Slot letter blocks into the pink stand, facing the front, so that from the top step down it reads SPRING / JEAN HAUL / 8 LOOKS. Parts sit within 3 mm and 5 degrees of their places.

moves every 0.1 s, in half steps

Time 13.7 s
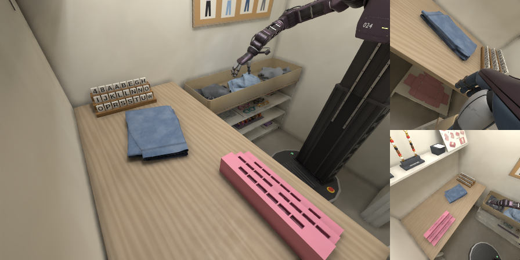C539 R572599500500600500406500465081t513490603i518589604m503590605r489590602l476588586e643537551

R501498499
hold
R501500499i501500500r500491501l500498501
Rm501500500r500464495l502480506
Ri502500500m502500500r502447473l505455497
Rr502458456l506449473
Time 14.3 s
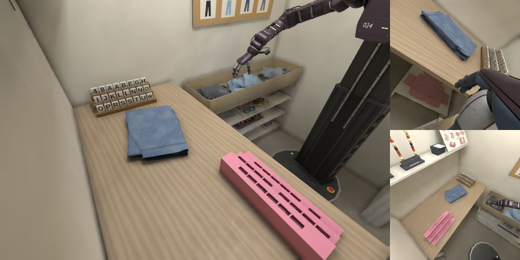C539 R572599500500600500406500465081t513490603i519589604m504590605r489552595l478564591e643538551

Rr502481463l503469461
Rl501490471
Rl500500487
Rr500500496l501500495
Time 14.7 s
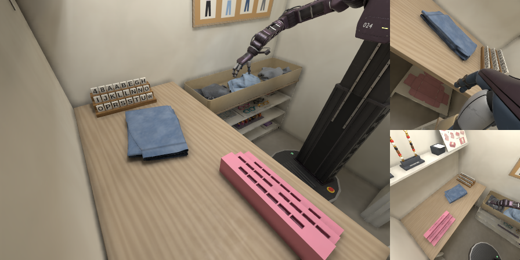C539 R572599500500600500406500465081t513489603i520589604m505590605r491533559l482532553e643538551

B502499499
Rr500500498 B509498497
Rr500501499 B518496494
B527493492
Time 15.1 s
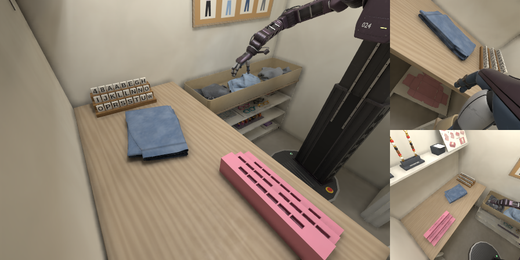C539 R570598501500600500406500466081t513489603i520589604m505590605r492533556l482532550e640538551

B534491489
B542489486
B548488484
B554486483
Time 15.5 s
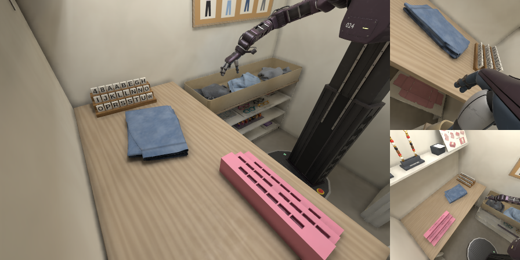C539 R553599505500600500405500470081t513489603i520589604m505590605r492534555l482532550e626538552

B559484481
B563483479
B566482479
B568482478
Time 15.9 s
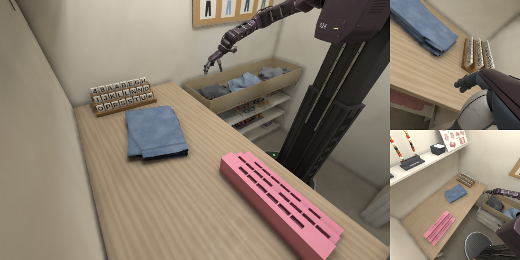C539 R528599512500600500403500475081t513489603i520589604m505590605r492534555l482532550e604537555

B567482478
B567482478
B566482479
B562483480
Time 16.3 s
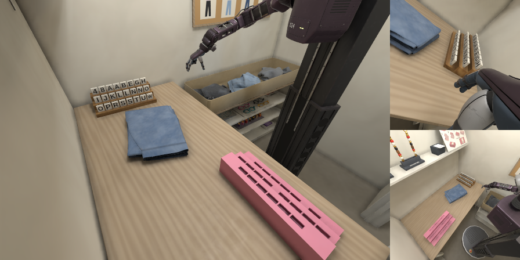C539 R505599520500600500402500481081t513489603i520589604m505590605r492534555l482532550e580537560

B557485481
B553486482
B548488484
B541490487
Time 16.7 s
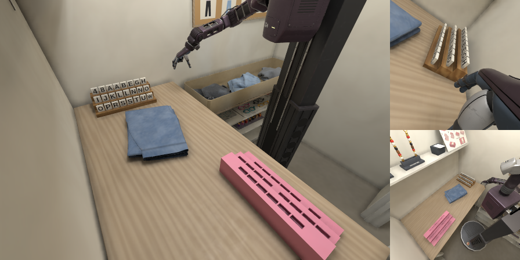C539 R481599531500600500401500487081t513489603i520589604m505590605r492534555l482532550e562537564

B533492489
B524493492
B516496495
B508498498
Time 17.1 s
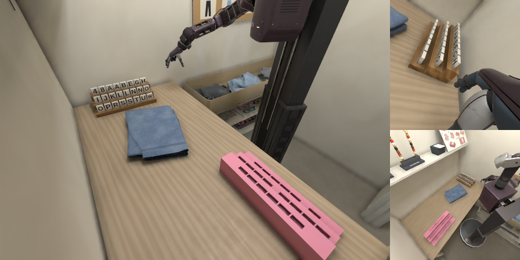C539 R471599536500600500401500490081t513489603i520589604m505590605r492534555l482532550e553537567

hold
hold
hold
hold
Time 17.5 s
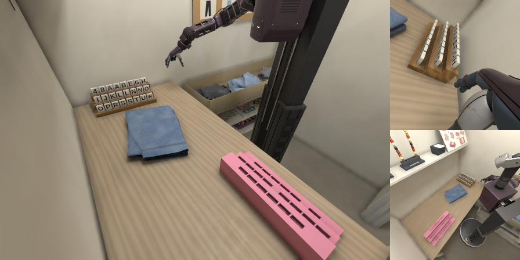C539 R471599536500600500401500490081t513489603i520589604m505590605r492534555l482532550e552538567

R499500499
hold
hold
hold
R501506499e500506500
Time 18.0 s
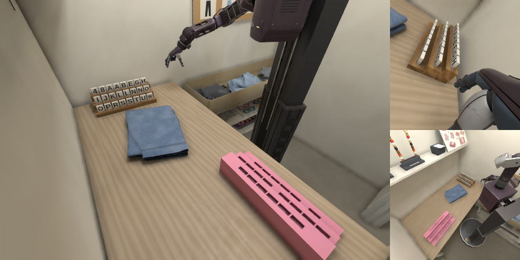C539 R471599536500600500401500490081t513489603i520589604m505590605r492534555l482532550e552538567

R501518499e500518500
R500534497e500534500
R500548497e500544500
R501554499e500550497
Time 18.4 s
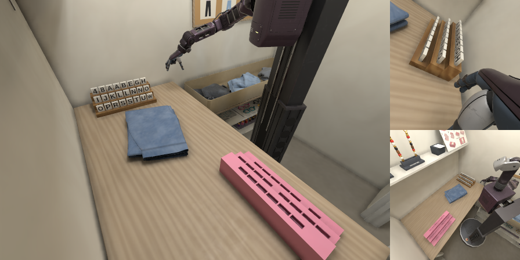C539 R471606536500600500401500490081t513489603i520589604m505590605r492534555l482532550e552544567

R501548499e501546499
R500540497e500542500
R500540497e500542500
R501540499e500540500
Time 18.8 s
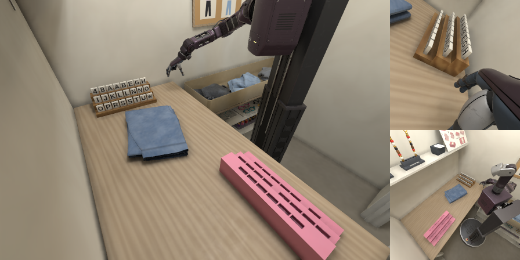C539 R471614536500600500401500490081t513489603i520589604m505590605r492534555l482532550e552553567

R501538499e501538501
R501538499e500538500
R500532497e500536503
R500520497e500526506
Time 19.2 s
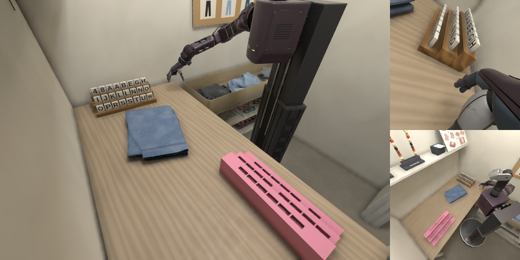C539 R471623536500600500401500490081t513489603i520589604m505590605r492534555l482532550e552561567

Re500512503
hold
hold
hold
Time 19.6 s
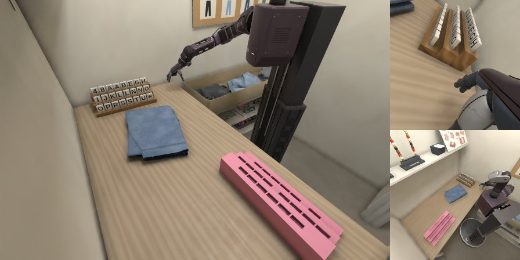C539 R471624536500600500401500490081t513489603i520589604m505590605r492534555l482532550e552563567

hold
R496484499499504499500t500505501i500494501m500494500
R489468497496510499500t500512501i500492501m500488500
R470458496489526500500t500508501m500489500
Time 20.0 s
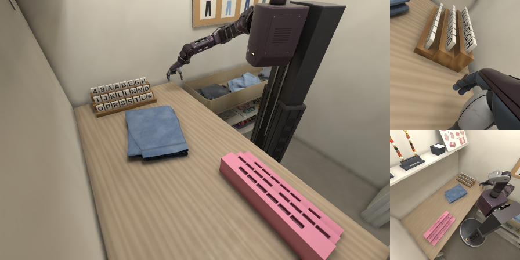C539 R469620535501600498400501495071t513498605i520582605m505581605r492534555l482532550e552562567

R450458493482540502500t500505500i500495500m500495500
R432472492476554504500i500498500
R421488492473564507500t500510501i500496501m500496500l500501499
R416500491472570512500t500502500i500498500m500498500l500501500
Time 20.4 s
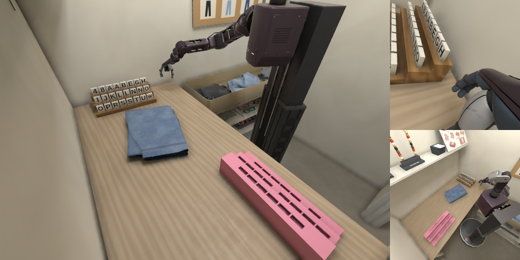C539 R454616534493598481406500535061t513504605i520578606m505576605r492534555l482533550e544569560

R416502488473572513500t500510500i500495500m500495499r500500499l500500499
R416502488475572517500t500497499i500499499m500501500r500500501l500500501
R421500489478568520500r500500501
R431500488482562521500i500502500
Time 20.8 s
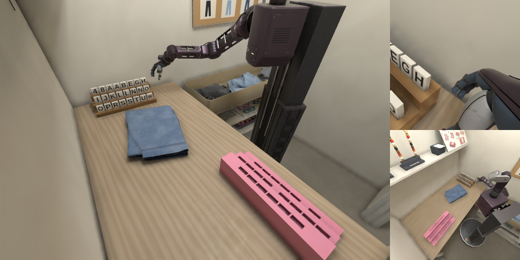C539 R436616532470591472434501575060t513503604i520576605m505576605r492534556l482533550e533579545

R443500489487552518500t500498500
R463500492494534514500
R480500494497518509500
hold
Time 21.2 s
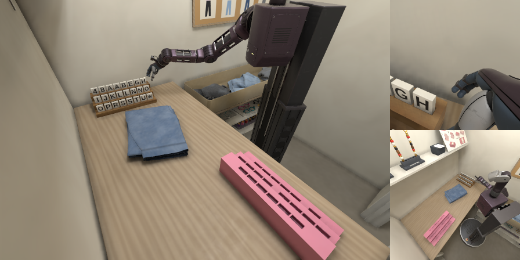C539 R429616530457587476452501588062t513502604i520577605m505577605r492534556l482533551e527581534

hold
hold
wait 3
R504498499
hold
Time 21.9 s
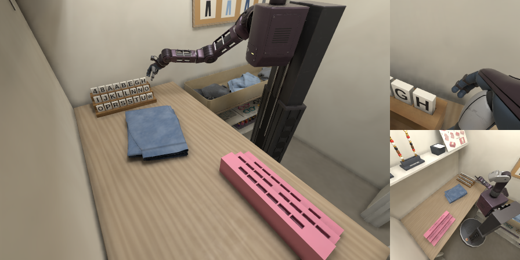C539 R429616530456587476452500588062t513502604i520577605m505577605r492534556l482533551e527581534

R503498497
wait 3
R500502497
R497506497
R494516497
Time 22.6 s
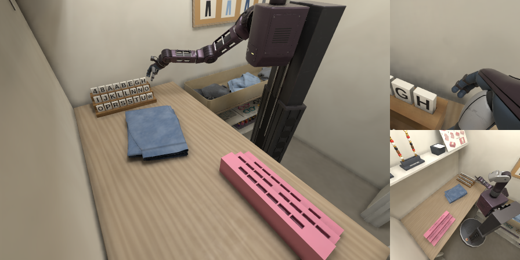C539 R429617530456587476452500588062t513502604i520577605m505577605r492534556l482533551e526581533

R490522496501502501500
R489526494
R487528493
R489528494
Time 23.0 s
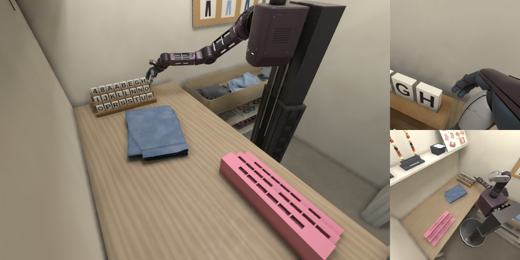C539 R426622530456587477453500588062t513502604i520577605m505577605r492534556l482533551e524582529

R489526494
R491518497
R497510497
R501504499
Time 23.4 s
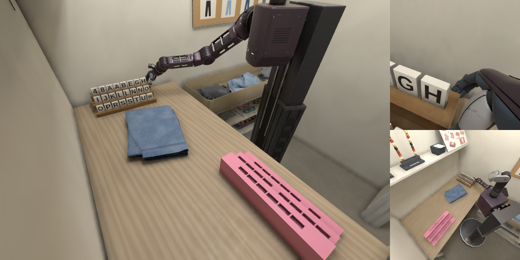C539 R424626529456587477453500588062t513502604i520577605m505577605r492534556l482533551e522581526

hold
R501498499
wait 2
Rt500506500i500495500m500495500
hold
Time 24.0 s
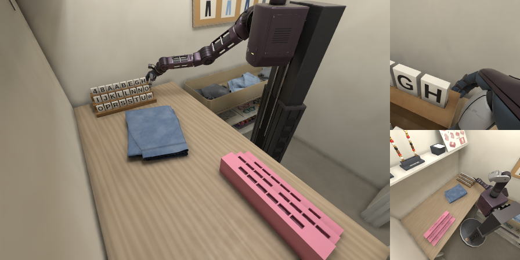C539 R424627529456587477453500588060t513503604i520576605m505576605r492534556l482533551e522581526

Ri500496500m500495500
Rt499500500i500496500m500495500
Ri500495500m500495500
Rt500501500i500501500m500499500
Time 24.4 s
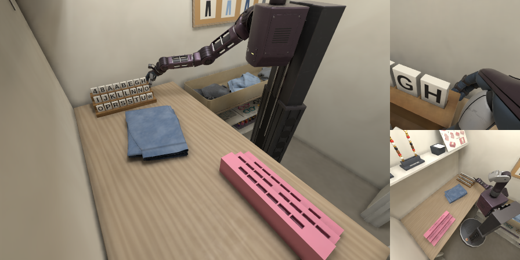C539 R424627529456587477453500588053t512505604i520570605m505570606r492534556l482533551e522581526

Rt501516499i500495500m500494499r500500498l500500499
Rt502531495i499488499m500488497l500500498
Rt503539490i499481497m500482495r500500497l501500498
Rl501500498
Rt503538489i498480496m499480494r500500498l501500498
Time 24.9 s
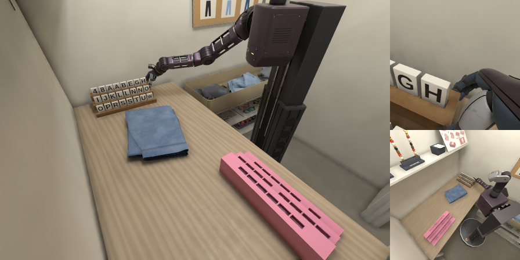C539 R424627529456587477453500588049t513509605i520570605m506570605r492534553l482533548e522581526

Rr500500498
R503498500r500500498l500500498
R507498501
R517498508i499480497m500480495r500500498l500500498e514504523
R531498520500500500500
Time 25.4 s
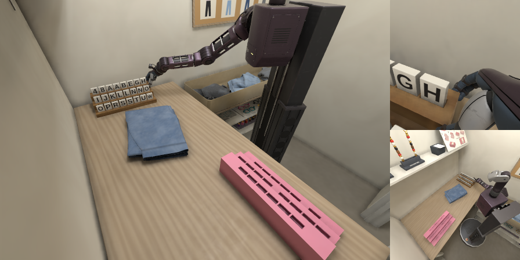C539 R425627530456586476452500588048t515509605i521570605m505569605r492534550l482533545e523581527

R547498529
R555498538m499483495r500501498l500501498
R560498539500498500500
R557498539
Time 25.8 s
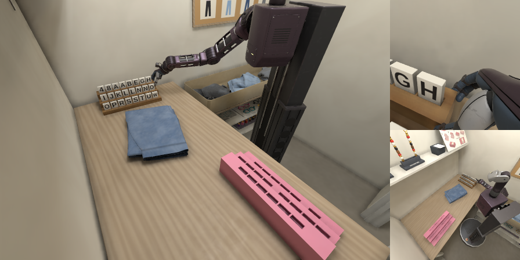C539 R434627536455586476452499587048t516509605i521570605m505568605r492535548l482534543e532584536

R555496538501498499500t498538489r500501499l500501499
R555498538500498497500
R555498538
R557498536499498499500t497538488r499501499
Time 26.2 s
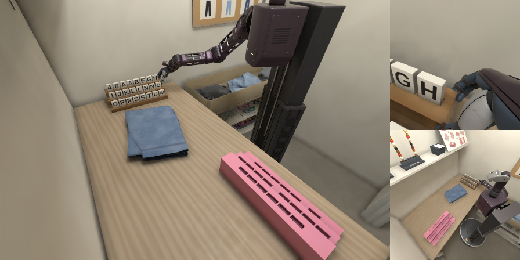C539 R443627542456586475451500587048t516509605i520570605m505568605r492535547l482535543e541585545

R555498538500496500500e548484548
R557498539e547480549
R554498536
R551498534500498497500t496538488m500483495
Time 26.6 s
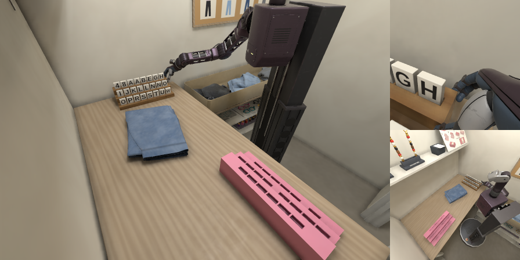C539 R453627549456586475449499586048t516509605i520571605m505568605r491536547l482535543e551582553

R541498527
R528498520
R517498511t495537489
hold
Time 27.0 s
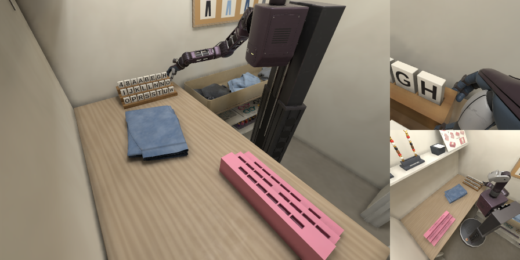C539 R457627552457586475449500586048t516509605i520571605m505568605r491536547l482535543e555580557

hold
R509498503500498500500
Rt494538488
hold
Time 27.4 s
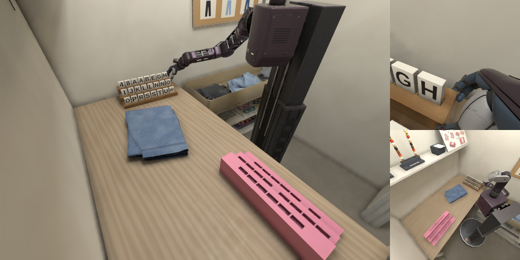C539 R458627552457586474449500586048t515509605i520571605m505568605r491536547l482535543e555580557

Rt498529494i499484498m500487497
R503498500t498510499i500494500m500495499
R500498497500500500500t501499500i500501500m500501500
Rt501497500i500503500m500504500
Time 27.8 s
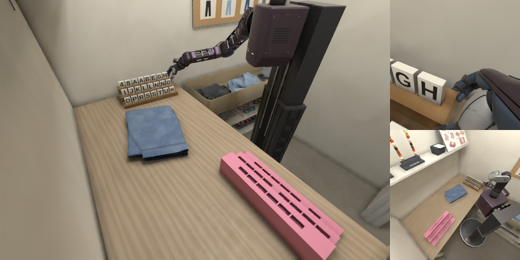C539 R458627553457586475449500586050t515508605i521572606m505568605r491536547l482535543e555580557

R501496496t501496500i500505500m500506500
R504482499t499490499i500510500m501511500r500499504l500499503
R510460504t498494500i499506500m500507500r500499503
R518422510t498498500i499500500m500502500r500498505l501498505
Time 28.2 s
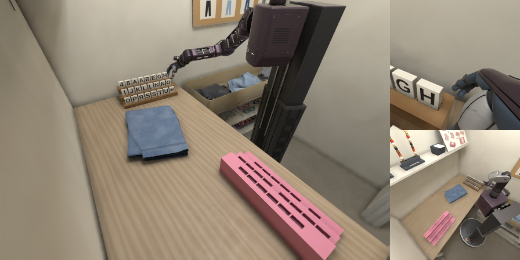C539 R459621553457586474449500586067t514499604i520581606m505578605r491535550l481534545e556579559

R526394514t498502500i500496500r500500503l500500503e519434552
R523406511i500497500r500501503l500500502
R517442506r500500502l500500501
R507472501r500500502l501500501
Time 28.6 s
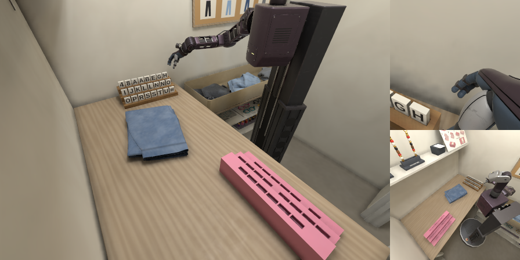C539 R463606555456586475449500586063t513502604i520577606m505577605r491535553l481534548e559568567

R501490499l501500501
Rr500500501
Rr500499501l500500501
hold
R501496499t500512500i500489500m500488500l500499501
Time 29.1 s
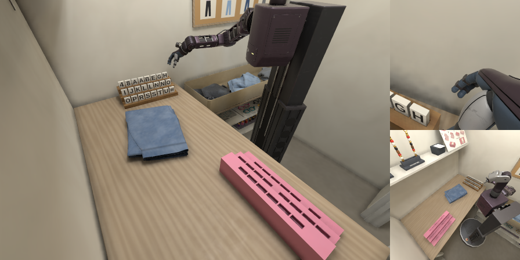C539 R463604555457586474449500586063t513502604i520577606m505577605r491534555l482533549e559567567

R501488499
R500482497t500512500i500490500m500488500
R500482497t500511500i500488500m500487500
R500486497t500510500i500488500m500489500
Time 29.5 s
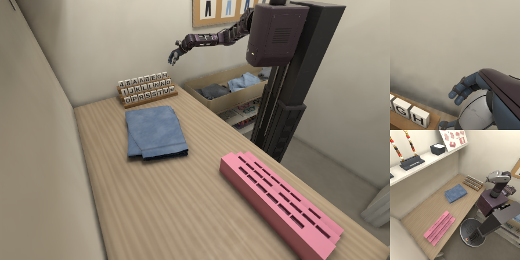C539 R463602555457586474449500586034t513516605i520563606m505562606r491534555l482533550e559566568

Rt500509500i500493500m500494500
R500496500t500503500i500496500m500497500
Rt500501499i500497499m500498499
Rt500508498i499494498m500495498r500500499l501500499
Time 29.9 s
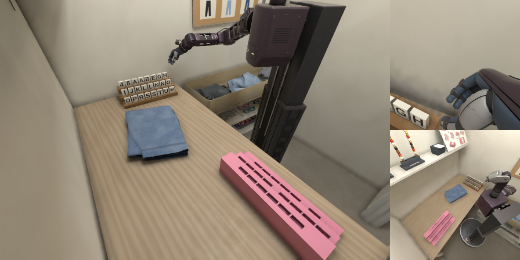C539 R463601556457586474449500586018t513523604i520554605m505554605r491534555l482533550e559565568

Rt500501500i500499500m501500500r501500500l501500500
R500498494
R496498487500498500500m500502501r500500501e493494501
R490496479501494501500i500501500e487490502
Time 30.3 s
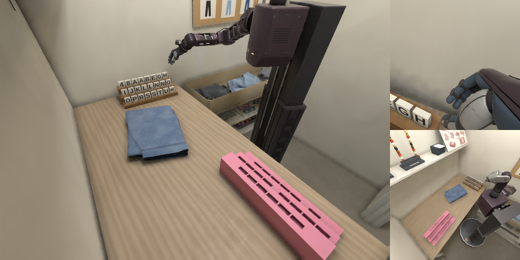C539 R462601554457586474448500586017t513524604i520553606m505554605r492534556l482532550e558565568

R484492470503492500500e480488500
R481490462504490499500e473486499
R478488456504488499500e467480499
R480486455507486499500e466474500
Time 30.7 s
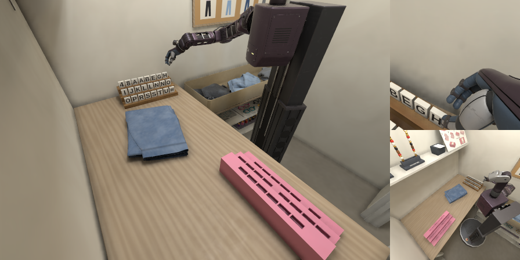C539 R458599546459587473442498581017t513524604i520554605m505554605r492534556l482533550e553562568

R481484459508486497500e463468500
R484482465510488499500e466466500
R487482473511490497500e472462503
R491480480514490497500e472456503
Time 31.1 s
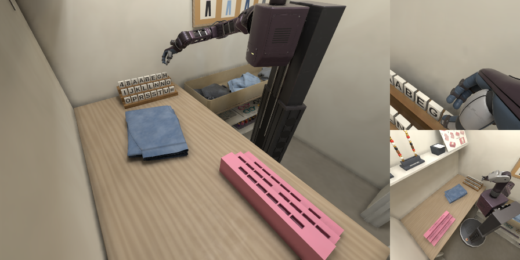C539 R455595540463590477435492576017t513524604i520554605m505554605r492534556l482533550e546555568

R496480490514492497500e475452503
R499482501514494497500e484456504
R503484508516498496500e487456504
R504486516516500496500e490458504
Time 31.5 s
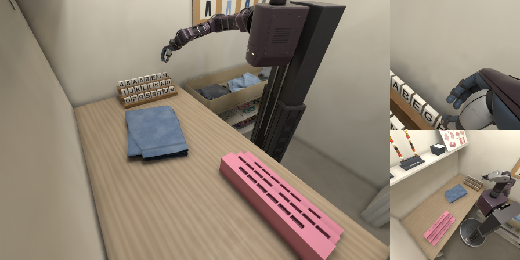C539 R455592541466593486433486572017t513524604i520554605m505554605r492534556l482533550e542546569

R507486521513502496500e497462506
R510488524511502497500e504468507
R510490524510502499500e507474507
R509492520508504497500e506480506
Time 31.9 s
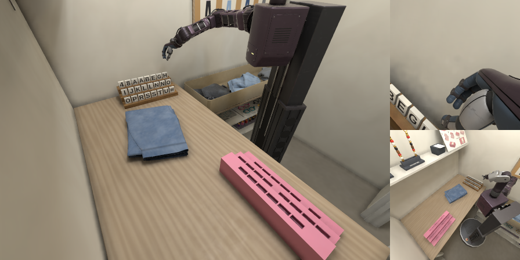C539 R456590547467594494433482572017t513524604i520554605m505554605r492534556l482533550e542539570

R509494517506504497500e504482504
R506496511504502499500e503486503
R504498504
R503498500
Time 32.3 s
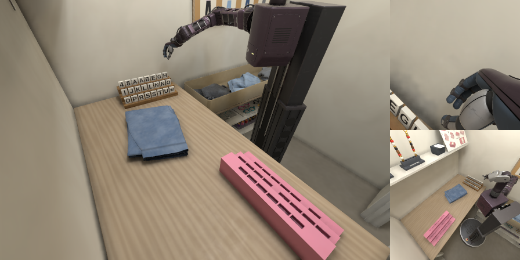C539 R457589549468595497434481573017t513524604i520554605m505554605r492534556l482533550e542536570

hold
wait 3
R500500497
R499506493499502496500
R496520487496504487500e479496490
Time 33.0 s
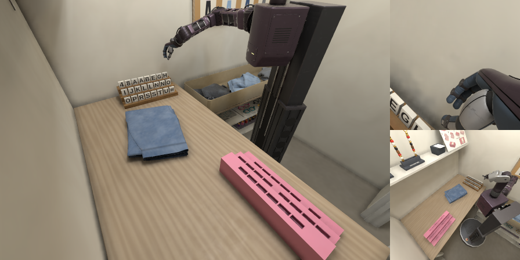C539 R457591549471596496434483574017t513524604i520554605m505554605r492534556l482533550e542537570

R493532479494506480500e459488479
R487536476494508475500e449480472
R486532480496512470500
R484516490500516472500
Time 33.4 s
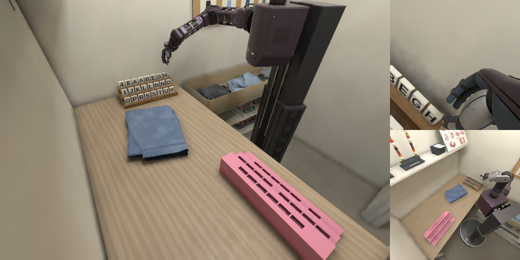C539 R455598545489599494438498578017t513524604i520554605m505554605r492534556l482533550e532534564

R486496503504520476500
R483478514507520482500
R486468520508518489500
R490468518506514494500
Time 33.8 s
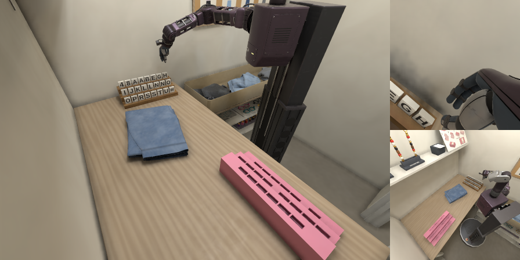C539 R452594548500600499449501586017t513524604i520554605m505554605r492534556l482533550e524532559

R494478511504510499500
hold
hold
hold
R503500497496500504500
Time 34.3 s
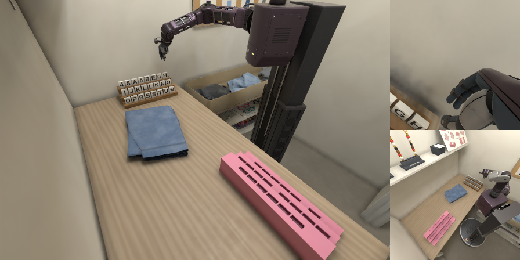C539 R451592549500600500452500588017t513524604i520554605m505554605r492534556l482533550e523532558

R504506496490500507500e511496511
R503536494e501496501
R501566493499498501500e489504489
R501572496506498497500e481518482
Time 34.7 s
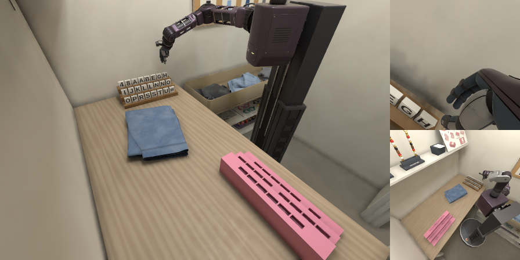C539 R452599549497600496451502587017t513524604i520554605m505554605r492534556l482533550e523532557

R503556500508500494500e480518480
R503530500507500496500
hold
hold
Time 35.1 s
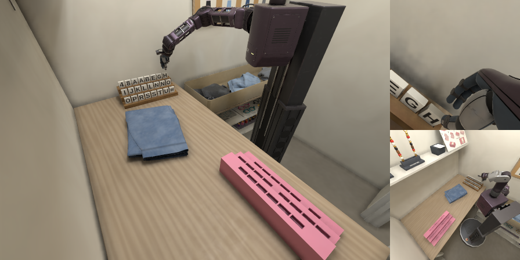C539 R451607549500600500451500587017t513524604i520554605m505554605r492534556l482533550e520534554

hold
hold
R500520500
R500540500500502500500
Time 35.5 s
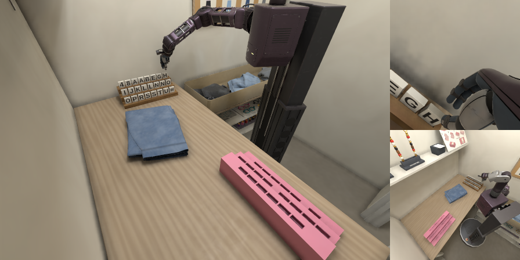C539 R452608549500600500451500587017t513524604i520554605m505554605r492534556l482533550e520535554

R499544499
R500534497
R501520499
R501504499500500500500
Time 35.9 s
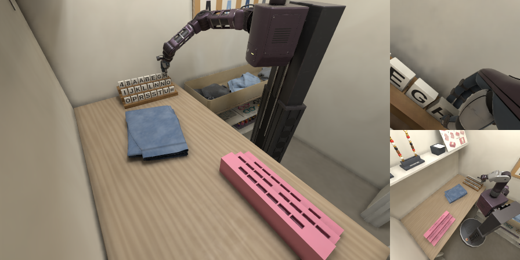C539 R451616549500600500452500588017t513524604i520554605m505554605r492534556l482533550e518539552

R503498497
hold
hold
Rt500505500i500495500m500495500
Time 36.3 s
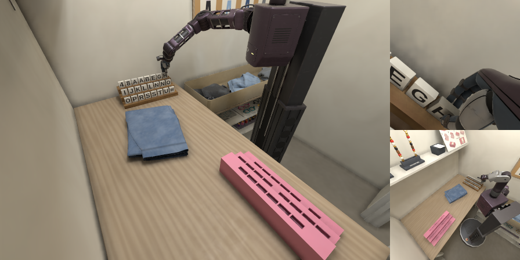C539 R451616549500600500452500588017t513524604i520554605m505554605r492534556l482533550e518539552

hold
Rt500505500i500494500m500494500
Rt500501500i500494500m500494500
Rt500504499i500498499m500498499
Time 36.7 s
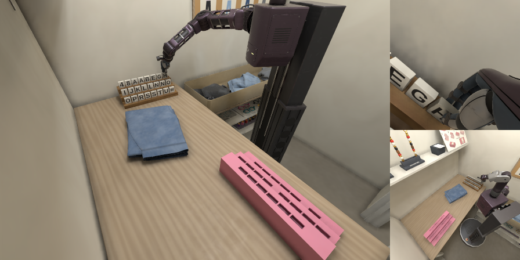C539 R451616549500600500452500588009t513526605i520548606m505548606r492534556l482533550e518539552

Rt501510497i499497498m500497498r500500498l500501499
R501500499t501516495i499496498m500496497l500500498
Ri499494498m500494497r500500497
R501490499i499493497m499493496l501500498
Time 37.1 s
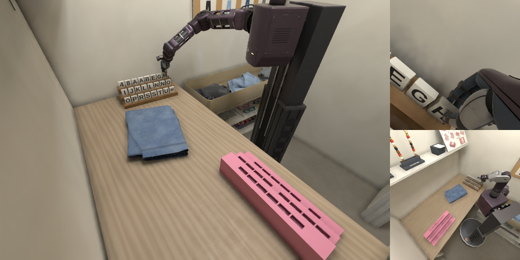C539 R451616549500600500452500588007t513529604i520549605m506549606r492534553l482533548e518539552

R501474499i498492497r500500498l501500498
R501444499500498500500m499493497r500500498
R501406499i498493498r500500498l500500498
R499394493500488500500
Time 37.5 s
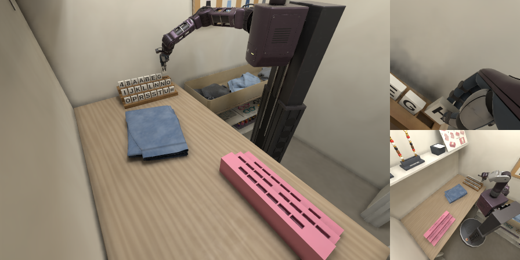C539 R451605549500600500451500587007t513529604i520549605m505549605r492534551l483533546e520534555

R494408486500472500500t502514495r500500498l500500498
R483440477500454500500e517466514
R469470469500438500500r500500498l500501498
R467494465500432500500
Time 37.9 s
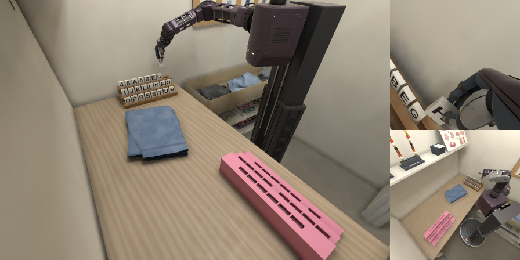C539 R447592545500600500427500568007t513529604i519549606m505549605r492534549l482533544e523528558

R477512469500436500500
R489516477501452501500r500501499l500501499
R497512489501472501500
R501506493500486500500
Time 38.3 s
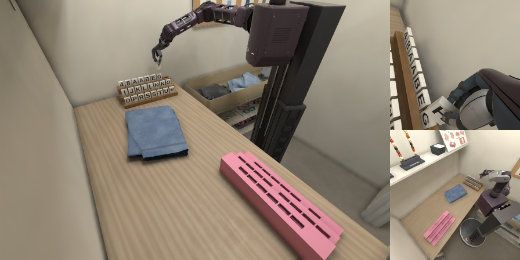C539 R444594541500600501407500538007t513529604i519549606m505549605r492534548l482535543e524529559

hold
Rt501513495r499501499
hold
hold
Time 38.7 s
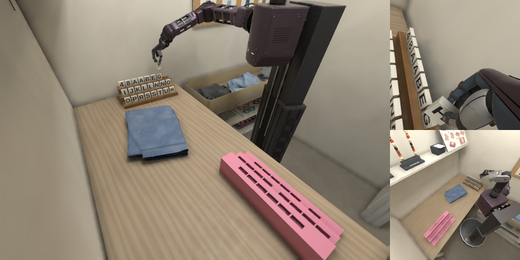C539 R444595540500600500407500537007t513529604i519549606m505549605r491535547l482535543e524529559

B499500502
B498501506
B496503513
R503498497 B495505521
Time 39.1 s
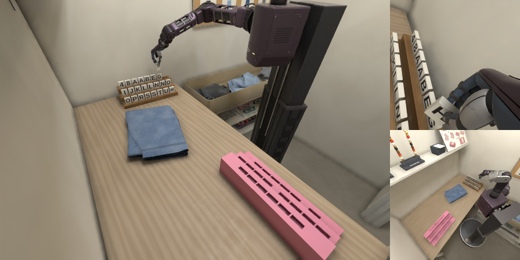C539 R443595536501600500406500535007t513529604i519549606m505549605r491535547l482535543e524530557

B493506528
B490507534
B488508541
B487509547
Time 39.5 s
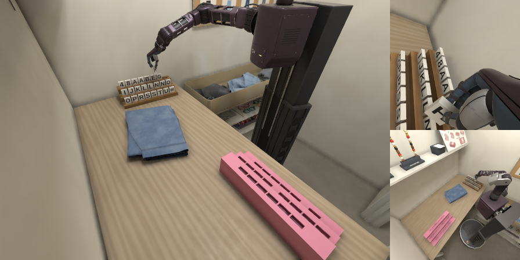C539 R440595516500600500403500524007t513529604i519549606m505549605r491535547l482535543e519530547

B485511553
B484512559
B482513564
B481513568
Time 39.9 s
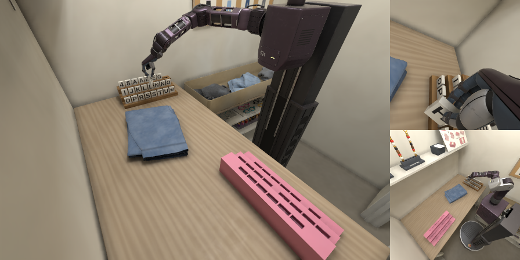C539 R440595487500600500400500509007t513529604i519549606m505549605r491535547l482535543e513530528

B480514571
B479514575
B478515578
B477516581
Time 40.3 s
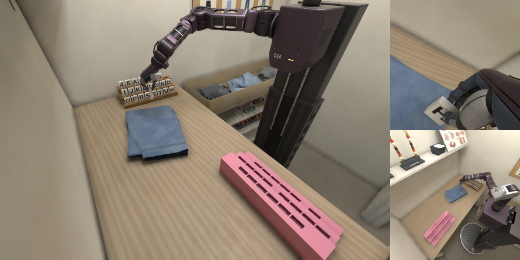C539 R449595447500600501401500486007t513529604i519549606m505549605r491535547l482535543e510530503

B476516583
B476516584
B475516585
B475516585
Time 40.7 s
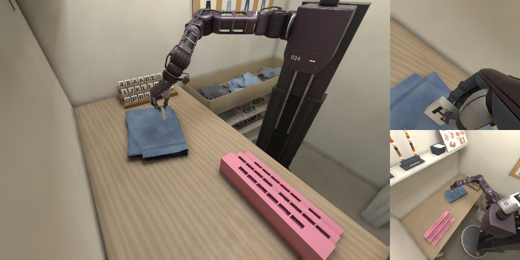C539 R472595400500600501409500459007t513529604i519549606m505549605r491535547l482535543e514530474

B476516584
B477516584
B477516581
B478515578
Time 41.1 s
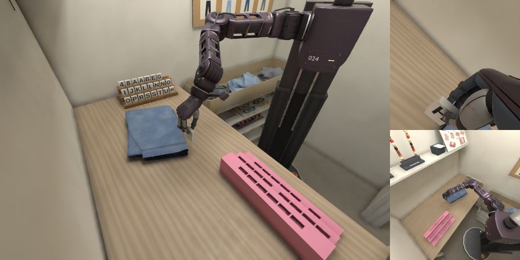C539 R498595369500600501420500440007t513529604i519549606m505549605r491535547l482535543e524530448

B478515577
R503498503 B479514572
Rt500513496i499492497r500501500 B481513568
B482512564
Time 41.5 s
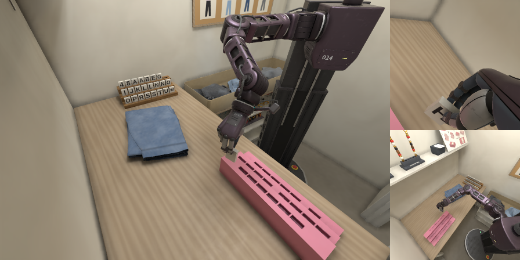C539 R535595343500600501437500422007t512529604i520549605m505549605r491536547l482535543e539530428

B484512560
B485511554
B487509547
B488508542
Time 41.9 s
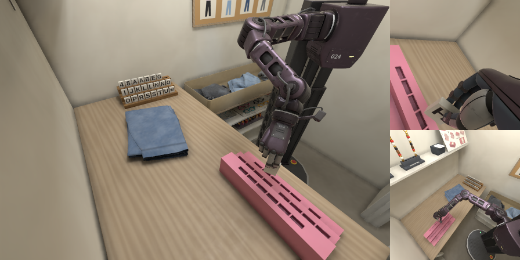C539 R558595332500600501449500414007t512529604i520548605m505549605r491536547l482535543e553530415

B490507536
B492506529
B494505522
B496504515
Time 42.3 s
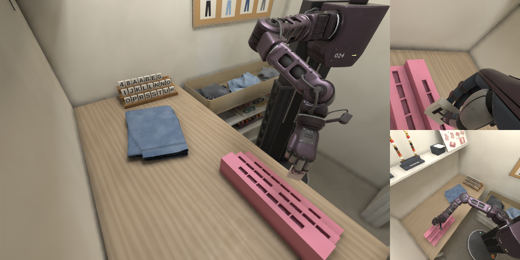C539 R575595327500600501457500410007t512529604i520548605m505549605r491536547l482535543e561530409

B498502508
hold
hold
hold
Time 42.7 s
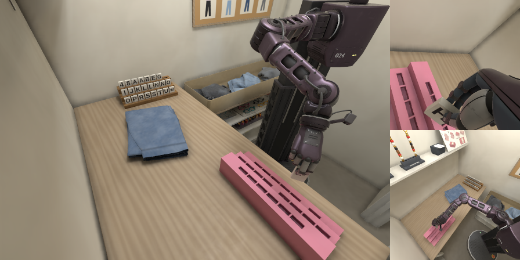C539 R576595326500600501458500409007t512529604i520548605m505549605r491536547l482535543e563530408

hold
hold
R499496501500504500500t502514495
R493492504500510500500
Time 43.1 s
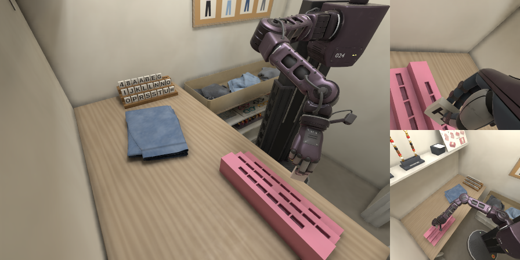C539 R576594326500600501456500410007t512529604i520548605m505549605r491536547l482535543e563530408

R483488514499522501500
R478490528497538500500
R478512548499552499500
R482542561500558500500
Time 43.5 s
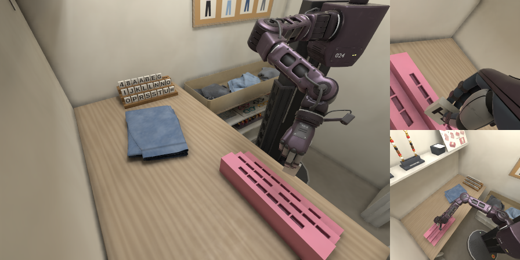C539 R572596333500600500432500427007t512529604i520548605m505549605r491536547l482535543e561530410

R485574555501550501500
R485594541501538501500e511532486
R490592524500524500500
R497572511
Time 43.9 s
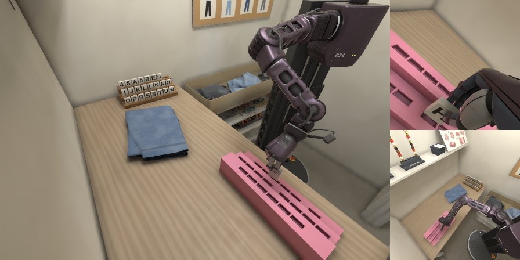C539 R569612340500600500417500444007t512529604i520548605m505549605r491536547l482535543e562536408

R500544506500502500500
R503520503
R501504501
hold
R501498501
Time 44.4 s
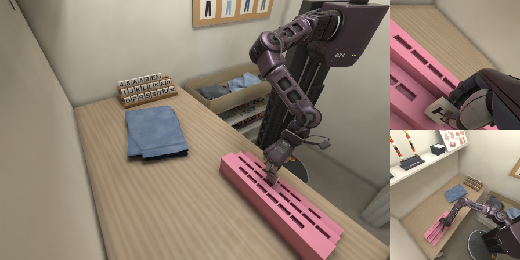C539 R569618341500600500416500445007t512529604i520548605m505549605r491536547l482535543e564539407

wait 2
R499498501499502501500
R497500500
R496500501499502501500
R496500501
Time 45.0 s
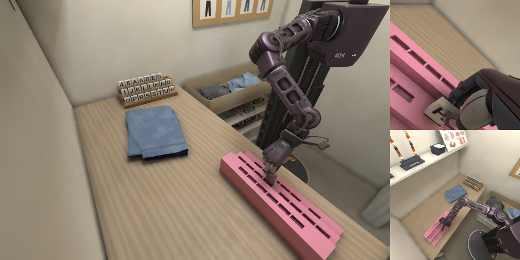C539 R568618341499600499416499446007t512529604i520548605m505549605r491536547l482535543e564539407

R496500501499502501500
R497502500t503513495
hold
R501500501499500501500
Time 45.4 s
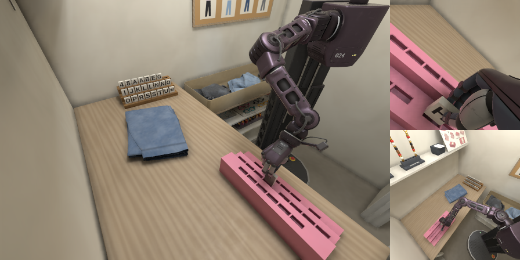C539 R567619340499600499415498447007t513528604i520548605m505548605r491536547l482535543e564540407

hold
hold
hold
R500500503500496500500
R499502504500494500500
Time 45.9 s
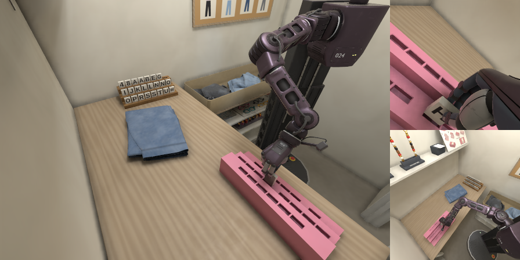C539 R567619341498600498416498445007t513528604i520548605m505548605r491536547l482535543e563540407

R499502504500494500500
hold
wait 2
Rt501514496
hold
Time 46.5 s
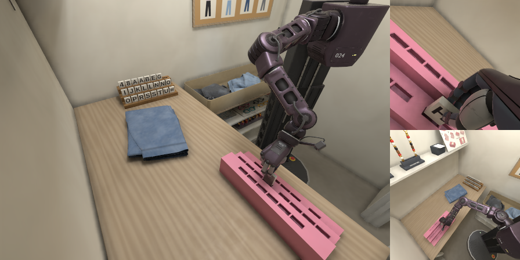C539 R566619341498600498417498444007t513528604i520548605m505548605r491536547l482535543e563540408

R503500503
R501502504
R500508503
R501512501
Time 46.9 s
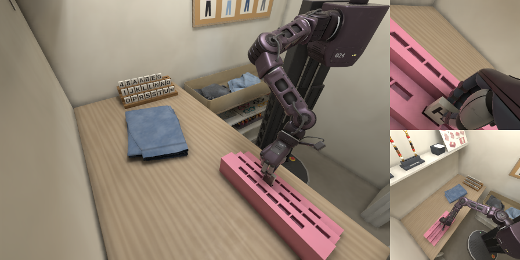C539 R566620341499600498417498444007t513528604i520548605m505548605r491536547l482535543e563540408

R501516501
R501518501
hold
hold
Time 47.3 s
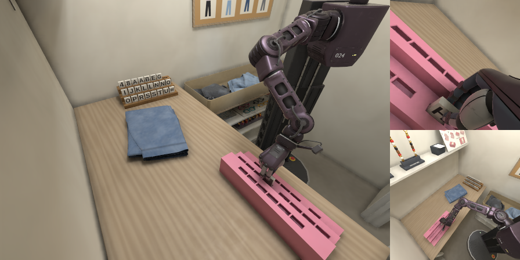C539 R566624341499600498417498444007t513528604i520548605m505548605r491536547l482535543e564542407

hold
Rt501507498i499496499m500497499
R501500501t499500500i500499500m500499500
Rt500498500i500502500m500502500
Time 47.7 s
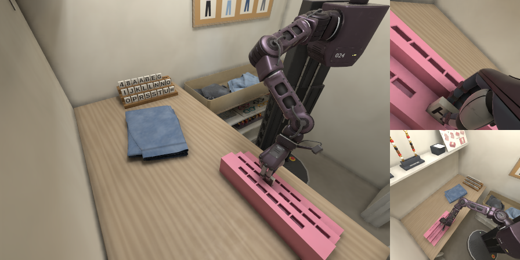C539 R566624341499600498417498444009t513527605i520549606m505549606r491536547l482535543e564542407

Rt500496500i500504500m500504500
Ri500504500m500504500
Ri500504500m500504500r500500501l500500501
Rl500500502
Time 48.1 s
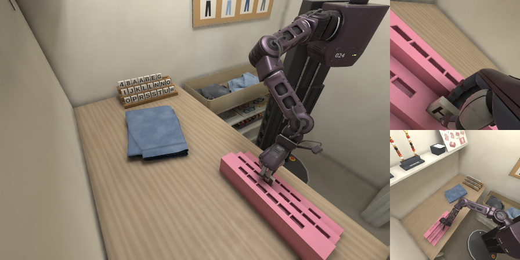C539 R566624341499600498417498444017t513524605i520554606m505554606r491536548l482535543e564542407

Rr500498505l501498503
R501490501r500499503l501498504
R501478501r500498504l500499502
R499450501t500501500r500498503l500500501
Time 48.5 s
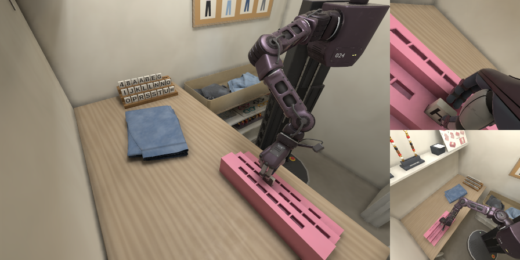C539 R566621341499600498417498444018t513524605i520554606m505554606r491534552l482533547e563541408

R493416504500502500500r500499503l500500501e478458523
R476400507500504500500e471452536
R452408512500506500500l500500501e469464543
R434434516500506500500r500501501l500500501e471476544
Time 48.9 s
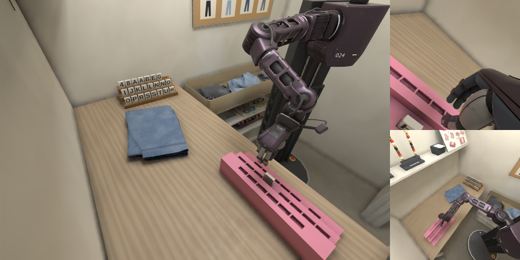C539 R559602343499600498416498446017t513525605i520554606m505554606r492533554l482533548e558533414

R429468517500506500500l501500501
R442490513500506500500l501500501
R463496506l500500501
R486498503l500500501
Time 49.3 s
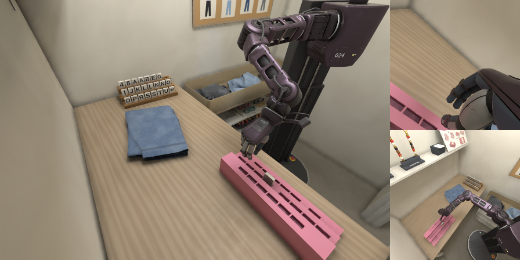C539 R548600345499600498414498449017t513525605i520554606m505554606r492534555l482533549e555532420

Rl500500501
hold
R501498501
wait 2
B501498495
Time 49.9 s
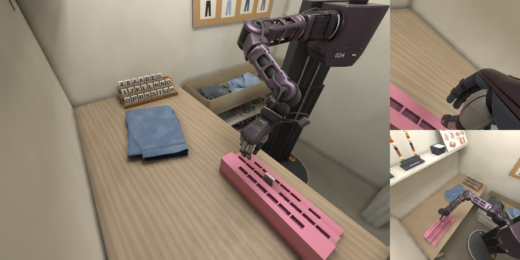C539 R548600345499600498414498449017t513525605i520554606m505554606r492534555l482533550e555532420

B503494487
B506489476
B508485467
B510481458
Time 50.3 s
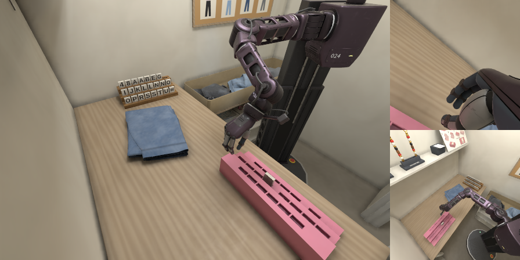C539 R533600352498600498410498456017t513525605i520554606m505554606r492534555l482533550e547532425

B511478450
B513475443
B514472436
B515469431
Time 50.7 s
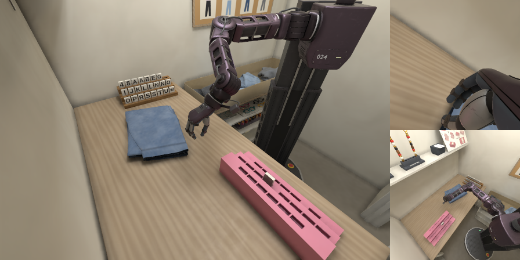C539 R502600371498600499404498473017t513525605i520554606m505554606r492534555l482533550e530532440

B516466426
B517464422
B517464419
B517464419
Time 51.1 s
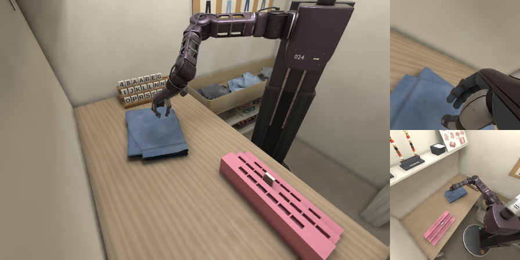C539 R466600405498600499400498496017t513525605i520554606m505554606r492534555l482533550e510532465

B517464420
B517463420
B516465423
B516467426
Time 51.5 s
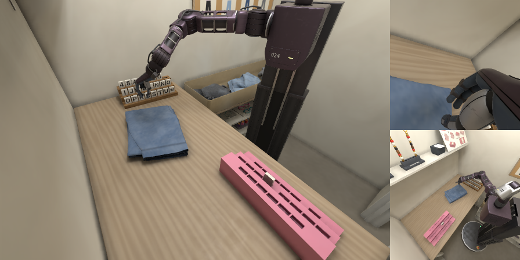C539 R440600446498600499402498520017t513525605i520554606m505554606r492534555l482533550e497532494

B515469431
B514471437
B512475444
B511479451
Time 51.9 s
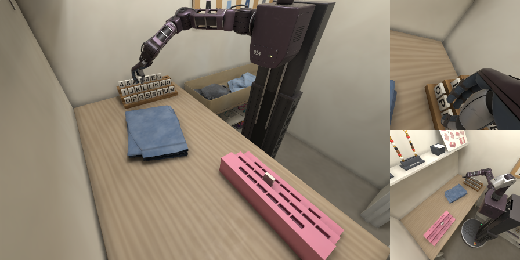C539 R426600481498600500407498537017t513525605i520554606m505554606r492534555l482533550e491532519

B509482459
B507486469
B505490478
B503495488
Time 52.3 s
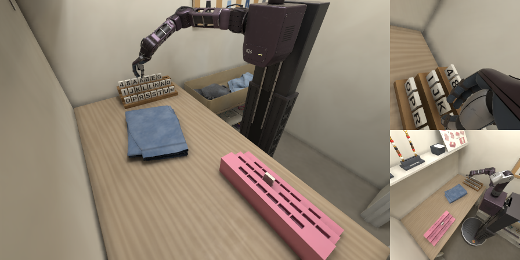C539 R423600499498600500411498545017t513525605i520554606m505554606r492534555l482533550e490532533

hold
hold
hold
hold
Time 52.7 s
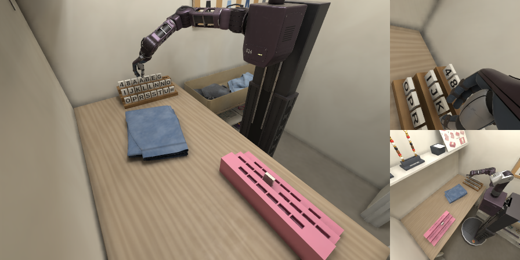C539 R423600499498600500411498545017t513525605i520554606m505554606r492534555l482533550e490532534

hold
R500498506500504500500
R497498514500508500500
R492498537500522500500
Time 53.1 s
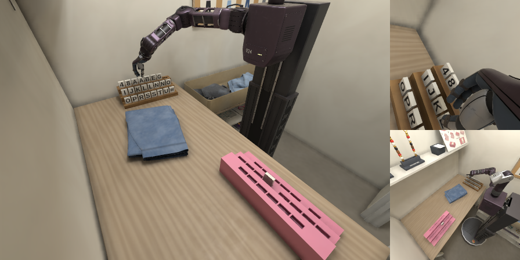C539 R422600500498600500412498548017t513525605i520554606m505554606r492534555l482533550e490532534

R483498562500536500500
R477498586500550497500
R474502601500558497500
R477516592499554499500
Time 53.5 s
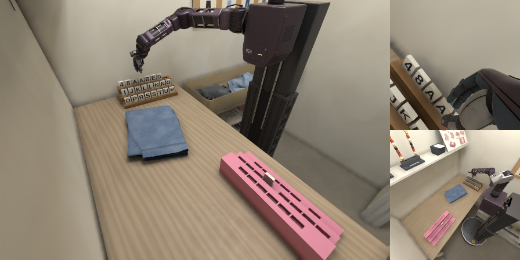C539 R418600517500600500433500574017t513525605i520554606m505554606r492534555l482533550e490533533

R481530577500544500500
R488534550500530500500
R495528525500516500500
R500516508
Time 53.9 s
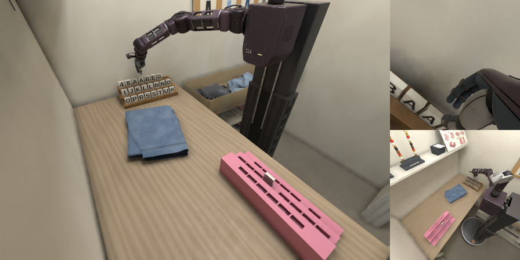C539 R414607529500600499452501588017t513525605i520555606m505554606r492534555l482533550e487537528

hold
hold
hold
hold
R497498494503500500500
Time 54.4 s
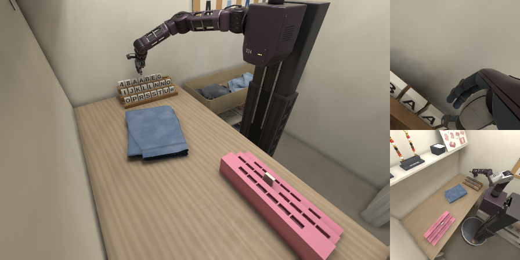C539 R414607529500600500452500588017t513525605i520555606m505554606r492534555l482533550e487538528

R493502490
R494518492
R499534496e494514477
R501540499
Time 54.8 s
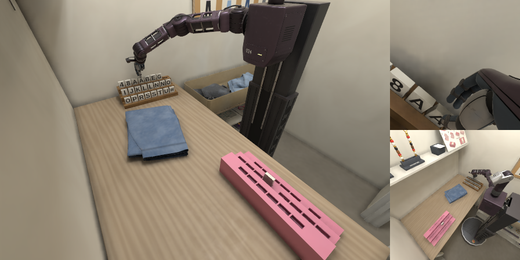C539 R413612528500600500452500588017t513525605i520555606m505554606r492534555l482533550e486540523

R503532500
R504518499
hold
hold
hold
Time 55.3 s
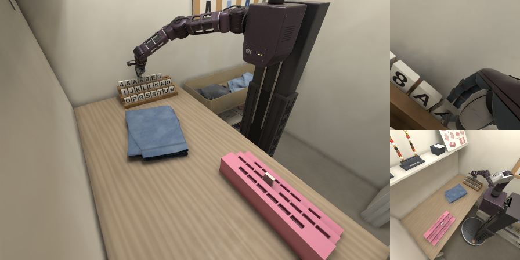C539 R413616528500600501452500588017t513525605i520555606m505554606r492534555l482533550e485542521

hold
Rt500505500i500494500m500494500
hold
Rt500505500i500494500m500494500
Rt500501500i500495500m500498500
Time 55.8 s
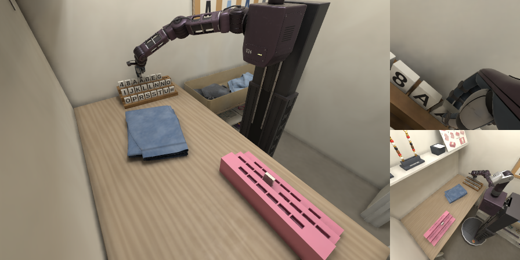C539 R413616528500600501452500588010t513528605i520550606m505550606r492534555l482533550e485542521

Rt500506498i499497499m500497498
Rt501512496i499495498m500495497r500500498l500500498
R503496500t502516495i499494497m500494497l501500498
R503484500r500500497
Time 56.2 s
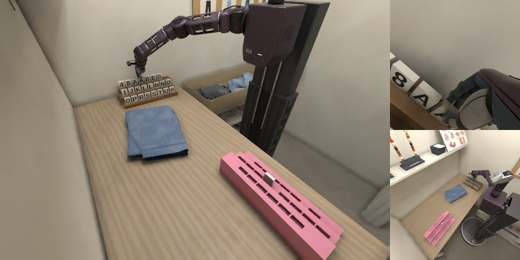C539 R413615528500600501452500588007t513529605i520549606m505549605r492534554l482533548e485542521

R501464499i498493497m499493497l501501498
R503430497t501514495i498492497r500500498
R506404491r500500498l500500498
R507406476499496501500
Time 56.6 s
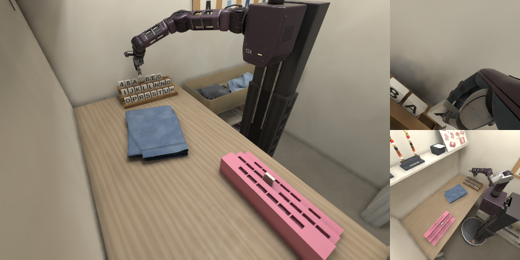C539 R413600527500600500452500587007t513529605i520549605m505549605r492534551l482533546e487536526

R505426458499492501500m500493497r500500498l500500498
R498466448500484500500
R491500446501478499500r500500498l500501498
R491514460501482499500e491500480
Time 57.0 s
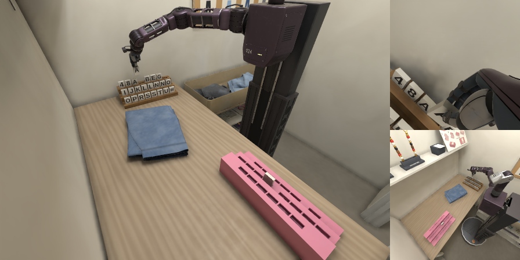C539 R413595518500600500443500582007t513529605i520549605m505549605r492534549l482534544e486532527

R497514477500490500500
Rr500501499l500501499
hold
hold
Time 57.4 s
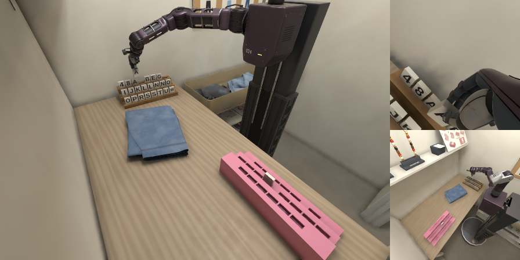C539 R412597515500600500439500579007t513529605i520549605m505549605r492535548l482535543e486532525

hold
Rr500501499
B499502505
B497506513
B494510523
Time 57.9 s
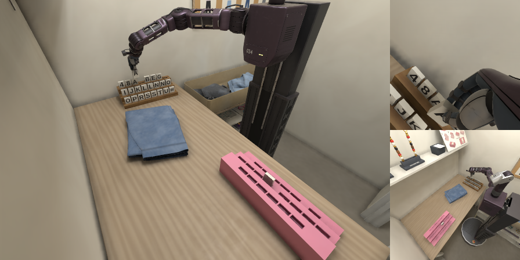C539 R412597510500600500437500578007t513529605i520549605m505549605r492536547l482535543e486532523

B491513532
B489517541
B487521550
B485524557
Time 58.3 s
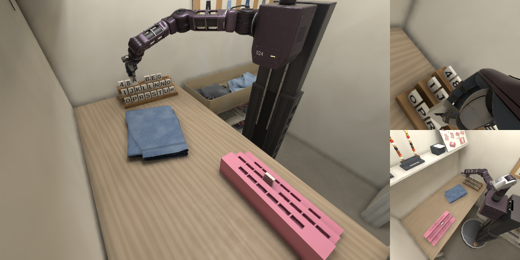C539 R417597482500600500428500569007t513529605i520549605m505549605r492536547l482535543e488532506

B483525563
B481528569
B480530573
B479531577
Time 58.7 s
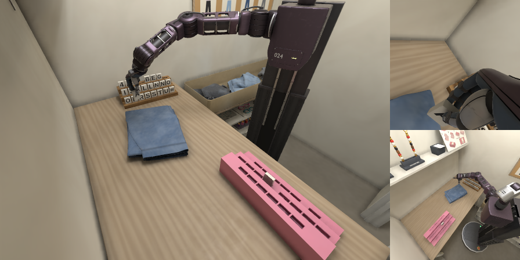C539 R433597440500600500415500552007t513529605i520549605m505549605r492536547l482535543e497532480

B478532581
B478533581
B478533581
B478532580
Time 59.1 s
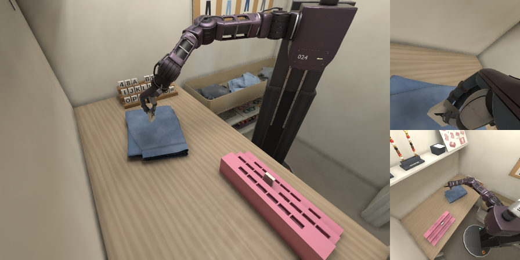C539 R462597396500600500405500530007t513529605i520549605m505549605r492536547l482535543e514532450

B478532579
B479531575
B481529571
B482527567
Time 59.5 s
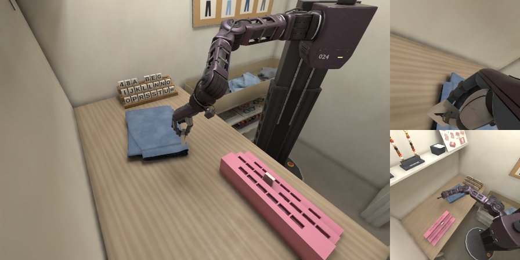C539 R497596364500600500400500508007t513529605i520549605m505549605r492536547l482535543e536532427

B484524560
B486522553
B488518545
B490515537
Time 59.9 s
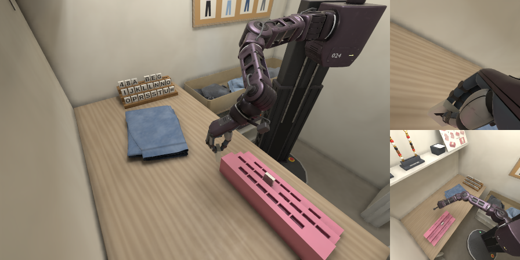C539 R524596346500600500400500493007t513529605i520549605m505549605r492536547l482535543e555532414

B493512528
B496508519
B498504509
hold
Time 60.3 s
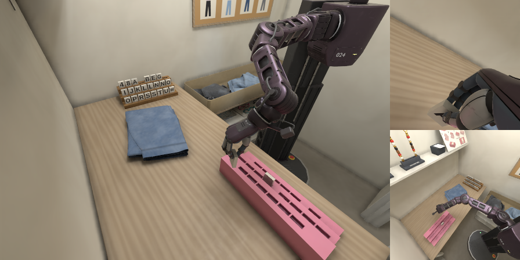C539 R533596342499600500401500488007t513529605i520549605m505549605r492536547l482535543e562532410

hold
hold
hold
R510496504500498500500
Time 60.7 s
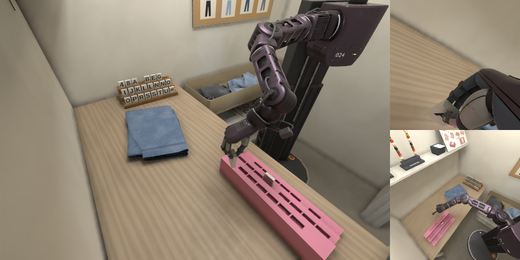C539 R533597342500600500401500488007t513529605i520549605m505549605r492536547l482535543e562532410

R520498506500492500500
R543500511500482500500
R567502518500470500500
R591514522500460500500
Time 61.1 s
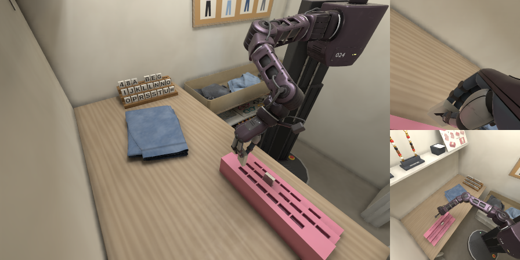C539 R543597344499600500404499472007t513529605i520549605m505549605r492536547l482535543e559532415

R602530525500454500500
R595556523500458500500
R572574518500468497500e504516493
R544576510501480499500
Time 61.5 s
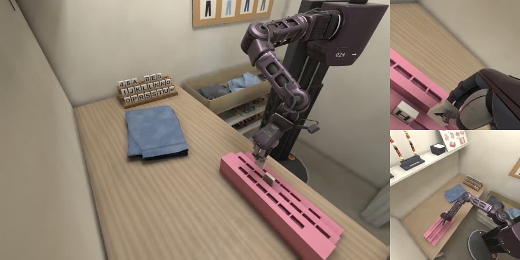C539 R560610348500600500415500447007t513529605i520549605m505549605r492536547l482535543e557534418

R523566505
R509544503500498500500
R503522503
R501508501
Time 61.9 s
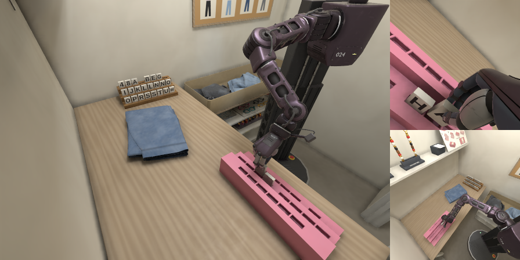C539 R562618348500600500416500446007t513529605i520549605m505549605r492536547l482535543e559538415

hold
hold
hold
R500502503500498500500
R499508504
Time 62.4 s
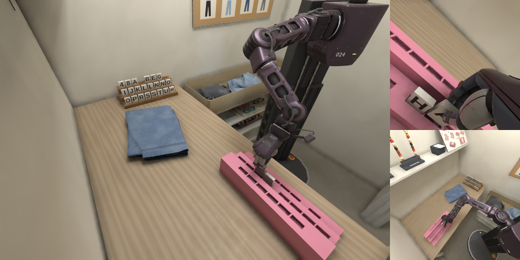C539 R562619348500600500416500445007t513529605i520549605m505549605r492536547l482535543e560538415

R499512504
R501516501
R503518500
R503518500
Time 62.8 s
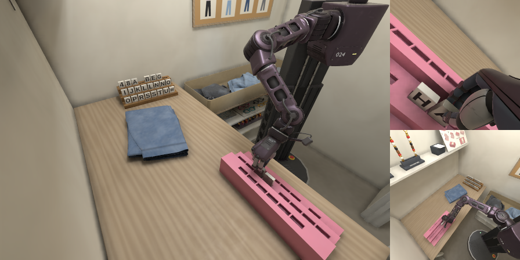C539 R562622348500600500417500445007t513529605i520549605m505549605r492536547l482535543e560539414

R501510501
hold
R501498501
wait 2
Rt501507498i499496499m500497499
Rt500499500i500499500m500499500
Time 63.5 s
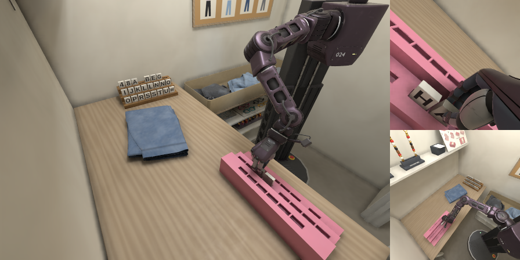C539 R561623349500600500416500445008t513529605i520549606m505549606r492536547l482535543e561540413

Rt500498500i500502500m500502500
Rt500496500i500504500m500504500
Ri500505500m500505500
Rr500500501l500500501
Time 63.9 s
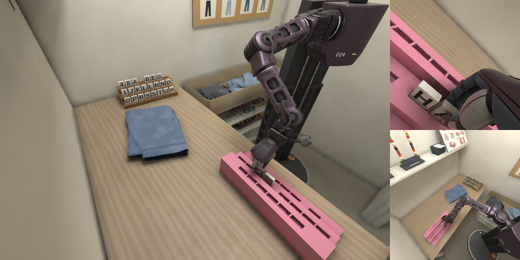C539 R561623349500600500416500445016t513525605i520554606m505554606r492536547l482535543e561540414

Rr500500503l500499503
Rr500499503
R501492501r500499505l501498504
R501480501l500500503
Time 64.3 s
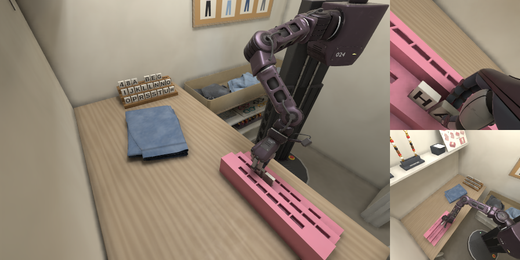C539 R561622349500600500417500445018t513524605i520555606m505555606r492534552l482533547e560540414

R501452501
R500420503r500500502l500500501
R490404507500502500500l500500501
R472408514500506500500r500499502l501499502
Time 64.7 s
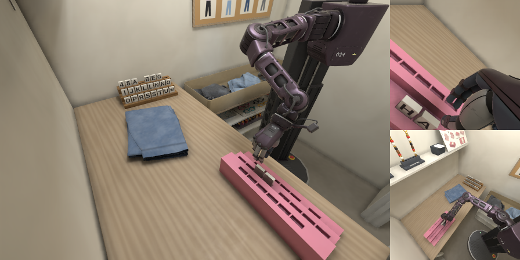C539 R560606349500600500416500446018t513524605i520555606m505555606r492534554l482534549e557535419

R448432522500510500500
R427466529500516500500
R420490533500518500500
R425498530500514500500
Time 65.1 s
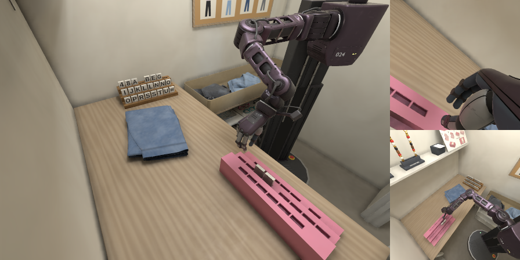C539 R545600355500600500411500455018t513524605i520555606m505555606r492533555l482533550e552533428

R442498524500510500500
R468498516500508500500
R487498507
R497500503
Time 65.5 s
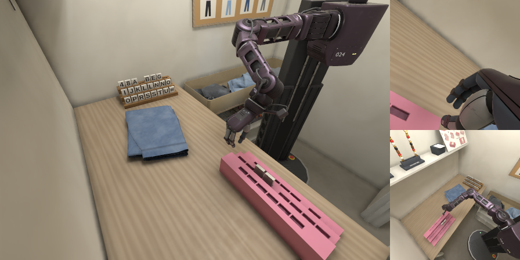C539 R538600358501600500409500459018t513524605i520555606m505555606r492533555l482533550e551533432

hold
hold
hold
B500499497
R503498500 B501495490
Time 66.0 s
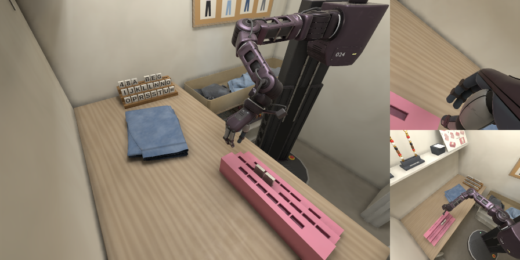C539 R537600359500600500408500460018t513524605i520555606m505555606r492533555l482533550e551533432

B502490479
B503485467
B503480456
B503476447
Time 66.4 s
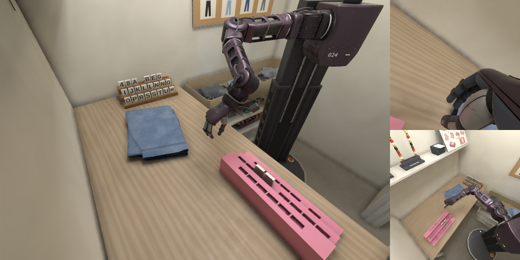C539 R518600371500600500405500470018t513524605i520555606m505555606r492533555l482533550e541533441

B504472440
B504469433
B504466427
B504465423
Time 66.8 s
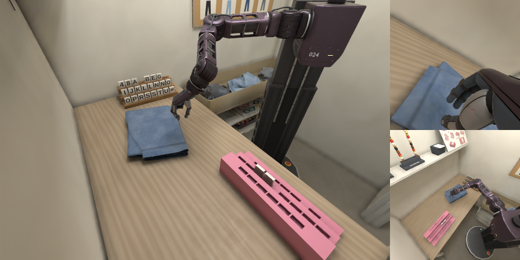C539 R486600401500600500400500490018t513524605i520555606m505555606r492533555l482533550e524533464

B504464421
B504464421
B504464422
B504466426
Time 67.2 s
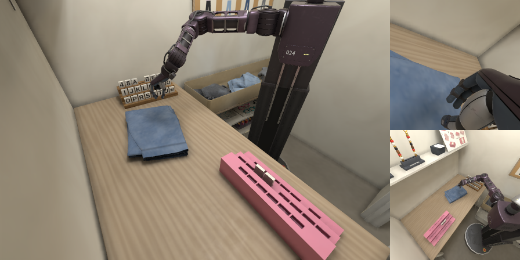C539 R458600443500600500401500514018t513524605i520555606m505555606r492533555l482533550e509533495

B504468430
B504471437
B504475445
B503479454
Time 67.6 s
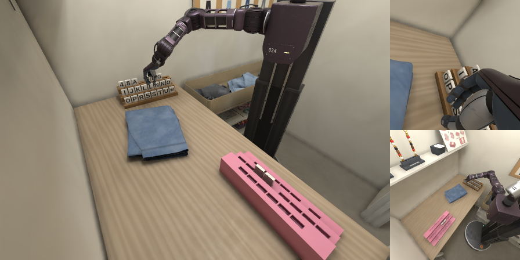C539 R444600475500600499405500530018t513524605i520555606m505555606r492533555l482533550e503533522

B502483464
B502488474
B501494485
hold
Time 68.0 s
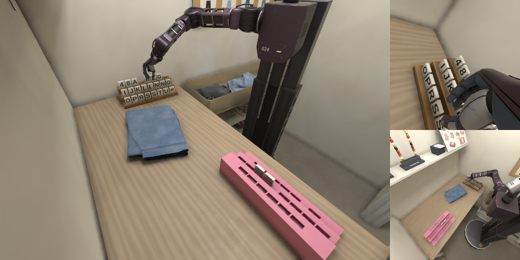C539 R439600493500600499407500538018t513524605i520555606m505555606r492533555l482533550e502533534

hold
hold
hold
hold
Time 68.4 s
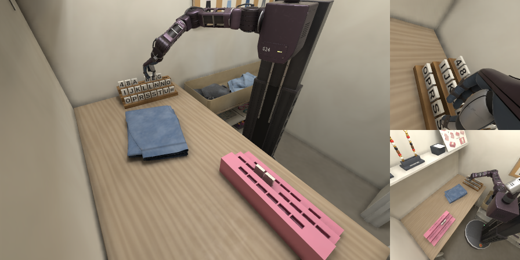C539 R440600492500600500407500538018t513524605i520555606m505555606r492533555l482533550e502533534

R500498506500504500500
R499494513500510500500
R489488534500526500500
R476486558500544500500
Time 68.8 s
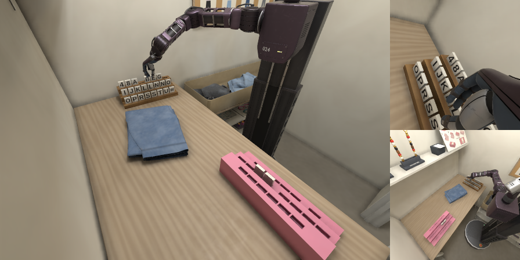C539 R438598497500600499413501549018t513524605i520555606m505555606r492533555l482533550e502533534

R465492581500558500500
R458504594501564499500
R464536591501560499500
R475564577501550501500
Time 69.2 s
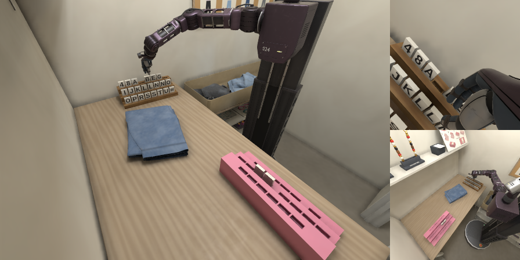C539 R430603516501600499442501581018t513524605i520555606m505555606r492533555l482533550e500534530

R489564551503534503500
R497546525501518501500
R501524510
hold
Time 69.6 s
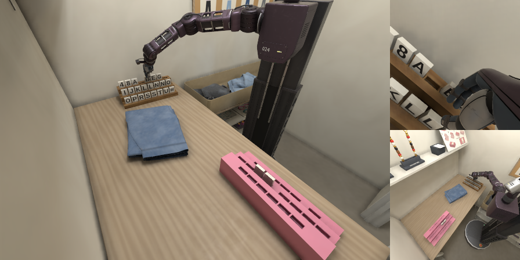C539 R429611521500600500452501588018t513524605i520555606m505555606r492533555l482533550e498539524

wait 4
R503498497
hold
hold
hold
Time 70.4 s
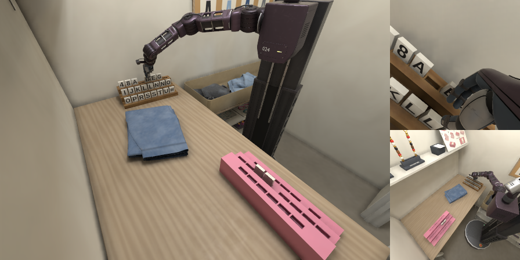C539 R429612521500600500452500588018t513524605i520555606m505555606r492533555l482533550e498539524

R503526500
R506552500
R504558499
R503546500
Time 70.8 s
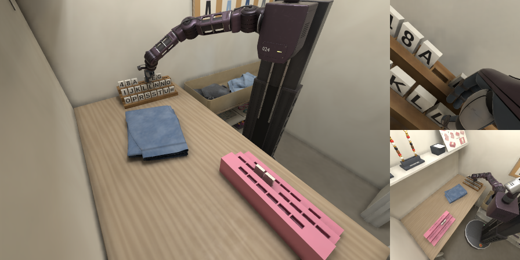C539 R429621521500600500452500588018t513524605i520555606m505555606r492533555l482533550e498543521

R504526499
hold
R503498500
hold
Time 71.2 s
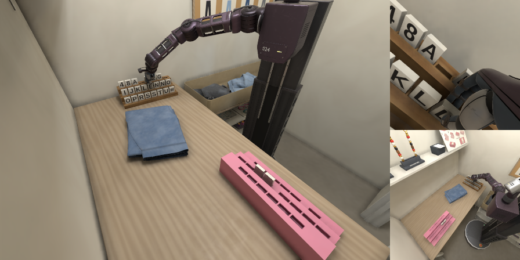C539 R429623521500600500452500588018t513524605i520555606m505555606r492533555l482533550e497545519

hold
Rt500506500i500493500m500494500
hold
Rt500506499i500493499m500494499
Rt500501499i500495499m500496499
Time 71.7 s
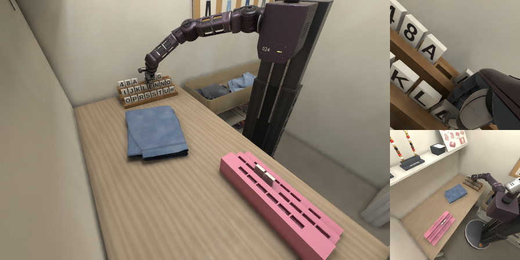C539 R429623521500600500452500588009t513528605i520549606m505550606r492533555l482533550e497545519

Rt501507498m500497498
Rt501513496i499495498m500495498r500500498l500500498
Rt502517494i498493497m500494497
Rt501516495r500500497
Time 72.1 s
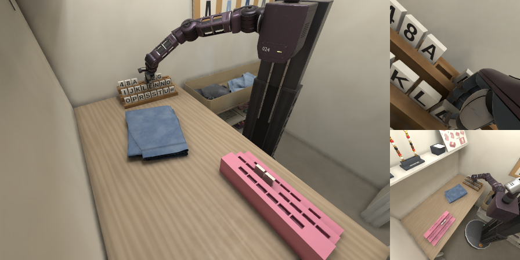C539 R429623521500600500452500588008t513528605i521548606m505549605r492533554l482533549e497545519

R503488500t501514495l501500498e497492500
R503472500r500500498e499476507
R504444496r500500498l501500498e502466524
R506412491
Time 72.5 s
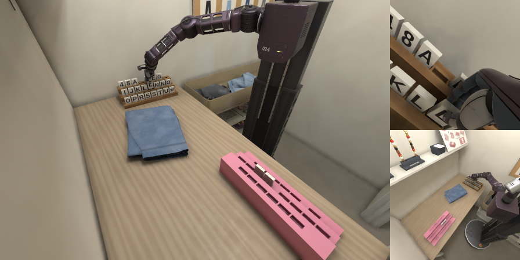C539 R429618521500600500452500587007t512529604i520548606m506549605r492533551l483533546e497541521

R511414477499492501500t502514495r500500498l500500498
R521446450494482500500
R531476421493474499500r500501498l500500498
R540492394491466497500
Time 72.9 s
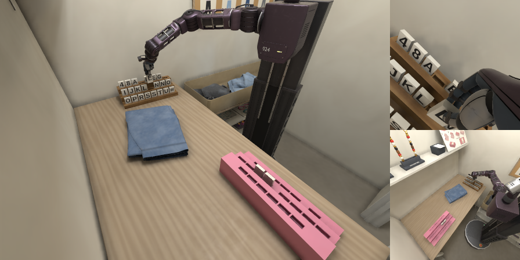C539 R433606512500600497442503582007t513529604i520548606m506549605r492533549l483533544e500535528

R550498381490462496500
R554498377490462496500r499501499l500501500
R556498378490462496500e491494480
R558500378491462494500e487492468
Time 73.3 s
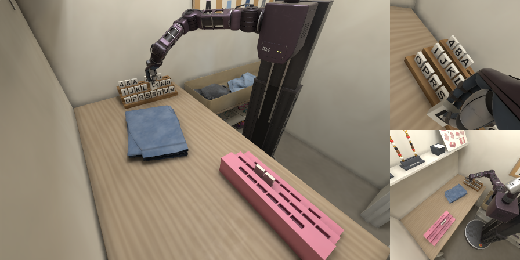C539 R443605486504599491422509562007t513529604i520548606m506549605r492535548l482534544e499534526

R560500382493464496500
R564500381494466494500r500501499l500501499
R566498382496466496500
R568498382496466496500
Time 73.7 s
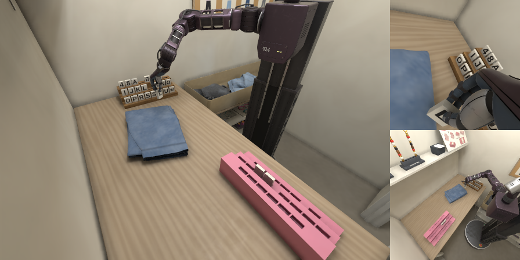C539 R456605462510599489410514541007t513529604i520548606m506549605r492535547l482535543e495534517

R571498385496468496500e487498434
R573500389497470497500e488486424
R574498388497470497500e492488419
R576498389497470497500e497484412
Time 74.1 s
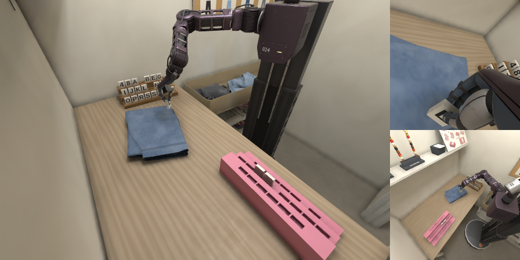C539 R471605437515598490403516519007t513529604i520548606m506549605r492536547l482535543e493533501

R578498392499470499500e504488408
R581498395500470500500e509494405
R586500396500470500500e515496408
R587500398499472501500e522490401
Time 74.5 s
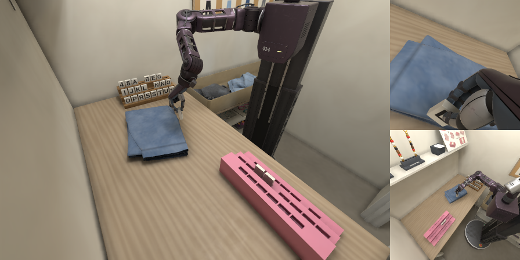C539 R487606415517598493401517497007t513529604i520548606m506549605r492536547l482535543e495531481

R590498398500472503500e532490399
R593496400500472503500e537496405
R597498405500472506500e545504406
R598498409500474506500
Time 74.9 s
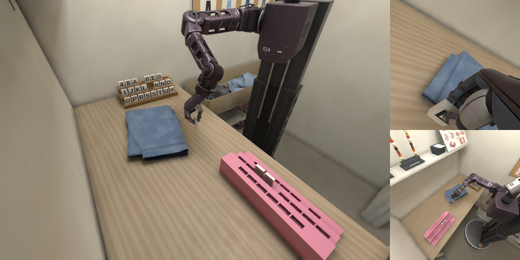C539 R506605394516599497404515478007t513529604i520548606m506549605r492536547l482535543e503530460

R603498413499474507500
R607498417500474508500
R611500424500474511500
R618500428499474513500
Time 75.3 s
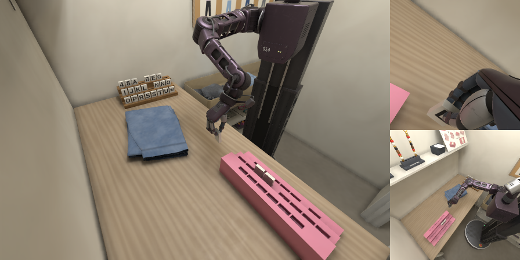C539 R528605377510600500409509460007t513529604i520548606m506549605r492536547l482535543e516533442

R611510441499476513500
R600524455497480514500e569552456
R575542473497486511500e554578477
R542552488497492506500e532578496
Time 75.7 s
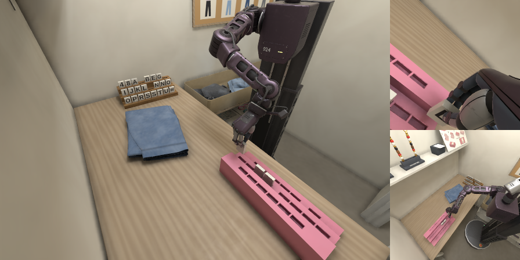C539 R546609367501600500415501447007t513529604i520548606m506549605r492536547l482535543e531544432

R517548497e518562504
R506534500e510542507
R501516501e504520504
R501506501e500508503
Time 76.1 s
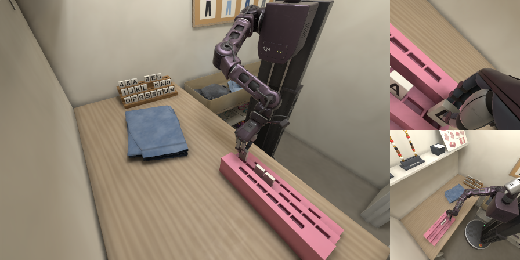C539 R550618366500600500416500446007t513529604i520548606m506549605r492536547l482535543e533553433

hold
hold
Rt503514495
hold
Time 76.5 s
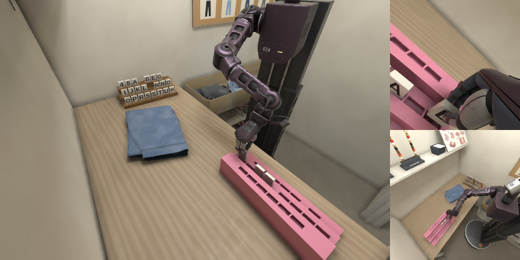C539 R550618366500600500416500446007t513529604i520548606m506549605r492536547l482535543e533553433

hold
hold
R500500503
hold
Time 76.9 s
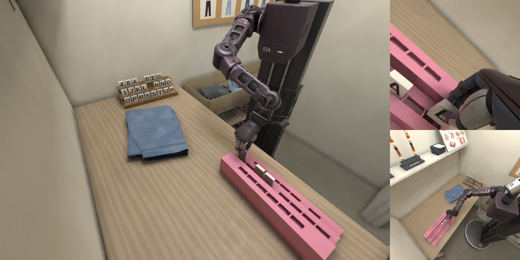C539 R549618366500600499416500446007t513529604i520549606m506549605r492536547l482535543e533553433

hold
hold
R504504501
R506508503
R503514503
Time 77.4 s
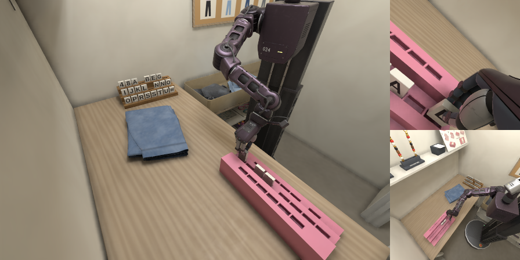C539 R550619366500600500416500446007t513529604i520549606m506549605r492536547l482535543e533554433

R501516501
R501518501e506522506
R501518501e507526507
R501512501
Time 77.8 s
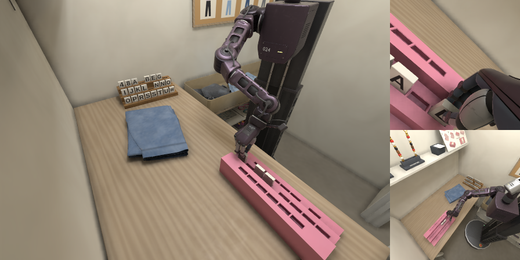C539 R550623366500600500416500446007t513529604i520549606m506549605r492536547l482535543e535558434

hold
hold
hold
Rt501507498i499496499m499497499
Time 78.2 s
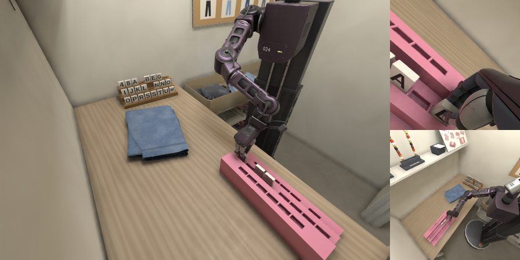C539 R550624366500600500416500446007t513529604i520549606m506549605r492536547l482535543e535558434

Rt500501500i500499500m500499500
Rt500498500i500502500m500502500
Rt500496500i500504500m500504500
Rm500504500
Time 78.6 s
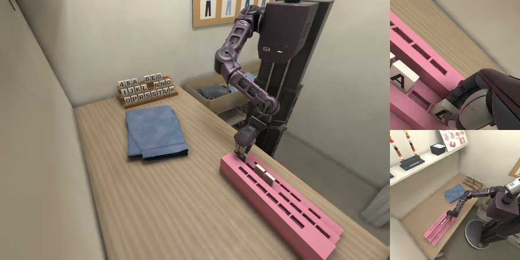C539 R550624366500600499416500446014t513526605i520552606m505552606r492536547l482535543e535558435

Ri500504500m500504500r500500501l500500501
Rm500502500r500500503l500500502
Rr500499503l500499502
R501490501r500498505l501498505
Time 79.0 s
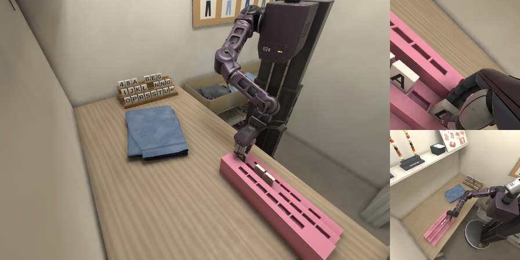C539 R550623366500600500416500446018t513524605i520555606m505554606r492535550l482534545e535558435

R501476501r500499504l500499503e491478494
R496444501500498500500i500499500r500500504l500500503e479444490
R489408503500494500500t499500500r500500502l500500501e465410493
R470394507500482500500r500500502l501499502e446392509
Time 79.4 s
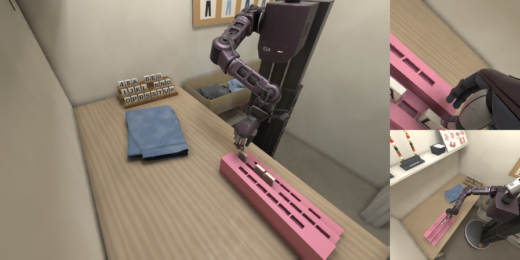C539 R548610366500600499418499443017t513524605i520554606m505554606r492534555l482533548e531548433

R442414516503466500500l500500501e430398532
R414444528503454500500l500500501e411428564
R396466538501444499500e400464590
R390482549501440499500e405478605
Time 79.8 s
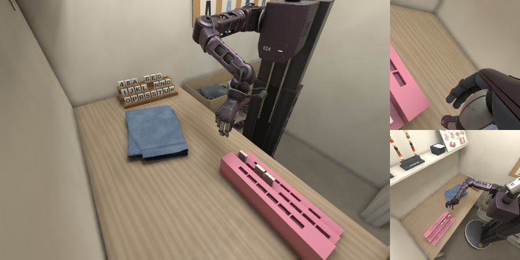C539 R530599373500600500443500418017t512524605i520554606m505554606r492534555l482533550e513532445

R392490562501440499500
R397490570500444500500
R402498577500446500500
R406502581500450500500
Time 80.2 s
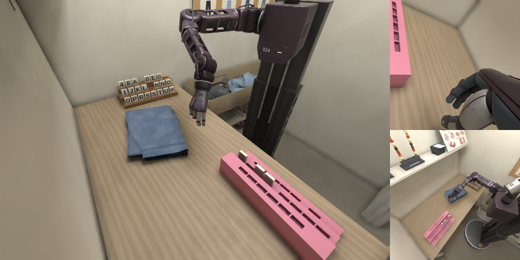C539 R508598388501600501479501402017t512524605i520554606m505554606r492534555l482533550e499529468

R412504584500454500500
R416504588499456501500
R419506594499458501500e482518592
R424510600501460501500e489530585
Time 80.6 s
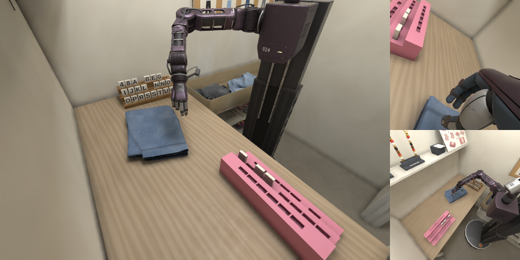C539 R489599407500600500509500400017t512524605i520554606m505554606r492534555l482533550e493530488

R429510601500462500500e496538581
R433510597500464500500e502534569
R443508587500470500500
R458506565499478501500
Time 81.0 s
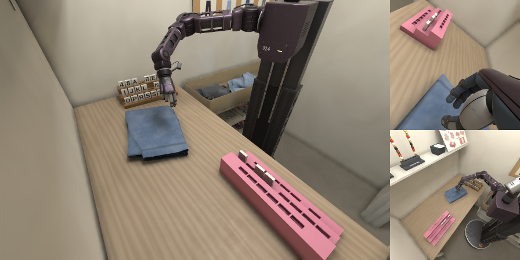C539 R477601424501600500529499404017t512524605i520554606m505554606r492534555l482533550e493536503

R476504541499486501500
R490502518
hold
hold
hold
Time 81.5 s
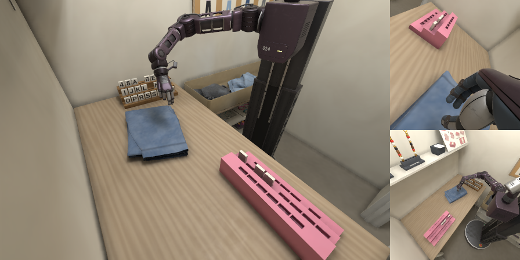C539 R473602430500600499535499406017t512524605i520554606m505554606r492534555l482533550e494538506

R503498500
hold
B507499493
B520497479
B535495463
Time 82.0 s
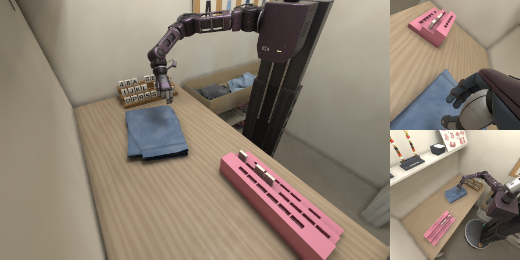C539 R472601431500600499534499406017t512524605i520554606m505554606r492534555l482533550e492538506

R494506494501498499500 B547493451
B552492445
B552491445
R504496501 B546492451
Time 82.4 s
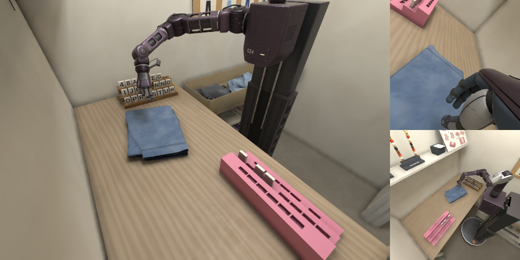C539 R449603439501600499520499402017t512524605i520554606m505554606r492534555l482533550e480538512

B536494462
B522497476
B508499491
hold
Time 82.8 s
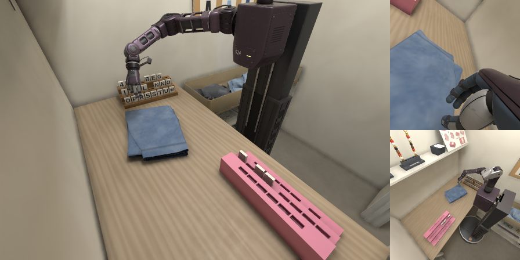C539 R434602448501600499510499401017t512524605i520554606m505554606r492534555l482533550e474538516

hold
hold
hold
hold
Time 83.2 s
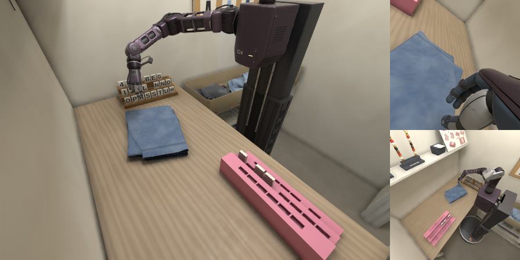C539 R435602448500600499511499401017t512524605i520554606m505554606r492534555l482533550e474538515

hold
hold
R504496507501498499500t500499500i500501500m500501500
R504490518507496496500
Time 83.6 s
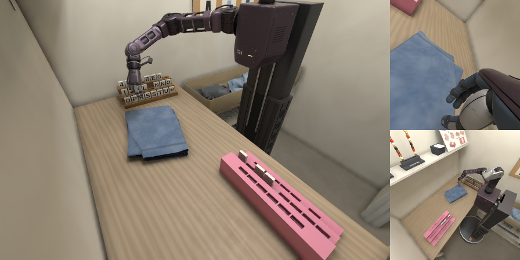C539 R435602448501600500511500401018t512524605i520554606m505555606r492534555l482533550e474538515

R506478542518490490500
R509468565528480488500
R509472585523466500500
R508484600509458514500
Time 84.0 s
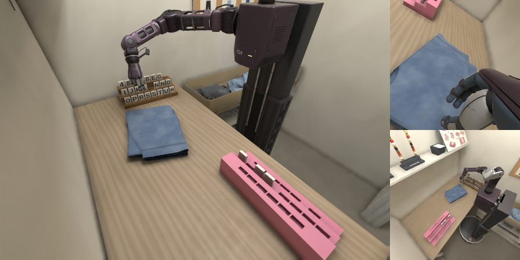C539 R436597458505599513521512403019t512523605i520555606m505555606r492534555l482533550e475534517

R507500619492462520500
R505514631482474519500
R505526634479484516500
R505536631477488514500
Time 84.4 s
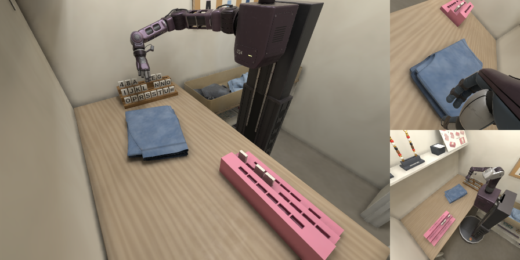C539 R436599484490599506542509410019t512523605i520555606m505555606r492534555l482533550e484535535

R502566617480490511500
R502592600485492510500
R500584565492494506500e494528486
R502556535496496504500e489522483
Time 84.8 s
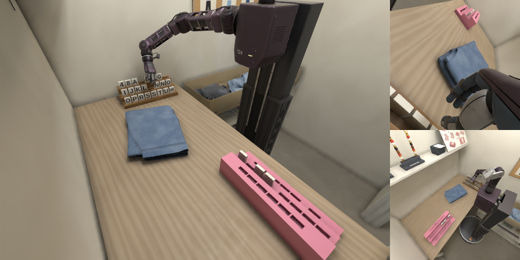C539 R437613507483598491547501412019t512523605i520555606m505555606r492534555l482533550e488540538

R502526513
hold
hold
hold
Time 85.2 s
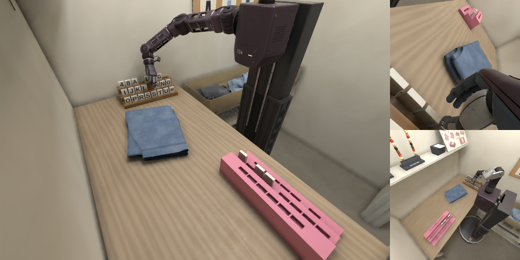C539 R437619510481598490548500412019t512523605i520555606m505555606r492534555l482533550e487541537

hold
hold
hold
R501498496
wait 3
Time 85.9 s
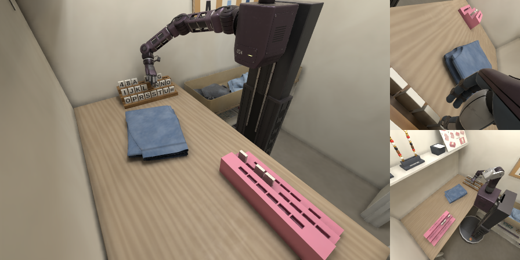C539 R436619509481598490548500412019t512523605i520555606m505555606r492534555l482533550e487541537

R503532497
R503562497
R501568496
R501554499
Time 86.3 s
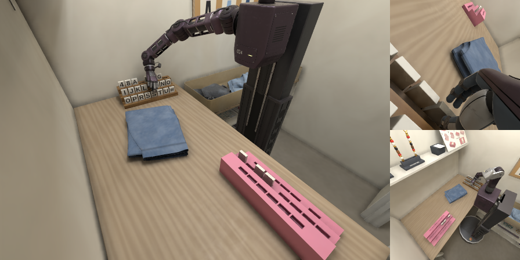C539 R436630509482598490548500412019t512523605i520555606m505555606r492534555l482533550e485548532

R503530500
R504510499500500500500
R503500497
hold
hold
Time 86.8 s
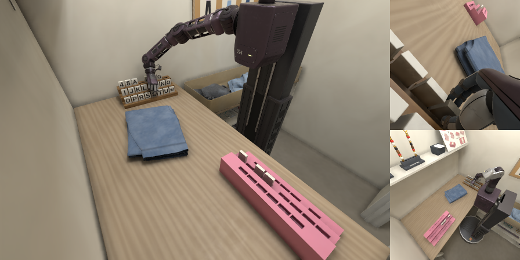C539 R437633509482598490548500412019t512523605i520555606m505555606r492534555l482533550e484551529

Rt500506500i500493500m500494500
hold
Ri499492499m500494499
Rt500503500i499493499m500494499
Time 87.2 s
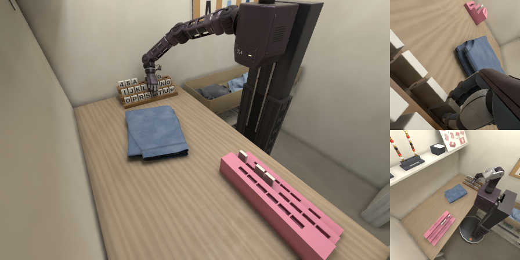C539 R437633509482598490548500412010t512527605i520549606m505550606r492534555l482533550e484551529

Rt500500499i499498499m500494499
Rt501505499i499497499m500499500
Rt501512497i499496499m500499499r500500499l500500499
Rt502517495i499494498m499497498r500500497l501500498
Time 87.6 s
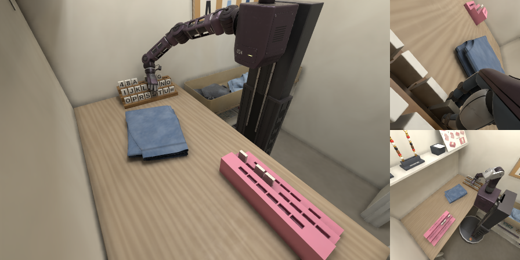C539 R436633509482598490548500412009t512527605i520548606m506548606r492534555l482533550e484551529

R501490499i499492497m499494497
R501474499i498491496m499493496l501500498e509492517
R501442499r500500498l500500498
R501406499r500500498
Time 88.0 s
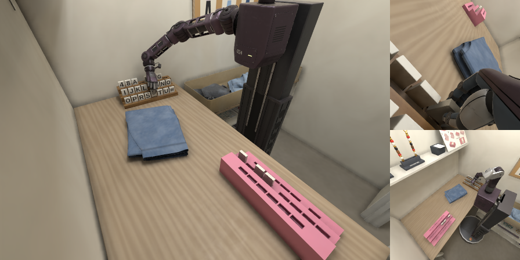C539 R436629509482598490548500412007t512528605i520548606m505548605r492534553l483533547e486548533

R496386487m500494497r500500498l500500498
R487394473500502500500
R470424448i499492497r500500498l500501498
R451462421501504499500
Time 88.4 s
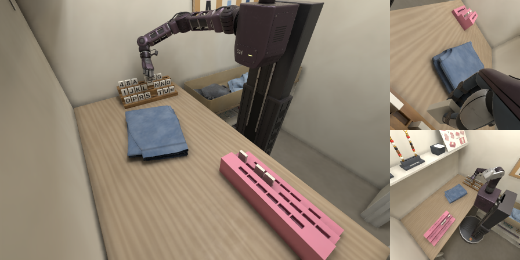C539 R433607504481598490547500412007t512528605i520547606m505548605r492534550l482533545e488539538

R443488407
R446498410500504500500t501514495r500501498l500501499
R461500431499504501500
R478498459
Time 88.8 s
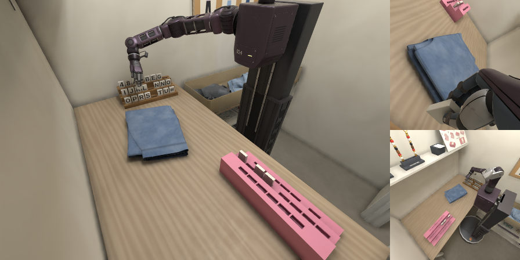C539 R423605488482598491545500411007t512528605i520547605m505548605r492534548l482534544e479543524

R493498482
R500498494
Rr499501499
hold
hold
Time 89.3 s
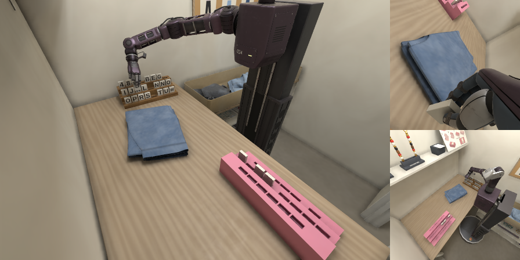C539 R421605484481598491545500411007t512528604i520547605m505548605r491536547l482535543e478544521

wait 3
R503500500
hold
R503498500
hold
hold
B500500502
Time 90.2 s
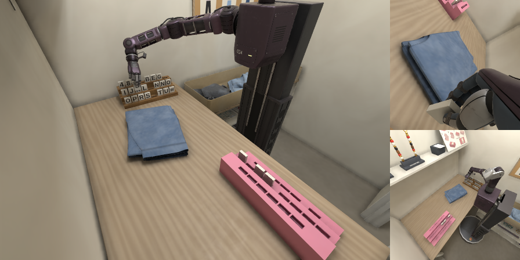C539 R421605484481598491545500411007t512528604i520547605m505548605r491536547l482535543e478544521

Rt503515495r500501500 B500501507
B501503515
B502505524
B502507532
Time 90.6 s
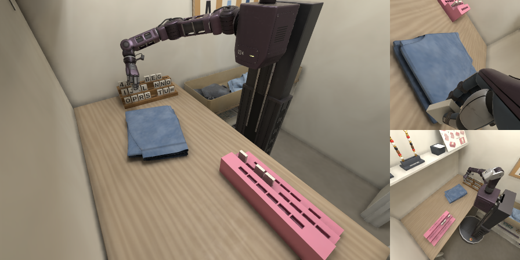C539 R420605474482598490550500413007t512528605i520547605m505548605r491536547l482535543e476544516

B502509539
B503510546
B503511552
B503512558
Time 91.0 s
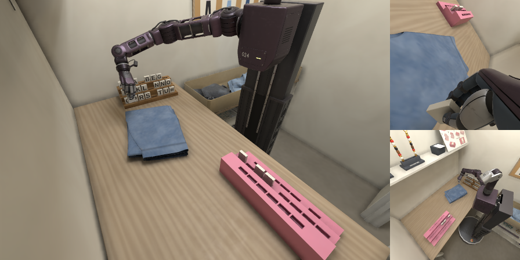C539 R422605446483598487562500421007t512528605i520547605m505548605r491536547l482535543e471544497

B504513564
B504515570
B504516573
B504516577
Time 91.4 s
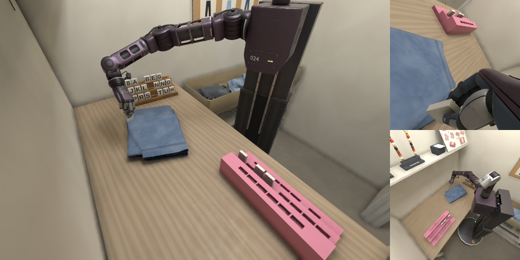C539 R432606406487598484577500436007t512528605i520547605m505548605r491536547l482535543e469544467

B505517581
B505517582
B505517582
B504518583
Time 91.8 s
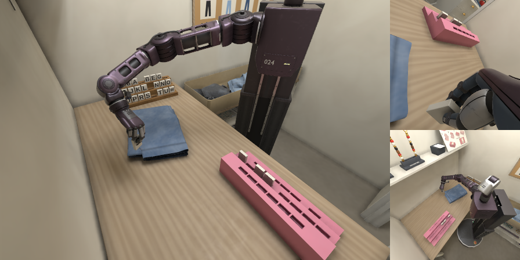C539 R453606363491598481590500457007t512528605i520547605m505548605r491536547l482535543e474544432

B504518583
B504518583
B505517581
B504516577
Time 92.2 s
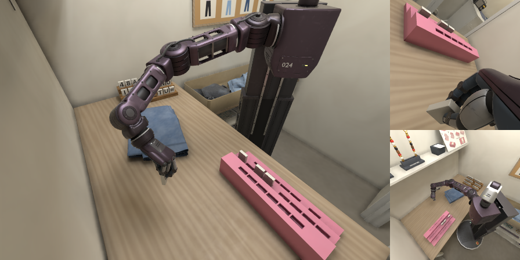C539 R484605328496598480598500480007t512528605i520547605m505548605r491536547l482535543e488544399

B504515574
B504515570
B504514564
B503512559
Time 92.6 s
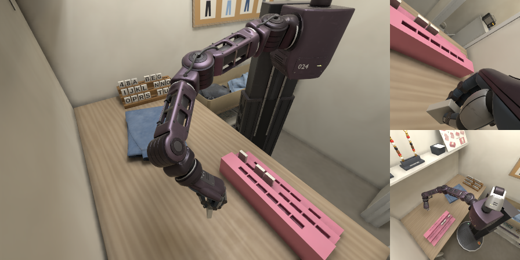C539 R517606304500598479600500501007t512528605i520547605m505548605r491536547l482535543e506544374

B503511552
B503509545
B503508539
B502506532
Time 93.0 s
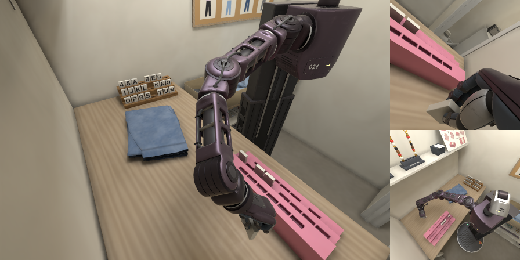C539 R537605294502598479599500513007t512528605i520547605m505548605r491536547l482535543e521544360

B501505524
B501504515
B501502507
hold
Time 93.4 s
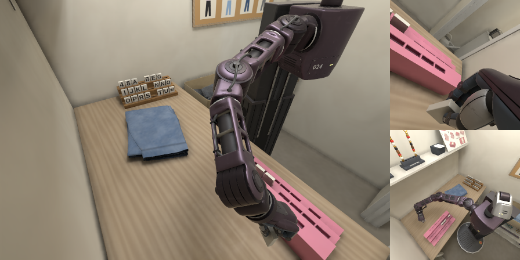C539 R547605290503598479598500518007t512528605i520547605m505548605r491536547l482535543e527544355

hold
hold
hold
R509498506500498500500
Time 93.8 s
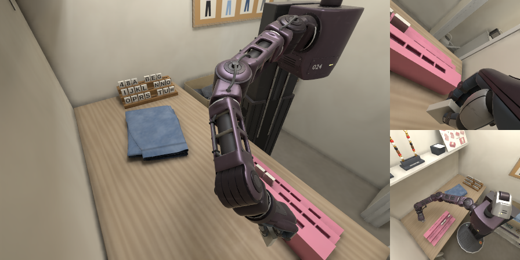C539 R546605290504598479598500518007t512528605i520547605m505548605r491536547l482535543e527544356

R518498510500494500500
R541498521500486503500
R567498532501476504500
R588498542501466501500
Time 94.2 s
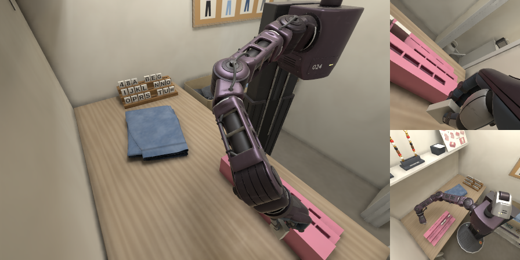C539 R556605295504598481595502530007t512528605i520547605m505548605r491536547l482535543e526543356

R601500546500460500500
R589506543500462497500
R568514536500470497500e514506489
R543526525500482497500e513508490
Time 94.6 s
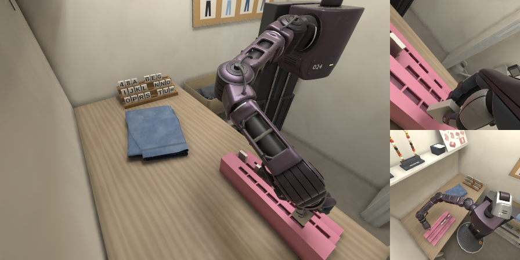C539 R573608303510598482585501553007t512528605i520547605m505548605r491536547l482535543e528544355

R521530513500492497500
R507524504
R503514503
hold
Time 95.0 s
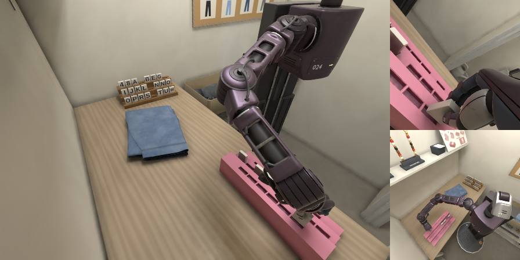C539 R575612304512598483584500554007t512528605i520547605m505548605r491536547l482535543e529546354

hold
hold
R501504501500504500500
R501510501500506500500
R500514503
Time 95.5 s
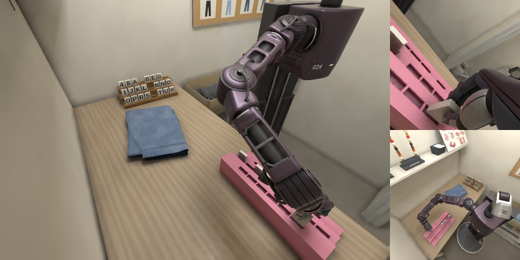C539 R575613304511598482585500553007t512528605i520547605m505548605r491536547l482535543e529547354

R500516503499502501500
R501518501
R503518503
R501512501i498492497m500495498
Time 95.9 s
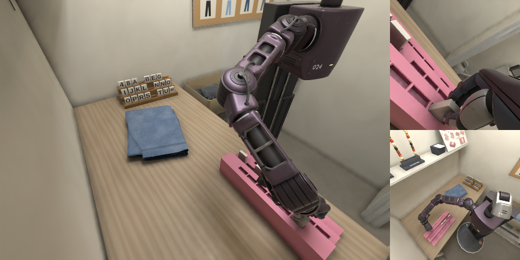C539 R575617304510598482586500552007t512528605i521547605m505548605r491536547l482535543e530549354

hold
hold
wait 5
Rt501508498i499496499m500497499
Rt499500500i500499500m500499500
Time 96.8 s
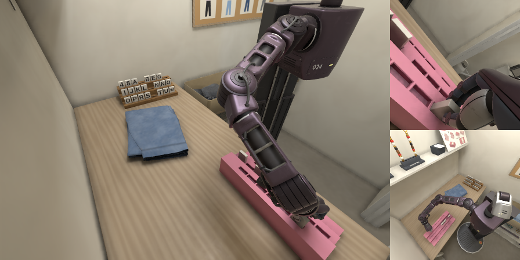C539 R575618304511598482586500552008t512528605i520548606m506549605r491536547l482535543e530549354

Rt500498500i500502500m500502500
Rt500496500i500504500m500504500
Rt500495500i500508500m500507500r500500501l500500501
Rt500497500r500498505l500499503
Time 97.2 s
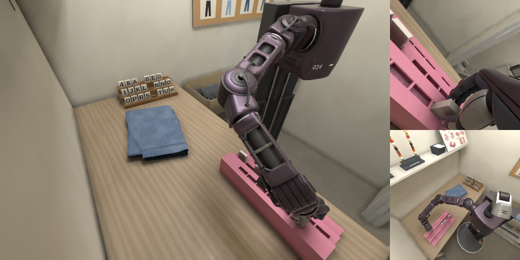C539 R575618304510598482586500552018t512523605i521554606m506554605r491536548l482535544e530549354

Rt501499500i500504500m499503500r500499503
Rr500498503l501498503
R501488501i499499500r500498503l501499503
R501470501t500501500
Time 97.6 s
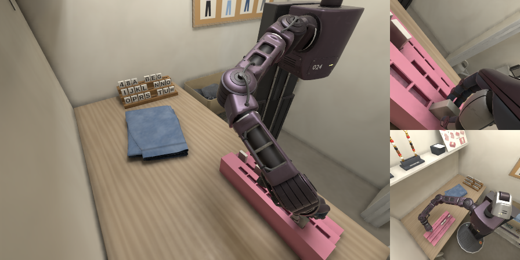C539 R575617304511598482586500552021t513523605i520556606m505556605r491534552l482533547e530549354

R503444497500504500500r500500502
R503420494500510500500l500500502
R504426482500526500500r500500501
R508458466503548500500r500500501e492476503
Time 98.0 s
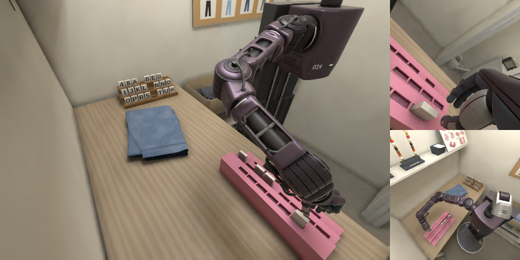C539 R575603301508598481592500540019t513523605i520555606m505556605r491533554l482533550e527543356

R512484450503566500500
R514496441500576500500
R514500438500582500500
R514500435500584500500
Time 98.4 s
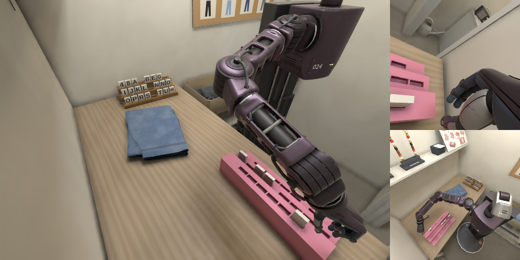C539 R577602288497598481599500486019t513523605i520555606m505556605r491533555l482533550e527541355

R514498438500580500500
R515498445500572500500e522482477
R511498457497554500500e521482479
R507498476497532500500
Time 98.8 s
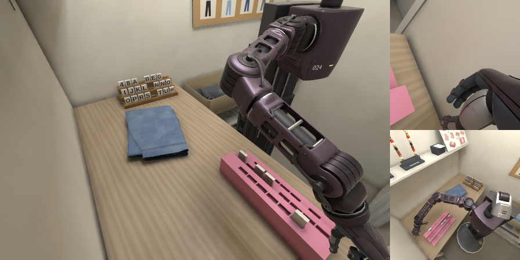C539 R579602278490598484584500446019t513523605i520555606m505556605r491533555l482533550e531538351

R503498491500516500500
hold
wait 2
B500500498
B500499493
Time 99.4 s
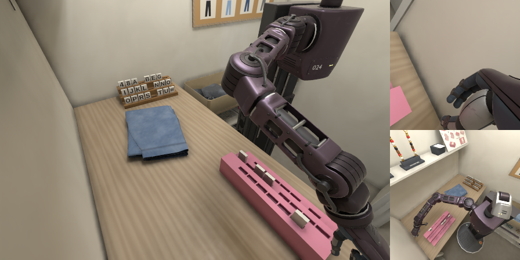C539 R579602277489598485580500440019t513523605i520555606m505556605r491533555l482533550e532538350

B499497485
B498495477
B497493469
R500498503 B497492461
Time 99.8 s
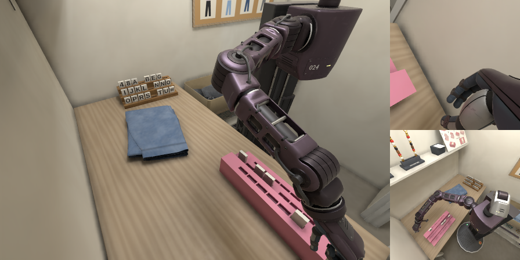C539 R569602279488598486577501436019t513523605i520555606m505556605r491533555l482533550e524538356

B497491454
B496490448
B495488442
B495487436
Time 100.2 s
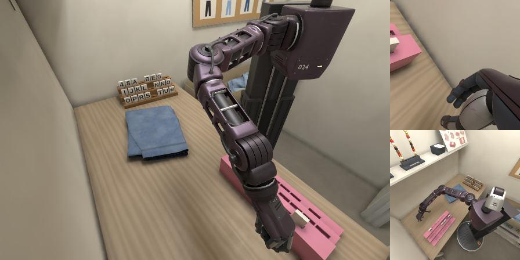C539 R542602287486598488567501426019t513523605i520555606m505556605r491533555l482533550e508538370

B494486431
B494485428
R503498503499500501500 B493484424
R503498503 B493484420
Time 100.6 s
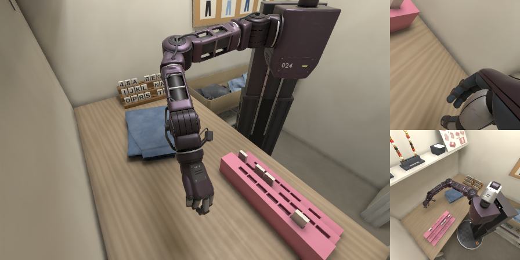C539 R505602306484598491550500413019t513523605i520555606m505556605r491533555l482533550e488538396

B493484418
B493484417
B493483416
B493483416
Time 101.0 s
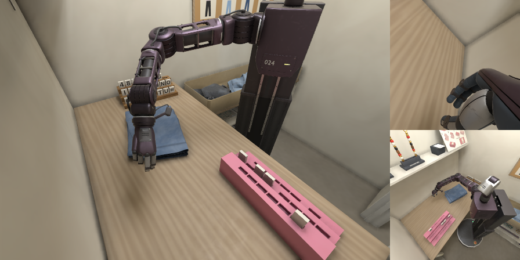C539 R467602338481598495527500404019t513523605i520555606m505556605r491533555l482533550e474538429

B493483417
B493484419
B493484421
B493485424
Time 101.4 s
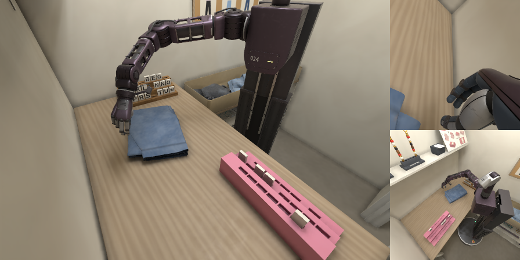C539 R436602383481598500500500400019t513523605i520555606m505556605r491533555l482533550e467538464

B494486428
B495487434
B495488439
B495489445
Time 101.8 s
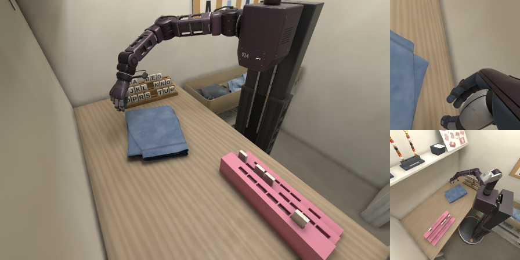C539 R423602417481598504482500402019t513523605i520555606m505556605r491533555l482533550e469538494

B496490451
B497491458
B498493465
B498495473
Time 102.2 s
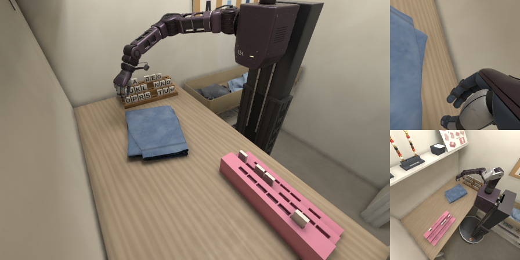C539 R417602447482598506467500406019t513523605i520555606m505556605r491533555l482533550e473538513

B499496481
B499497489
hold
hold
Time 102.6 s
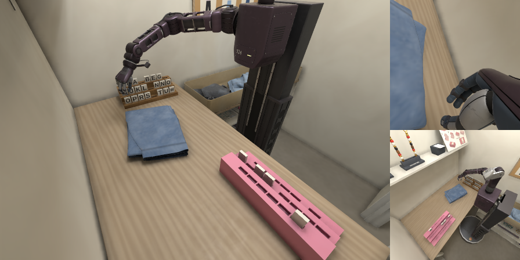C539 R417602454482598507463500407019t513523605i520555606m505556605r491533555l482533550e475538518

hold
R499498504500502497500t500501500i500499500m500499500
R489498514500508494500
R469498534500522489500m500499500
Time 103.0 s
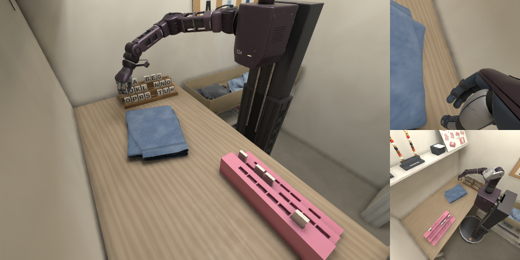C539 R415602455484598508461501408018t513524605i520554606m505555605r491533555l482533550e475538518

R451498550497536480500
R437498553494550475500
R428498544491562472500
R431498527488572475500
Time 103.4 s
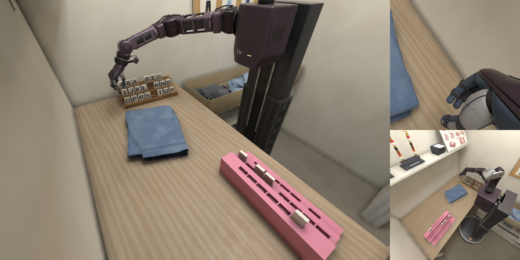C539 R403602466504600505433507426017t513524605i520554606m505555605r491533555l482533550e473540511

R442498507489576480500
R456496493487578487500
R470496487490578493500e491492460
R484498487493580499500e496474484
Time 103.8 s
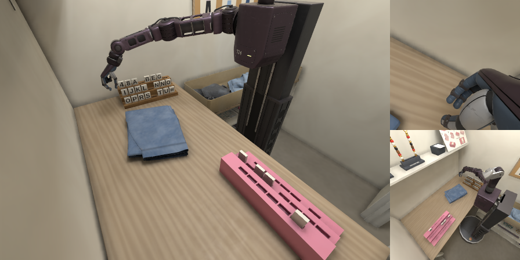C539 R394602466515598492407511465017t513524605i520554606m505555605r491533555l482533550e470540499

R496496490496580501500
R510498501500580503500
R521498515504582504500
R531498537509582506500
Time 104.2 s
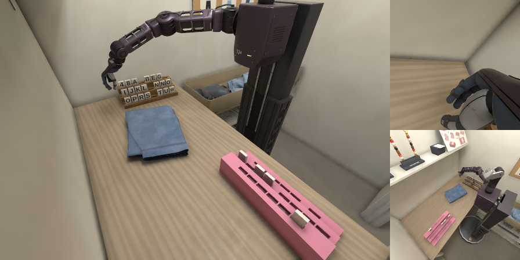C539 R394602465506599484404510527017t513524605i520554606m505555605r491533555l482533550e470533499

R540500556513580504500
R547506577514576500500
R550518592514570497500
R547552592516558496500
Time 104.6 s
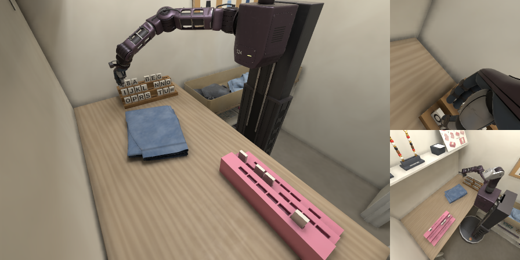C539 R402604481498600493432504573017t513524605i520554606m505555605r491533555l482533550e470531503

R540580582514546494500
R527574555508530494500
R517550528503516497500
R510524510
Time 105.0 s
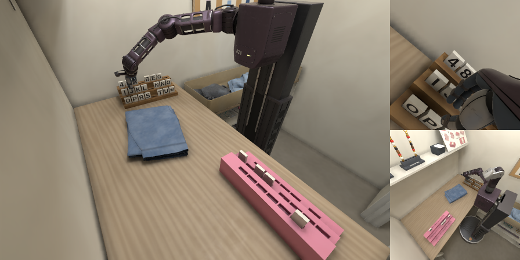C539 R408618493500600500451500587017t513524605i520554606m505555605r491533555l482533550e471539503

hold
hold
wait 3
R503498500
R503498503
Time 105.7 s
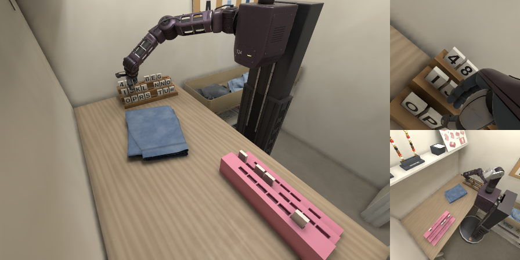C539 R408619494500600500452501588017t513524605i520554606m505555605r491533555l482533550e471540503

hold
R503498500
hold
hold
R503526500
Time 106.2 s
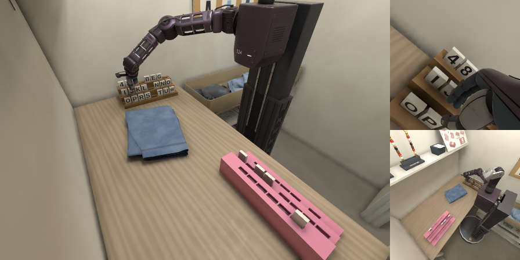C539 R408619494500600499452501588017t513524605i520554606m505555605r491533555l482533550e471540503

R501552499501500501500
R501558499
R503546497
R504526499
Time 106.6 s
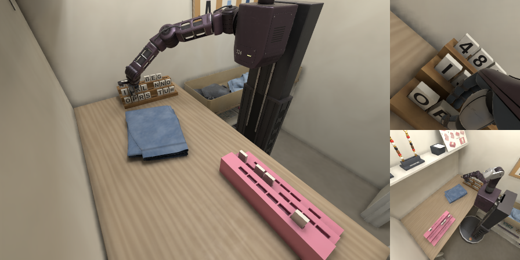C539 R408630494500600500452500588017t513524605i520554606m505555605r491533555l482533550e472548498

hold
R503500500
hold
hold
Rt500506500i500493500m500495500
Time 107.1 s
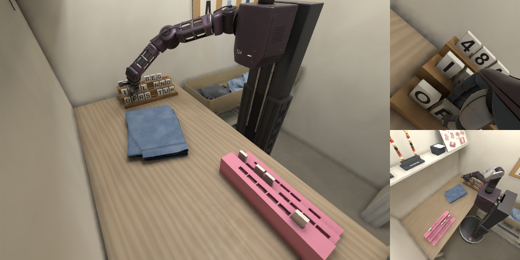C539 R408631494500600500452500588017t513524605i520554606m505555605r491533555l482533550e472549497

hold
Rt500506500i500493499m500495500
Rt500501500i500497499m500495500
Rt500503499i500496499m500499500
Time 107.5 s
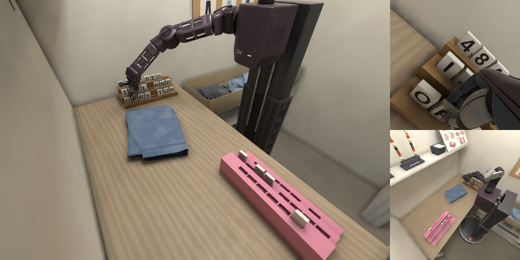C539 R408631494500600500452500588009t513528605i520549606m505550606r491533555l482533550e472549497

Rt500509497i499495498m500498498l500500499
Rt501515495i499493497m500496497r500500498l501500498
Rt501517494i498491497m500494497
R503490500r500500497l501500498
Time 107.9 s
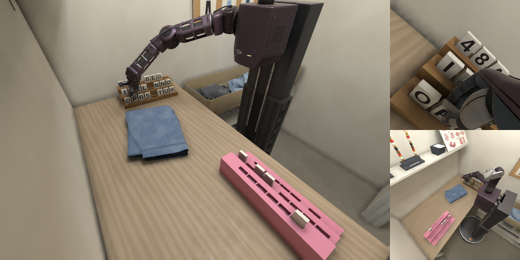C539 R408631494500600500452500588008t513529605i521549606m505549605r491533554l482533549e472549497

R503476500l501500498
R501448499r500500498
R500412500t502515495r500500498l500500498
R490386501500492500500e497424542
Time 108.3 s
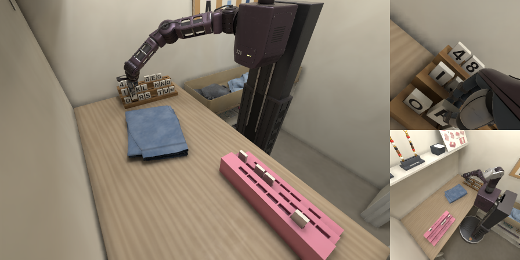C539 R408621494500600500452500587007t512529605i520548606m506550605r492533551l483533546e471542502

R473372504500478500500r500500498l500500498e502422541
R452380500500464500500
R432402492500450500500
R421436486500448500500r500501499l500501499
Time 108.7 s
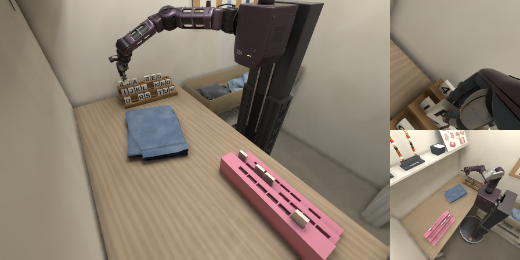C539 R398597494500600500432500573007t512529605i520548606m506550605r492533549l482533545e471529508

R418472486500458500500
R435496492500474500500
R462504496501486501500
R484502499t503515495r500501499l500501499
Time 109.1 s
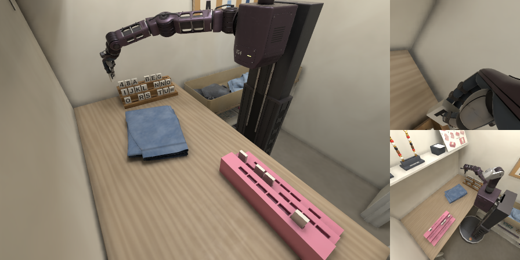C539 R385594492501600500418501557007t512529605i520548606m506550605r492534549l482534544e469535495

R497500500500498503500
hold
hold
Rr500501499
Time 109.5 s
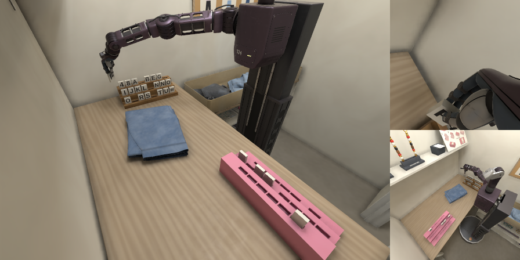C539 R384594493500600500417500556007t513529605i520548606m506549605r492535547l482535543e469537493

hold
hold
R506498500
hold
R506498500
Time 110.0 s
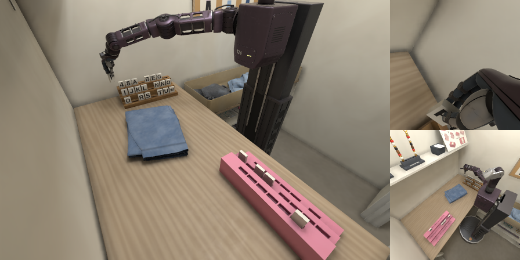C539 R384594493500600500417500556007t513529605i520548606m506549605r492536547l482535543e469537494

hold
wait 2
B500500501
B499502506
B497504515
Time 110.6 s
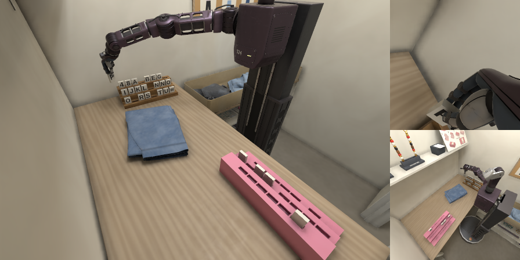C539 R384594491500600500417500556007t513529605i520548606m506549605r492536547l482535543e469536493

B495506523
B494508530
B492510537
B491512545
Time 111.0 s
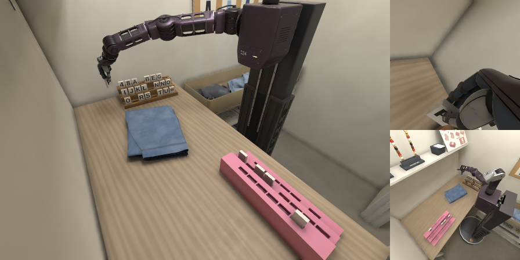C539 R386594472500600500412500548007t513529605i520548606m506549605r492536547l482535543e471536482

B489514552
B488515558
B487516563
B486517567
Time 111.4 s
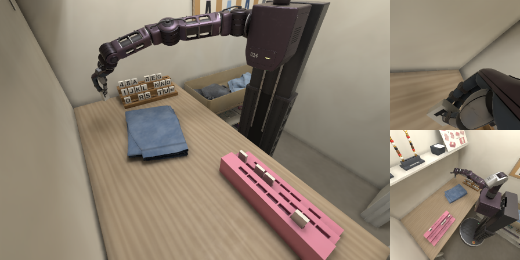C539 R394594441500600500406500535007t513529605i520548606m506549605r492536547l482535543e478536460

B485519571
B484520577
B483520580
B483521581
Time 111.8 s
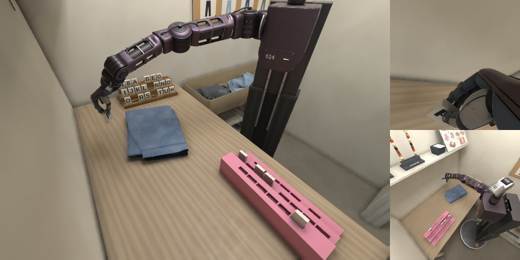C539 R417594392500600500401500511007t513529605i520548606m506549605r492536547l482535543e492536434

Rt504515495r499501500 B482521583
B482521583
B482521584
B483521583
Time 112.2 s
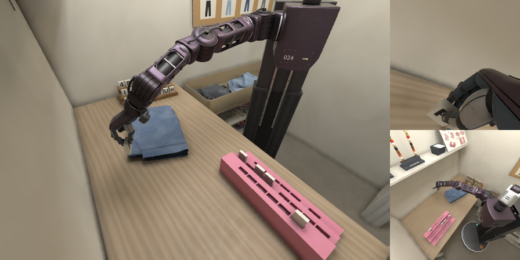C539 R452594349500600500401500485007t514529605i520548606m506549605r491536547l482535543e514536409

B483521581
B483521579
B483520577
R504496504 B485518572
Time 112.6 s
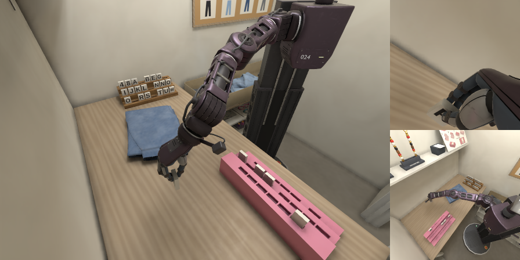C539 R495594318500600500407500462007t514529605i520548606m506549605r491536547l482535543e540536391

B486517568
B487517564
B488516558
B489514552
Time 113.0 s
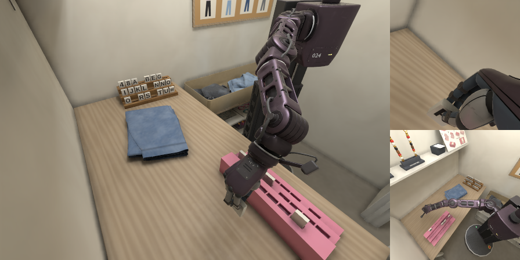C539 R533594301500600500417500445007t514529605i520548606m506549605r491536547l482535543e564536381

B490512546
B492510540
B494508532
B495506524
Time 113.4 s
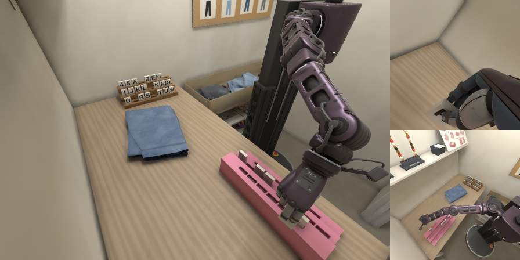C539 R557594295500600500423500436007t514529605i520548606m506549605r491536547l482535543e580536377

Rt502515495i498490496 B497505517
B498503509
hold
hold
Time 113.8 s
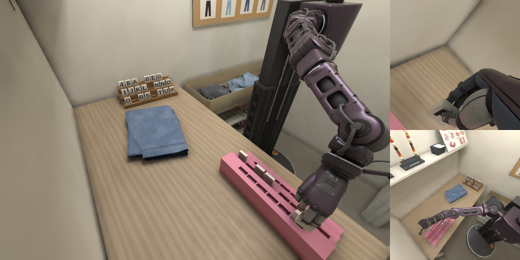C539 R566594294500600500426500433007t513529605i520548606m506549605r491536547l482535543e585536377

hold
hold
hold
R503494511500502500500
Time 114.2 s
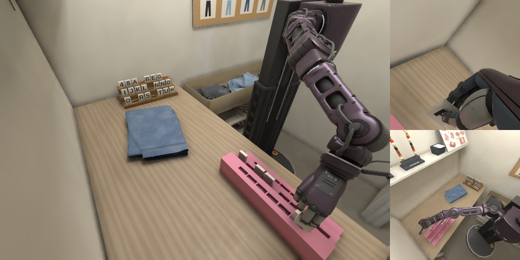C539 R566594293500600500426500433007t513529605i520548606m506549605r491536547l482535543e584536377

R502492524500506500500
R506492548500512500500
R512494571501516499500
R515500579500516500500
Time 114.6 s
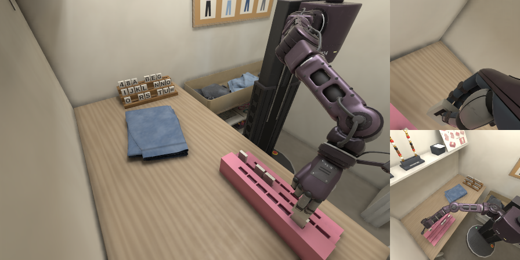C539 R567593302500600500421500438007t513529605i520548606m506549605r491536547l482535543e573530381

R515512573500516500500
R510532549501512501500
R507550524
R504564507e515528490
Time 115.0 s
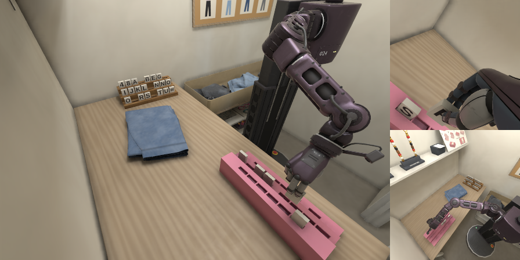C539 R569598312499600500417499445007t513529605i520548606m506549605r491536547l482535543e566530385

R503566503e521530487
R503548503e517522491
R500526503
hold
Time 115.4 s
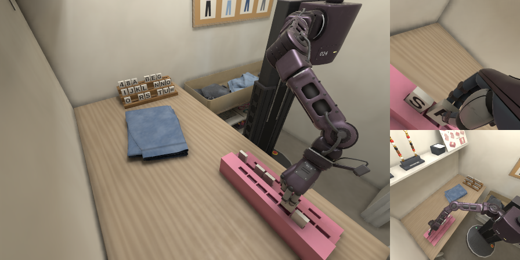C539 R569610312499600500417500445007t513529605i520548606m506549605r491536547l482535543e570534383

hold
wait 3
R501498501
R503498500
hold
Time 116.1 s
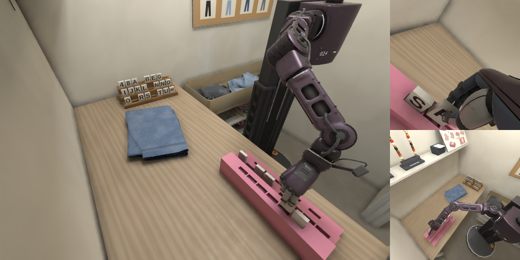C539 R569610312499600500417500445007t513529605i520548606m506549605r491536547l482535543e570535383

hold
hold
R499504504500504500500
R497508503500506500500
R497512503
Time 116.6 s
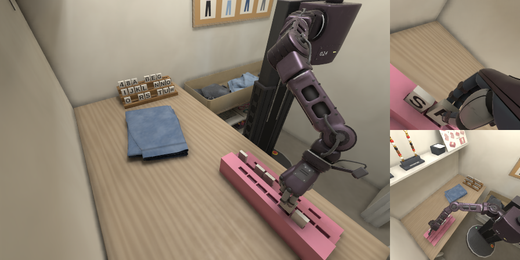C539 R569611312499600500416500446007t513529605i520548606m506549605r491536547l482535543e571536383

R500516503
R503518503
R503516503
R503510503
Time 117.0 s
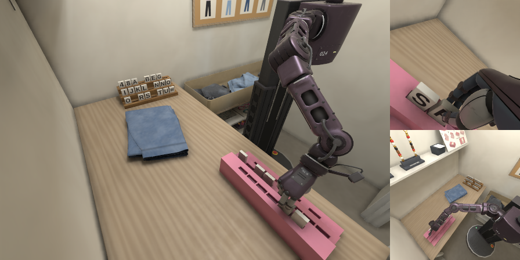C539 R569615312500600500415500447007t513529605i520548606m506549605r491536547l482535543e572538382

hold
R500498503
R500498503
hold
Rt501508498i499496499m500497499
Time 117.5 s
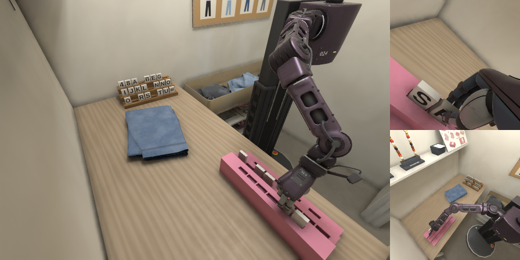C539 R569616312499600500415500447007t513529605i520548606m506549605r491536547l482535543e572538382

Rt501500500i500499500m500499500
Rt500498500i500502500m500502500
Rt500496500i500504500m500504500
Rt500496499i500507499m500506499r500500501l500500501
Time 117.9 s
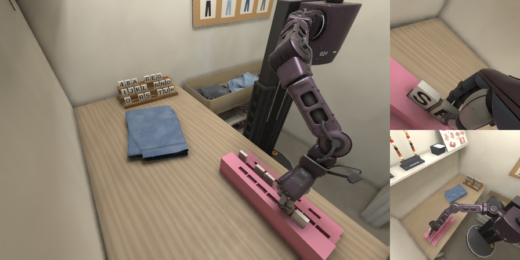C539 R569616312499600500415500447011t513526605i520550606m506550605r491536547l482535543e572538382

Rt500498499i500505499m500503500r500498505l501498502
Ri500502499r500499503l501498504
Rt499500500r500499505l500499503
R501488501r500499504l500500502
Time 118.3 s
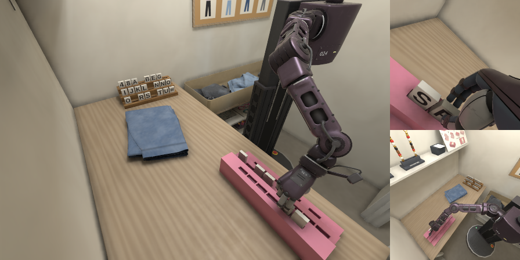C539 R569616312499600500415500447018t513524604i520555605m506554605r491535551l482533546e572538382

R501468501l500500501
R499446504r500499502l501500501
R493428507t500501500l500500501
R472436514r500500501l500500501
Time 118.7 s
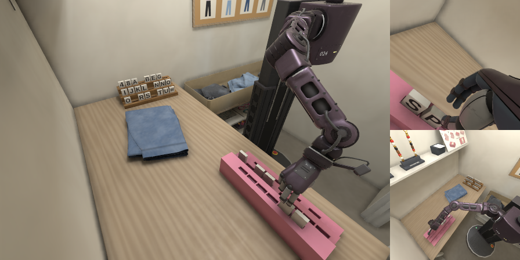C539 R568606312499600500415500447018t512524604i520555605m506554605r491533555l482533548e568533384

R442464524l500500501e451478530
R420490533500502500500l501500501e447496540
R408500536l501500501e442506547
R421500532l500500501
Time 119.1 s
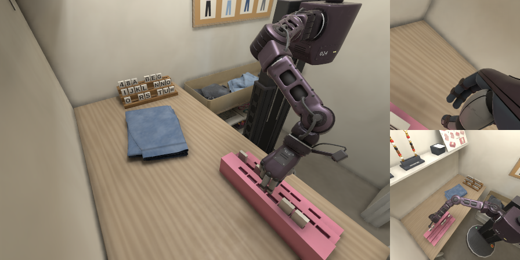C539 R555602317500600500415500448017t513525604i520555605m506554605r491534555l482533549e557531392

R451498522l500500501
R480498511
R496498504
hold
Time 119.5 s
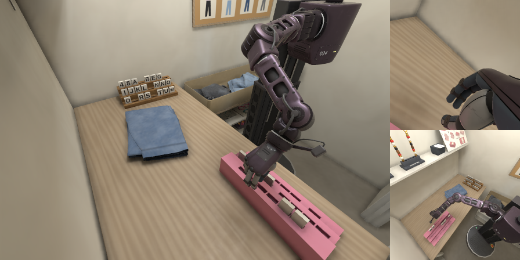C539 R546602321500600500415500448017t513525604i520555605m506554605r491534555l482533550e553531395

hold
hold
hold
hold
B501499495
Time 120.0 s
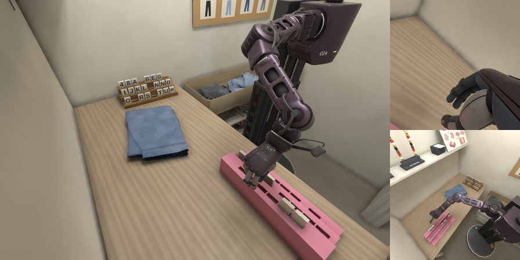C539 R546602321500600500415500448017t513525604i520555605m506554605r491534555l482533550e553531395

B501496487
B502493477
B503491468
B505488460
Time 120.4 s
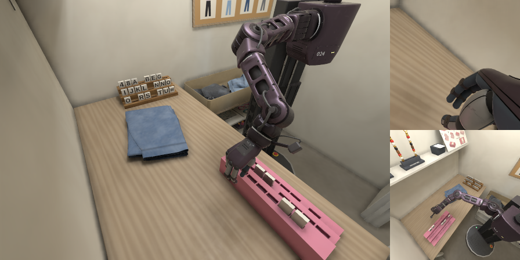C539 R531602327500600500411500455017t513525604i520555605m506554605r491534555l482533550e546531399

B505486452
B506484445
B506482437
B507480432
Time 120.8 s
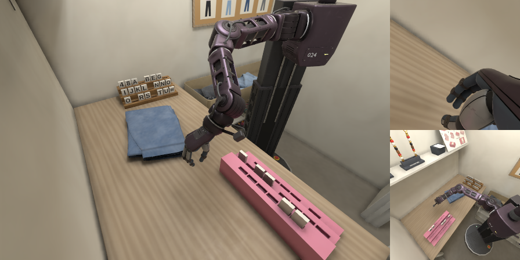C539 R504602340500600500405500468017t513525604i520555605m506554605r491534555l482533550e528531411

B507478426
B507477423
B507477420
B508477419
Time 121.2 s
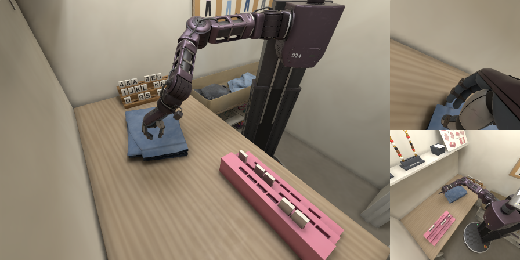C539 R467602369500600501400500491017t513525604i520555605m506554605r491534555l482533550e507531433

B508476418
B508476419
B507477420
B507477422
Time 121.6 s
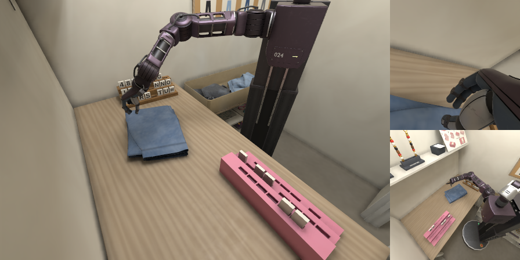C539 R433602414500600501402500518017t513525604i520555605m506554605r491534555l482533550e490531461

B507479428
B507480432
B506482437
B506484445
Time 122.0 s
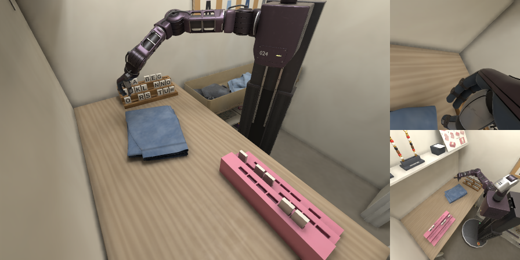C539 R417602451500600501407500537017t513525604i520555605m506554605r491534555l482533550e482531487

B505486452
B504488459
B503491468
B503494477
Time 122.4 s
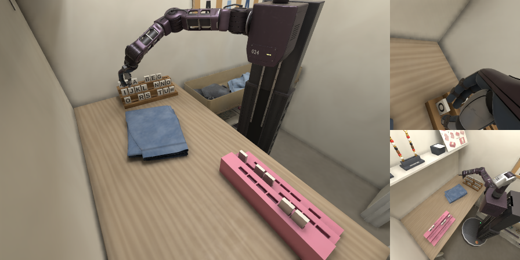C539 R411602474500600500412500548017t513525604i520555605m506554605r491534555l482533550e479531504

B502496487
hold
hold
hold
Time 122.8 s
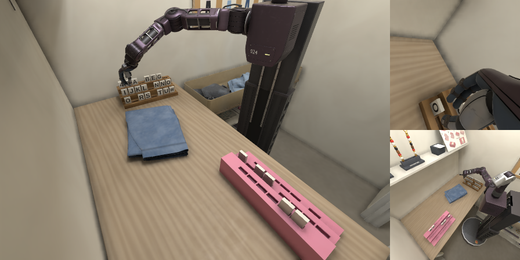C539 R410602477500600501413500549017t513525604i520555605m506554605r491534555l482533550e479531507

hold
hold
R507496501500502500500
R516490504500506500500
R531478514500518500500
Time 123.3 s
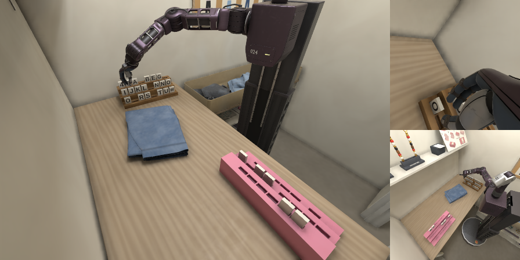C539 R412601477500600501414500550017t513525604i520555605m506554605r491534555l482533550e479531508

R540470531500532500500
R527488561499548499500
R506522585499558499500
R499572586500554500500
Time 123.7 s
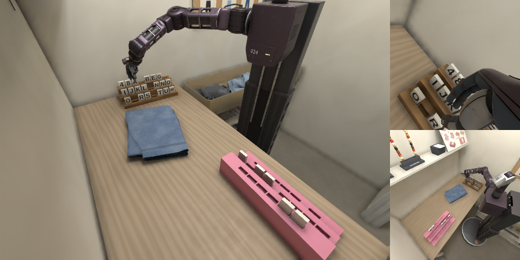C539 R417600489501600499434501575017t513525604i520555605m506554605r491534555l482533550e481531512

R503604568501542501500
R507592544501528501500
R509556520501514501500e496524476
R507524507e496510484
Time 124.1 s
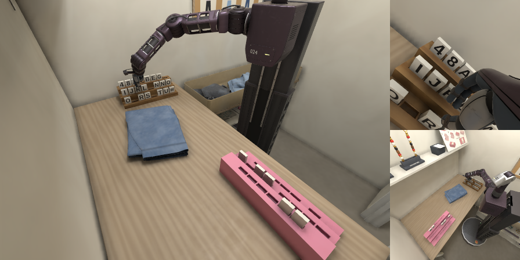C539 R417618499500600500452500588017t513525604i520555605m506554605r491534555l482533550e480538507

hold
hold
hold
R503526497
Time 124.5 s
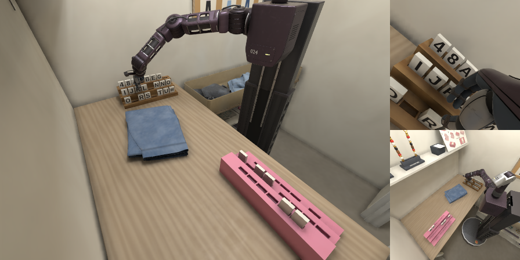C539 R417619499500600500452500588017t513525604i520555605m506554605r491534555l482533550e480539507

R501552496
R501558499
R501544499
R503526500
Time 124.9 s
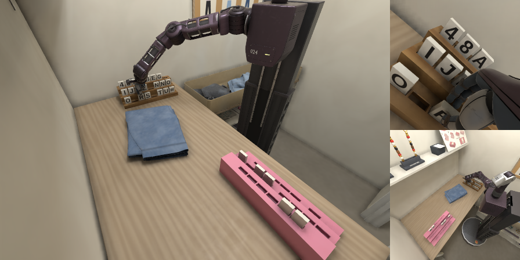C539 R417631499500600500452500588017t513525604i520555605m506554605r491534555l482533550e479546501

hold
hold
hold
Rt500505500i500496500m500495500
hold
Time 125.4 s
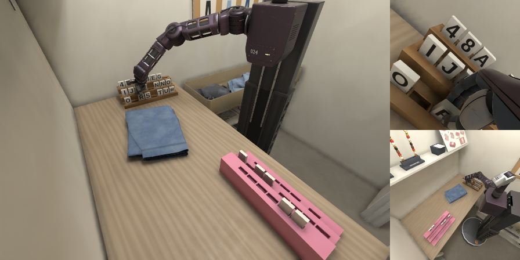C539 R417631499500600500452500588017t513525604i520554605m506554605r491534555l482533550e480547500

Ri499496500m500495500
Rt500501500i499496500m500499500
Rt500499500i500496500
Rt500503499i500500499m499498499
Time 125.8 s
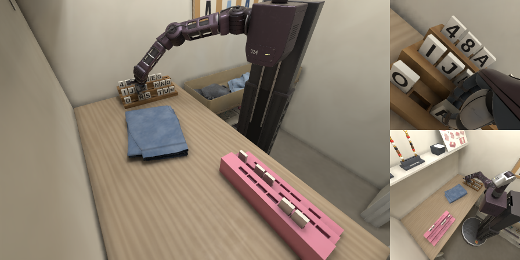C539 R417631499500600500452500588010t513527605i520550605m506550606r491534555l482533550e480547500

Rt501509497i499499499m499495498r500500499l500500499
Rt501514495i499497498m499493497r500500497l501500498
R503488500t501514495i499494498
R503468500t501513496m500493497l501500498
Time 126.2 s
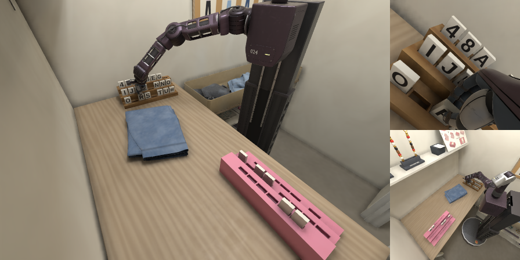C539 R417630499500600500452500588008t513530604i520550605m505549605r491534553l482533548e480546501

R494430500499494499500r500500498l501500498
R479384502499482499500r500500498
R453356507497466500500r500500498l500500498e507436555
R429354517500446500500e509446542
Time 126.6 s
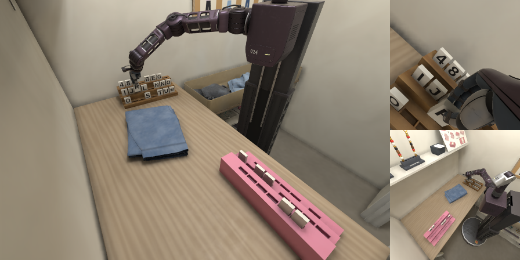C539 R412609500501600499441501581007t513530604i520550605m506549605r492533551l483533546e480535510

R417382519500442500500r500500498l500500498e501466510
R418426515501456501500
R424460509501470501500
R443482503501480501500m499492497r500501498l500501499
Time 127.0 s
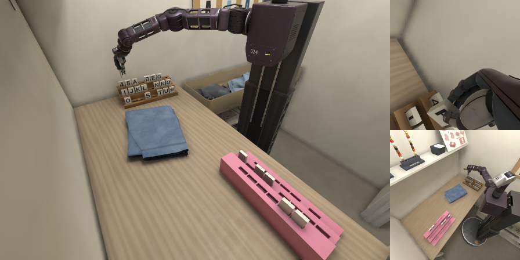C539 R397593503501600500419501559007t513530604i520550605m506549605r492533549l482533544e479532506

R469494500500488503500
R489500500
hold
hold
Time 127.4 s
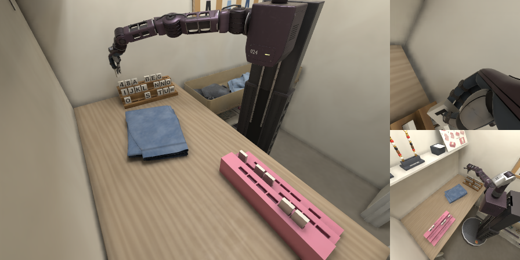C539 R390591504501600500415501553007t513529604i520550605m505549606r492534548l482534543e477536497

hold
hold
hold
R507498499
hold
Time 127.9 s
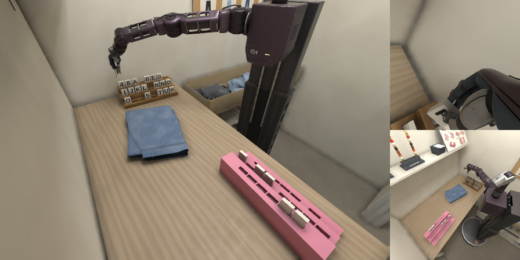C539 R390592503500600500415500553007t513529604i520550605m505549606r492534548l482534543e477536497

hold
hold
hold
B500501503
B499503510
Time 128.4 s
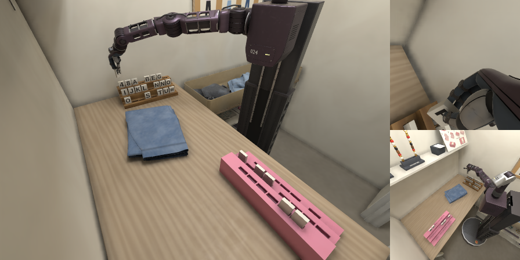C539 R390592502500600500415501553007t513529604i520550605m505549606r492534548l482534543e478535497

B498505518
B497507526
R507498499 B497509533
B496511540
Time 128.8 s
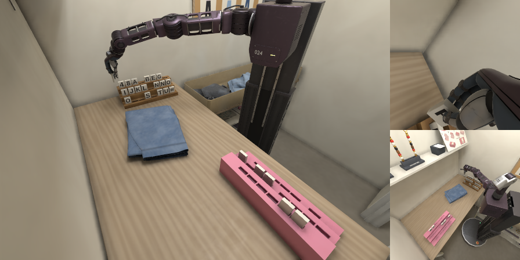C539 R391592487500600500411500546007t513529604i520550605m505549606r492534548l482534543e479535488

B495513547
B494515554
B494517560
B493518565
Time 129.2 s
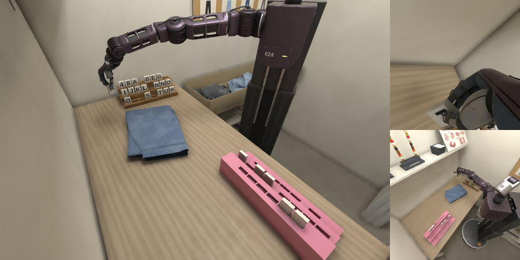C539 R400592447500600500404500530007t513529604i520550605m505549606r492534548l482534543e484536467

B492519569
Rt500512496m500492496r500501499l500501499 B491520573
B491521577
B491522580
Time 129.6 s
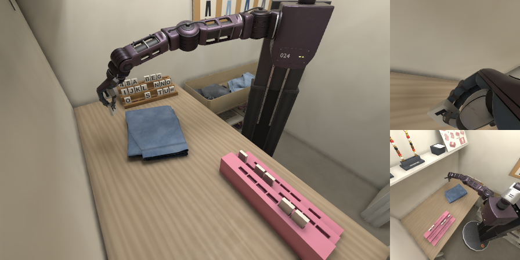C539 R416592407501600500401501511007t513529604i520550605m506549605r492535547l482535543e497536440

B491522582
B491523583
B491523583
B490523583
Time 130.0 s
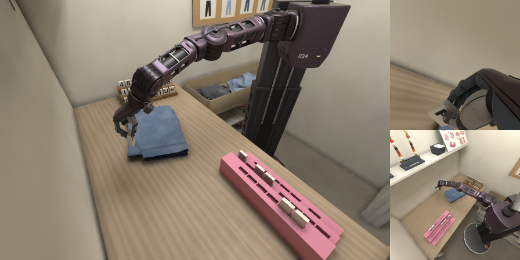C539 R453592356500600500402500482007t513529604i520550605m506549605r492535547l482535542e519536413

B490522582
B491522582
B491522580
B491521576
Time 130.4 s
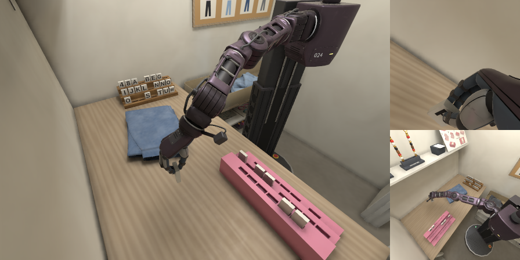C539 R490592325500600500408500462007t513529604i520550605m506549605r492535547l482535542e545536393

B492520572
B493518568
B493517563
B494516557
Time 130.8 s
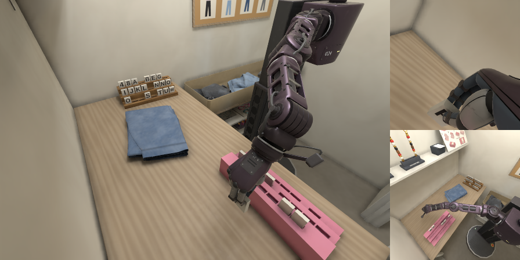C539 R536592302500600500419500442007t513529604i520550605m506549605r492535547l482535542e571536382

B495514551
B495512545
B496511539
B497509531
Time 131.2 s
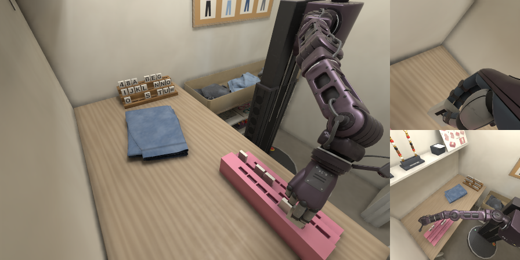C539 R561592295500600500426500433007t513529604i520550605m506549605r492535547l482535542e590536377

B498507523
B498504516
B499502508
hold
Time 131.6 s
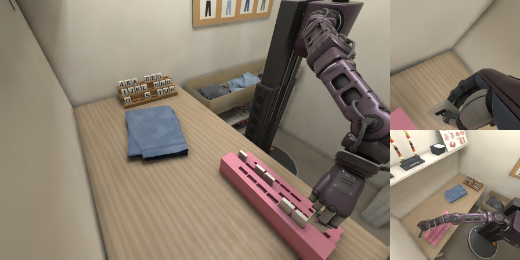C539 R572592292500600500430500429007t513529604i520550605m506549605r492535547l482535542e597536376

hold
hold
hold
R499494510500502500500
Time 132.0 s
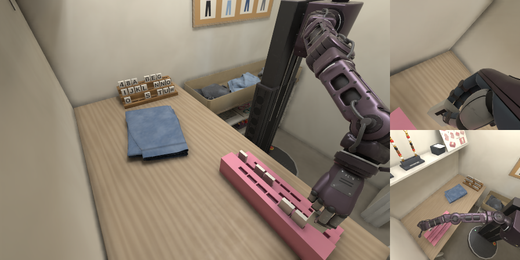C539 R572592292500600500430500429007t513529604i520550605m506549605r492535547l482535542e596536376

R492492520500506500500
R481490543500512500500
R475488568500516500500
R472494594500520500500
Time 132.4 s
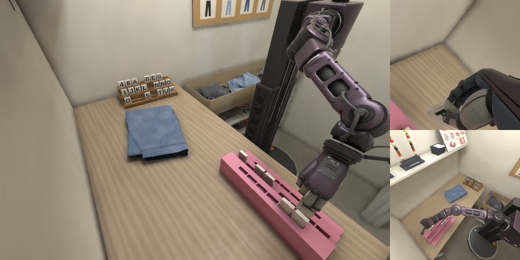C539 R568590302500600500423500436007t513529604i520550605m506549605r492535547l482535542e583531382

R475502610500520500500
R480512601500516500500
R485522578500512500500
R492542545501508501500
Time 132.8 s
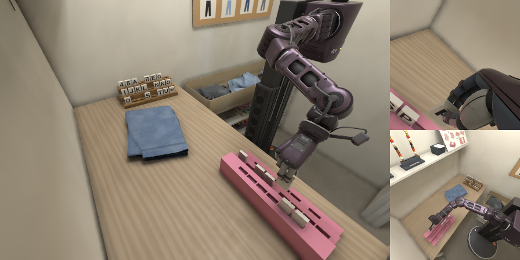C539 R563594320500600499417499444007t513529604i520550605m506549605r492535547l482535542e566532397

R497562520
R501570504
R501568501
R503550503
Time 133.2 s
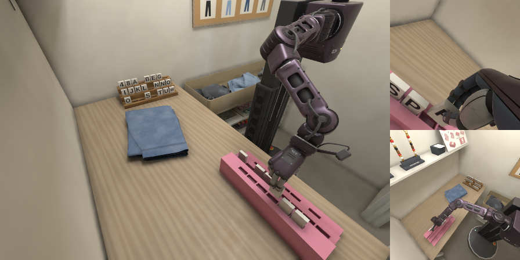C539 R563608321499600500416499445007t513529604i520550605m506549605r492535547l482535542e568533395

R503528503
R501510501
Ri499496499m499492496r500501500
hold
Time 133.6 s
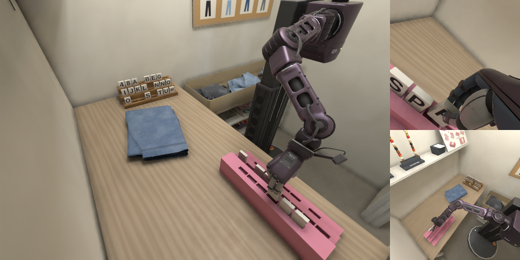C539 R563611321499600500416499445007t513529604i520550605m505549605r492536547l482535542e570534393

hold
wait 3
R503498500
hold
hold
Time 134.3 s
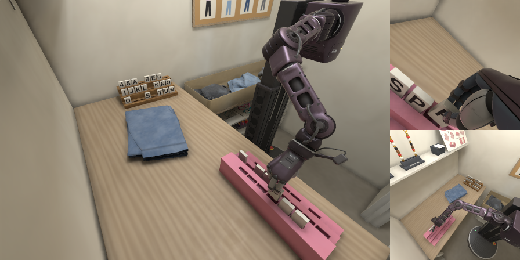C539 R563610321499600500416499445007t513529604i519550605m505549605r492536547l482535542e570534393

hold
R500504500500494500500
R501508499500490500500
R501506499
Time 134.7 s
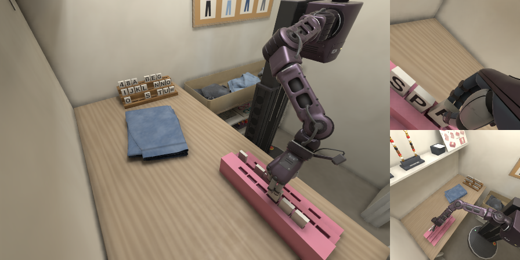C539 R563612321499600500418500442007t513529604i519550605m505549605r492536547l482535542e570534393

hold
hold
hold
R503500503t499512496
R503502503499498499500
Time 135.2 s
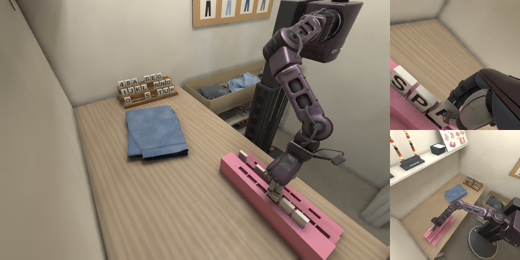C539 R563612321499600500419500441007t512529604i519550605m505549605r492536547l482535542e570534393

R503506503
R501510501
R501516501
R501518501
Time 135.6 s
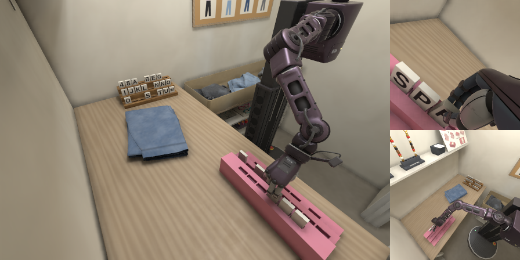C539 R563615321500600500419500441007t512529604i519550605m505549605r492536547l482535542e571535392

hold
R503502503
hold
R501498501
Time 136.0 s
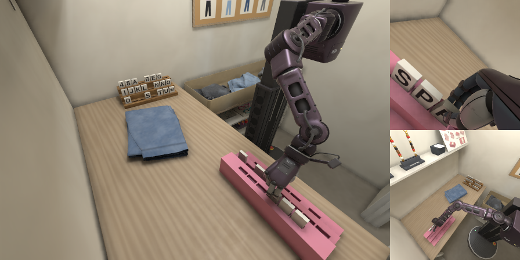C539 R563616321500600500420500441007t512529604i519550605m505549605r492536547l482535542e571535392

hold
hold
Rt500506498i500498499m500496498
Rt501500500i500499500m500499500
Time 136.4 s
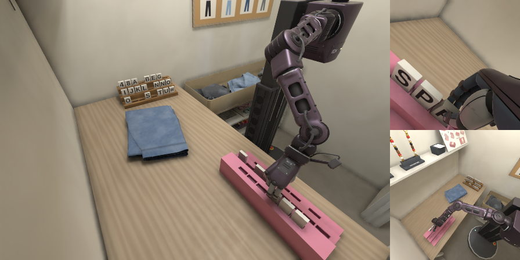C539 R563616320500600500420500441008t512529604i519550605m505549605r492536547l482535542e571535392

Rt500498500i500502500m500502500
Rt500497500i500504500m500504500
hold
Ri500501500m500503500r500500501l500500501
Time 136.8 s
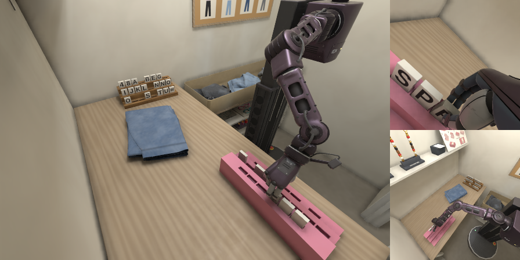C539 R563616320500600500420500441015t512526604i519554605m505553605r492536547l482535542e571535392

Rt500499500r500500503l501498502
Ri500500501r500499503l500499503
R501492501t500499500i500501500r500498505l501498504
R501478501r500499503l500499505
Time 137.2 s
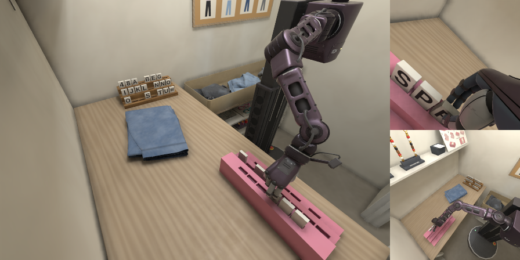C539 R563615320500600500419500441016t512525604i519554605m505554605r492534552l482533546e571535392

R501454501499502501500r499500503
R500428503499504501500r500500502
R496426501499508501500r500500502
R493448499497512500500l500500501
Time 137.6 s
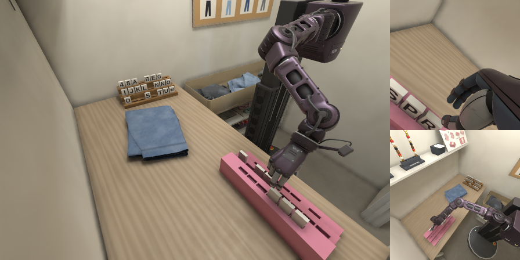C539 R563602320499600498417499444017t512525604i519554605m505554605r492534554l482532549e567533396

R493474496494514500500r500500501
R494488497496510501500
R499496499499506501500
hold
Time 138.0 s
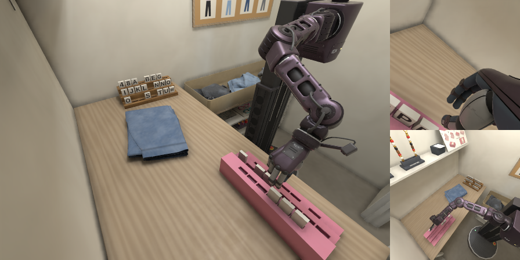C539 R561600319499600496414497450017t512525604i519554605m505554605r492534555l482532550e567533396

hold
hold
B500499498
B501498493
B502495485
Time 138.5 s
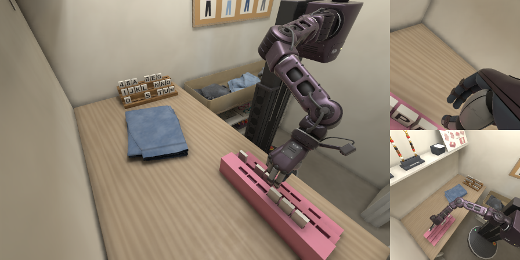C539 R560600320499600496413497450017t512525604i519554605m505554605r492534555l482532550e566533396

B503492477
B504488470
B505486462
B506484455
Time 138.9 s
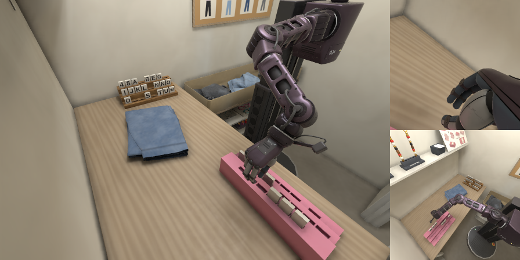C539 R543600324498600497409497458017t512525604i519554605m505554605r492534555l482532550e556533399

B507481449
B507479443
B508477436
B508475432
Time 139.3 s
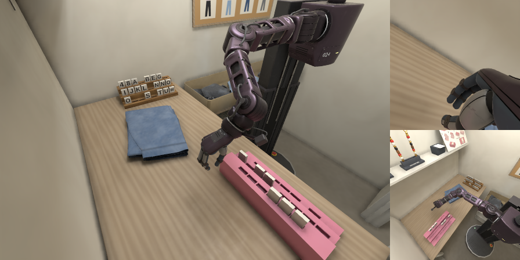C539 R511600336498600497403497474017t512525604i519554605m505554605r492534555l482532550e537533409

B509473427
B509472424
B509471421
B509470418
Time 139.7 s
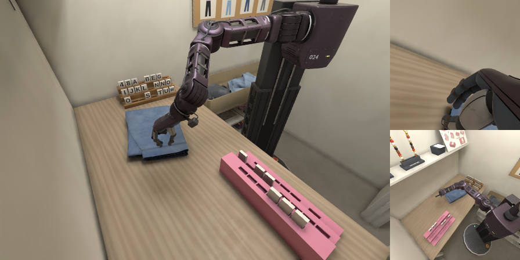C539 R473600361497600498400497497017t512525604i519554605m505554605r492534555l482532550e514533426

B509469417
B509469417
B510469416
B510470417
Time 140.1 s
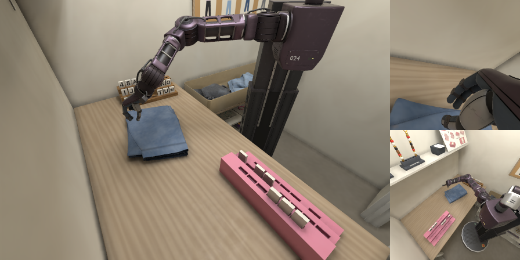C539 R442600393497600498402497519017t512525604i519554605m505554605r492534555l482532550e494533451

B510470418
B509471420
B509472423
B508473427
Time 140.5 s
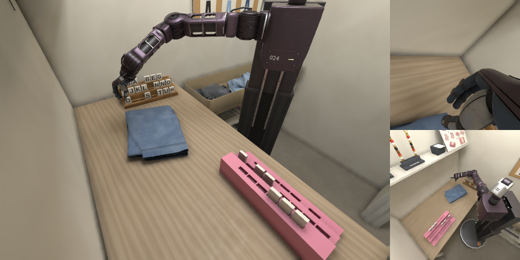C539 R415600441497600499410497544017t512525604i519554605m505554605r492534555l482532550e482533478

B508474431
R503498500 B508477437
B507479442
B506481448
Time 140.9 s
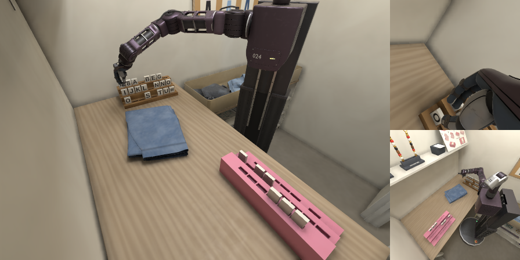C539 R404600478496600500421497561017t512525604i519554605m505554605r492534555l482532550e477533502

B506483454
B505486461
B504489468
B503492476
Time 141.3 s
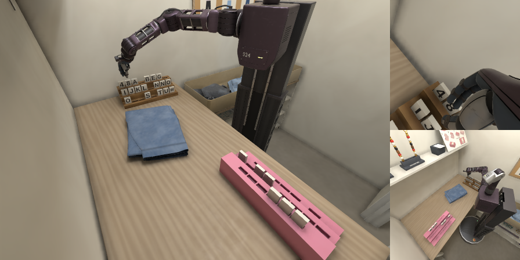C539 R401600501496600500428497569017t512525604i519554605m505554605r492534555l482532550e476533517

B502494484
B501497492
hold
hold
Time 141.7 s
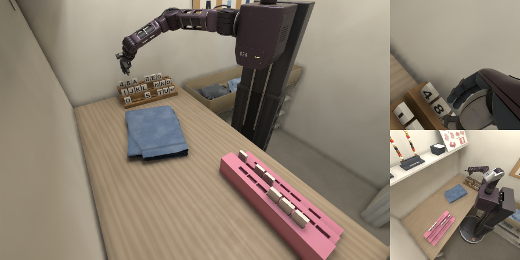C539 R400600509496600500431497572017t512525604i519554605m505554605r492534555l482532550e476533521

hold
hold
hold
R499498496500502503500m500501500
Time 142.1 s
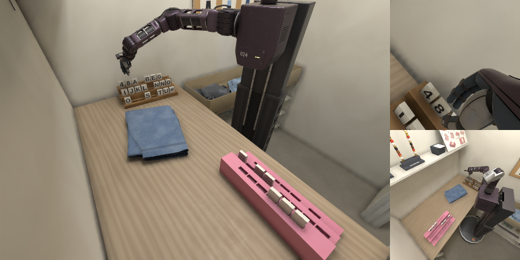C539 R400600509496600500431497572017t512525604i519554605m505554605r492534555l482532550e476533521

R496498490500508506500
R487502482500518514500
R479512473500526523500
R474534469500530525500
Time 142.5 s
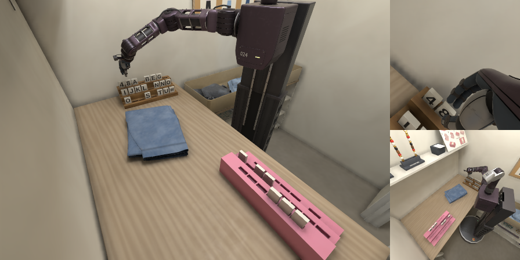C539 R397601506487599501440491580017t512525604i519554605m505555605r492534555l482532550e473533516

R476554468500530525500
R484552476502520518500
R491536486503512511500
R499516496
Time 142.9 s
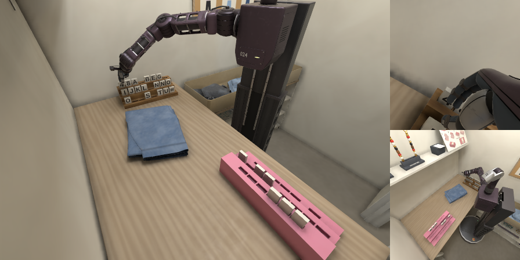C539 R393611501474597505455483588017t512525604i519554605m505555605r492534555l482532550e468538504

hold
hold
hold
hold
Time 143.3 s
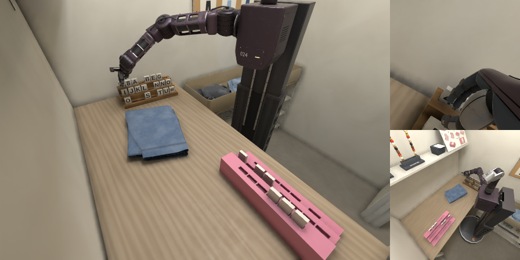C539 R392612501474596506456483588017t512525604i519554605m505555605r492534555l482532550e468539503

R504528499
R504556499499500501500
R503562500
R501548499
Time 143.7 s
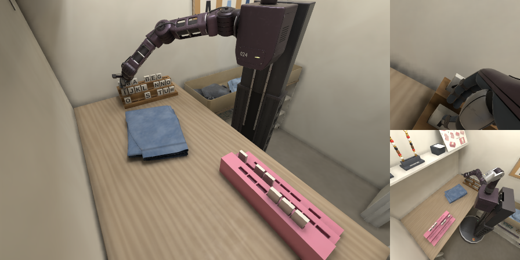C539 R393622501473596505456483588017t512525604i519554605m505555605r492534555l482532550e467544499

R504528499
hold
hold
hold
Rt500505500i500496500m500495500
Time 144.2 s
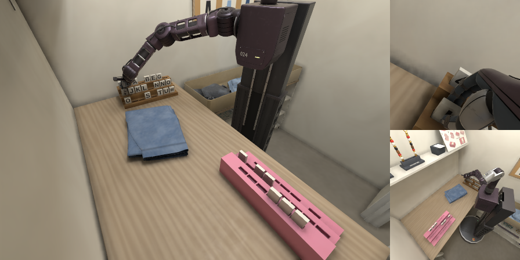C539 R393624501473596505456483588017t512525604i519554605m505555605r492534555l482532550e467546497

hold
Rm500494500
Ri500496500m500494500
Rt500499500i500496500m500499499
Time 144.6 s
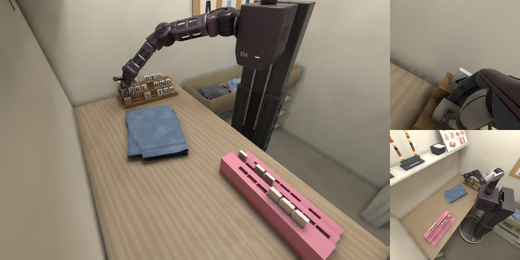C539 R393624501473596505456483588010t512528605i520550605m506550606r492534555l482532550e467546497

Rt500501500i500499500m500498499
Rt501508498m500496498
Rt501513496i499498499m499494498r500500498l501501498
Rt502516495i499495498m499492497
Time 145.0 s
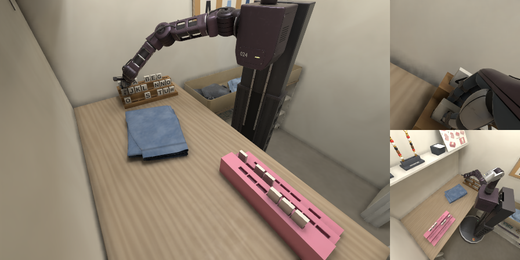C539 R393624501473596505456483588009t513528605i520550605m506549606r492534555l482532550e467546497

Rt501514495i499494497r500500498
R501490499r500500498l501500498
R501476499r500500498
R503448497500498500500i499494498r500500498l500500498e499466524
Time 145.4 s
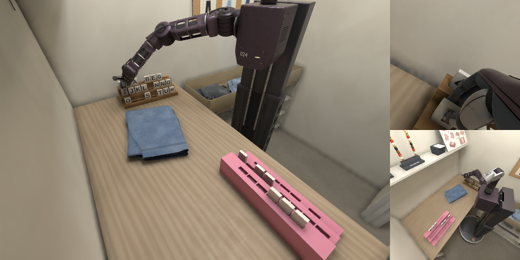C539 R393622501473596505456483588007t512529604i519550605m505549606r492534552l483533547e467545498

R504414490e503450540
R507402473500494500500r500500498l500500498e506448540
R510416448501488499500
R514444429501480499500
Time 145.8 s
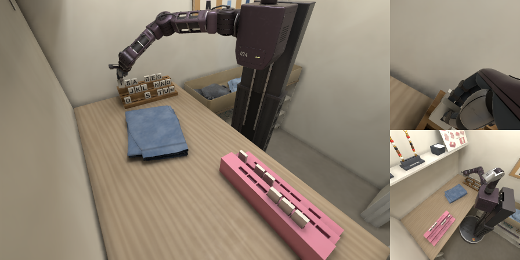C539 R394605495474596504451483586007t512529604i519550605m505549606r492534550l482533545e468535505

R518474425500474500500r500501498l500501498
R518494439499478501500
R515500462499486501500
R511500483
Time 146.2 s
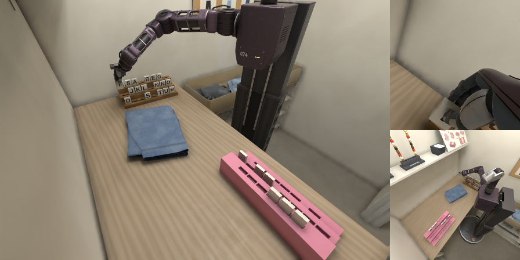C539 R396602483473596500440483578007t512529604i519550605m505549606r492535548l482534543e468534505

Rm500492496r499501499l500501500
hold
hold
hold
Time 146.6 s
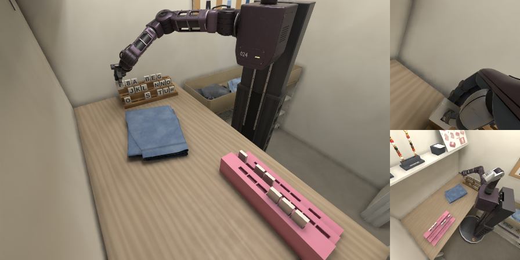C539 R397602482473596500439483577007t513529604i519549605m506549606r491536547l482535543e468534506

R501498499500498500500
B499502505
R503498500500500500500 B497505513
R504498499 B496508523
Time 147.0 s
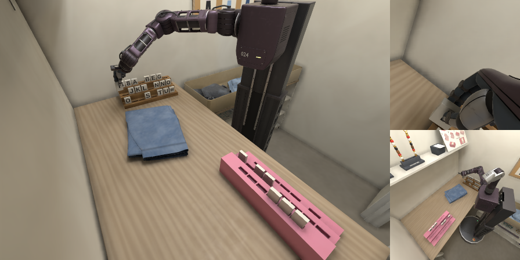C539 R398602477473596499437484576007t513529604i519549605m506549606r491536547l482535543e469533504

B494511532
B492515541
B490518549
B488520556
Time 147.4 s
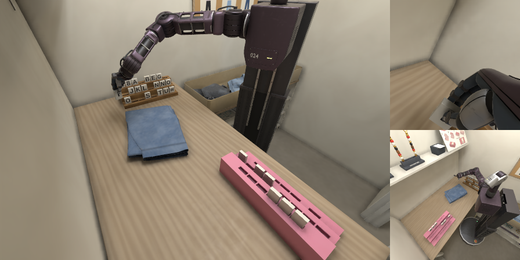C539 R405602451474596495427483567007t513529604i519549605m506549606r491536547l482535543e471534488

B487522562
B486524568
B485526573
B483527578
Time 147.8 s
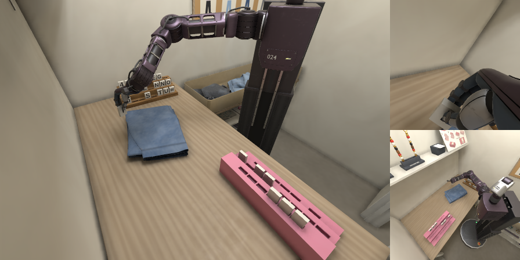C539 R421602418475596491417483553007t513529604i519549605m506549606r491536547l482535543e480534464

B483528580
B482529582
B483529581
B483528580
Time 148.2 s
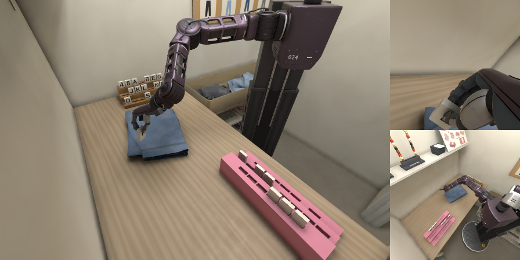C539 R456602374478596484405483528007t513529604i519549605m506549606r491536547l482535543e498534437

B483527579
B483527577
B485526572
Rt500513496 B486524567
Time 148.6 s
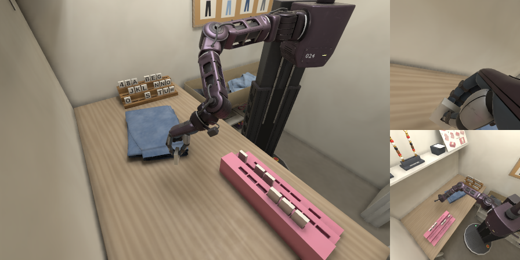C539 R493602346482596480402483506007t513529604i519549605m506549606r491536547l482535543e520534417

B487522562
B489519555
B491516547
Rt500514495i500495499m499493497 B492514539
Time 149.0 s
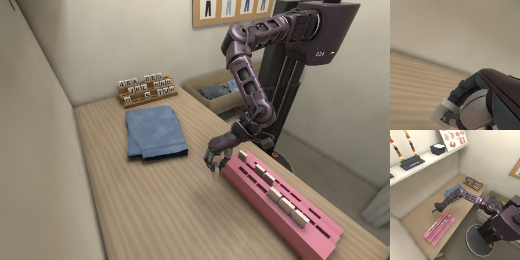C539 R521602332486596477402483490007t512529605i519549605m506548605r491536547l482535543e538534405

B494511530
B496508521
B498504512
hold
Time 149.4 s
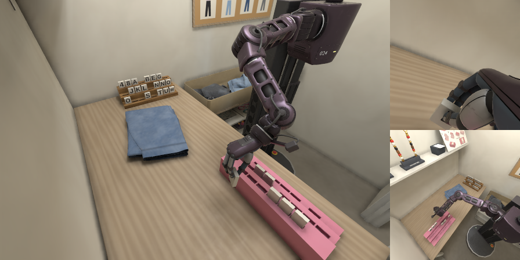C539 R532602328487596476403483485007t512529604i520549605m505549606r491536547l482535543e546534402

hold
hold
hold
hold
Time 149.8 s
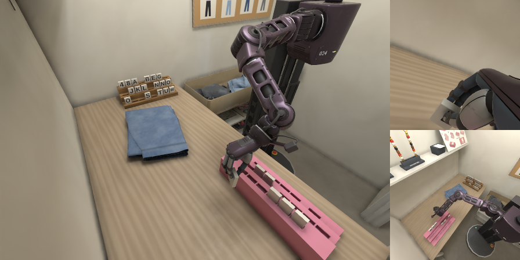C539 R532602328487596476403483485007t512529604i520549605m505549606r491536547l482535543e546534402

R509498503500498500500
R517498503500494500500
R538498504500484500500
R561498507501472499500
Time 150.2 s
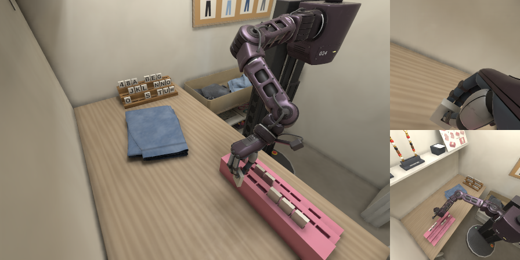C539 R537602328489596476404484477007t512529604i520549605m505549606r491536547l482535543e546533402

R582500508501464496500
R592504509501460496500
R582516508500464497500
R564528507501472499500
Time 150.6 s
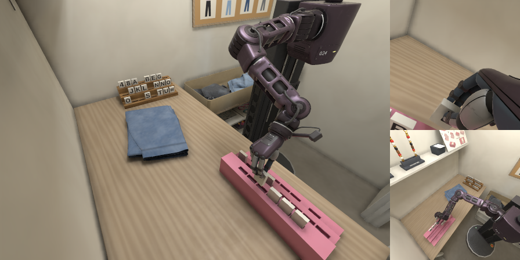C539 R554604330498597474413486453007t512529604i520549605m505549606r491536547l482535543e545534404

R538536504501484499500
R517536503501492499500
R506526503
R501514501
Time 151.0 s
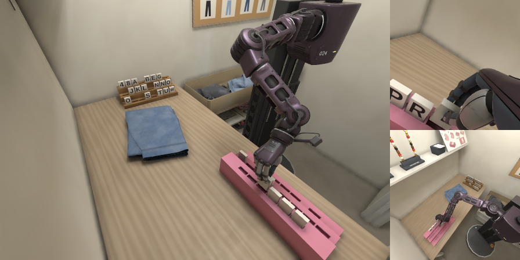C539 R558610330500597475416487448007t512529604i520549605m505549606r491536547l482535543e546536402

R501506501
hold
hold
hold
R501502501e501498499
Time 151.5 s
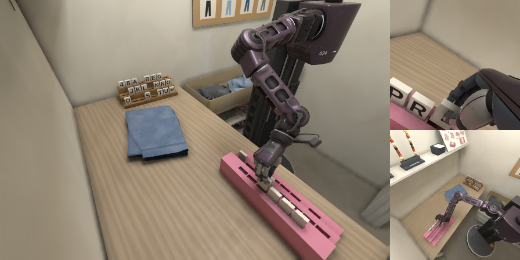C539 R558612330500597475416487448007t512529604i520549605m505549606r491536547l482535543e547536402

R501508501e503498497
R501512501e504502496
R501516501e504504496
R501518501e506504494
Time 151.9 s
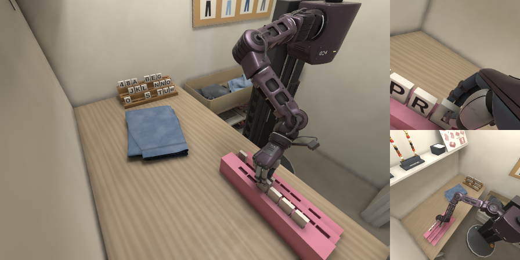C539 R558615330500597475416487448007t512529604i520549605m505549606r491536547l482535543e548537400

R501518501e507504493
hold
R501502501
hold
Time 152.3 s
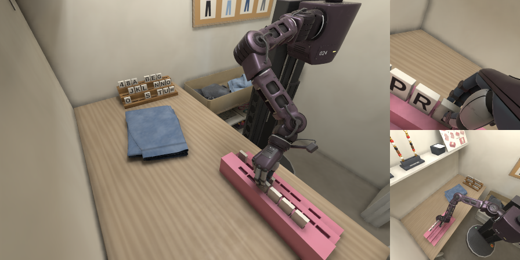C539 R558617330500597475416487448007t512529604i520549605m505549606r491536547l482535543e549537399

hold
Rt501510497m500495498
Rt500504499i500498499m500498499
Rt500499500i500501500m500501500
Rt500497500i500504500m500503500
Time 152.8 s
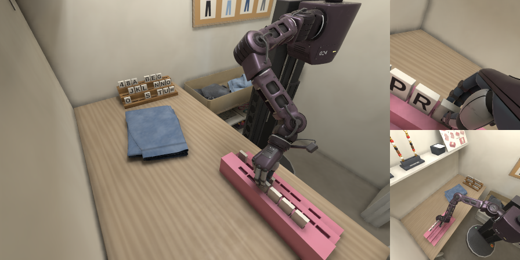C539 R558617330500597475416487448009t512528605i520550605m506550606r491536547l482535543e549537399

Rt500496500i500505500m500504500
R501500501
Rt500499500m500503500r500500501l500499502
Rr500498505
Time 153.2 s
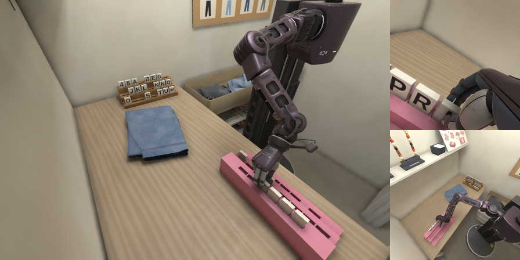C539 R557617330500597475416487448017t512524605i520554605m506554606r491536547l482535543e549537399

R501494501r500499504l501498505
R501478501l500500503
R501456501r500500502l500500503
R500430497
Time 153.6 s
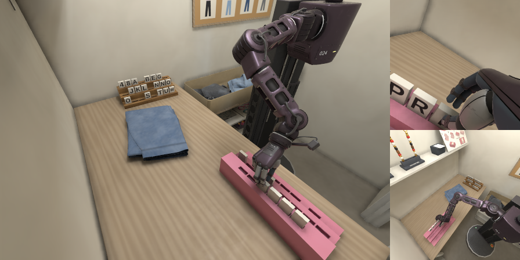C539 R557614330500597475416487448017t512525605i520554605m506555606r491535552l482534547e547536401

R491414492500504500500r500500502
R480436475500512500500r500500502
R473472462501518501500l501500501
R476494465501518501500
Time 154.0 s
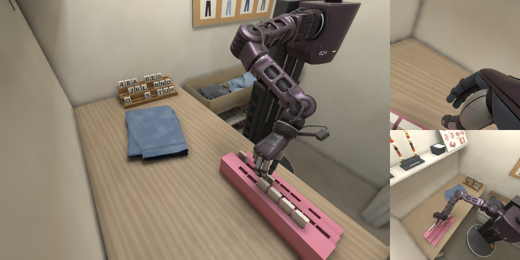C539 R553600325498597476412487455017t512525605i520554605m506555606r491534554l482534549e547533402

R486498477500512500500r500500501
R494498492500506500500l500499501
Rr500499501
hold
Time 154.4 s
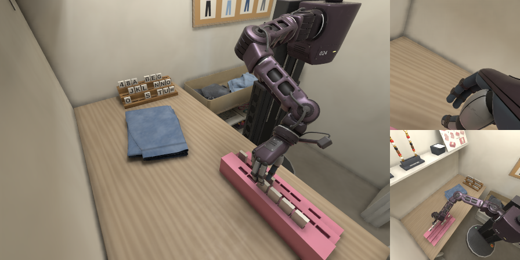C539 R551600322497597477409487460017t512525605i520554605m506555606r491534555l482533550e549533399

hold
hold
hold
B500500498
B500499493
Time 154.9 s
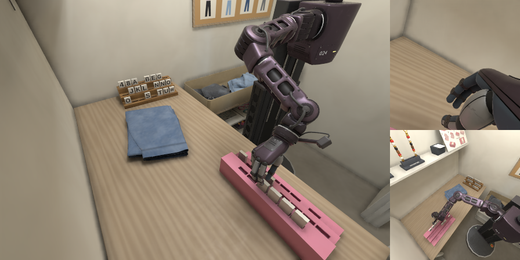C539 R551600322496597477409487460017t512525605i520554605m506555606r491534556l482533550e549533399

B500498485
B501496477
B501495469
B501494462
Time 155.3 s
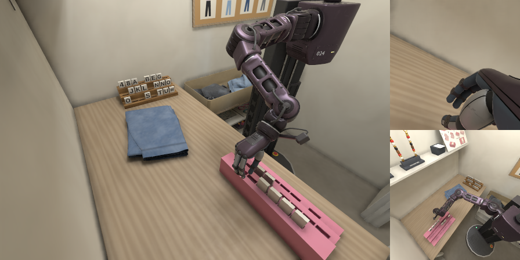C539 R537600329495597477407487467017t512525605i520554605m506555606r491534556l482533550e542533404

B501494455
B501493449
B501491443
B502490437
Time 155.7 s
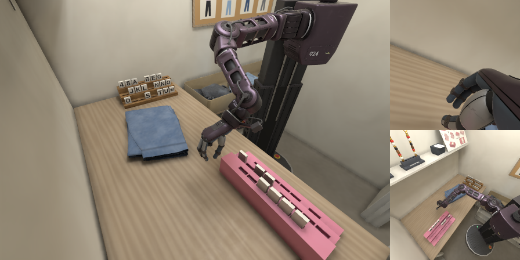C539 R515600343491597478403487480017t512525605i520554605m506555606r491534556l482533550e529533418

B502490432
B501489427
B501488424
B501488421
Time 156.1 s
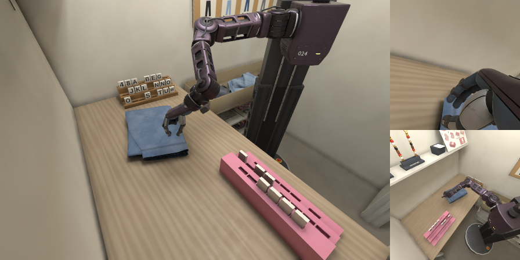C539 R484600371487597480401487501017t512525605i520554605m506555606r491534556l482533550e514533442

B502488419
B502488417
B502488416
R501498501 B501488417
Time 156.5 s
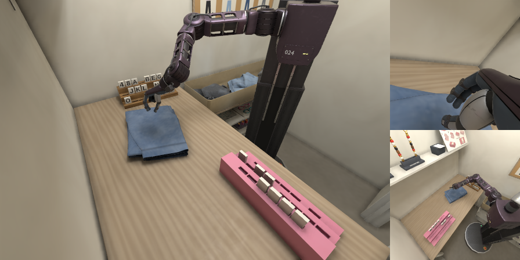C539 R457600410483597484404487526017t512525605i520554605m506555606r491534556l482533550e503533472

B501487418
B501488419
B502488420
B502489424
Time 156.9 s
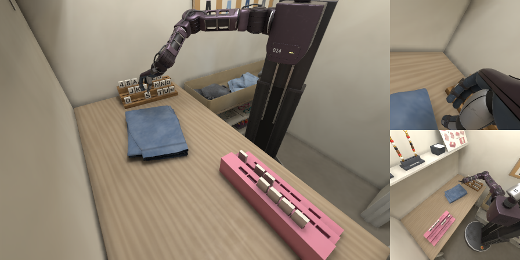C539 R439600460479597489415487551017t512525605i520554605m506555606r491534556l482533550e501533503

B501489428
B501490431
B501490437
B501491443
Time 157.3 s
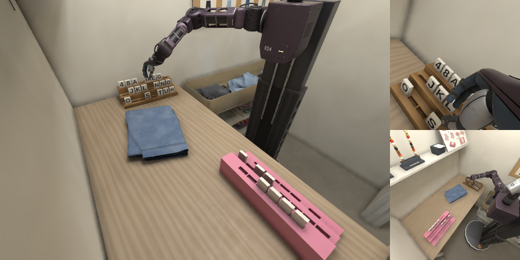C539 R435600499477597494427487567017t512525605i520554605m506555606r491534556l482533550e504533530

B501492449
B502494455
B501495462
B501496469
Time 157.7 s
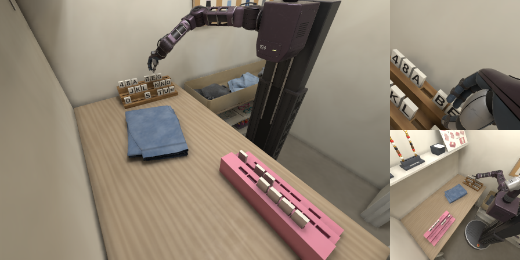C539 R437600524476597497436487576017t512525605i520554605m506555606r491534556l482533550e510533546

B501496476
B501497484
hold
hold
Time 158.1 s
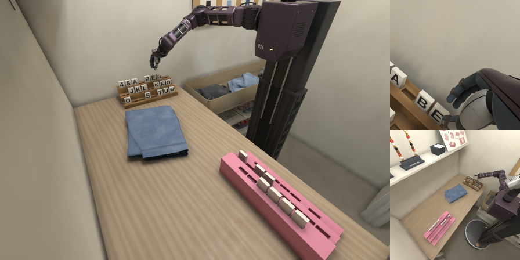C539 R438600531476597498439487578017t512525605i520554605m506555606r491534556l482533550e512533552

hold
hold
hold
R500498503500502497500
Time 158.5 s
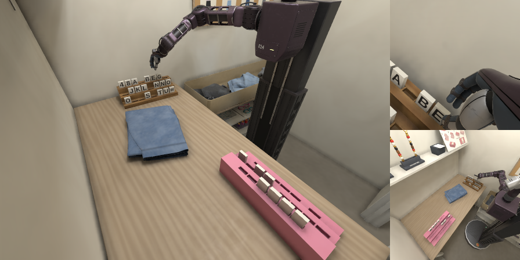C539 R438600531477597498439487578017t512525605i520554605m506555606r491534556l482533550e512533552

R496498504500504494500
R487500513501510487500
R479504524503516477500
R473518527501520473500
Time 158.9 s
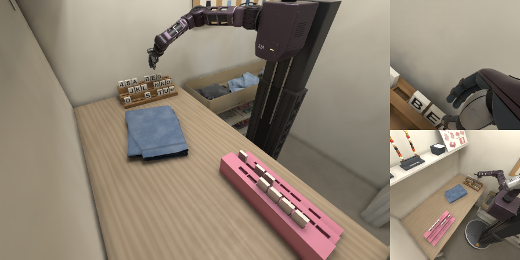C539 R435601535488599500445494583017t512525605i520554605m506555606r491534556l482533550e509533548

R476530524500518475500
R485530516500512483500
R493522510500508492500
R499510504500504497500
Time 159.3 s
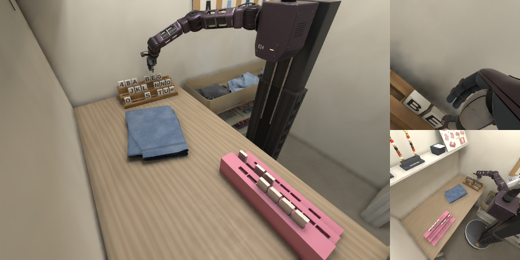C539 R432607538500600500452500588017t512525605i520554605m506555606r491534556l482533550e504537538

hold
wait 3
R503498500
R504498501
hold
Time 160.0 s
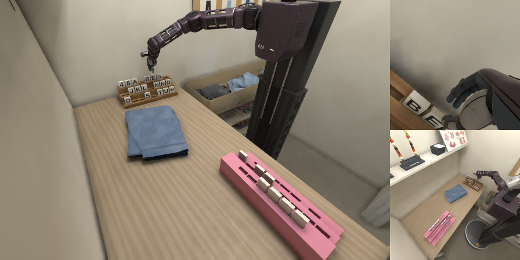C539 R432607538500600500452500588017t512525605i520554605m506555606r491534556l482533550e504538537

hold
hold
R503518497
R501538496
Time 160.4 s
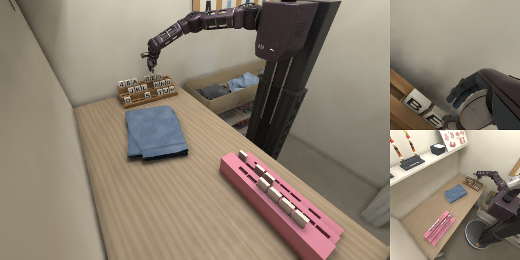C539 R432609538500600500452500588017t512525605i520554605m506555606r491534556l482533550e504538537

R500542497
R501534499
R503518500
R504504499500500500500
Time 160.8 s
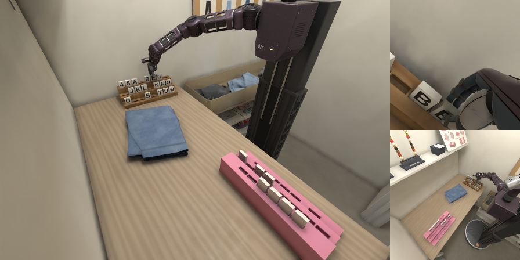C539 R431616538500600500452500588017t512525605i520554605m506555606r491534556l482533550e504543533

hold
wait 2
Rt501506500i500496500m500494499
hold
R503498500t500506500i500495500m499494500
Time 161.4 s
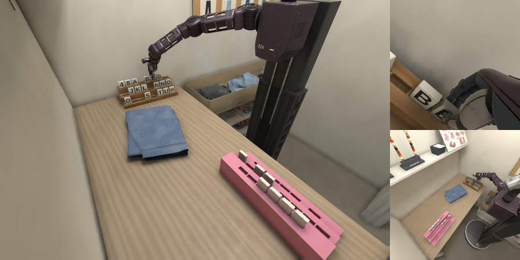C539 R432616538500600500452500588011t513528605i520552605m506551605r491534556l482533550e504543533

Rt500500499i500495500m499500500
Rt500503499i499500500m500499499
Rt501508497i499498499m500497498r500500499l500500499
Rt501514496i499497498m500494498r500500497l501500498
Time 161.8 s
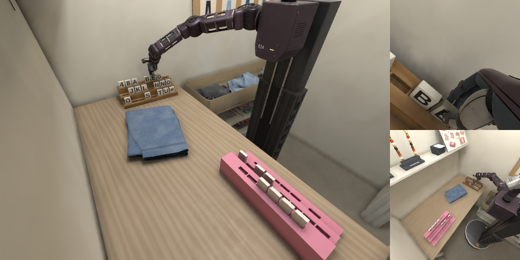C539 R432616538500600500452500588010t512528605i520550606m505550605r491534556l482533550e504543533

Rt501515495i499494498m499493497
R501488499r500500497l501501498
R501472499i499493498m500492497l501500498
R504438496500498500500r500500498
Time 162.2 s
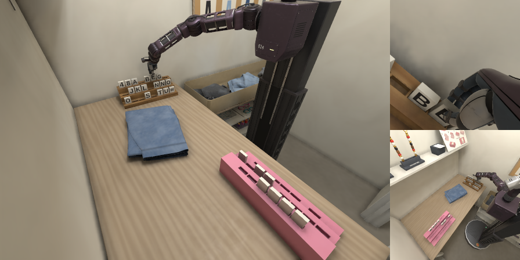C539 R431614538500600500452500588007t512530604i520550605m505550605r491534552l483533547e504542534

R508394491500496500500r500500498l500500498e506438540
R513386487500488500500
R515420484500476500500r500500498l500500498
R511464486500474500500
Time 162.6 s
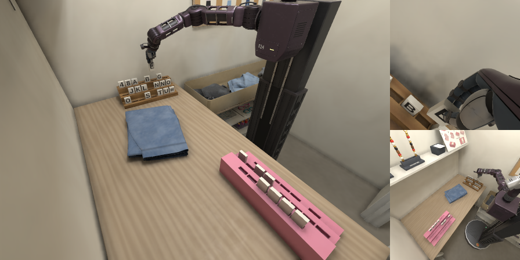C539 R433595536500600500444500583007t512530604i520550605m506550606r492533550l482533545e507531543

R508496491500484500500
R506510497500492500500r500501498l500501499
R504508499
hold
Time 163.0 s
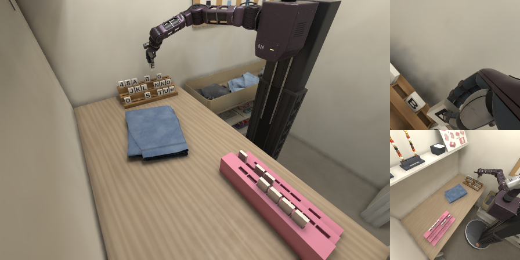C539 R434595535500600500437500578007t512530604i520550605m506550606r492534548l482534544e508531546

hold
hold
Rt502513496m499492496r500501499l500501499
B500501503
B500502509
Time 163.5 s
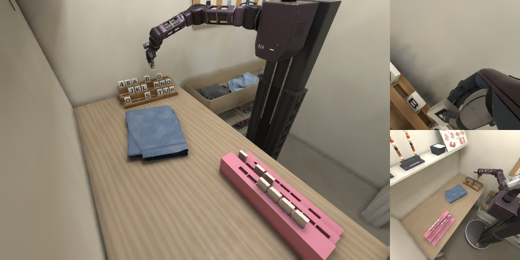C539 R434595534500600500437500578007t513530604i520550605m506549605r492535547l482535543e508531545

B499503517
B499504524
B498505530
B498506536
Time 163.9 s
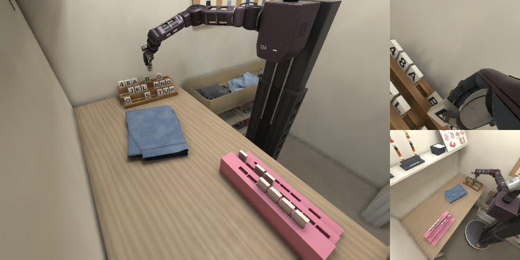C539 R432595521500600500432500573007t513530605i520550605m506549605r492535547l482535543e505531537

B498507543
B498508549
B497509554
B497510559
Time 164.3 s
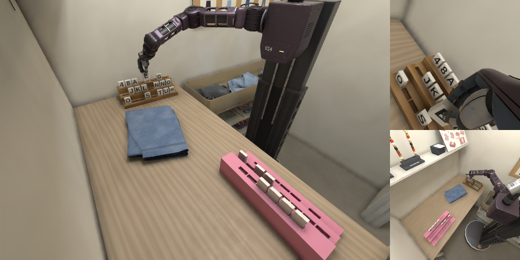C539 R431595493500600500422500563007t513530605i520550605m506549605r492535547l482535543e502531519

B497511564
B496511569
B496512573
B496513575
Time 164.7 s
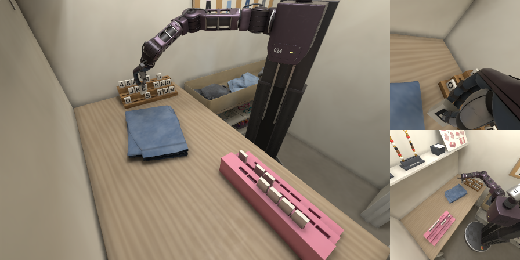C539 R436595458500600500412500548007t513530605i520550605m506549605r492535547l482535543e501531493

B496513579
B495513580
B495514584
B495514584
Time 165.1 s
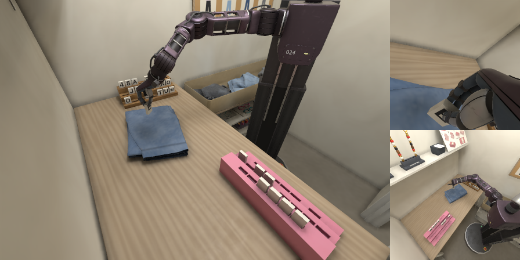C539 R452595413500600500403500526007t513530605i520550605m506549605r492535547l482535543e507531462

B495514585
B495514585
B496514584
B496514584
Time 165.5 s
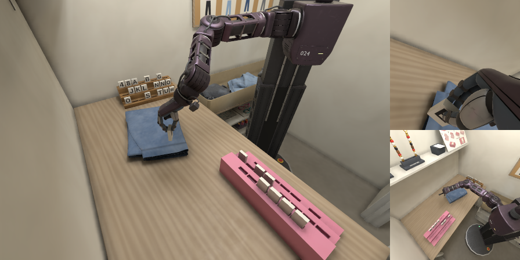C539 R485595366500600500400500497007t513530605i520550605m506549605r492535547l482535543e521531432

B495513582
B495513580
B496513577
B496513574
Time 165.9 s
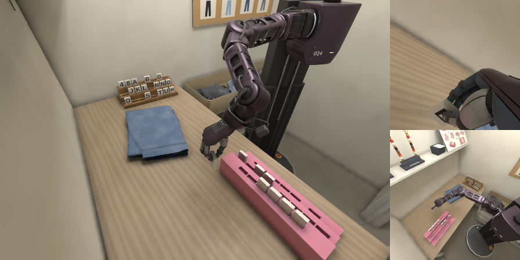C539 R522595336500600500404500473007t513530605i520550605m506549605r492535547l482535543e541531408

Rt500513495m499493497r500501500 B496512570
B497511566
B497510561
B497509557
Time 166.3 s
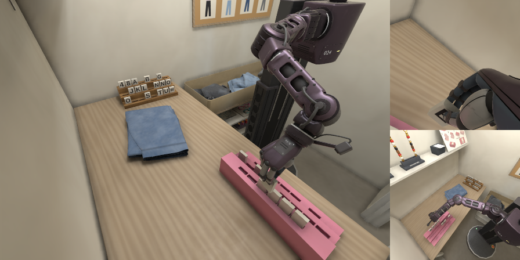C539 R558595317500600500411500455007t512530604i520550605m505550605r492536547l482535543e562531392

B497508551
B498508546
B498507540
B498506534
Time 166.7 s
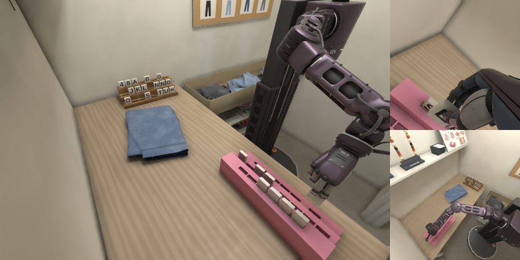C539 R585595309500600500418500442007t512530604i520550605m505549605r492536547l482535543e579531383

B499504526
B499503520
B499502513
B500501507
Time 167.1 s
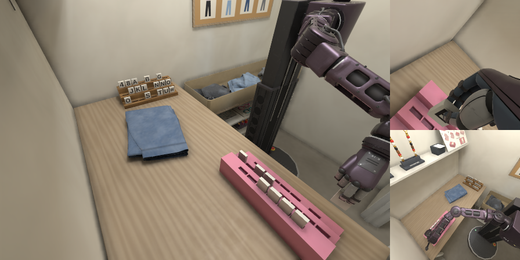C539 R597595306500600500422500437007t512530604i520550605m505549605r492536547l482535543e586531380

hold
hold
hold
hold
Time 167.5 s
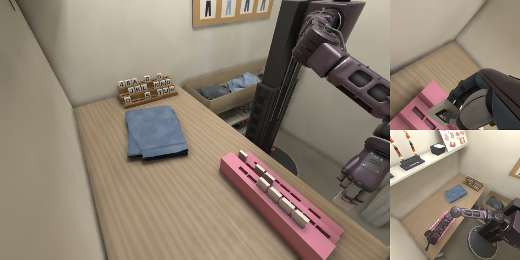C539 R597595306500600500422500437007t512530604i520550605m505549605r492536547l482535543e587531380

R499498504
R492504506500502500500
R477518506500508500500
R466536509499510501500
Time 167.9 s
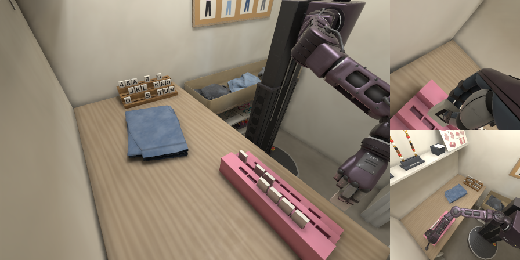C539 R595597307500600500421500439007t512530604i520550605m505549605r492536547l482535543e586531381

R462560510499512501500
R465578510499510501500
R476580507500508500500
R490568504
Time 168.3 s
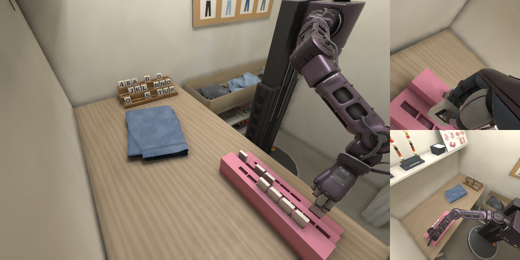C539 R588611308500600500417499445007t512530604i520550605m505550605r492536547l482535543e588538380

R497544503
R500522503
hold
hold
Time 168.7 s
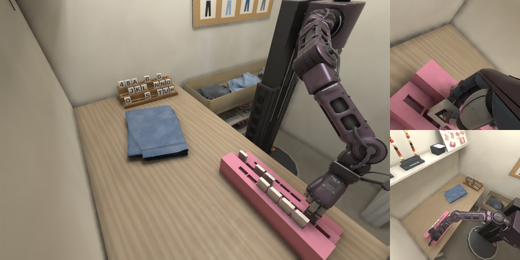C539 R588618308500600500416500445007t512530604i520550605m505550605r492536547l482535543e590541379

hold
hold
R504504501
R504510501
R503514500
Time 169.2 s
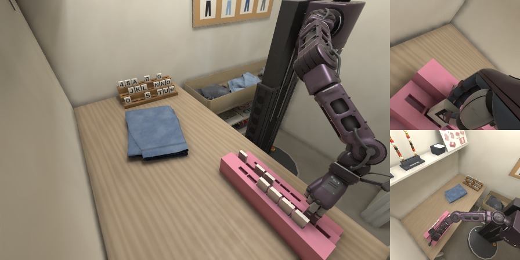C539 R588619308500600500416500445007t512530604i520550605m505550605r492536547l482535543e591542379

R501514501
R500518503
R500518503
R501510501
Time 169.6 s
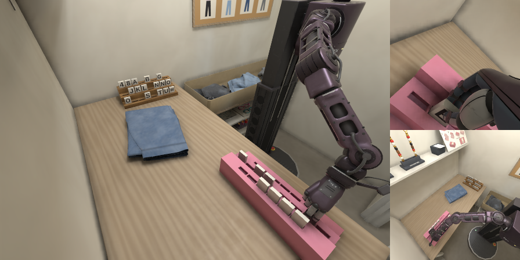C539 R588623308500600500416500445007t512530604i520550605m505550605r492536547l482535543e593545379

hold
hold
hold
Rt501506499i499497499m500496499
Rt501500500i500500501m500499500
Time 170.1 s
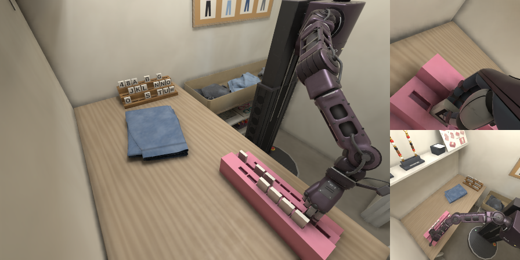C539 R588624308500600500416499445008t512529604i520550605m506550605r492536547l482535543e593545379

Rt500498500i500502500m500502500
Rt500497500i500504500m500504500
hold
Rt500498500i500502500r500500501l500500501
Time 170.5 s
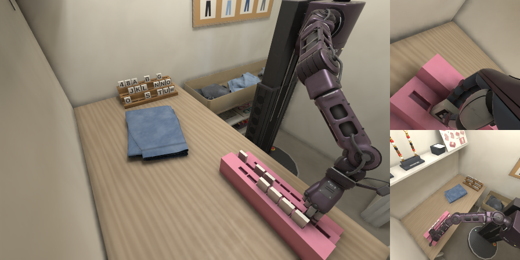C539 R588624308500600500416500445014t512526605i520553605m506553605r492536547l482535543e593545379

Rm500501500r500500503l500500502
Rr500499503l500499502
R500492503t500499500r500498505l501498504
R500478503r500499503l500499503
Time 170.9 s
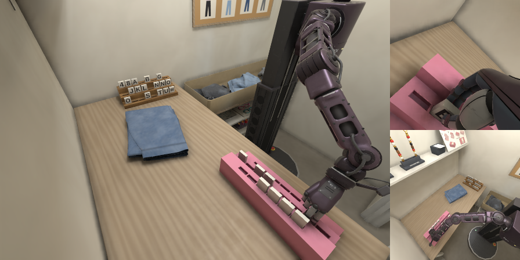C539 R588623308500600500416500445016t512525605i520554605m506554605r492535551l482534546e593545379

R503450503r500500503l500500501e480468503
R503414503r500500502l500500501e468448507
R513392504r500499503l501499503
R528388503r500500502l501499502
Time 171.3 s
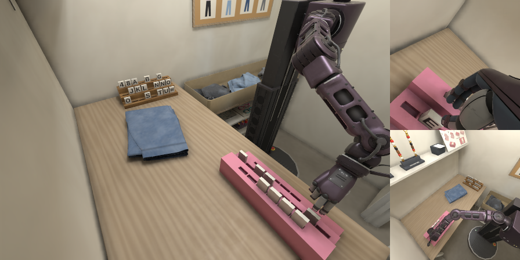C539 R589608308500600499416499445017t512525605i520554605m506554606r492534554l482533548e587536380

R538418498500498500500r500500501
R541466495500496500500l500500501
R532504496
R523514497
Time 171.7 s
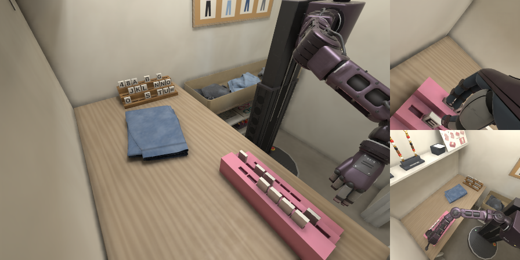C539 R596598307500600499417499444017t512525605i520554605m506554605r492534555l482532550e588532379

R511510500
hold
hold
hold
B500500499
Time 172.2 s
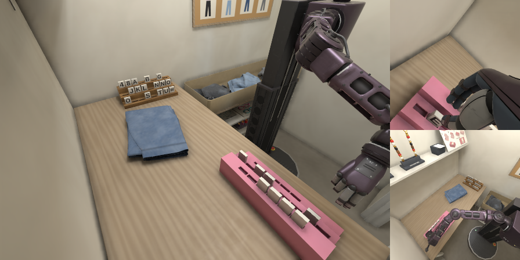C539 R598600307500600500417499444017t512525605i520554605m506554605r492534555l482532550e589533379

B501498494
B502496487
B503494480
B504492473
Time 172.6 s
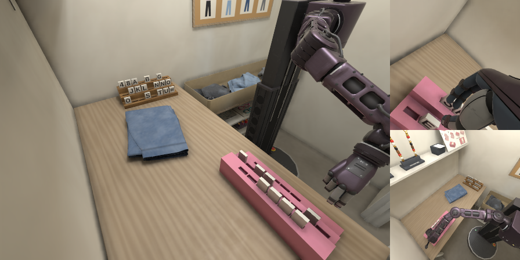C539 R591600307500600500415499447017t512525605i520554605m506554605r492534555l482532550e585533380

B506490466
B507488460
B507486455
B508484449
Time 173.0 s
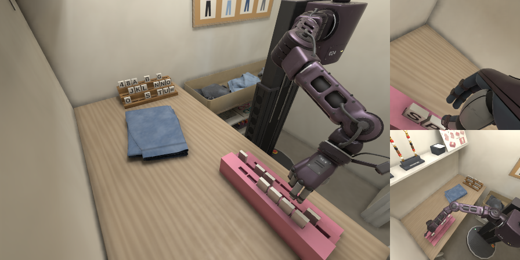C539 R567600310500600500410499457017t512525605i520554605m506554605r492534555l482532550e570533383

B509483443
B509481438
B509480434
B510478429
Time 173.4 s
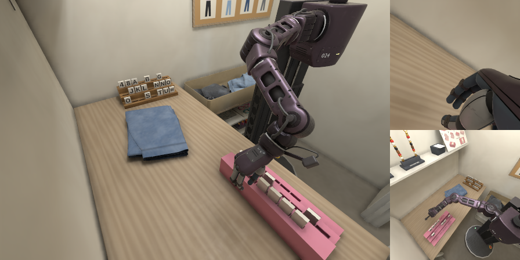C539 R532600320499600500403499474017t512525605i520554605m506554605r492534555l482532550e548533391

B511477426
B512476422
B512476420
B512475418
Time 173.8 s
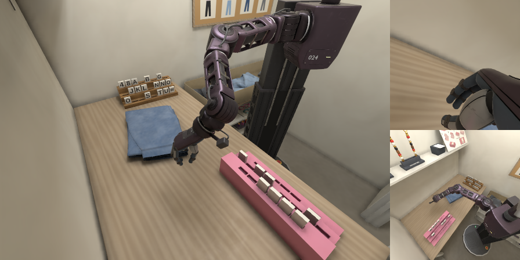C539 R491600342500600500400500497017t512525605i520554605m506554605r492534555l482532550e523533407

B512474416
B512474415
B512473414
B512474416
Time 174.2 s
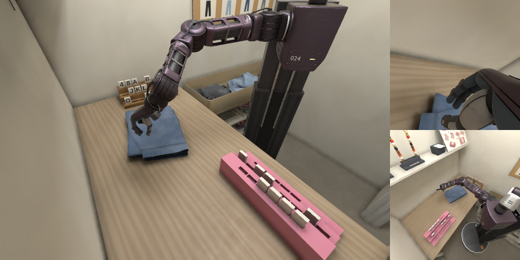C539 R452600376500600500403500522017t512525605i520554605m506554606r492534555l482532550e500533432

B512474417
B512475418
B512475419
B511476421
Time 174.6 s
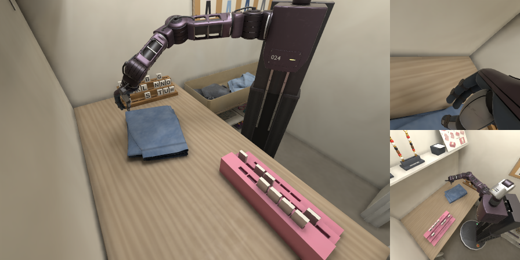C539 R425600418500600500411500546017t512525605i520554605m506554605r492534555l482532550e484533460

B511477424
B510478428
B510479432
B509481437
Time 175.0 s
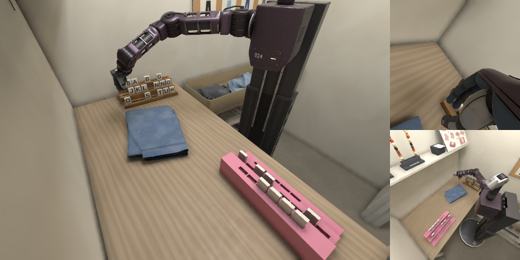C539 R409600459500600500423500564017t512525605i520554605m506554605r492534555l482532550e477533487

B509482441
B508483446
B508485452
B507487458
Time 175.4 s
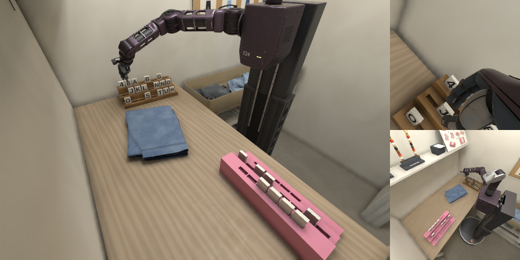C539 R404600489500600500434500575017t512525605i520554605m506554605r492534555l482532550e475533509

B506490464
B504491470
B503493477
B503495484
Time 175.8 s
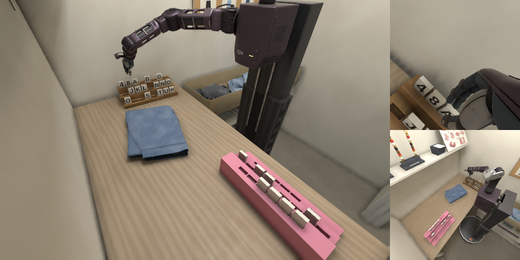C539 R404600510500600500442500581017t512525605i520554605m506554606r492534555l482532550e476533521

B502498491
hold
hold
hold
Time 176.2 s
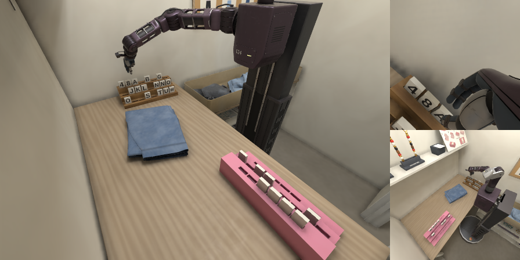C539 R404600514500600500443500583017t512525605i520554605m506554606r492534555l482532550e476533523

hold
hold
hold
hold
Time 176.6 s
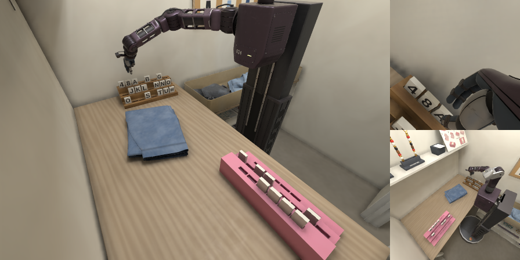C539 R404600514500600500443500582017t512525605i520554605m506554605r492534555l482532550e476533523

R503498506500502500500
R503500514500506500500
R503514531500510500500
R505528541500512500500
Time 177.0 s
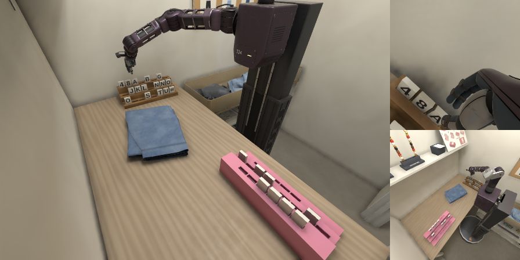C539 R404602519500600500448500585017t512525605i520554605m506554605r492534555l482532550e476534523

R503532537500512500500
R503528523500508500500
R503516508
hold
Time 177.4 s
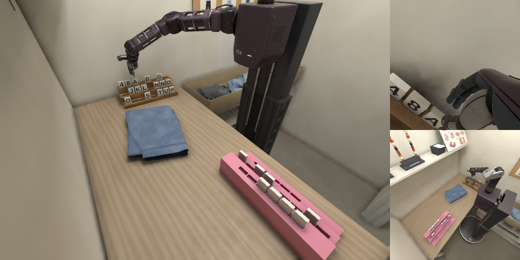C539 R404607523500600500452500588017t512524605i520554605m506554605r492534555l482532550e476537522

hold
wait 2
R503520500
R503538500
R501544499
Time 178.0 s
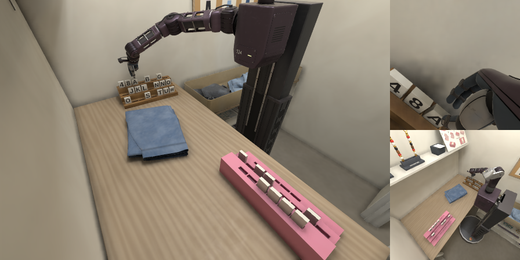C539 R404611523500600500452500588017t512524605i520554605m506554605r492534555l482532550e476539521

R501534499
R501518499
R503504500
hold
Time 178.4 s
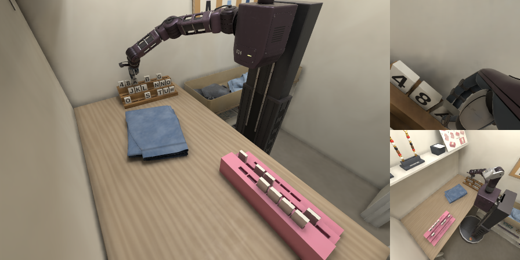C539 R404616523500600500452500588017t512524605i520554605m506554605r492534555l482532550e475542519

hold
hold
Rt500506500i500495500m500494500
hold
Rt500506500i500494500m500494500
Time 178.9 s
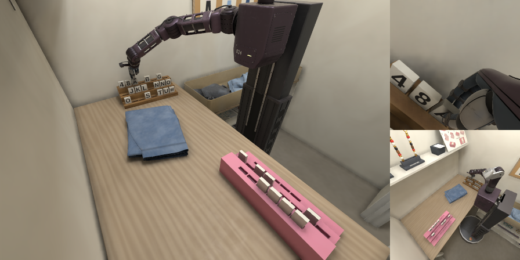C539 R404616523500600500452500588010t512528605i520550606m506550606r492534555l482532550e475542519

Rt500501500i500495500m500499500
Rt501507498i499497499m499497498
Rt501513496i499496498m499495497r500500498l500500498
Rt502517494i498494497m499493496l501500498
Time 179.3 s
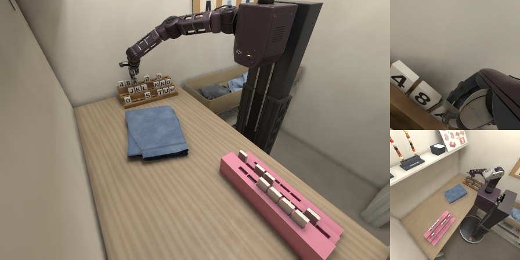C539 R404616523500600500452500588008t512528605i520549606m505549605r492534555l482532550e475542519

Rt502515494r500500497
R503488497t502515495i499492497m500492497l501500498
R503472497r500500498
R504440499r500500498l500500498
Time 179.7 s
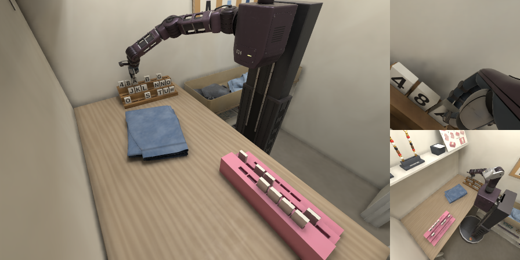C539 R404615523500600500452500588007t512529605i520549605m505549605r492534552l483533547e475541520

R503406497
R500398486500496500500t501515495r500500498l500500498e506452523
R496418468500492500500
R485452449501486499500i498493498r499500498l500501498
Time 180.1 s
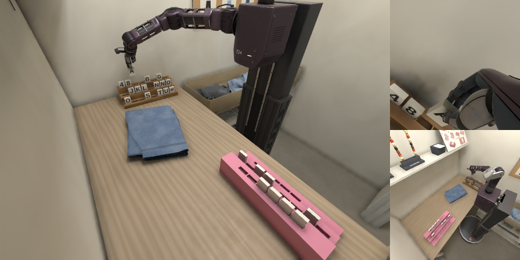C539 R404597521500600500450500587007t512529605i521549605m506549606r492534550l483533545e477532524

R471488435501478499500
R471510441499478499500
R483516463497486500500r500501499l500501499
R494510483499492501500
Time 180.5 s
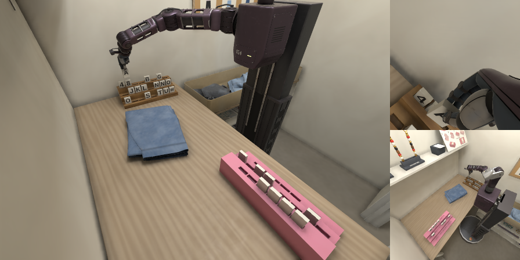C539 R398596509501600500438501579007t512529605i520549606m506549606r491534548l482534544e474533517

R503504494
hold
Rr500501499l500501499
hold
hold
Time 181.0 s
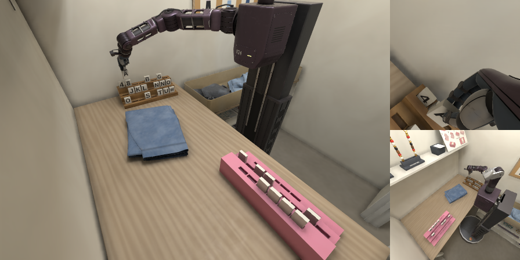C539 R398596509500600500437500578007t512529605i520549606m506549606r492535547l482535542e474533517

B499501504
B498503511
B496506519
B495508527
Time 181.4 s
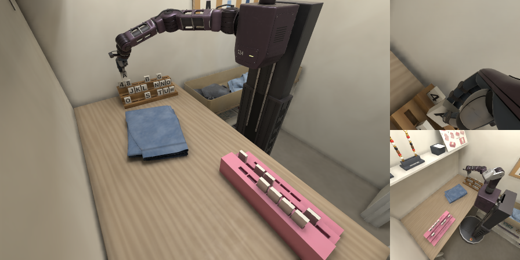C539 R398597500500600499434501575007t512529605i520549606m506549606r492535547l482535542e473533513

B493510535
B491511542
B490513549
B489515555
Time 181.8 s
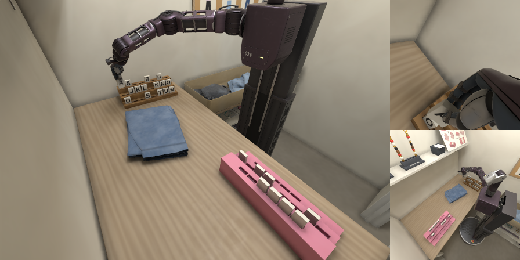C539 R401596473500600500425501566007t512529605i520549606m506549606r492535547l482535542e474533497

R503498500 B487517561
B486518566
B485519570
B484520574
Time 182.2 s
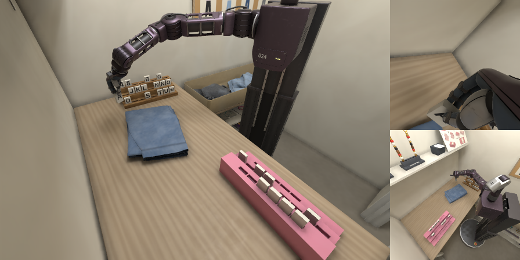C539 R410596439500600500414500552007t512529605i520549606m506549606r492535547l482535542e479533473

B483521578
B483521582
B482522583
B482522583
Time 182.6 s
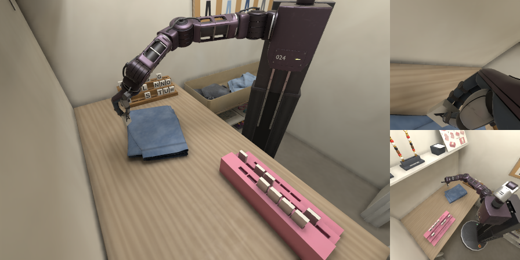C539 R437597390501600500404501527007t512529605i520549606m506549606r492535547l482535542e491533444

B482522584
B482522583
B482522582
B483521579
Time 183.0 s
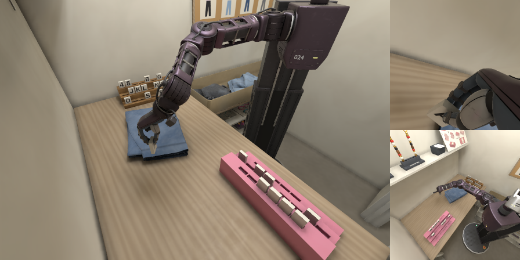C539 R471596353500600500400500502007t512529605i520549606m506549606r492535547l482535542e511533419

B484520576
B485520573
B486519569
B486517564
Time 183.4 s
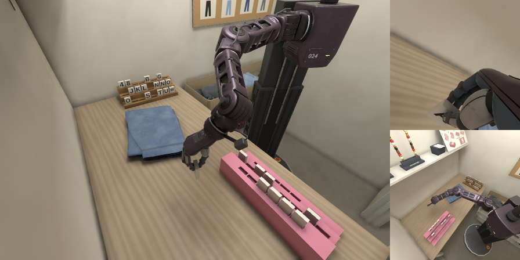C539 R508596329500600500402500480007t512529605i520549606m506549606r492535547l482535542e533533401

B487515557
B489514552
B491513546
B492511539
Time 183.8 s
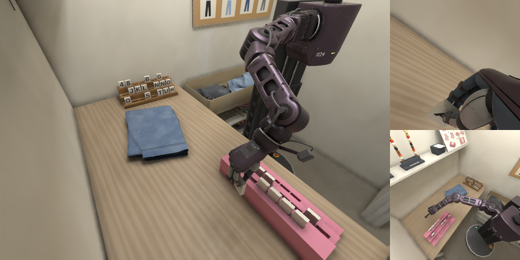C539 R533596318500600500406500467007t512529605i520549606m506549606r492535547l482535542e551533392

B494508531
B496506523
B497504515
B498502507
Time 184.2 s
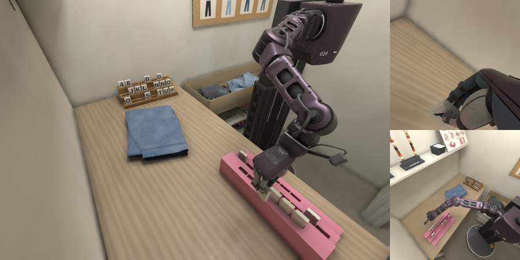C539 R548596313500600500408500460007t512529605i520549606m506549606r492535547l482535542e560533389

hold
hold
hold
hold
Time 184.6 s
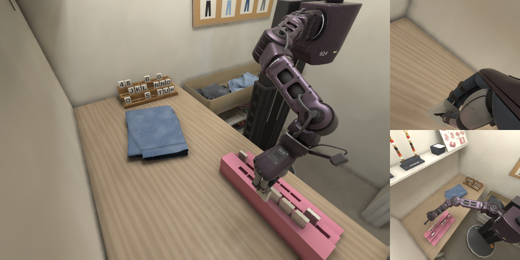C539 R548596313500600500408500460007t512529605i520549606m506549606r492535547l482535542e560533389

R510496504
R521496507
R548492511500496500500
R576492514500492500500
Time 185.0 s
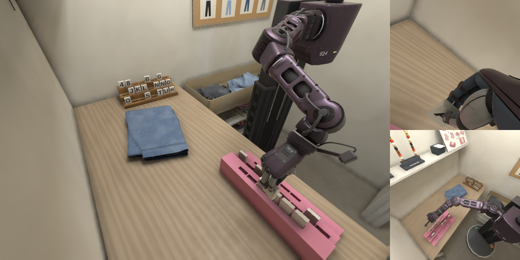C539 R553596314500600500409500459007t512529605i520549606m506549606r492535547l482535542e560533389

R605500513500488500500e517484486
R617518512500484500500e531490477
R608552508500482500500e539514474
R586584506499484501500e542534477
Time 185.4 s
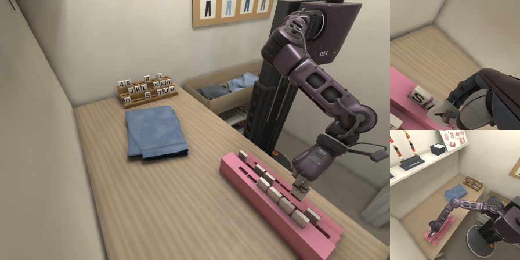C539 R577603316500600500414500448007t512529605i520549606m506549606r492535547l482535542e566532385

R552592507499488501500
R524578507
R509552506
R503526506
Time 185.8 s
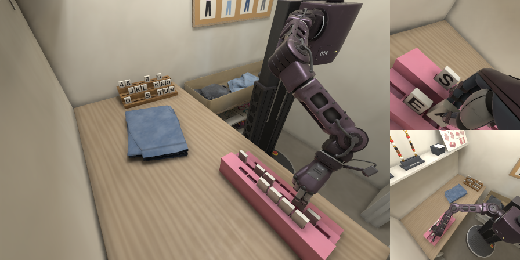C539 R582618317499600499417499445007t512529605i520549606m506549606r492535547l482535542e572540382

R501508504
hold
hold
R500502500
R499508499
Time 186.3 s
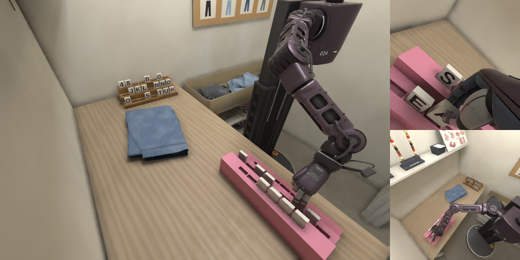C539 R582618317499600499417499445007t512529605i520549606m506549606r492535547l482535542e572541382

R500512500
R501514501
R501518501
R501518501
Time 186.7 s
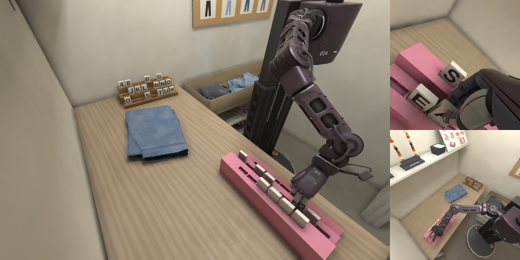C539 R582622316499600499417499445007t512529605i520549606m506549606r492535547l482535542e574543382

R500510503
hold
R501498501499500501500
hold
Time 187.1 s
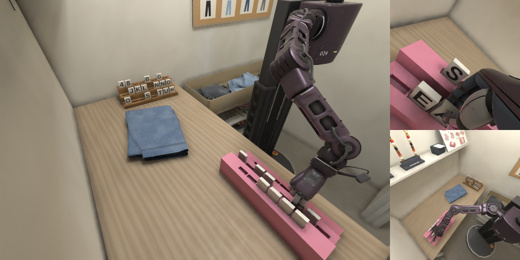C539 R582623316499600499417499445007t512529605i520549606m506549606r492535547l482535542e575544382

hold
Rt501507498i499496499m499496499
Rt501500500i500499500m500499500
Rt500498500i500502500m500502500
Rt500496500i500504500m500504500
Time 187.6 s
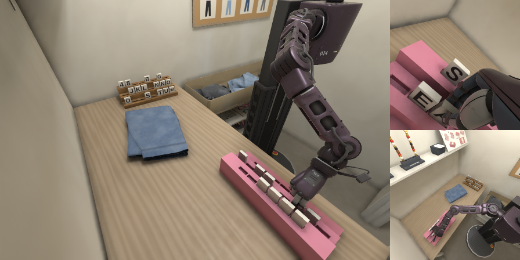C539 R582623316499600499417498445010t512527605i520550606m506549606r492535547l482535542e575544382

Rt500496499i500506499m500506499r500500501l500500501
Rt500497499r500497503l500498504
Rt500499500i500502500m500502500r500499505l500499503
R501498504l501498505
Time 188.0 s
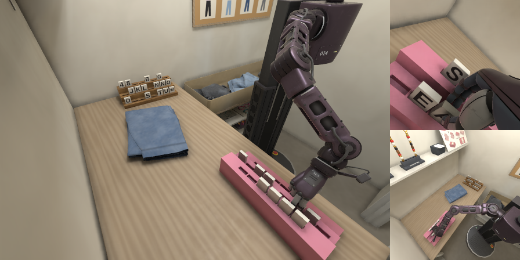C539 R582623316499600499417498445019t512523604i520555605m506555605r492533550l481534545e575544382

R501490504t500501500i500499500m500499500r500500502l501499503
R500476503r500500502l501499503
R500446500e483466503
R497412500501500499500r500500502e473450504
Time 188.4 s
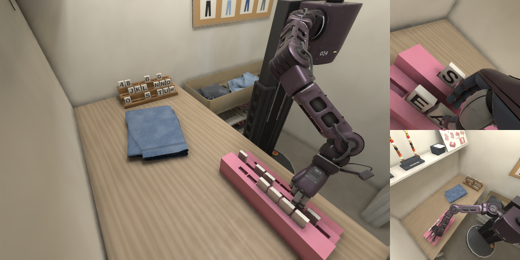C539 R582618316499600499417498445017t512524604i520554605m506554605r492534553l482533549e573541382

R486398494501496499500r500500502l500500501e463444514
R466410483503492497500
R439440471503492497500
R412472461501492499500r500500501
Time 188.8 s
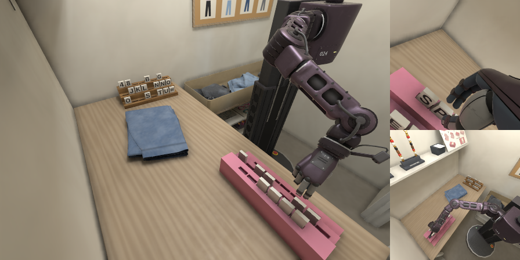C539 R575601313501600500419501442017t512525604i520554605m506554605r492534555l482533550e566532385

R394494457500492500500
R385500460499492501500
R392500467497494503500
R406500472497496503500
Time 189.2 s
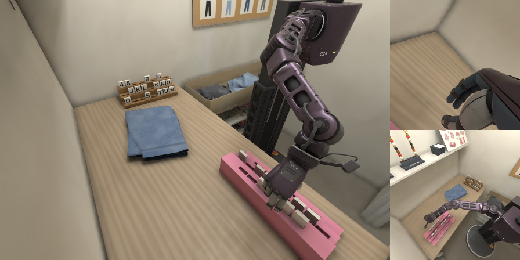C539 R552600304501600501422501437017t512525604i520554605m506554605r492534556l482533550e566536385

R432500481497498503500
R460500489497498503500
R483500497
hold
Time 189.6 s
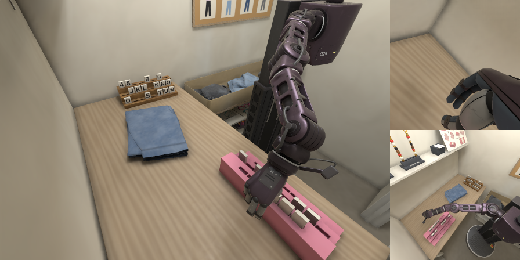C539 R542600301500600500423499436017t512525604i520554605m506554605r492534556l482533550e572541382

hold
hold
hold
hold
R504496504
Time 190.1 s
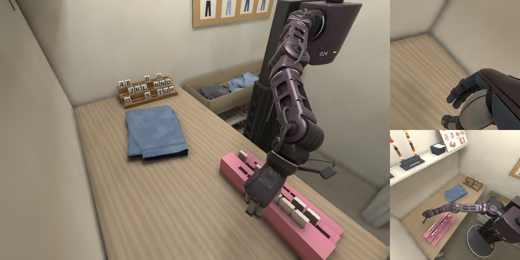C539 R542601301499600499423499436017t512525604i520554605m506554605r492534556l482533550e572541382

hold
hold
hold
B500500498
B499499492
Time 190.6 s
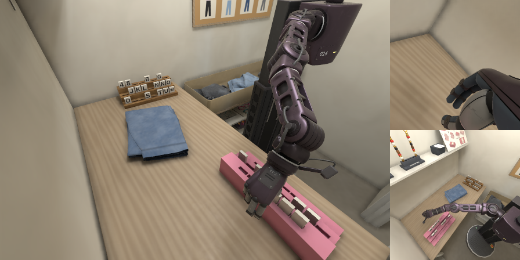C539 R542600301499600499423499436017t512525604i520554605m506554605r492534556l482533550e572541382

R501498504 B498499482
B497498472
B496498463
B495497455
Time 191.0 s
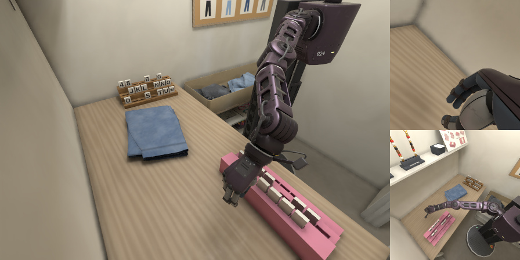C539 R527600310499600499418499442017t512525604i520554605m506554605r492534556l482533550e563541389

B494496447
B493496440
B493496434
B492495429
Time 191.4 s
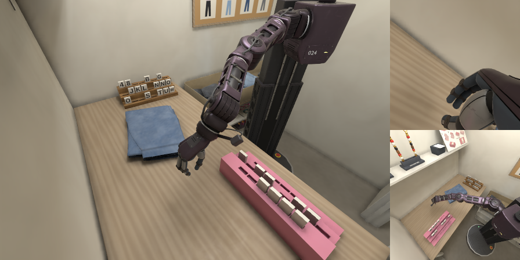C539 R497601335499600499409499458017t512525604i520554605m506554605r492534556l482533550e546541406

B491495424
B491495420
B491495419
B491495419
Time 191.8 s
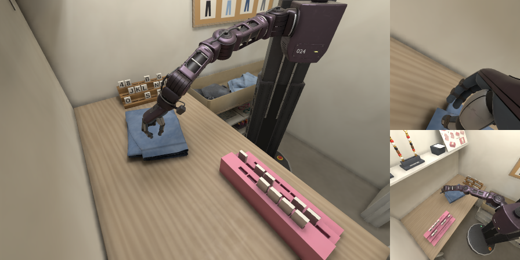C539 R464600375499600500402499480017t512525604i520554605m506554605r492534556l482533550e528541433

B491495418
B491495419
B491495424
B492495427
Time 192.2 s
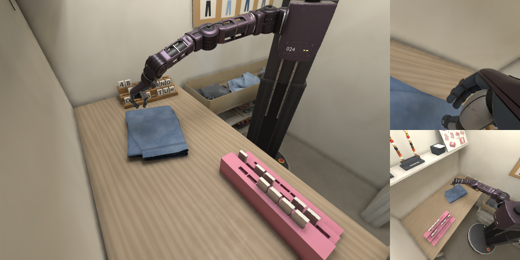C539 R441600424499600500400499504017t512525604i520554605m506554605r492534556l482533550e517541464

B493495431
B493496437
B493496443
B494497450
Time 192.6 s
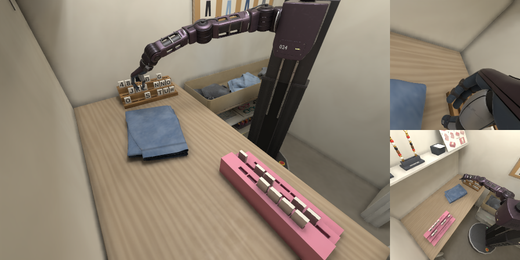C539 R431601466499600500403499523017t512525604i520554605m506554605r492534556l482533550e514541491

B496497459
B497498468
B498498477
B498499486
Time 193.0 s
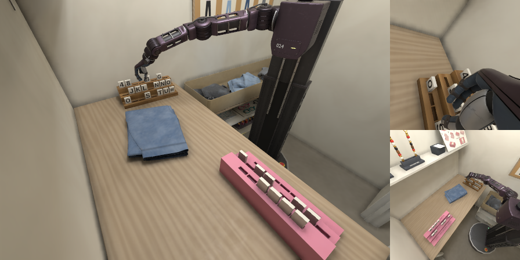C539 R429600489499600500406499533017t512525604i520554605m506554605r492534556l482533550e514541505

hold
hold
hold
hold
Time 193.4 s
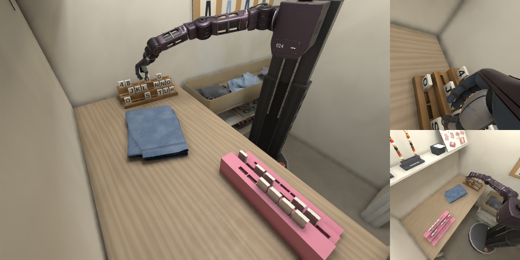C539 R429600491499600500406499534017t512525604i520554605m506554605r492534556l482533550e514541506

hold
hold
R507496507500502500500
R510496515500508500500
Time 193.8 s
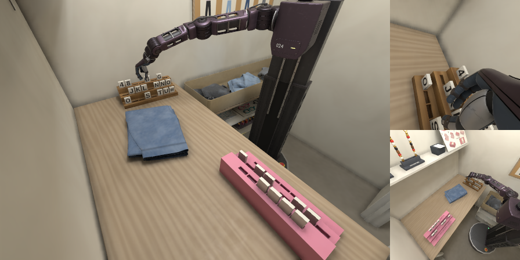C539 R429600491499600500406499535017t512525604i520554605m506554605r492534556l482533550e514541507

R516494541500518500500
R525494566501530499500
R537494590500542497500
R547494603500550497500
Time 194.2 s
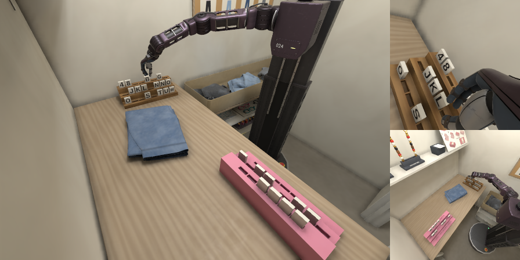C539 R434600503500600500415500553017t512525604i520554605m506554605r492534556l482533550e514537518

R555498607500556500500
R556506603500556500500
R552532593500550500500
R542554575500540500500e506514523
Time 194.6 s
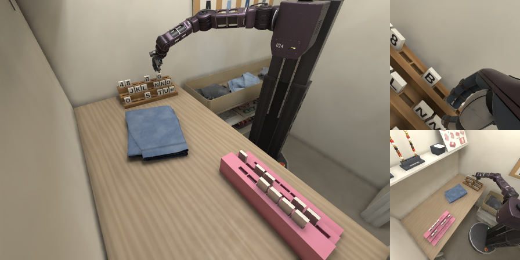C539 R444602525500600500441500581017t512525604i520554605m506554605r492534556l482533550e517536534

R527554546500526500500
R516538524500514500500
R509520508
hold
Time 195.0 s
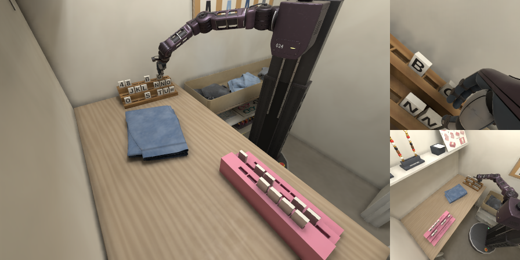C539 R448611532500600500452500588017t512525604i520554605m506554605r492534556l482533550e518539534

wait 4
R501498499
hold
R501498499
hold
hold
hold
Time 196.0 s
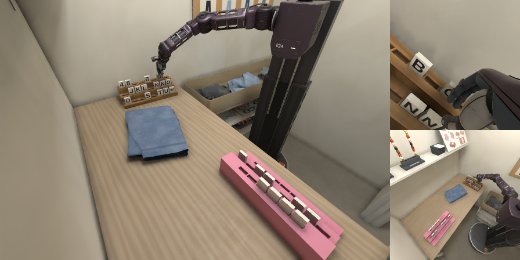C539 R448611531500600500451500587017t512525604i520554605m506554605r492534556l482533550e518539534

R501526499500502500500
R501554499
R501560499
R501546499
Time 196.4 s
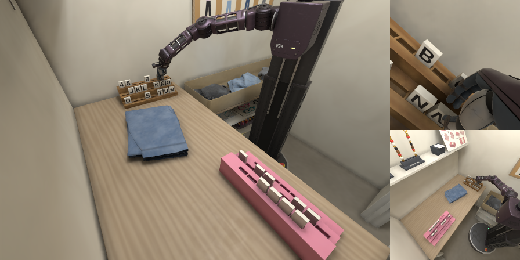C539 R447621531500600500452500588017t512525604i520554605m506554605r492534556l482533550e517544529

R504526499
hold
hold
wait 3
R503498500t500504500i500495500m500495500
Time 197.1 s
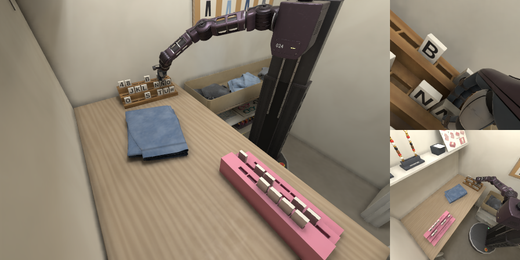C539 R447624531500600500452500588017t512525604i520554605m506554605r492534556l482533550e517546527

hold
Rt500504500i500495500m500494500
Ri500495500m500494500
Ri500499499m499498499
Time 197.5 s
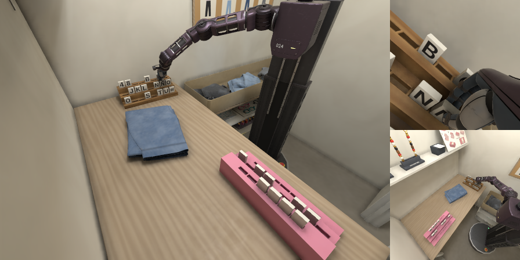C539 R447624531500600500452500588010t512527605i520550606m506549606r492534556l482533550e517546527

Rt501507498i499497499m499497498r500500499l500500499
Rt502513496i499496498m499496497r500500497l500500498
Rt502514495i499494498m500494497l501500498
R503490500t501514496i499493498m500493497r500500498l501501498
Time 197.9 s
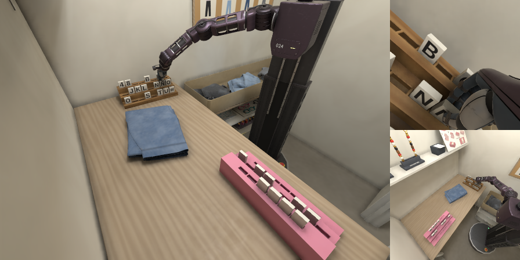C539 R447624531500600500452500588008t513528604i520549605m505549605r492534554l482533548e517546527

R503476500r500500498l501501498
R501446501r500500498l500500498
R500408500500498500500r500500498l500500498
R499386499500492500500
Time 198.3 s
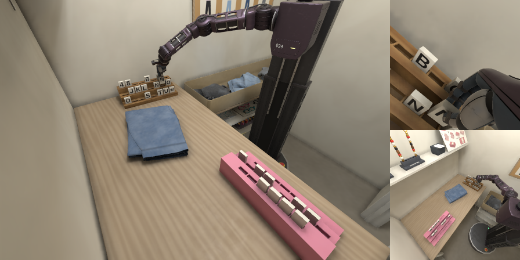C539 R447613531500600500452500588007t512529605i520548606m506549605r492534551l482533546e517540533

R500384497500482500500r500500498l500500498e509446551
R482410490500480500500
R450448482500486500500
R431480476501492499500r500501498l500501499
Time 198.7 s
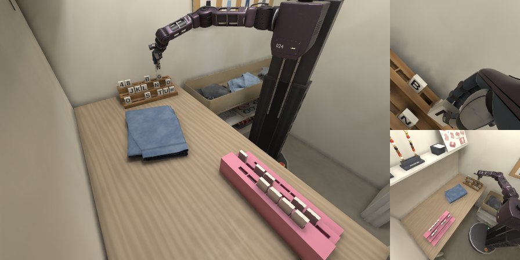C539 R444595530500600500443500582007t512529605i520548606m506549605r492534549l482533544e518533535

R439496476
R463500483501496501500
R489498494500498503500
R501498501r499501499l500501499
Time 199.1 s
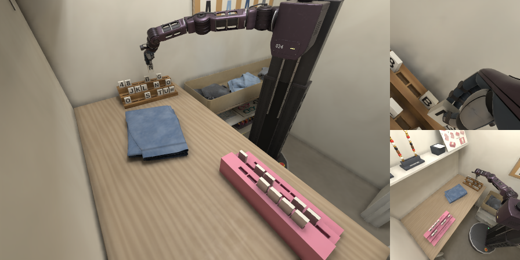C539 R433594526501600500440500580007t512529605i520548606m506549605r492535548l482534543e514537519

hold
hold
hold
hold
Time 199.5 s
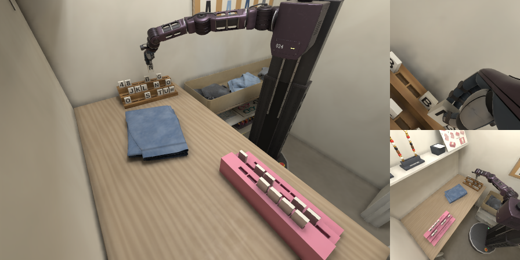C539 R433594527500600500440500580007t512529605i520548606m506549605r491535547l482535542e514538518

hold
R506496503
hold
R506498500
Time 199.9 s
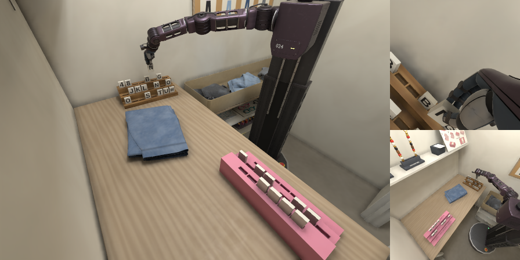C539 R433594527500600500440500580007t512529605i520548606m506549605r491535547l482535542e514537519

hold
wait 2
B500500501
B500500507
B500501515
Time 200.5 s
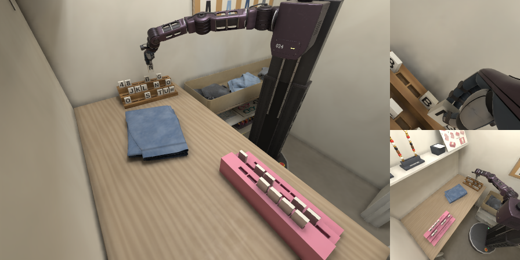C539 R433594526500600500440500580007t512529605i520548606m506549605r491535547l482535542e514537518

B499501523
B499501530
B499501538
B499501545
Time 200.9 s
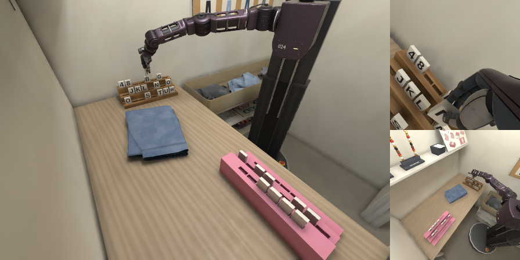C539 R432594511500600500434500575007t512529605i520548606m506549605r491535547l482535542e513537508

B499502552
B499502558
B499502564
B498502569
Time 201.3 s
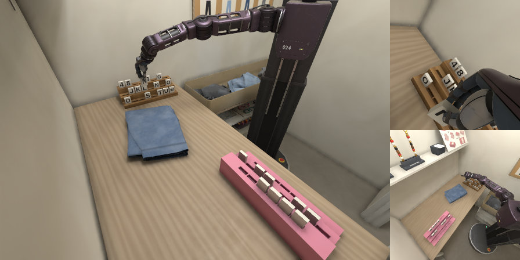C539 R434594473500600500421500561007t512529605i520548606m506549605r491535547l482535542e514537487

B498502574
B498502577
B499503580
B499503581
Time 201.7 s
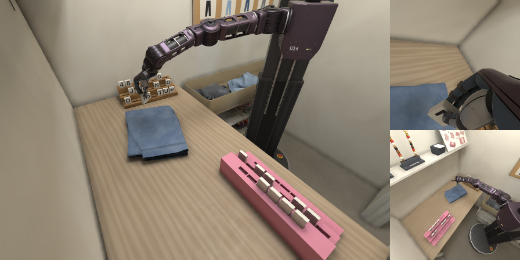C539 R445594428500600500409500542007t512529605i520548606m506549605r491535547l482535542e521537460

B498503584
B498502584
B498502583
B498503582
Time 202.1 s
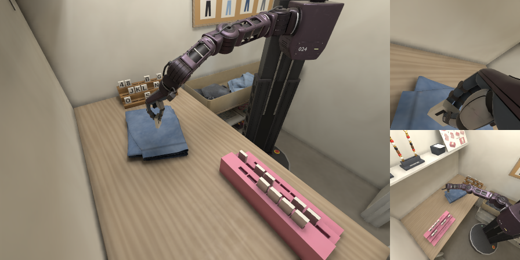C539 R470594383500600500402500518007t512529605i520548606m506549605r491535547l482535542e535537433

B498503579
B498502577
B498502574
B499502570
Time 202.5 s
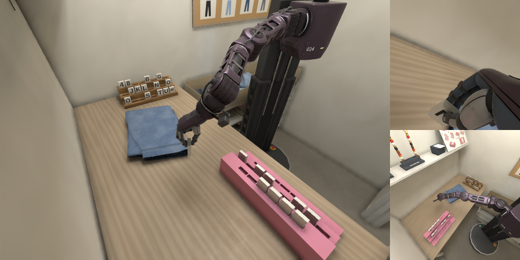C539 R502594349500600500400500494007t512529605i520548606m506549605r491535547l482535542e554537412

B499502565
B499502558
B499502553
B499502546
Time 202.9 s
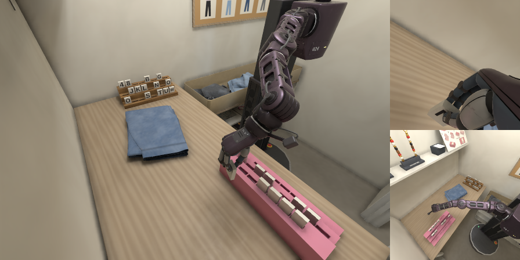C539 R532594327500600500403500476007t512529605i520548606m506549605r491535547l482535542e572537399

B499501539
Rt502514495i498493497m499494498r500501500 B499501532
R500498506 B499501523
B500501516
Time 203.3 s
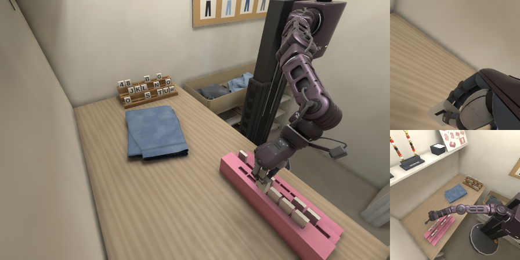C539 R550594318500600500406500467007t512529604i520549605m505549606r491536547l482535542e582537393

B500500508
hold
hold
hold
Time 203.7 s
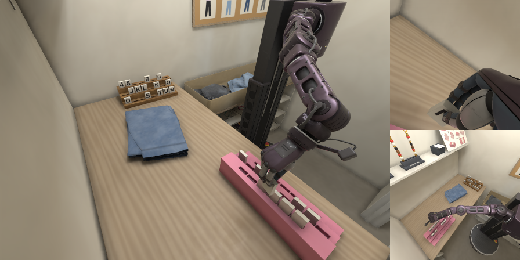C539 R553594317500600500406500466007t512529604i520549605m505549606r491536547l482535542e583537393

hold
hold
R507496504
R516492504500496500500
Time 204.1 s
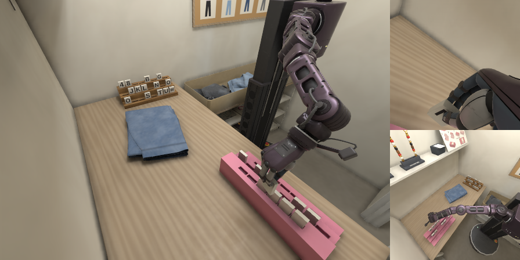C539 R553594317500600500406500466007t512529604i520549605m505549606r491536547l482535542e583537393

R538488510500490500500
R560490517501486501500
R578514529501482501500
R587542538500478500500
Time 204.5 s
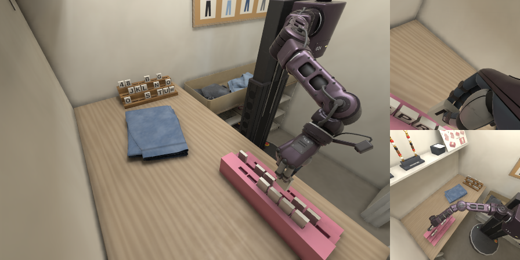C539 R564594320499600501410499457007t512529604i520549605m505549606r491536547l482535542e576533396

R577576536499478499500t501513495
R555596529499482499500
R531592520499488499500e514530494
R516572510e521528490
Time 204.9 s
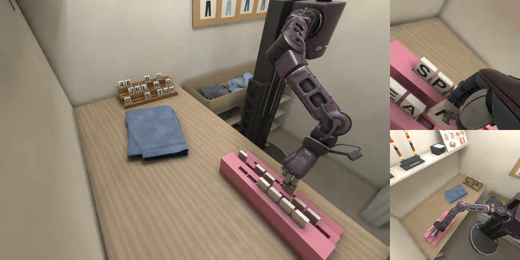C539 R576614326499600499416499445007t512529604i520549605m505549606r491536547l482535542e575538397

R506544506500498500500e518516493
R503520503e511508497
R501504501e506504497
hold
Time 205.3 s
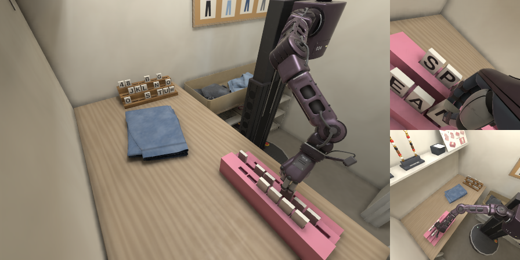C539 R577618326499600500417499445007t512529604i520549605m505549606r491536547l482535542e578541396

R500498503
Rm500493497
hold
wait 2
R500498500
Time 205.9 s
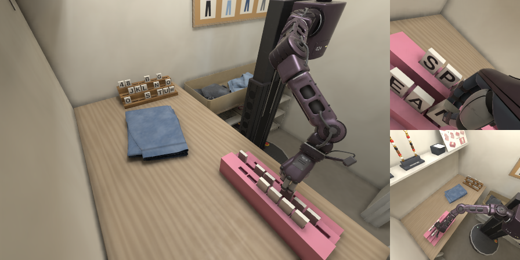C539 R576618326499600500417499445007t512529604i519549605m506549606r491536547l482535542e578541396

hold
hold
hold
R501502501
R501508501500502500500
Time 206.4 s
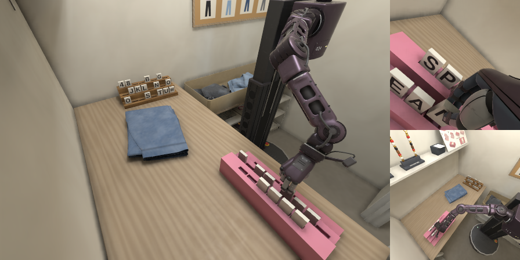C539 R576619325499600500416499445007t512529604i519549605m506549606r491536547l482535542e578541396

R501512501
R503514503
R501518504
R500518503
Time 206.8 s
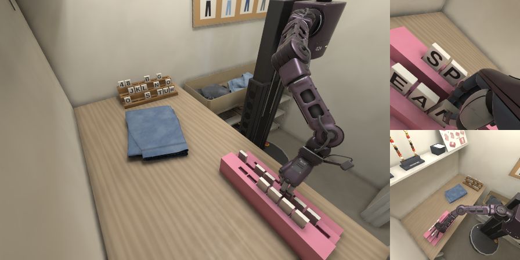C539 R576622325499600500416499446007t512529604i519549605m506549606r491536547l482535542e580543395

R500512503
hold
hold
Rt501509497i499495498m499494497
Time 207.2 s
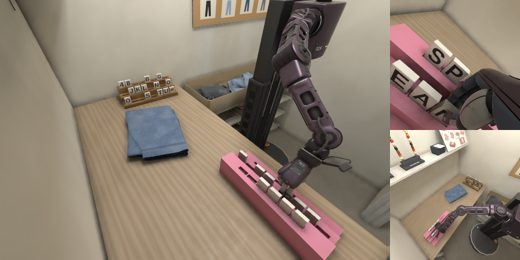C539 R576624325499600500416499446007t512529604i519549605m506549606r491536547l482535542e580544395

Rt500503499i500498499m500498499
Rt500499500i500501500m500501500
Rt500497500i500503500m500504500
Rt500497500i500504500m500504500
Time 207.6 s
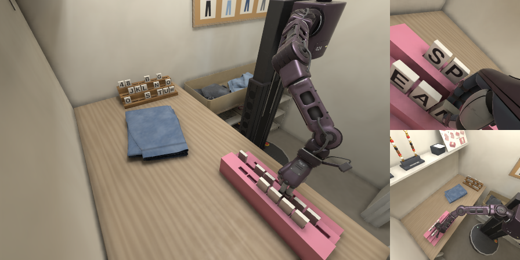C539 R576624325499600500416499446012t512526604i520551605m505551606r491536547l482535542e580544395

hold
Rm500503500r500499503l500498502
Rt501500500i500501500l500498505
R501496501i500501500r500498506l500499503
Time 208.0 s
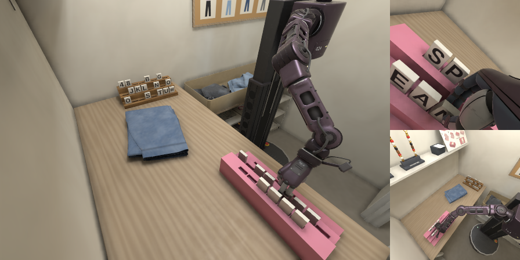C539 R576624325499600500416499446017t512525604i520553605m505555606r491535550l482533546e580544395

R501486501r500500503
R500468503r500500503l500500503
R500436503m500499499r500500502
R496410504
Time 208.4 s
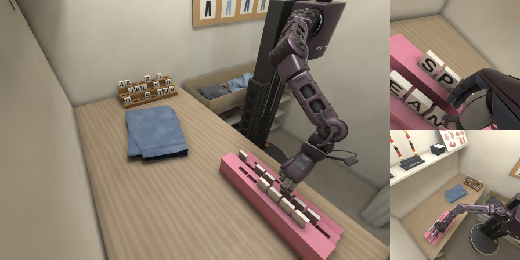C539 R576614325499600500416499446017t513525604i520554605m505554605r492534554l481533549e577540396

R482404510500502500500r500500501l501500501
R466418514r500500501l501500501
R455448517500502500500
R452476517500504500500
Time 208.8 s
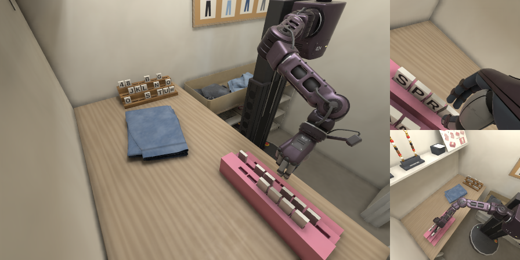C539 R569600328499600499415499447016t513525604i520554605m505554605r492534555l482533550e568534401

R465494513r500499501
R480498509
R493498504
hold
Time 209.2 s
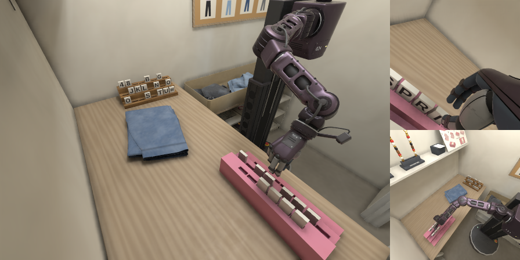C539 R564600329499600500415499448017t513525604i520554605m505554605r492534556l482533550e565534404

hold
hold
B500499498
B502498493
B504495485
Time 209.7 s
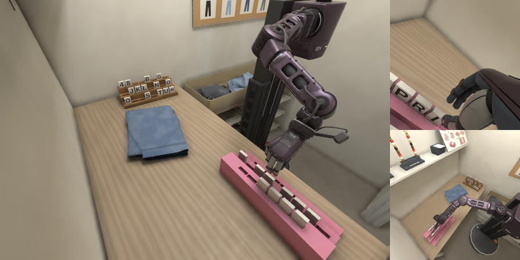C539 R562600330499600499414499449017t513525604i520554605m505554605r492534556l482533550e564534404

B505493477
B507490469
B509488461
B510485454
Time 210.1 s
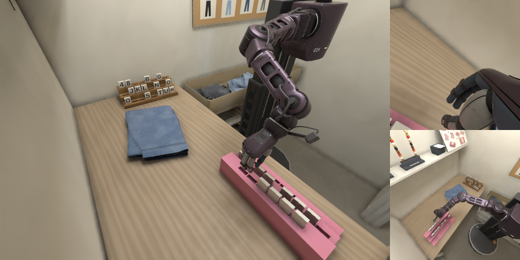C539 R543600333499600500409499458017t513525604i520554605m505554605r492534556l482533550e554534406

B511483448
B512482442
B513480436
B514478432
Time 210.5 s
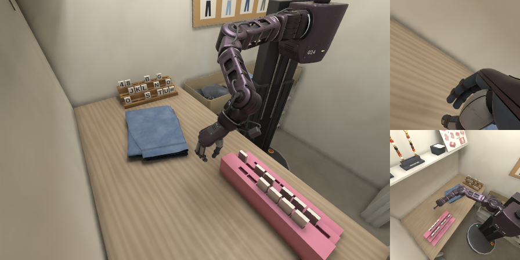C539 R510600344499600500403499475017t513525604i520554605m505554605r492534556l482533550e534534414

B516476427
B516475423
B516474421
B517473418
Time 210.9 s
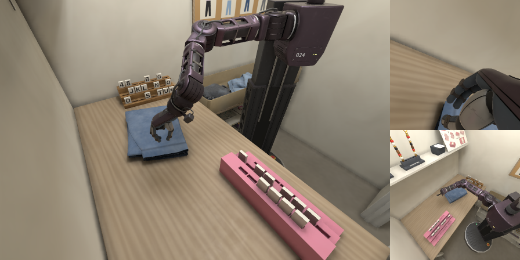C539 R476600363499600500400499495017t513525604i520554605m505554605r492534556l482533550e511534429

B517474417
B517473416
B517473417
B518473417
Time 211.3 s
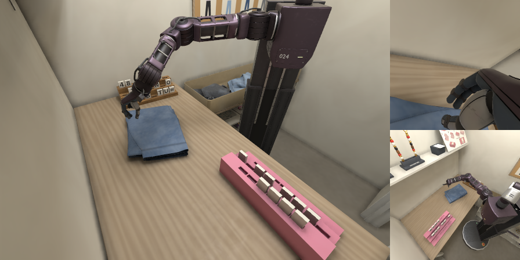C539 R440600397499600500402499520017t513525604i520554605m505554605r492534556l482533550e491534451

B517475420
B516475422
B515476426
B515477429
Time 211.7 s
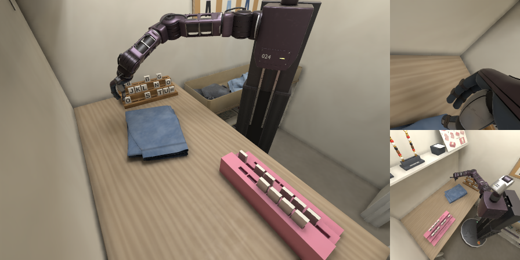C539 R413600439499600501411499545017t513525604i520554605m505554605r492534556l482533550e478534475

B514479435
B513480440
B511483446
B510485452
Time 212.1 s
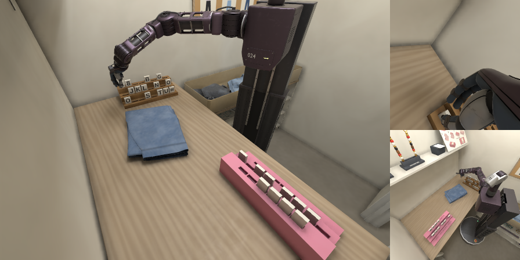C539 R401600471499600501420499560017t513525604i520554605m505554605r492534556l482533550e471534496

B509487459
B508489466
B506492474
B504495482
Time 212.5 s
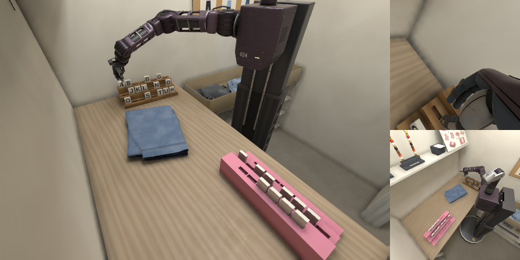C539 R397600489499600501426499567017t513525604i520554605m505554605r492534556l482533550e469534509

B502497491
hold
hold
hold
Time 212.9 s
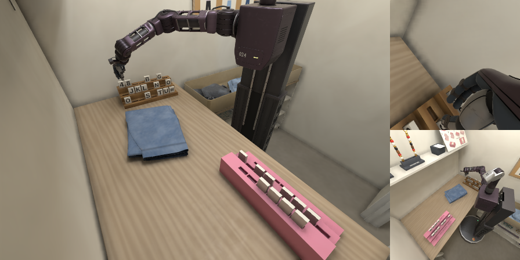C539 R397600491499600501427499568017t513525604i520554605m505554605r492534556l482533550e469534511

hold
R506496503500504500500
R510492510500508500500
R512488528500520497500
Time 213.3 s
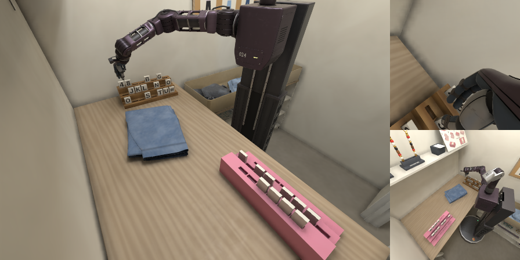C539 R398599492500600501430499571017t513525604i520554605m505554605r492534556l482533550e470533511

R513496549500532497500
R513530564499536499500
R512564562500534500500
R512566542500524500500
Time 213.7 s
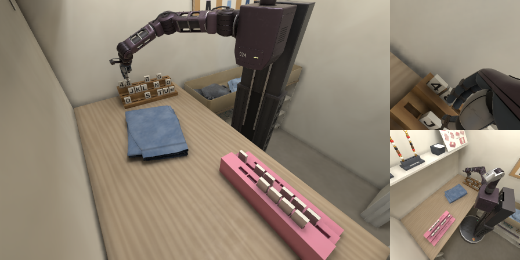C539 R400605503501600500447501585017t513525604i520554605m505554605r492534556l482533550e470536512

R510546521500512503500
R507522507500504503500
hold
hold
hold
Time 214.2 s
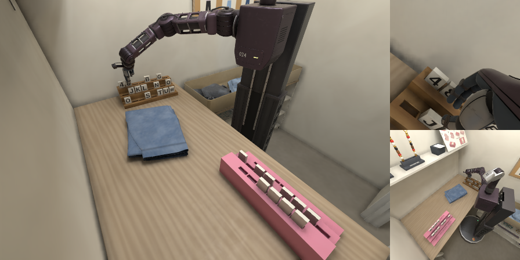C539 R401612506500600500452500588017t513525604i520554605m505554605r492534556l482533550e470538511

R503526500
R504552499501500499500
R503558497
R501546499
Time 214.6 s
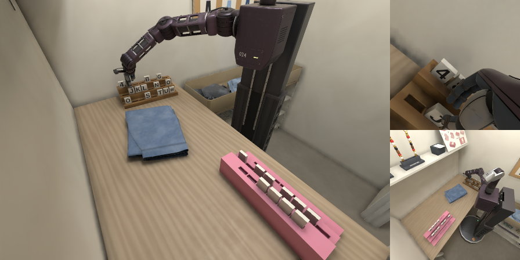C539 R402619506500600500452500587017t513525604i520554605m505554605r492534556l482533550e468542507

R503526500
R503508500
hold
hold
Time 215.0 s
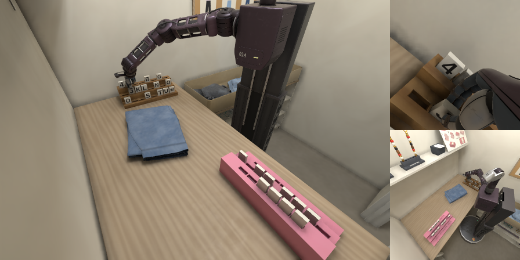C539 R401624506500600500452500588017t513525604i520554605m505554605r492534556l482533550e468544505

Rt500504500i500496500m500496500
hold
Rt500504500i500496500m500496500
Rt500504500i500495500m500496500
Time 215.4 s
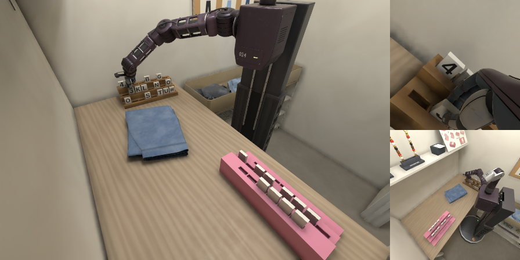C539 R401624506500600500452500587010t513528604i520551605m505550605r492534556l482533550e468544505

Rt500499500i500497500m500501500
Rt500505498i500498499m500499499r500500499
Rt501511496i499497498m500496498r500500498l500500498
Rt502515495i499495497m499494497r500500497
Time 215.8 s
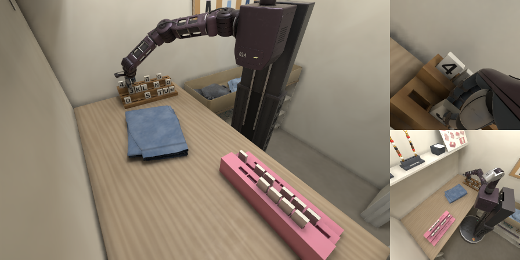C539 R401624506500600500452500588008t513529604i520550605m506550605r492534554l482533549e468544505

R503488500t501512496l501500498
R503470500i499494498r500500498l501501498
R497434500500494500500r500500498
R484390502500482500500r500500498l500500498
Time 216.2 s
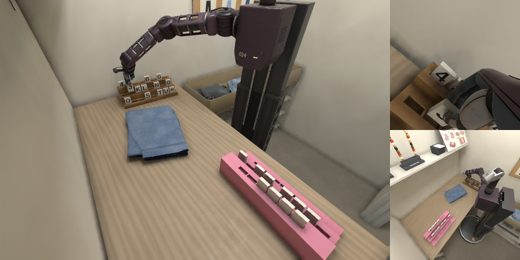C539 R401617506501600500450500587008t513529604i520550605m505550604r492534552l482534546e469540508

R469372500499464501500
R452382495497444500500r500500498l500500498
R446422486500434500500e504478513
R450474482501434501500r500500498l500501498e494488494
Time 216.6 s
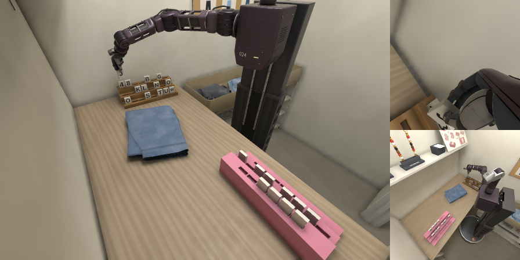C539 R391594505501600500420501559008t513529604i520550605m505550604r492533550l482534544e472533515

R463506483501448501500e494500486
R480512489501470501500
R494506494500486500500r500501499l500501499
hold
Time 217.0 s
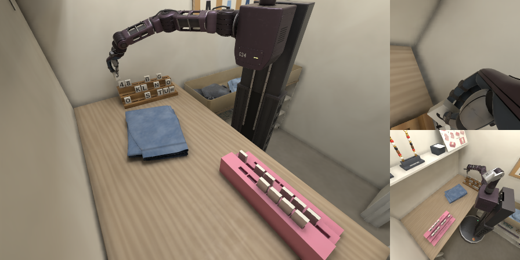C539 R386596503501600500409501542008t513529604i520550605m505550604r492534548l482535543e470533513

R504500499499498501500
hold
Rr500501499
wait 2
B500500501
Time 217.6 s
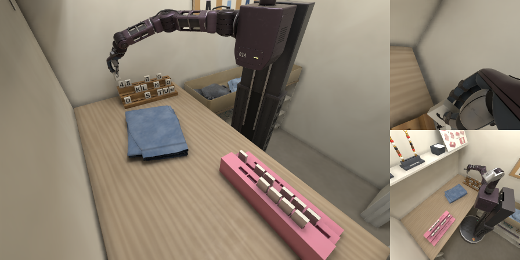C539 R387596503500600500409500541008t513529604i520550605m505550604r492535547l482535542e471534514

B500502506
B499503513
B499505520
B499507526
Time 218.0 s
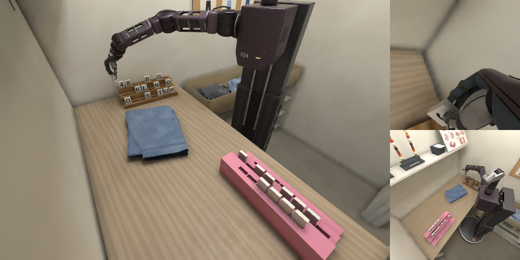C539 R386596493500600500407500537008t513529604i520550605m505550604r492535547l482535542e470534509

B499509532
B498510539
B497512545
B497513550
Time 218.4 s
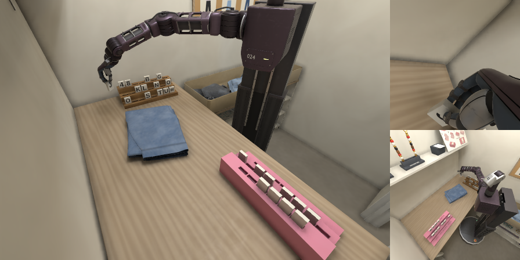C539 R389596467500600500403500526008t513529604i520550605m505550604r492535547l482535542e470534494

B497514556
B497515561
B496517565
B496518570
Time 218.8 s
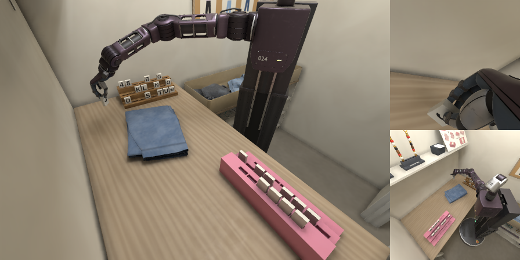C539 R398597427500600500400500507008t513529604i520550605m505550604r492535547l482535542e472534470

B496519574
B496520576
B495521579
B495521581
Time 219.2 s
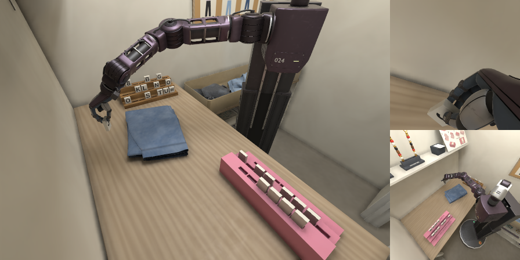C539 R420596381500600500401500484008t513529604i520550605m505550604r492535547l482535542e482534441

B495521584
B495521584
B495522586
B495522584
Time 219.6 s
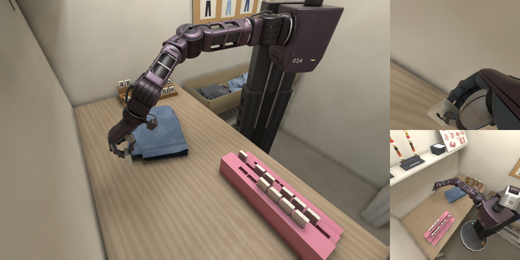C539 R450597343500600500407500462008t513529604i520550605m505550604r492535547l482535542e500534412

B495522585
B494522584
B495521582
B495521581
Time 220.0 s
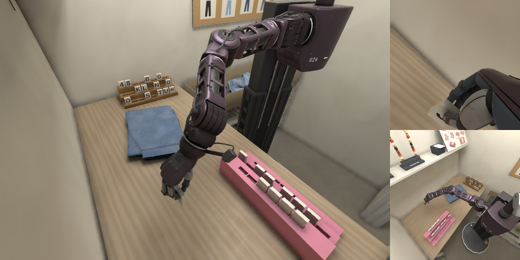C539 R499596307500600500422500438008t513529604i520549605m505550604r492535547l482535542e524534389

B495520578
B495519574
Ri498493497r499501500 B496518570
B497517567
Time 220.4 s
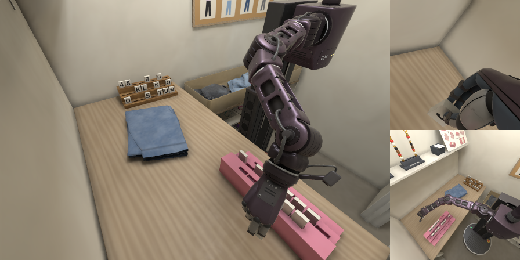C539 R543596289500600500437500422007t512529604i519549605m505549604r491536547l482535542e551534374

B497516562
B497515557
B497514553
B497512546
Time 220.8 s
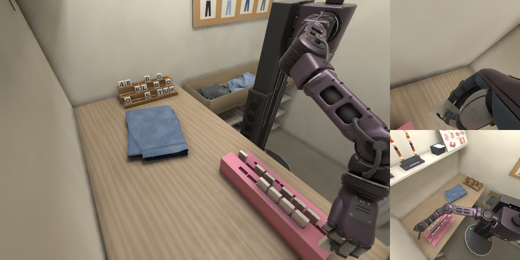C539 R579596282500600500451500413007t512529604i519549604m505549604r491536547l482535542e573534367

B498510541
B498509535
B499507528
B499506522
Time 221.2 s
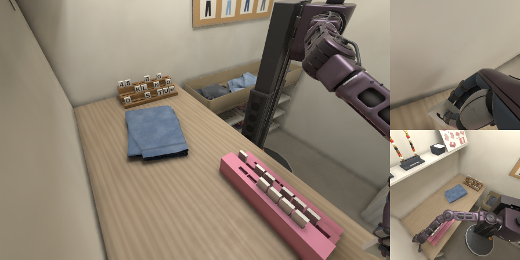C539 R601596280500600500460500408007t512529604i519549604m505549604r491536547l482535542e587534364

B499504515
B499502508
hold
hold
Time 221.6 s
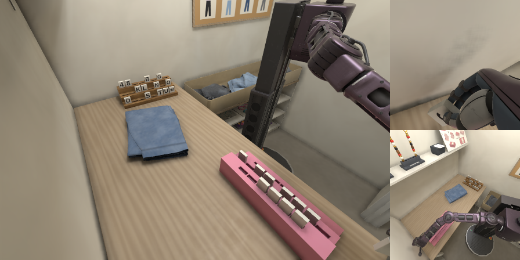C539 R605596280500600500462500407007t512529604i519549604m505549604r491536547l482535542e591534364

R499496507500504500500t500511496i500494498m501495498
R496490516500508500500
R488478533501522501500
R476476550501538501500
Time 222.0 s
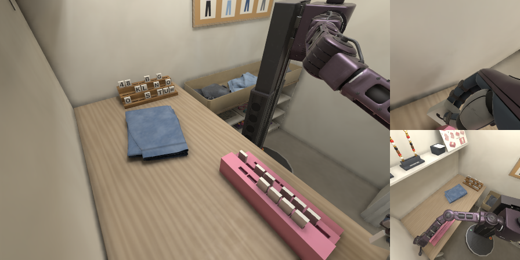C539 R603594285500600501452500412007t512529604i520549604m506550605r491536547l482535542e588533365

R467498565501554501500
R461530571500562500500
R464572560499556501500
R469600543497544503500
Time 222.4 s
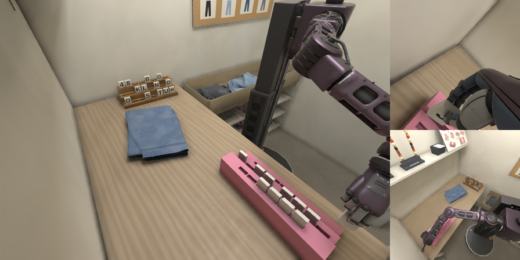C539 R595603297499600500422499438007t512529604i520549604m506550605r491536547l482535542e583534368

R480600526499528501500
R492578511500512500500
R497548506500504500500t502511497
R501522504
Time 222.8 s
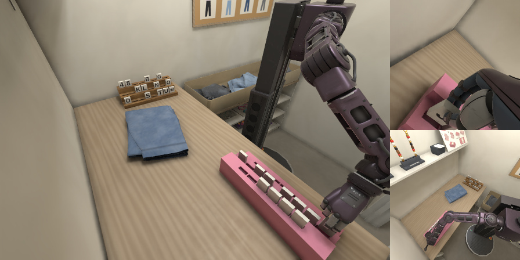C539 R593618299499600499416499445008t512529604i520549604m506550605r491536547l482535542e588538366

R500506503
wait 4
R503498503
hold
R504498501
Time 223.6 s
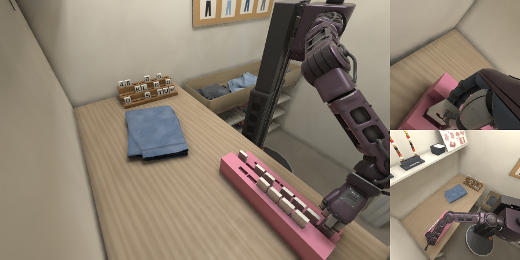C539 R593618299499600499416499445008t512529604i520549604m506550605r491536547l482535542e589538365

hold
hold
hold
R501504504501504501500t502512496m499494498
R501508507503508503500
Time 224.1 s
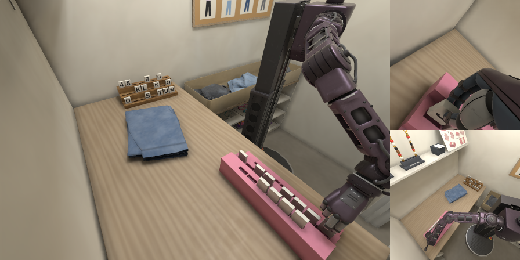C539 R594619299499600500416499446008t512529604i520549604m506550605r491536547l482535542e589539365

hold
hold
hold
R500500500
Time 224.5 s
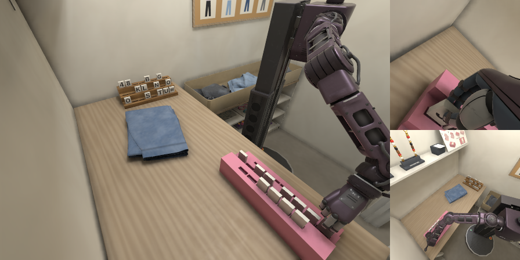C539 R594620300498600501415499448008t513529604i520549604m506549605r491536547l482535542e591539365

R500502500501500501500
R500506500
R501510501
R500516503
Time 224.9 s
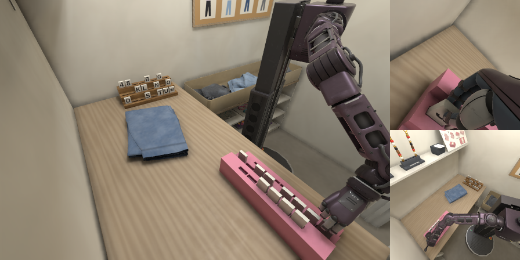C539 R594622299497600502415499448008t513529604i520549604m506549605r491536547l482535542e592540364

R500518503
hold
hold
hold
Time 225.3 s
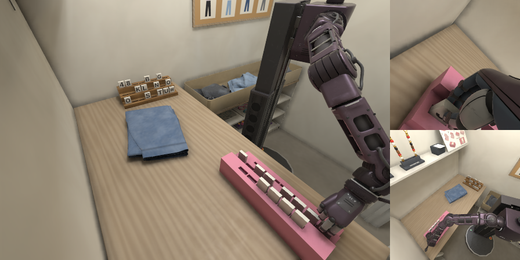C539 R594624299497600501415499448008t513529604i520549605m506549605r491536547l482535542e593541364

Rt502509497i499496499m499495498
Rt501503499i500499499m500498499
Rt500499500i500501500m500501500
Rt500497500i500503500m500503500
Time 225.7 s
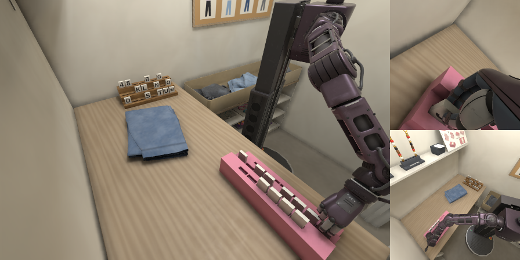C539 R594624299497600501415499448010t513528604i520550605m506551605r491536547l482535542e593541364

Rm500503500
hold
Rt500499500m500502500r500499502l500499501
R501486501t500499500i500501500r500498505l501498505e501488499
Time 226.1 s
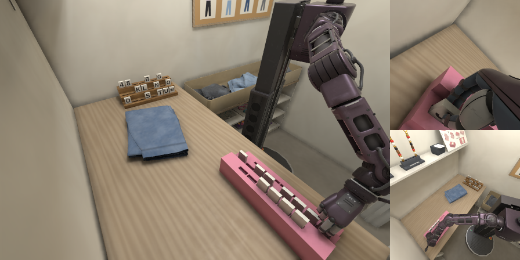C539 R593623299497600501415499448015t513526604i520552605m506553605r491535548l482535543e593541364

R501468501500498500500r500500504l500499503e489480503
R503434500500496500500r500500502l501498503
R503406494500492500500i500501500r500500502l501499503
R507400479501478499500
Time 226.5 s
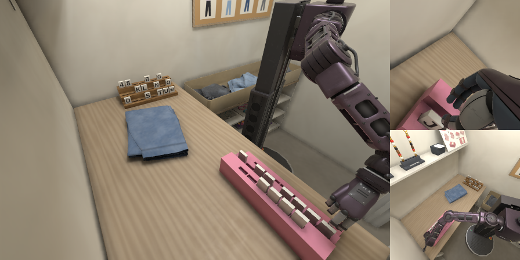C539 R594609298498600501417499444016t513525604i520554605m506554605r491534552l482533548e588536366

R511416463501462499500
R515450445501448499500r500500502l500500501
R519480435500440500500l500500501
R521498439499442501500l500500501
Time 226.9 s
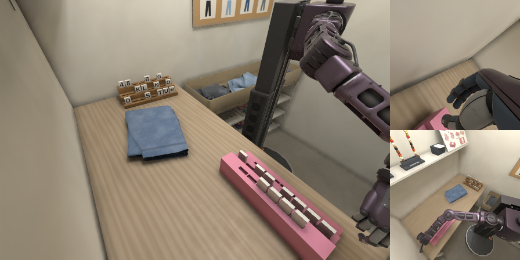C539 R597600286498600502444500417016t513525604i520554605m506554605r491534554l482532549e587534366

R518506456496452501500r500500501
R515506476497468500500
R508504491497484500500
R504500499
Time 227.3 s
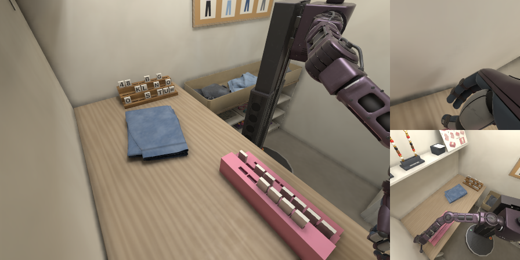C539 R599601281497600500461499408016t513525604i520554605m506554605r491534555l482533550e590535365

R501500501500498500500
hold
hold
hold
B500500499
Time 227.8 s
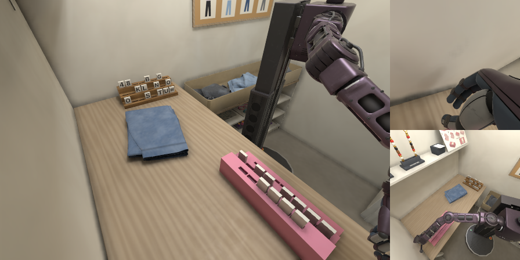C539 R599601281497600500462499408016t513525604i520554605m506554605r491534555l482533550e590535364

B500499495
B501497488
B501495480
B501493473
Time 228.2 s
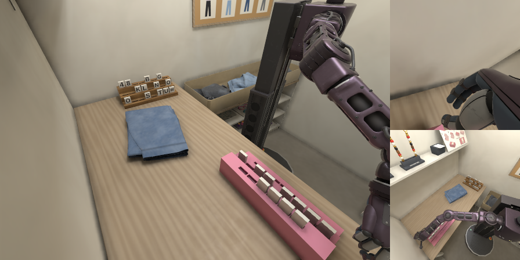C539 R590601281497600500458499409016t513525604i520554605m506554605r491534555l482533550e586535365

B501491467
B501489461
B502488455
B502487449
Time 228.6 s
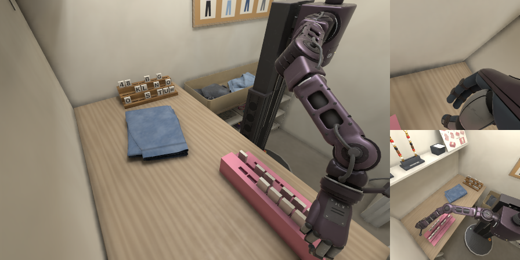C539 R563601284497600501447499415016t513525604i520554605m506554605r491534555l482533550e571535368

B502486444
B502484440
B502482435
R500498503 B502482431
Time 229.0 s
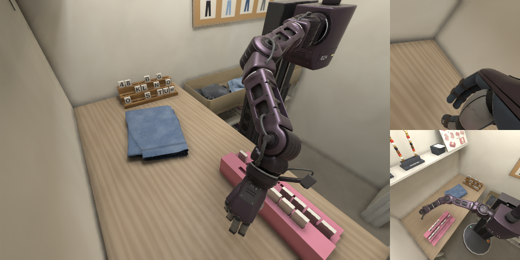C539 R525601295497600501432499427016t513525604i520554605m506554605r491534555l482533550e548535375

B502481426
B502480423
B502479421
B502479419
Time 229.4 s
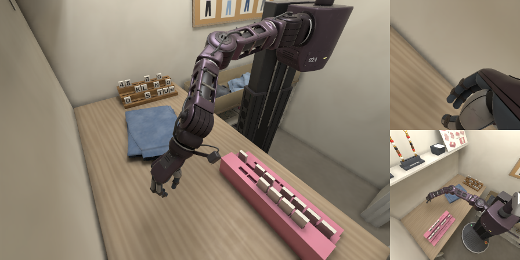C539 R480601319498600502417499444016t513525604i520554605m506554605r491534555l482533550e522535391

B502478417
B502477415
B502477415
B502478415
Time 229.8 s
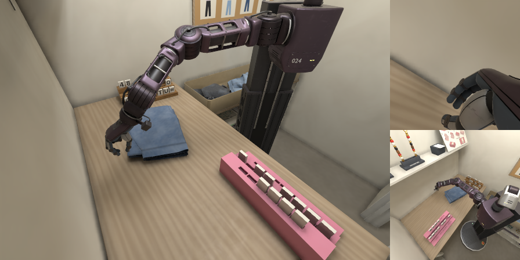C539 R439601356498600502406499467016t513525604i520554605m506554605r491534555l482533550e498535415

B502478416
B502478417
B502479418
B502480421
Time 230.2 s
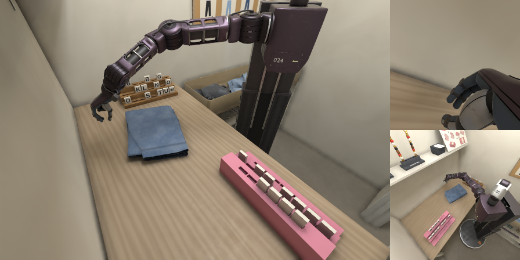C539 R409601401499600503400499492016t513525604i520554605m506554605r491534555l482533550e481535443

B502480423
B502480426
B502481429
B502483434
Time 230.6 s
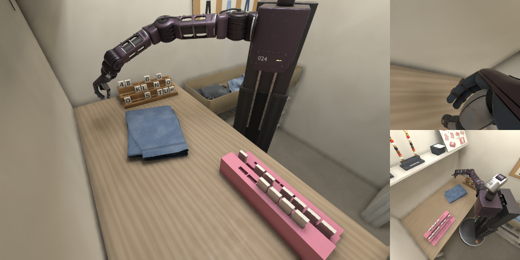C539 R393601445500600503401499514016t513525604i520554605m506554605r491534555l482533550e472535472

B502484438
B502485443
B501486449
B501488454
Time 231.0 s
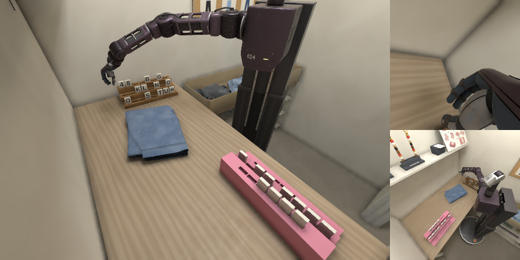C539 R387601481500600503405499530016t513525604i520554605m506554605r491534555l482533550e470535495

B501490460
B502491465
B502492472
B501495479
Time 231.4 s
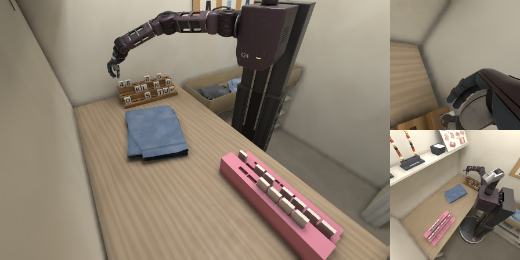C539 R387601501500600503408499538016t513525604i520554605m506554605r491534555l482533550e471535509

B500497486
B500498493
hold
hold
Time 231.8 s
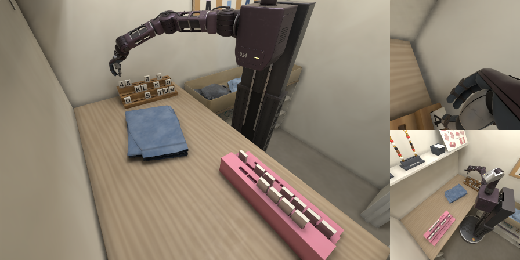C539 R387601506500600503409499541016t513525604i520554605m506554605r491534555l482533550e471535513

hold
hold
hold
R504498501501504501500t500499500m500501500
R507498504500510503500
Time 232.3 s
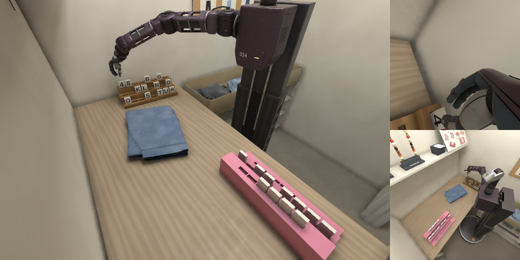C539 R387601506500600503409499542017t513525604i520554605m506554605r491534555l482533550e471535513

R514498514501524507500
R521498524504538510500
R527498532506554511500
R529500537509562514500
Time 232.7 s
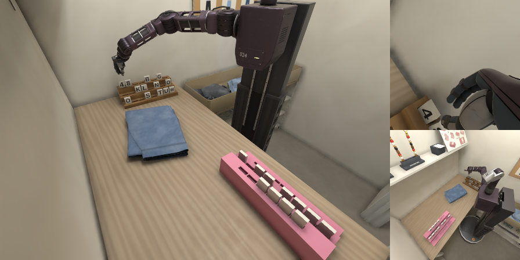C539 R391601512494600507427491568018t513524604i520554605m506555605r491534555l482533550e472535515

R527512532510558513500
R524524527510548510500
R516526518506532506500
R509522508503516503500
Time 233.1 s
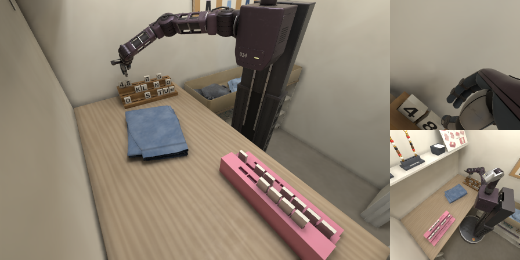C539 R395606518491599515451483586018t513524604i520554605m506555605r491534555l482533550e470538511

R506512503
R504504501501502499500
hold
R503498497500500500500
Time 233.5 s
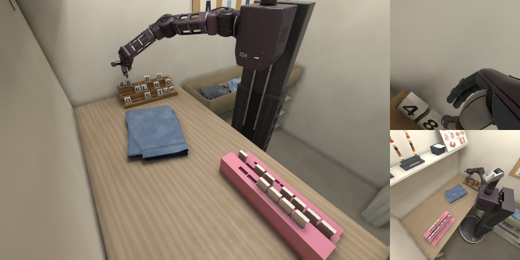C539 R395607518492598515452483586018t513524604i520554605m506555605r491534555l482533550e470539509

hold
hold
R501520499
R500540497
R500546497
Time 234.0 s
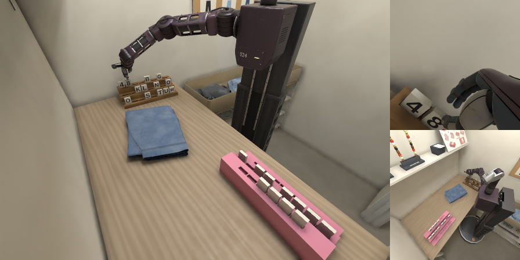C539 R395610518492598515452483586018t513524604i520554605m506555605r491534555l482533550e469541507

R501536499
R504520499
hold
R503498500
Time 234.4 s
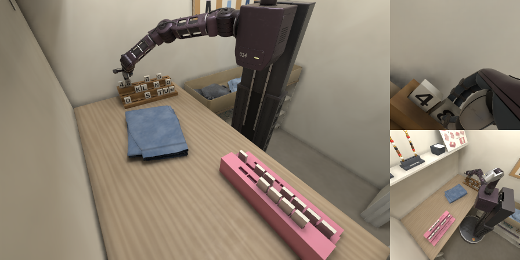C539 R395617518492598515452483586018t513524604i520554605m506555605r491534555l482533550e468544504

hold
hold
Rt500504500i500497500m500495500
hold
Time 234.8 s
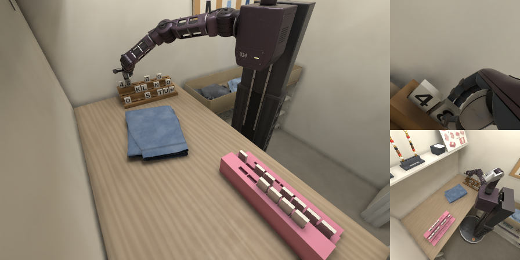C539 R395617518492598515452483586014t513526604i520553605m506553605r491534555l482533550e468544504

Rt500504500m500495500
Rt500503500i500497500m500495500
Rt500499500m500499500
Ri500497501
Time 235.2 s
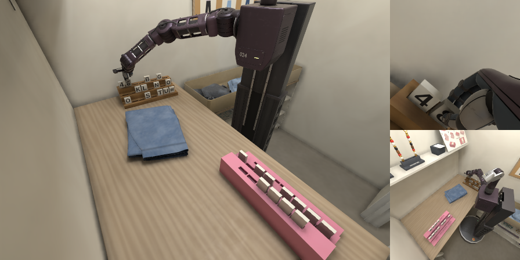C539 R395617518492598515452483586011t513526605i520550605m506550606r491534555l482533550e468544504

Rt500503499i500501500m500498499
Rt501509498i499499499m499495498r500500499l500500499
Rt501513496i499496498m499493497r500500498l500500498
Rt501514496i499494498m499493497l501500498
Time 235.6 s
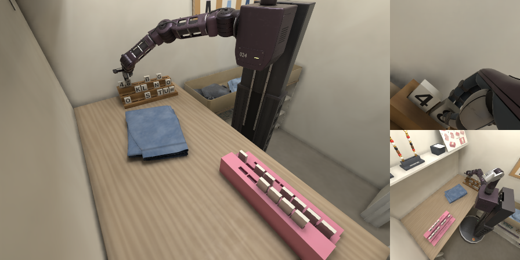C539 R395617518492598515452483586008t513529604i520550605m505549605r491534554l482533548e468544504

R504490499t501512496r500500498l501501498
R504478499r500500498l501501498
R503452500r500500498
R503418500m500493497r500500498l500500498
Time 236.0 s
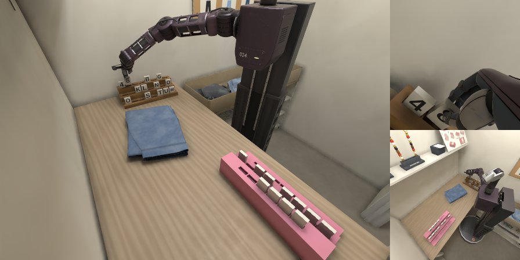C539 R395612518492598515452483586008t513529604i520549605m505549605r491534552l483533546e469541507

R500402494500498500500
R498404487500492500500r500500498l500500498
R496428468500482500500
R491458443500470500500r500501498l500501498e503482508
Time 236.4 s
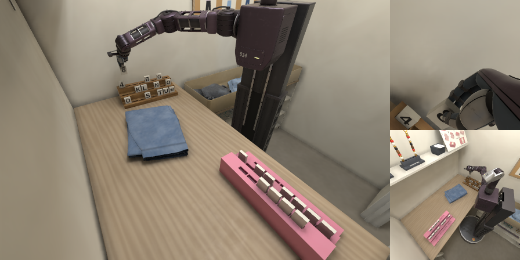C539 R394594515491599514447483583008t513529604i520549605m505549605r492534550l482533544e472534514

R490486428500464500500e496488496
R495506425500466500500
R501516439500474500500i499495498r500501499l500501499
R504514465500484500500
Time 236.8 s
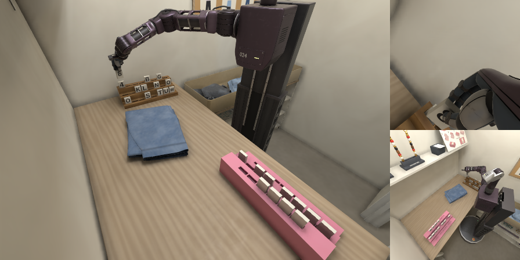C539 R392594500488598512429483568008t513529604i520549605m505549605r492536548l482535543e471533513

R504506484
hold
hold
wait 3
R501500501
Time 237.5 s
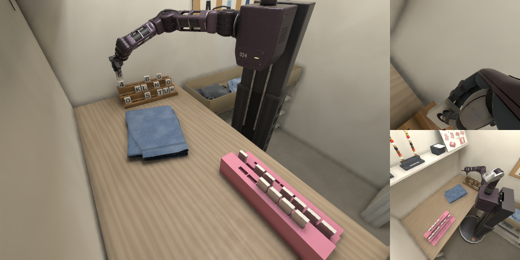C539 R393595499487599512428483567008t513529604i519549605m505549605r492536548l482535542e471533512

hold
hold
R503498500
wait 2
Rt500512496i500496499r500500499 B500501502
B499503507
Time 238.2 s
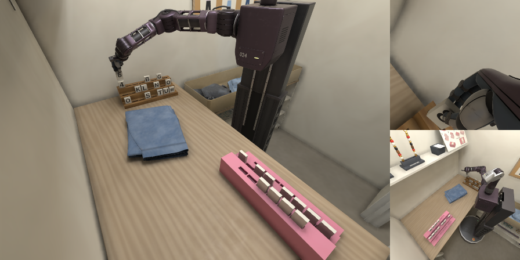C539 R392595499487599512428483567008t513529604i520550605m505549605r492536547l482535542e471533512

B497505515
B496508523
B495512531
B494515539
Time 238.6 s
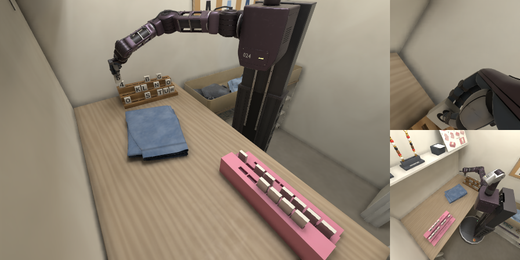C539 R394595486487599511423483562008t513529604i520550605m505549605r492536547l482535542e472533504

B492517546
B491518552
B490521559
B489523565
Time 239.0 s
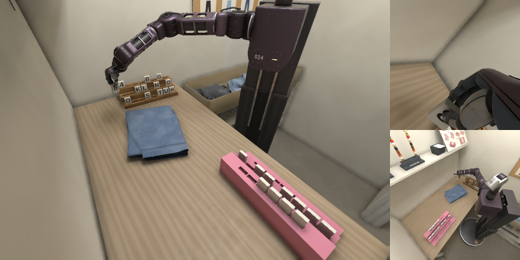C539 R402595454485599508415483550008t513529604i520550605m505549605r492536547l482535542e475533484

B488525569
B486526574
B486527576
B486529580
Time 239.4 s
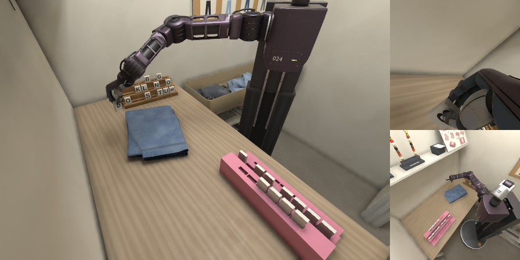C539 R421595412484599505406483530008t513529604i520550605m505549605r492536547l482535542e486533457

B486529582
B485530584
B484530584
B485530583
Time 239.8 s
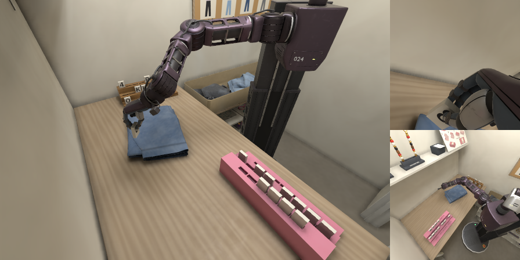C539 R453595370483599501402483506008t513529604i520550605m505549605r492536547l482535542e505533431

B485529582
B486528579
B486528578
B486527575
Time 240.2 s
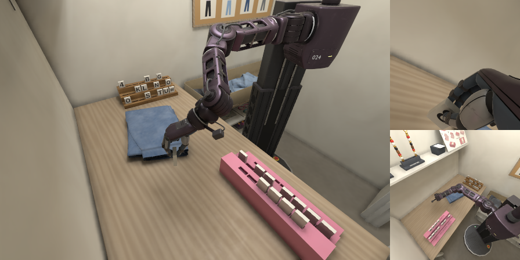C539 R493595339483599497403483482008t513529604i520550605m505549605r492536547l482535542e529533410

B487525571
B489523565
B490521559
B491519553
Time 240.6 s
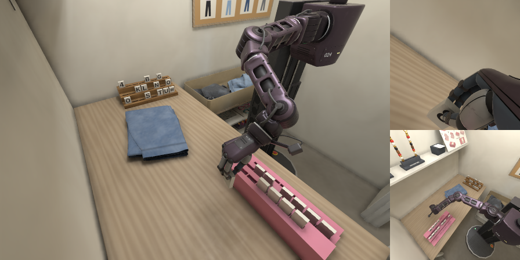C539 R527595322484599494408483465008t513529604i520550605m505549605r492536547l482535542e552533397

B492517548
B493515540
B494512532
B496509525
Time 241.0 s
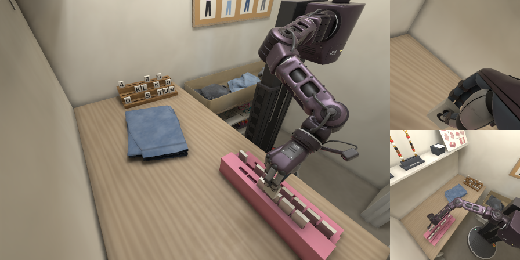C539 R556595314485598492414483452008t513529604i520550605m505549605r492536547l482535542e567533392

B498506518
B499503509
hold
Ri499495498m500492496
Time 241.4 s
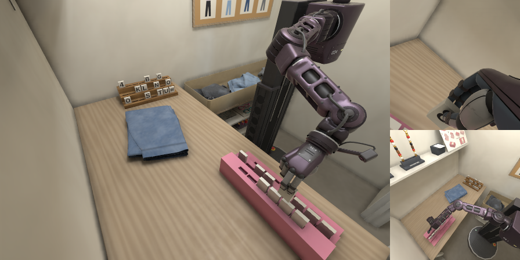C539 R563595312485599491416483449008t513529604i520550605m505549605r492536547l482535542e571533391

hold
hold
hold
R504494501504500499500
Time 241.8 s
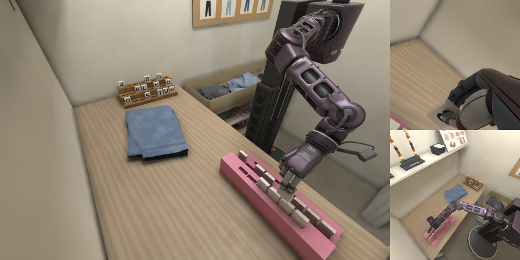C539 R563595312485599491416483449007t513529604i520549604m506548605r492536547l482535542e571533391

R510488499510500493500
R528484486523500486500
R549484473534500480500
R582494460534500480500
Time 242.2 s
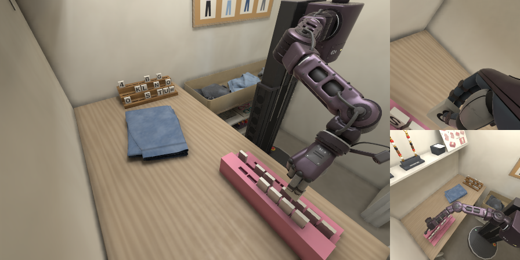C539 R568592310495600506415499447007t513529604i520549604m506548605r492536547l482535542e578533385

R603508458524498487500
R600530484506498497500
R581546515487498507500
R568554533476498510500
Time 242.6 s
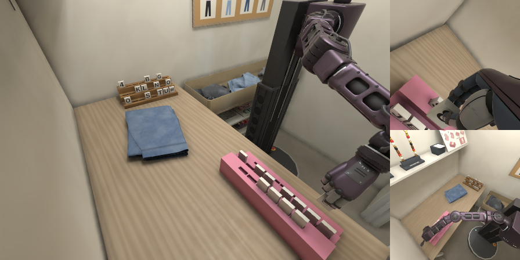C539 R588598305498599513416505446007t513529604i520549604m506548605r492536547l482535542e592536378

R561576546475498512500e484518507
R558604555473498513500i499497499e500530503
R544608546479498510500
R523590528487500504500
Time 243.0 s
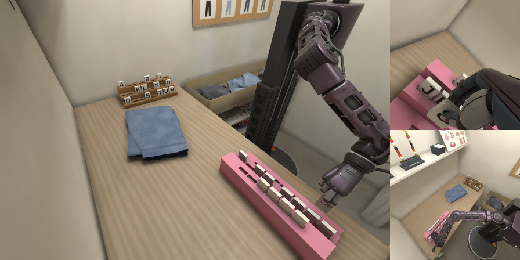C539 R599617314489599495417488446008t513529604i520549605m506548605r492536547l482535542e591541379

R507560513496500501500
R503532506
R501510501
hold
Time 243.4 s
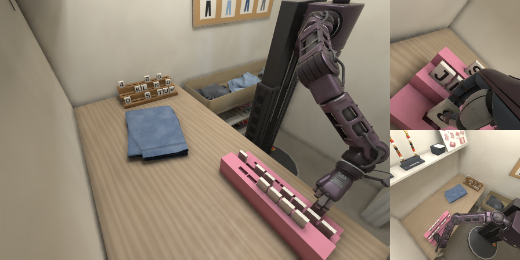C539 R600626316488599493417486446008t513529604i520549605m506548605r492536547l482535542e594546378

R500498503
hold
hold
R501502501500498500500
R501508501500496500500
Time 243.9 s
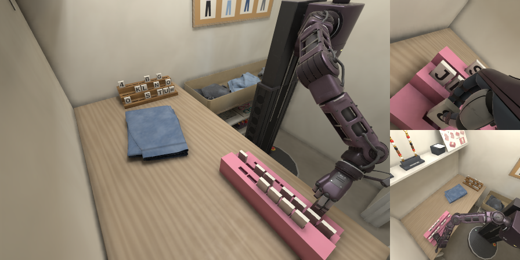C539 R600627316489599493418487445008t513529604i520549605m506548605r492536547l482535542e594546378

R500512503
R500516503
R501518504
R503516503
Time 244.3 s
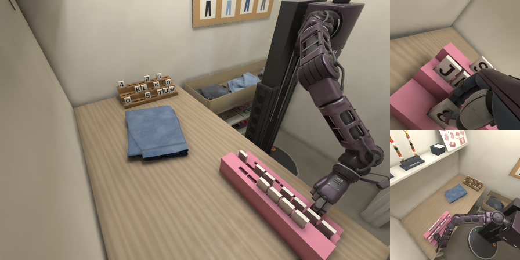C539 R600631316489599493418487444008t513529604i520549605m506548605r492536547l482535542e595548378

R501510501
hold
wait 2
Rt500506498i500498499m499496498
Rt500501500i500499500m500499500
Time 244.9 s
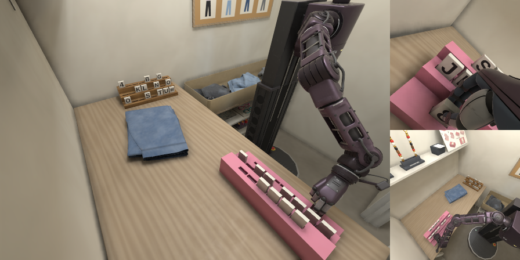C539 R600632316489599493418487444008t513528604i520549605m506549605r492536547l482535542e596550378

Rt500498500i500502500m500502500
Rt500497500i500504500m500503500
Ri500503500
Rt500499500i500501500
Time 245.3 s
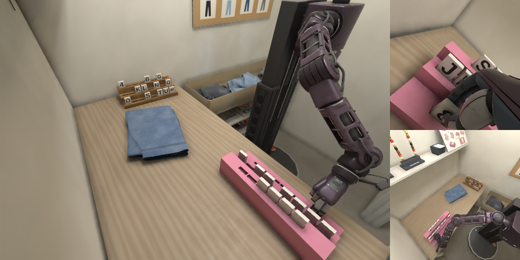C539 R600632316489599493418487444014t512525604i520553605m506551605r492536547l482535542e596549378

R501488501m500503500r500500503l501498502
R501468501500498500500i500501500r500499503l500498505
R503432491501492499500t500499500i500501501r500498505l500499503
R503386475504482496500m499501500r500499503l500500505e459434507
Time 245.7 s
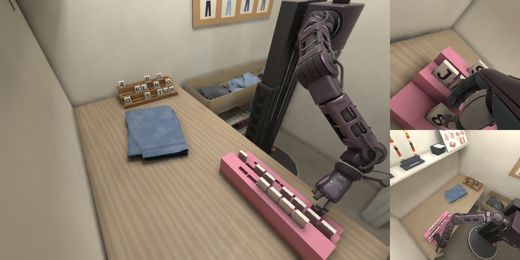C539 R600625315489599493419487442016t512525604i520553605m506554605r492535550l482533546e593546379

R505364446508464494500
R511368418510444493500r500500502
R515406402508434494500
R519458407504434496500i500501500r500500502
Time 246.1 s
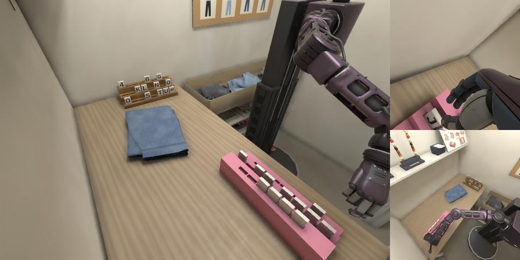C539 R602601302495600496439494421017t512524604i520554606m505554605r492534553l482533549e590535379

R519494426499446496500r500500502
R514506457494466497500
R508504483494484500500
R503502497
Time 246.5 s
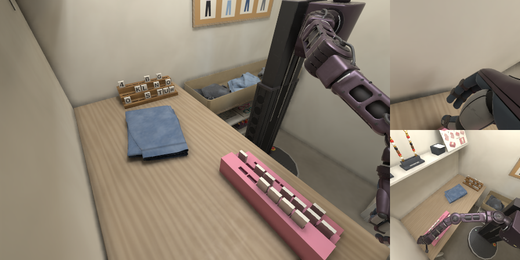C539 R605600288499600495468495405018t512524604i520555606m505554605r492534555l482533549e596538376

hold
hold
R501500504
hold
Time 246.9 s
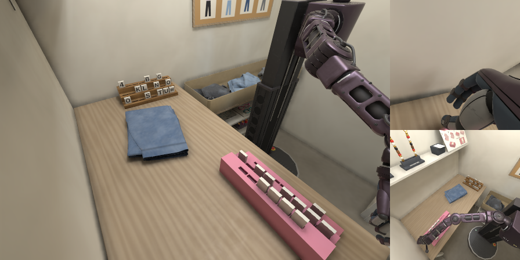C539 R605600288498600494468494405018t512524604i520555606m505554605r492534555l482533549e597538376

hold
B500499497
B501498490
B502496483
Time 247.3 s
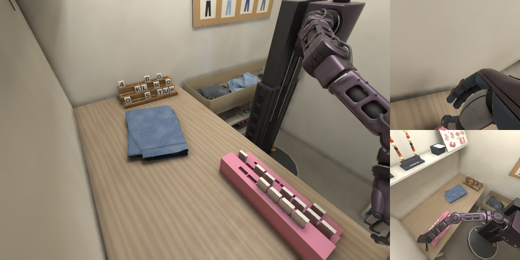C539 R602600289498600494467494406018t512524604i520555606m505554605r492534555l482533549e595538377

B503494476
B504492469
B504491463
B504489457
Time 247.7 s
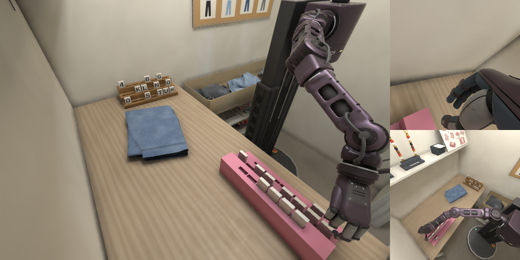C539 R583600290498600495459494409018t512524604i520555606m505554605r492534555l482533549e584538379

B505488451
B506486445
B506485440
B507484436
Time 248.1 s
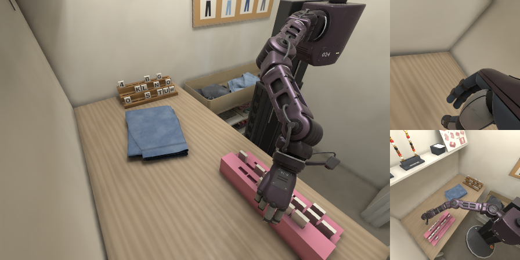C539 R543600300497600495443494418018t512524604i520555606m505554605r492534555l482533549e563538386

B507483432
B508481426
B508481423
B508480420
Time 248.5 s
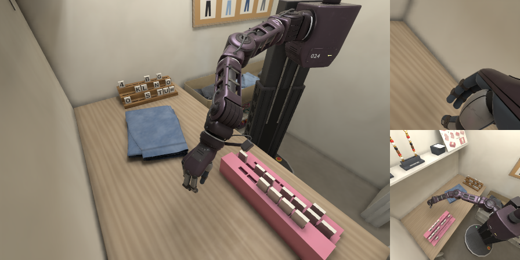C539 R500600321496600496426494433018t512524604i520555606m505554605r492534555l482533549e539538400

B508479418
B508479416
B508479416
B508478415
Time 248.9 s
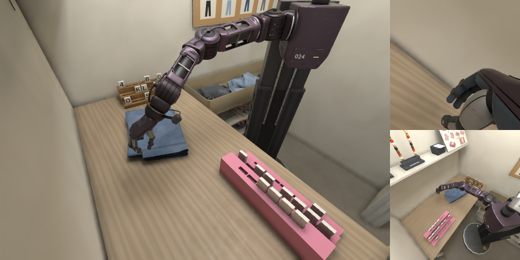C539 R457600356495600497411494454018t512524604i520555606m505554605r492534555l482533549e515538422

B508479416
B508479416
B508479418
B508479418
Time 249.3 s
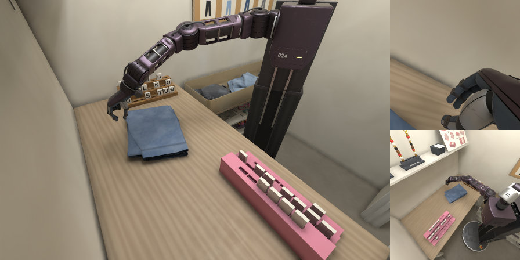C539 R424600401494600499403494478018t512524604i520555606m505554605r492534555l482533549e497538450

B508480421
B508481424
B507482428
B507483431
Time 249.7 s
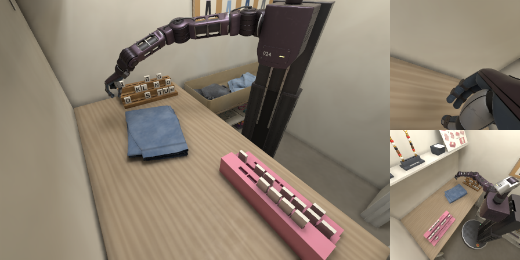C539 R405600446494600500400494500018t512524604i520555606m505554605r492534555l482533549e487538479

B507484435
B506485439
B505486446
B505488452
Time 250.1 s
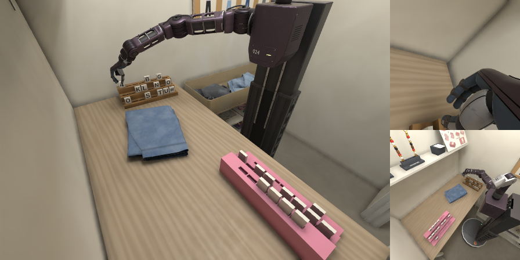C539 R398600484494600501402494517018t512524604i520555606m505554605r492534555l482533549e484538503

B505490457
B504491464
B503492470
B503494477
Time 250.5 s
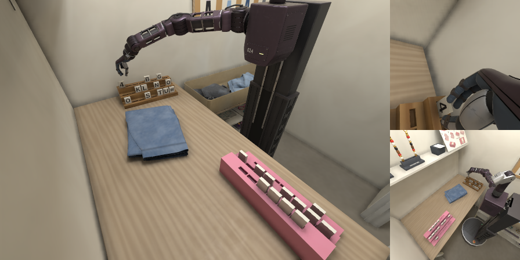C539 R397600507494600501404494528018t512524604i520555606m505554605r492534555l482533549e485538518

B502496484
B501498491
hold
hold
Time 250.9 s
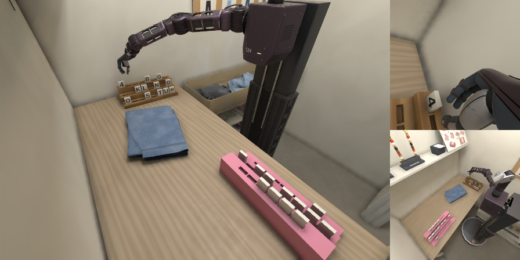C539 R397600512494600502405494530018t512524604i520555606m505554605r492534555l482533549e485538522

hold
hold
R508496497500502500500
R517492494500504497500
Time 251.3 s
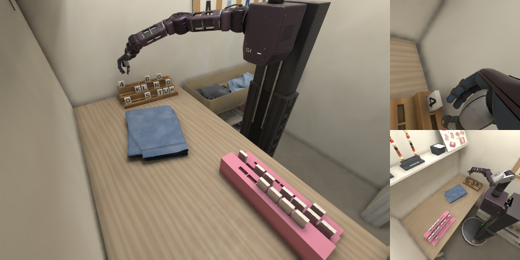C539 R398600511494600502405494530018t512524604i520555606m505554605r492534555l482533549e485538522

R540480488500512494500
R561470481499524493500
R580462481497540489500
R588462485497552486500
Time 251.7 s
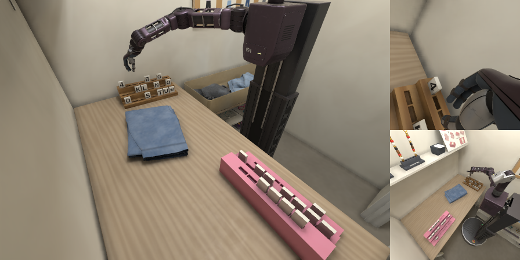C539 R411594508501600501413501550018t512524604i520555606m505554605r492534555l482533549e488533529

R569482504497564489500
R545512525497568494500e494492492
R524562535500560503500e489512477
R513594538504548507500e488532469
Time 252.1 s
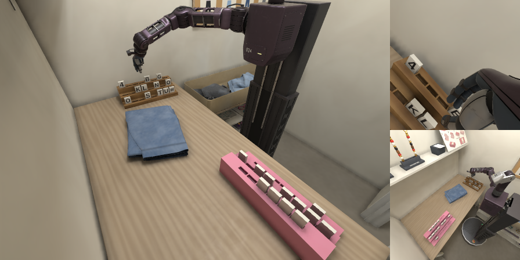C539 R419601513502600498443502582018t512524604i520555606m505554605r492534555l482533549e488532529

R509590528504530504500
R507558516503516503500
R506526506
hold
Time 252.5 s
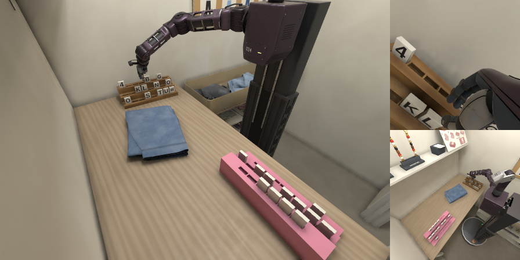C539 R420611516500600500452500588018t512524604i520555606m505554605r492534555l482533549e486538524

R504498499
hold
hold
R501526499
R500554497
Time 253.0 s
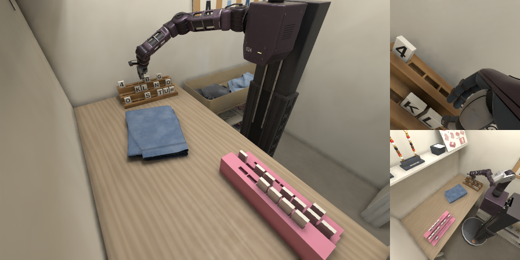C539 R420613516500600500452500588018t512524604i520555606m505554605r492534555l482533549e486539524

R500560497
R501546499
R503526500
hold
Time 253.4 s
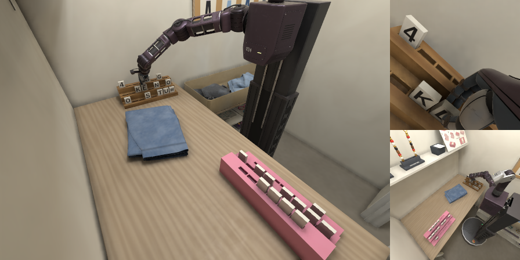C539 R420623516501600500452500588018t512524604i520555606m505554605r492534555l482533549e486545519

hold
hold
Rt500505500i500494500m500495500l500499501
hold
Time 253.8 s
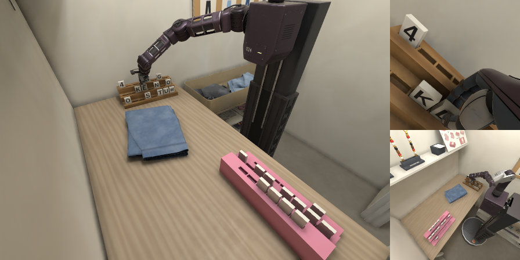C539 R420624516500600500452500588013t512526604i520552606m505552605r492534555l482533550e486545519

Ri500494499m500495500
Rt500501500i500493499m500495500
Rt500503499i500497499m500499499
Rt501509497i499496498m500498498r500500499l501501498
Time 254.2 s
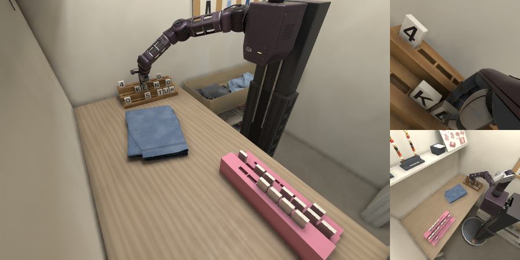C539 R420624516500600500452500588009t512526605i520548606m505549605r492534555l482532550e486545519

Rt502515495i498495498m500497498r500500497
Rt502515495m500495498
R503488500t501513496i499493498l500500498
R503470500i499492497r500500498
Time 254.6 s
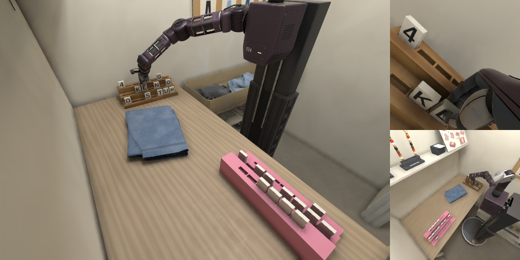C539 R420622516500600500452500588008t513529604i520549606m506550605r492534552l482533548e486545520

R501438499r500500498l500500498
R501398499499498501500r500500498l501500498e503444540
R493376490499490501500e506434537
R480376480500478500500t502512496r500500498l500500498
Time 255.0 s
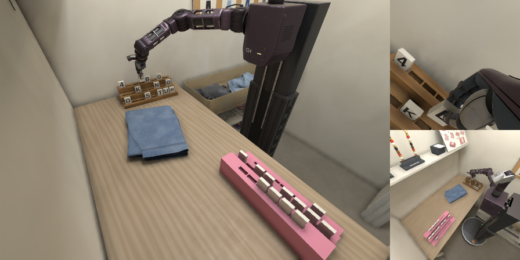C539 R419605515499600500449500586007t512529604i520548605m506550605r492534550l483533546e487535526

R456408468501462499500
R430454454501446499500
R416490448500442500500i499494498m499494497r500501498l500501499
R418508450499452501500
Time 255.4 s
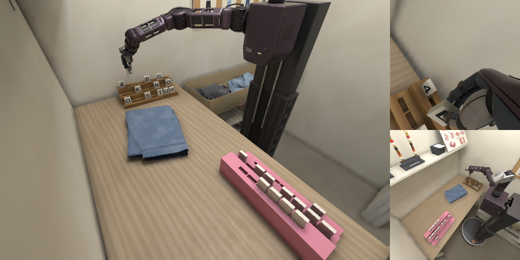C539 R406593507501600500424501564007t512529604i520548605m505550605r492534548l482534544e484532520

R430512460500466503500
R455508472500480503500
R479506485500490503500r499501499l500501499
R494502494
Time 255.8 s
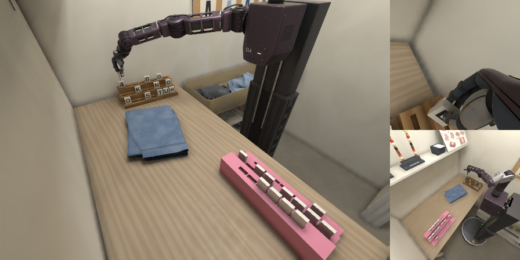C539 R395595501500600500413500550007t512529604i520549605m505549605r492535547l482535543e481538503

hold
hold
hold
hold
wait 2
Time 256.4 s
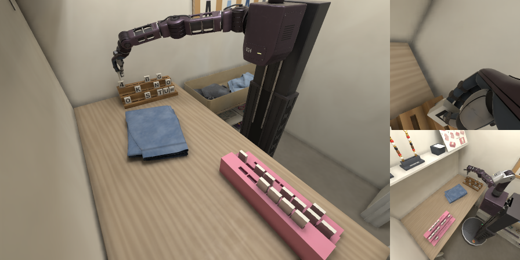C539 R394595501500600500413500550007t512529604i520549605m505549605r491536547l482535543e481539502

R506498500
hold
hold
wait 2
B499501504
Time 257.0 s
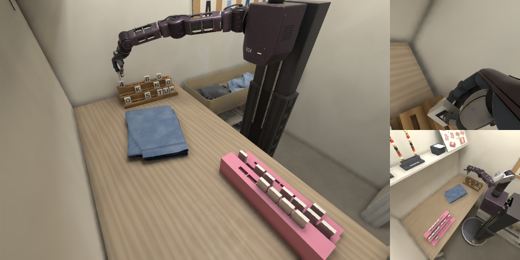C539 R395595501500600500413500550007t512529604i520549605m505549605r491536547l482535543e481539503

B498502511
B497503519
B496505525
Rt503513496i498493497m500495498r500501500 B494506531
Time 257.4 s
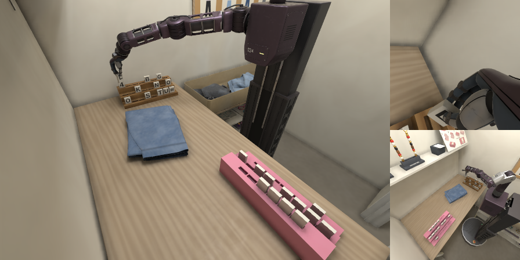C539 R395595490500600499411500546007t512529604i520549605m505549605r491536547l482535543e482538497

B493507538
B492508545
B491509550
B490510555
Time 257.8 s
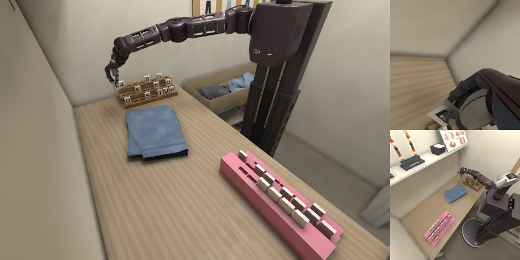C539 R399595463500600499406500534007t513529604i520549605m505549605r491536547l482535543e484538481

B489511560
B488512565
B487512570
B486512573
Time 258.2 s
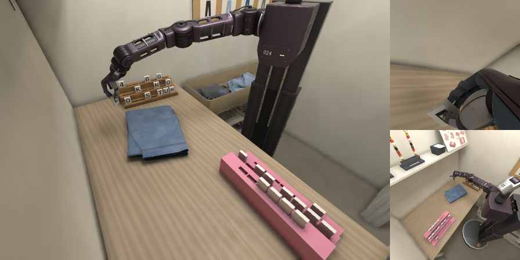C539 R412595425500600500401500515007t513529604i520549605m505549605r491536547l482535543e492538458

B485513577
B485514579
B485515582
B485515583
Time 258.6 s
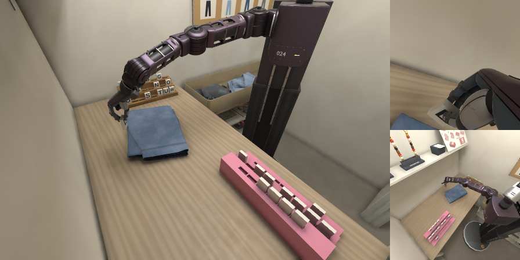C539 R437595381500600499400500491007t513529604i520549605m505549605r491536547l482535543e507539433

B484515584
B484514585
Rt501512496 B484514584
B484514584
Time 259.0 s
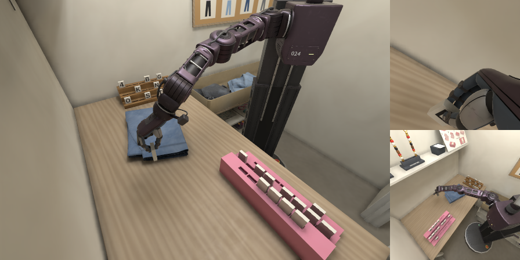C539 R470595348500600500405500469007t513529604i520549605m505549605r491536547l482535543e529539411

B484515584
B485515582
B486514577
B486513576
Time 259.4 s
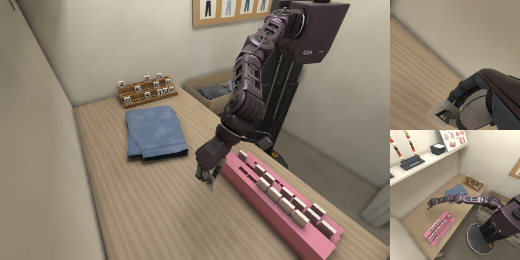C539 R514595319500600500415500447007t513529604i520549605m505550605r491536547l482535543e555539396

B486512572
B487512568
B488511563
B489511559
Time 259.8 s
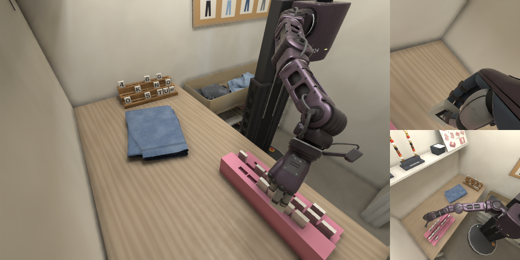C539 R555595305500600500429500430007t513529604i520549605m505550605r491536547l482535543e579539388

B490510554
B492509548
B493507541
R500498503 B494506536
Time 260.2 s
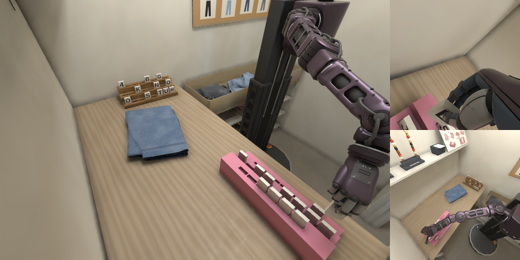C539 R591595299500600500442500419007t513529604i520549605m505550605r491536547l482535543e598539386

B494505529
B496504523
B497503515
B499502508
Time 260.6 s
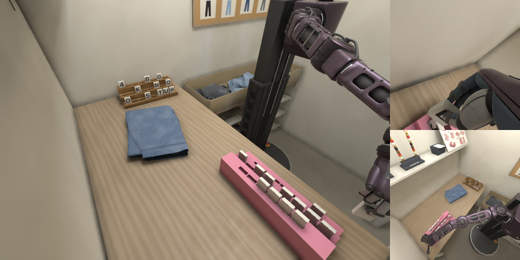C539 R605595299500600500447500415007t513529604i520549605m505550605r491536547l482535543e606539386

hold
hold
hold
hold
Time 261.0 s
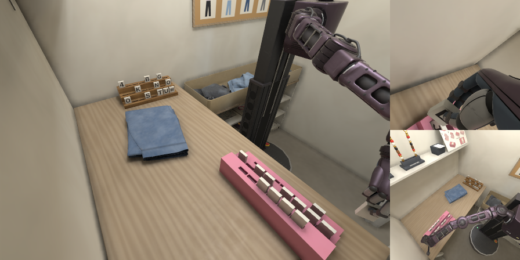C539 R607595299500600500448500415007t513529604i520549605m505550605r491536547l482535543e607539386

hold
R500496511500502500500
R497496523501506501500
R490498550501516501500
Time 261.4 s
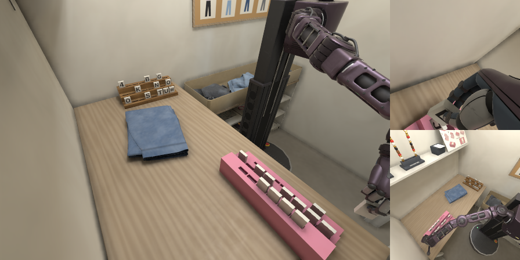C539 R607595301500600500446500416007t513529604i520549605m505550605r491536547l482535543e603537386

R481504577504526501500
R461530599504536501500
R444562611501544501500
R437596601499542501500e438526526
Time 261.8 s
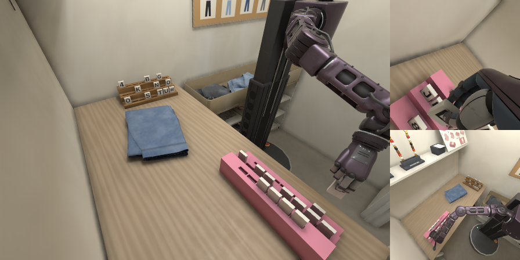C539 R599601319499600501428500431007t513529604i520549605m505550605r491536547l482535543e584535391

R441618580496536501500e470538516
R459608550497524500500e496540507
R479580524e510532501
R493546510500504500500e514522497
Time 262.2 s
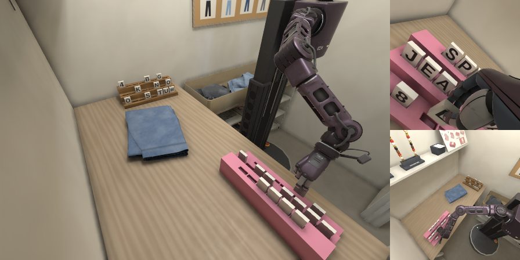C539 R590623330499600499417499445007t513529604i520549605m505550605r491536547l482535543e581542393

R500522506e510512499
Re504508499
hold
hold
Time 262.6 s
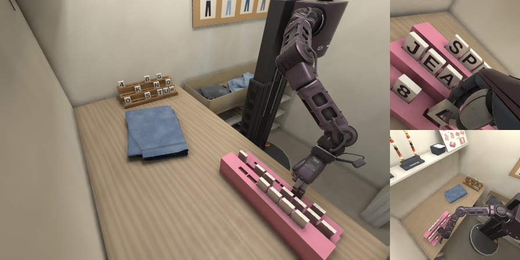C539 R590626330499600499416499445007t513529604i520549605m505550605r491536547l482535543e583544393

Ri499493498
hold
hold
hold
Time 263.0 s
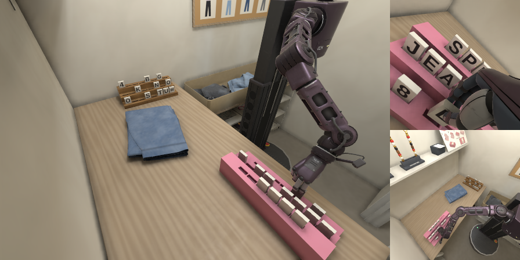C539 R590626330499600499416499445007t513529604i520549606m505550605r491536547l482535543e583544393

R500498500
hold
hold
hold
R503504500500502500500
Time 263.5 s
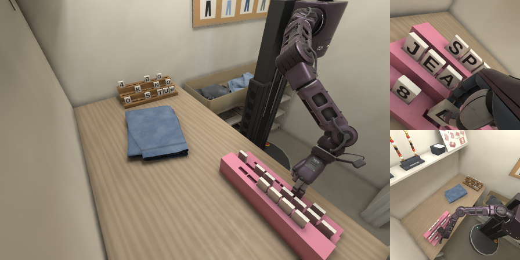C539 R590626330499600499416499445007t513529604i520549606m505550605r491536547l482535543e583544393

R503510500500504500500
R503514500
R501516501
R501518501
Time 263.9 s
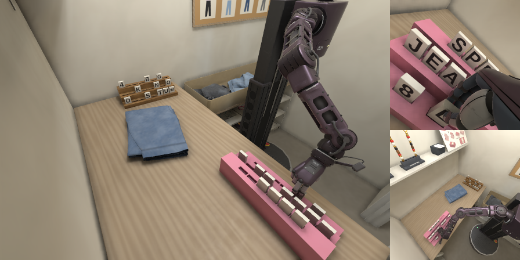C539 R590629330499600500415499447007t513529604i520549606m505550605r491536547l482535543e585546393

R503518503
R503510503
R500502503
hold
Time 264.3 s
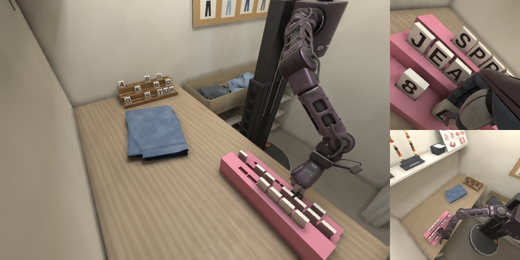C539 R590631330499600500415499447007t513529604i520549606m505550605r491536547l482535543e586548392

hold
Rt501509497i499495498m500496498
Rt500503499i500498499m500498499
Rt500499500i500501500m500501500
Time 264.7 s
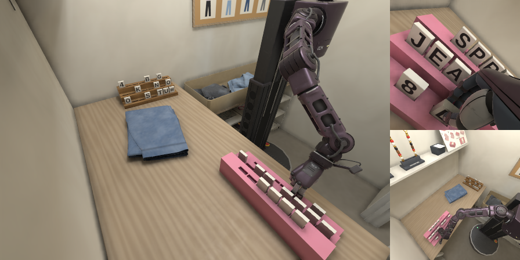C539 R590631330499600500415499447008t512529604i520549605m505550605r491536547l482535543e586548392

Rt500497500i500503500m500503500
Rt500497500i500504500m500504500
hold
Ri500503500r500500501l500500501
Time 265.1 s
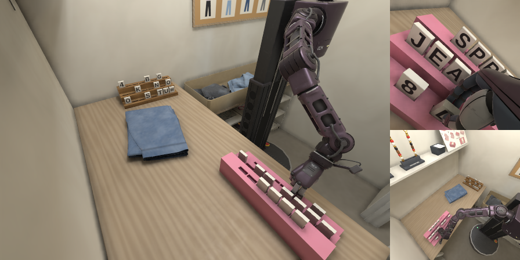C539 R590631330499600500415499447015t512525604i520553605m505554605r491536547l482535543e586548392

Rr500498505l500498504
R501496501r500499504l500499503
R501484501r500498506l501498505
R500464503r500499504
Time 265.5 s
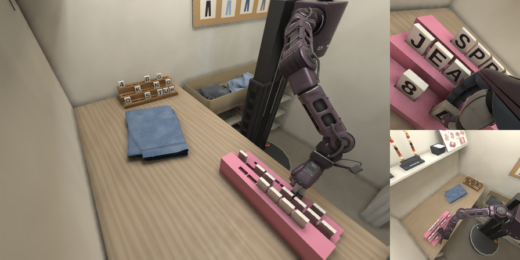C539 R590630329499600500415499447017t512525604i520555605m506554605r492535552l482534547e586547392

R493426499r500499504l501499503
R483394492500498500500
R457384481501494499500i500499500l500500501
R432396469501490499500e455456520
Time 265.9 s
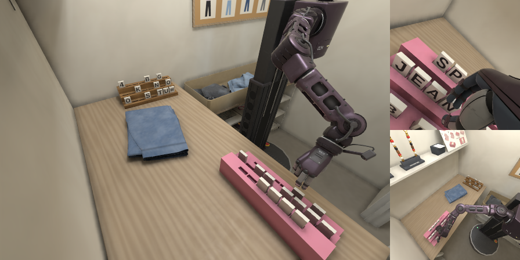C539 R586611327499600500416499445017t512525604i520555605m506554605r492534555l482533550e577538395

R406430458501488499500e473474510
R392466453501486499500
R387490456500486500500
R385498463499486501500
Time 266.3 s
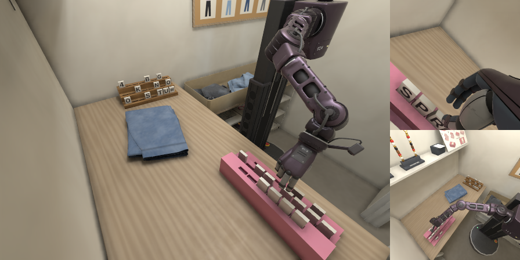C539 R565602318501600501422501438016t512525604i520554605m506554605r492534555l482533550e573535397

R392502475497486503500
R412504487497488503500
R442502496497492503500
R470500502497496503500
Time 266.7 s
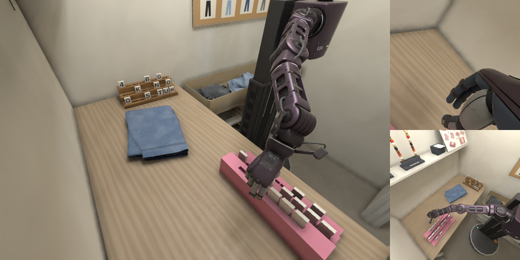C539 R546603314500600500427500431016t512525604i520554605m506554605r492534555l482533550e579542395

R490500504
hold
hold
hold
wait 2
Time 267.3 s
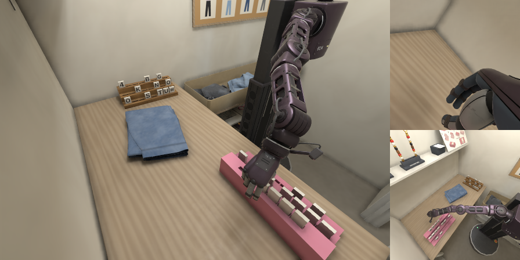C539 R544603314499600500428499431016t512525604i520554605m506554605r492534555l482533550e579543394

R504498507
hold
hold
hold
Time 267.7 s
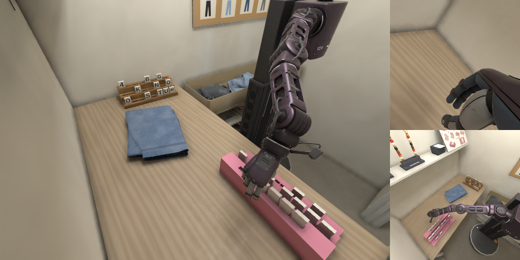C539 R544603314499600500428499431016t512525604i520554605m506554605r492534555l482533550e578542395

hold
B501499498
B502496492
B504493482
B506489472
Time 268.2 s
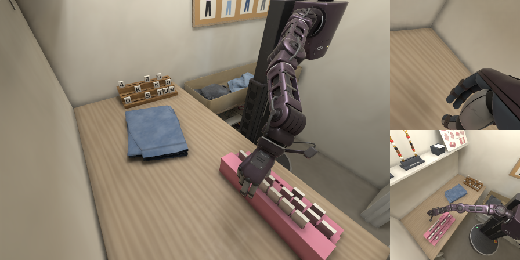C539 R541603315499600500427499432016t512525604i520554605m506554605r492534555l482533550e575542395

B508484463
B509480455
B511477447
B512475440
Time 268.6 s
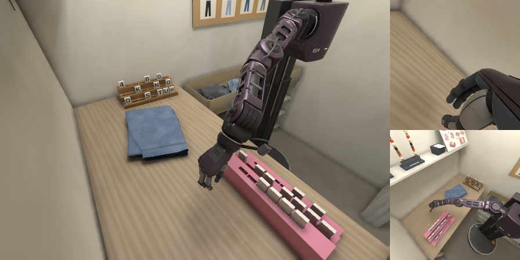C539 R511603323499600500418499443016t512525604i520554605m506554605r492534555l482533550e557542397

B513472434
B514469428
B515467424
B515466422
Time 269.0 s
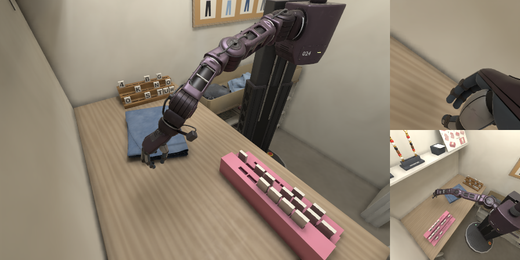C539 R468603342499600500408499462016t512525604i520554605m506554605r492534555l482533550e529542405

B515466420
B516465418
B516465419
B516466420
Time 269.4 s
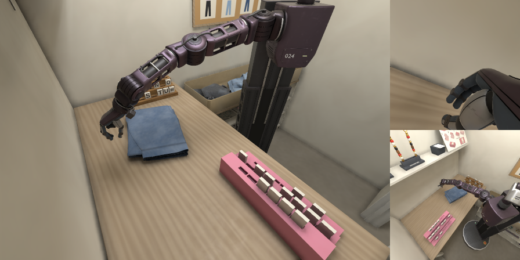C539 R430603370499600500402499482016t512525604i520554605m506554605r492534555l482533550e499542421

B515467423
B514468426
B513470432
B512474438
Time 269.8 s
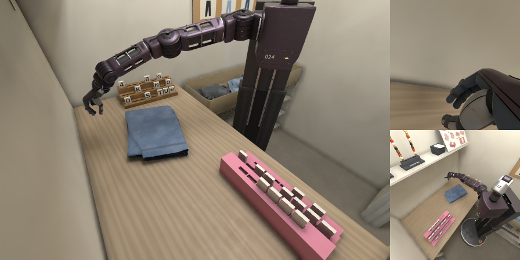C539 R394603413499600501400499507016t512525604i520554605m506554605r492534555l482533550e477542442

B512477444
B510480452
B508483460
B507486468
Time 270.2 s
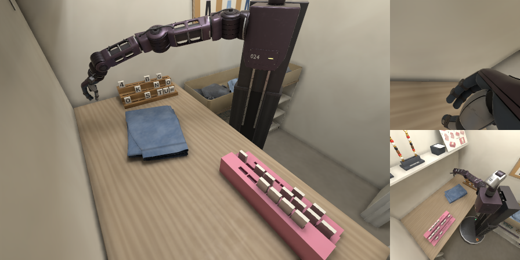C539 R379603442499600501403499522016t512525604i520554605m506554605r492534555l482533550e465542459

B505491477
B503495487
hold
hold
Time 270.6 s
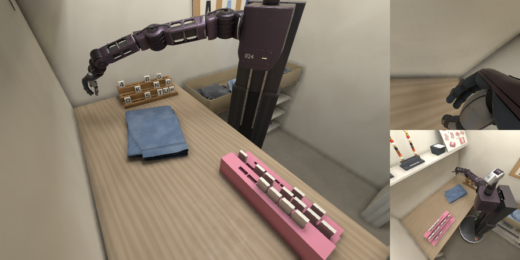C539 R375603452499600501404499527016t512525604i520554605m506554605r492534555l482533550e461542464

hold
hold
hold
R506498506500502500500
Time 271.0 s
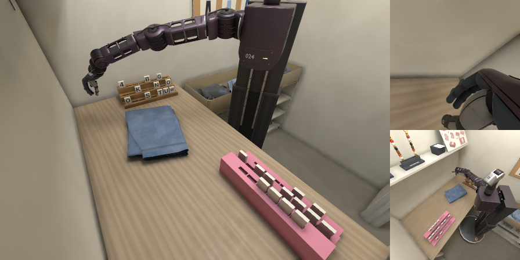C539 R375603452499600501404499527016t512525604i520554605m506554605r492534555l482533550e462542464

R509496517500508500500
R517496542500520500500
R529498568500534497500
R546498587500548497500
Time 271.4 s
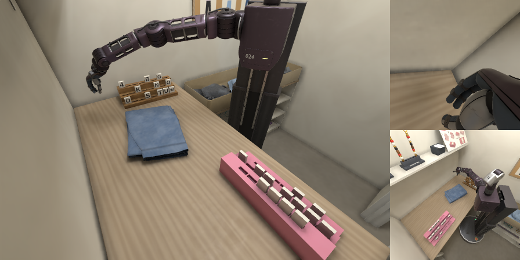C539 R377603457499600501407499536016t512525604i520554605m506554605r492534555l482533550e461539472

R560498596500556497500
R571506596499560499500
R576520591499560499500
R570550580500554500500
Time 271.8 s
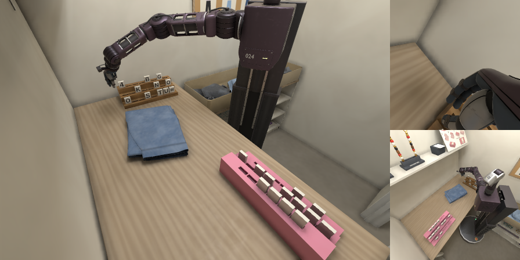C539 R391605479501600500432501573016t512525604i520554605m506554605r492534555l482533550e464535490

R557576565501546501500
R537570542501530501500
R519544521500516500500
R510520507
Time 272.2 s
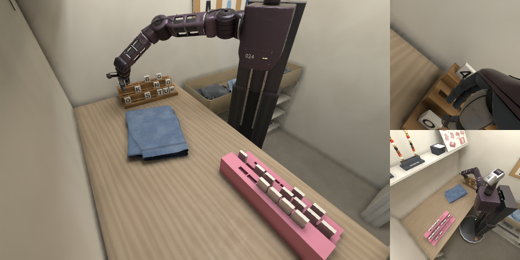C539 R399618489500600500451500587016t512525604i520554605m506554605r492534555l482533550e465538491

hold
hold
hold
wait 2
R501498499
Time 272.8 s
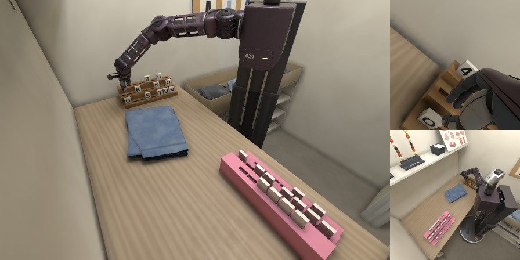C539 R399619489500600500452500588016t512525604i520554605m506554605r492534555l482533550e465538491

R500498497
hold
hold
hold
R503526500
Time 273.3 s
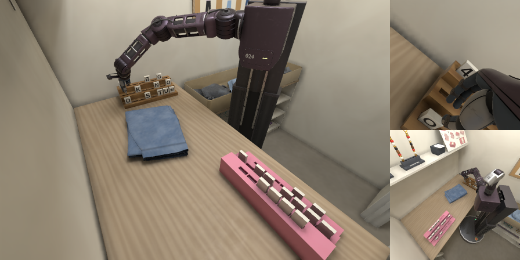C539 R399619489500600500452500588016t512525604i520554605m506554605r492534555l482533550e465538490

R501554499
R500560497
R501548499
R503524500e498520476
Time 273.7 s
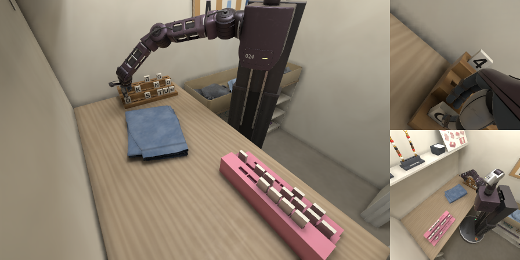C539 R399630489500600500452500588016t512525604i520554605m506554605r492534555l482533550e464545483

Re497506486
R504498499
hold
hold
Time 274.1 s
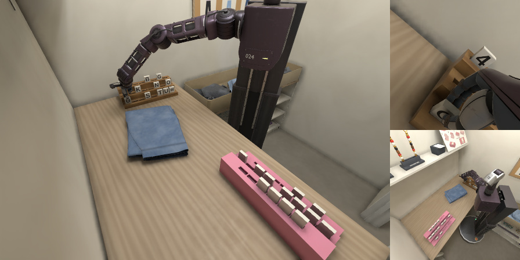C539 R399631489500600500452500587016t512525604i520554605m506554605r492534555l482533550e464546482

Rt500504500i500495500m500496500
hold
Rt500504500i500494500m500495500
Rt501500500i500496500m500495500
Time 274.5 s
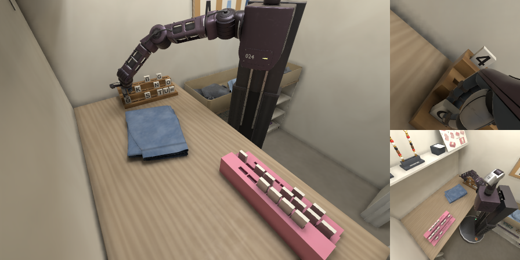C539 R399631489500600500452500588010t512527605i520550606m506550605r492534555l482533550e464546482

Rt500499500i499499500m500495500
Rt501506498i499497498m500499499
Rt501513496i499495498m499499498r500500498l500501498
Rt501517495i499493498m499497498l501500498
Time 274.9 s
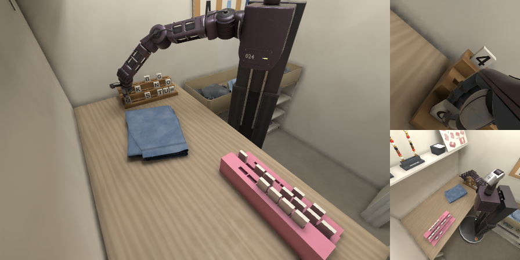C539 R399631489500600500452500588008t512528604i520549605m505549605r492534554l482533549e464546482

R501488499t501514496i499493498m499495498r500500497l501500498
R501472499i498492497m500494497l501500498
R494440492500496500500t501512496r500500498
R481400482501490499500r500500498l500500498
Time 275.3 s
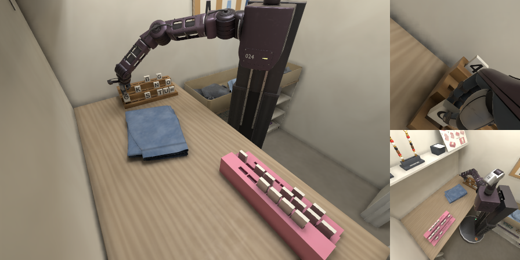C539 R397623488500600500450500587007t512529604i520548606m505549605r492533552l483533547e464542485

R463382461501478499500
R449388432500464500500r500500498l500500498
R440418418500464500500
R440458421500474500500r500500498l500501498
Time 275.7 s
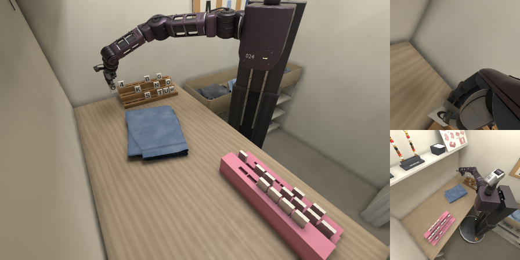C539 R386603475501600500433501574007t512529604i520548605m505549605r492533550l482533545e463536484

R446486435501482501500
R466498458500490503500
R484500479t502513496r500501499l500501499
hold
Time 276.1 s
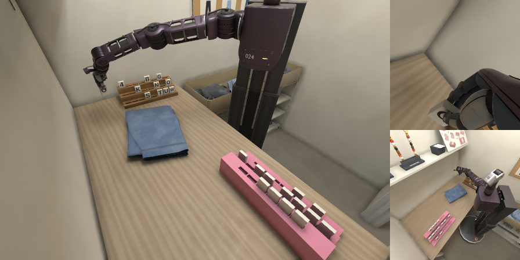C539 R379602467500600500428500570007t512529604i520548605m505549605r492534548l482534543e461541467

hold
hold
Rr500501499
hold
R507496501
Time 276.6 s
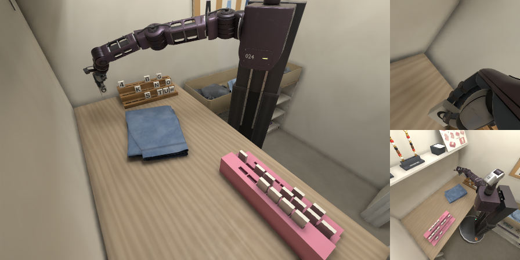C539 R379603467500600500428500570007t512529604i520548605m505549605r492535547l482535543e462542466

hold
hold
hold
hold
B500502504
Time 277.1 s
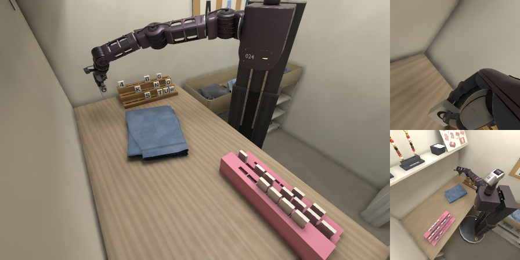C539 R379602468500600500428500570007t512529604i520548605m505549605r492535547l482535543e461541467

B499505511
B497510521
B495514530
B494518539
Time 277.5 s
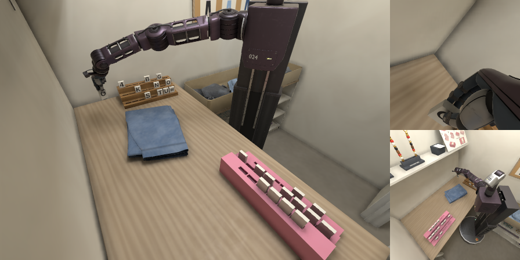C539 R383603455500600500424500566007t512529604i520548605m505549605r492535547l482535543e465541460

R508496500 B494522547
B493526555
B491529562
B489531567
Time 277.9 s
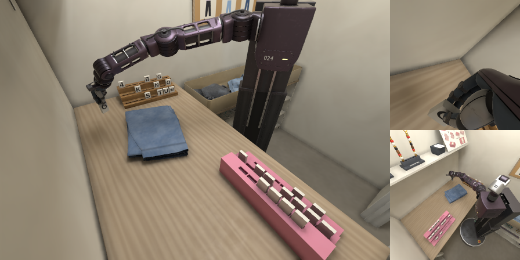C539 R395603426500600500416500555007t512529604i520548605m505549605r492535547l482535543e479541439

B489533572
B488535577
B488536579
B487537581
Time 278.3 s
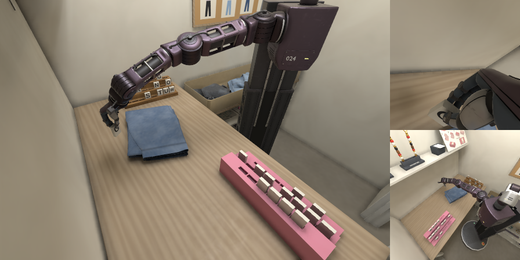C539 R424602385500600500406500535007t512529604i520548605m505549605r492535547l482535543e503541415

B487538582
B487537582
B488536580
R503498506500498500500 B488535577
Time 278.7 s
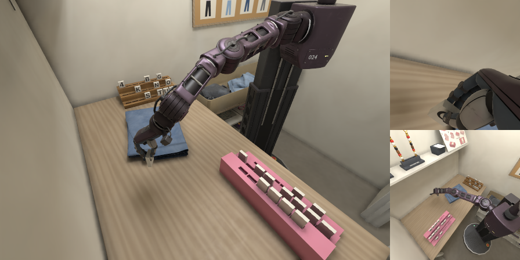C539 R471602343500600500400500508007t512529604i520548605m505549605r492535547l482535543e534541395

B489534573
B490531567
B491529562
B492525555
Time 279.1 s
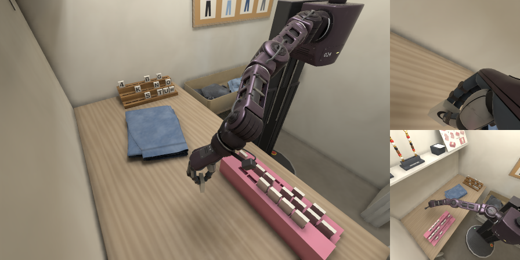C539 R512602321500600500401500487007t512529604i520548605m505549605r492535547l482535543e563541386

B493522548
B495518539
B496514530
B497510521
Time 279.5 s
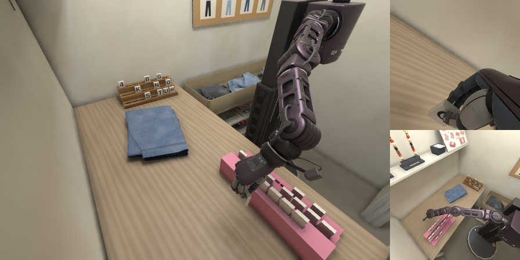C539 R539602313500600500403500475007t512529604i520548605m505549605r492535547l482535543e581541382

B499506512
hold
hold
hold
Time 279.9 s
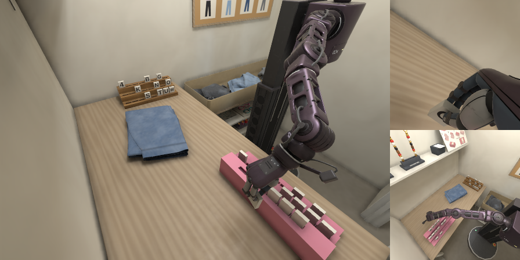C539 R543602311500600500404500473007t512529604i520548605m505549605r492535547l482535543e585541382

hold
hold
hold
hold
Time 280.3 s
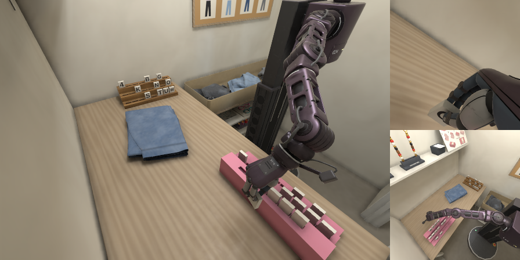C539 R543602311500600500404500473007t512529604i520548605m505549605r492535547l482535543e584541382

hold
R509488503m499495498r499501500
R520480503500498500500
R544476507500494500500
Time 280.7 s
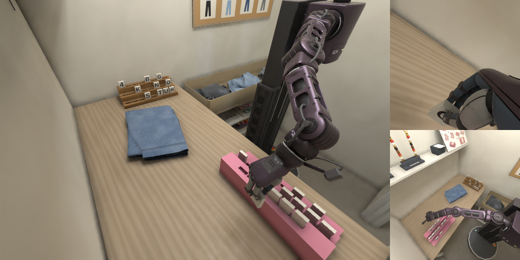C539 R545601311500600500404500472007t512529604i520548605m505549605r491536547l482535543e583539383

R571478514501490501500
R591484530501486501500
R602492550501482499500
R601502569501482499500
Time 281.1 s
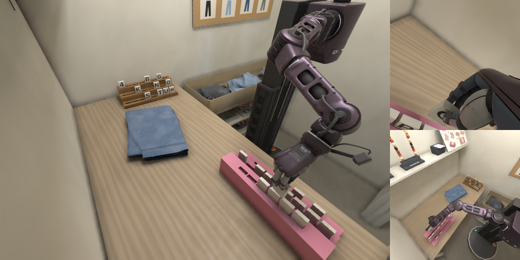C539 R564598318499600501408499461007t512529604i520548605m505549605r491536547l482535543e572534390

R595512580500482500500
R587534586500482500500
R574560581500482500500
R556584566500484500500
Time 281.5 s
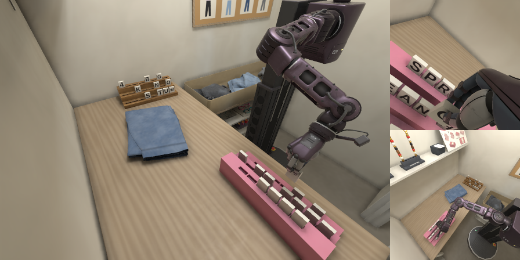C539 R581606334498600499413498450007t512529604i520548605m505549605r491536547l482535543e566534397

R536598546501486499500
R520592525501492499500
R509572508e525518477
R503546503e518510484
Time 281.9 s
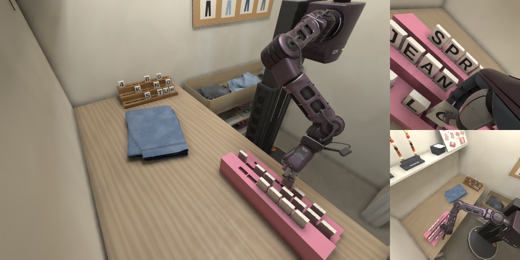C539 R584624339498600500416498446007t512529604i520548605m505549605r491536547l482535543e570538393

R501522501e511502489
hold
R501500501
hold
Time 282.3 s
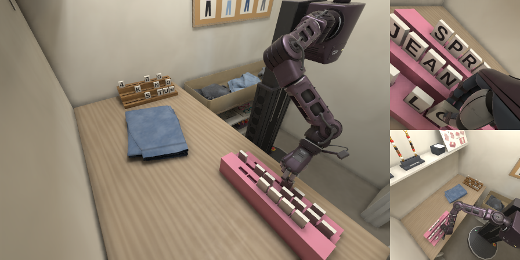C539 R584626339499600499416499446007t512529604i520548605m505549605r491536547l482535543e571539392

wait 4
R501498499
hold
hold
hold
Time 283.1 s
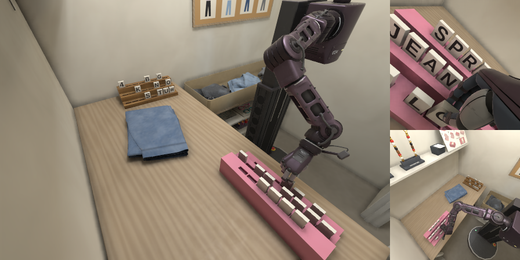C539 R584626338499600500416499446007t512529604i520548605m505549605r491536547l482535543e571539391

R500502503500504500500
R499506501500506500500
R500510500t501513495
R501514501500502500500
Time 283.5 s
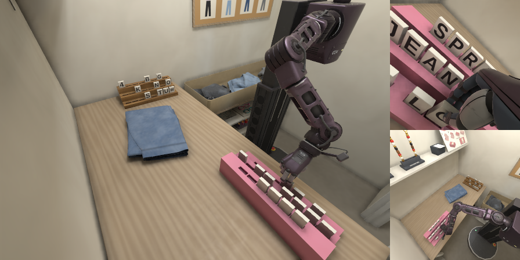C539 R584628338499600500414499448007t512529604i520548605m505549605r491536547l482535543e572539391

R501518501
R501518501
R501512501
hold
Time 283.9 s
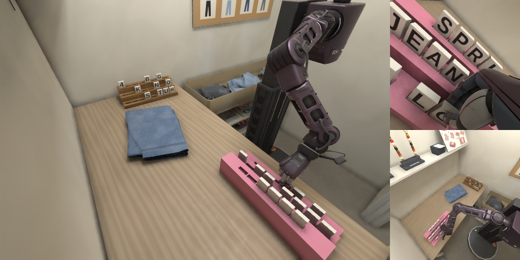C539 R584631338499600500414499448007t512529604i520548605m505549605r491536547l482535543e574541389

hold
Rt501510497i499495498m500496499
Rt500503499i500498499m500499499
Rt500499500i500501500m500501500
Rt500497500i500503500m500503500
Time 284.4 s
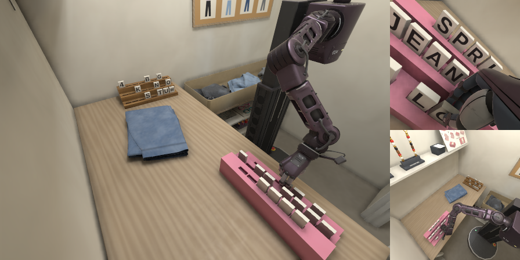C539 R584631338499600500414499448009t512527604i520549605m505550605r491536547l482535543e574541389

Rt500497500i500503500m500504500
hold
Rt500499500i500503500r500499502l500499502
Rt501500500i500503500r500499503l501498505
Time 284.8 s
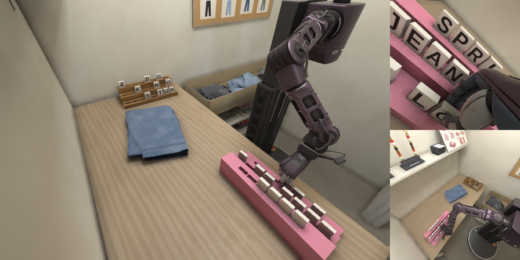C539 R584631338499600500414499448015t512525604i520552605m505554605r491536547l482535543e574541389

R501496501r501497504l500499503
R501480501r500499505
R501456501m501500500l500500501
R496414501499494499500r500501503
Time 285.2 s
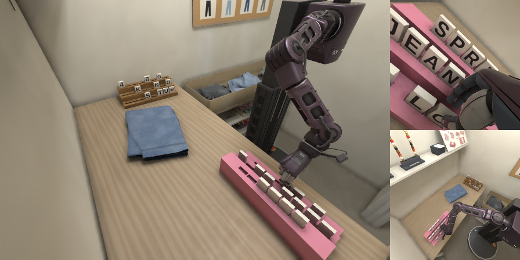C539 R584627338499600500414499448017t512525604i520554605m505554605r491534553l481533546e572539391

R489384500500482500500r500500502
R473388504501462499500l500500501
R460412509503442497500l500500501
R452448514503426497500l501500501
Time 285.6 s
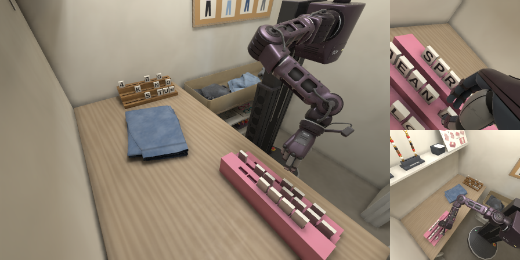C539 R580607339500600500425500433017t512525604i520554605m506554605r491534555l482533548e559533406

R451478522501418499500l501500501
R458496534500416500500l500500501
R471504544497416500500l500500502e471484575
R485508550497424500500e481478562
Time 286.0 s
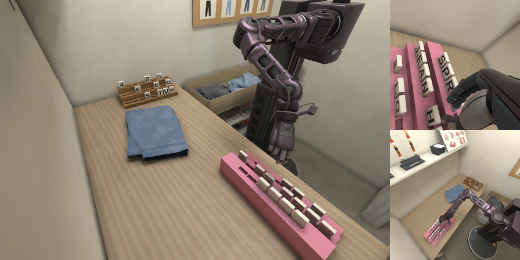C539 R570603345500600501482501402017t512525604i520554605m506554605r491534555l482533549e550530424

R495512548497436500500e490472538
R502510535497456500500e496478518
R504504518497478500500
R504502507500492500500
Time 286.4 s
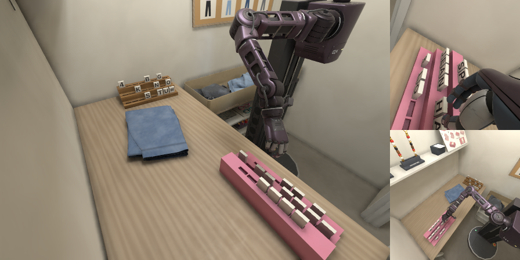C539 R569605353500600499515499401017t512525604i520554605m506554605r491534555l482533550e548526430

hold
hold
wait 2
R504500501
R506502503500498500500
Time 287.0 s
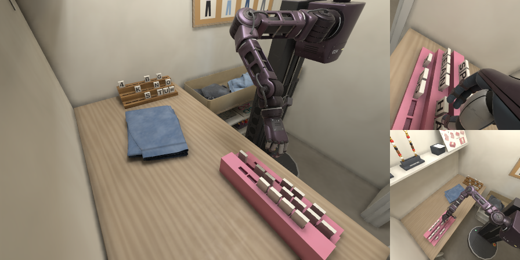C539 R569605353500600499516499401017t512525604i520554605m506554605r491534555l482533550e548525430

hold
hold
hold
B500500498
B500499494
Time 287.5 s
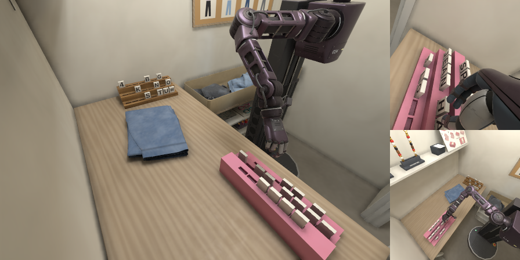C539 R570605353500600499516499401017t512525604i520554605m506554605r491534555l482533550e548525430

B499499487
B499498480
B499498472
B499497466
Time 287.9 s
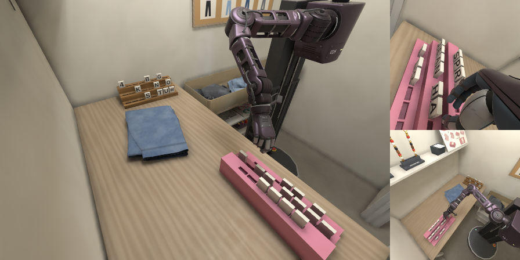C539 R560605359500600499509499400017t512525604i520554605m506554605r491534555l482533550e545525436

B498496460
B497496454
B497496447
B497495442
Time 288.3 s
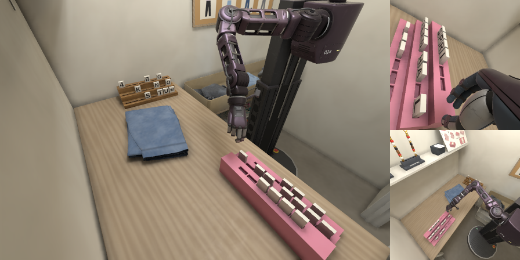C539 R540605373500600499495499400017t512525604i520554605m506554605r491534555l482533550e537525451

B497494437
B497494433
B497494429
B496494425
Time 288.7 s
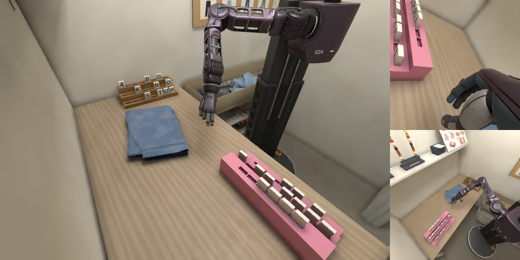C539 R516605398500600499474499403017t512525604i520554605m506554605r491534555l482533550e529525474

B496494423
B496493420
B496493418
B496493417
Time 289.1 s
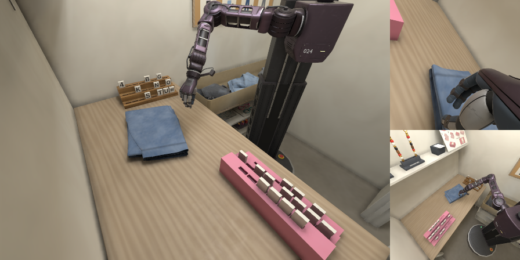C539 R496605433500600499452499412017t512525604i520554605m506554605r491534555l482533550e527525502

B496493416
B495493415
B495493416
B496493416
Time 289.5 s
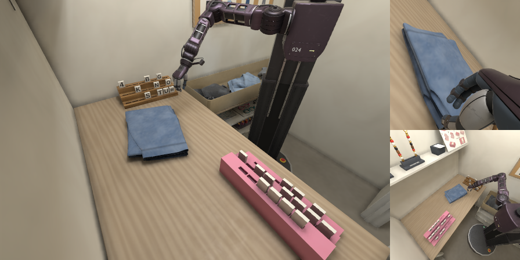C539 R484605473500600499431499427017t512525604i520554605m506554605r491534555l482533550e532525533

B496493418
B496493420
B496493424
B496494427
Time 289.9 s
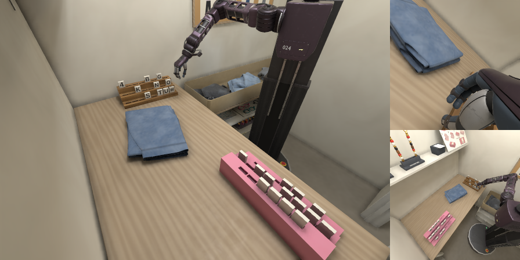C539 R482605508500600499417499444017t512525604i520554605m506554605r491534555l482533550e543525559

B496494431
B497495435
B497495439
B497495443
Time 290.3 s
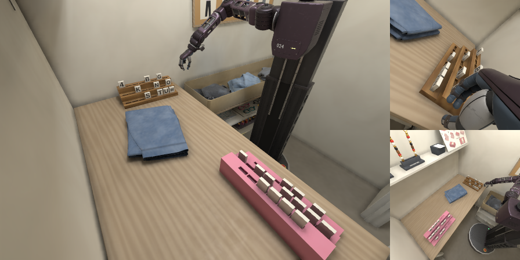C539 R488605540499600499408499461017t512525604i520554605m506554605r491534555l482533550e558525579

B498496450
B498496456
B498497462
B499497469
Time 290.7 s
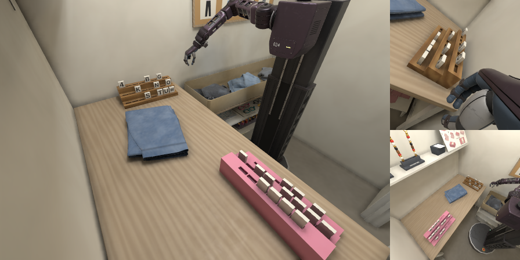C539 R496605564499600499403499475017t512525604i520554605m506554605r491534555l482533550e569525590

B499498475
B499498483
B499499490
hold
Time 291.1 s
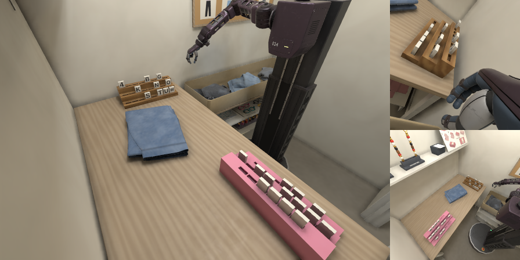C539 R499605571499600499402499480017t512525604i520554605m506554605r491534555l482533550e575525595

hold
hold
hold
hold
hold
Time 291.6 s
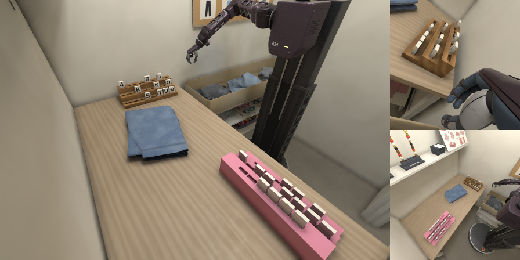C539 R499605570499600499402499480017t512525604i520554605m506554605r491534555l482533550e575525595

R500498500499502501500
R497498503496508504500
R486498506492522509500
R473498504489536511500
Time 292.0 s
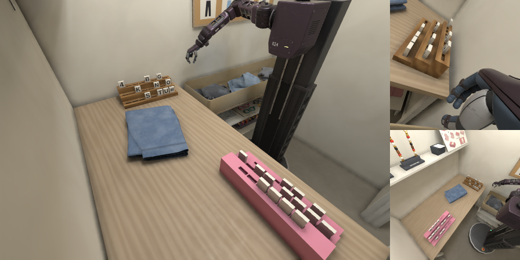C539 R497605572495600495401494491017t512525604i520554605m506554605r491534555l482533550e576527595

R455498489489552511500
R436498468490564510500
R422496445496568507500
R417496433501568501500e369494444
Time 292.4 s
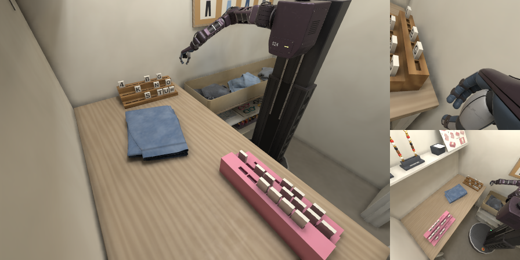C539 R483605565487599494407489535017t512525604i520554605m506554605r491534555l482533550e568538592

R417496424504566496500e349466419
R420500416503564491500e348466392
R422500411500560489500
R429504413500558486500
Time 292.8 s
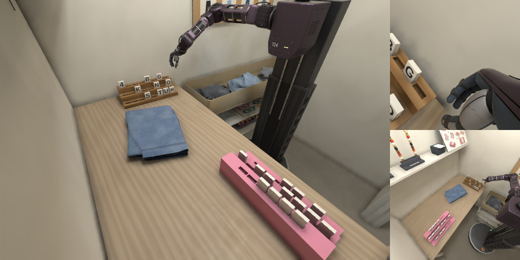C539 R468605551491600500427493568017t512525604i520554605m506554605r491534555l482533550e538532572

R439516420500550486500
R451528432497540489500
R470528456497526494500
R486524477499512496500
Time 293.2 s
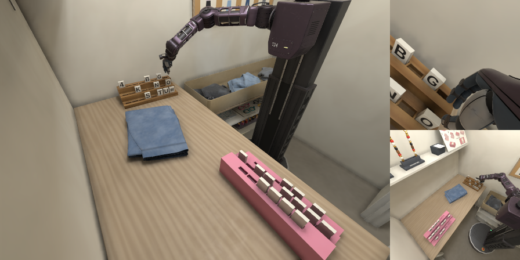C539 R457610536500600500451500587017t513525604i520554605m506554605r491534555l482533550e523534547

R497512494499504499500
hold
hold
R503498500
hold
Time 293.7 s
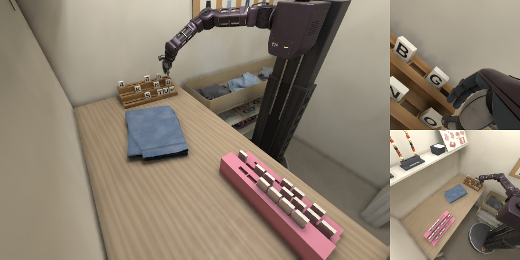C539 R457612536500600500452501588017t512525604i520554605m506554605r491534555l482533550e522536544

hold
hold
R503496503
hold
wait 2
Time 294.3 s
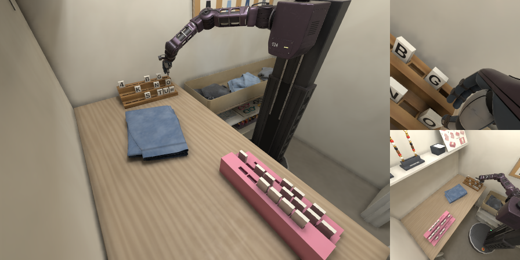C539 R457611537500600500452501588017t512525604i520554605m506554605r491534555l482533550e522536544

R504526499501500501500
R503554500
R503560500
R501548499
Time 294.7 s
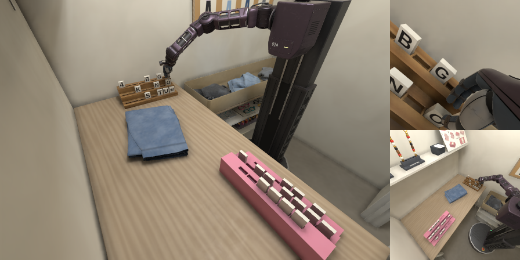C539 R457620537500600500452500588017t513525604i520554605m506554605r491534555l482533550e522541541

R503526497
hold
hold
hold
Rt500504500i500495500m500496500
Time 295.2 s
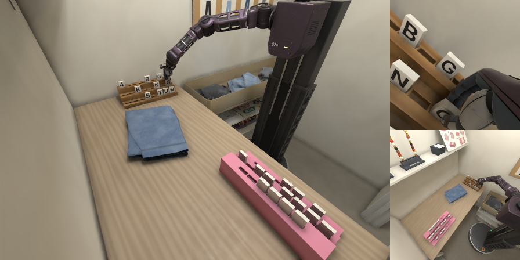C539 R457624536500600500452500588017t512525604i520554605m506554605r491534555l482533550e522543539

hold
Rt500504500i500495500m500496500
Rt500504500i500495500m500496500
Rt500501500i500499500m499500500
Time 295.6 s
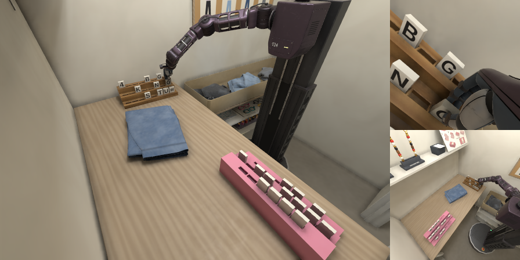C539 R457624536500600500452500588010t513528605i520550606m506550605r491534555l482533550e522543539

R503498500t501506498i499497499m499498499l500500499
Rt501511496i499495498m499496498r500500498l500500498
Rt501513495i499493497m500494497l501500498
R503490500t501512496r500500497l501500498
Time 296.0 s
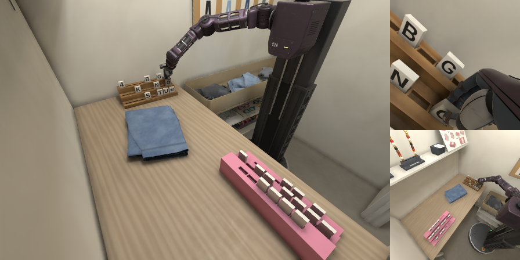C539 R457624536500600500452500588008t513529604i520549606m505550605r491534554l482533549e522543540

R503472500t501512496i499493497m500494497l501500498
R496440499500494500500m500494498r500500498
R486404494500482500500t501513496r500500498l500500498
R469398489500466500500
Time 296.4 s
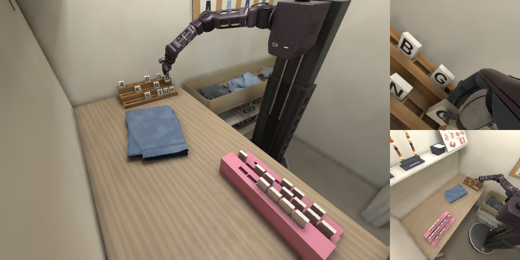C539 R455612536500600500447500585007t512529604i520549605m506549605r492533551l482533546e522537544

R449418481500448500500r500500498l500500498
R436454468500434500500e496484487
R433482457500426500500r500501498l500501498
R443496452501426501500
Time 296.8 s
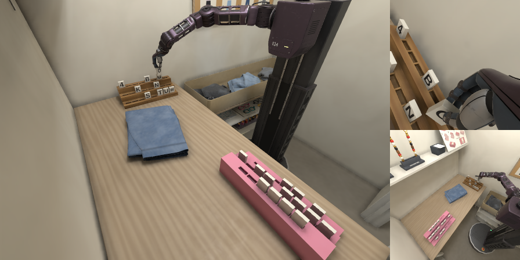C539 R445601532501600500420500560007t512529604i520549605m506550605r492533549l482533545e522533543

R457504455500434503500
R473504465499450501500
R489502477499470501500t502513496r500501499l500501499
R498500487499486501500
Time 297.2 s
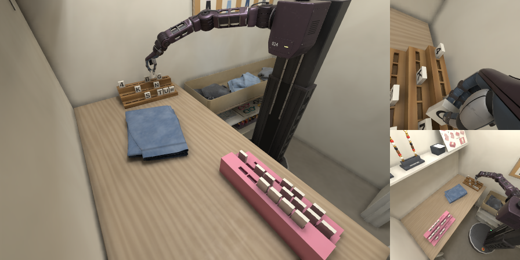C539 R436602523500600500402500520007t512529604i520549605m506550605r492534548l482534543e521537539

hold
hold
R503500500i498493498m499493497r500501499
hold
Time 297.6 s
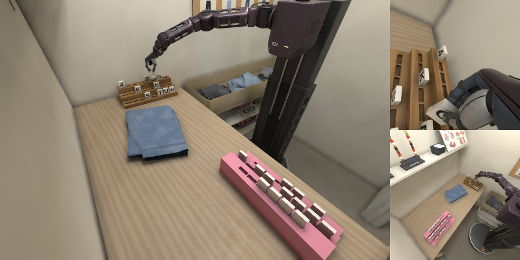C539 R436602523500600500402500518007t513529604i520549605m506549605r492535547l482535543e521537538

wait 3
R504498499
hold
hold
R504496499
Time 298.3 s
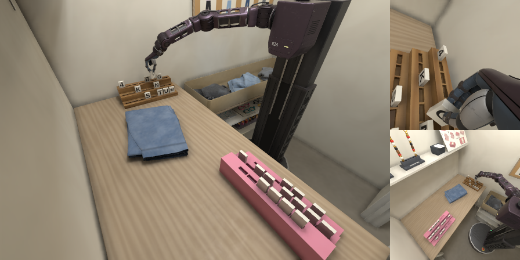C539 R436602523500600500402500518007t513529604i520549605m505549605r492536547l482535543e521537538

B500501505
B500504513
B501507523
B501509532
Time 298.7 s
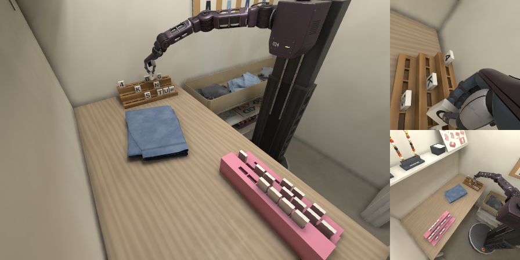C539 R436602515500600500401500515007t513529604i520549605m505549605r492536547l482535543e520537533

R504498496 B501511542
B501513550
B502515556
B502517563
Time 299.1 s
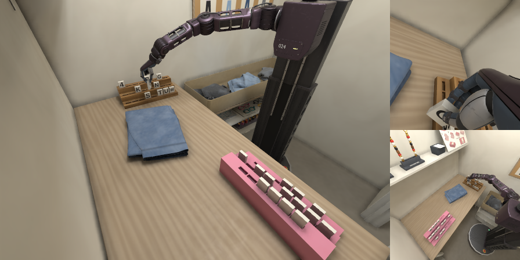C539 R438602481500600500400500500007t513529604i520549605m505549605r492536547l482535543e519537512

B502519569
B501521574
B501522577
B501522579
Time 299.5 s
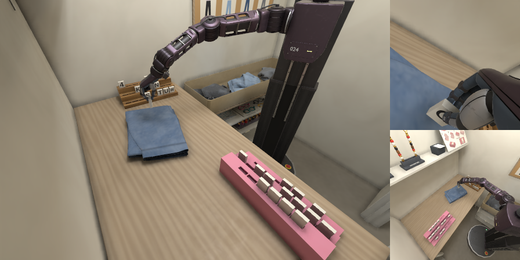C539 R451602431500600500402500479007t513529604i520549605m505549605r492536547l482535543e523537479

B502522582
B502522581
B501522580
B501521579
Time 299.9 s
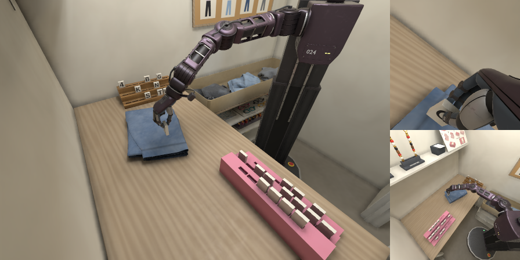C539 R473602387500600500409500458007t513529604i520549605m505549605r492536547l482535543e536537445

B501520575
B502519571
B502518566
B501517560
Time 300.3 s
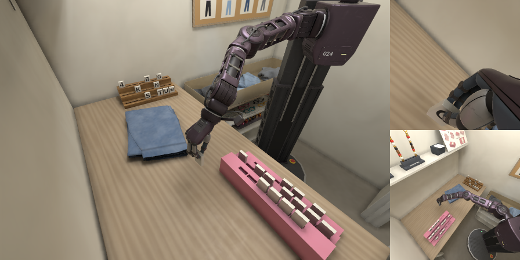C539 R510602343500600500422500438007t513529604i520549605m505549605r492536547l482535543e554537418

Rt500513496 B501515552
B501512544
B501509535
B501507526
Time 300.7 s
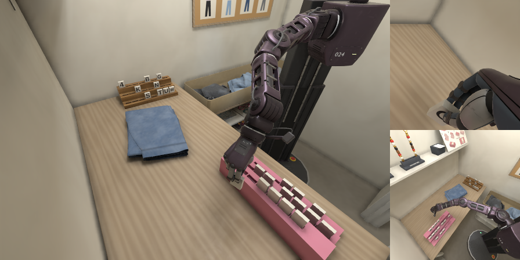C539 R536602323500600500431500427007t512529604i520549605m505549605r492536547l482535543e568537404

B501504517
hold
hold
hold
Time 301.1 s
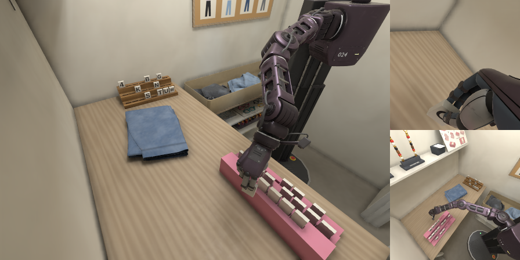C539 R541602319500600500434500425007t512529604i520549605m505549605r492536547l482535543e571537400

hold
hold
hold
R501492499500502497500
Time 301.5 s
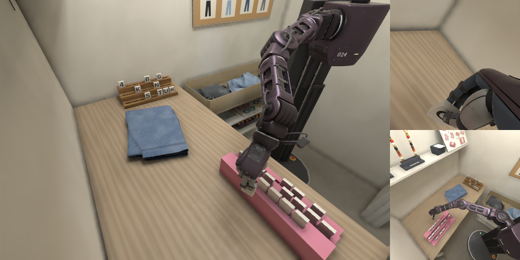C539 R541602319500600500433500425007t512529604i520549605m505549605r492536547l482535543e571537400

R501486493500504494500
R521476473499506490500
R549470456498510487500
R586474456499514490500
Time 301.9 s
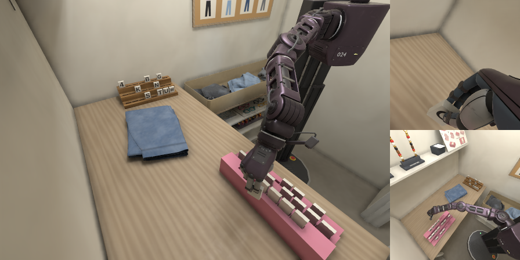C539 R543599315506600499431503428007t512529604i520549605m505549605r492536547l482535543e577538395

R612484469497516494500
R615494503497516500500
R602502539499514504500
R585510573501514507500e461464531
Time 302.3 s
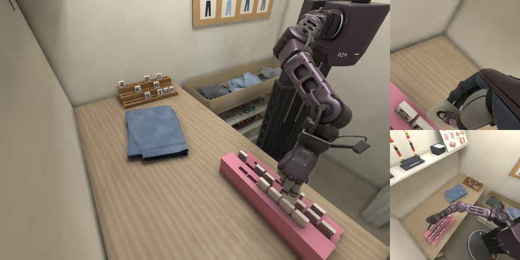C539 R565596311508600497424504436007t512529604i520549605m505549605r492536547l482535543e577532395

R569516601503514508500t502513496
R549518618503512508500
R532518624504510507500
R516526609503508506500
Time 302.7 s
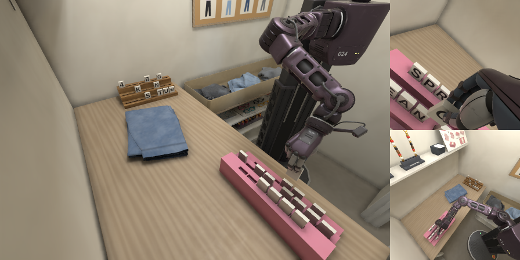C539 R578600335501600498417499444007t512529604i520549605m505549605r492536547l482535543e567529404

R508538586504506504500
R502560555e494516506
R502580527e513522484
R503588508501500501500
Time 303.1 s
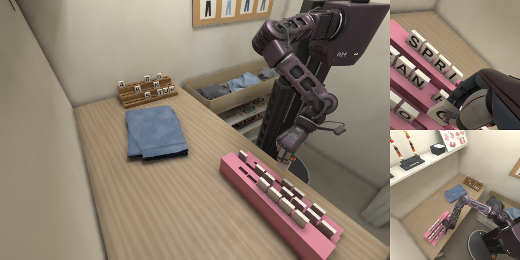C539 R579612347499600499416499446007t512529605i520549605m505549605r492536547l482535543e565532407

R501582501
R501558501
R501532501
R503512503
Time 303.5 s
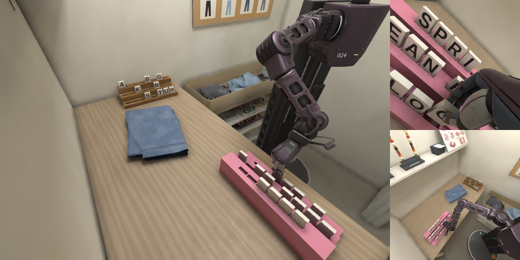C539 R579625347498600500416498446007t512529605i520549605m505549605r492536547l482535543e569539403

hold
hold
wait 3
R500498500
hold
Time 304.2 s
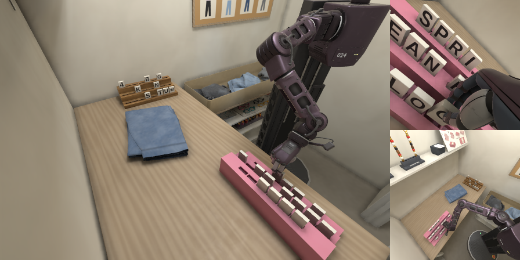C539 R579626347498600499416498446007t512529605i520549605m505549605r492536547l482535543e569539403

R500498500
hold
hold
R503504503
R501508504500502500500
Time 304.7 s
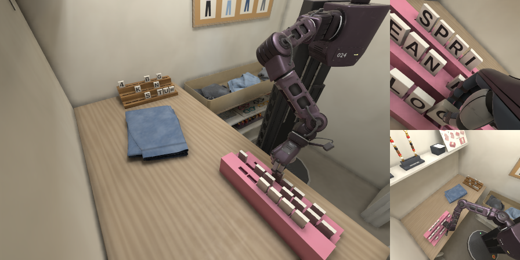C539 R579626347498600499416498446007t512529605i520549605m505549605r492536547l482535543e569539403

R503514503
R501516501
R501518501e501520504
R503518503
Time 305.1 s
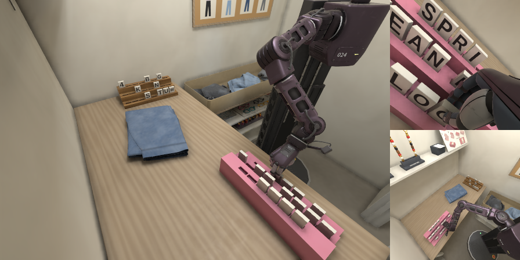C539 R579629347498600500416498446007t512529605i520549605m505549605r492536547l482535543e570542403

hold
hold
hold
hold
R501500501t501507498i499497499m500497499
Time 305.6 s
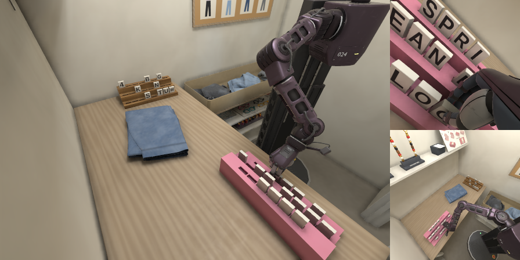C539 R579631348498600500416498447007t512529605i520549605m505549605r492536547l482535543e570543403

Rt499500500i500499500m500499500
Rt500498500i500502500m500502500
Rt500496500i500504500m500504500
Ri500504500m500504500
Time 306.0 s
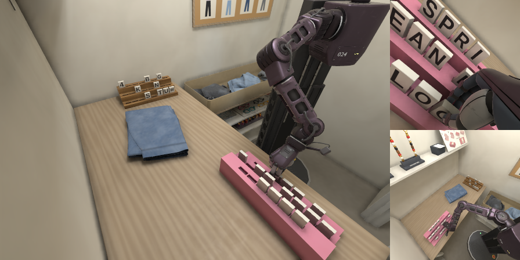C539 R579631348498600500416498446011t512527605i520550606m505550605r492536547l482535543e570543403

Ri500503500r500500501l500500501
Ri500502500r500500503l500499503
Rr500497504
R501490501r500498505l501498504
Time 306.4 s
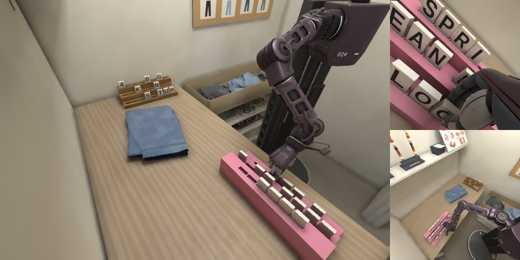C539 R579631348498600500416498446017t512524605i520554606m505554605r492536549l481534544e570543403

R501474501r500500503l500500503
R500444497500498500500r500500503
R499406490500494500500r500500503l500500501
R496380473501482499500l501499502
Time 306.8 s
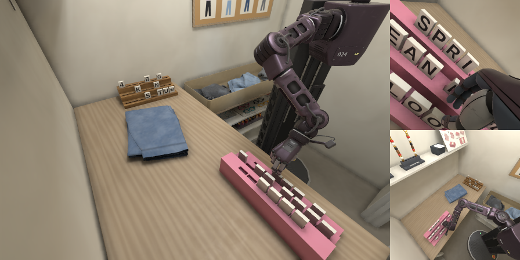C539 R579623347499600500416498446017t512524605i520554606m505554605r492534553l481534548e566538406

R488372449503466497500l501499502e475440526
R481394425504450496500
R474438407503438497500
R474476404499438501500
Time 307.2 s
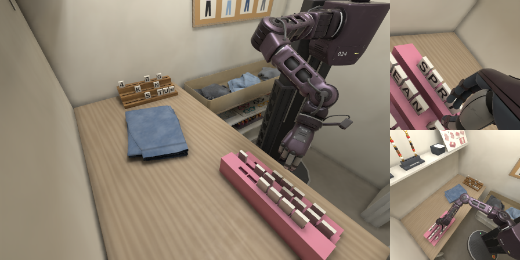C539 R575599332501600502439502421017t512524605i520554606m505554605r492534555l482533550e564529408

R480500412494444503500
R487508434494458503500
R495508462496476501500
R501504484496490501500
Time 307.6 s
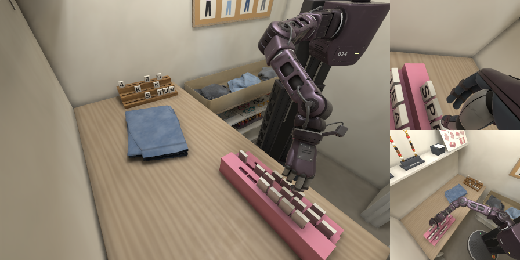C539 R571600318500600500465500406017t512524605i520554606m505554605r492534555l482533550e569531403

hold
hold
R500500503500500500500
hold
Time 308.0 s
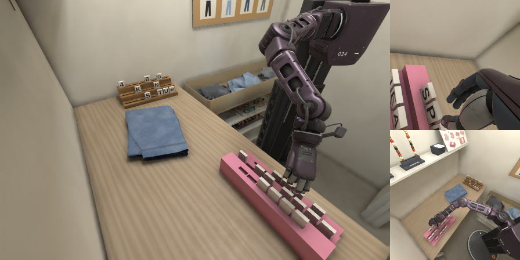C539 R571600317499600498467498406017t512524605i520554606m505554605r492534555l482533550e569532402

R501498501
hold
B501499496
B503496489
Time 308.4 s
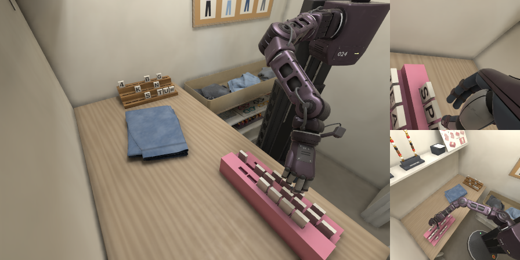C539 R570600318499600498466498406017t512524605i520554606m505554605r492534555l482533550e569532403

B506493481
B509490473
B511487465
B513484458
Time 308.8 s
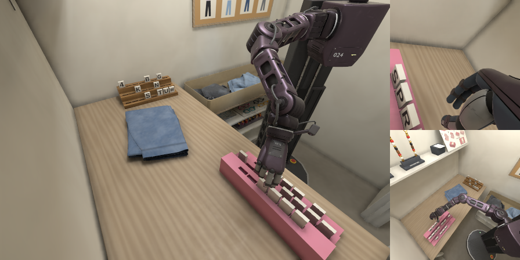C539 R551600322499600499458498409017t512524605i520554606m505554605r492534555l482533550e559532407

B515482451
B516480446
B518478440
B520475434
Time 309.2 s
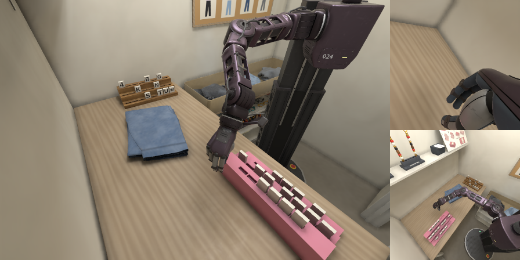C539 R523600334499600499445498416017t512524605i520554606m505554605r492534555l482533550e541532417

B521474429
B522472425
B523471422
B524469419
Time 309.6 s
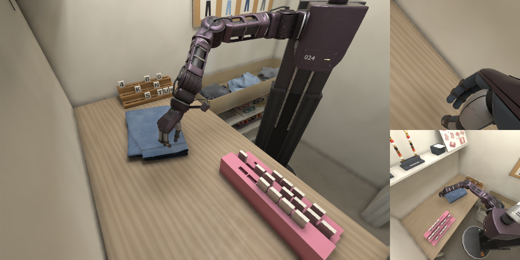C539 R478600363499600499426498433017t512524605i520554606m505554605r492534555l482533550e520532436

B524468417
B524468416
B524469417
B524469418
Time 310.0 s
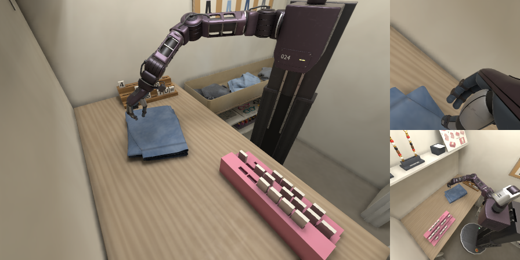C539 R442600403499600499411498454017t512524605i520554606m505554605r492534555l482533550e501532463

B523469419
B523470421
B523471422
B522473426
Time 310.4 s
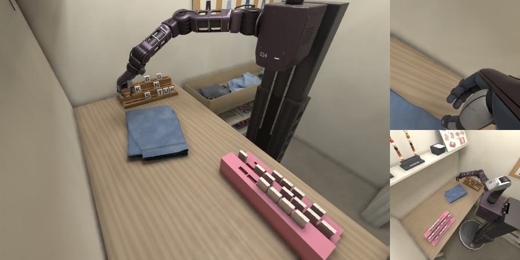C539 R419600447499600500403498476017t512524605i520554606m505554605r492534555l482533550e490532492

B520474430
B519476436
B518478442
B516480447
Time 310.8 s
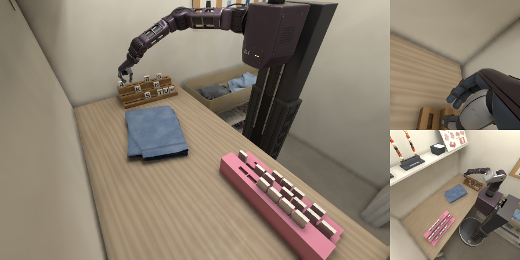C539 R409600482498600500400498493017t512524605i520554606m505554605r492534555l482533550e487532518

B514483453
B512486460
B510488467
B508491475
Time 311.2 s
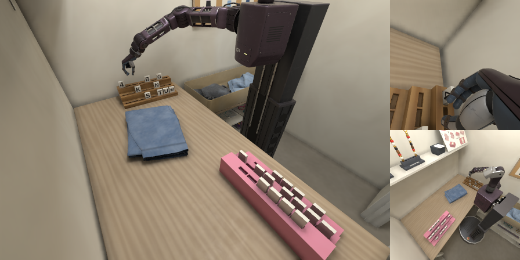C539 R406600510498600500400498506017t512524605i520554606m505554605r492534555l482533550e487532534

B505494483
B503497491
hold
hold
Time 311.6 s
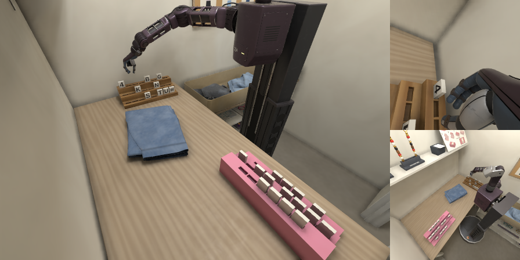C539 R405600515498600500400498508017t512524605i520554606m505554605r492534555l482533550e487532538

hold
hold
hold
R499498499500504497500
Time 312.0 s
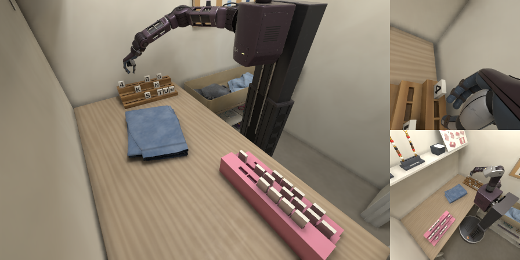C539 R405600515499600500400499509017t512524605i520554606m505554605r492534555l482533550e487532538

R494496497496510493500
R484494490491524486500
R476492482487540479500
R474492469487558479500
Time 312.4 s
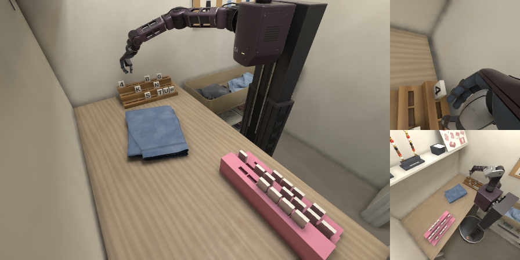C539 R401599512510599492405512530017t512524605i520554606m505554605r492534555l482533550e483533530

R484496462489570486500
R507500470500576497500
R530506487511576506500e490486470
R550530507521568510500
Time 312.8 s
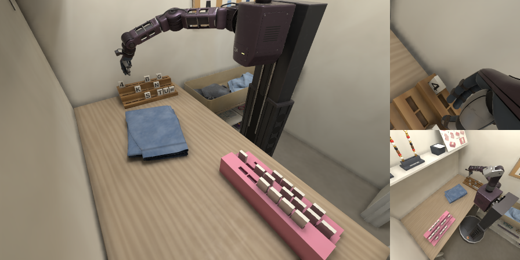C539 R403600507505599489433511574017t512524605i520554606m505554605r492534555l482533550e478533518

R555554518524554510500
R544558518518536507500
R526544511510518504500
R513524504
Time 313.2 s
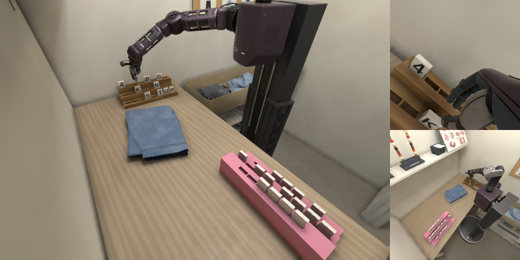C539 R411611511500600500451500587017t512524605i520554606m505554605r492534555l482533550e478536517

R506506500500502500500
hold
hold
R501526499
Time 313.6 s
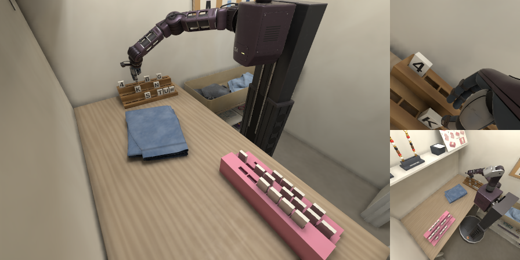C539 R411612511500600500452500588017t512524605i520554606m505554605r492534555l482533550e478537516

R500554497501500499500
R500560497
R501546496
R504526499
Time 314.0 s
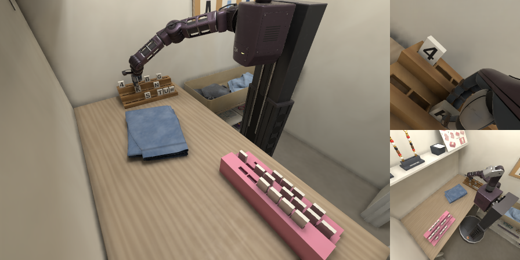C539 R411623511501600500452500588017t512524605i520554606m505554605r492534555l482533550e478546511

hold
hold
hold
Rt500506500i500494500m500495500
hold
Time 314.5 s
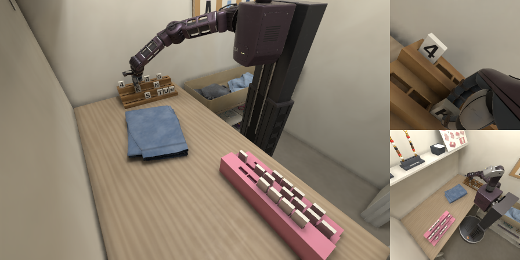C539 R411624511501600500452500588015t512525605i520553606m505553605r492534555l482533550e479547510

Rt500506500i500494500m500495500
Rt500501500m500498500
Rt501507498i499496499m500497499
Rt501512495i499494497m500495497r500500498l500500498
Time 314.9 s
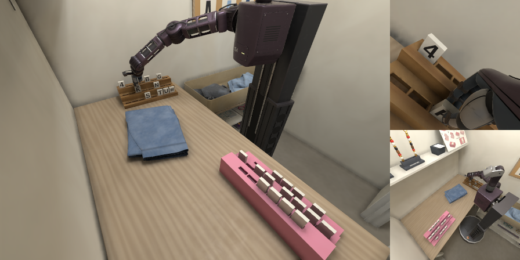C539 R411624511500600500452500588009t512528605i520549606m505550606r492534555l482533550e479546511

Rt502516494i499493497m499494496
Rt502514495r500500497
R501488499l501500498
R501470499500498500500r500500498e497472511
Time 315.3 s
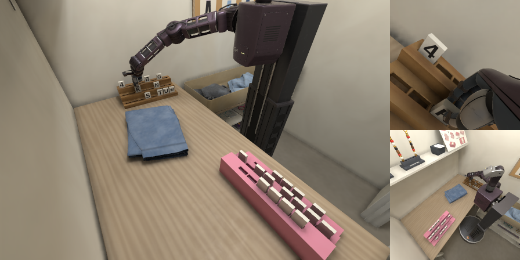C539 R411624511501600500452500588007t512529604i520549606m505549605r492534553l482533548e478546511

R497438492500492500500m500494498r500500498l501500498
R493404479500482500500
R483398458500464500500r500500498l500500498
R473426439500444500500
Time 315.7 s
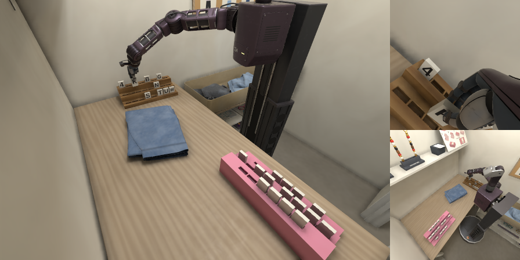C539 R408607507500600500440500580007t512529604i520549606m505549605r492534550l483533545e478534516

R466462427500434500500r499500498
R466486427500434500500e496496482
R473496442500448500500e496500479
R484498465499468501500r500501499l500501499
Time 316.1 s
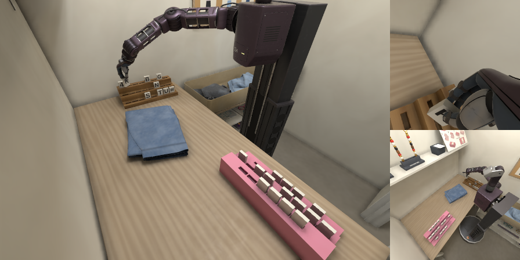C539 R402602494501600501413500550007t512529604i520549606m505549605r492533549l482533544e477532513

R496498484499486501500
hold
hold
hold
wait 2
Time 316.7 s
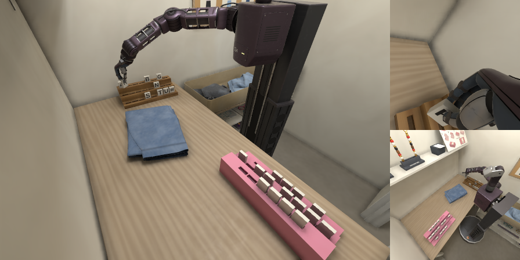C539 R400602491500600500409500541007t512529604i520549606m505549605r492534548l482534543e477532512

B498500505
B495501513
B491503523
B487504532
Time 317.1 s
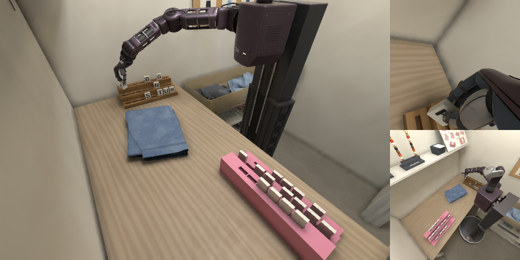C539 R401602485500600500407500538007t512529604i520549606m505549605r492534548l482534543e477532509

B483504540
B480504549
B477505556
B474505563
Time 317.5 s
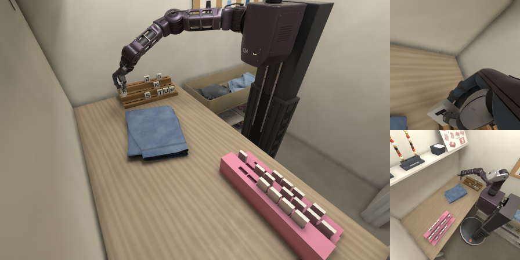C539 R409602460500600500403500524007t512529604i520549606m505549605r492534548l482534543e481532495

B472506568
B470506574
B469506578
B468506580
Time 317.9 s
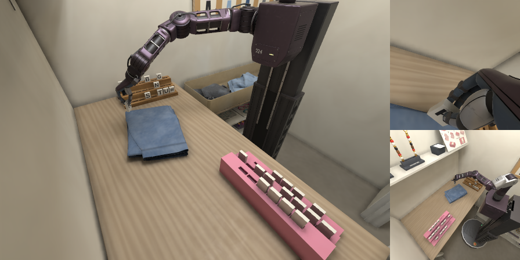C539 R424602429500600500400500506007t512529604i520549605m505549605r492534548l482534543e489532474

B467507581
B467507581
B467506582
B468506579
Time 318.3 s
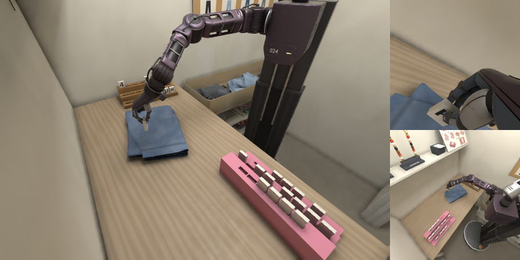C539 R452602394500600500402500481007t512529604i520549605m505549605r492534548l482534543e504532453

B468506577
B470506572
B473506567
B476505561
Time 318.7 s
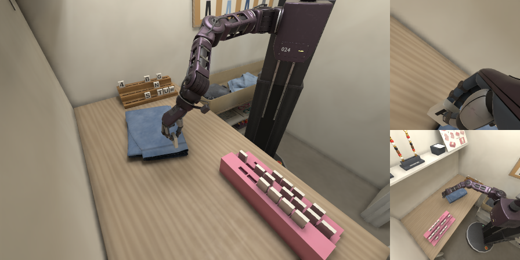C539 R488602366500600500410500457007t512529604i520549605m505549605r492534548l482534543e521532438

B478505554
B481504547
B484504539
B488503531
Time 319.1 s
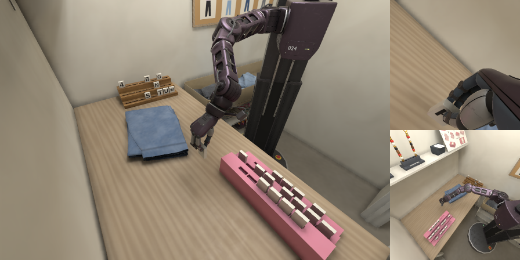C539 R512602355500600500417500445007t512529604i520549605m505549605r492534548l482534543e534532431

B491502521
Rt501513495i498492497r500501499l500501499 B495501511
hold
hold
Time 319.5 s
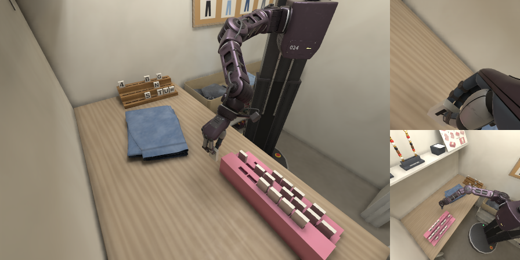C539 R519602352500600500419500441007t512529604i520549605m505549605r492535547l482535543e538532429

hold
hold
hold
hold
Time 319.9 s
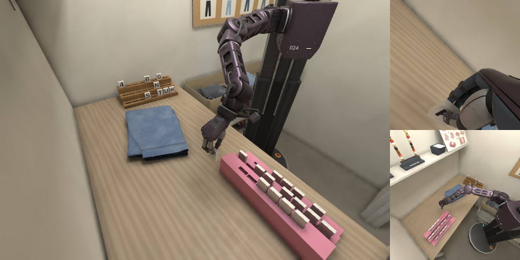C539 R518602352500600500419500441007t512529604i520549605m505549605r492535547l482535543e538532429

hold
R507494501503500497500
R516490501508500494500
R535478501520502486500
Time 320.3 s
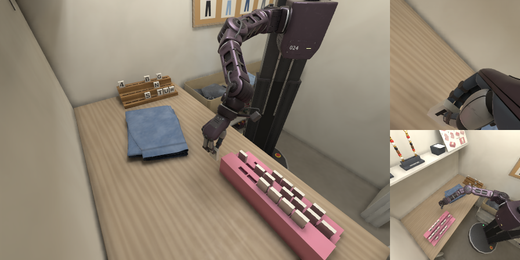C539 R520601352502600503419503441007t512529604i520549605m505549605r492535547l482535543e538532429

R558468498530502476500
R589464492532502473500
R612470486530504476500
R624484488514504489500
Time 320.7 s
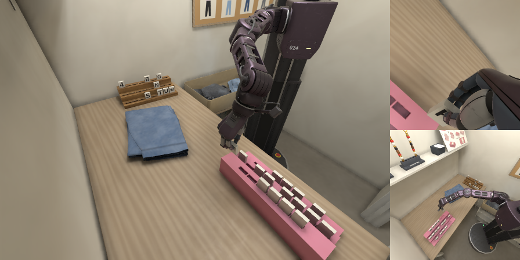C539 R534596351518596521421527445007t512529604i520549605m505549605r492535547l482535543e550532420

R629504495497504503500e525482486
R623534512482504519500e507478496
R620562526472502526500e511494494
R601592535469502526500e525520488
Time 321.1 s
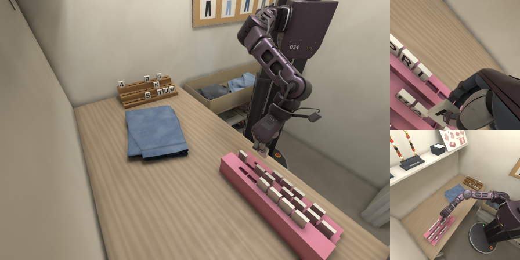C539 R562601352510599514417516446007t512529604i520549605m505549605r492535547l482535543e554529418

R579608533472502523500e541544484
R547602524483502514500
R524584513490500507500
R507552507
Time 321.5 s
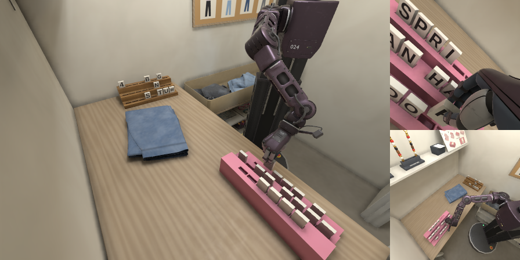C539 R572620356499600501416499446007t512529604i520549605m505549605r492535547l482535543e562540416

R503526503
hold
hold
hold
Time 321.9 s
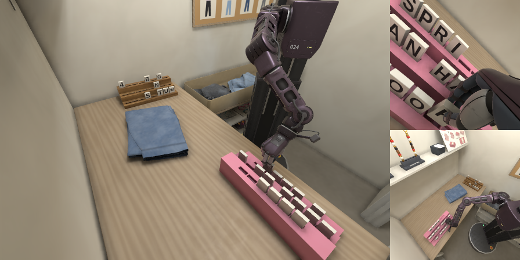C539 R573626356499600499416498445007t512529604i520549605m505549605r492535547l482535543e563542416

R501504501500502500500
R501510501500504500500
R504514501e503518503
R503514500e499524504
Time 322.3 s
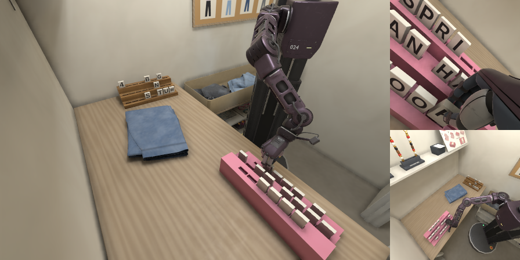C539 R573628356499600499415499447007t512529604i520549605m505549605r492535547l482535543e564545416

R500518503e499528504
R501518501e503520506
Re503514503
R504502501
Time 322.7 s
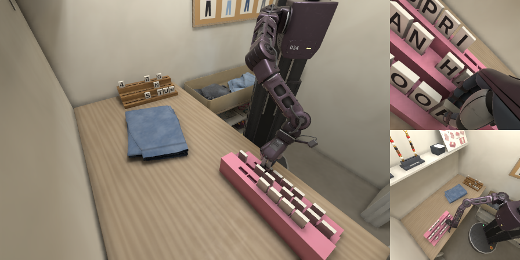C539 R573631356499600499415498447007t512529604i520549605m505549605r492535547l482535543e564549417

hold
hold
hold
R501500501t501506499i499496499m500497499
Rt501500500i500499500m500499500
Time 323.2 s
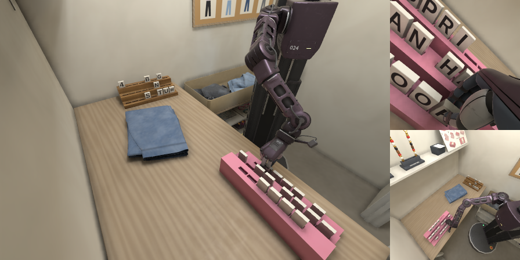C539 R573631356499600499415498447008t512529604i519549605m505549605r492535547l482535543e564549417

Rt500498500i500502500m500502500
Rt500497500i500504500m500504500
hold
Ri500503500m500503500r500500501l500500501
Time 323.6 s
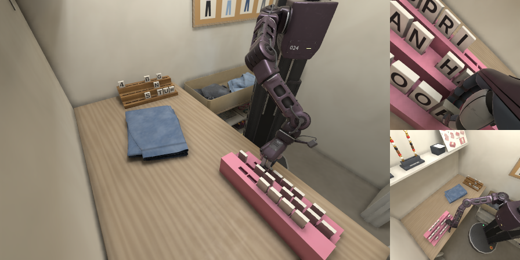C539 R573631356499600499415498447014t512526604i519552606m505553605r492535547l482535543e564549417

Rr500499503l500499503
Rl501498503
R501490501t501499500r500499505l500499503
R501476501
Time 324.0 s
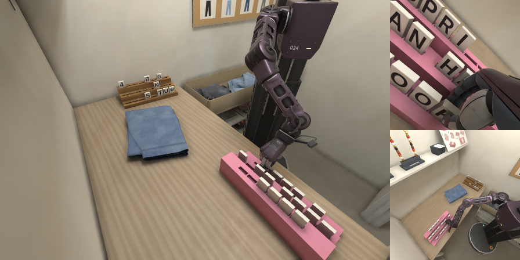C539 R573631356499600499415499447016t512525604i520554606m505554605r492534551l482533546e563549417

R501446501r500499503l500500501
R497410500r500500502l500500501
R484390496r500500502l500500501e462422505
R460392492501496499500l500500501e455426512
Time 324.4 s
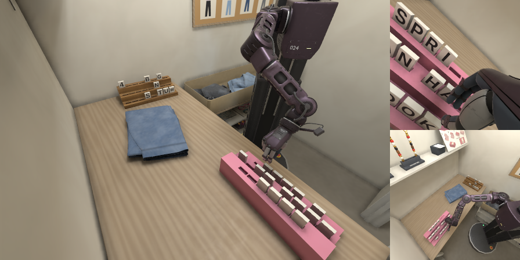C539 R572618356499600499415498447017t513524604i520554606m505554605r492533554l482533547e557538417

R433416485503494497500l501499503e451442519
R408452477503492497500
R391482471504492499500l500500501
R382494471503490500500
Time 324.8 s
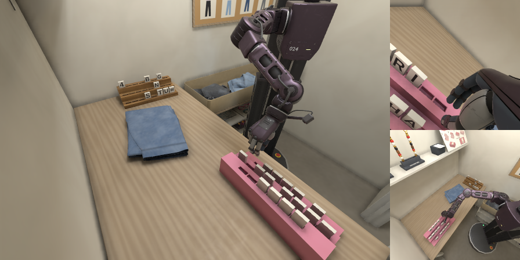C539 R553603351501600501418501442017t513524604i520554606m505554605r492533555l482533550e548531422

R380498474500490500500
R380498480499490501500l500500501e482516513
R378500484499490501500
R381500490499490501500
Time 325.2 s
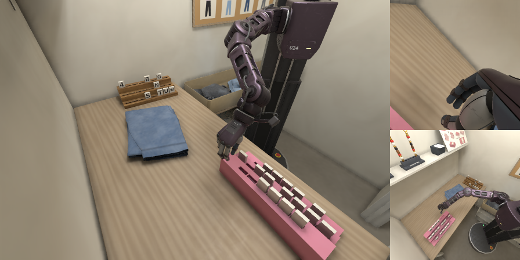C539 R531603347501600502422502437017t513524604i520554606m505554605r492533555l482533550e544535425

R387502498496492501500
R401500504494492503500
R428500508497494503500
R459500507499496504500
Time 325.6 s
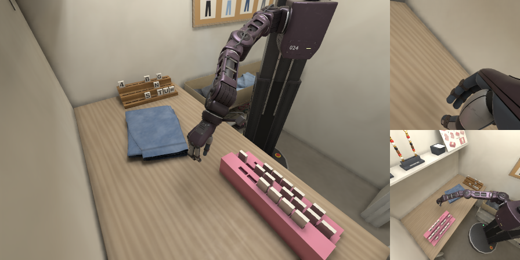C539 R507603346500600500426500432017t513524604i520554606m505554605r492533555l482533550e545542425

R487500504
R497500503
hold
hold
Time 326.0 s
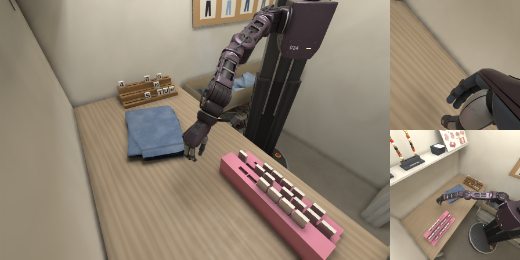C539 R504604347499600500427499432017t513524604i520554606m505554605r492533555l482533550e546543424

hold
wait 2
R506496503
hold
hold
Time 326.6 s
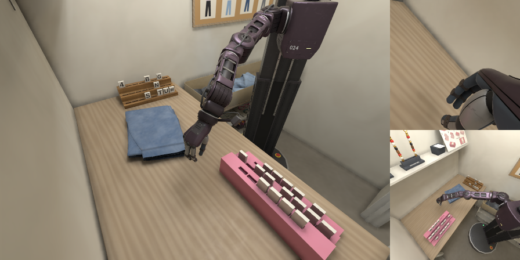C539 R505603347499600500427499432017t513524604i520554606m505554605r492533555l482533550e545543425

hold
hold
B501500497
B504498490
B508496479
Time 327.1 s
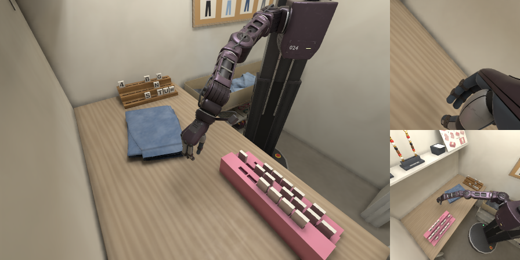C539 R503603348499600500426499433017t513524604i520554606m505554605r492533555l482533550e544543425

B512495467
B516493456
B520491447
B523489439
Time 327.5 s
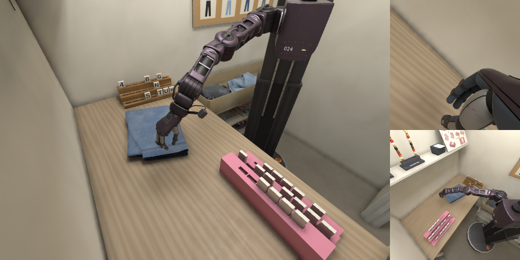C539 R477603362499600500417499444017t513524604i520554606m505554605r492533555l482533550e532543431

B524488432
B526487428
B528487423
B528487422
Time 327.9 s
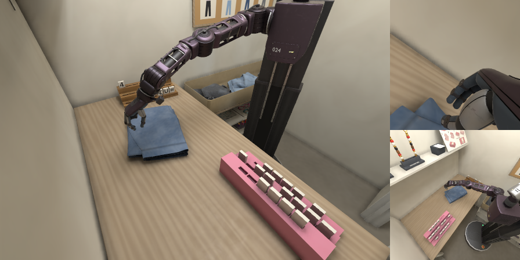C539 R443604389499600500407499464017t513524604i520554606m505554605r492533555l482533550e512543444

B528486421
B528486422
B527486425
B525488430
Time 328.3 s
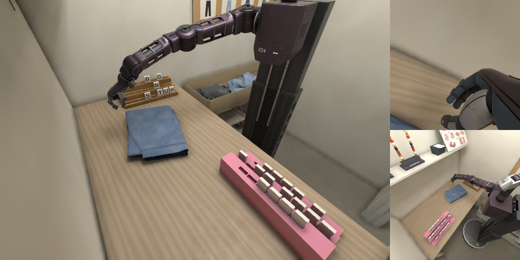C539 R414604426499600500401499486017t513524604i520554606m505554605r492533555l482533550e494543464

B522489439
B520491445
B517492455
B513494465
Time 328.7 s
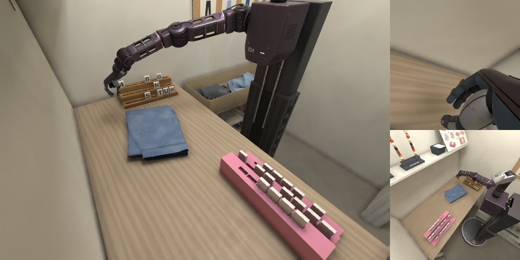C539 R400604453499600500400499502017t513524604i520554606m505554605r492533555l482533550e485543480

B509496476
B505498487
hold
hold
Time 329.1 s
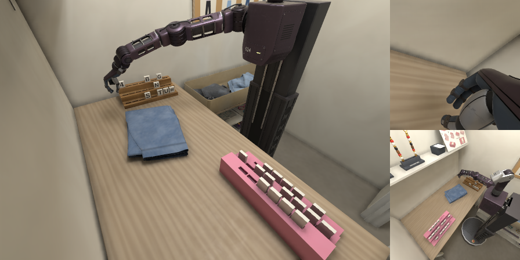C539 R398603459499600501400499505017t513524604i520554606m505554605r492533555l482533550e482543484

hold
hold
hold
hold
hold
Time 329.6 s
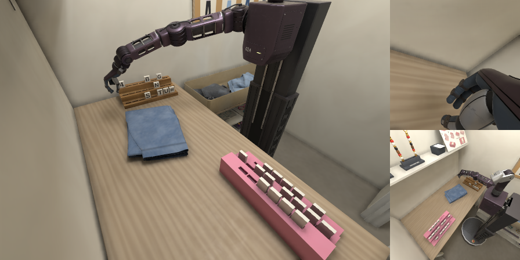C539 R398604459499600501400499505017t513524604i520554606m505554605r492533555l482533550e483543484

R504494501500504500500
R503490506500512500500
R511482523500530497500
R526476542501546496500
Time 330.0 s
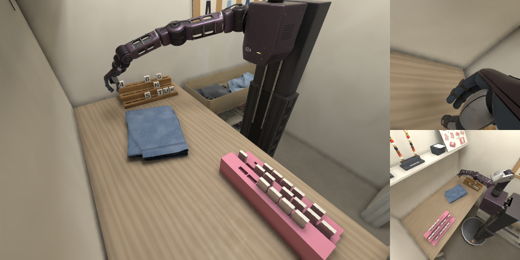C539 R398603460499600501401499511017t513524604i520554606m505554605r492533555l482533550e482541485

R547476566501554496500
R566480584500554497500
R581484597499552499500
R587492600499548499500
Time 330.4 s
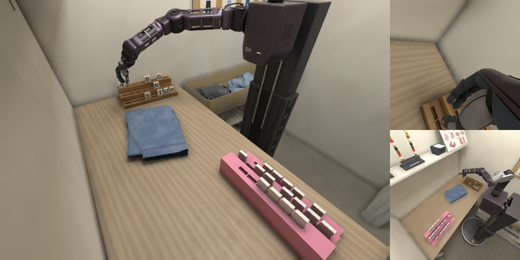C539 R408598475502600500412501547017t513524604i520554606m505554605r492533555l482533550e481531506

R586502601500548497500
R583516601501548499500
R563554593500548500500
R539596577501548501500e503528506
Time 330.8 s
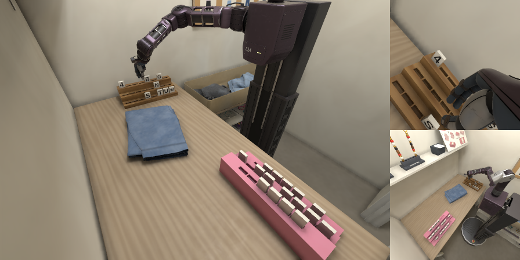C539 R425600496501600499433501574017t513524604i520554606m505554605r492533555l482533550e486531524

R513598547501538501500
R496570516501522501500
R494536503
R500512500501502501500
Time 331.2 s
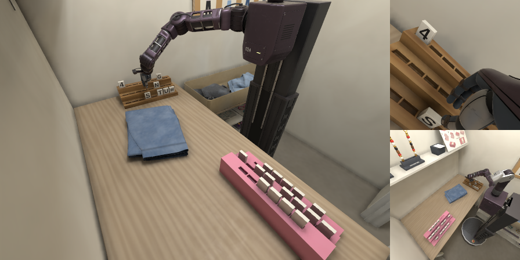C539 R427619504500600500452500588017t513524604i520554606m505554605r492533555l482533550e484538519

R503500500
hold
hold
hold
hold
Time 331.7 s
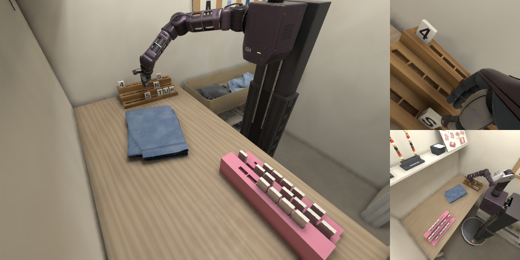C539 R427619504500600500452500588017t513524604i520554606m505554605r492533555l482533550e484538518

R501498499
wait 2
R501526499
R500554500499500499500
R501560499
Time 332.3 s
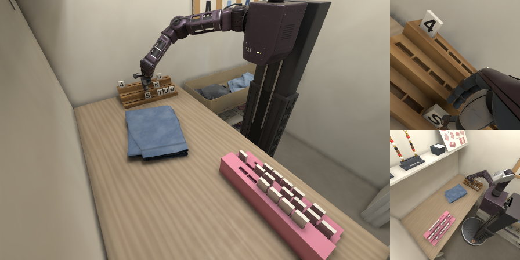C539 R427626504501600500452501588017t513524604i520554606m505554605r492533555l482533550e484542516

R503548500
R503526500
hold
hold
hold
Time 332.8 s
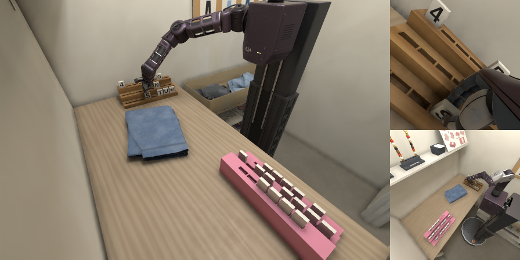C539 R427631504500600499452501588017t513524604i520554606m505554605r492533555l482533550e484546513

Rt500505500i500494500m500495500
hold
Rt500505500i500494500m500495500
Rt499500500m500494500
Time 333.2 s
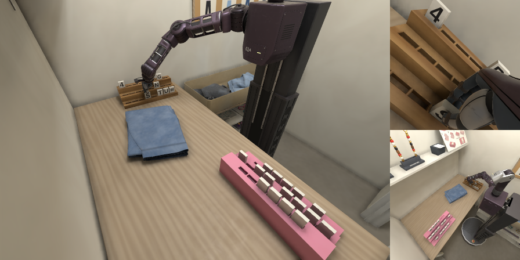C539 R426631504500600499452501588010t513527605i520549606m505550606r492533555l482533550e484546513

Rt500503499i500497499m500498499
Rt501509497i499495498m500497498r500500499l501500499
Rt502515495i499494497m500496497r500500497l501500498
Rt501516495i499493497
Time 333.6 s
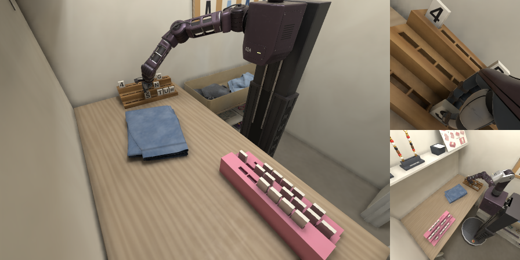C539 R426631504500600499452501588008t513528604i520548605m506549605r492533553l482533549e484546513

R504490499m499494497l501500498
R504474499t501514495r500500498l500500498
R497440500500498500500r500500498e496458518
R489400503500494500500r500500498l500500498
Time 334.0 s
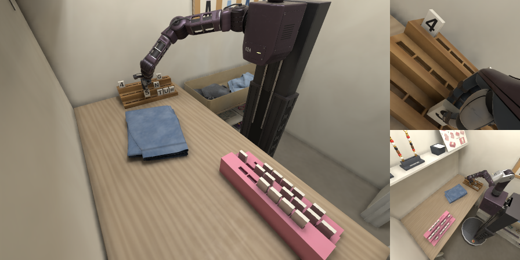C539 R426623504500600500451501587007t513529604i520548605m505549605r492533551l482533547e484542515

R470372507501484499500
R441356512501468499500r500500498l500501498
R414372511500454500500
R394404508500442500500
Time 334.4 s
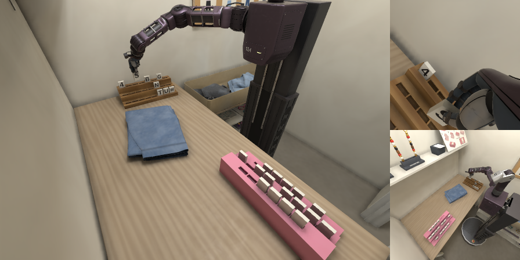C539 R412596506501600500430501572007t513529604i520548605m505549605r492533549l482534545e485530522

R394448502501438501500r500501499l500501498
R408488496500442503500
R435508495500456503500
R466512497500472503500i498492497r499501499
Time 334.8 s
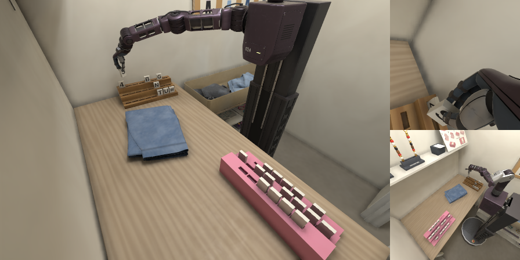C539 R394593506501600500409501542007t513529604i520548605m505549605r492534548l482535543e482534510

R489508497500486503500
hold
hold
hold
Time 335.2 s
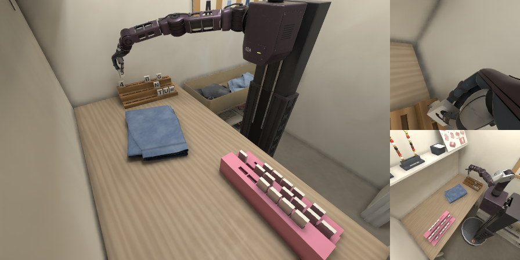C539 R393594506500600500408500539007t512529604i520548605m505549605r491535547l482535543e481537507

R503500497
B499501502
B498503508
B496507517
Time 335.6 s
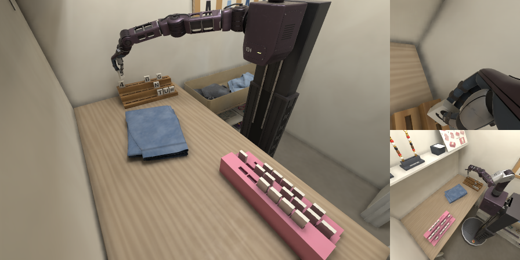C539 R393594503500600500407500537007t512529604i520548605m505549605r491535547l482535543e482537505

B493511527
B491515536
B489518544
B487521552
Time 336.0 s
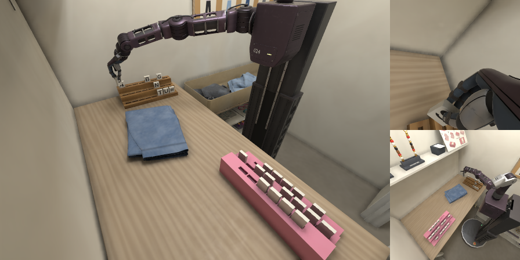C539 R398594476500600500403500526007t512529604i520548605m505549605r491535547l482535543e485537490

B484523559
B483525565
B481527570
B480529574
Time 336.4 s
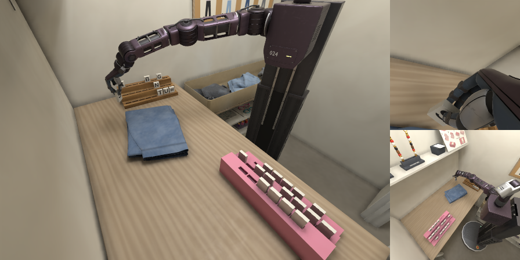C539 R414594432500600500400500507007t512529604i520548605m505549605r491535547l482535543e496537464

B479531579
B479531581
B478532582
B478532581
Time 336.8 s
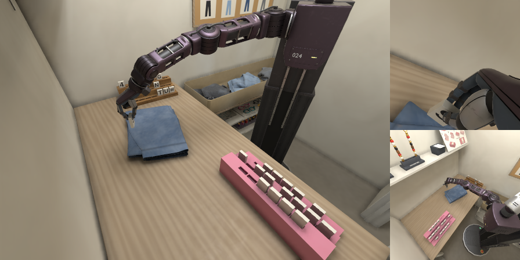C539 R445594383500600500402500482007t512529604i520548605m505549605r491535547l482535543e516537435

B478532581
B478531579
B479530576
B481528573
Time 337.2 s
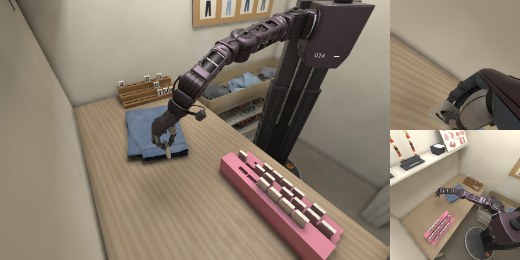C539 R485594345500600500409500459007t512529604i520548605m505549605r491535547l482535543e543537412

B483526567
B484524561
B486521554
B488519548
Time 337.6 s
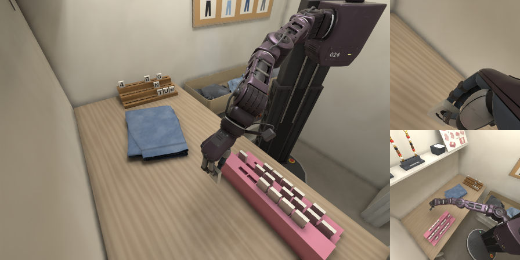C539 R517594325500600500416500445007t512529604i520548605m505549605r491535547l482535543e567537398

Rt503514495r500501499 B490516539
B492512531
B495508521
B497505512
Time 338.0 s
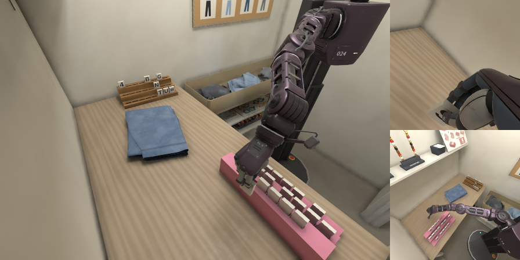C539 R539594316500600500422500437007t513529604i520548605m505549605r491536547l482535543e580537393

hold
hold
hold
hold
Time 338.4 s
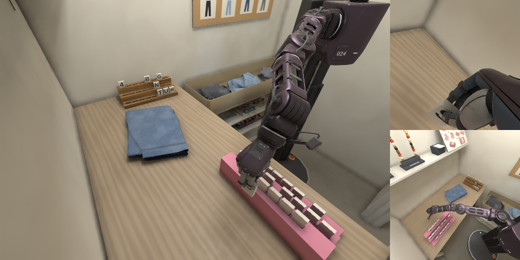C539 R539594315500600500422500437007t513529604i520548605m505549605r491536547l482535543e581537393

hold
R509490503
R514484506500502500500t501514496
R527482521
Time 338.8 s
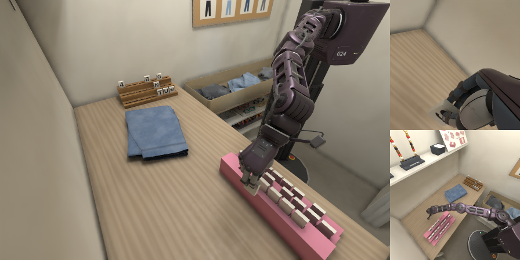C539 R541592315500600500422500437007t513529604i520548605m505549605r491536547l482535543e579536394

R537482539503504500500
R544482558503504500500
R553484575500504500500
R560488590500504500500
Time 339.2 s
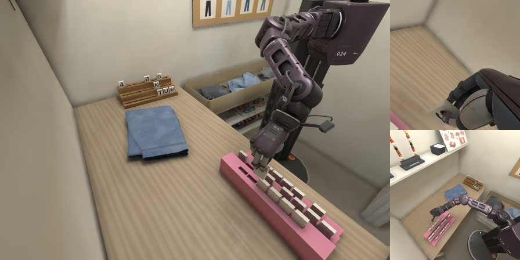C539 R550589328499600501420500440007t513529605i520548605m505549605r491536547l482535543e566528406

R562494603501506499500
R562498611e452496577
R560508616500504500500e458502577
R556522614500506500500e468510567
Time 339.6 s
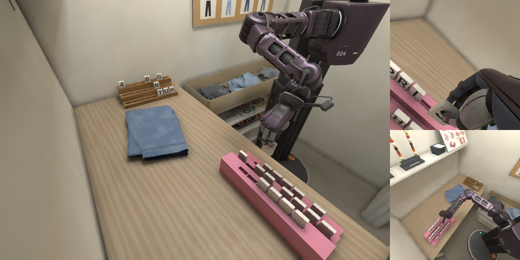C539 R563590351499600500418499442007t513529605i520548605m505549605r491536547l482535543e555527422

R545554603500508500500
R530588583499506501500
R515612551499504501500
R503620523500504500500
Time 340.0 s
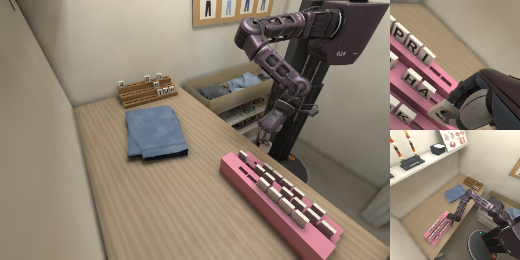C539 R568609365498600499416498446007t513529605i520548605m505549605r491536547l482535543e553532428

R500608506
R501586501
R501552501
R501524501
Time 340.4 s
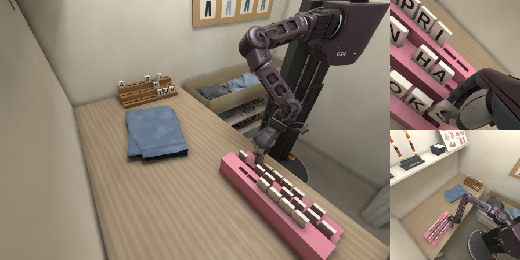C539 R567625365498600499416498446007t513529605i520548605m505549605r491536547l482535543e557538421

R501508501
hold
hold
R503504500501500499500
R503508497
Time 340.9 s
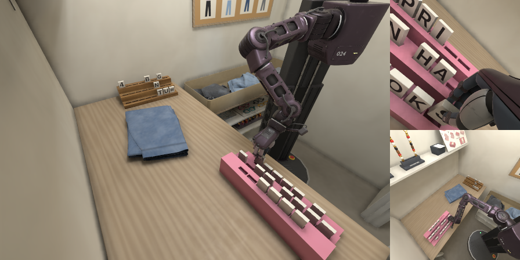C539 R567626365499600499416499446007t513529605i520548605m505549605r491536547l482535543e557538420

R501514499501500499500
R503516500
R501518501t502514495i498491497m500495498
R501518501
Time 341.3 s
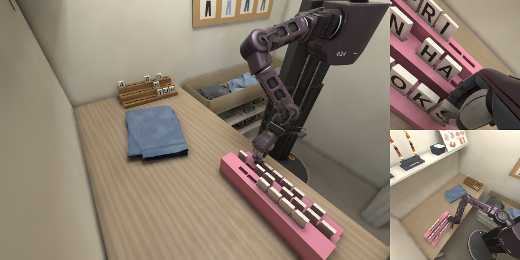C539 R568629365500600500416500446007t513529605i520548605m505549605r491536547l482535543e558540418

hold
R503502500
hold
hold
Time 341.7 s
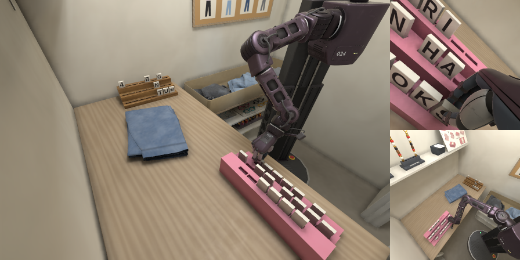C539 R568631365500600500416500446007t513529605i520548606m505549605r491536547l482535543e559541418

hold
Rt501507498i499496499m500497499
Rt499500500i500499500m500499500
Rt500498500i500502500m500502500
Rt500496500i500504500m500504500
Ri500504500m500505500
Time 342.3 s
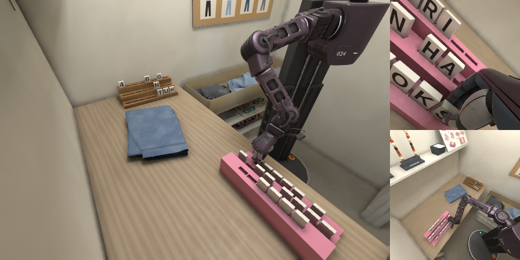C539 R568631365500600500416500446012t512526605i520551606m505551605r491536547l482535543e559541418

Ri500504500m500503500r500500501l500500501
Rr500500503l500500502
Rr500499503l500499503
R501490501r500499505l501498505
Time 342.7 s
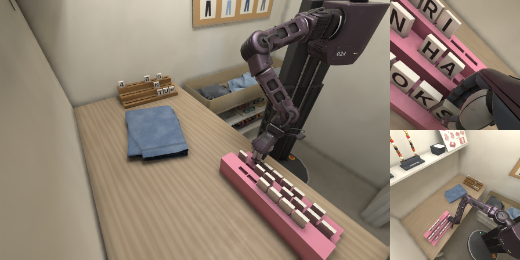C539 R568631365500600500416500446017t513524605i520554606m505554605r492535549l482534545e559541418

R501472501l500499503
R500440500500498500500r500500503l500500502
R496406499l500500501
R476402493500492500500r500500502l500500501
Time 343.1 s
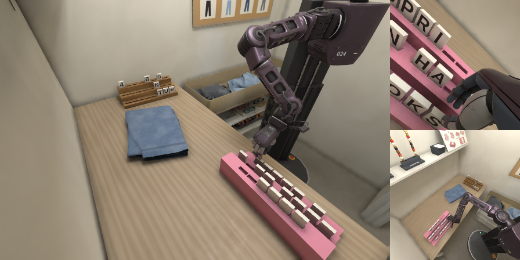C539 R567620365500600500416500446018t513524605i520555606m505554605r492535553l482533548e555536423

R448430485501482499500l500500501
R415464475501472499500
R391486468500466500500r500499501l501500501
R374496466500466500500
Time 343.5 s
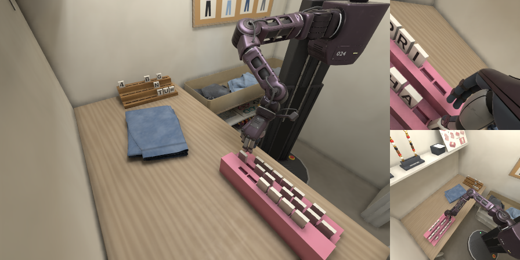C539 R551610360501600501427501432018t513524605i520555606m505554605r492534555l482533549e551533434

R372502464500472500500
R378504464499476501500e510500470
R391504465497482503500
R416500471497488503500
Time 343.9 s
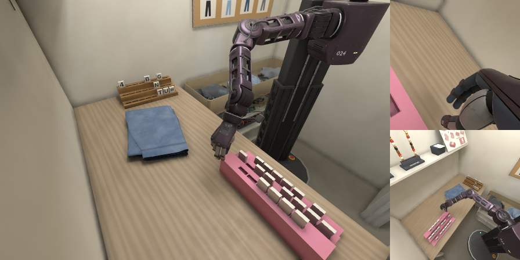C539 R528611354501600501439502421018t513524605i520555606m505554605r492534555l482533550e553534429

R452500483
R479500493499498501500
hold
hold
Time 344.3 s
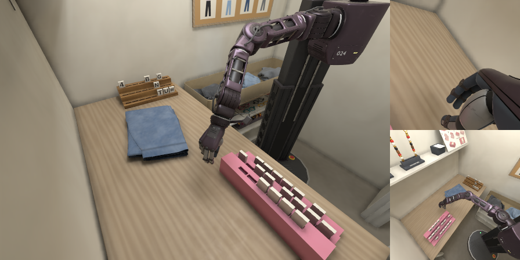C539 R518611351500600500443500418018t513524605i520555606m505554605r492534555l482533550e555535425

hold
B500499497
B501494488
B502488475
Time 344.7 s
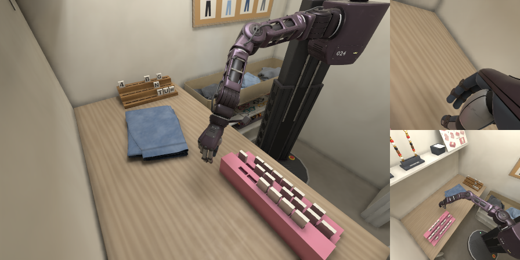C539 R516611352500600500441500419018t513524605i520555606m505554605r492534555l482533550e553535426

B504481462
B504476450
B505471440
B505468433
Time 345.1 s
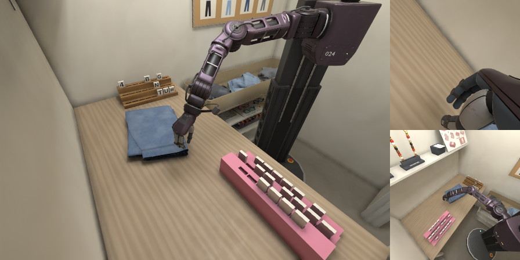C539 R490611372500600500430500428018t513524605i520555606m505554605r492534555l482533550e537536440

B505465428
B505464424
B505463423
B505464426
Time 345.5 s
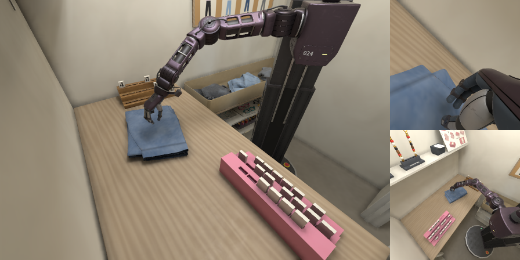C539 R456611411500600500416500445018t513524605i520555606m505554605r492534555l482533550e517535466

B505467431
B505471439
B504475448
B503480458
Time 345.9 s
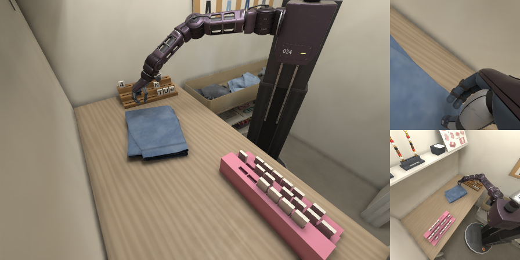C539 R434611449500600500407500462018t513524605i520555606m505554605r492534555l482533550e505535492

B502486469
B502492484
hold
hold
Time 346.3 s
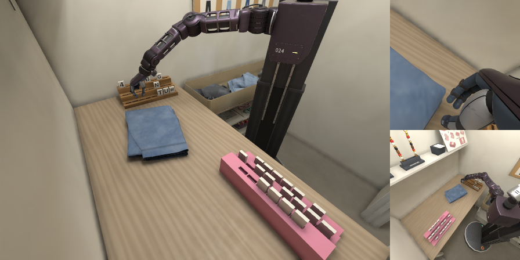C539 R429611462500600500405500468018t513524605i520555606m505554605r492534555l482533550e502535500

hold
hold
hold
hold
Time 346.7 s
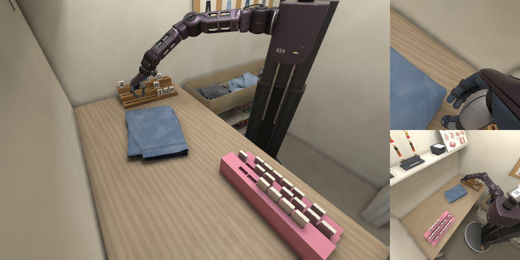C539 R429611461500600500405500468018t513524605i520555606m505554605r492534555l482533550e502535500

hold
hold
R504498507499502499500
R503498520497506497500
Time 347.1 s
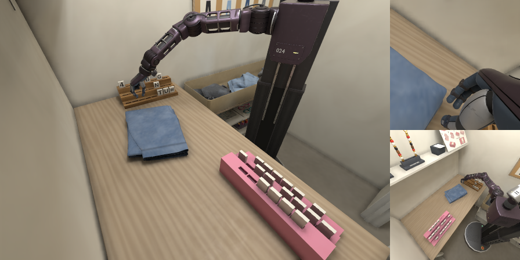C539 R429611462501600499405501469018t513524605i520555606m505554605r492534555l482533550e502535500

R502498549494514492500
R502498581490524487500
R506498610486532483500
R512496624483538483500
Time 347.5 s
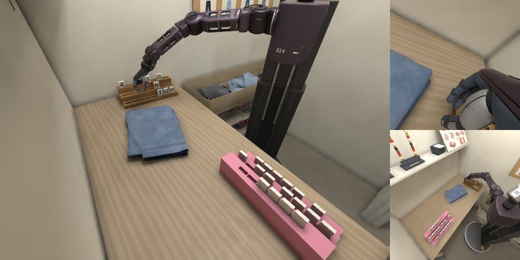C539 R429611480510599490401508486018t513524605i520555606m505554605r492534555l482533550e504535508

R518496630483544486500
R524498630483548489500
R533498626486554492500
R543498618490558493500
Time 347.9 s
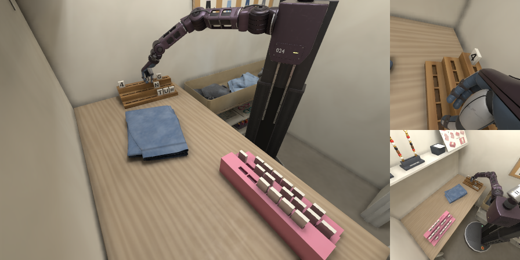C539 R435611506510596475404516521018t513524605i520555606m505554605r492534555l482533550e510533522

R552500601497562497500
R556498583506562500500e537476556
R560498553514564500500
R561498526524568498500
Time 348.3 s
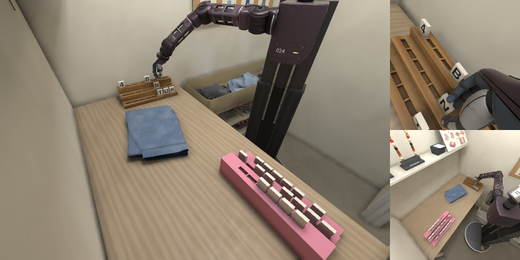C539 R446611522500597478423514562018t513524605i520555606m505554605r492534555l482533550e518528534

R554508500531564497500
R544526478531556494500
R531538471527540493500
R517538477517522494500
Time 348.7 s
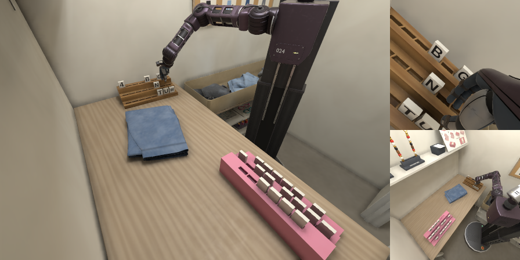C539 R454616520499600498449501586018t513524605i520555606m505554605r492534555l482533550e514529529

R508526486510510496500
hold
hold
hold
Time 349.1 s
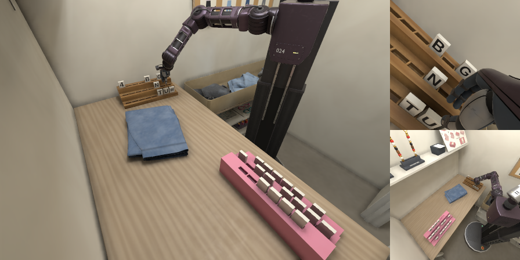C539 R455619519500600501452500588018t513524605i520555606m505554605r492534555l482533550e512531525

R503500497
hold
R501506499
R501530499
R501552499497500500500
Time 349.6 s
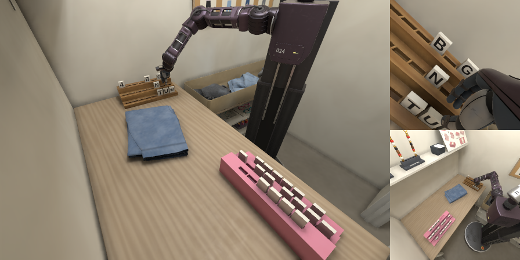C539 R455621519500600500452500588018t513524605i520555606m505554605r492534555l482533550e511532523

R500556497
R501544499
R501524499
R503508500
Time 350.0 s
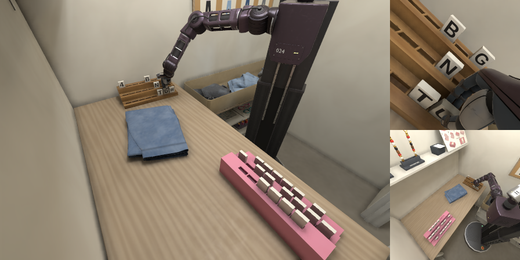C539 R454631519500600499452501588018t513524605i520555606m505554605r492534555l482533550e508537518

hold
hold
Rt500502500i500497500m500498500
Rt500506500i500493500m500495500
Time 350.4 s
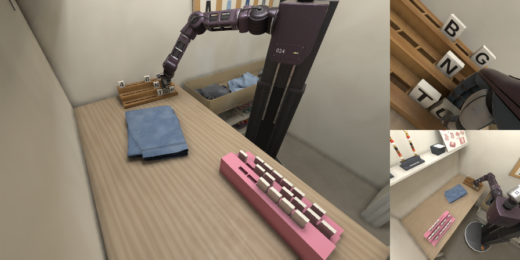C539 R454631519500600499452501588015t513525605i520553606m505553606r492534555l482533550e508537518

Rm500495500
Rt500506500i500492500m500494500
Rt500502499i500497499m500499499
Rt501508497i499495497m500497498r500500499
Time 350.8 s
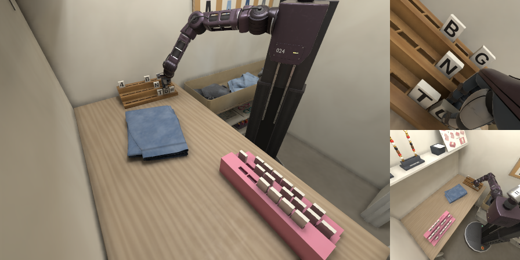C539 R454631519500600499452501588009t512527605i520548607m505549606r492534555l482533550e508537518

Rt501513495i499494496m500496497r500500498l500500498
Rt502516495i498492497m500494498r500500497
hold
R503486497r500500498l501500498
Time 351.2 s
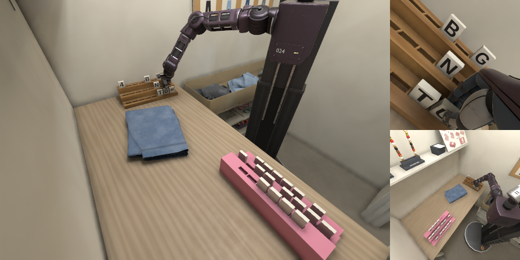C539 R454631519500600499452501588007t513529605i520549606m506549606r492533553l482533548e508537518

R503468497t501514495m499494497r500500498
R506434486497498500500r500500498l501500498
R511398469496494499500
R519376438491486497500r500500498l500500498
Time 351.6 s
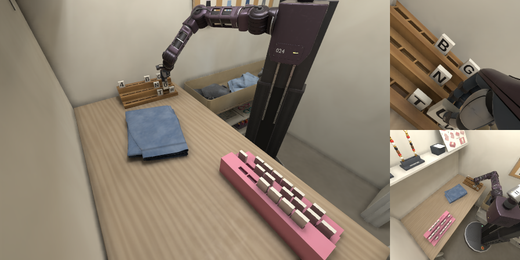C539 R456615515501600497449503586007t512529604i520549606m505549605r492533551l483533546e512531525

R530376406484480496500
R537404385483476494500
R542446375482474493500r500501498l500501499
R544478370480472492500
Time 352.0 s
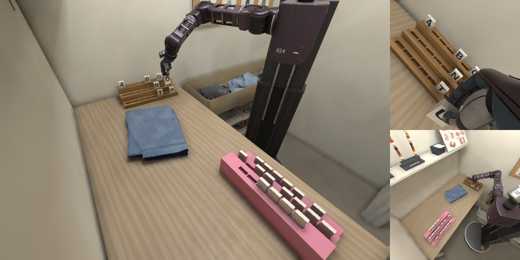C539 R462599494505599487437513577007t512529604i520549606m505549605r492533549l482534544e516527531

R546494371482472490500
R549500371484470490500
R551500374484470490500
R553500375484472490500
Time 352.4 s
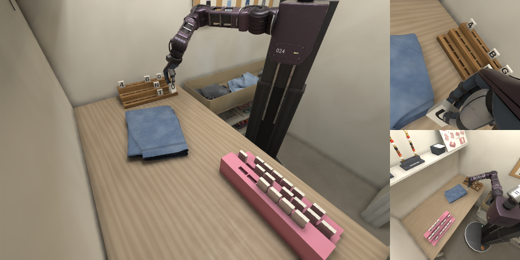C539 R474598465517596476423528557007t512529604i520549606m505549605r492534548l482534544e511529523

R556500375486472489500t502514495r500501499l500501499
R558500378490470490500
R560500379490470490500e471516430
R561500378491470492500e474514421
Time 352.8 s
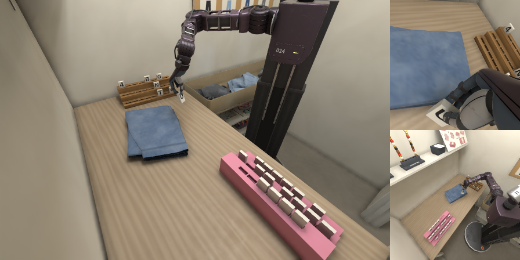C539 R486598439529592474415537537007t512529604i520549606m505549605r492535547l482535543e504534509

R563500379491470492500r499501500e478514414
R568500382493468493500e481502405
R573500383494468494500e485484398
R574498385497468497500e492470388
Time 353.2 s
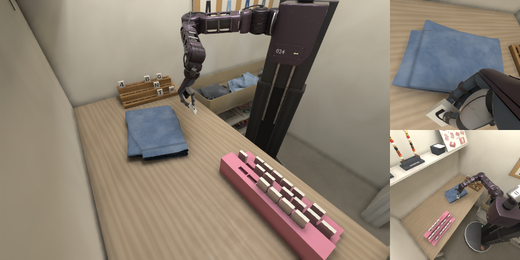C539 R500598414539590478411542516007t512529604i520549606m505549605r491536547l482535543e500534489

R577498388499468499500e502472384
R580498391500468500500e510472381
R583498393500466503500e525478381
R587496395501466507500e533486384
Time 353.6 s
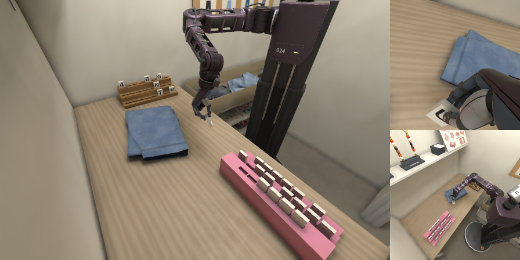C539 R517598391542590489409541494007t512529604i520549606m505549605r491536547l482535543e502528464

R593498397500466511500e546486382
R598498400500464517500e560482379
R603496404500462523500e571482385
R607496412500462531500e587484386
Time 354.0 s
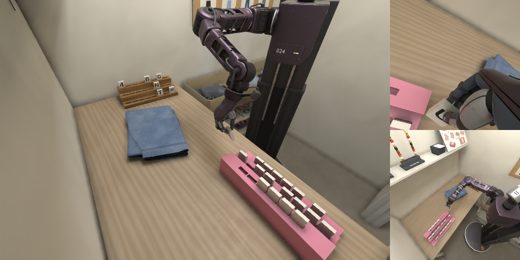C539 R534598373533594498409532473007t512529604i520549606m505549605r491536547l482535543e514525439

R610498417497462540500e605476390
R598502431495464542500e604482409
R582508451492470540500
R552528473492482528500
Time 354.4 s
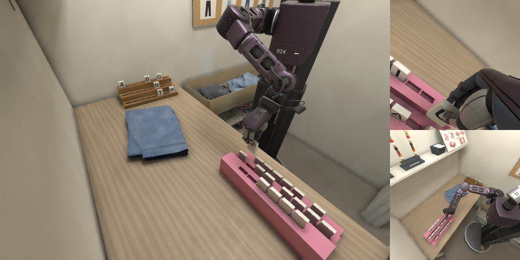C539 R554600358503600500414502449007t512529604i520549606m505549605r491536547l482535543e535522419

R527556490496490516500
R510574499
R503578500499500501500
R501564501
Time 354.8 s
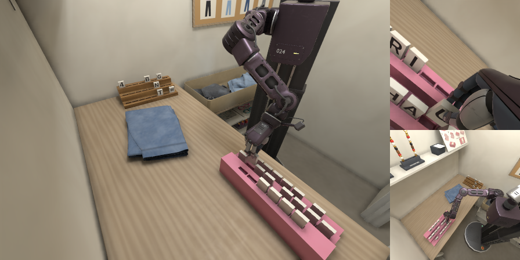C539 R555615357498600499415498447007t512529604i520549606m505549605r491536547l482535543e541533415

R501538501
R501516501
hold
hold
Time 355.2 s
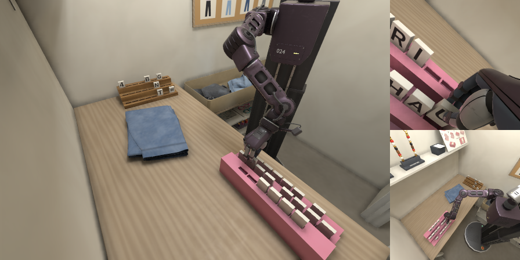C539 R555618357498600499415498447007t512529604i520549606m505549605r491536547l482535543e542537415

R501498501
R501502504
R501504507499500499500
hold
hold
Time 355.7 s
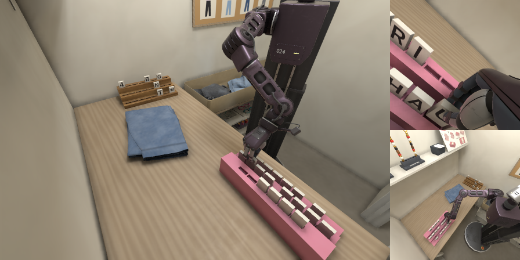C539 R555619358499600498415498447007t512529604i520549606m505549605r491536547l482535543e541538416

R501500501
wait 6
R503502503
R503504503
R503508500
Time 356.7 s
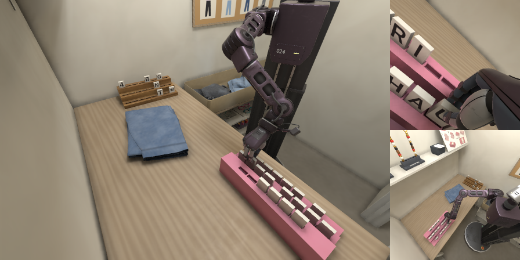C539 R555620358499600498415498447007t512529604i520549606m505549605r491536547l482535543e541538416

R503512500
R501516501
R501516501
R501510501
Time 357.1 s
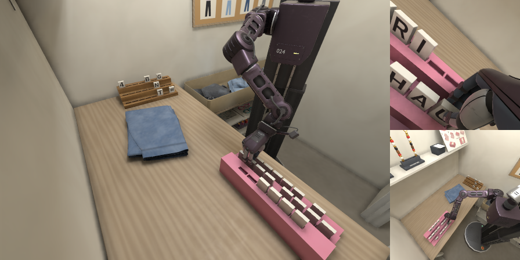C539 R555623358499600498415498447007t512529604i520549606m505549605r491536547l482535543e542541416

hold
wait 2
Rt501507498i500496499m500497499
Rt499500500i500499500m500499500
Rt500498500i500502500m500502500
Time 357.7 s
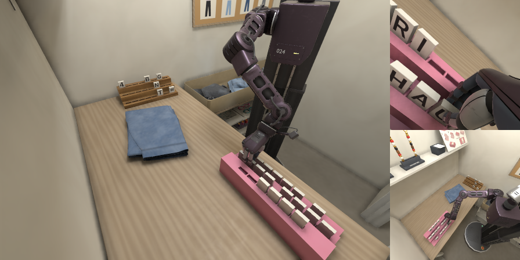C539 R555623358499600498415498447009t512528605i520549606m505550605r491536547l482535543e542541416

R503500500t500496500i500504500m500504500
Ri500505500m500505500
Ri499505500m500503500r500500501l500500501
Ri500503500r500500503l500499503
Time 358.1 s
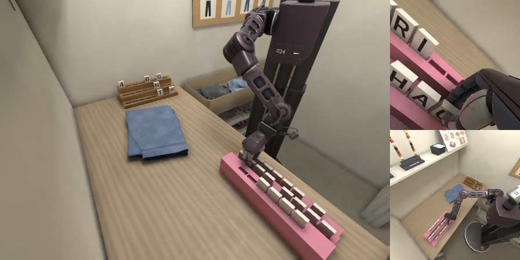C539 R555623358499600498415498447017t512524605i520554606m505554605r491536547l482535543e542541415

Ri500501500r500499503
R501488501i500499499r500498505l501498504
R501472501i500499499r500499504l500500503
R500454503r500499504l500500501
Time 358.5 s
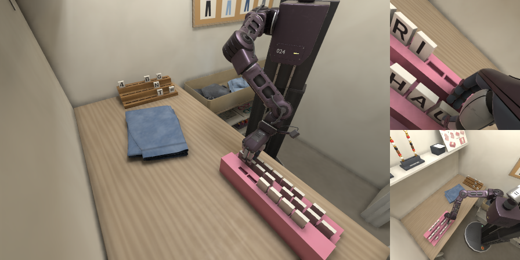C539 R555622358499600498415498447017t512524605i520554605m505554605r491534552l482534547e541539416

R496440504r500500502l500500501e484450504
R483448517500502500500r500500502l500500501e476452510
R461470534500506500500
R435492554501510499500l500500501
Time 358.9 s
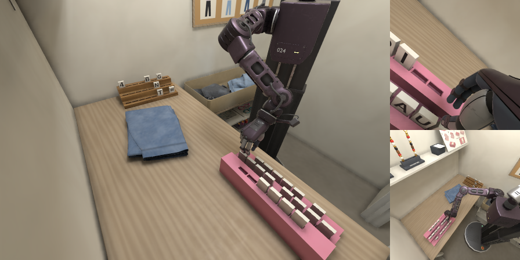C539 R551612361499600498414498448017t512524605i520554605m505554605r491534555l481534548e536531418

R413498571501512499500
R403500584501514499500
R403498590501516499500
R405498591501518499500
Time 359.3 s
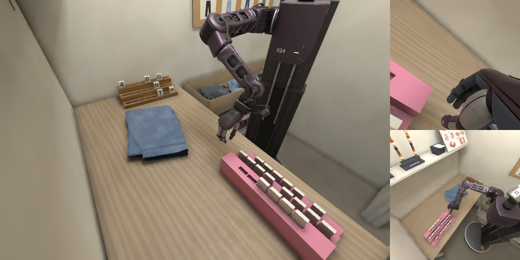C539 R532611377500600499410499457017t512524605i520554605m505554605r491534555l481534549e519529432

R406498593501520499500
R410498594501520501500e451474578
R412498595501520501500e458472580
R416498597501522499500e460482589
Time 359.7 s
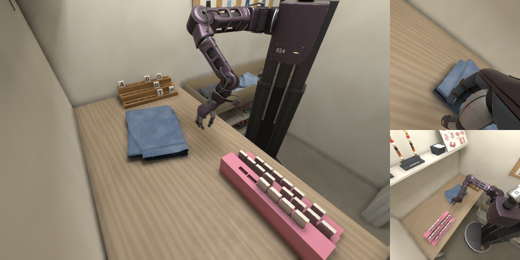C539 R514611395500600499405500468017t512524605i520554605m505554605r491534555l481534549e508525450

R416498600501522499500e457506615
R419498602501522499500e466520620
R420500607501524499500e475522625
R423498607500526500500e485522623
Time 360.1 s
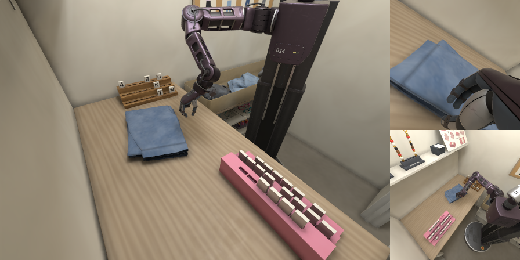C539 R494611419502600499401502486017t512524605i520554605m505554605r491534555l481534549e500527475

R424498608501528501500e499522617
R427500611501530501500e506518610
R432500612500530500500e515514605
R434498612500530500500e521510599
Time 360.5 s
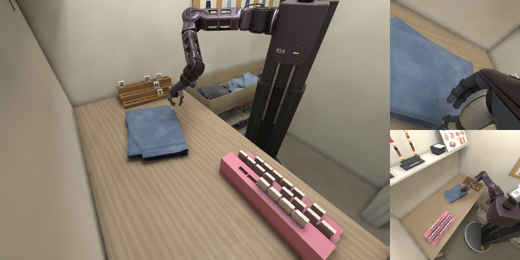C539 R479611442502600499400502507017t512524605i520554605m505554605r491534555l481534549e501531499

R436498614501532501500e526512587
R439500616501534501500
R440500618501536501500
R443498618501536501500
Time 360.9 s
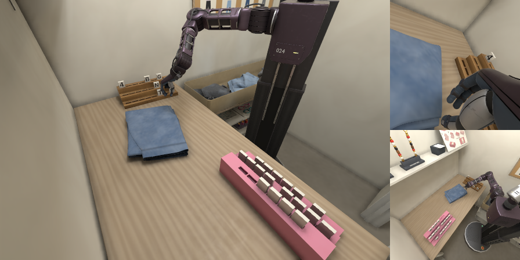C539 R465611466502600499405502531017t512524605i520554605m505554605r491534555l481534549e507533516

R446498618501538501500
R447500619501540501500
R449500618501540501500
R449500621501542501500
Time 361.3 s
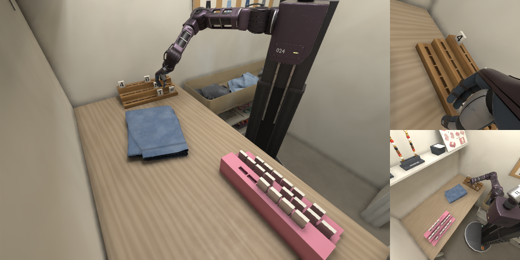C539 R454611492501600499417502556017t512524605i520554605m505554605r491534555l481534549e511533524

R449500621501544501500
R450500616501546501500
R451500609503544503500
R460498592503538503500
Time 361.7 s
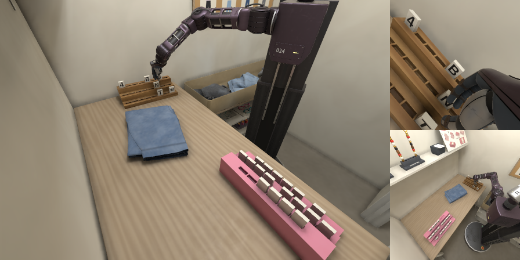C539 R443612517501600499440501580017t512524605i520554605m505554605r491534555l481534549e511533524

R471498567501528501500
R483498537501516501500
hold
R501498501
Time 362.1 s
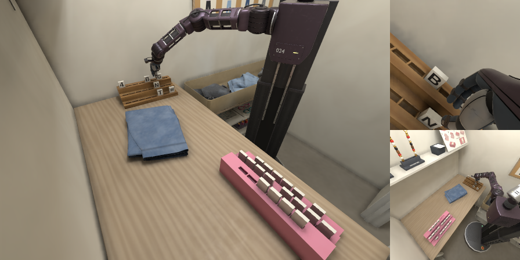C539 R439612527500600500451500587017t512524605i520554605m505554605r491534555l481534549e509534520

hold
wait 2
R501498496
R503498494500502500500
hold
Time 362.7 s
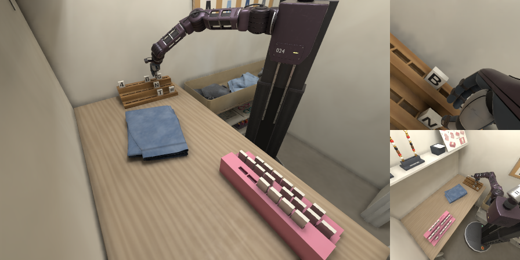C539 R438612526500600500451500587017t512524605i520554605m505554605r491534555l481534549e509534519

hold
R503498497
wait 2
R501526499
R501552499
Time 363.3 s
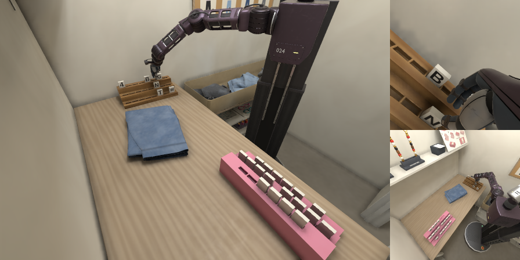C539 R439615526500600500452500588017t512524605i520554605m505554605r491534555l481534549e508534518

R501558499
R501546499
R504526499
hold
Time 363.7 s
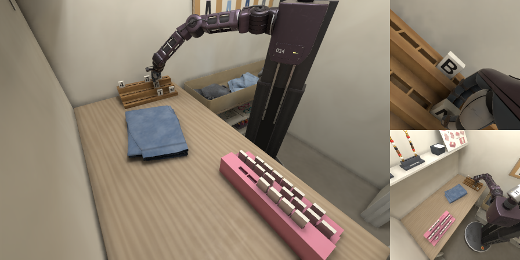C539 R438624526500600500452500588017t512524605i520554605m505554605r491534555l481534549e505539510

hold
hold
hold
Rt500506500i500496500m500495500l501499501
hold
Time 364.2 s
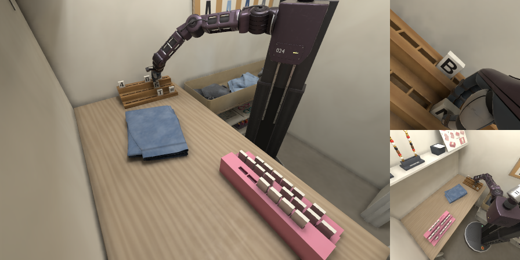C539 R438624526500600500452500588013t512527605i520552605m505552606r491534556l482533550e505539510

Rt500506500i500496500m500495500
Rt500502500i500495500m500497500
Rt501504499i500499500m500498499
Rt501509497i499498499m500496498r500500499l500500499
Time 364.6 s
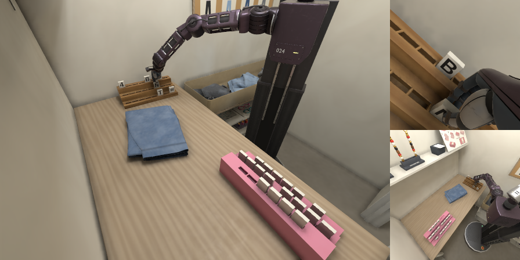C539 R438624526500600500452500588009t513528605i520550606m505550606r491534556l482533550e505539510

Rt501515495i499496498m500494497r500500497l500500498
Rt501515495i499494498m500493497l501500498
R503488497i499493498m499492497l501500498
R503470497r500500498l501500498
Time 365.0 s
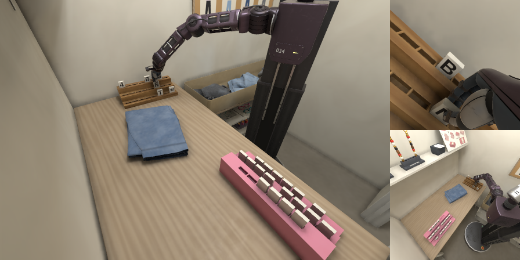C539 R438622526500600500452500588007t512530605i520550605m505550606r492534553l483533547e505539511

R506450489500496500500r500500498
R510432470500490500500r500500498l500500498
R515438439499480499500
R521466408497472500500r500500498l500500498
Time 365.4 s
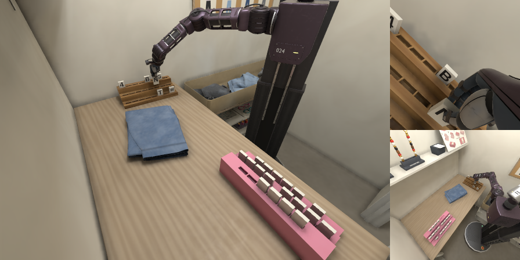C539 R440612520500600499446500584007t512530605i520550605m505549606r492533551l482533546e509533520

R526490382497464500500
R529498371497462500500
R532498365497462500500r500501498l500501499
R534498368497462500500
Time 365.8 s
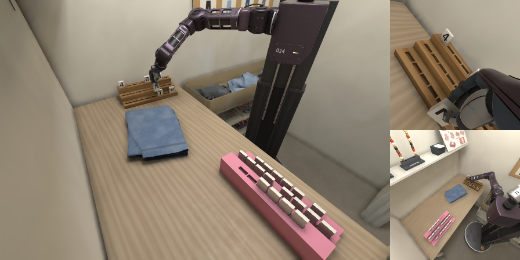C539 R446610491500600498423502564007t512530605i520550605m505549606r492534548l482534544e508533519

R537498368496462499500
R540498371496464499500
R543500371497464500500
R544500370499466499500
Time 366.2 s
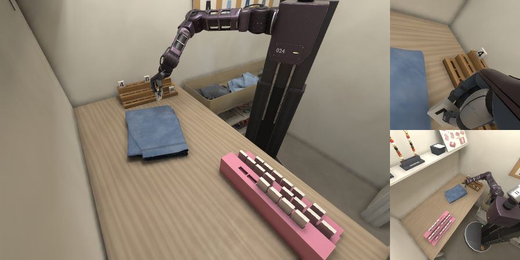C539 R454610464501600496409503542007t512530605i520550605m505549606r492534548l482534543e505534510

R547498372499466499500
R550498372499466499500
R553498375499468499500
R557498377499470501500
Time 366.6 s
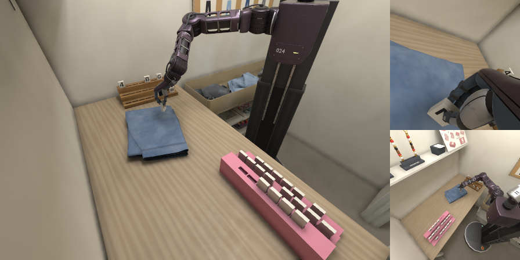C539 R464610437503600496402504519007t512530605i520550605m505549606r492534548l482534543e501535496

R560498379499470501500
R563500379500470500500e497504412
R566498382500472500500
R568498385500474500500
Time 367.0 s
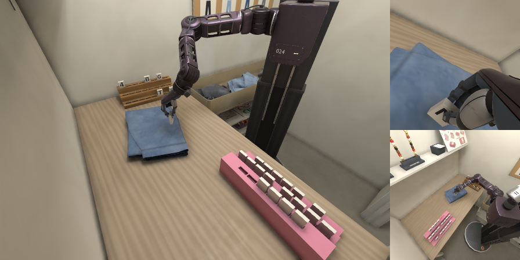C539 R477610412503600497400503498007t512530605i520550605m505549606r492534548l482534543e500537478

R574498388500474500500
R578498389499474501500e521508408
R580498391499474501500e526508411
R584500395499476501500e532508413
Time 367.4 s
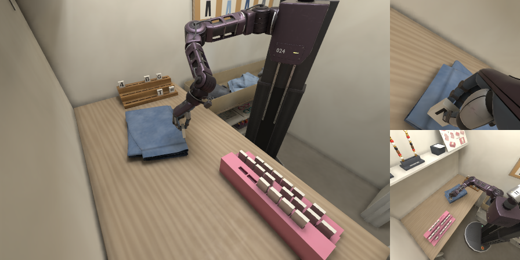C539 R493610389503600498402503480007t512530605i520550605m505549606r492534548l482534543e504538459

R590500398499478501500e539508412
R593498400500478503500e547506409
R595498403500478503500e557496405
R598500406500480503500e564496409
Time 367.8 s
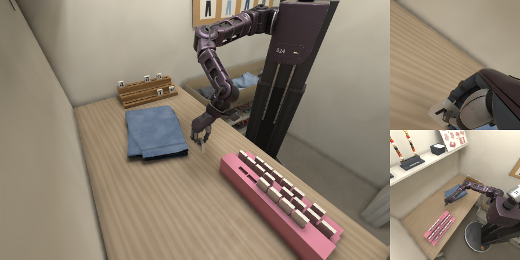C539 R512610368502600498406501465007t512530605i520550605m505549606r492534548l482534543e514539440

R601498409500482503500e572502416
R607498414500482503500
R608498419500482503500
R610500423499484504500
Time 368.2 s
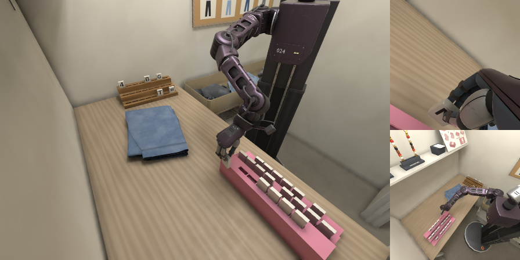C539 R531610352501600499411500455007t512530605i520550605m505549606r492534548l482534543e530541423

R607500431499486504500
R596498443499488504500
R569498461500492503500e568526474
R539498480e538524490
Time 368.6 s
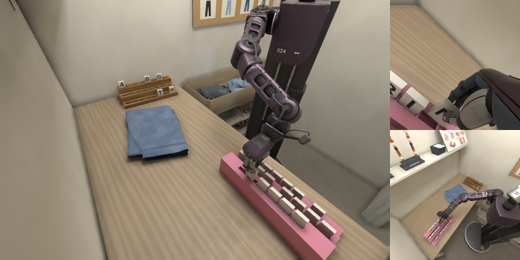C539 R550610339498600499415498447007t512530605i520550605m505549606r492534548l482534543e548546414

R516502493500498500500
R504500499t500513495r500501499l500501499
hold
hold
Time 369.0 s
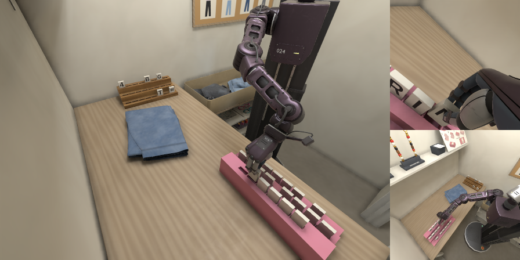C539 R552611338498600500416498446007t512530604i519550605m505549606r492535547l482535543e551548413

hold
hold
R499500504
hold
hold
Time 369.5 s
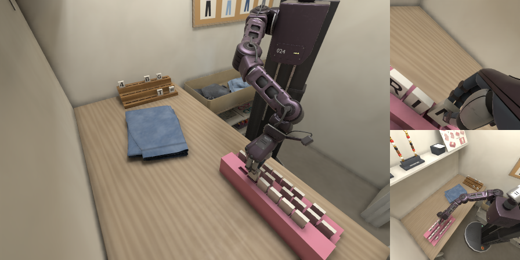C539 R551611338498600499416498446007t512530604i519550605m505549606r492535547l482535543e550548413

R503498503
hold
R501498501
R501502501
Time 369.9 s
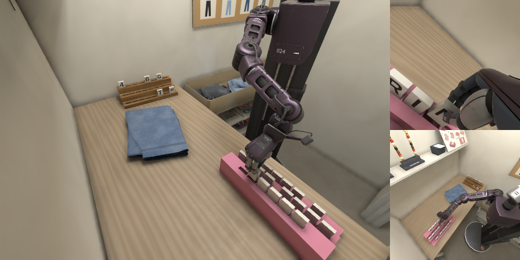C539 R551611338498600499416498446007t512530604i519550605m505549606r492535547l482535543e550548413

R503506500499498501500
R506512500e504516504
R504516501500498500500e506522506
R501518501
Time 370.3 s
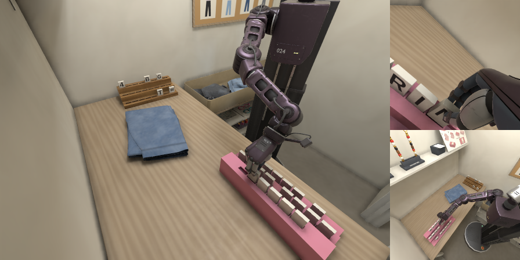C539 R552613338498600499416498445007t512530604i519550605m505549606r492535547l482535543e551550414

R501518501
R501516501
hold
R503500500
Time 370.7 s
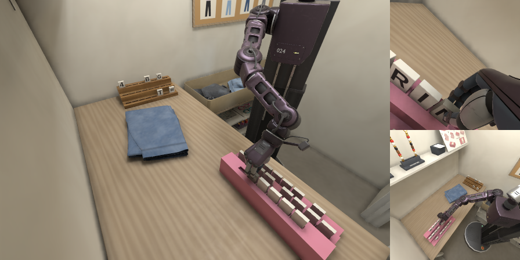C539 R552616338498600499416498445007t512530604i519550605m505549606r492535547l482535543e552553414

hold
hold
Rt501510497i499495498m500494497r500501500
Rt500503499i500498499m500498499
Rt500499500i500501500m500501500r500499500
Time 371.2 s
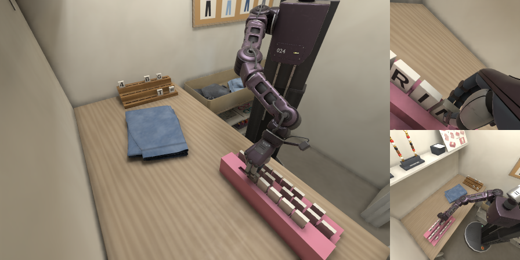C539 R552616338498600499416498445009t512528605i519550605m505550606r492536547l482535543e552552414

Rt500497500i500504500m500503500r500499500
Rt500496500i500505500m500505500
hold
Ri500501500r500500502l500499503
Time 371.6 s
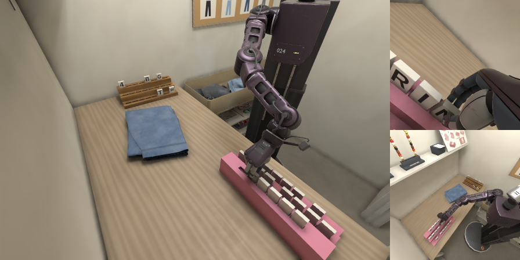C539 R552616338498600499416498445017t511525605i520555605m505555606r492535547l482535543e552552414

Rt501499500r500499505
R501496501t501500500r500500504l501499505
R501482501m500499499r500500502l500499503
R501466501r500500502l500500502
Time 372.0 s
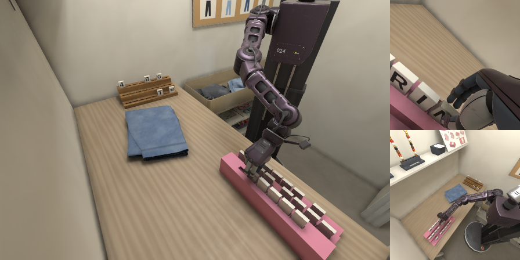C539 R552614338498600499416498445017t512524605i519554605m505554605r492534552l482533547e551552414

R501458501l500500501
R496458504l500500501
R482470510500502500500r500500502l500500501e472478506
R461488520500504500500l500500501e459476513
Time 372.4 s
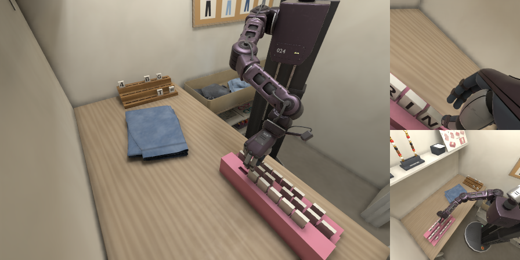C539 R549607340498600499416498446017t512524605i519554605m505554605r492534554l482533549e547547415

R431498536499506499500r500500502l501499502e435480529
R407500552499510499500e420484542
R394498567499512499500e413468549
R394498576500514497500e416458557
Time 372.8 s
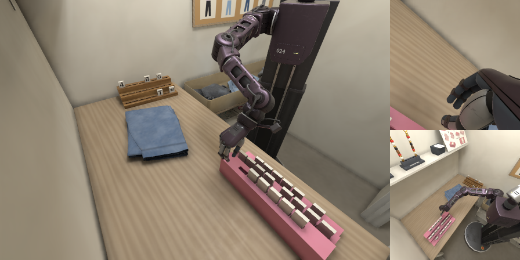C539 R530607351499600498412498452017t512524605i519554605m505554605r492534555l482532550e531542423

R399498583500514497500e420466564
R404498588501516499500e426480573
R410498594500518500500e431486578
R416498597500518500500e438488582
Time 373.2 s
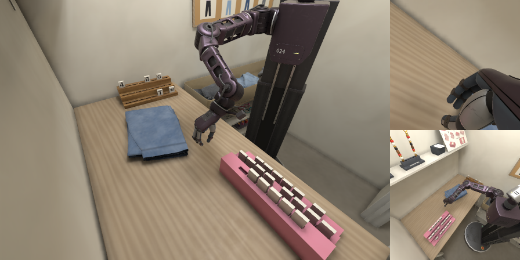C539 R510607369500600497407499463017t512524605i519554605m505554605r492534555l482532550e515537438

R420498604500520500500e444488588
R427498605501520499500e453492588
R432498609501522499500e458492594
R436500611500522500500e465492595
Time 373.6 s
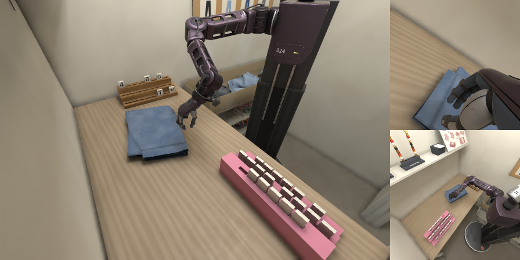C539 R494607392500600498403500477017t512524605i519554605m505554605r492534555l482532550e505535457

R440498615500524500500e471490601
R444498616500524500500e478492602
R449498618501524499500e487498599
R451498621501526499500e494498600
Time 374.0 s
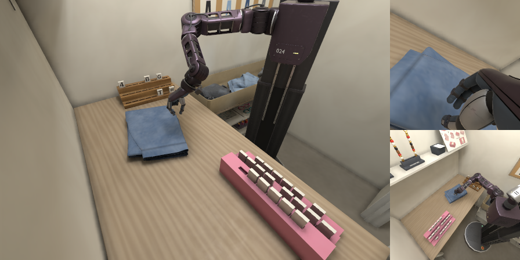C539 R482607417500600497400500494017t512524605i519554605m505554605r492534555l482532550e500533478

R453498622500526500500e501496599
R456500622501526501500
R458500622501526501500
R460500623500528500500
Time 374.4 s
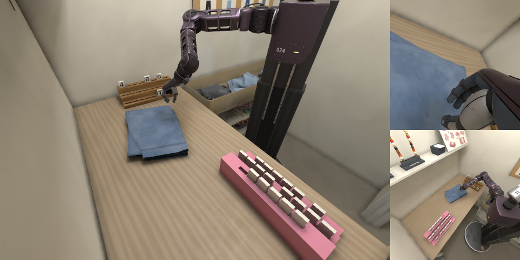C539 R472607442499600497401500514017t512524605i519554605m505554605r492534555l482532550e502533499

R460500623500528500500
R461498625501530499500
R464498625503530500500
R464500625503530500500
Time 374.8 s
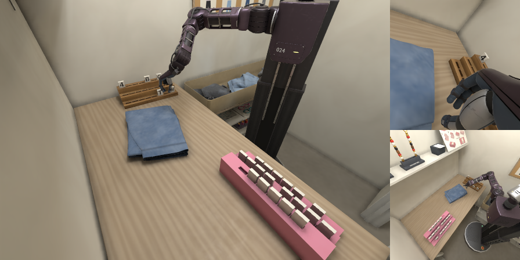C539 R465607465500600498405501532017t512524605i519554605m505554605r492534555l482532550e507532517

R464500625501532501500e536500563
R466500623501532501500e534504556
R466498623500532500500
R466498623501532499500
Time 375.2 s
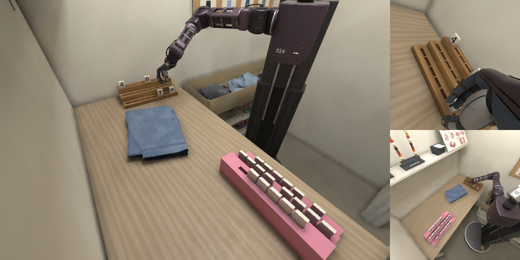C539 R456607495499600498417501555017t512524605i519554605m505554605r492534555l482532550e515532529

R464498625503534500500
R463500623503534500500
R463500620501534501500
R463500620501536501500
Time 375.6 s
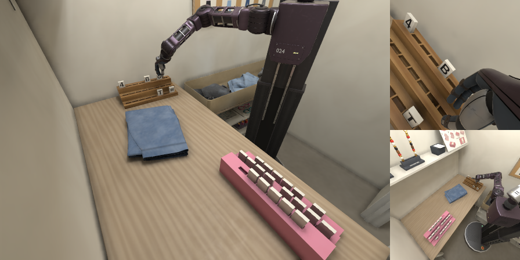C539 R448607522499600499433501574017t512524605i519554605m505554605r492534555l482532550e518531534

R464498616503536500500e491510489
R465498606503532500500
R474498578501524499500
R482498550501516501500
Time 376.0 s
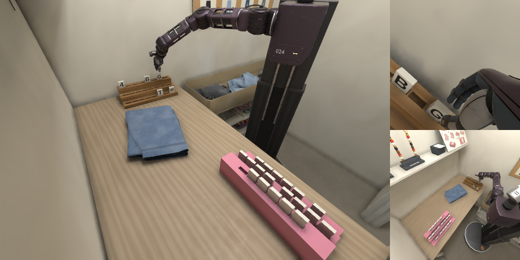C539 R442607542500600499450501586017t512524605i519554605m505554605r492534555l482532550e516533531

R492498523501508501500
hold
hold
hold
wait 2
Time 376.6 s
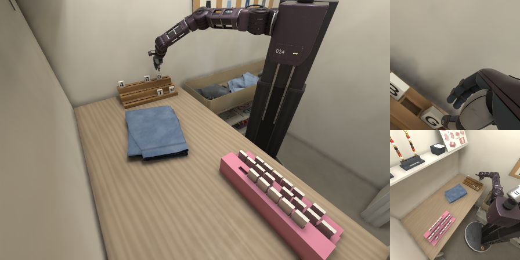C539 R441607544500600500451500587017t512524605i519554605m505554605r492534555l482532550e515533529

R503498494
hold
R503498494
hold
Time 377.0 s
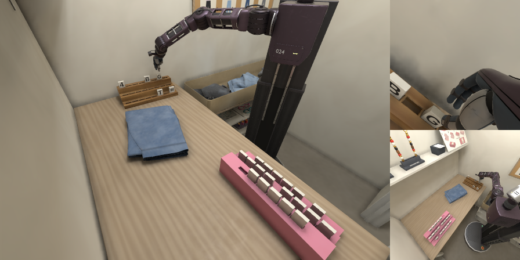C539 R441607543500600500451500587017t512524605i519554605m505554605r492534555l482532550e515533529

hold
hold
R501518499501502499500
R501538499e476504459
R500540497
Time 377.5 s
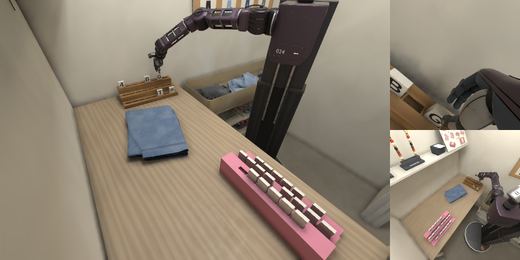C539 R441611543500600500452500588017t512524605i519554605m505554605r492534555l482532550e512534525

R501530499
R504518499
hold
hold
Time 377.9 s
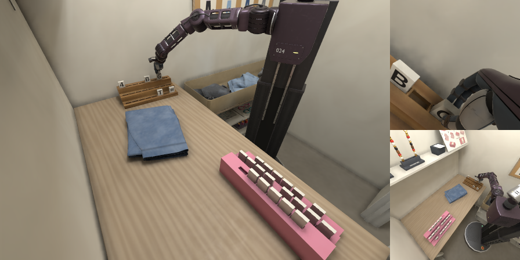C539 R441616543500600500452500588017t512524605i519554605m505554605r492534555l482532550e510535521

hold
hold
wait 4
Rt500506500i500496500m500496500
hold
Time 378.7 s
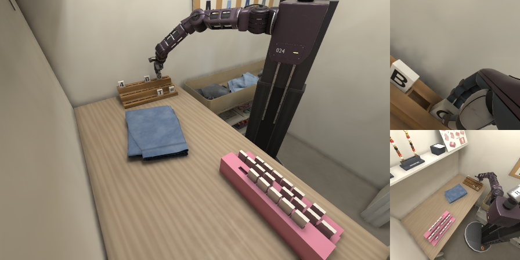C539 R441616543500600500452500588012t512527605i519552605m505552605r492534555l482532550e510535521

Rt500506500i500496500m500496500
Rt500501500i500495500m500496500
R504498499t501504498i500499499m500499499
Rt501510496i500497498m500497498r500500499l500501498
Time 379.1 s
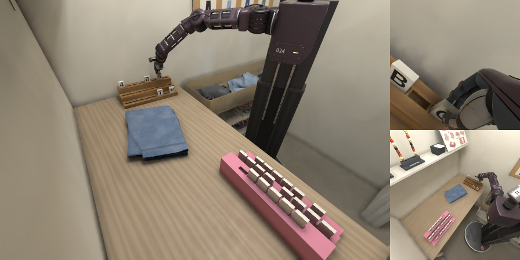C539 R441616543500600500452500588009t513528605i520550605m505550605r492534555l482532550e510535521

Rt502516495i499496498m500496498r500500497l500500498
Ri499494498l501500498
R503488497t501513496m500494498r500500498l501500498
R504470496t501512496i499493498m500493497r499500498l501500498
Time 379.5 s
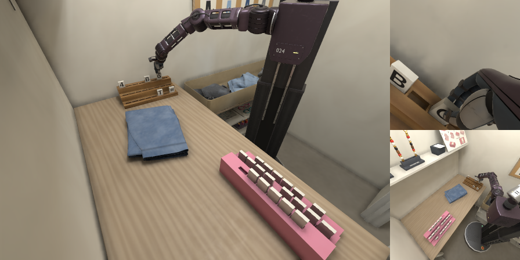C539 R441615543500600500452500588007t513531604i520551605m505551605r492534552l483533548e510534522

R504444487499498501500r499500498l500500498
R504416470497494500500r500500498l500500498
R504414442496490499500
R504442411493484499500r500500498l500500498
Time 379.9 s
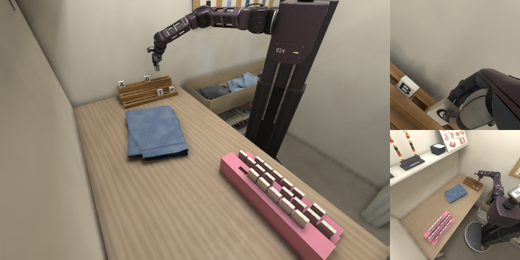C539 R441600535501600498448502585007t513531604i520551605m506551605r492534550l483533545e516532531

R505474384491480497500e491488492
R506492371490478496500
R510500367490476496500r500501499l500501499
R516500367490476496500
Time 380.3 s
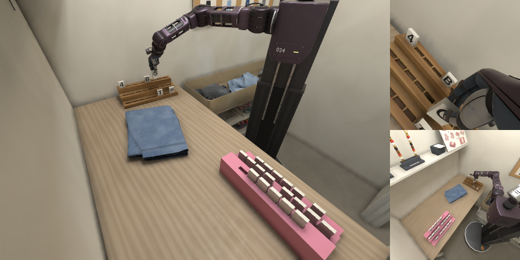C539 R443598509504600492435509575007t513531604i520551605m506551605r492534548l482533544e514530528

R522498370491476494500
R524498370491476494500
R529500371491476494500r500501499l500501499
R532500371493476496500
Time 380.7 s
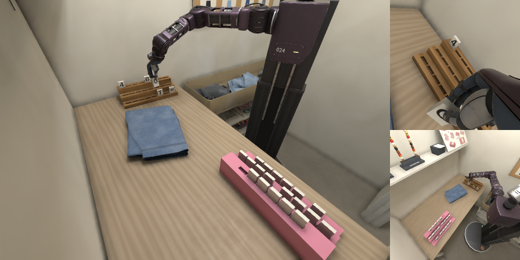C539 R448598482509599487423515562007t513531604i520551605m506551605r492535548l482534543e509531520

R534500374493474496500
R539498372493474496500
R543498377496476496500
R549498377497476497500
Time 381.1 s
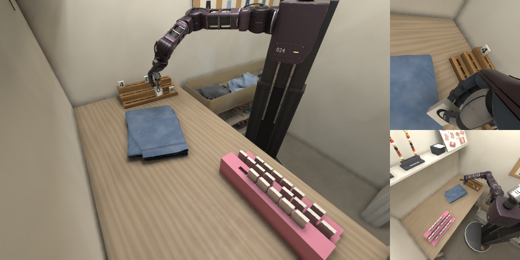C539 R455598459514598486415519549007t513531604i520551605m506551605r492535547l482535543e504532509

R551498377497476497500
R554498379497474497500
R559498381497474497500
R561500384497474497500e490492422
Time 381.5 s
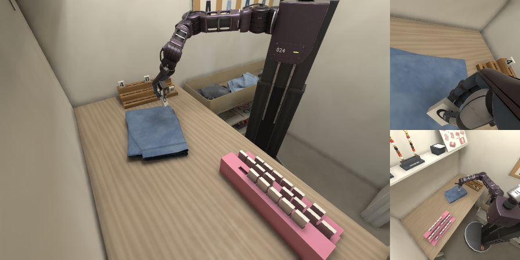C539 R467598430519597488407522530007t513531604i520551605m506551605r492535547l482535543e501533494

R564500386497476497500e492474414
R568496388499476499500e496466407
R573496389499474501500
R576498392500474503500
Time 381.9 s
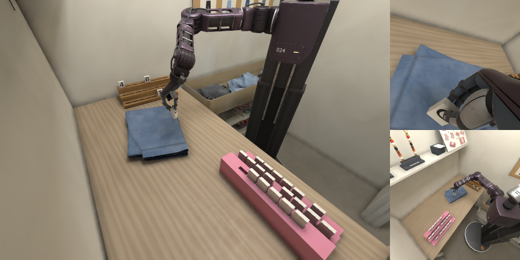C539 R481598407521597491403522512007t513531604i520551605m506551605r492535547l482535543e500529475

R580500393500474503500
R583498396500474503500
R586498399500474503500
R590498400500472506500
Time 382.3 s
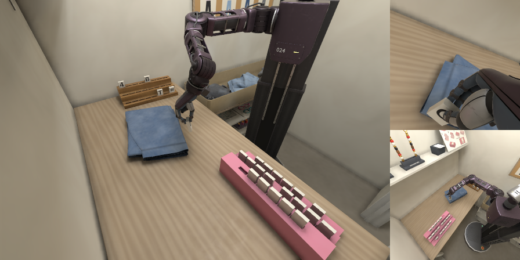C539 R498598385520598495402520494007t513531604i520551605m506551605r492535547l482535543e505530456

R593500406500472506500
R597498407500472508500
R600498410499472510500
R603498416499472513500
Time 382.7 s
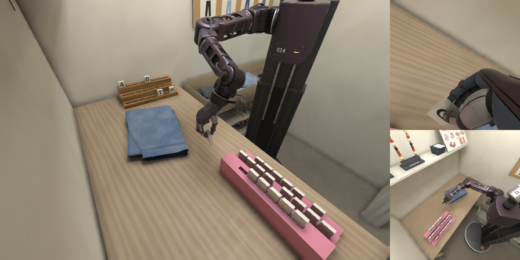C539 R518598365515599499405514474007t513531604i520551605m506551605r492535547l482535543e515533438

R607500420497470514500
R610500426496468516500
R606510436497470517500e586462424
R594526450497472517500e587468431
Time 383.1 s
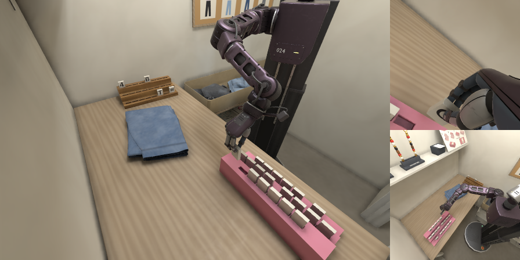C539 R539600350503600500412502453007t513531604i520551605m506551605r492535547l482535543e531532422

R565536466496482513500
R538550484496490507500
R514548494497494503500
R504532501
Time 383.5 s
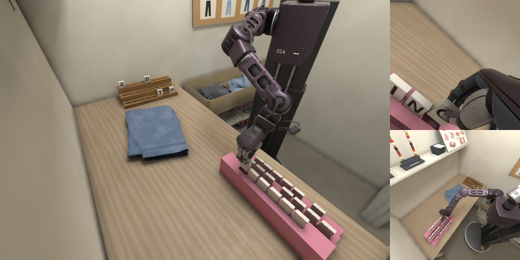C539 R546609347498600498416498446007t513531604i520551605m506551605r492535547l482535543e540535416

R503516503
hold
hold
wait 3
R500498503
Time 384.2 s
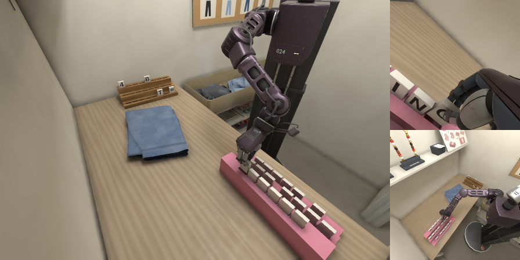C539 R546611347498600498416498446007t513531604i520551605m506551605r492535547l482535543e540537416

hold
hold
R501500501
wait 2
R501502504t502511496m499492496r499501499
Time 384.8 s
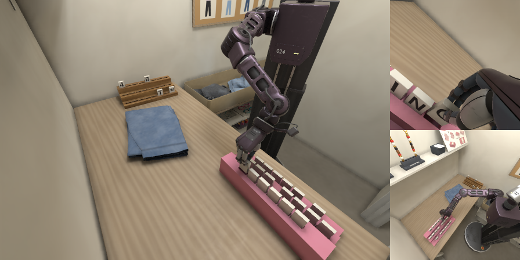C539 R546611347498600498416498446007t513531604i520551605m506551605r492535547l482535543e540537416

R503506506501500501500
hold
Rt501512496m499494497
R503500500
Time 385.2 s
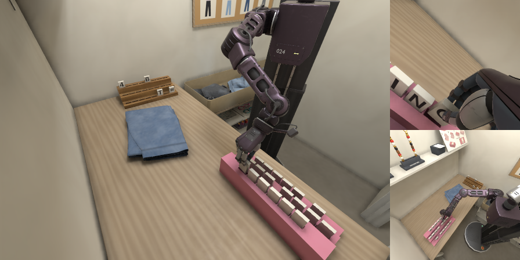C539 R546612348498600499416498446007t514530604i520550605m505549604r491536547l482535543e540538416

hold
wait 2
R501500501500496500500
R504500501499492499500
R504500501499490499500
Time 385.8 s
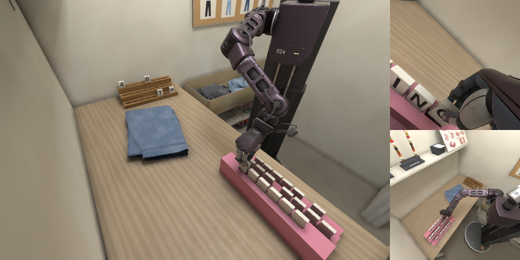C539 R546612348498600499417498444007t513530604i520550605m504549604r491536547l482535543e539538416

R503500500500492500500
R503502500
R503502500500498500500t500512496m500495498
R503506500
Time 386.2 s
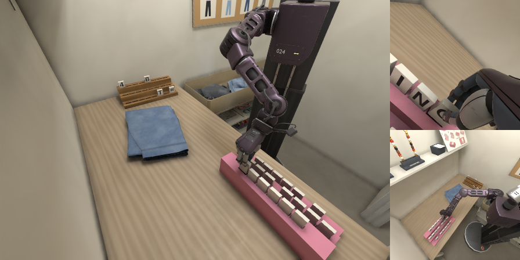C539 R546612348499600499419498441007t513530604i520550605m504549604r491536547l482535543e539538417

R501508501
R501514501
R501516501
R504516501
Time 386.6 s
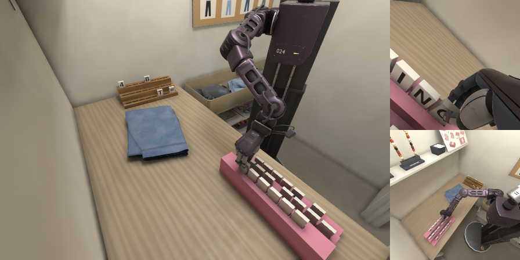C539 R546615348499600498419498441007t512530604i520550605m504550604r491536547l482535543e539540417

hold
hold
hold
Rt500506498i499497499m500497499
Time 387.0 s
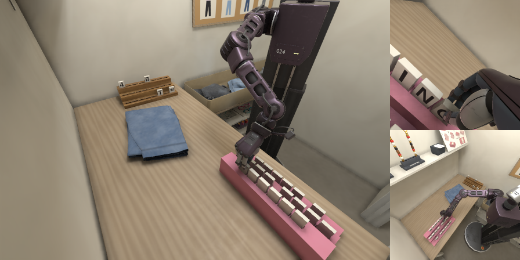C539 R546616348499600498419498441007t513530604i520550605m504550604r491536547l482535543e540540417

Rt499500500i500499500m500499500
Rt500498500i500502500m500502500
Rt500497500i500504500m500504500
hold
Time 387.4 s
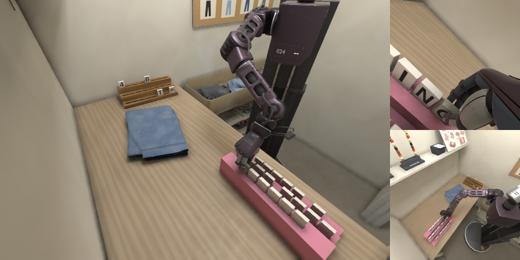C539 R547616348499600498419498441011t512528605i520552605m504551605r491536547l482535543e540540417

Rt500497500i500501500m500501500r500500501l500500501
Rr500499503l500500502
Rm501500500l501498503
R503488500r500498505l500499503
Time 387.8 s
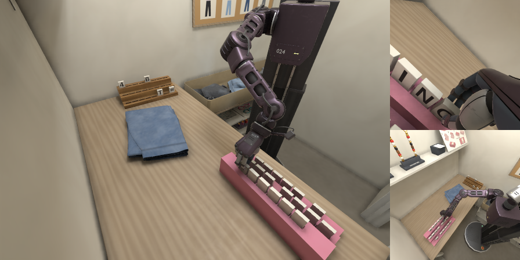C539 R546616348499600498419498441016t512525605i520554605m505553605r491535549l481535544e540540417

R503470500i500501500m500501501r500500503
R500448503r500500503l500500501
R496430507m500501500r500500502l501500501
R486436523l501500501
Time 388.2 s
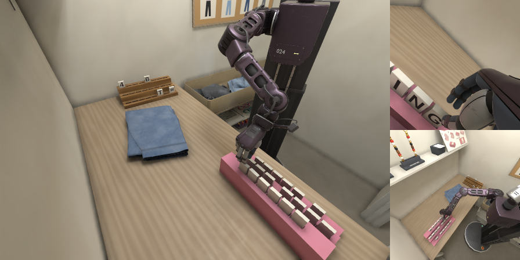C539 R546607348499600498420498441017t512525605i520554605m505554605r491535553l482533547e537534418

R469462545r500500502l500500501
R448488570l500500501
R430498591r500500501l500500501
R422500605500500500500r500499501l500500501e420470581
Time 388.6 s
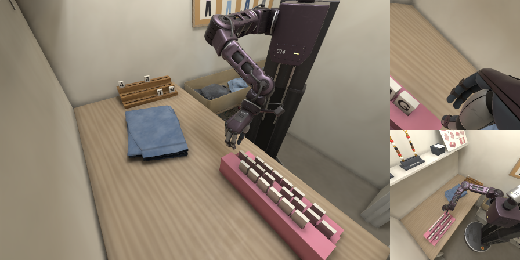C539 R538602358499600498420498441017t512524605i520554605m505554605r491535555l482533548e523529428

R420500609l500500501e424472591
R426500604e434482592
R436500591l501500501e447492588
R451498567e462492572
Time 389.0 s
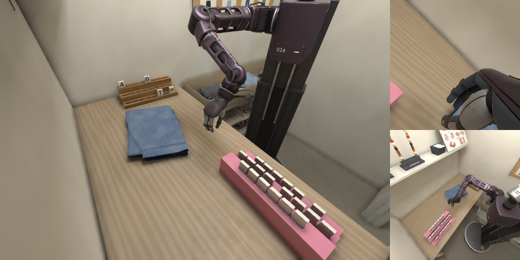C539 R521602380499600498420497441017t512524605i520554605m505554605r491534556l481533549e509524448

R472500540e479498544
R489498517l500499501e492498520
Re499496504
R501500501
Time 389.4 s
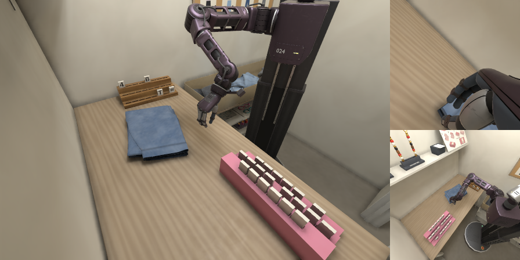C539 R516602388499600498420498441017t512524605i520554605m505554605r491534556l482533550e506524454

hold
hold
R503498500
B502500493
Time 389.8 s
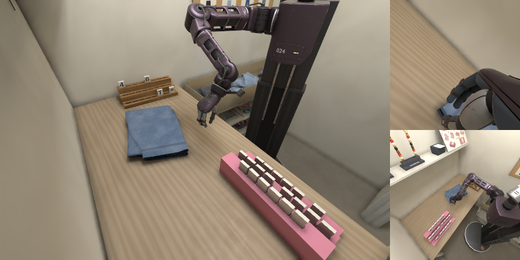C539 R516602388499600498419498441017t512524605i520554605m505554605r491534556l482532550e506524454

B506500482
B511500468
B516500456
B519500446
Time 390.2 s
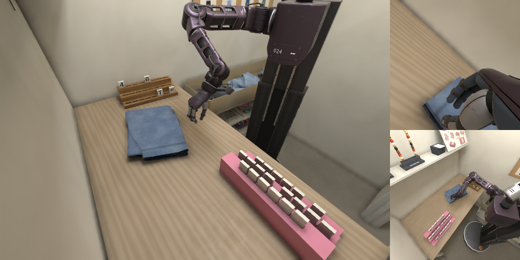C539 R506602394498600498415498448017t512524605i520554605m505554605r491534556l482532550e502524460

B522500437
B524499430
B525499426
B526499424
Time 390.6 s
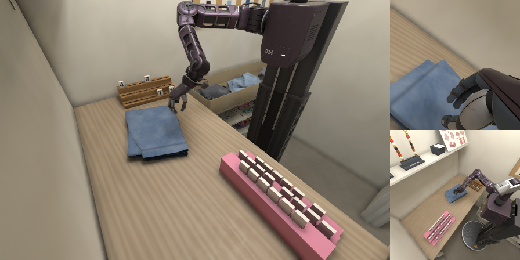C539 R483602413498600499405498469017t512524605i520554605m505554605r491534556l482532550e495524476

B526499425
B525499427
B524499431
B521499440
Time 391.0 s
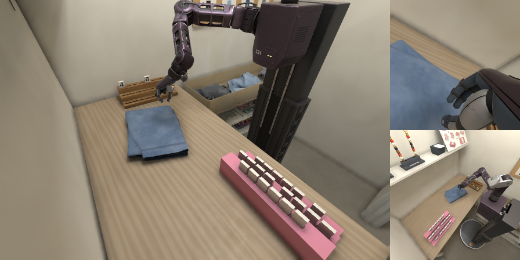C539 R466602436498600499401498490017t512524605i520554605m505554605r491534556l482532550e492524495

B517499449
B513500460
B510500472
B505500485
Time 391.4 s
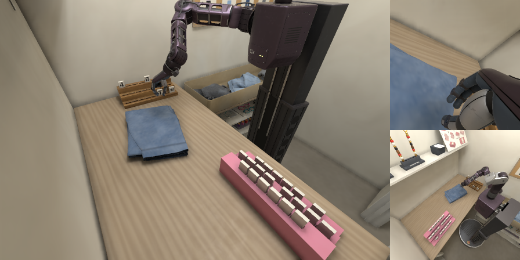C539 R460602448498600499400498501017t512524605i520554605m505554605r491534556l482532550e492524506

hold
hold
hold
hold
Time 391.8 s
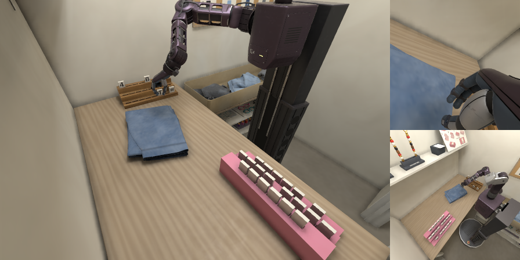C539 R460602449498600499400498501017t512524605i520554605m505554605r491534556l482532550e492524507

hold
R501498507499502501500t500488500i500512500m500512500
R504494521499504501500t500477500i500522500m500522500
R509494551496512504500
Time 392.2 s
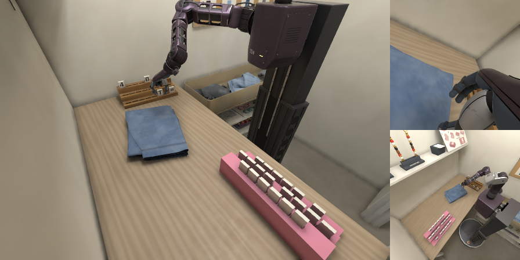C539 R460601452497600498400497503048t512509605i520570606m505570605r491534556l482532550e492524509

R512496582492518506500m500511500
R515500610489524509500e542508600
R516500626487530510500e557516610
R518500630487534510500e573528617
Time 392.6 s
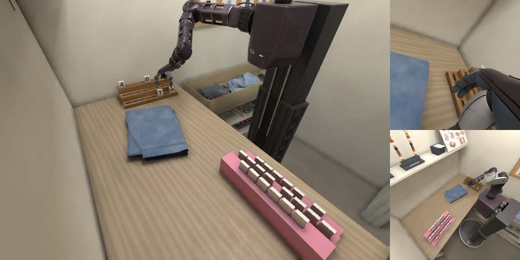C539 R462601472491599492402492520062t512502605i520576605m505576605r491534556l482532550e501526528

R519500631490538510500e581530608
R519498629492540509500e591528595
R519500629490542507500e595526583
R518500630492546506500e592514571
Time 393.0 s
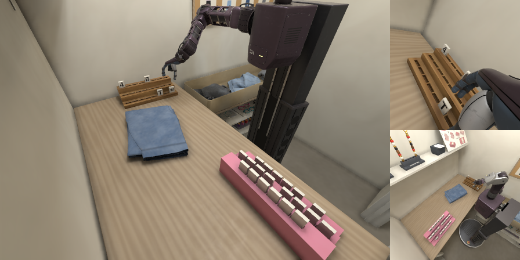C539 R466601503481597488414489551062t512501605i520576605m505576605r491534556l482532550e519532549

R515500630492548506500
R514502629492550503500
R509508627492552500500
R504532624490552496500
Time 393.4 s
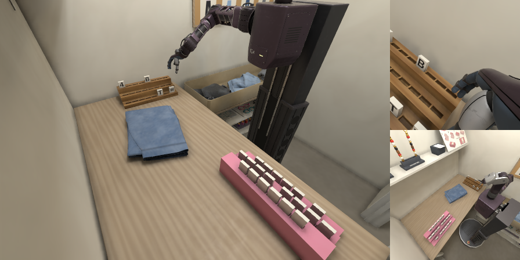C539 R468603530475596489439493579062t512501605i520576605m505576605r491534556l482532550e536533559

R498560616490548496500
R495592593491540494500
R493614564494526494500
R495616531497514497500e436526462
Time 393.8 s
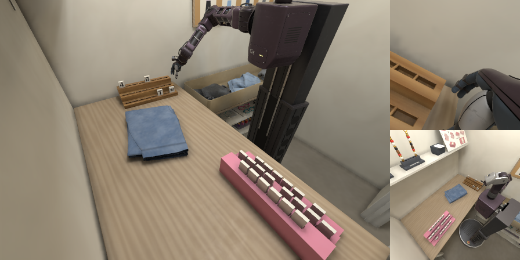C539 R467623548476597489460500592062t512501605i520576605m505576605r491534556l482532550e532534557

R499602510e446540464
R503572497
R503538497
R501514496
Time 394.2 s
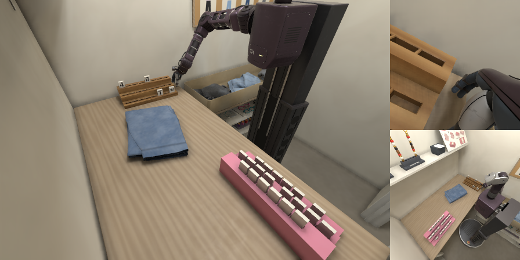C539 R467636549476597490461500592062t512501605i520576605m505576605r491534556l482532550e524541551

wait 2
R501498499
hold
R500498497
R497496497
R491496494
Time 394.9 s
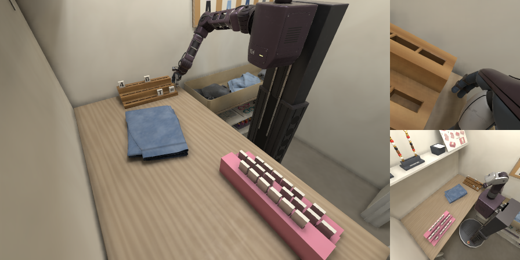C539 R467636549476597490461500592062t512501605i520576605m505576605r491534556l482532550e523541551

R486498492
R477498483
R469498478
R463498472
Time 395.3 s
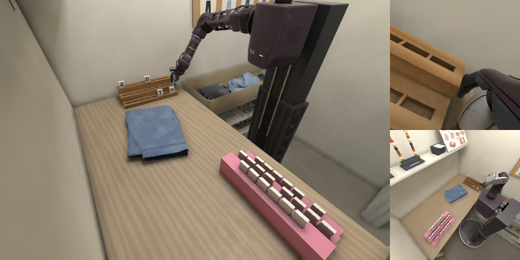C539 R463636546477597490461500592062t510502604i519576605m505576605r491534556l482532550e520542549

R454498466t503500500
R445500457t507500500i503500500
R443500455t508500500
R447500457t509499501i504499501
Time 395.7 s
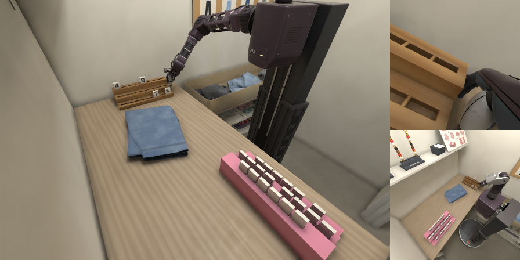C539 R455636541477597490461500592061t508503604i517578605m505577605r491534556l482532550e515544544

R447500459t509498501i504498501
R449500461499500501500t510498501
R449500458t510498500i505498500e466510458
R449500458t510498500i505498500e466510455
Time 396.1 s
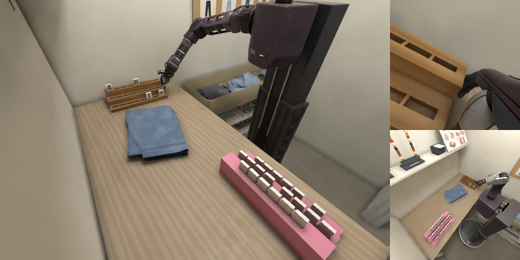C539 R447636535477597490462500592061t509503605i518578605m505577605r491534556l482532550e509547537

R447500457t511497500i505497500
R450498459
R453498462i504497501
R459498465
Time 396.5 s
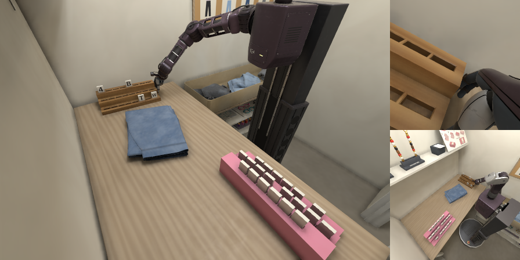C539 R436636528477597490462500592063t514501605i521577605m505577605r491534556l482532550e503550528

R467498471
R477498478
R484498485t501503500i500499500m500498500
R503496497t499509500i499497500m500496500r500500498l501501498
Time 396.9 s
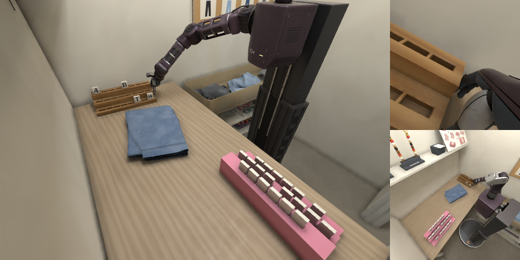C539 R432636524477597490462500592062t514502605i521576606m505576605r491534556l482532550e501551523

R528492511t499514500i499494500m500493499
R537484520t499510500m500496500r500500497l501500498
R526472514t499493499i500503499m500504500r500500501l500500501
R509442503t499489500e510460530
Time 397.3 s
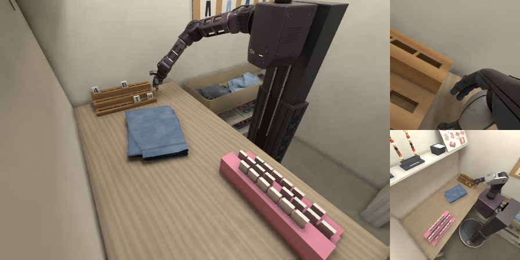C539 R437633527476597490461500592048t513511605i520572606m505572605r491533554l482533548e504548530

R500404497e510444535
R501380499i500502500
R503370500
R503388500
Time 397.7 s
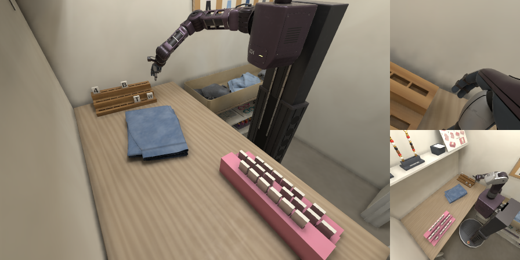C539 R437614527476597490461500592062t512502605i520577605m505576605r491534555l482533550e509536539

R501424499
R500460497
R500484497
hold
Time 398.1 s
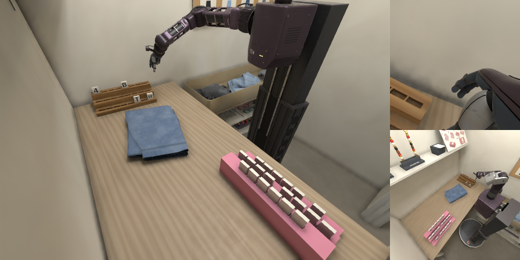C539 R437600527476597490461500592062t512502605i520577605m505576605r491534555l482533550e511533542

hold
B498501500
B492503500
B484507500
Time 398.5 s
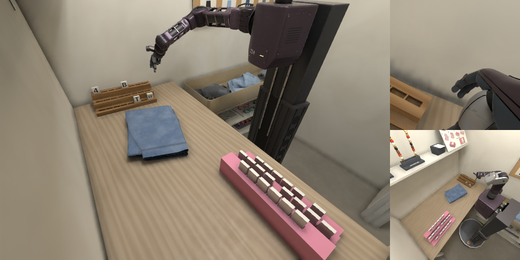C539 R437600527477597490461500592062t512502605i520577605m505576605r491534555l482533550e513533542

B475510500
R510494499501502501500 B466514500
R507494499 B459517500
B453520500
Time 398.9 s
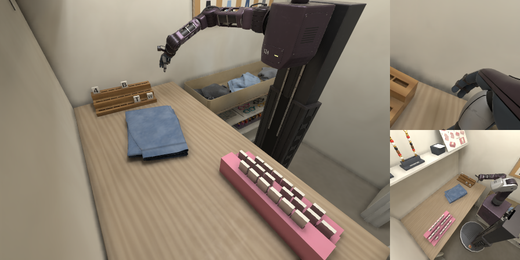C539 R453600527476597490462500593062t512502605i520577605m505576605r491534555l482533550e527533542

B447522499
B442524499
B440525500
B438526500
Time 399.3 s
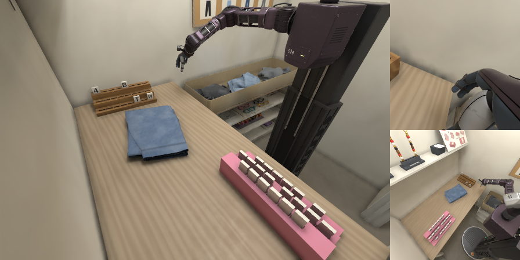C539 R483599526476597490462500593062t512502605i520577605m505576605r491534555l482533550e554533541

B436526500
B436526499
B437526499
B440525499
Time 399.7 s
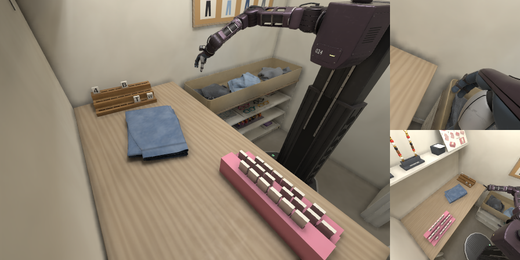C539 R513599526476597490462500593062t512502605i520577605m505576605r491534555l482533550e584533541

B444523500
B449521500
B454519500
B461517500
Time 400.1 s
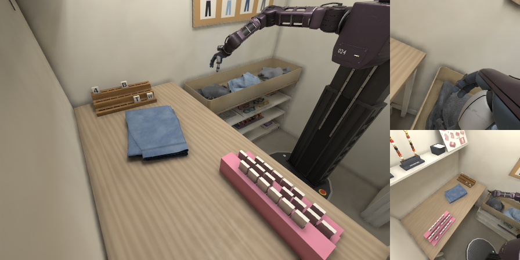C539 R536599526476597490462500593062t512502605i520577605m505576605r491534555l482533550e608533540

B468514500
B477510500
B485506500
hold
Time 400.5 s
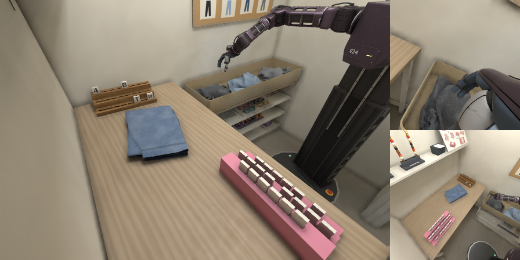C539 R547599525476597490462500593062t512502605i520577605m505576605r491534555l482533550e620533540

hold
hold
hold
hold
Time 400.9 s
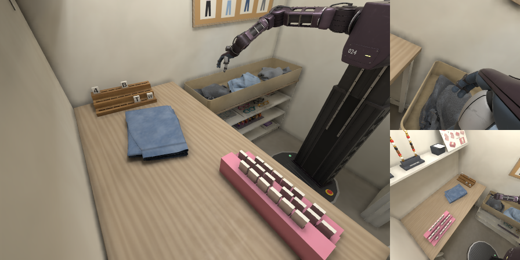C539 R545600525476597490462500593062t512502605i520577605m505576605r491534555l482533550e620533540

hold
hold
hold
hold
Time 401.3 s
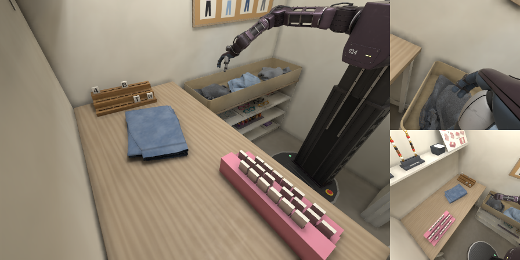C539 R546600525476597490462500593062t512502605i520577605m505576605r491534555l482533550e620533540

hold
hold
hold
hold
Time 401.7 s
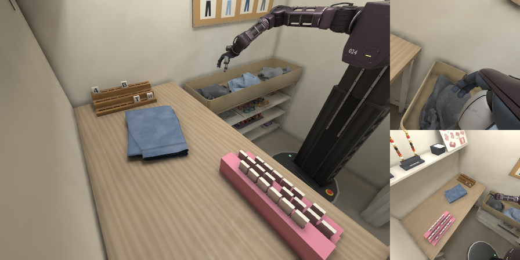C539 R546599525476597490462500593062t512502605i520577605m505576605r491534555l482533550e620533540

done
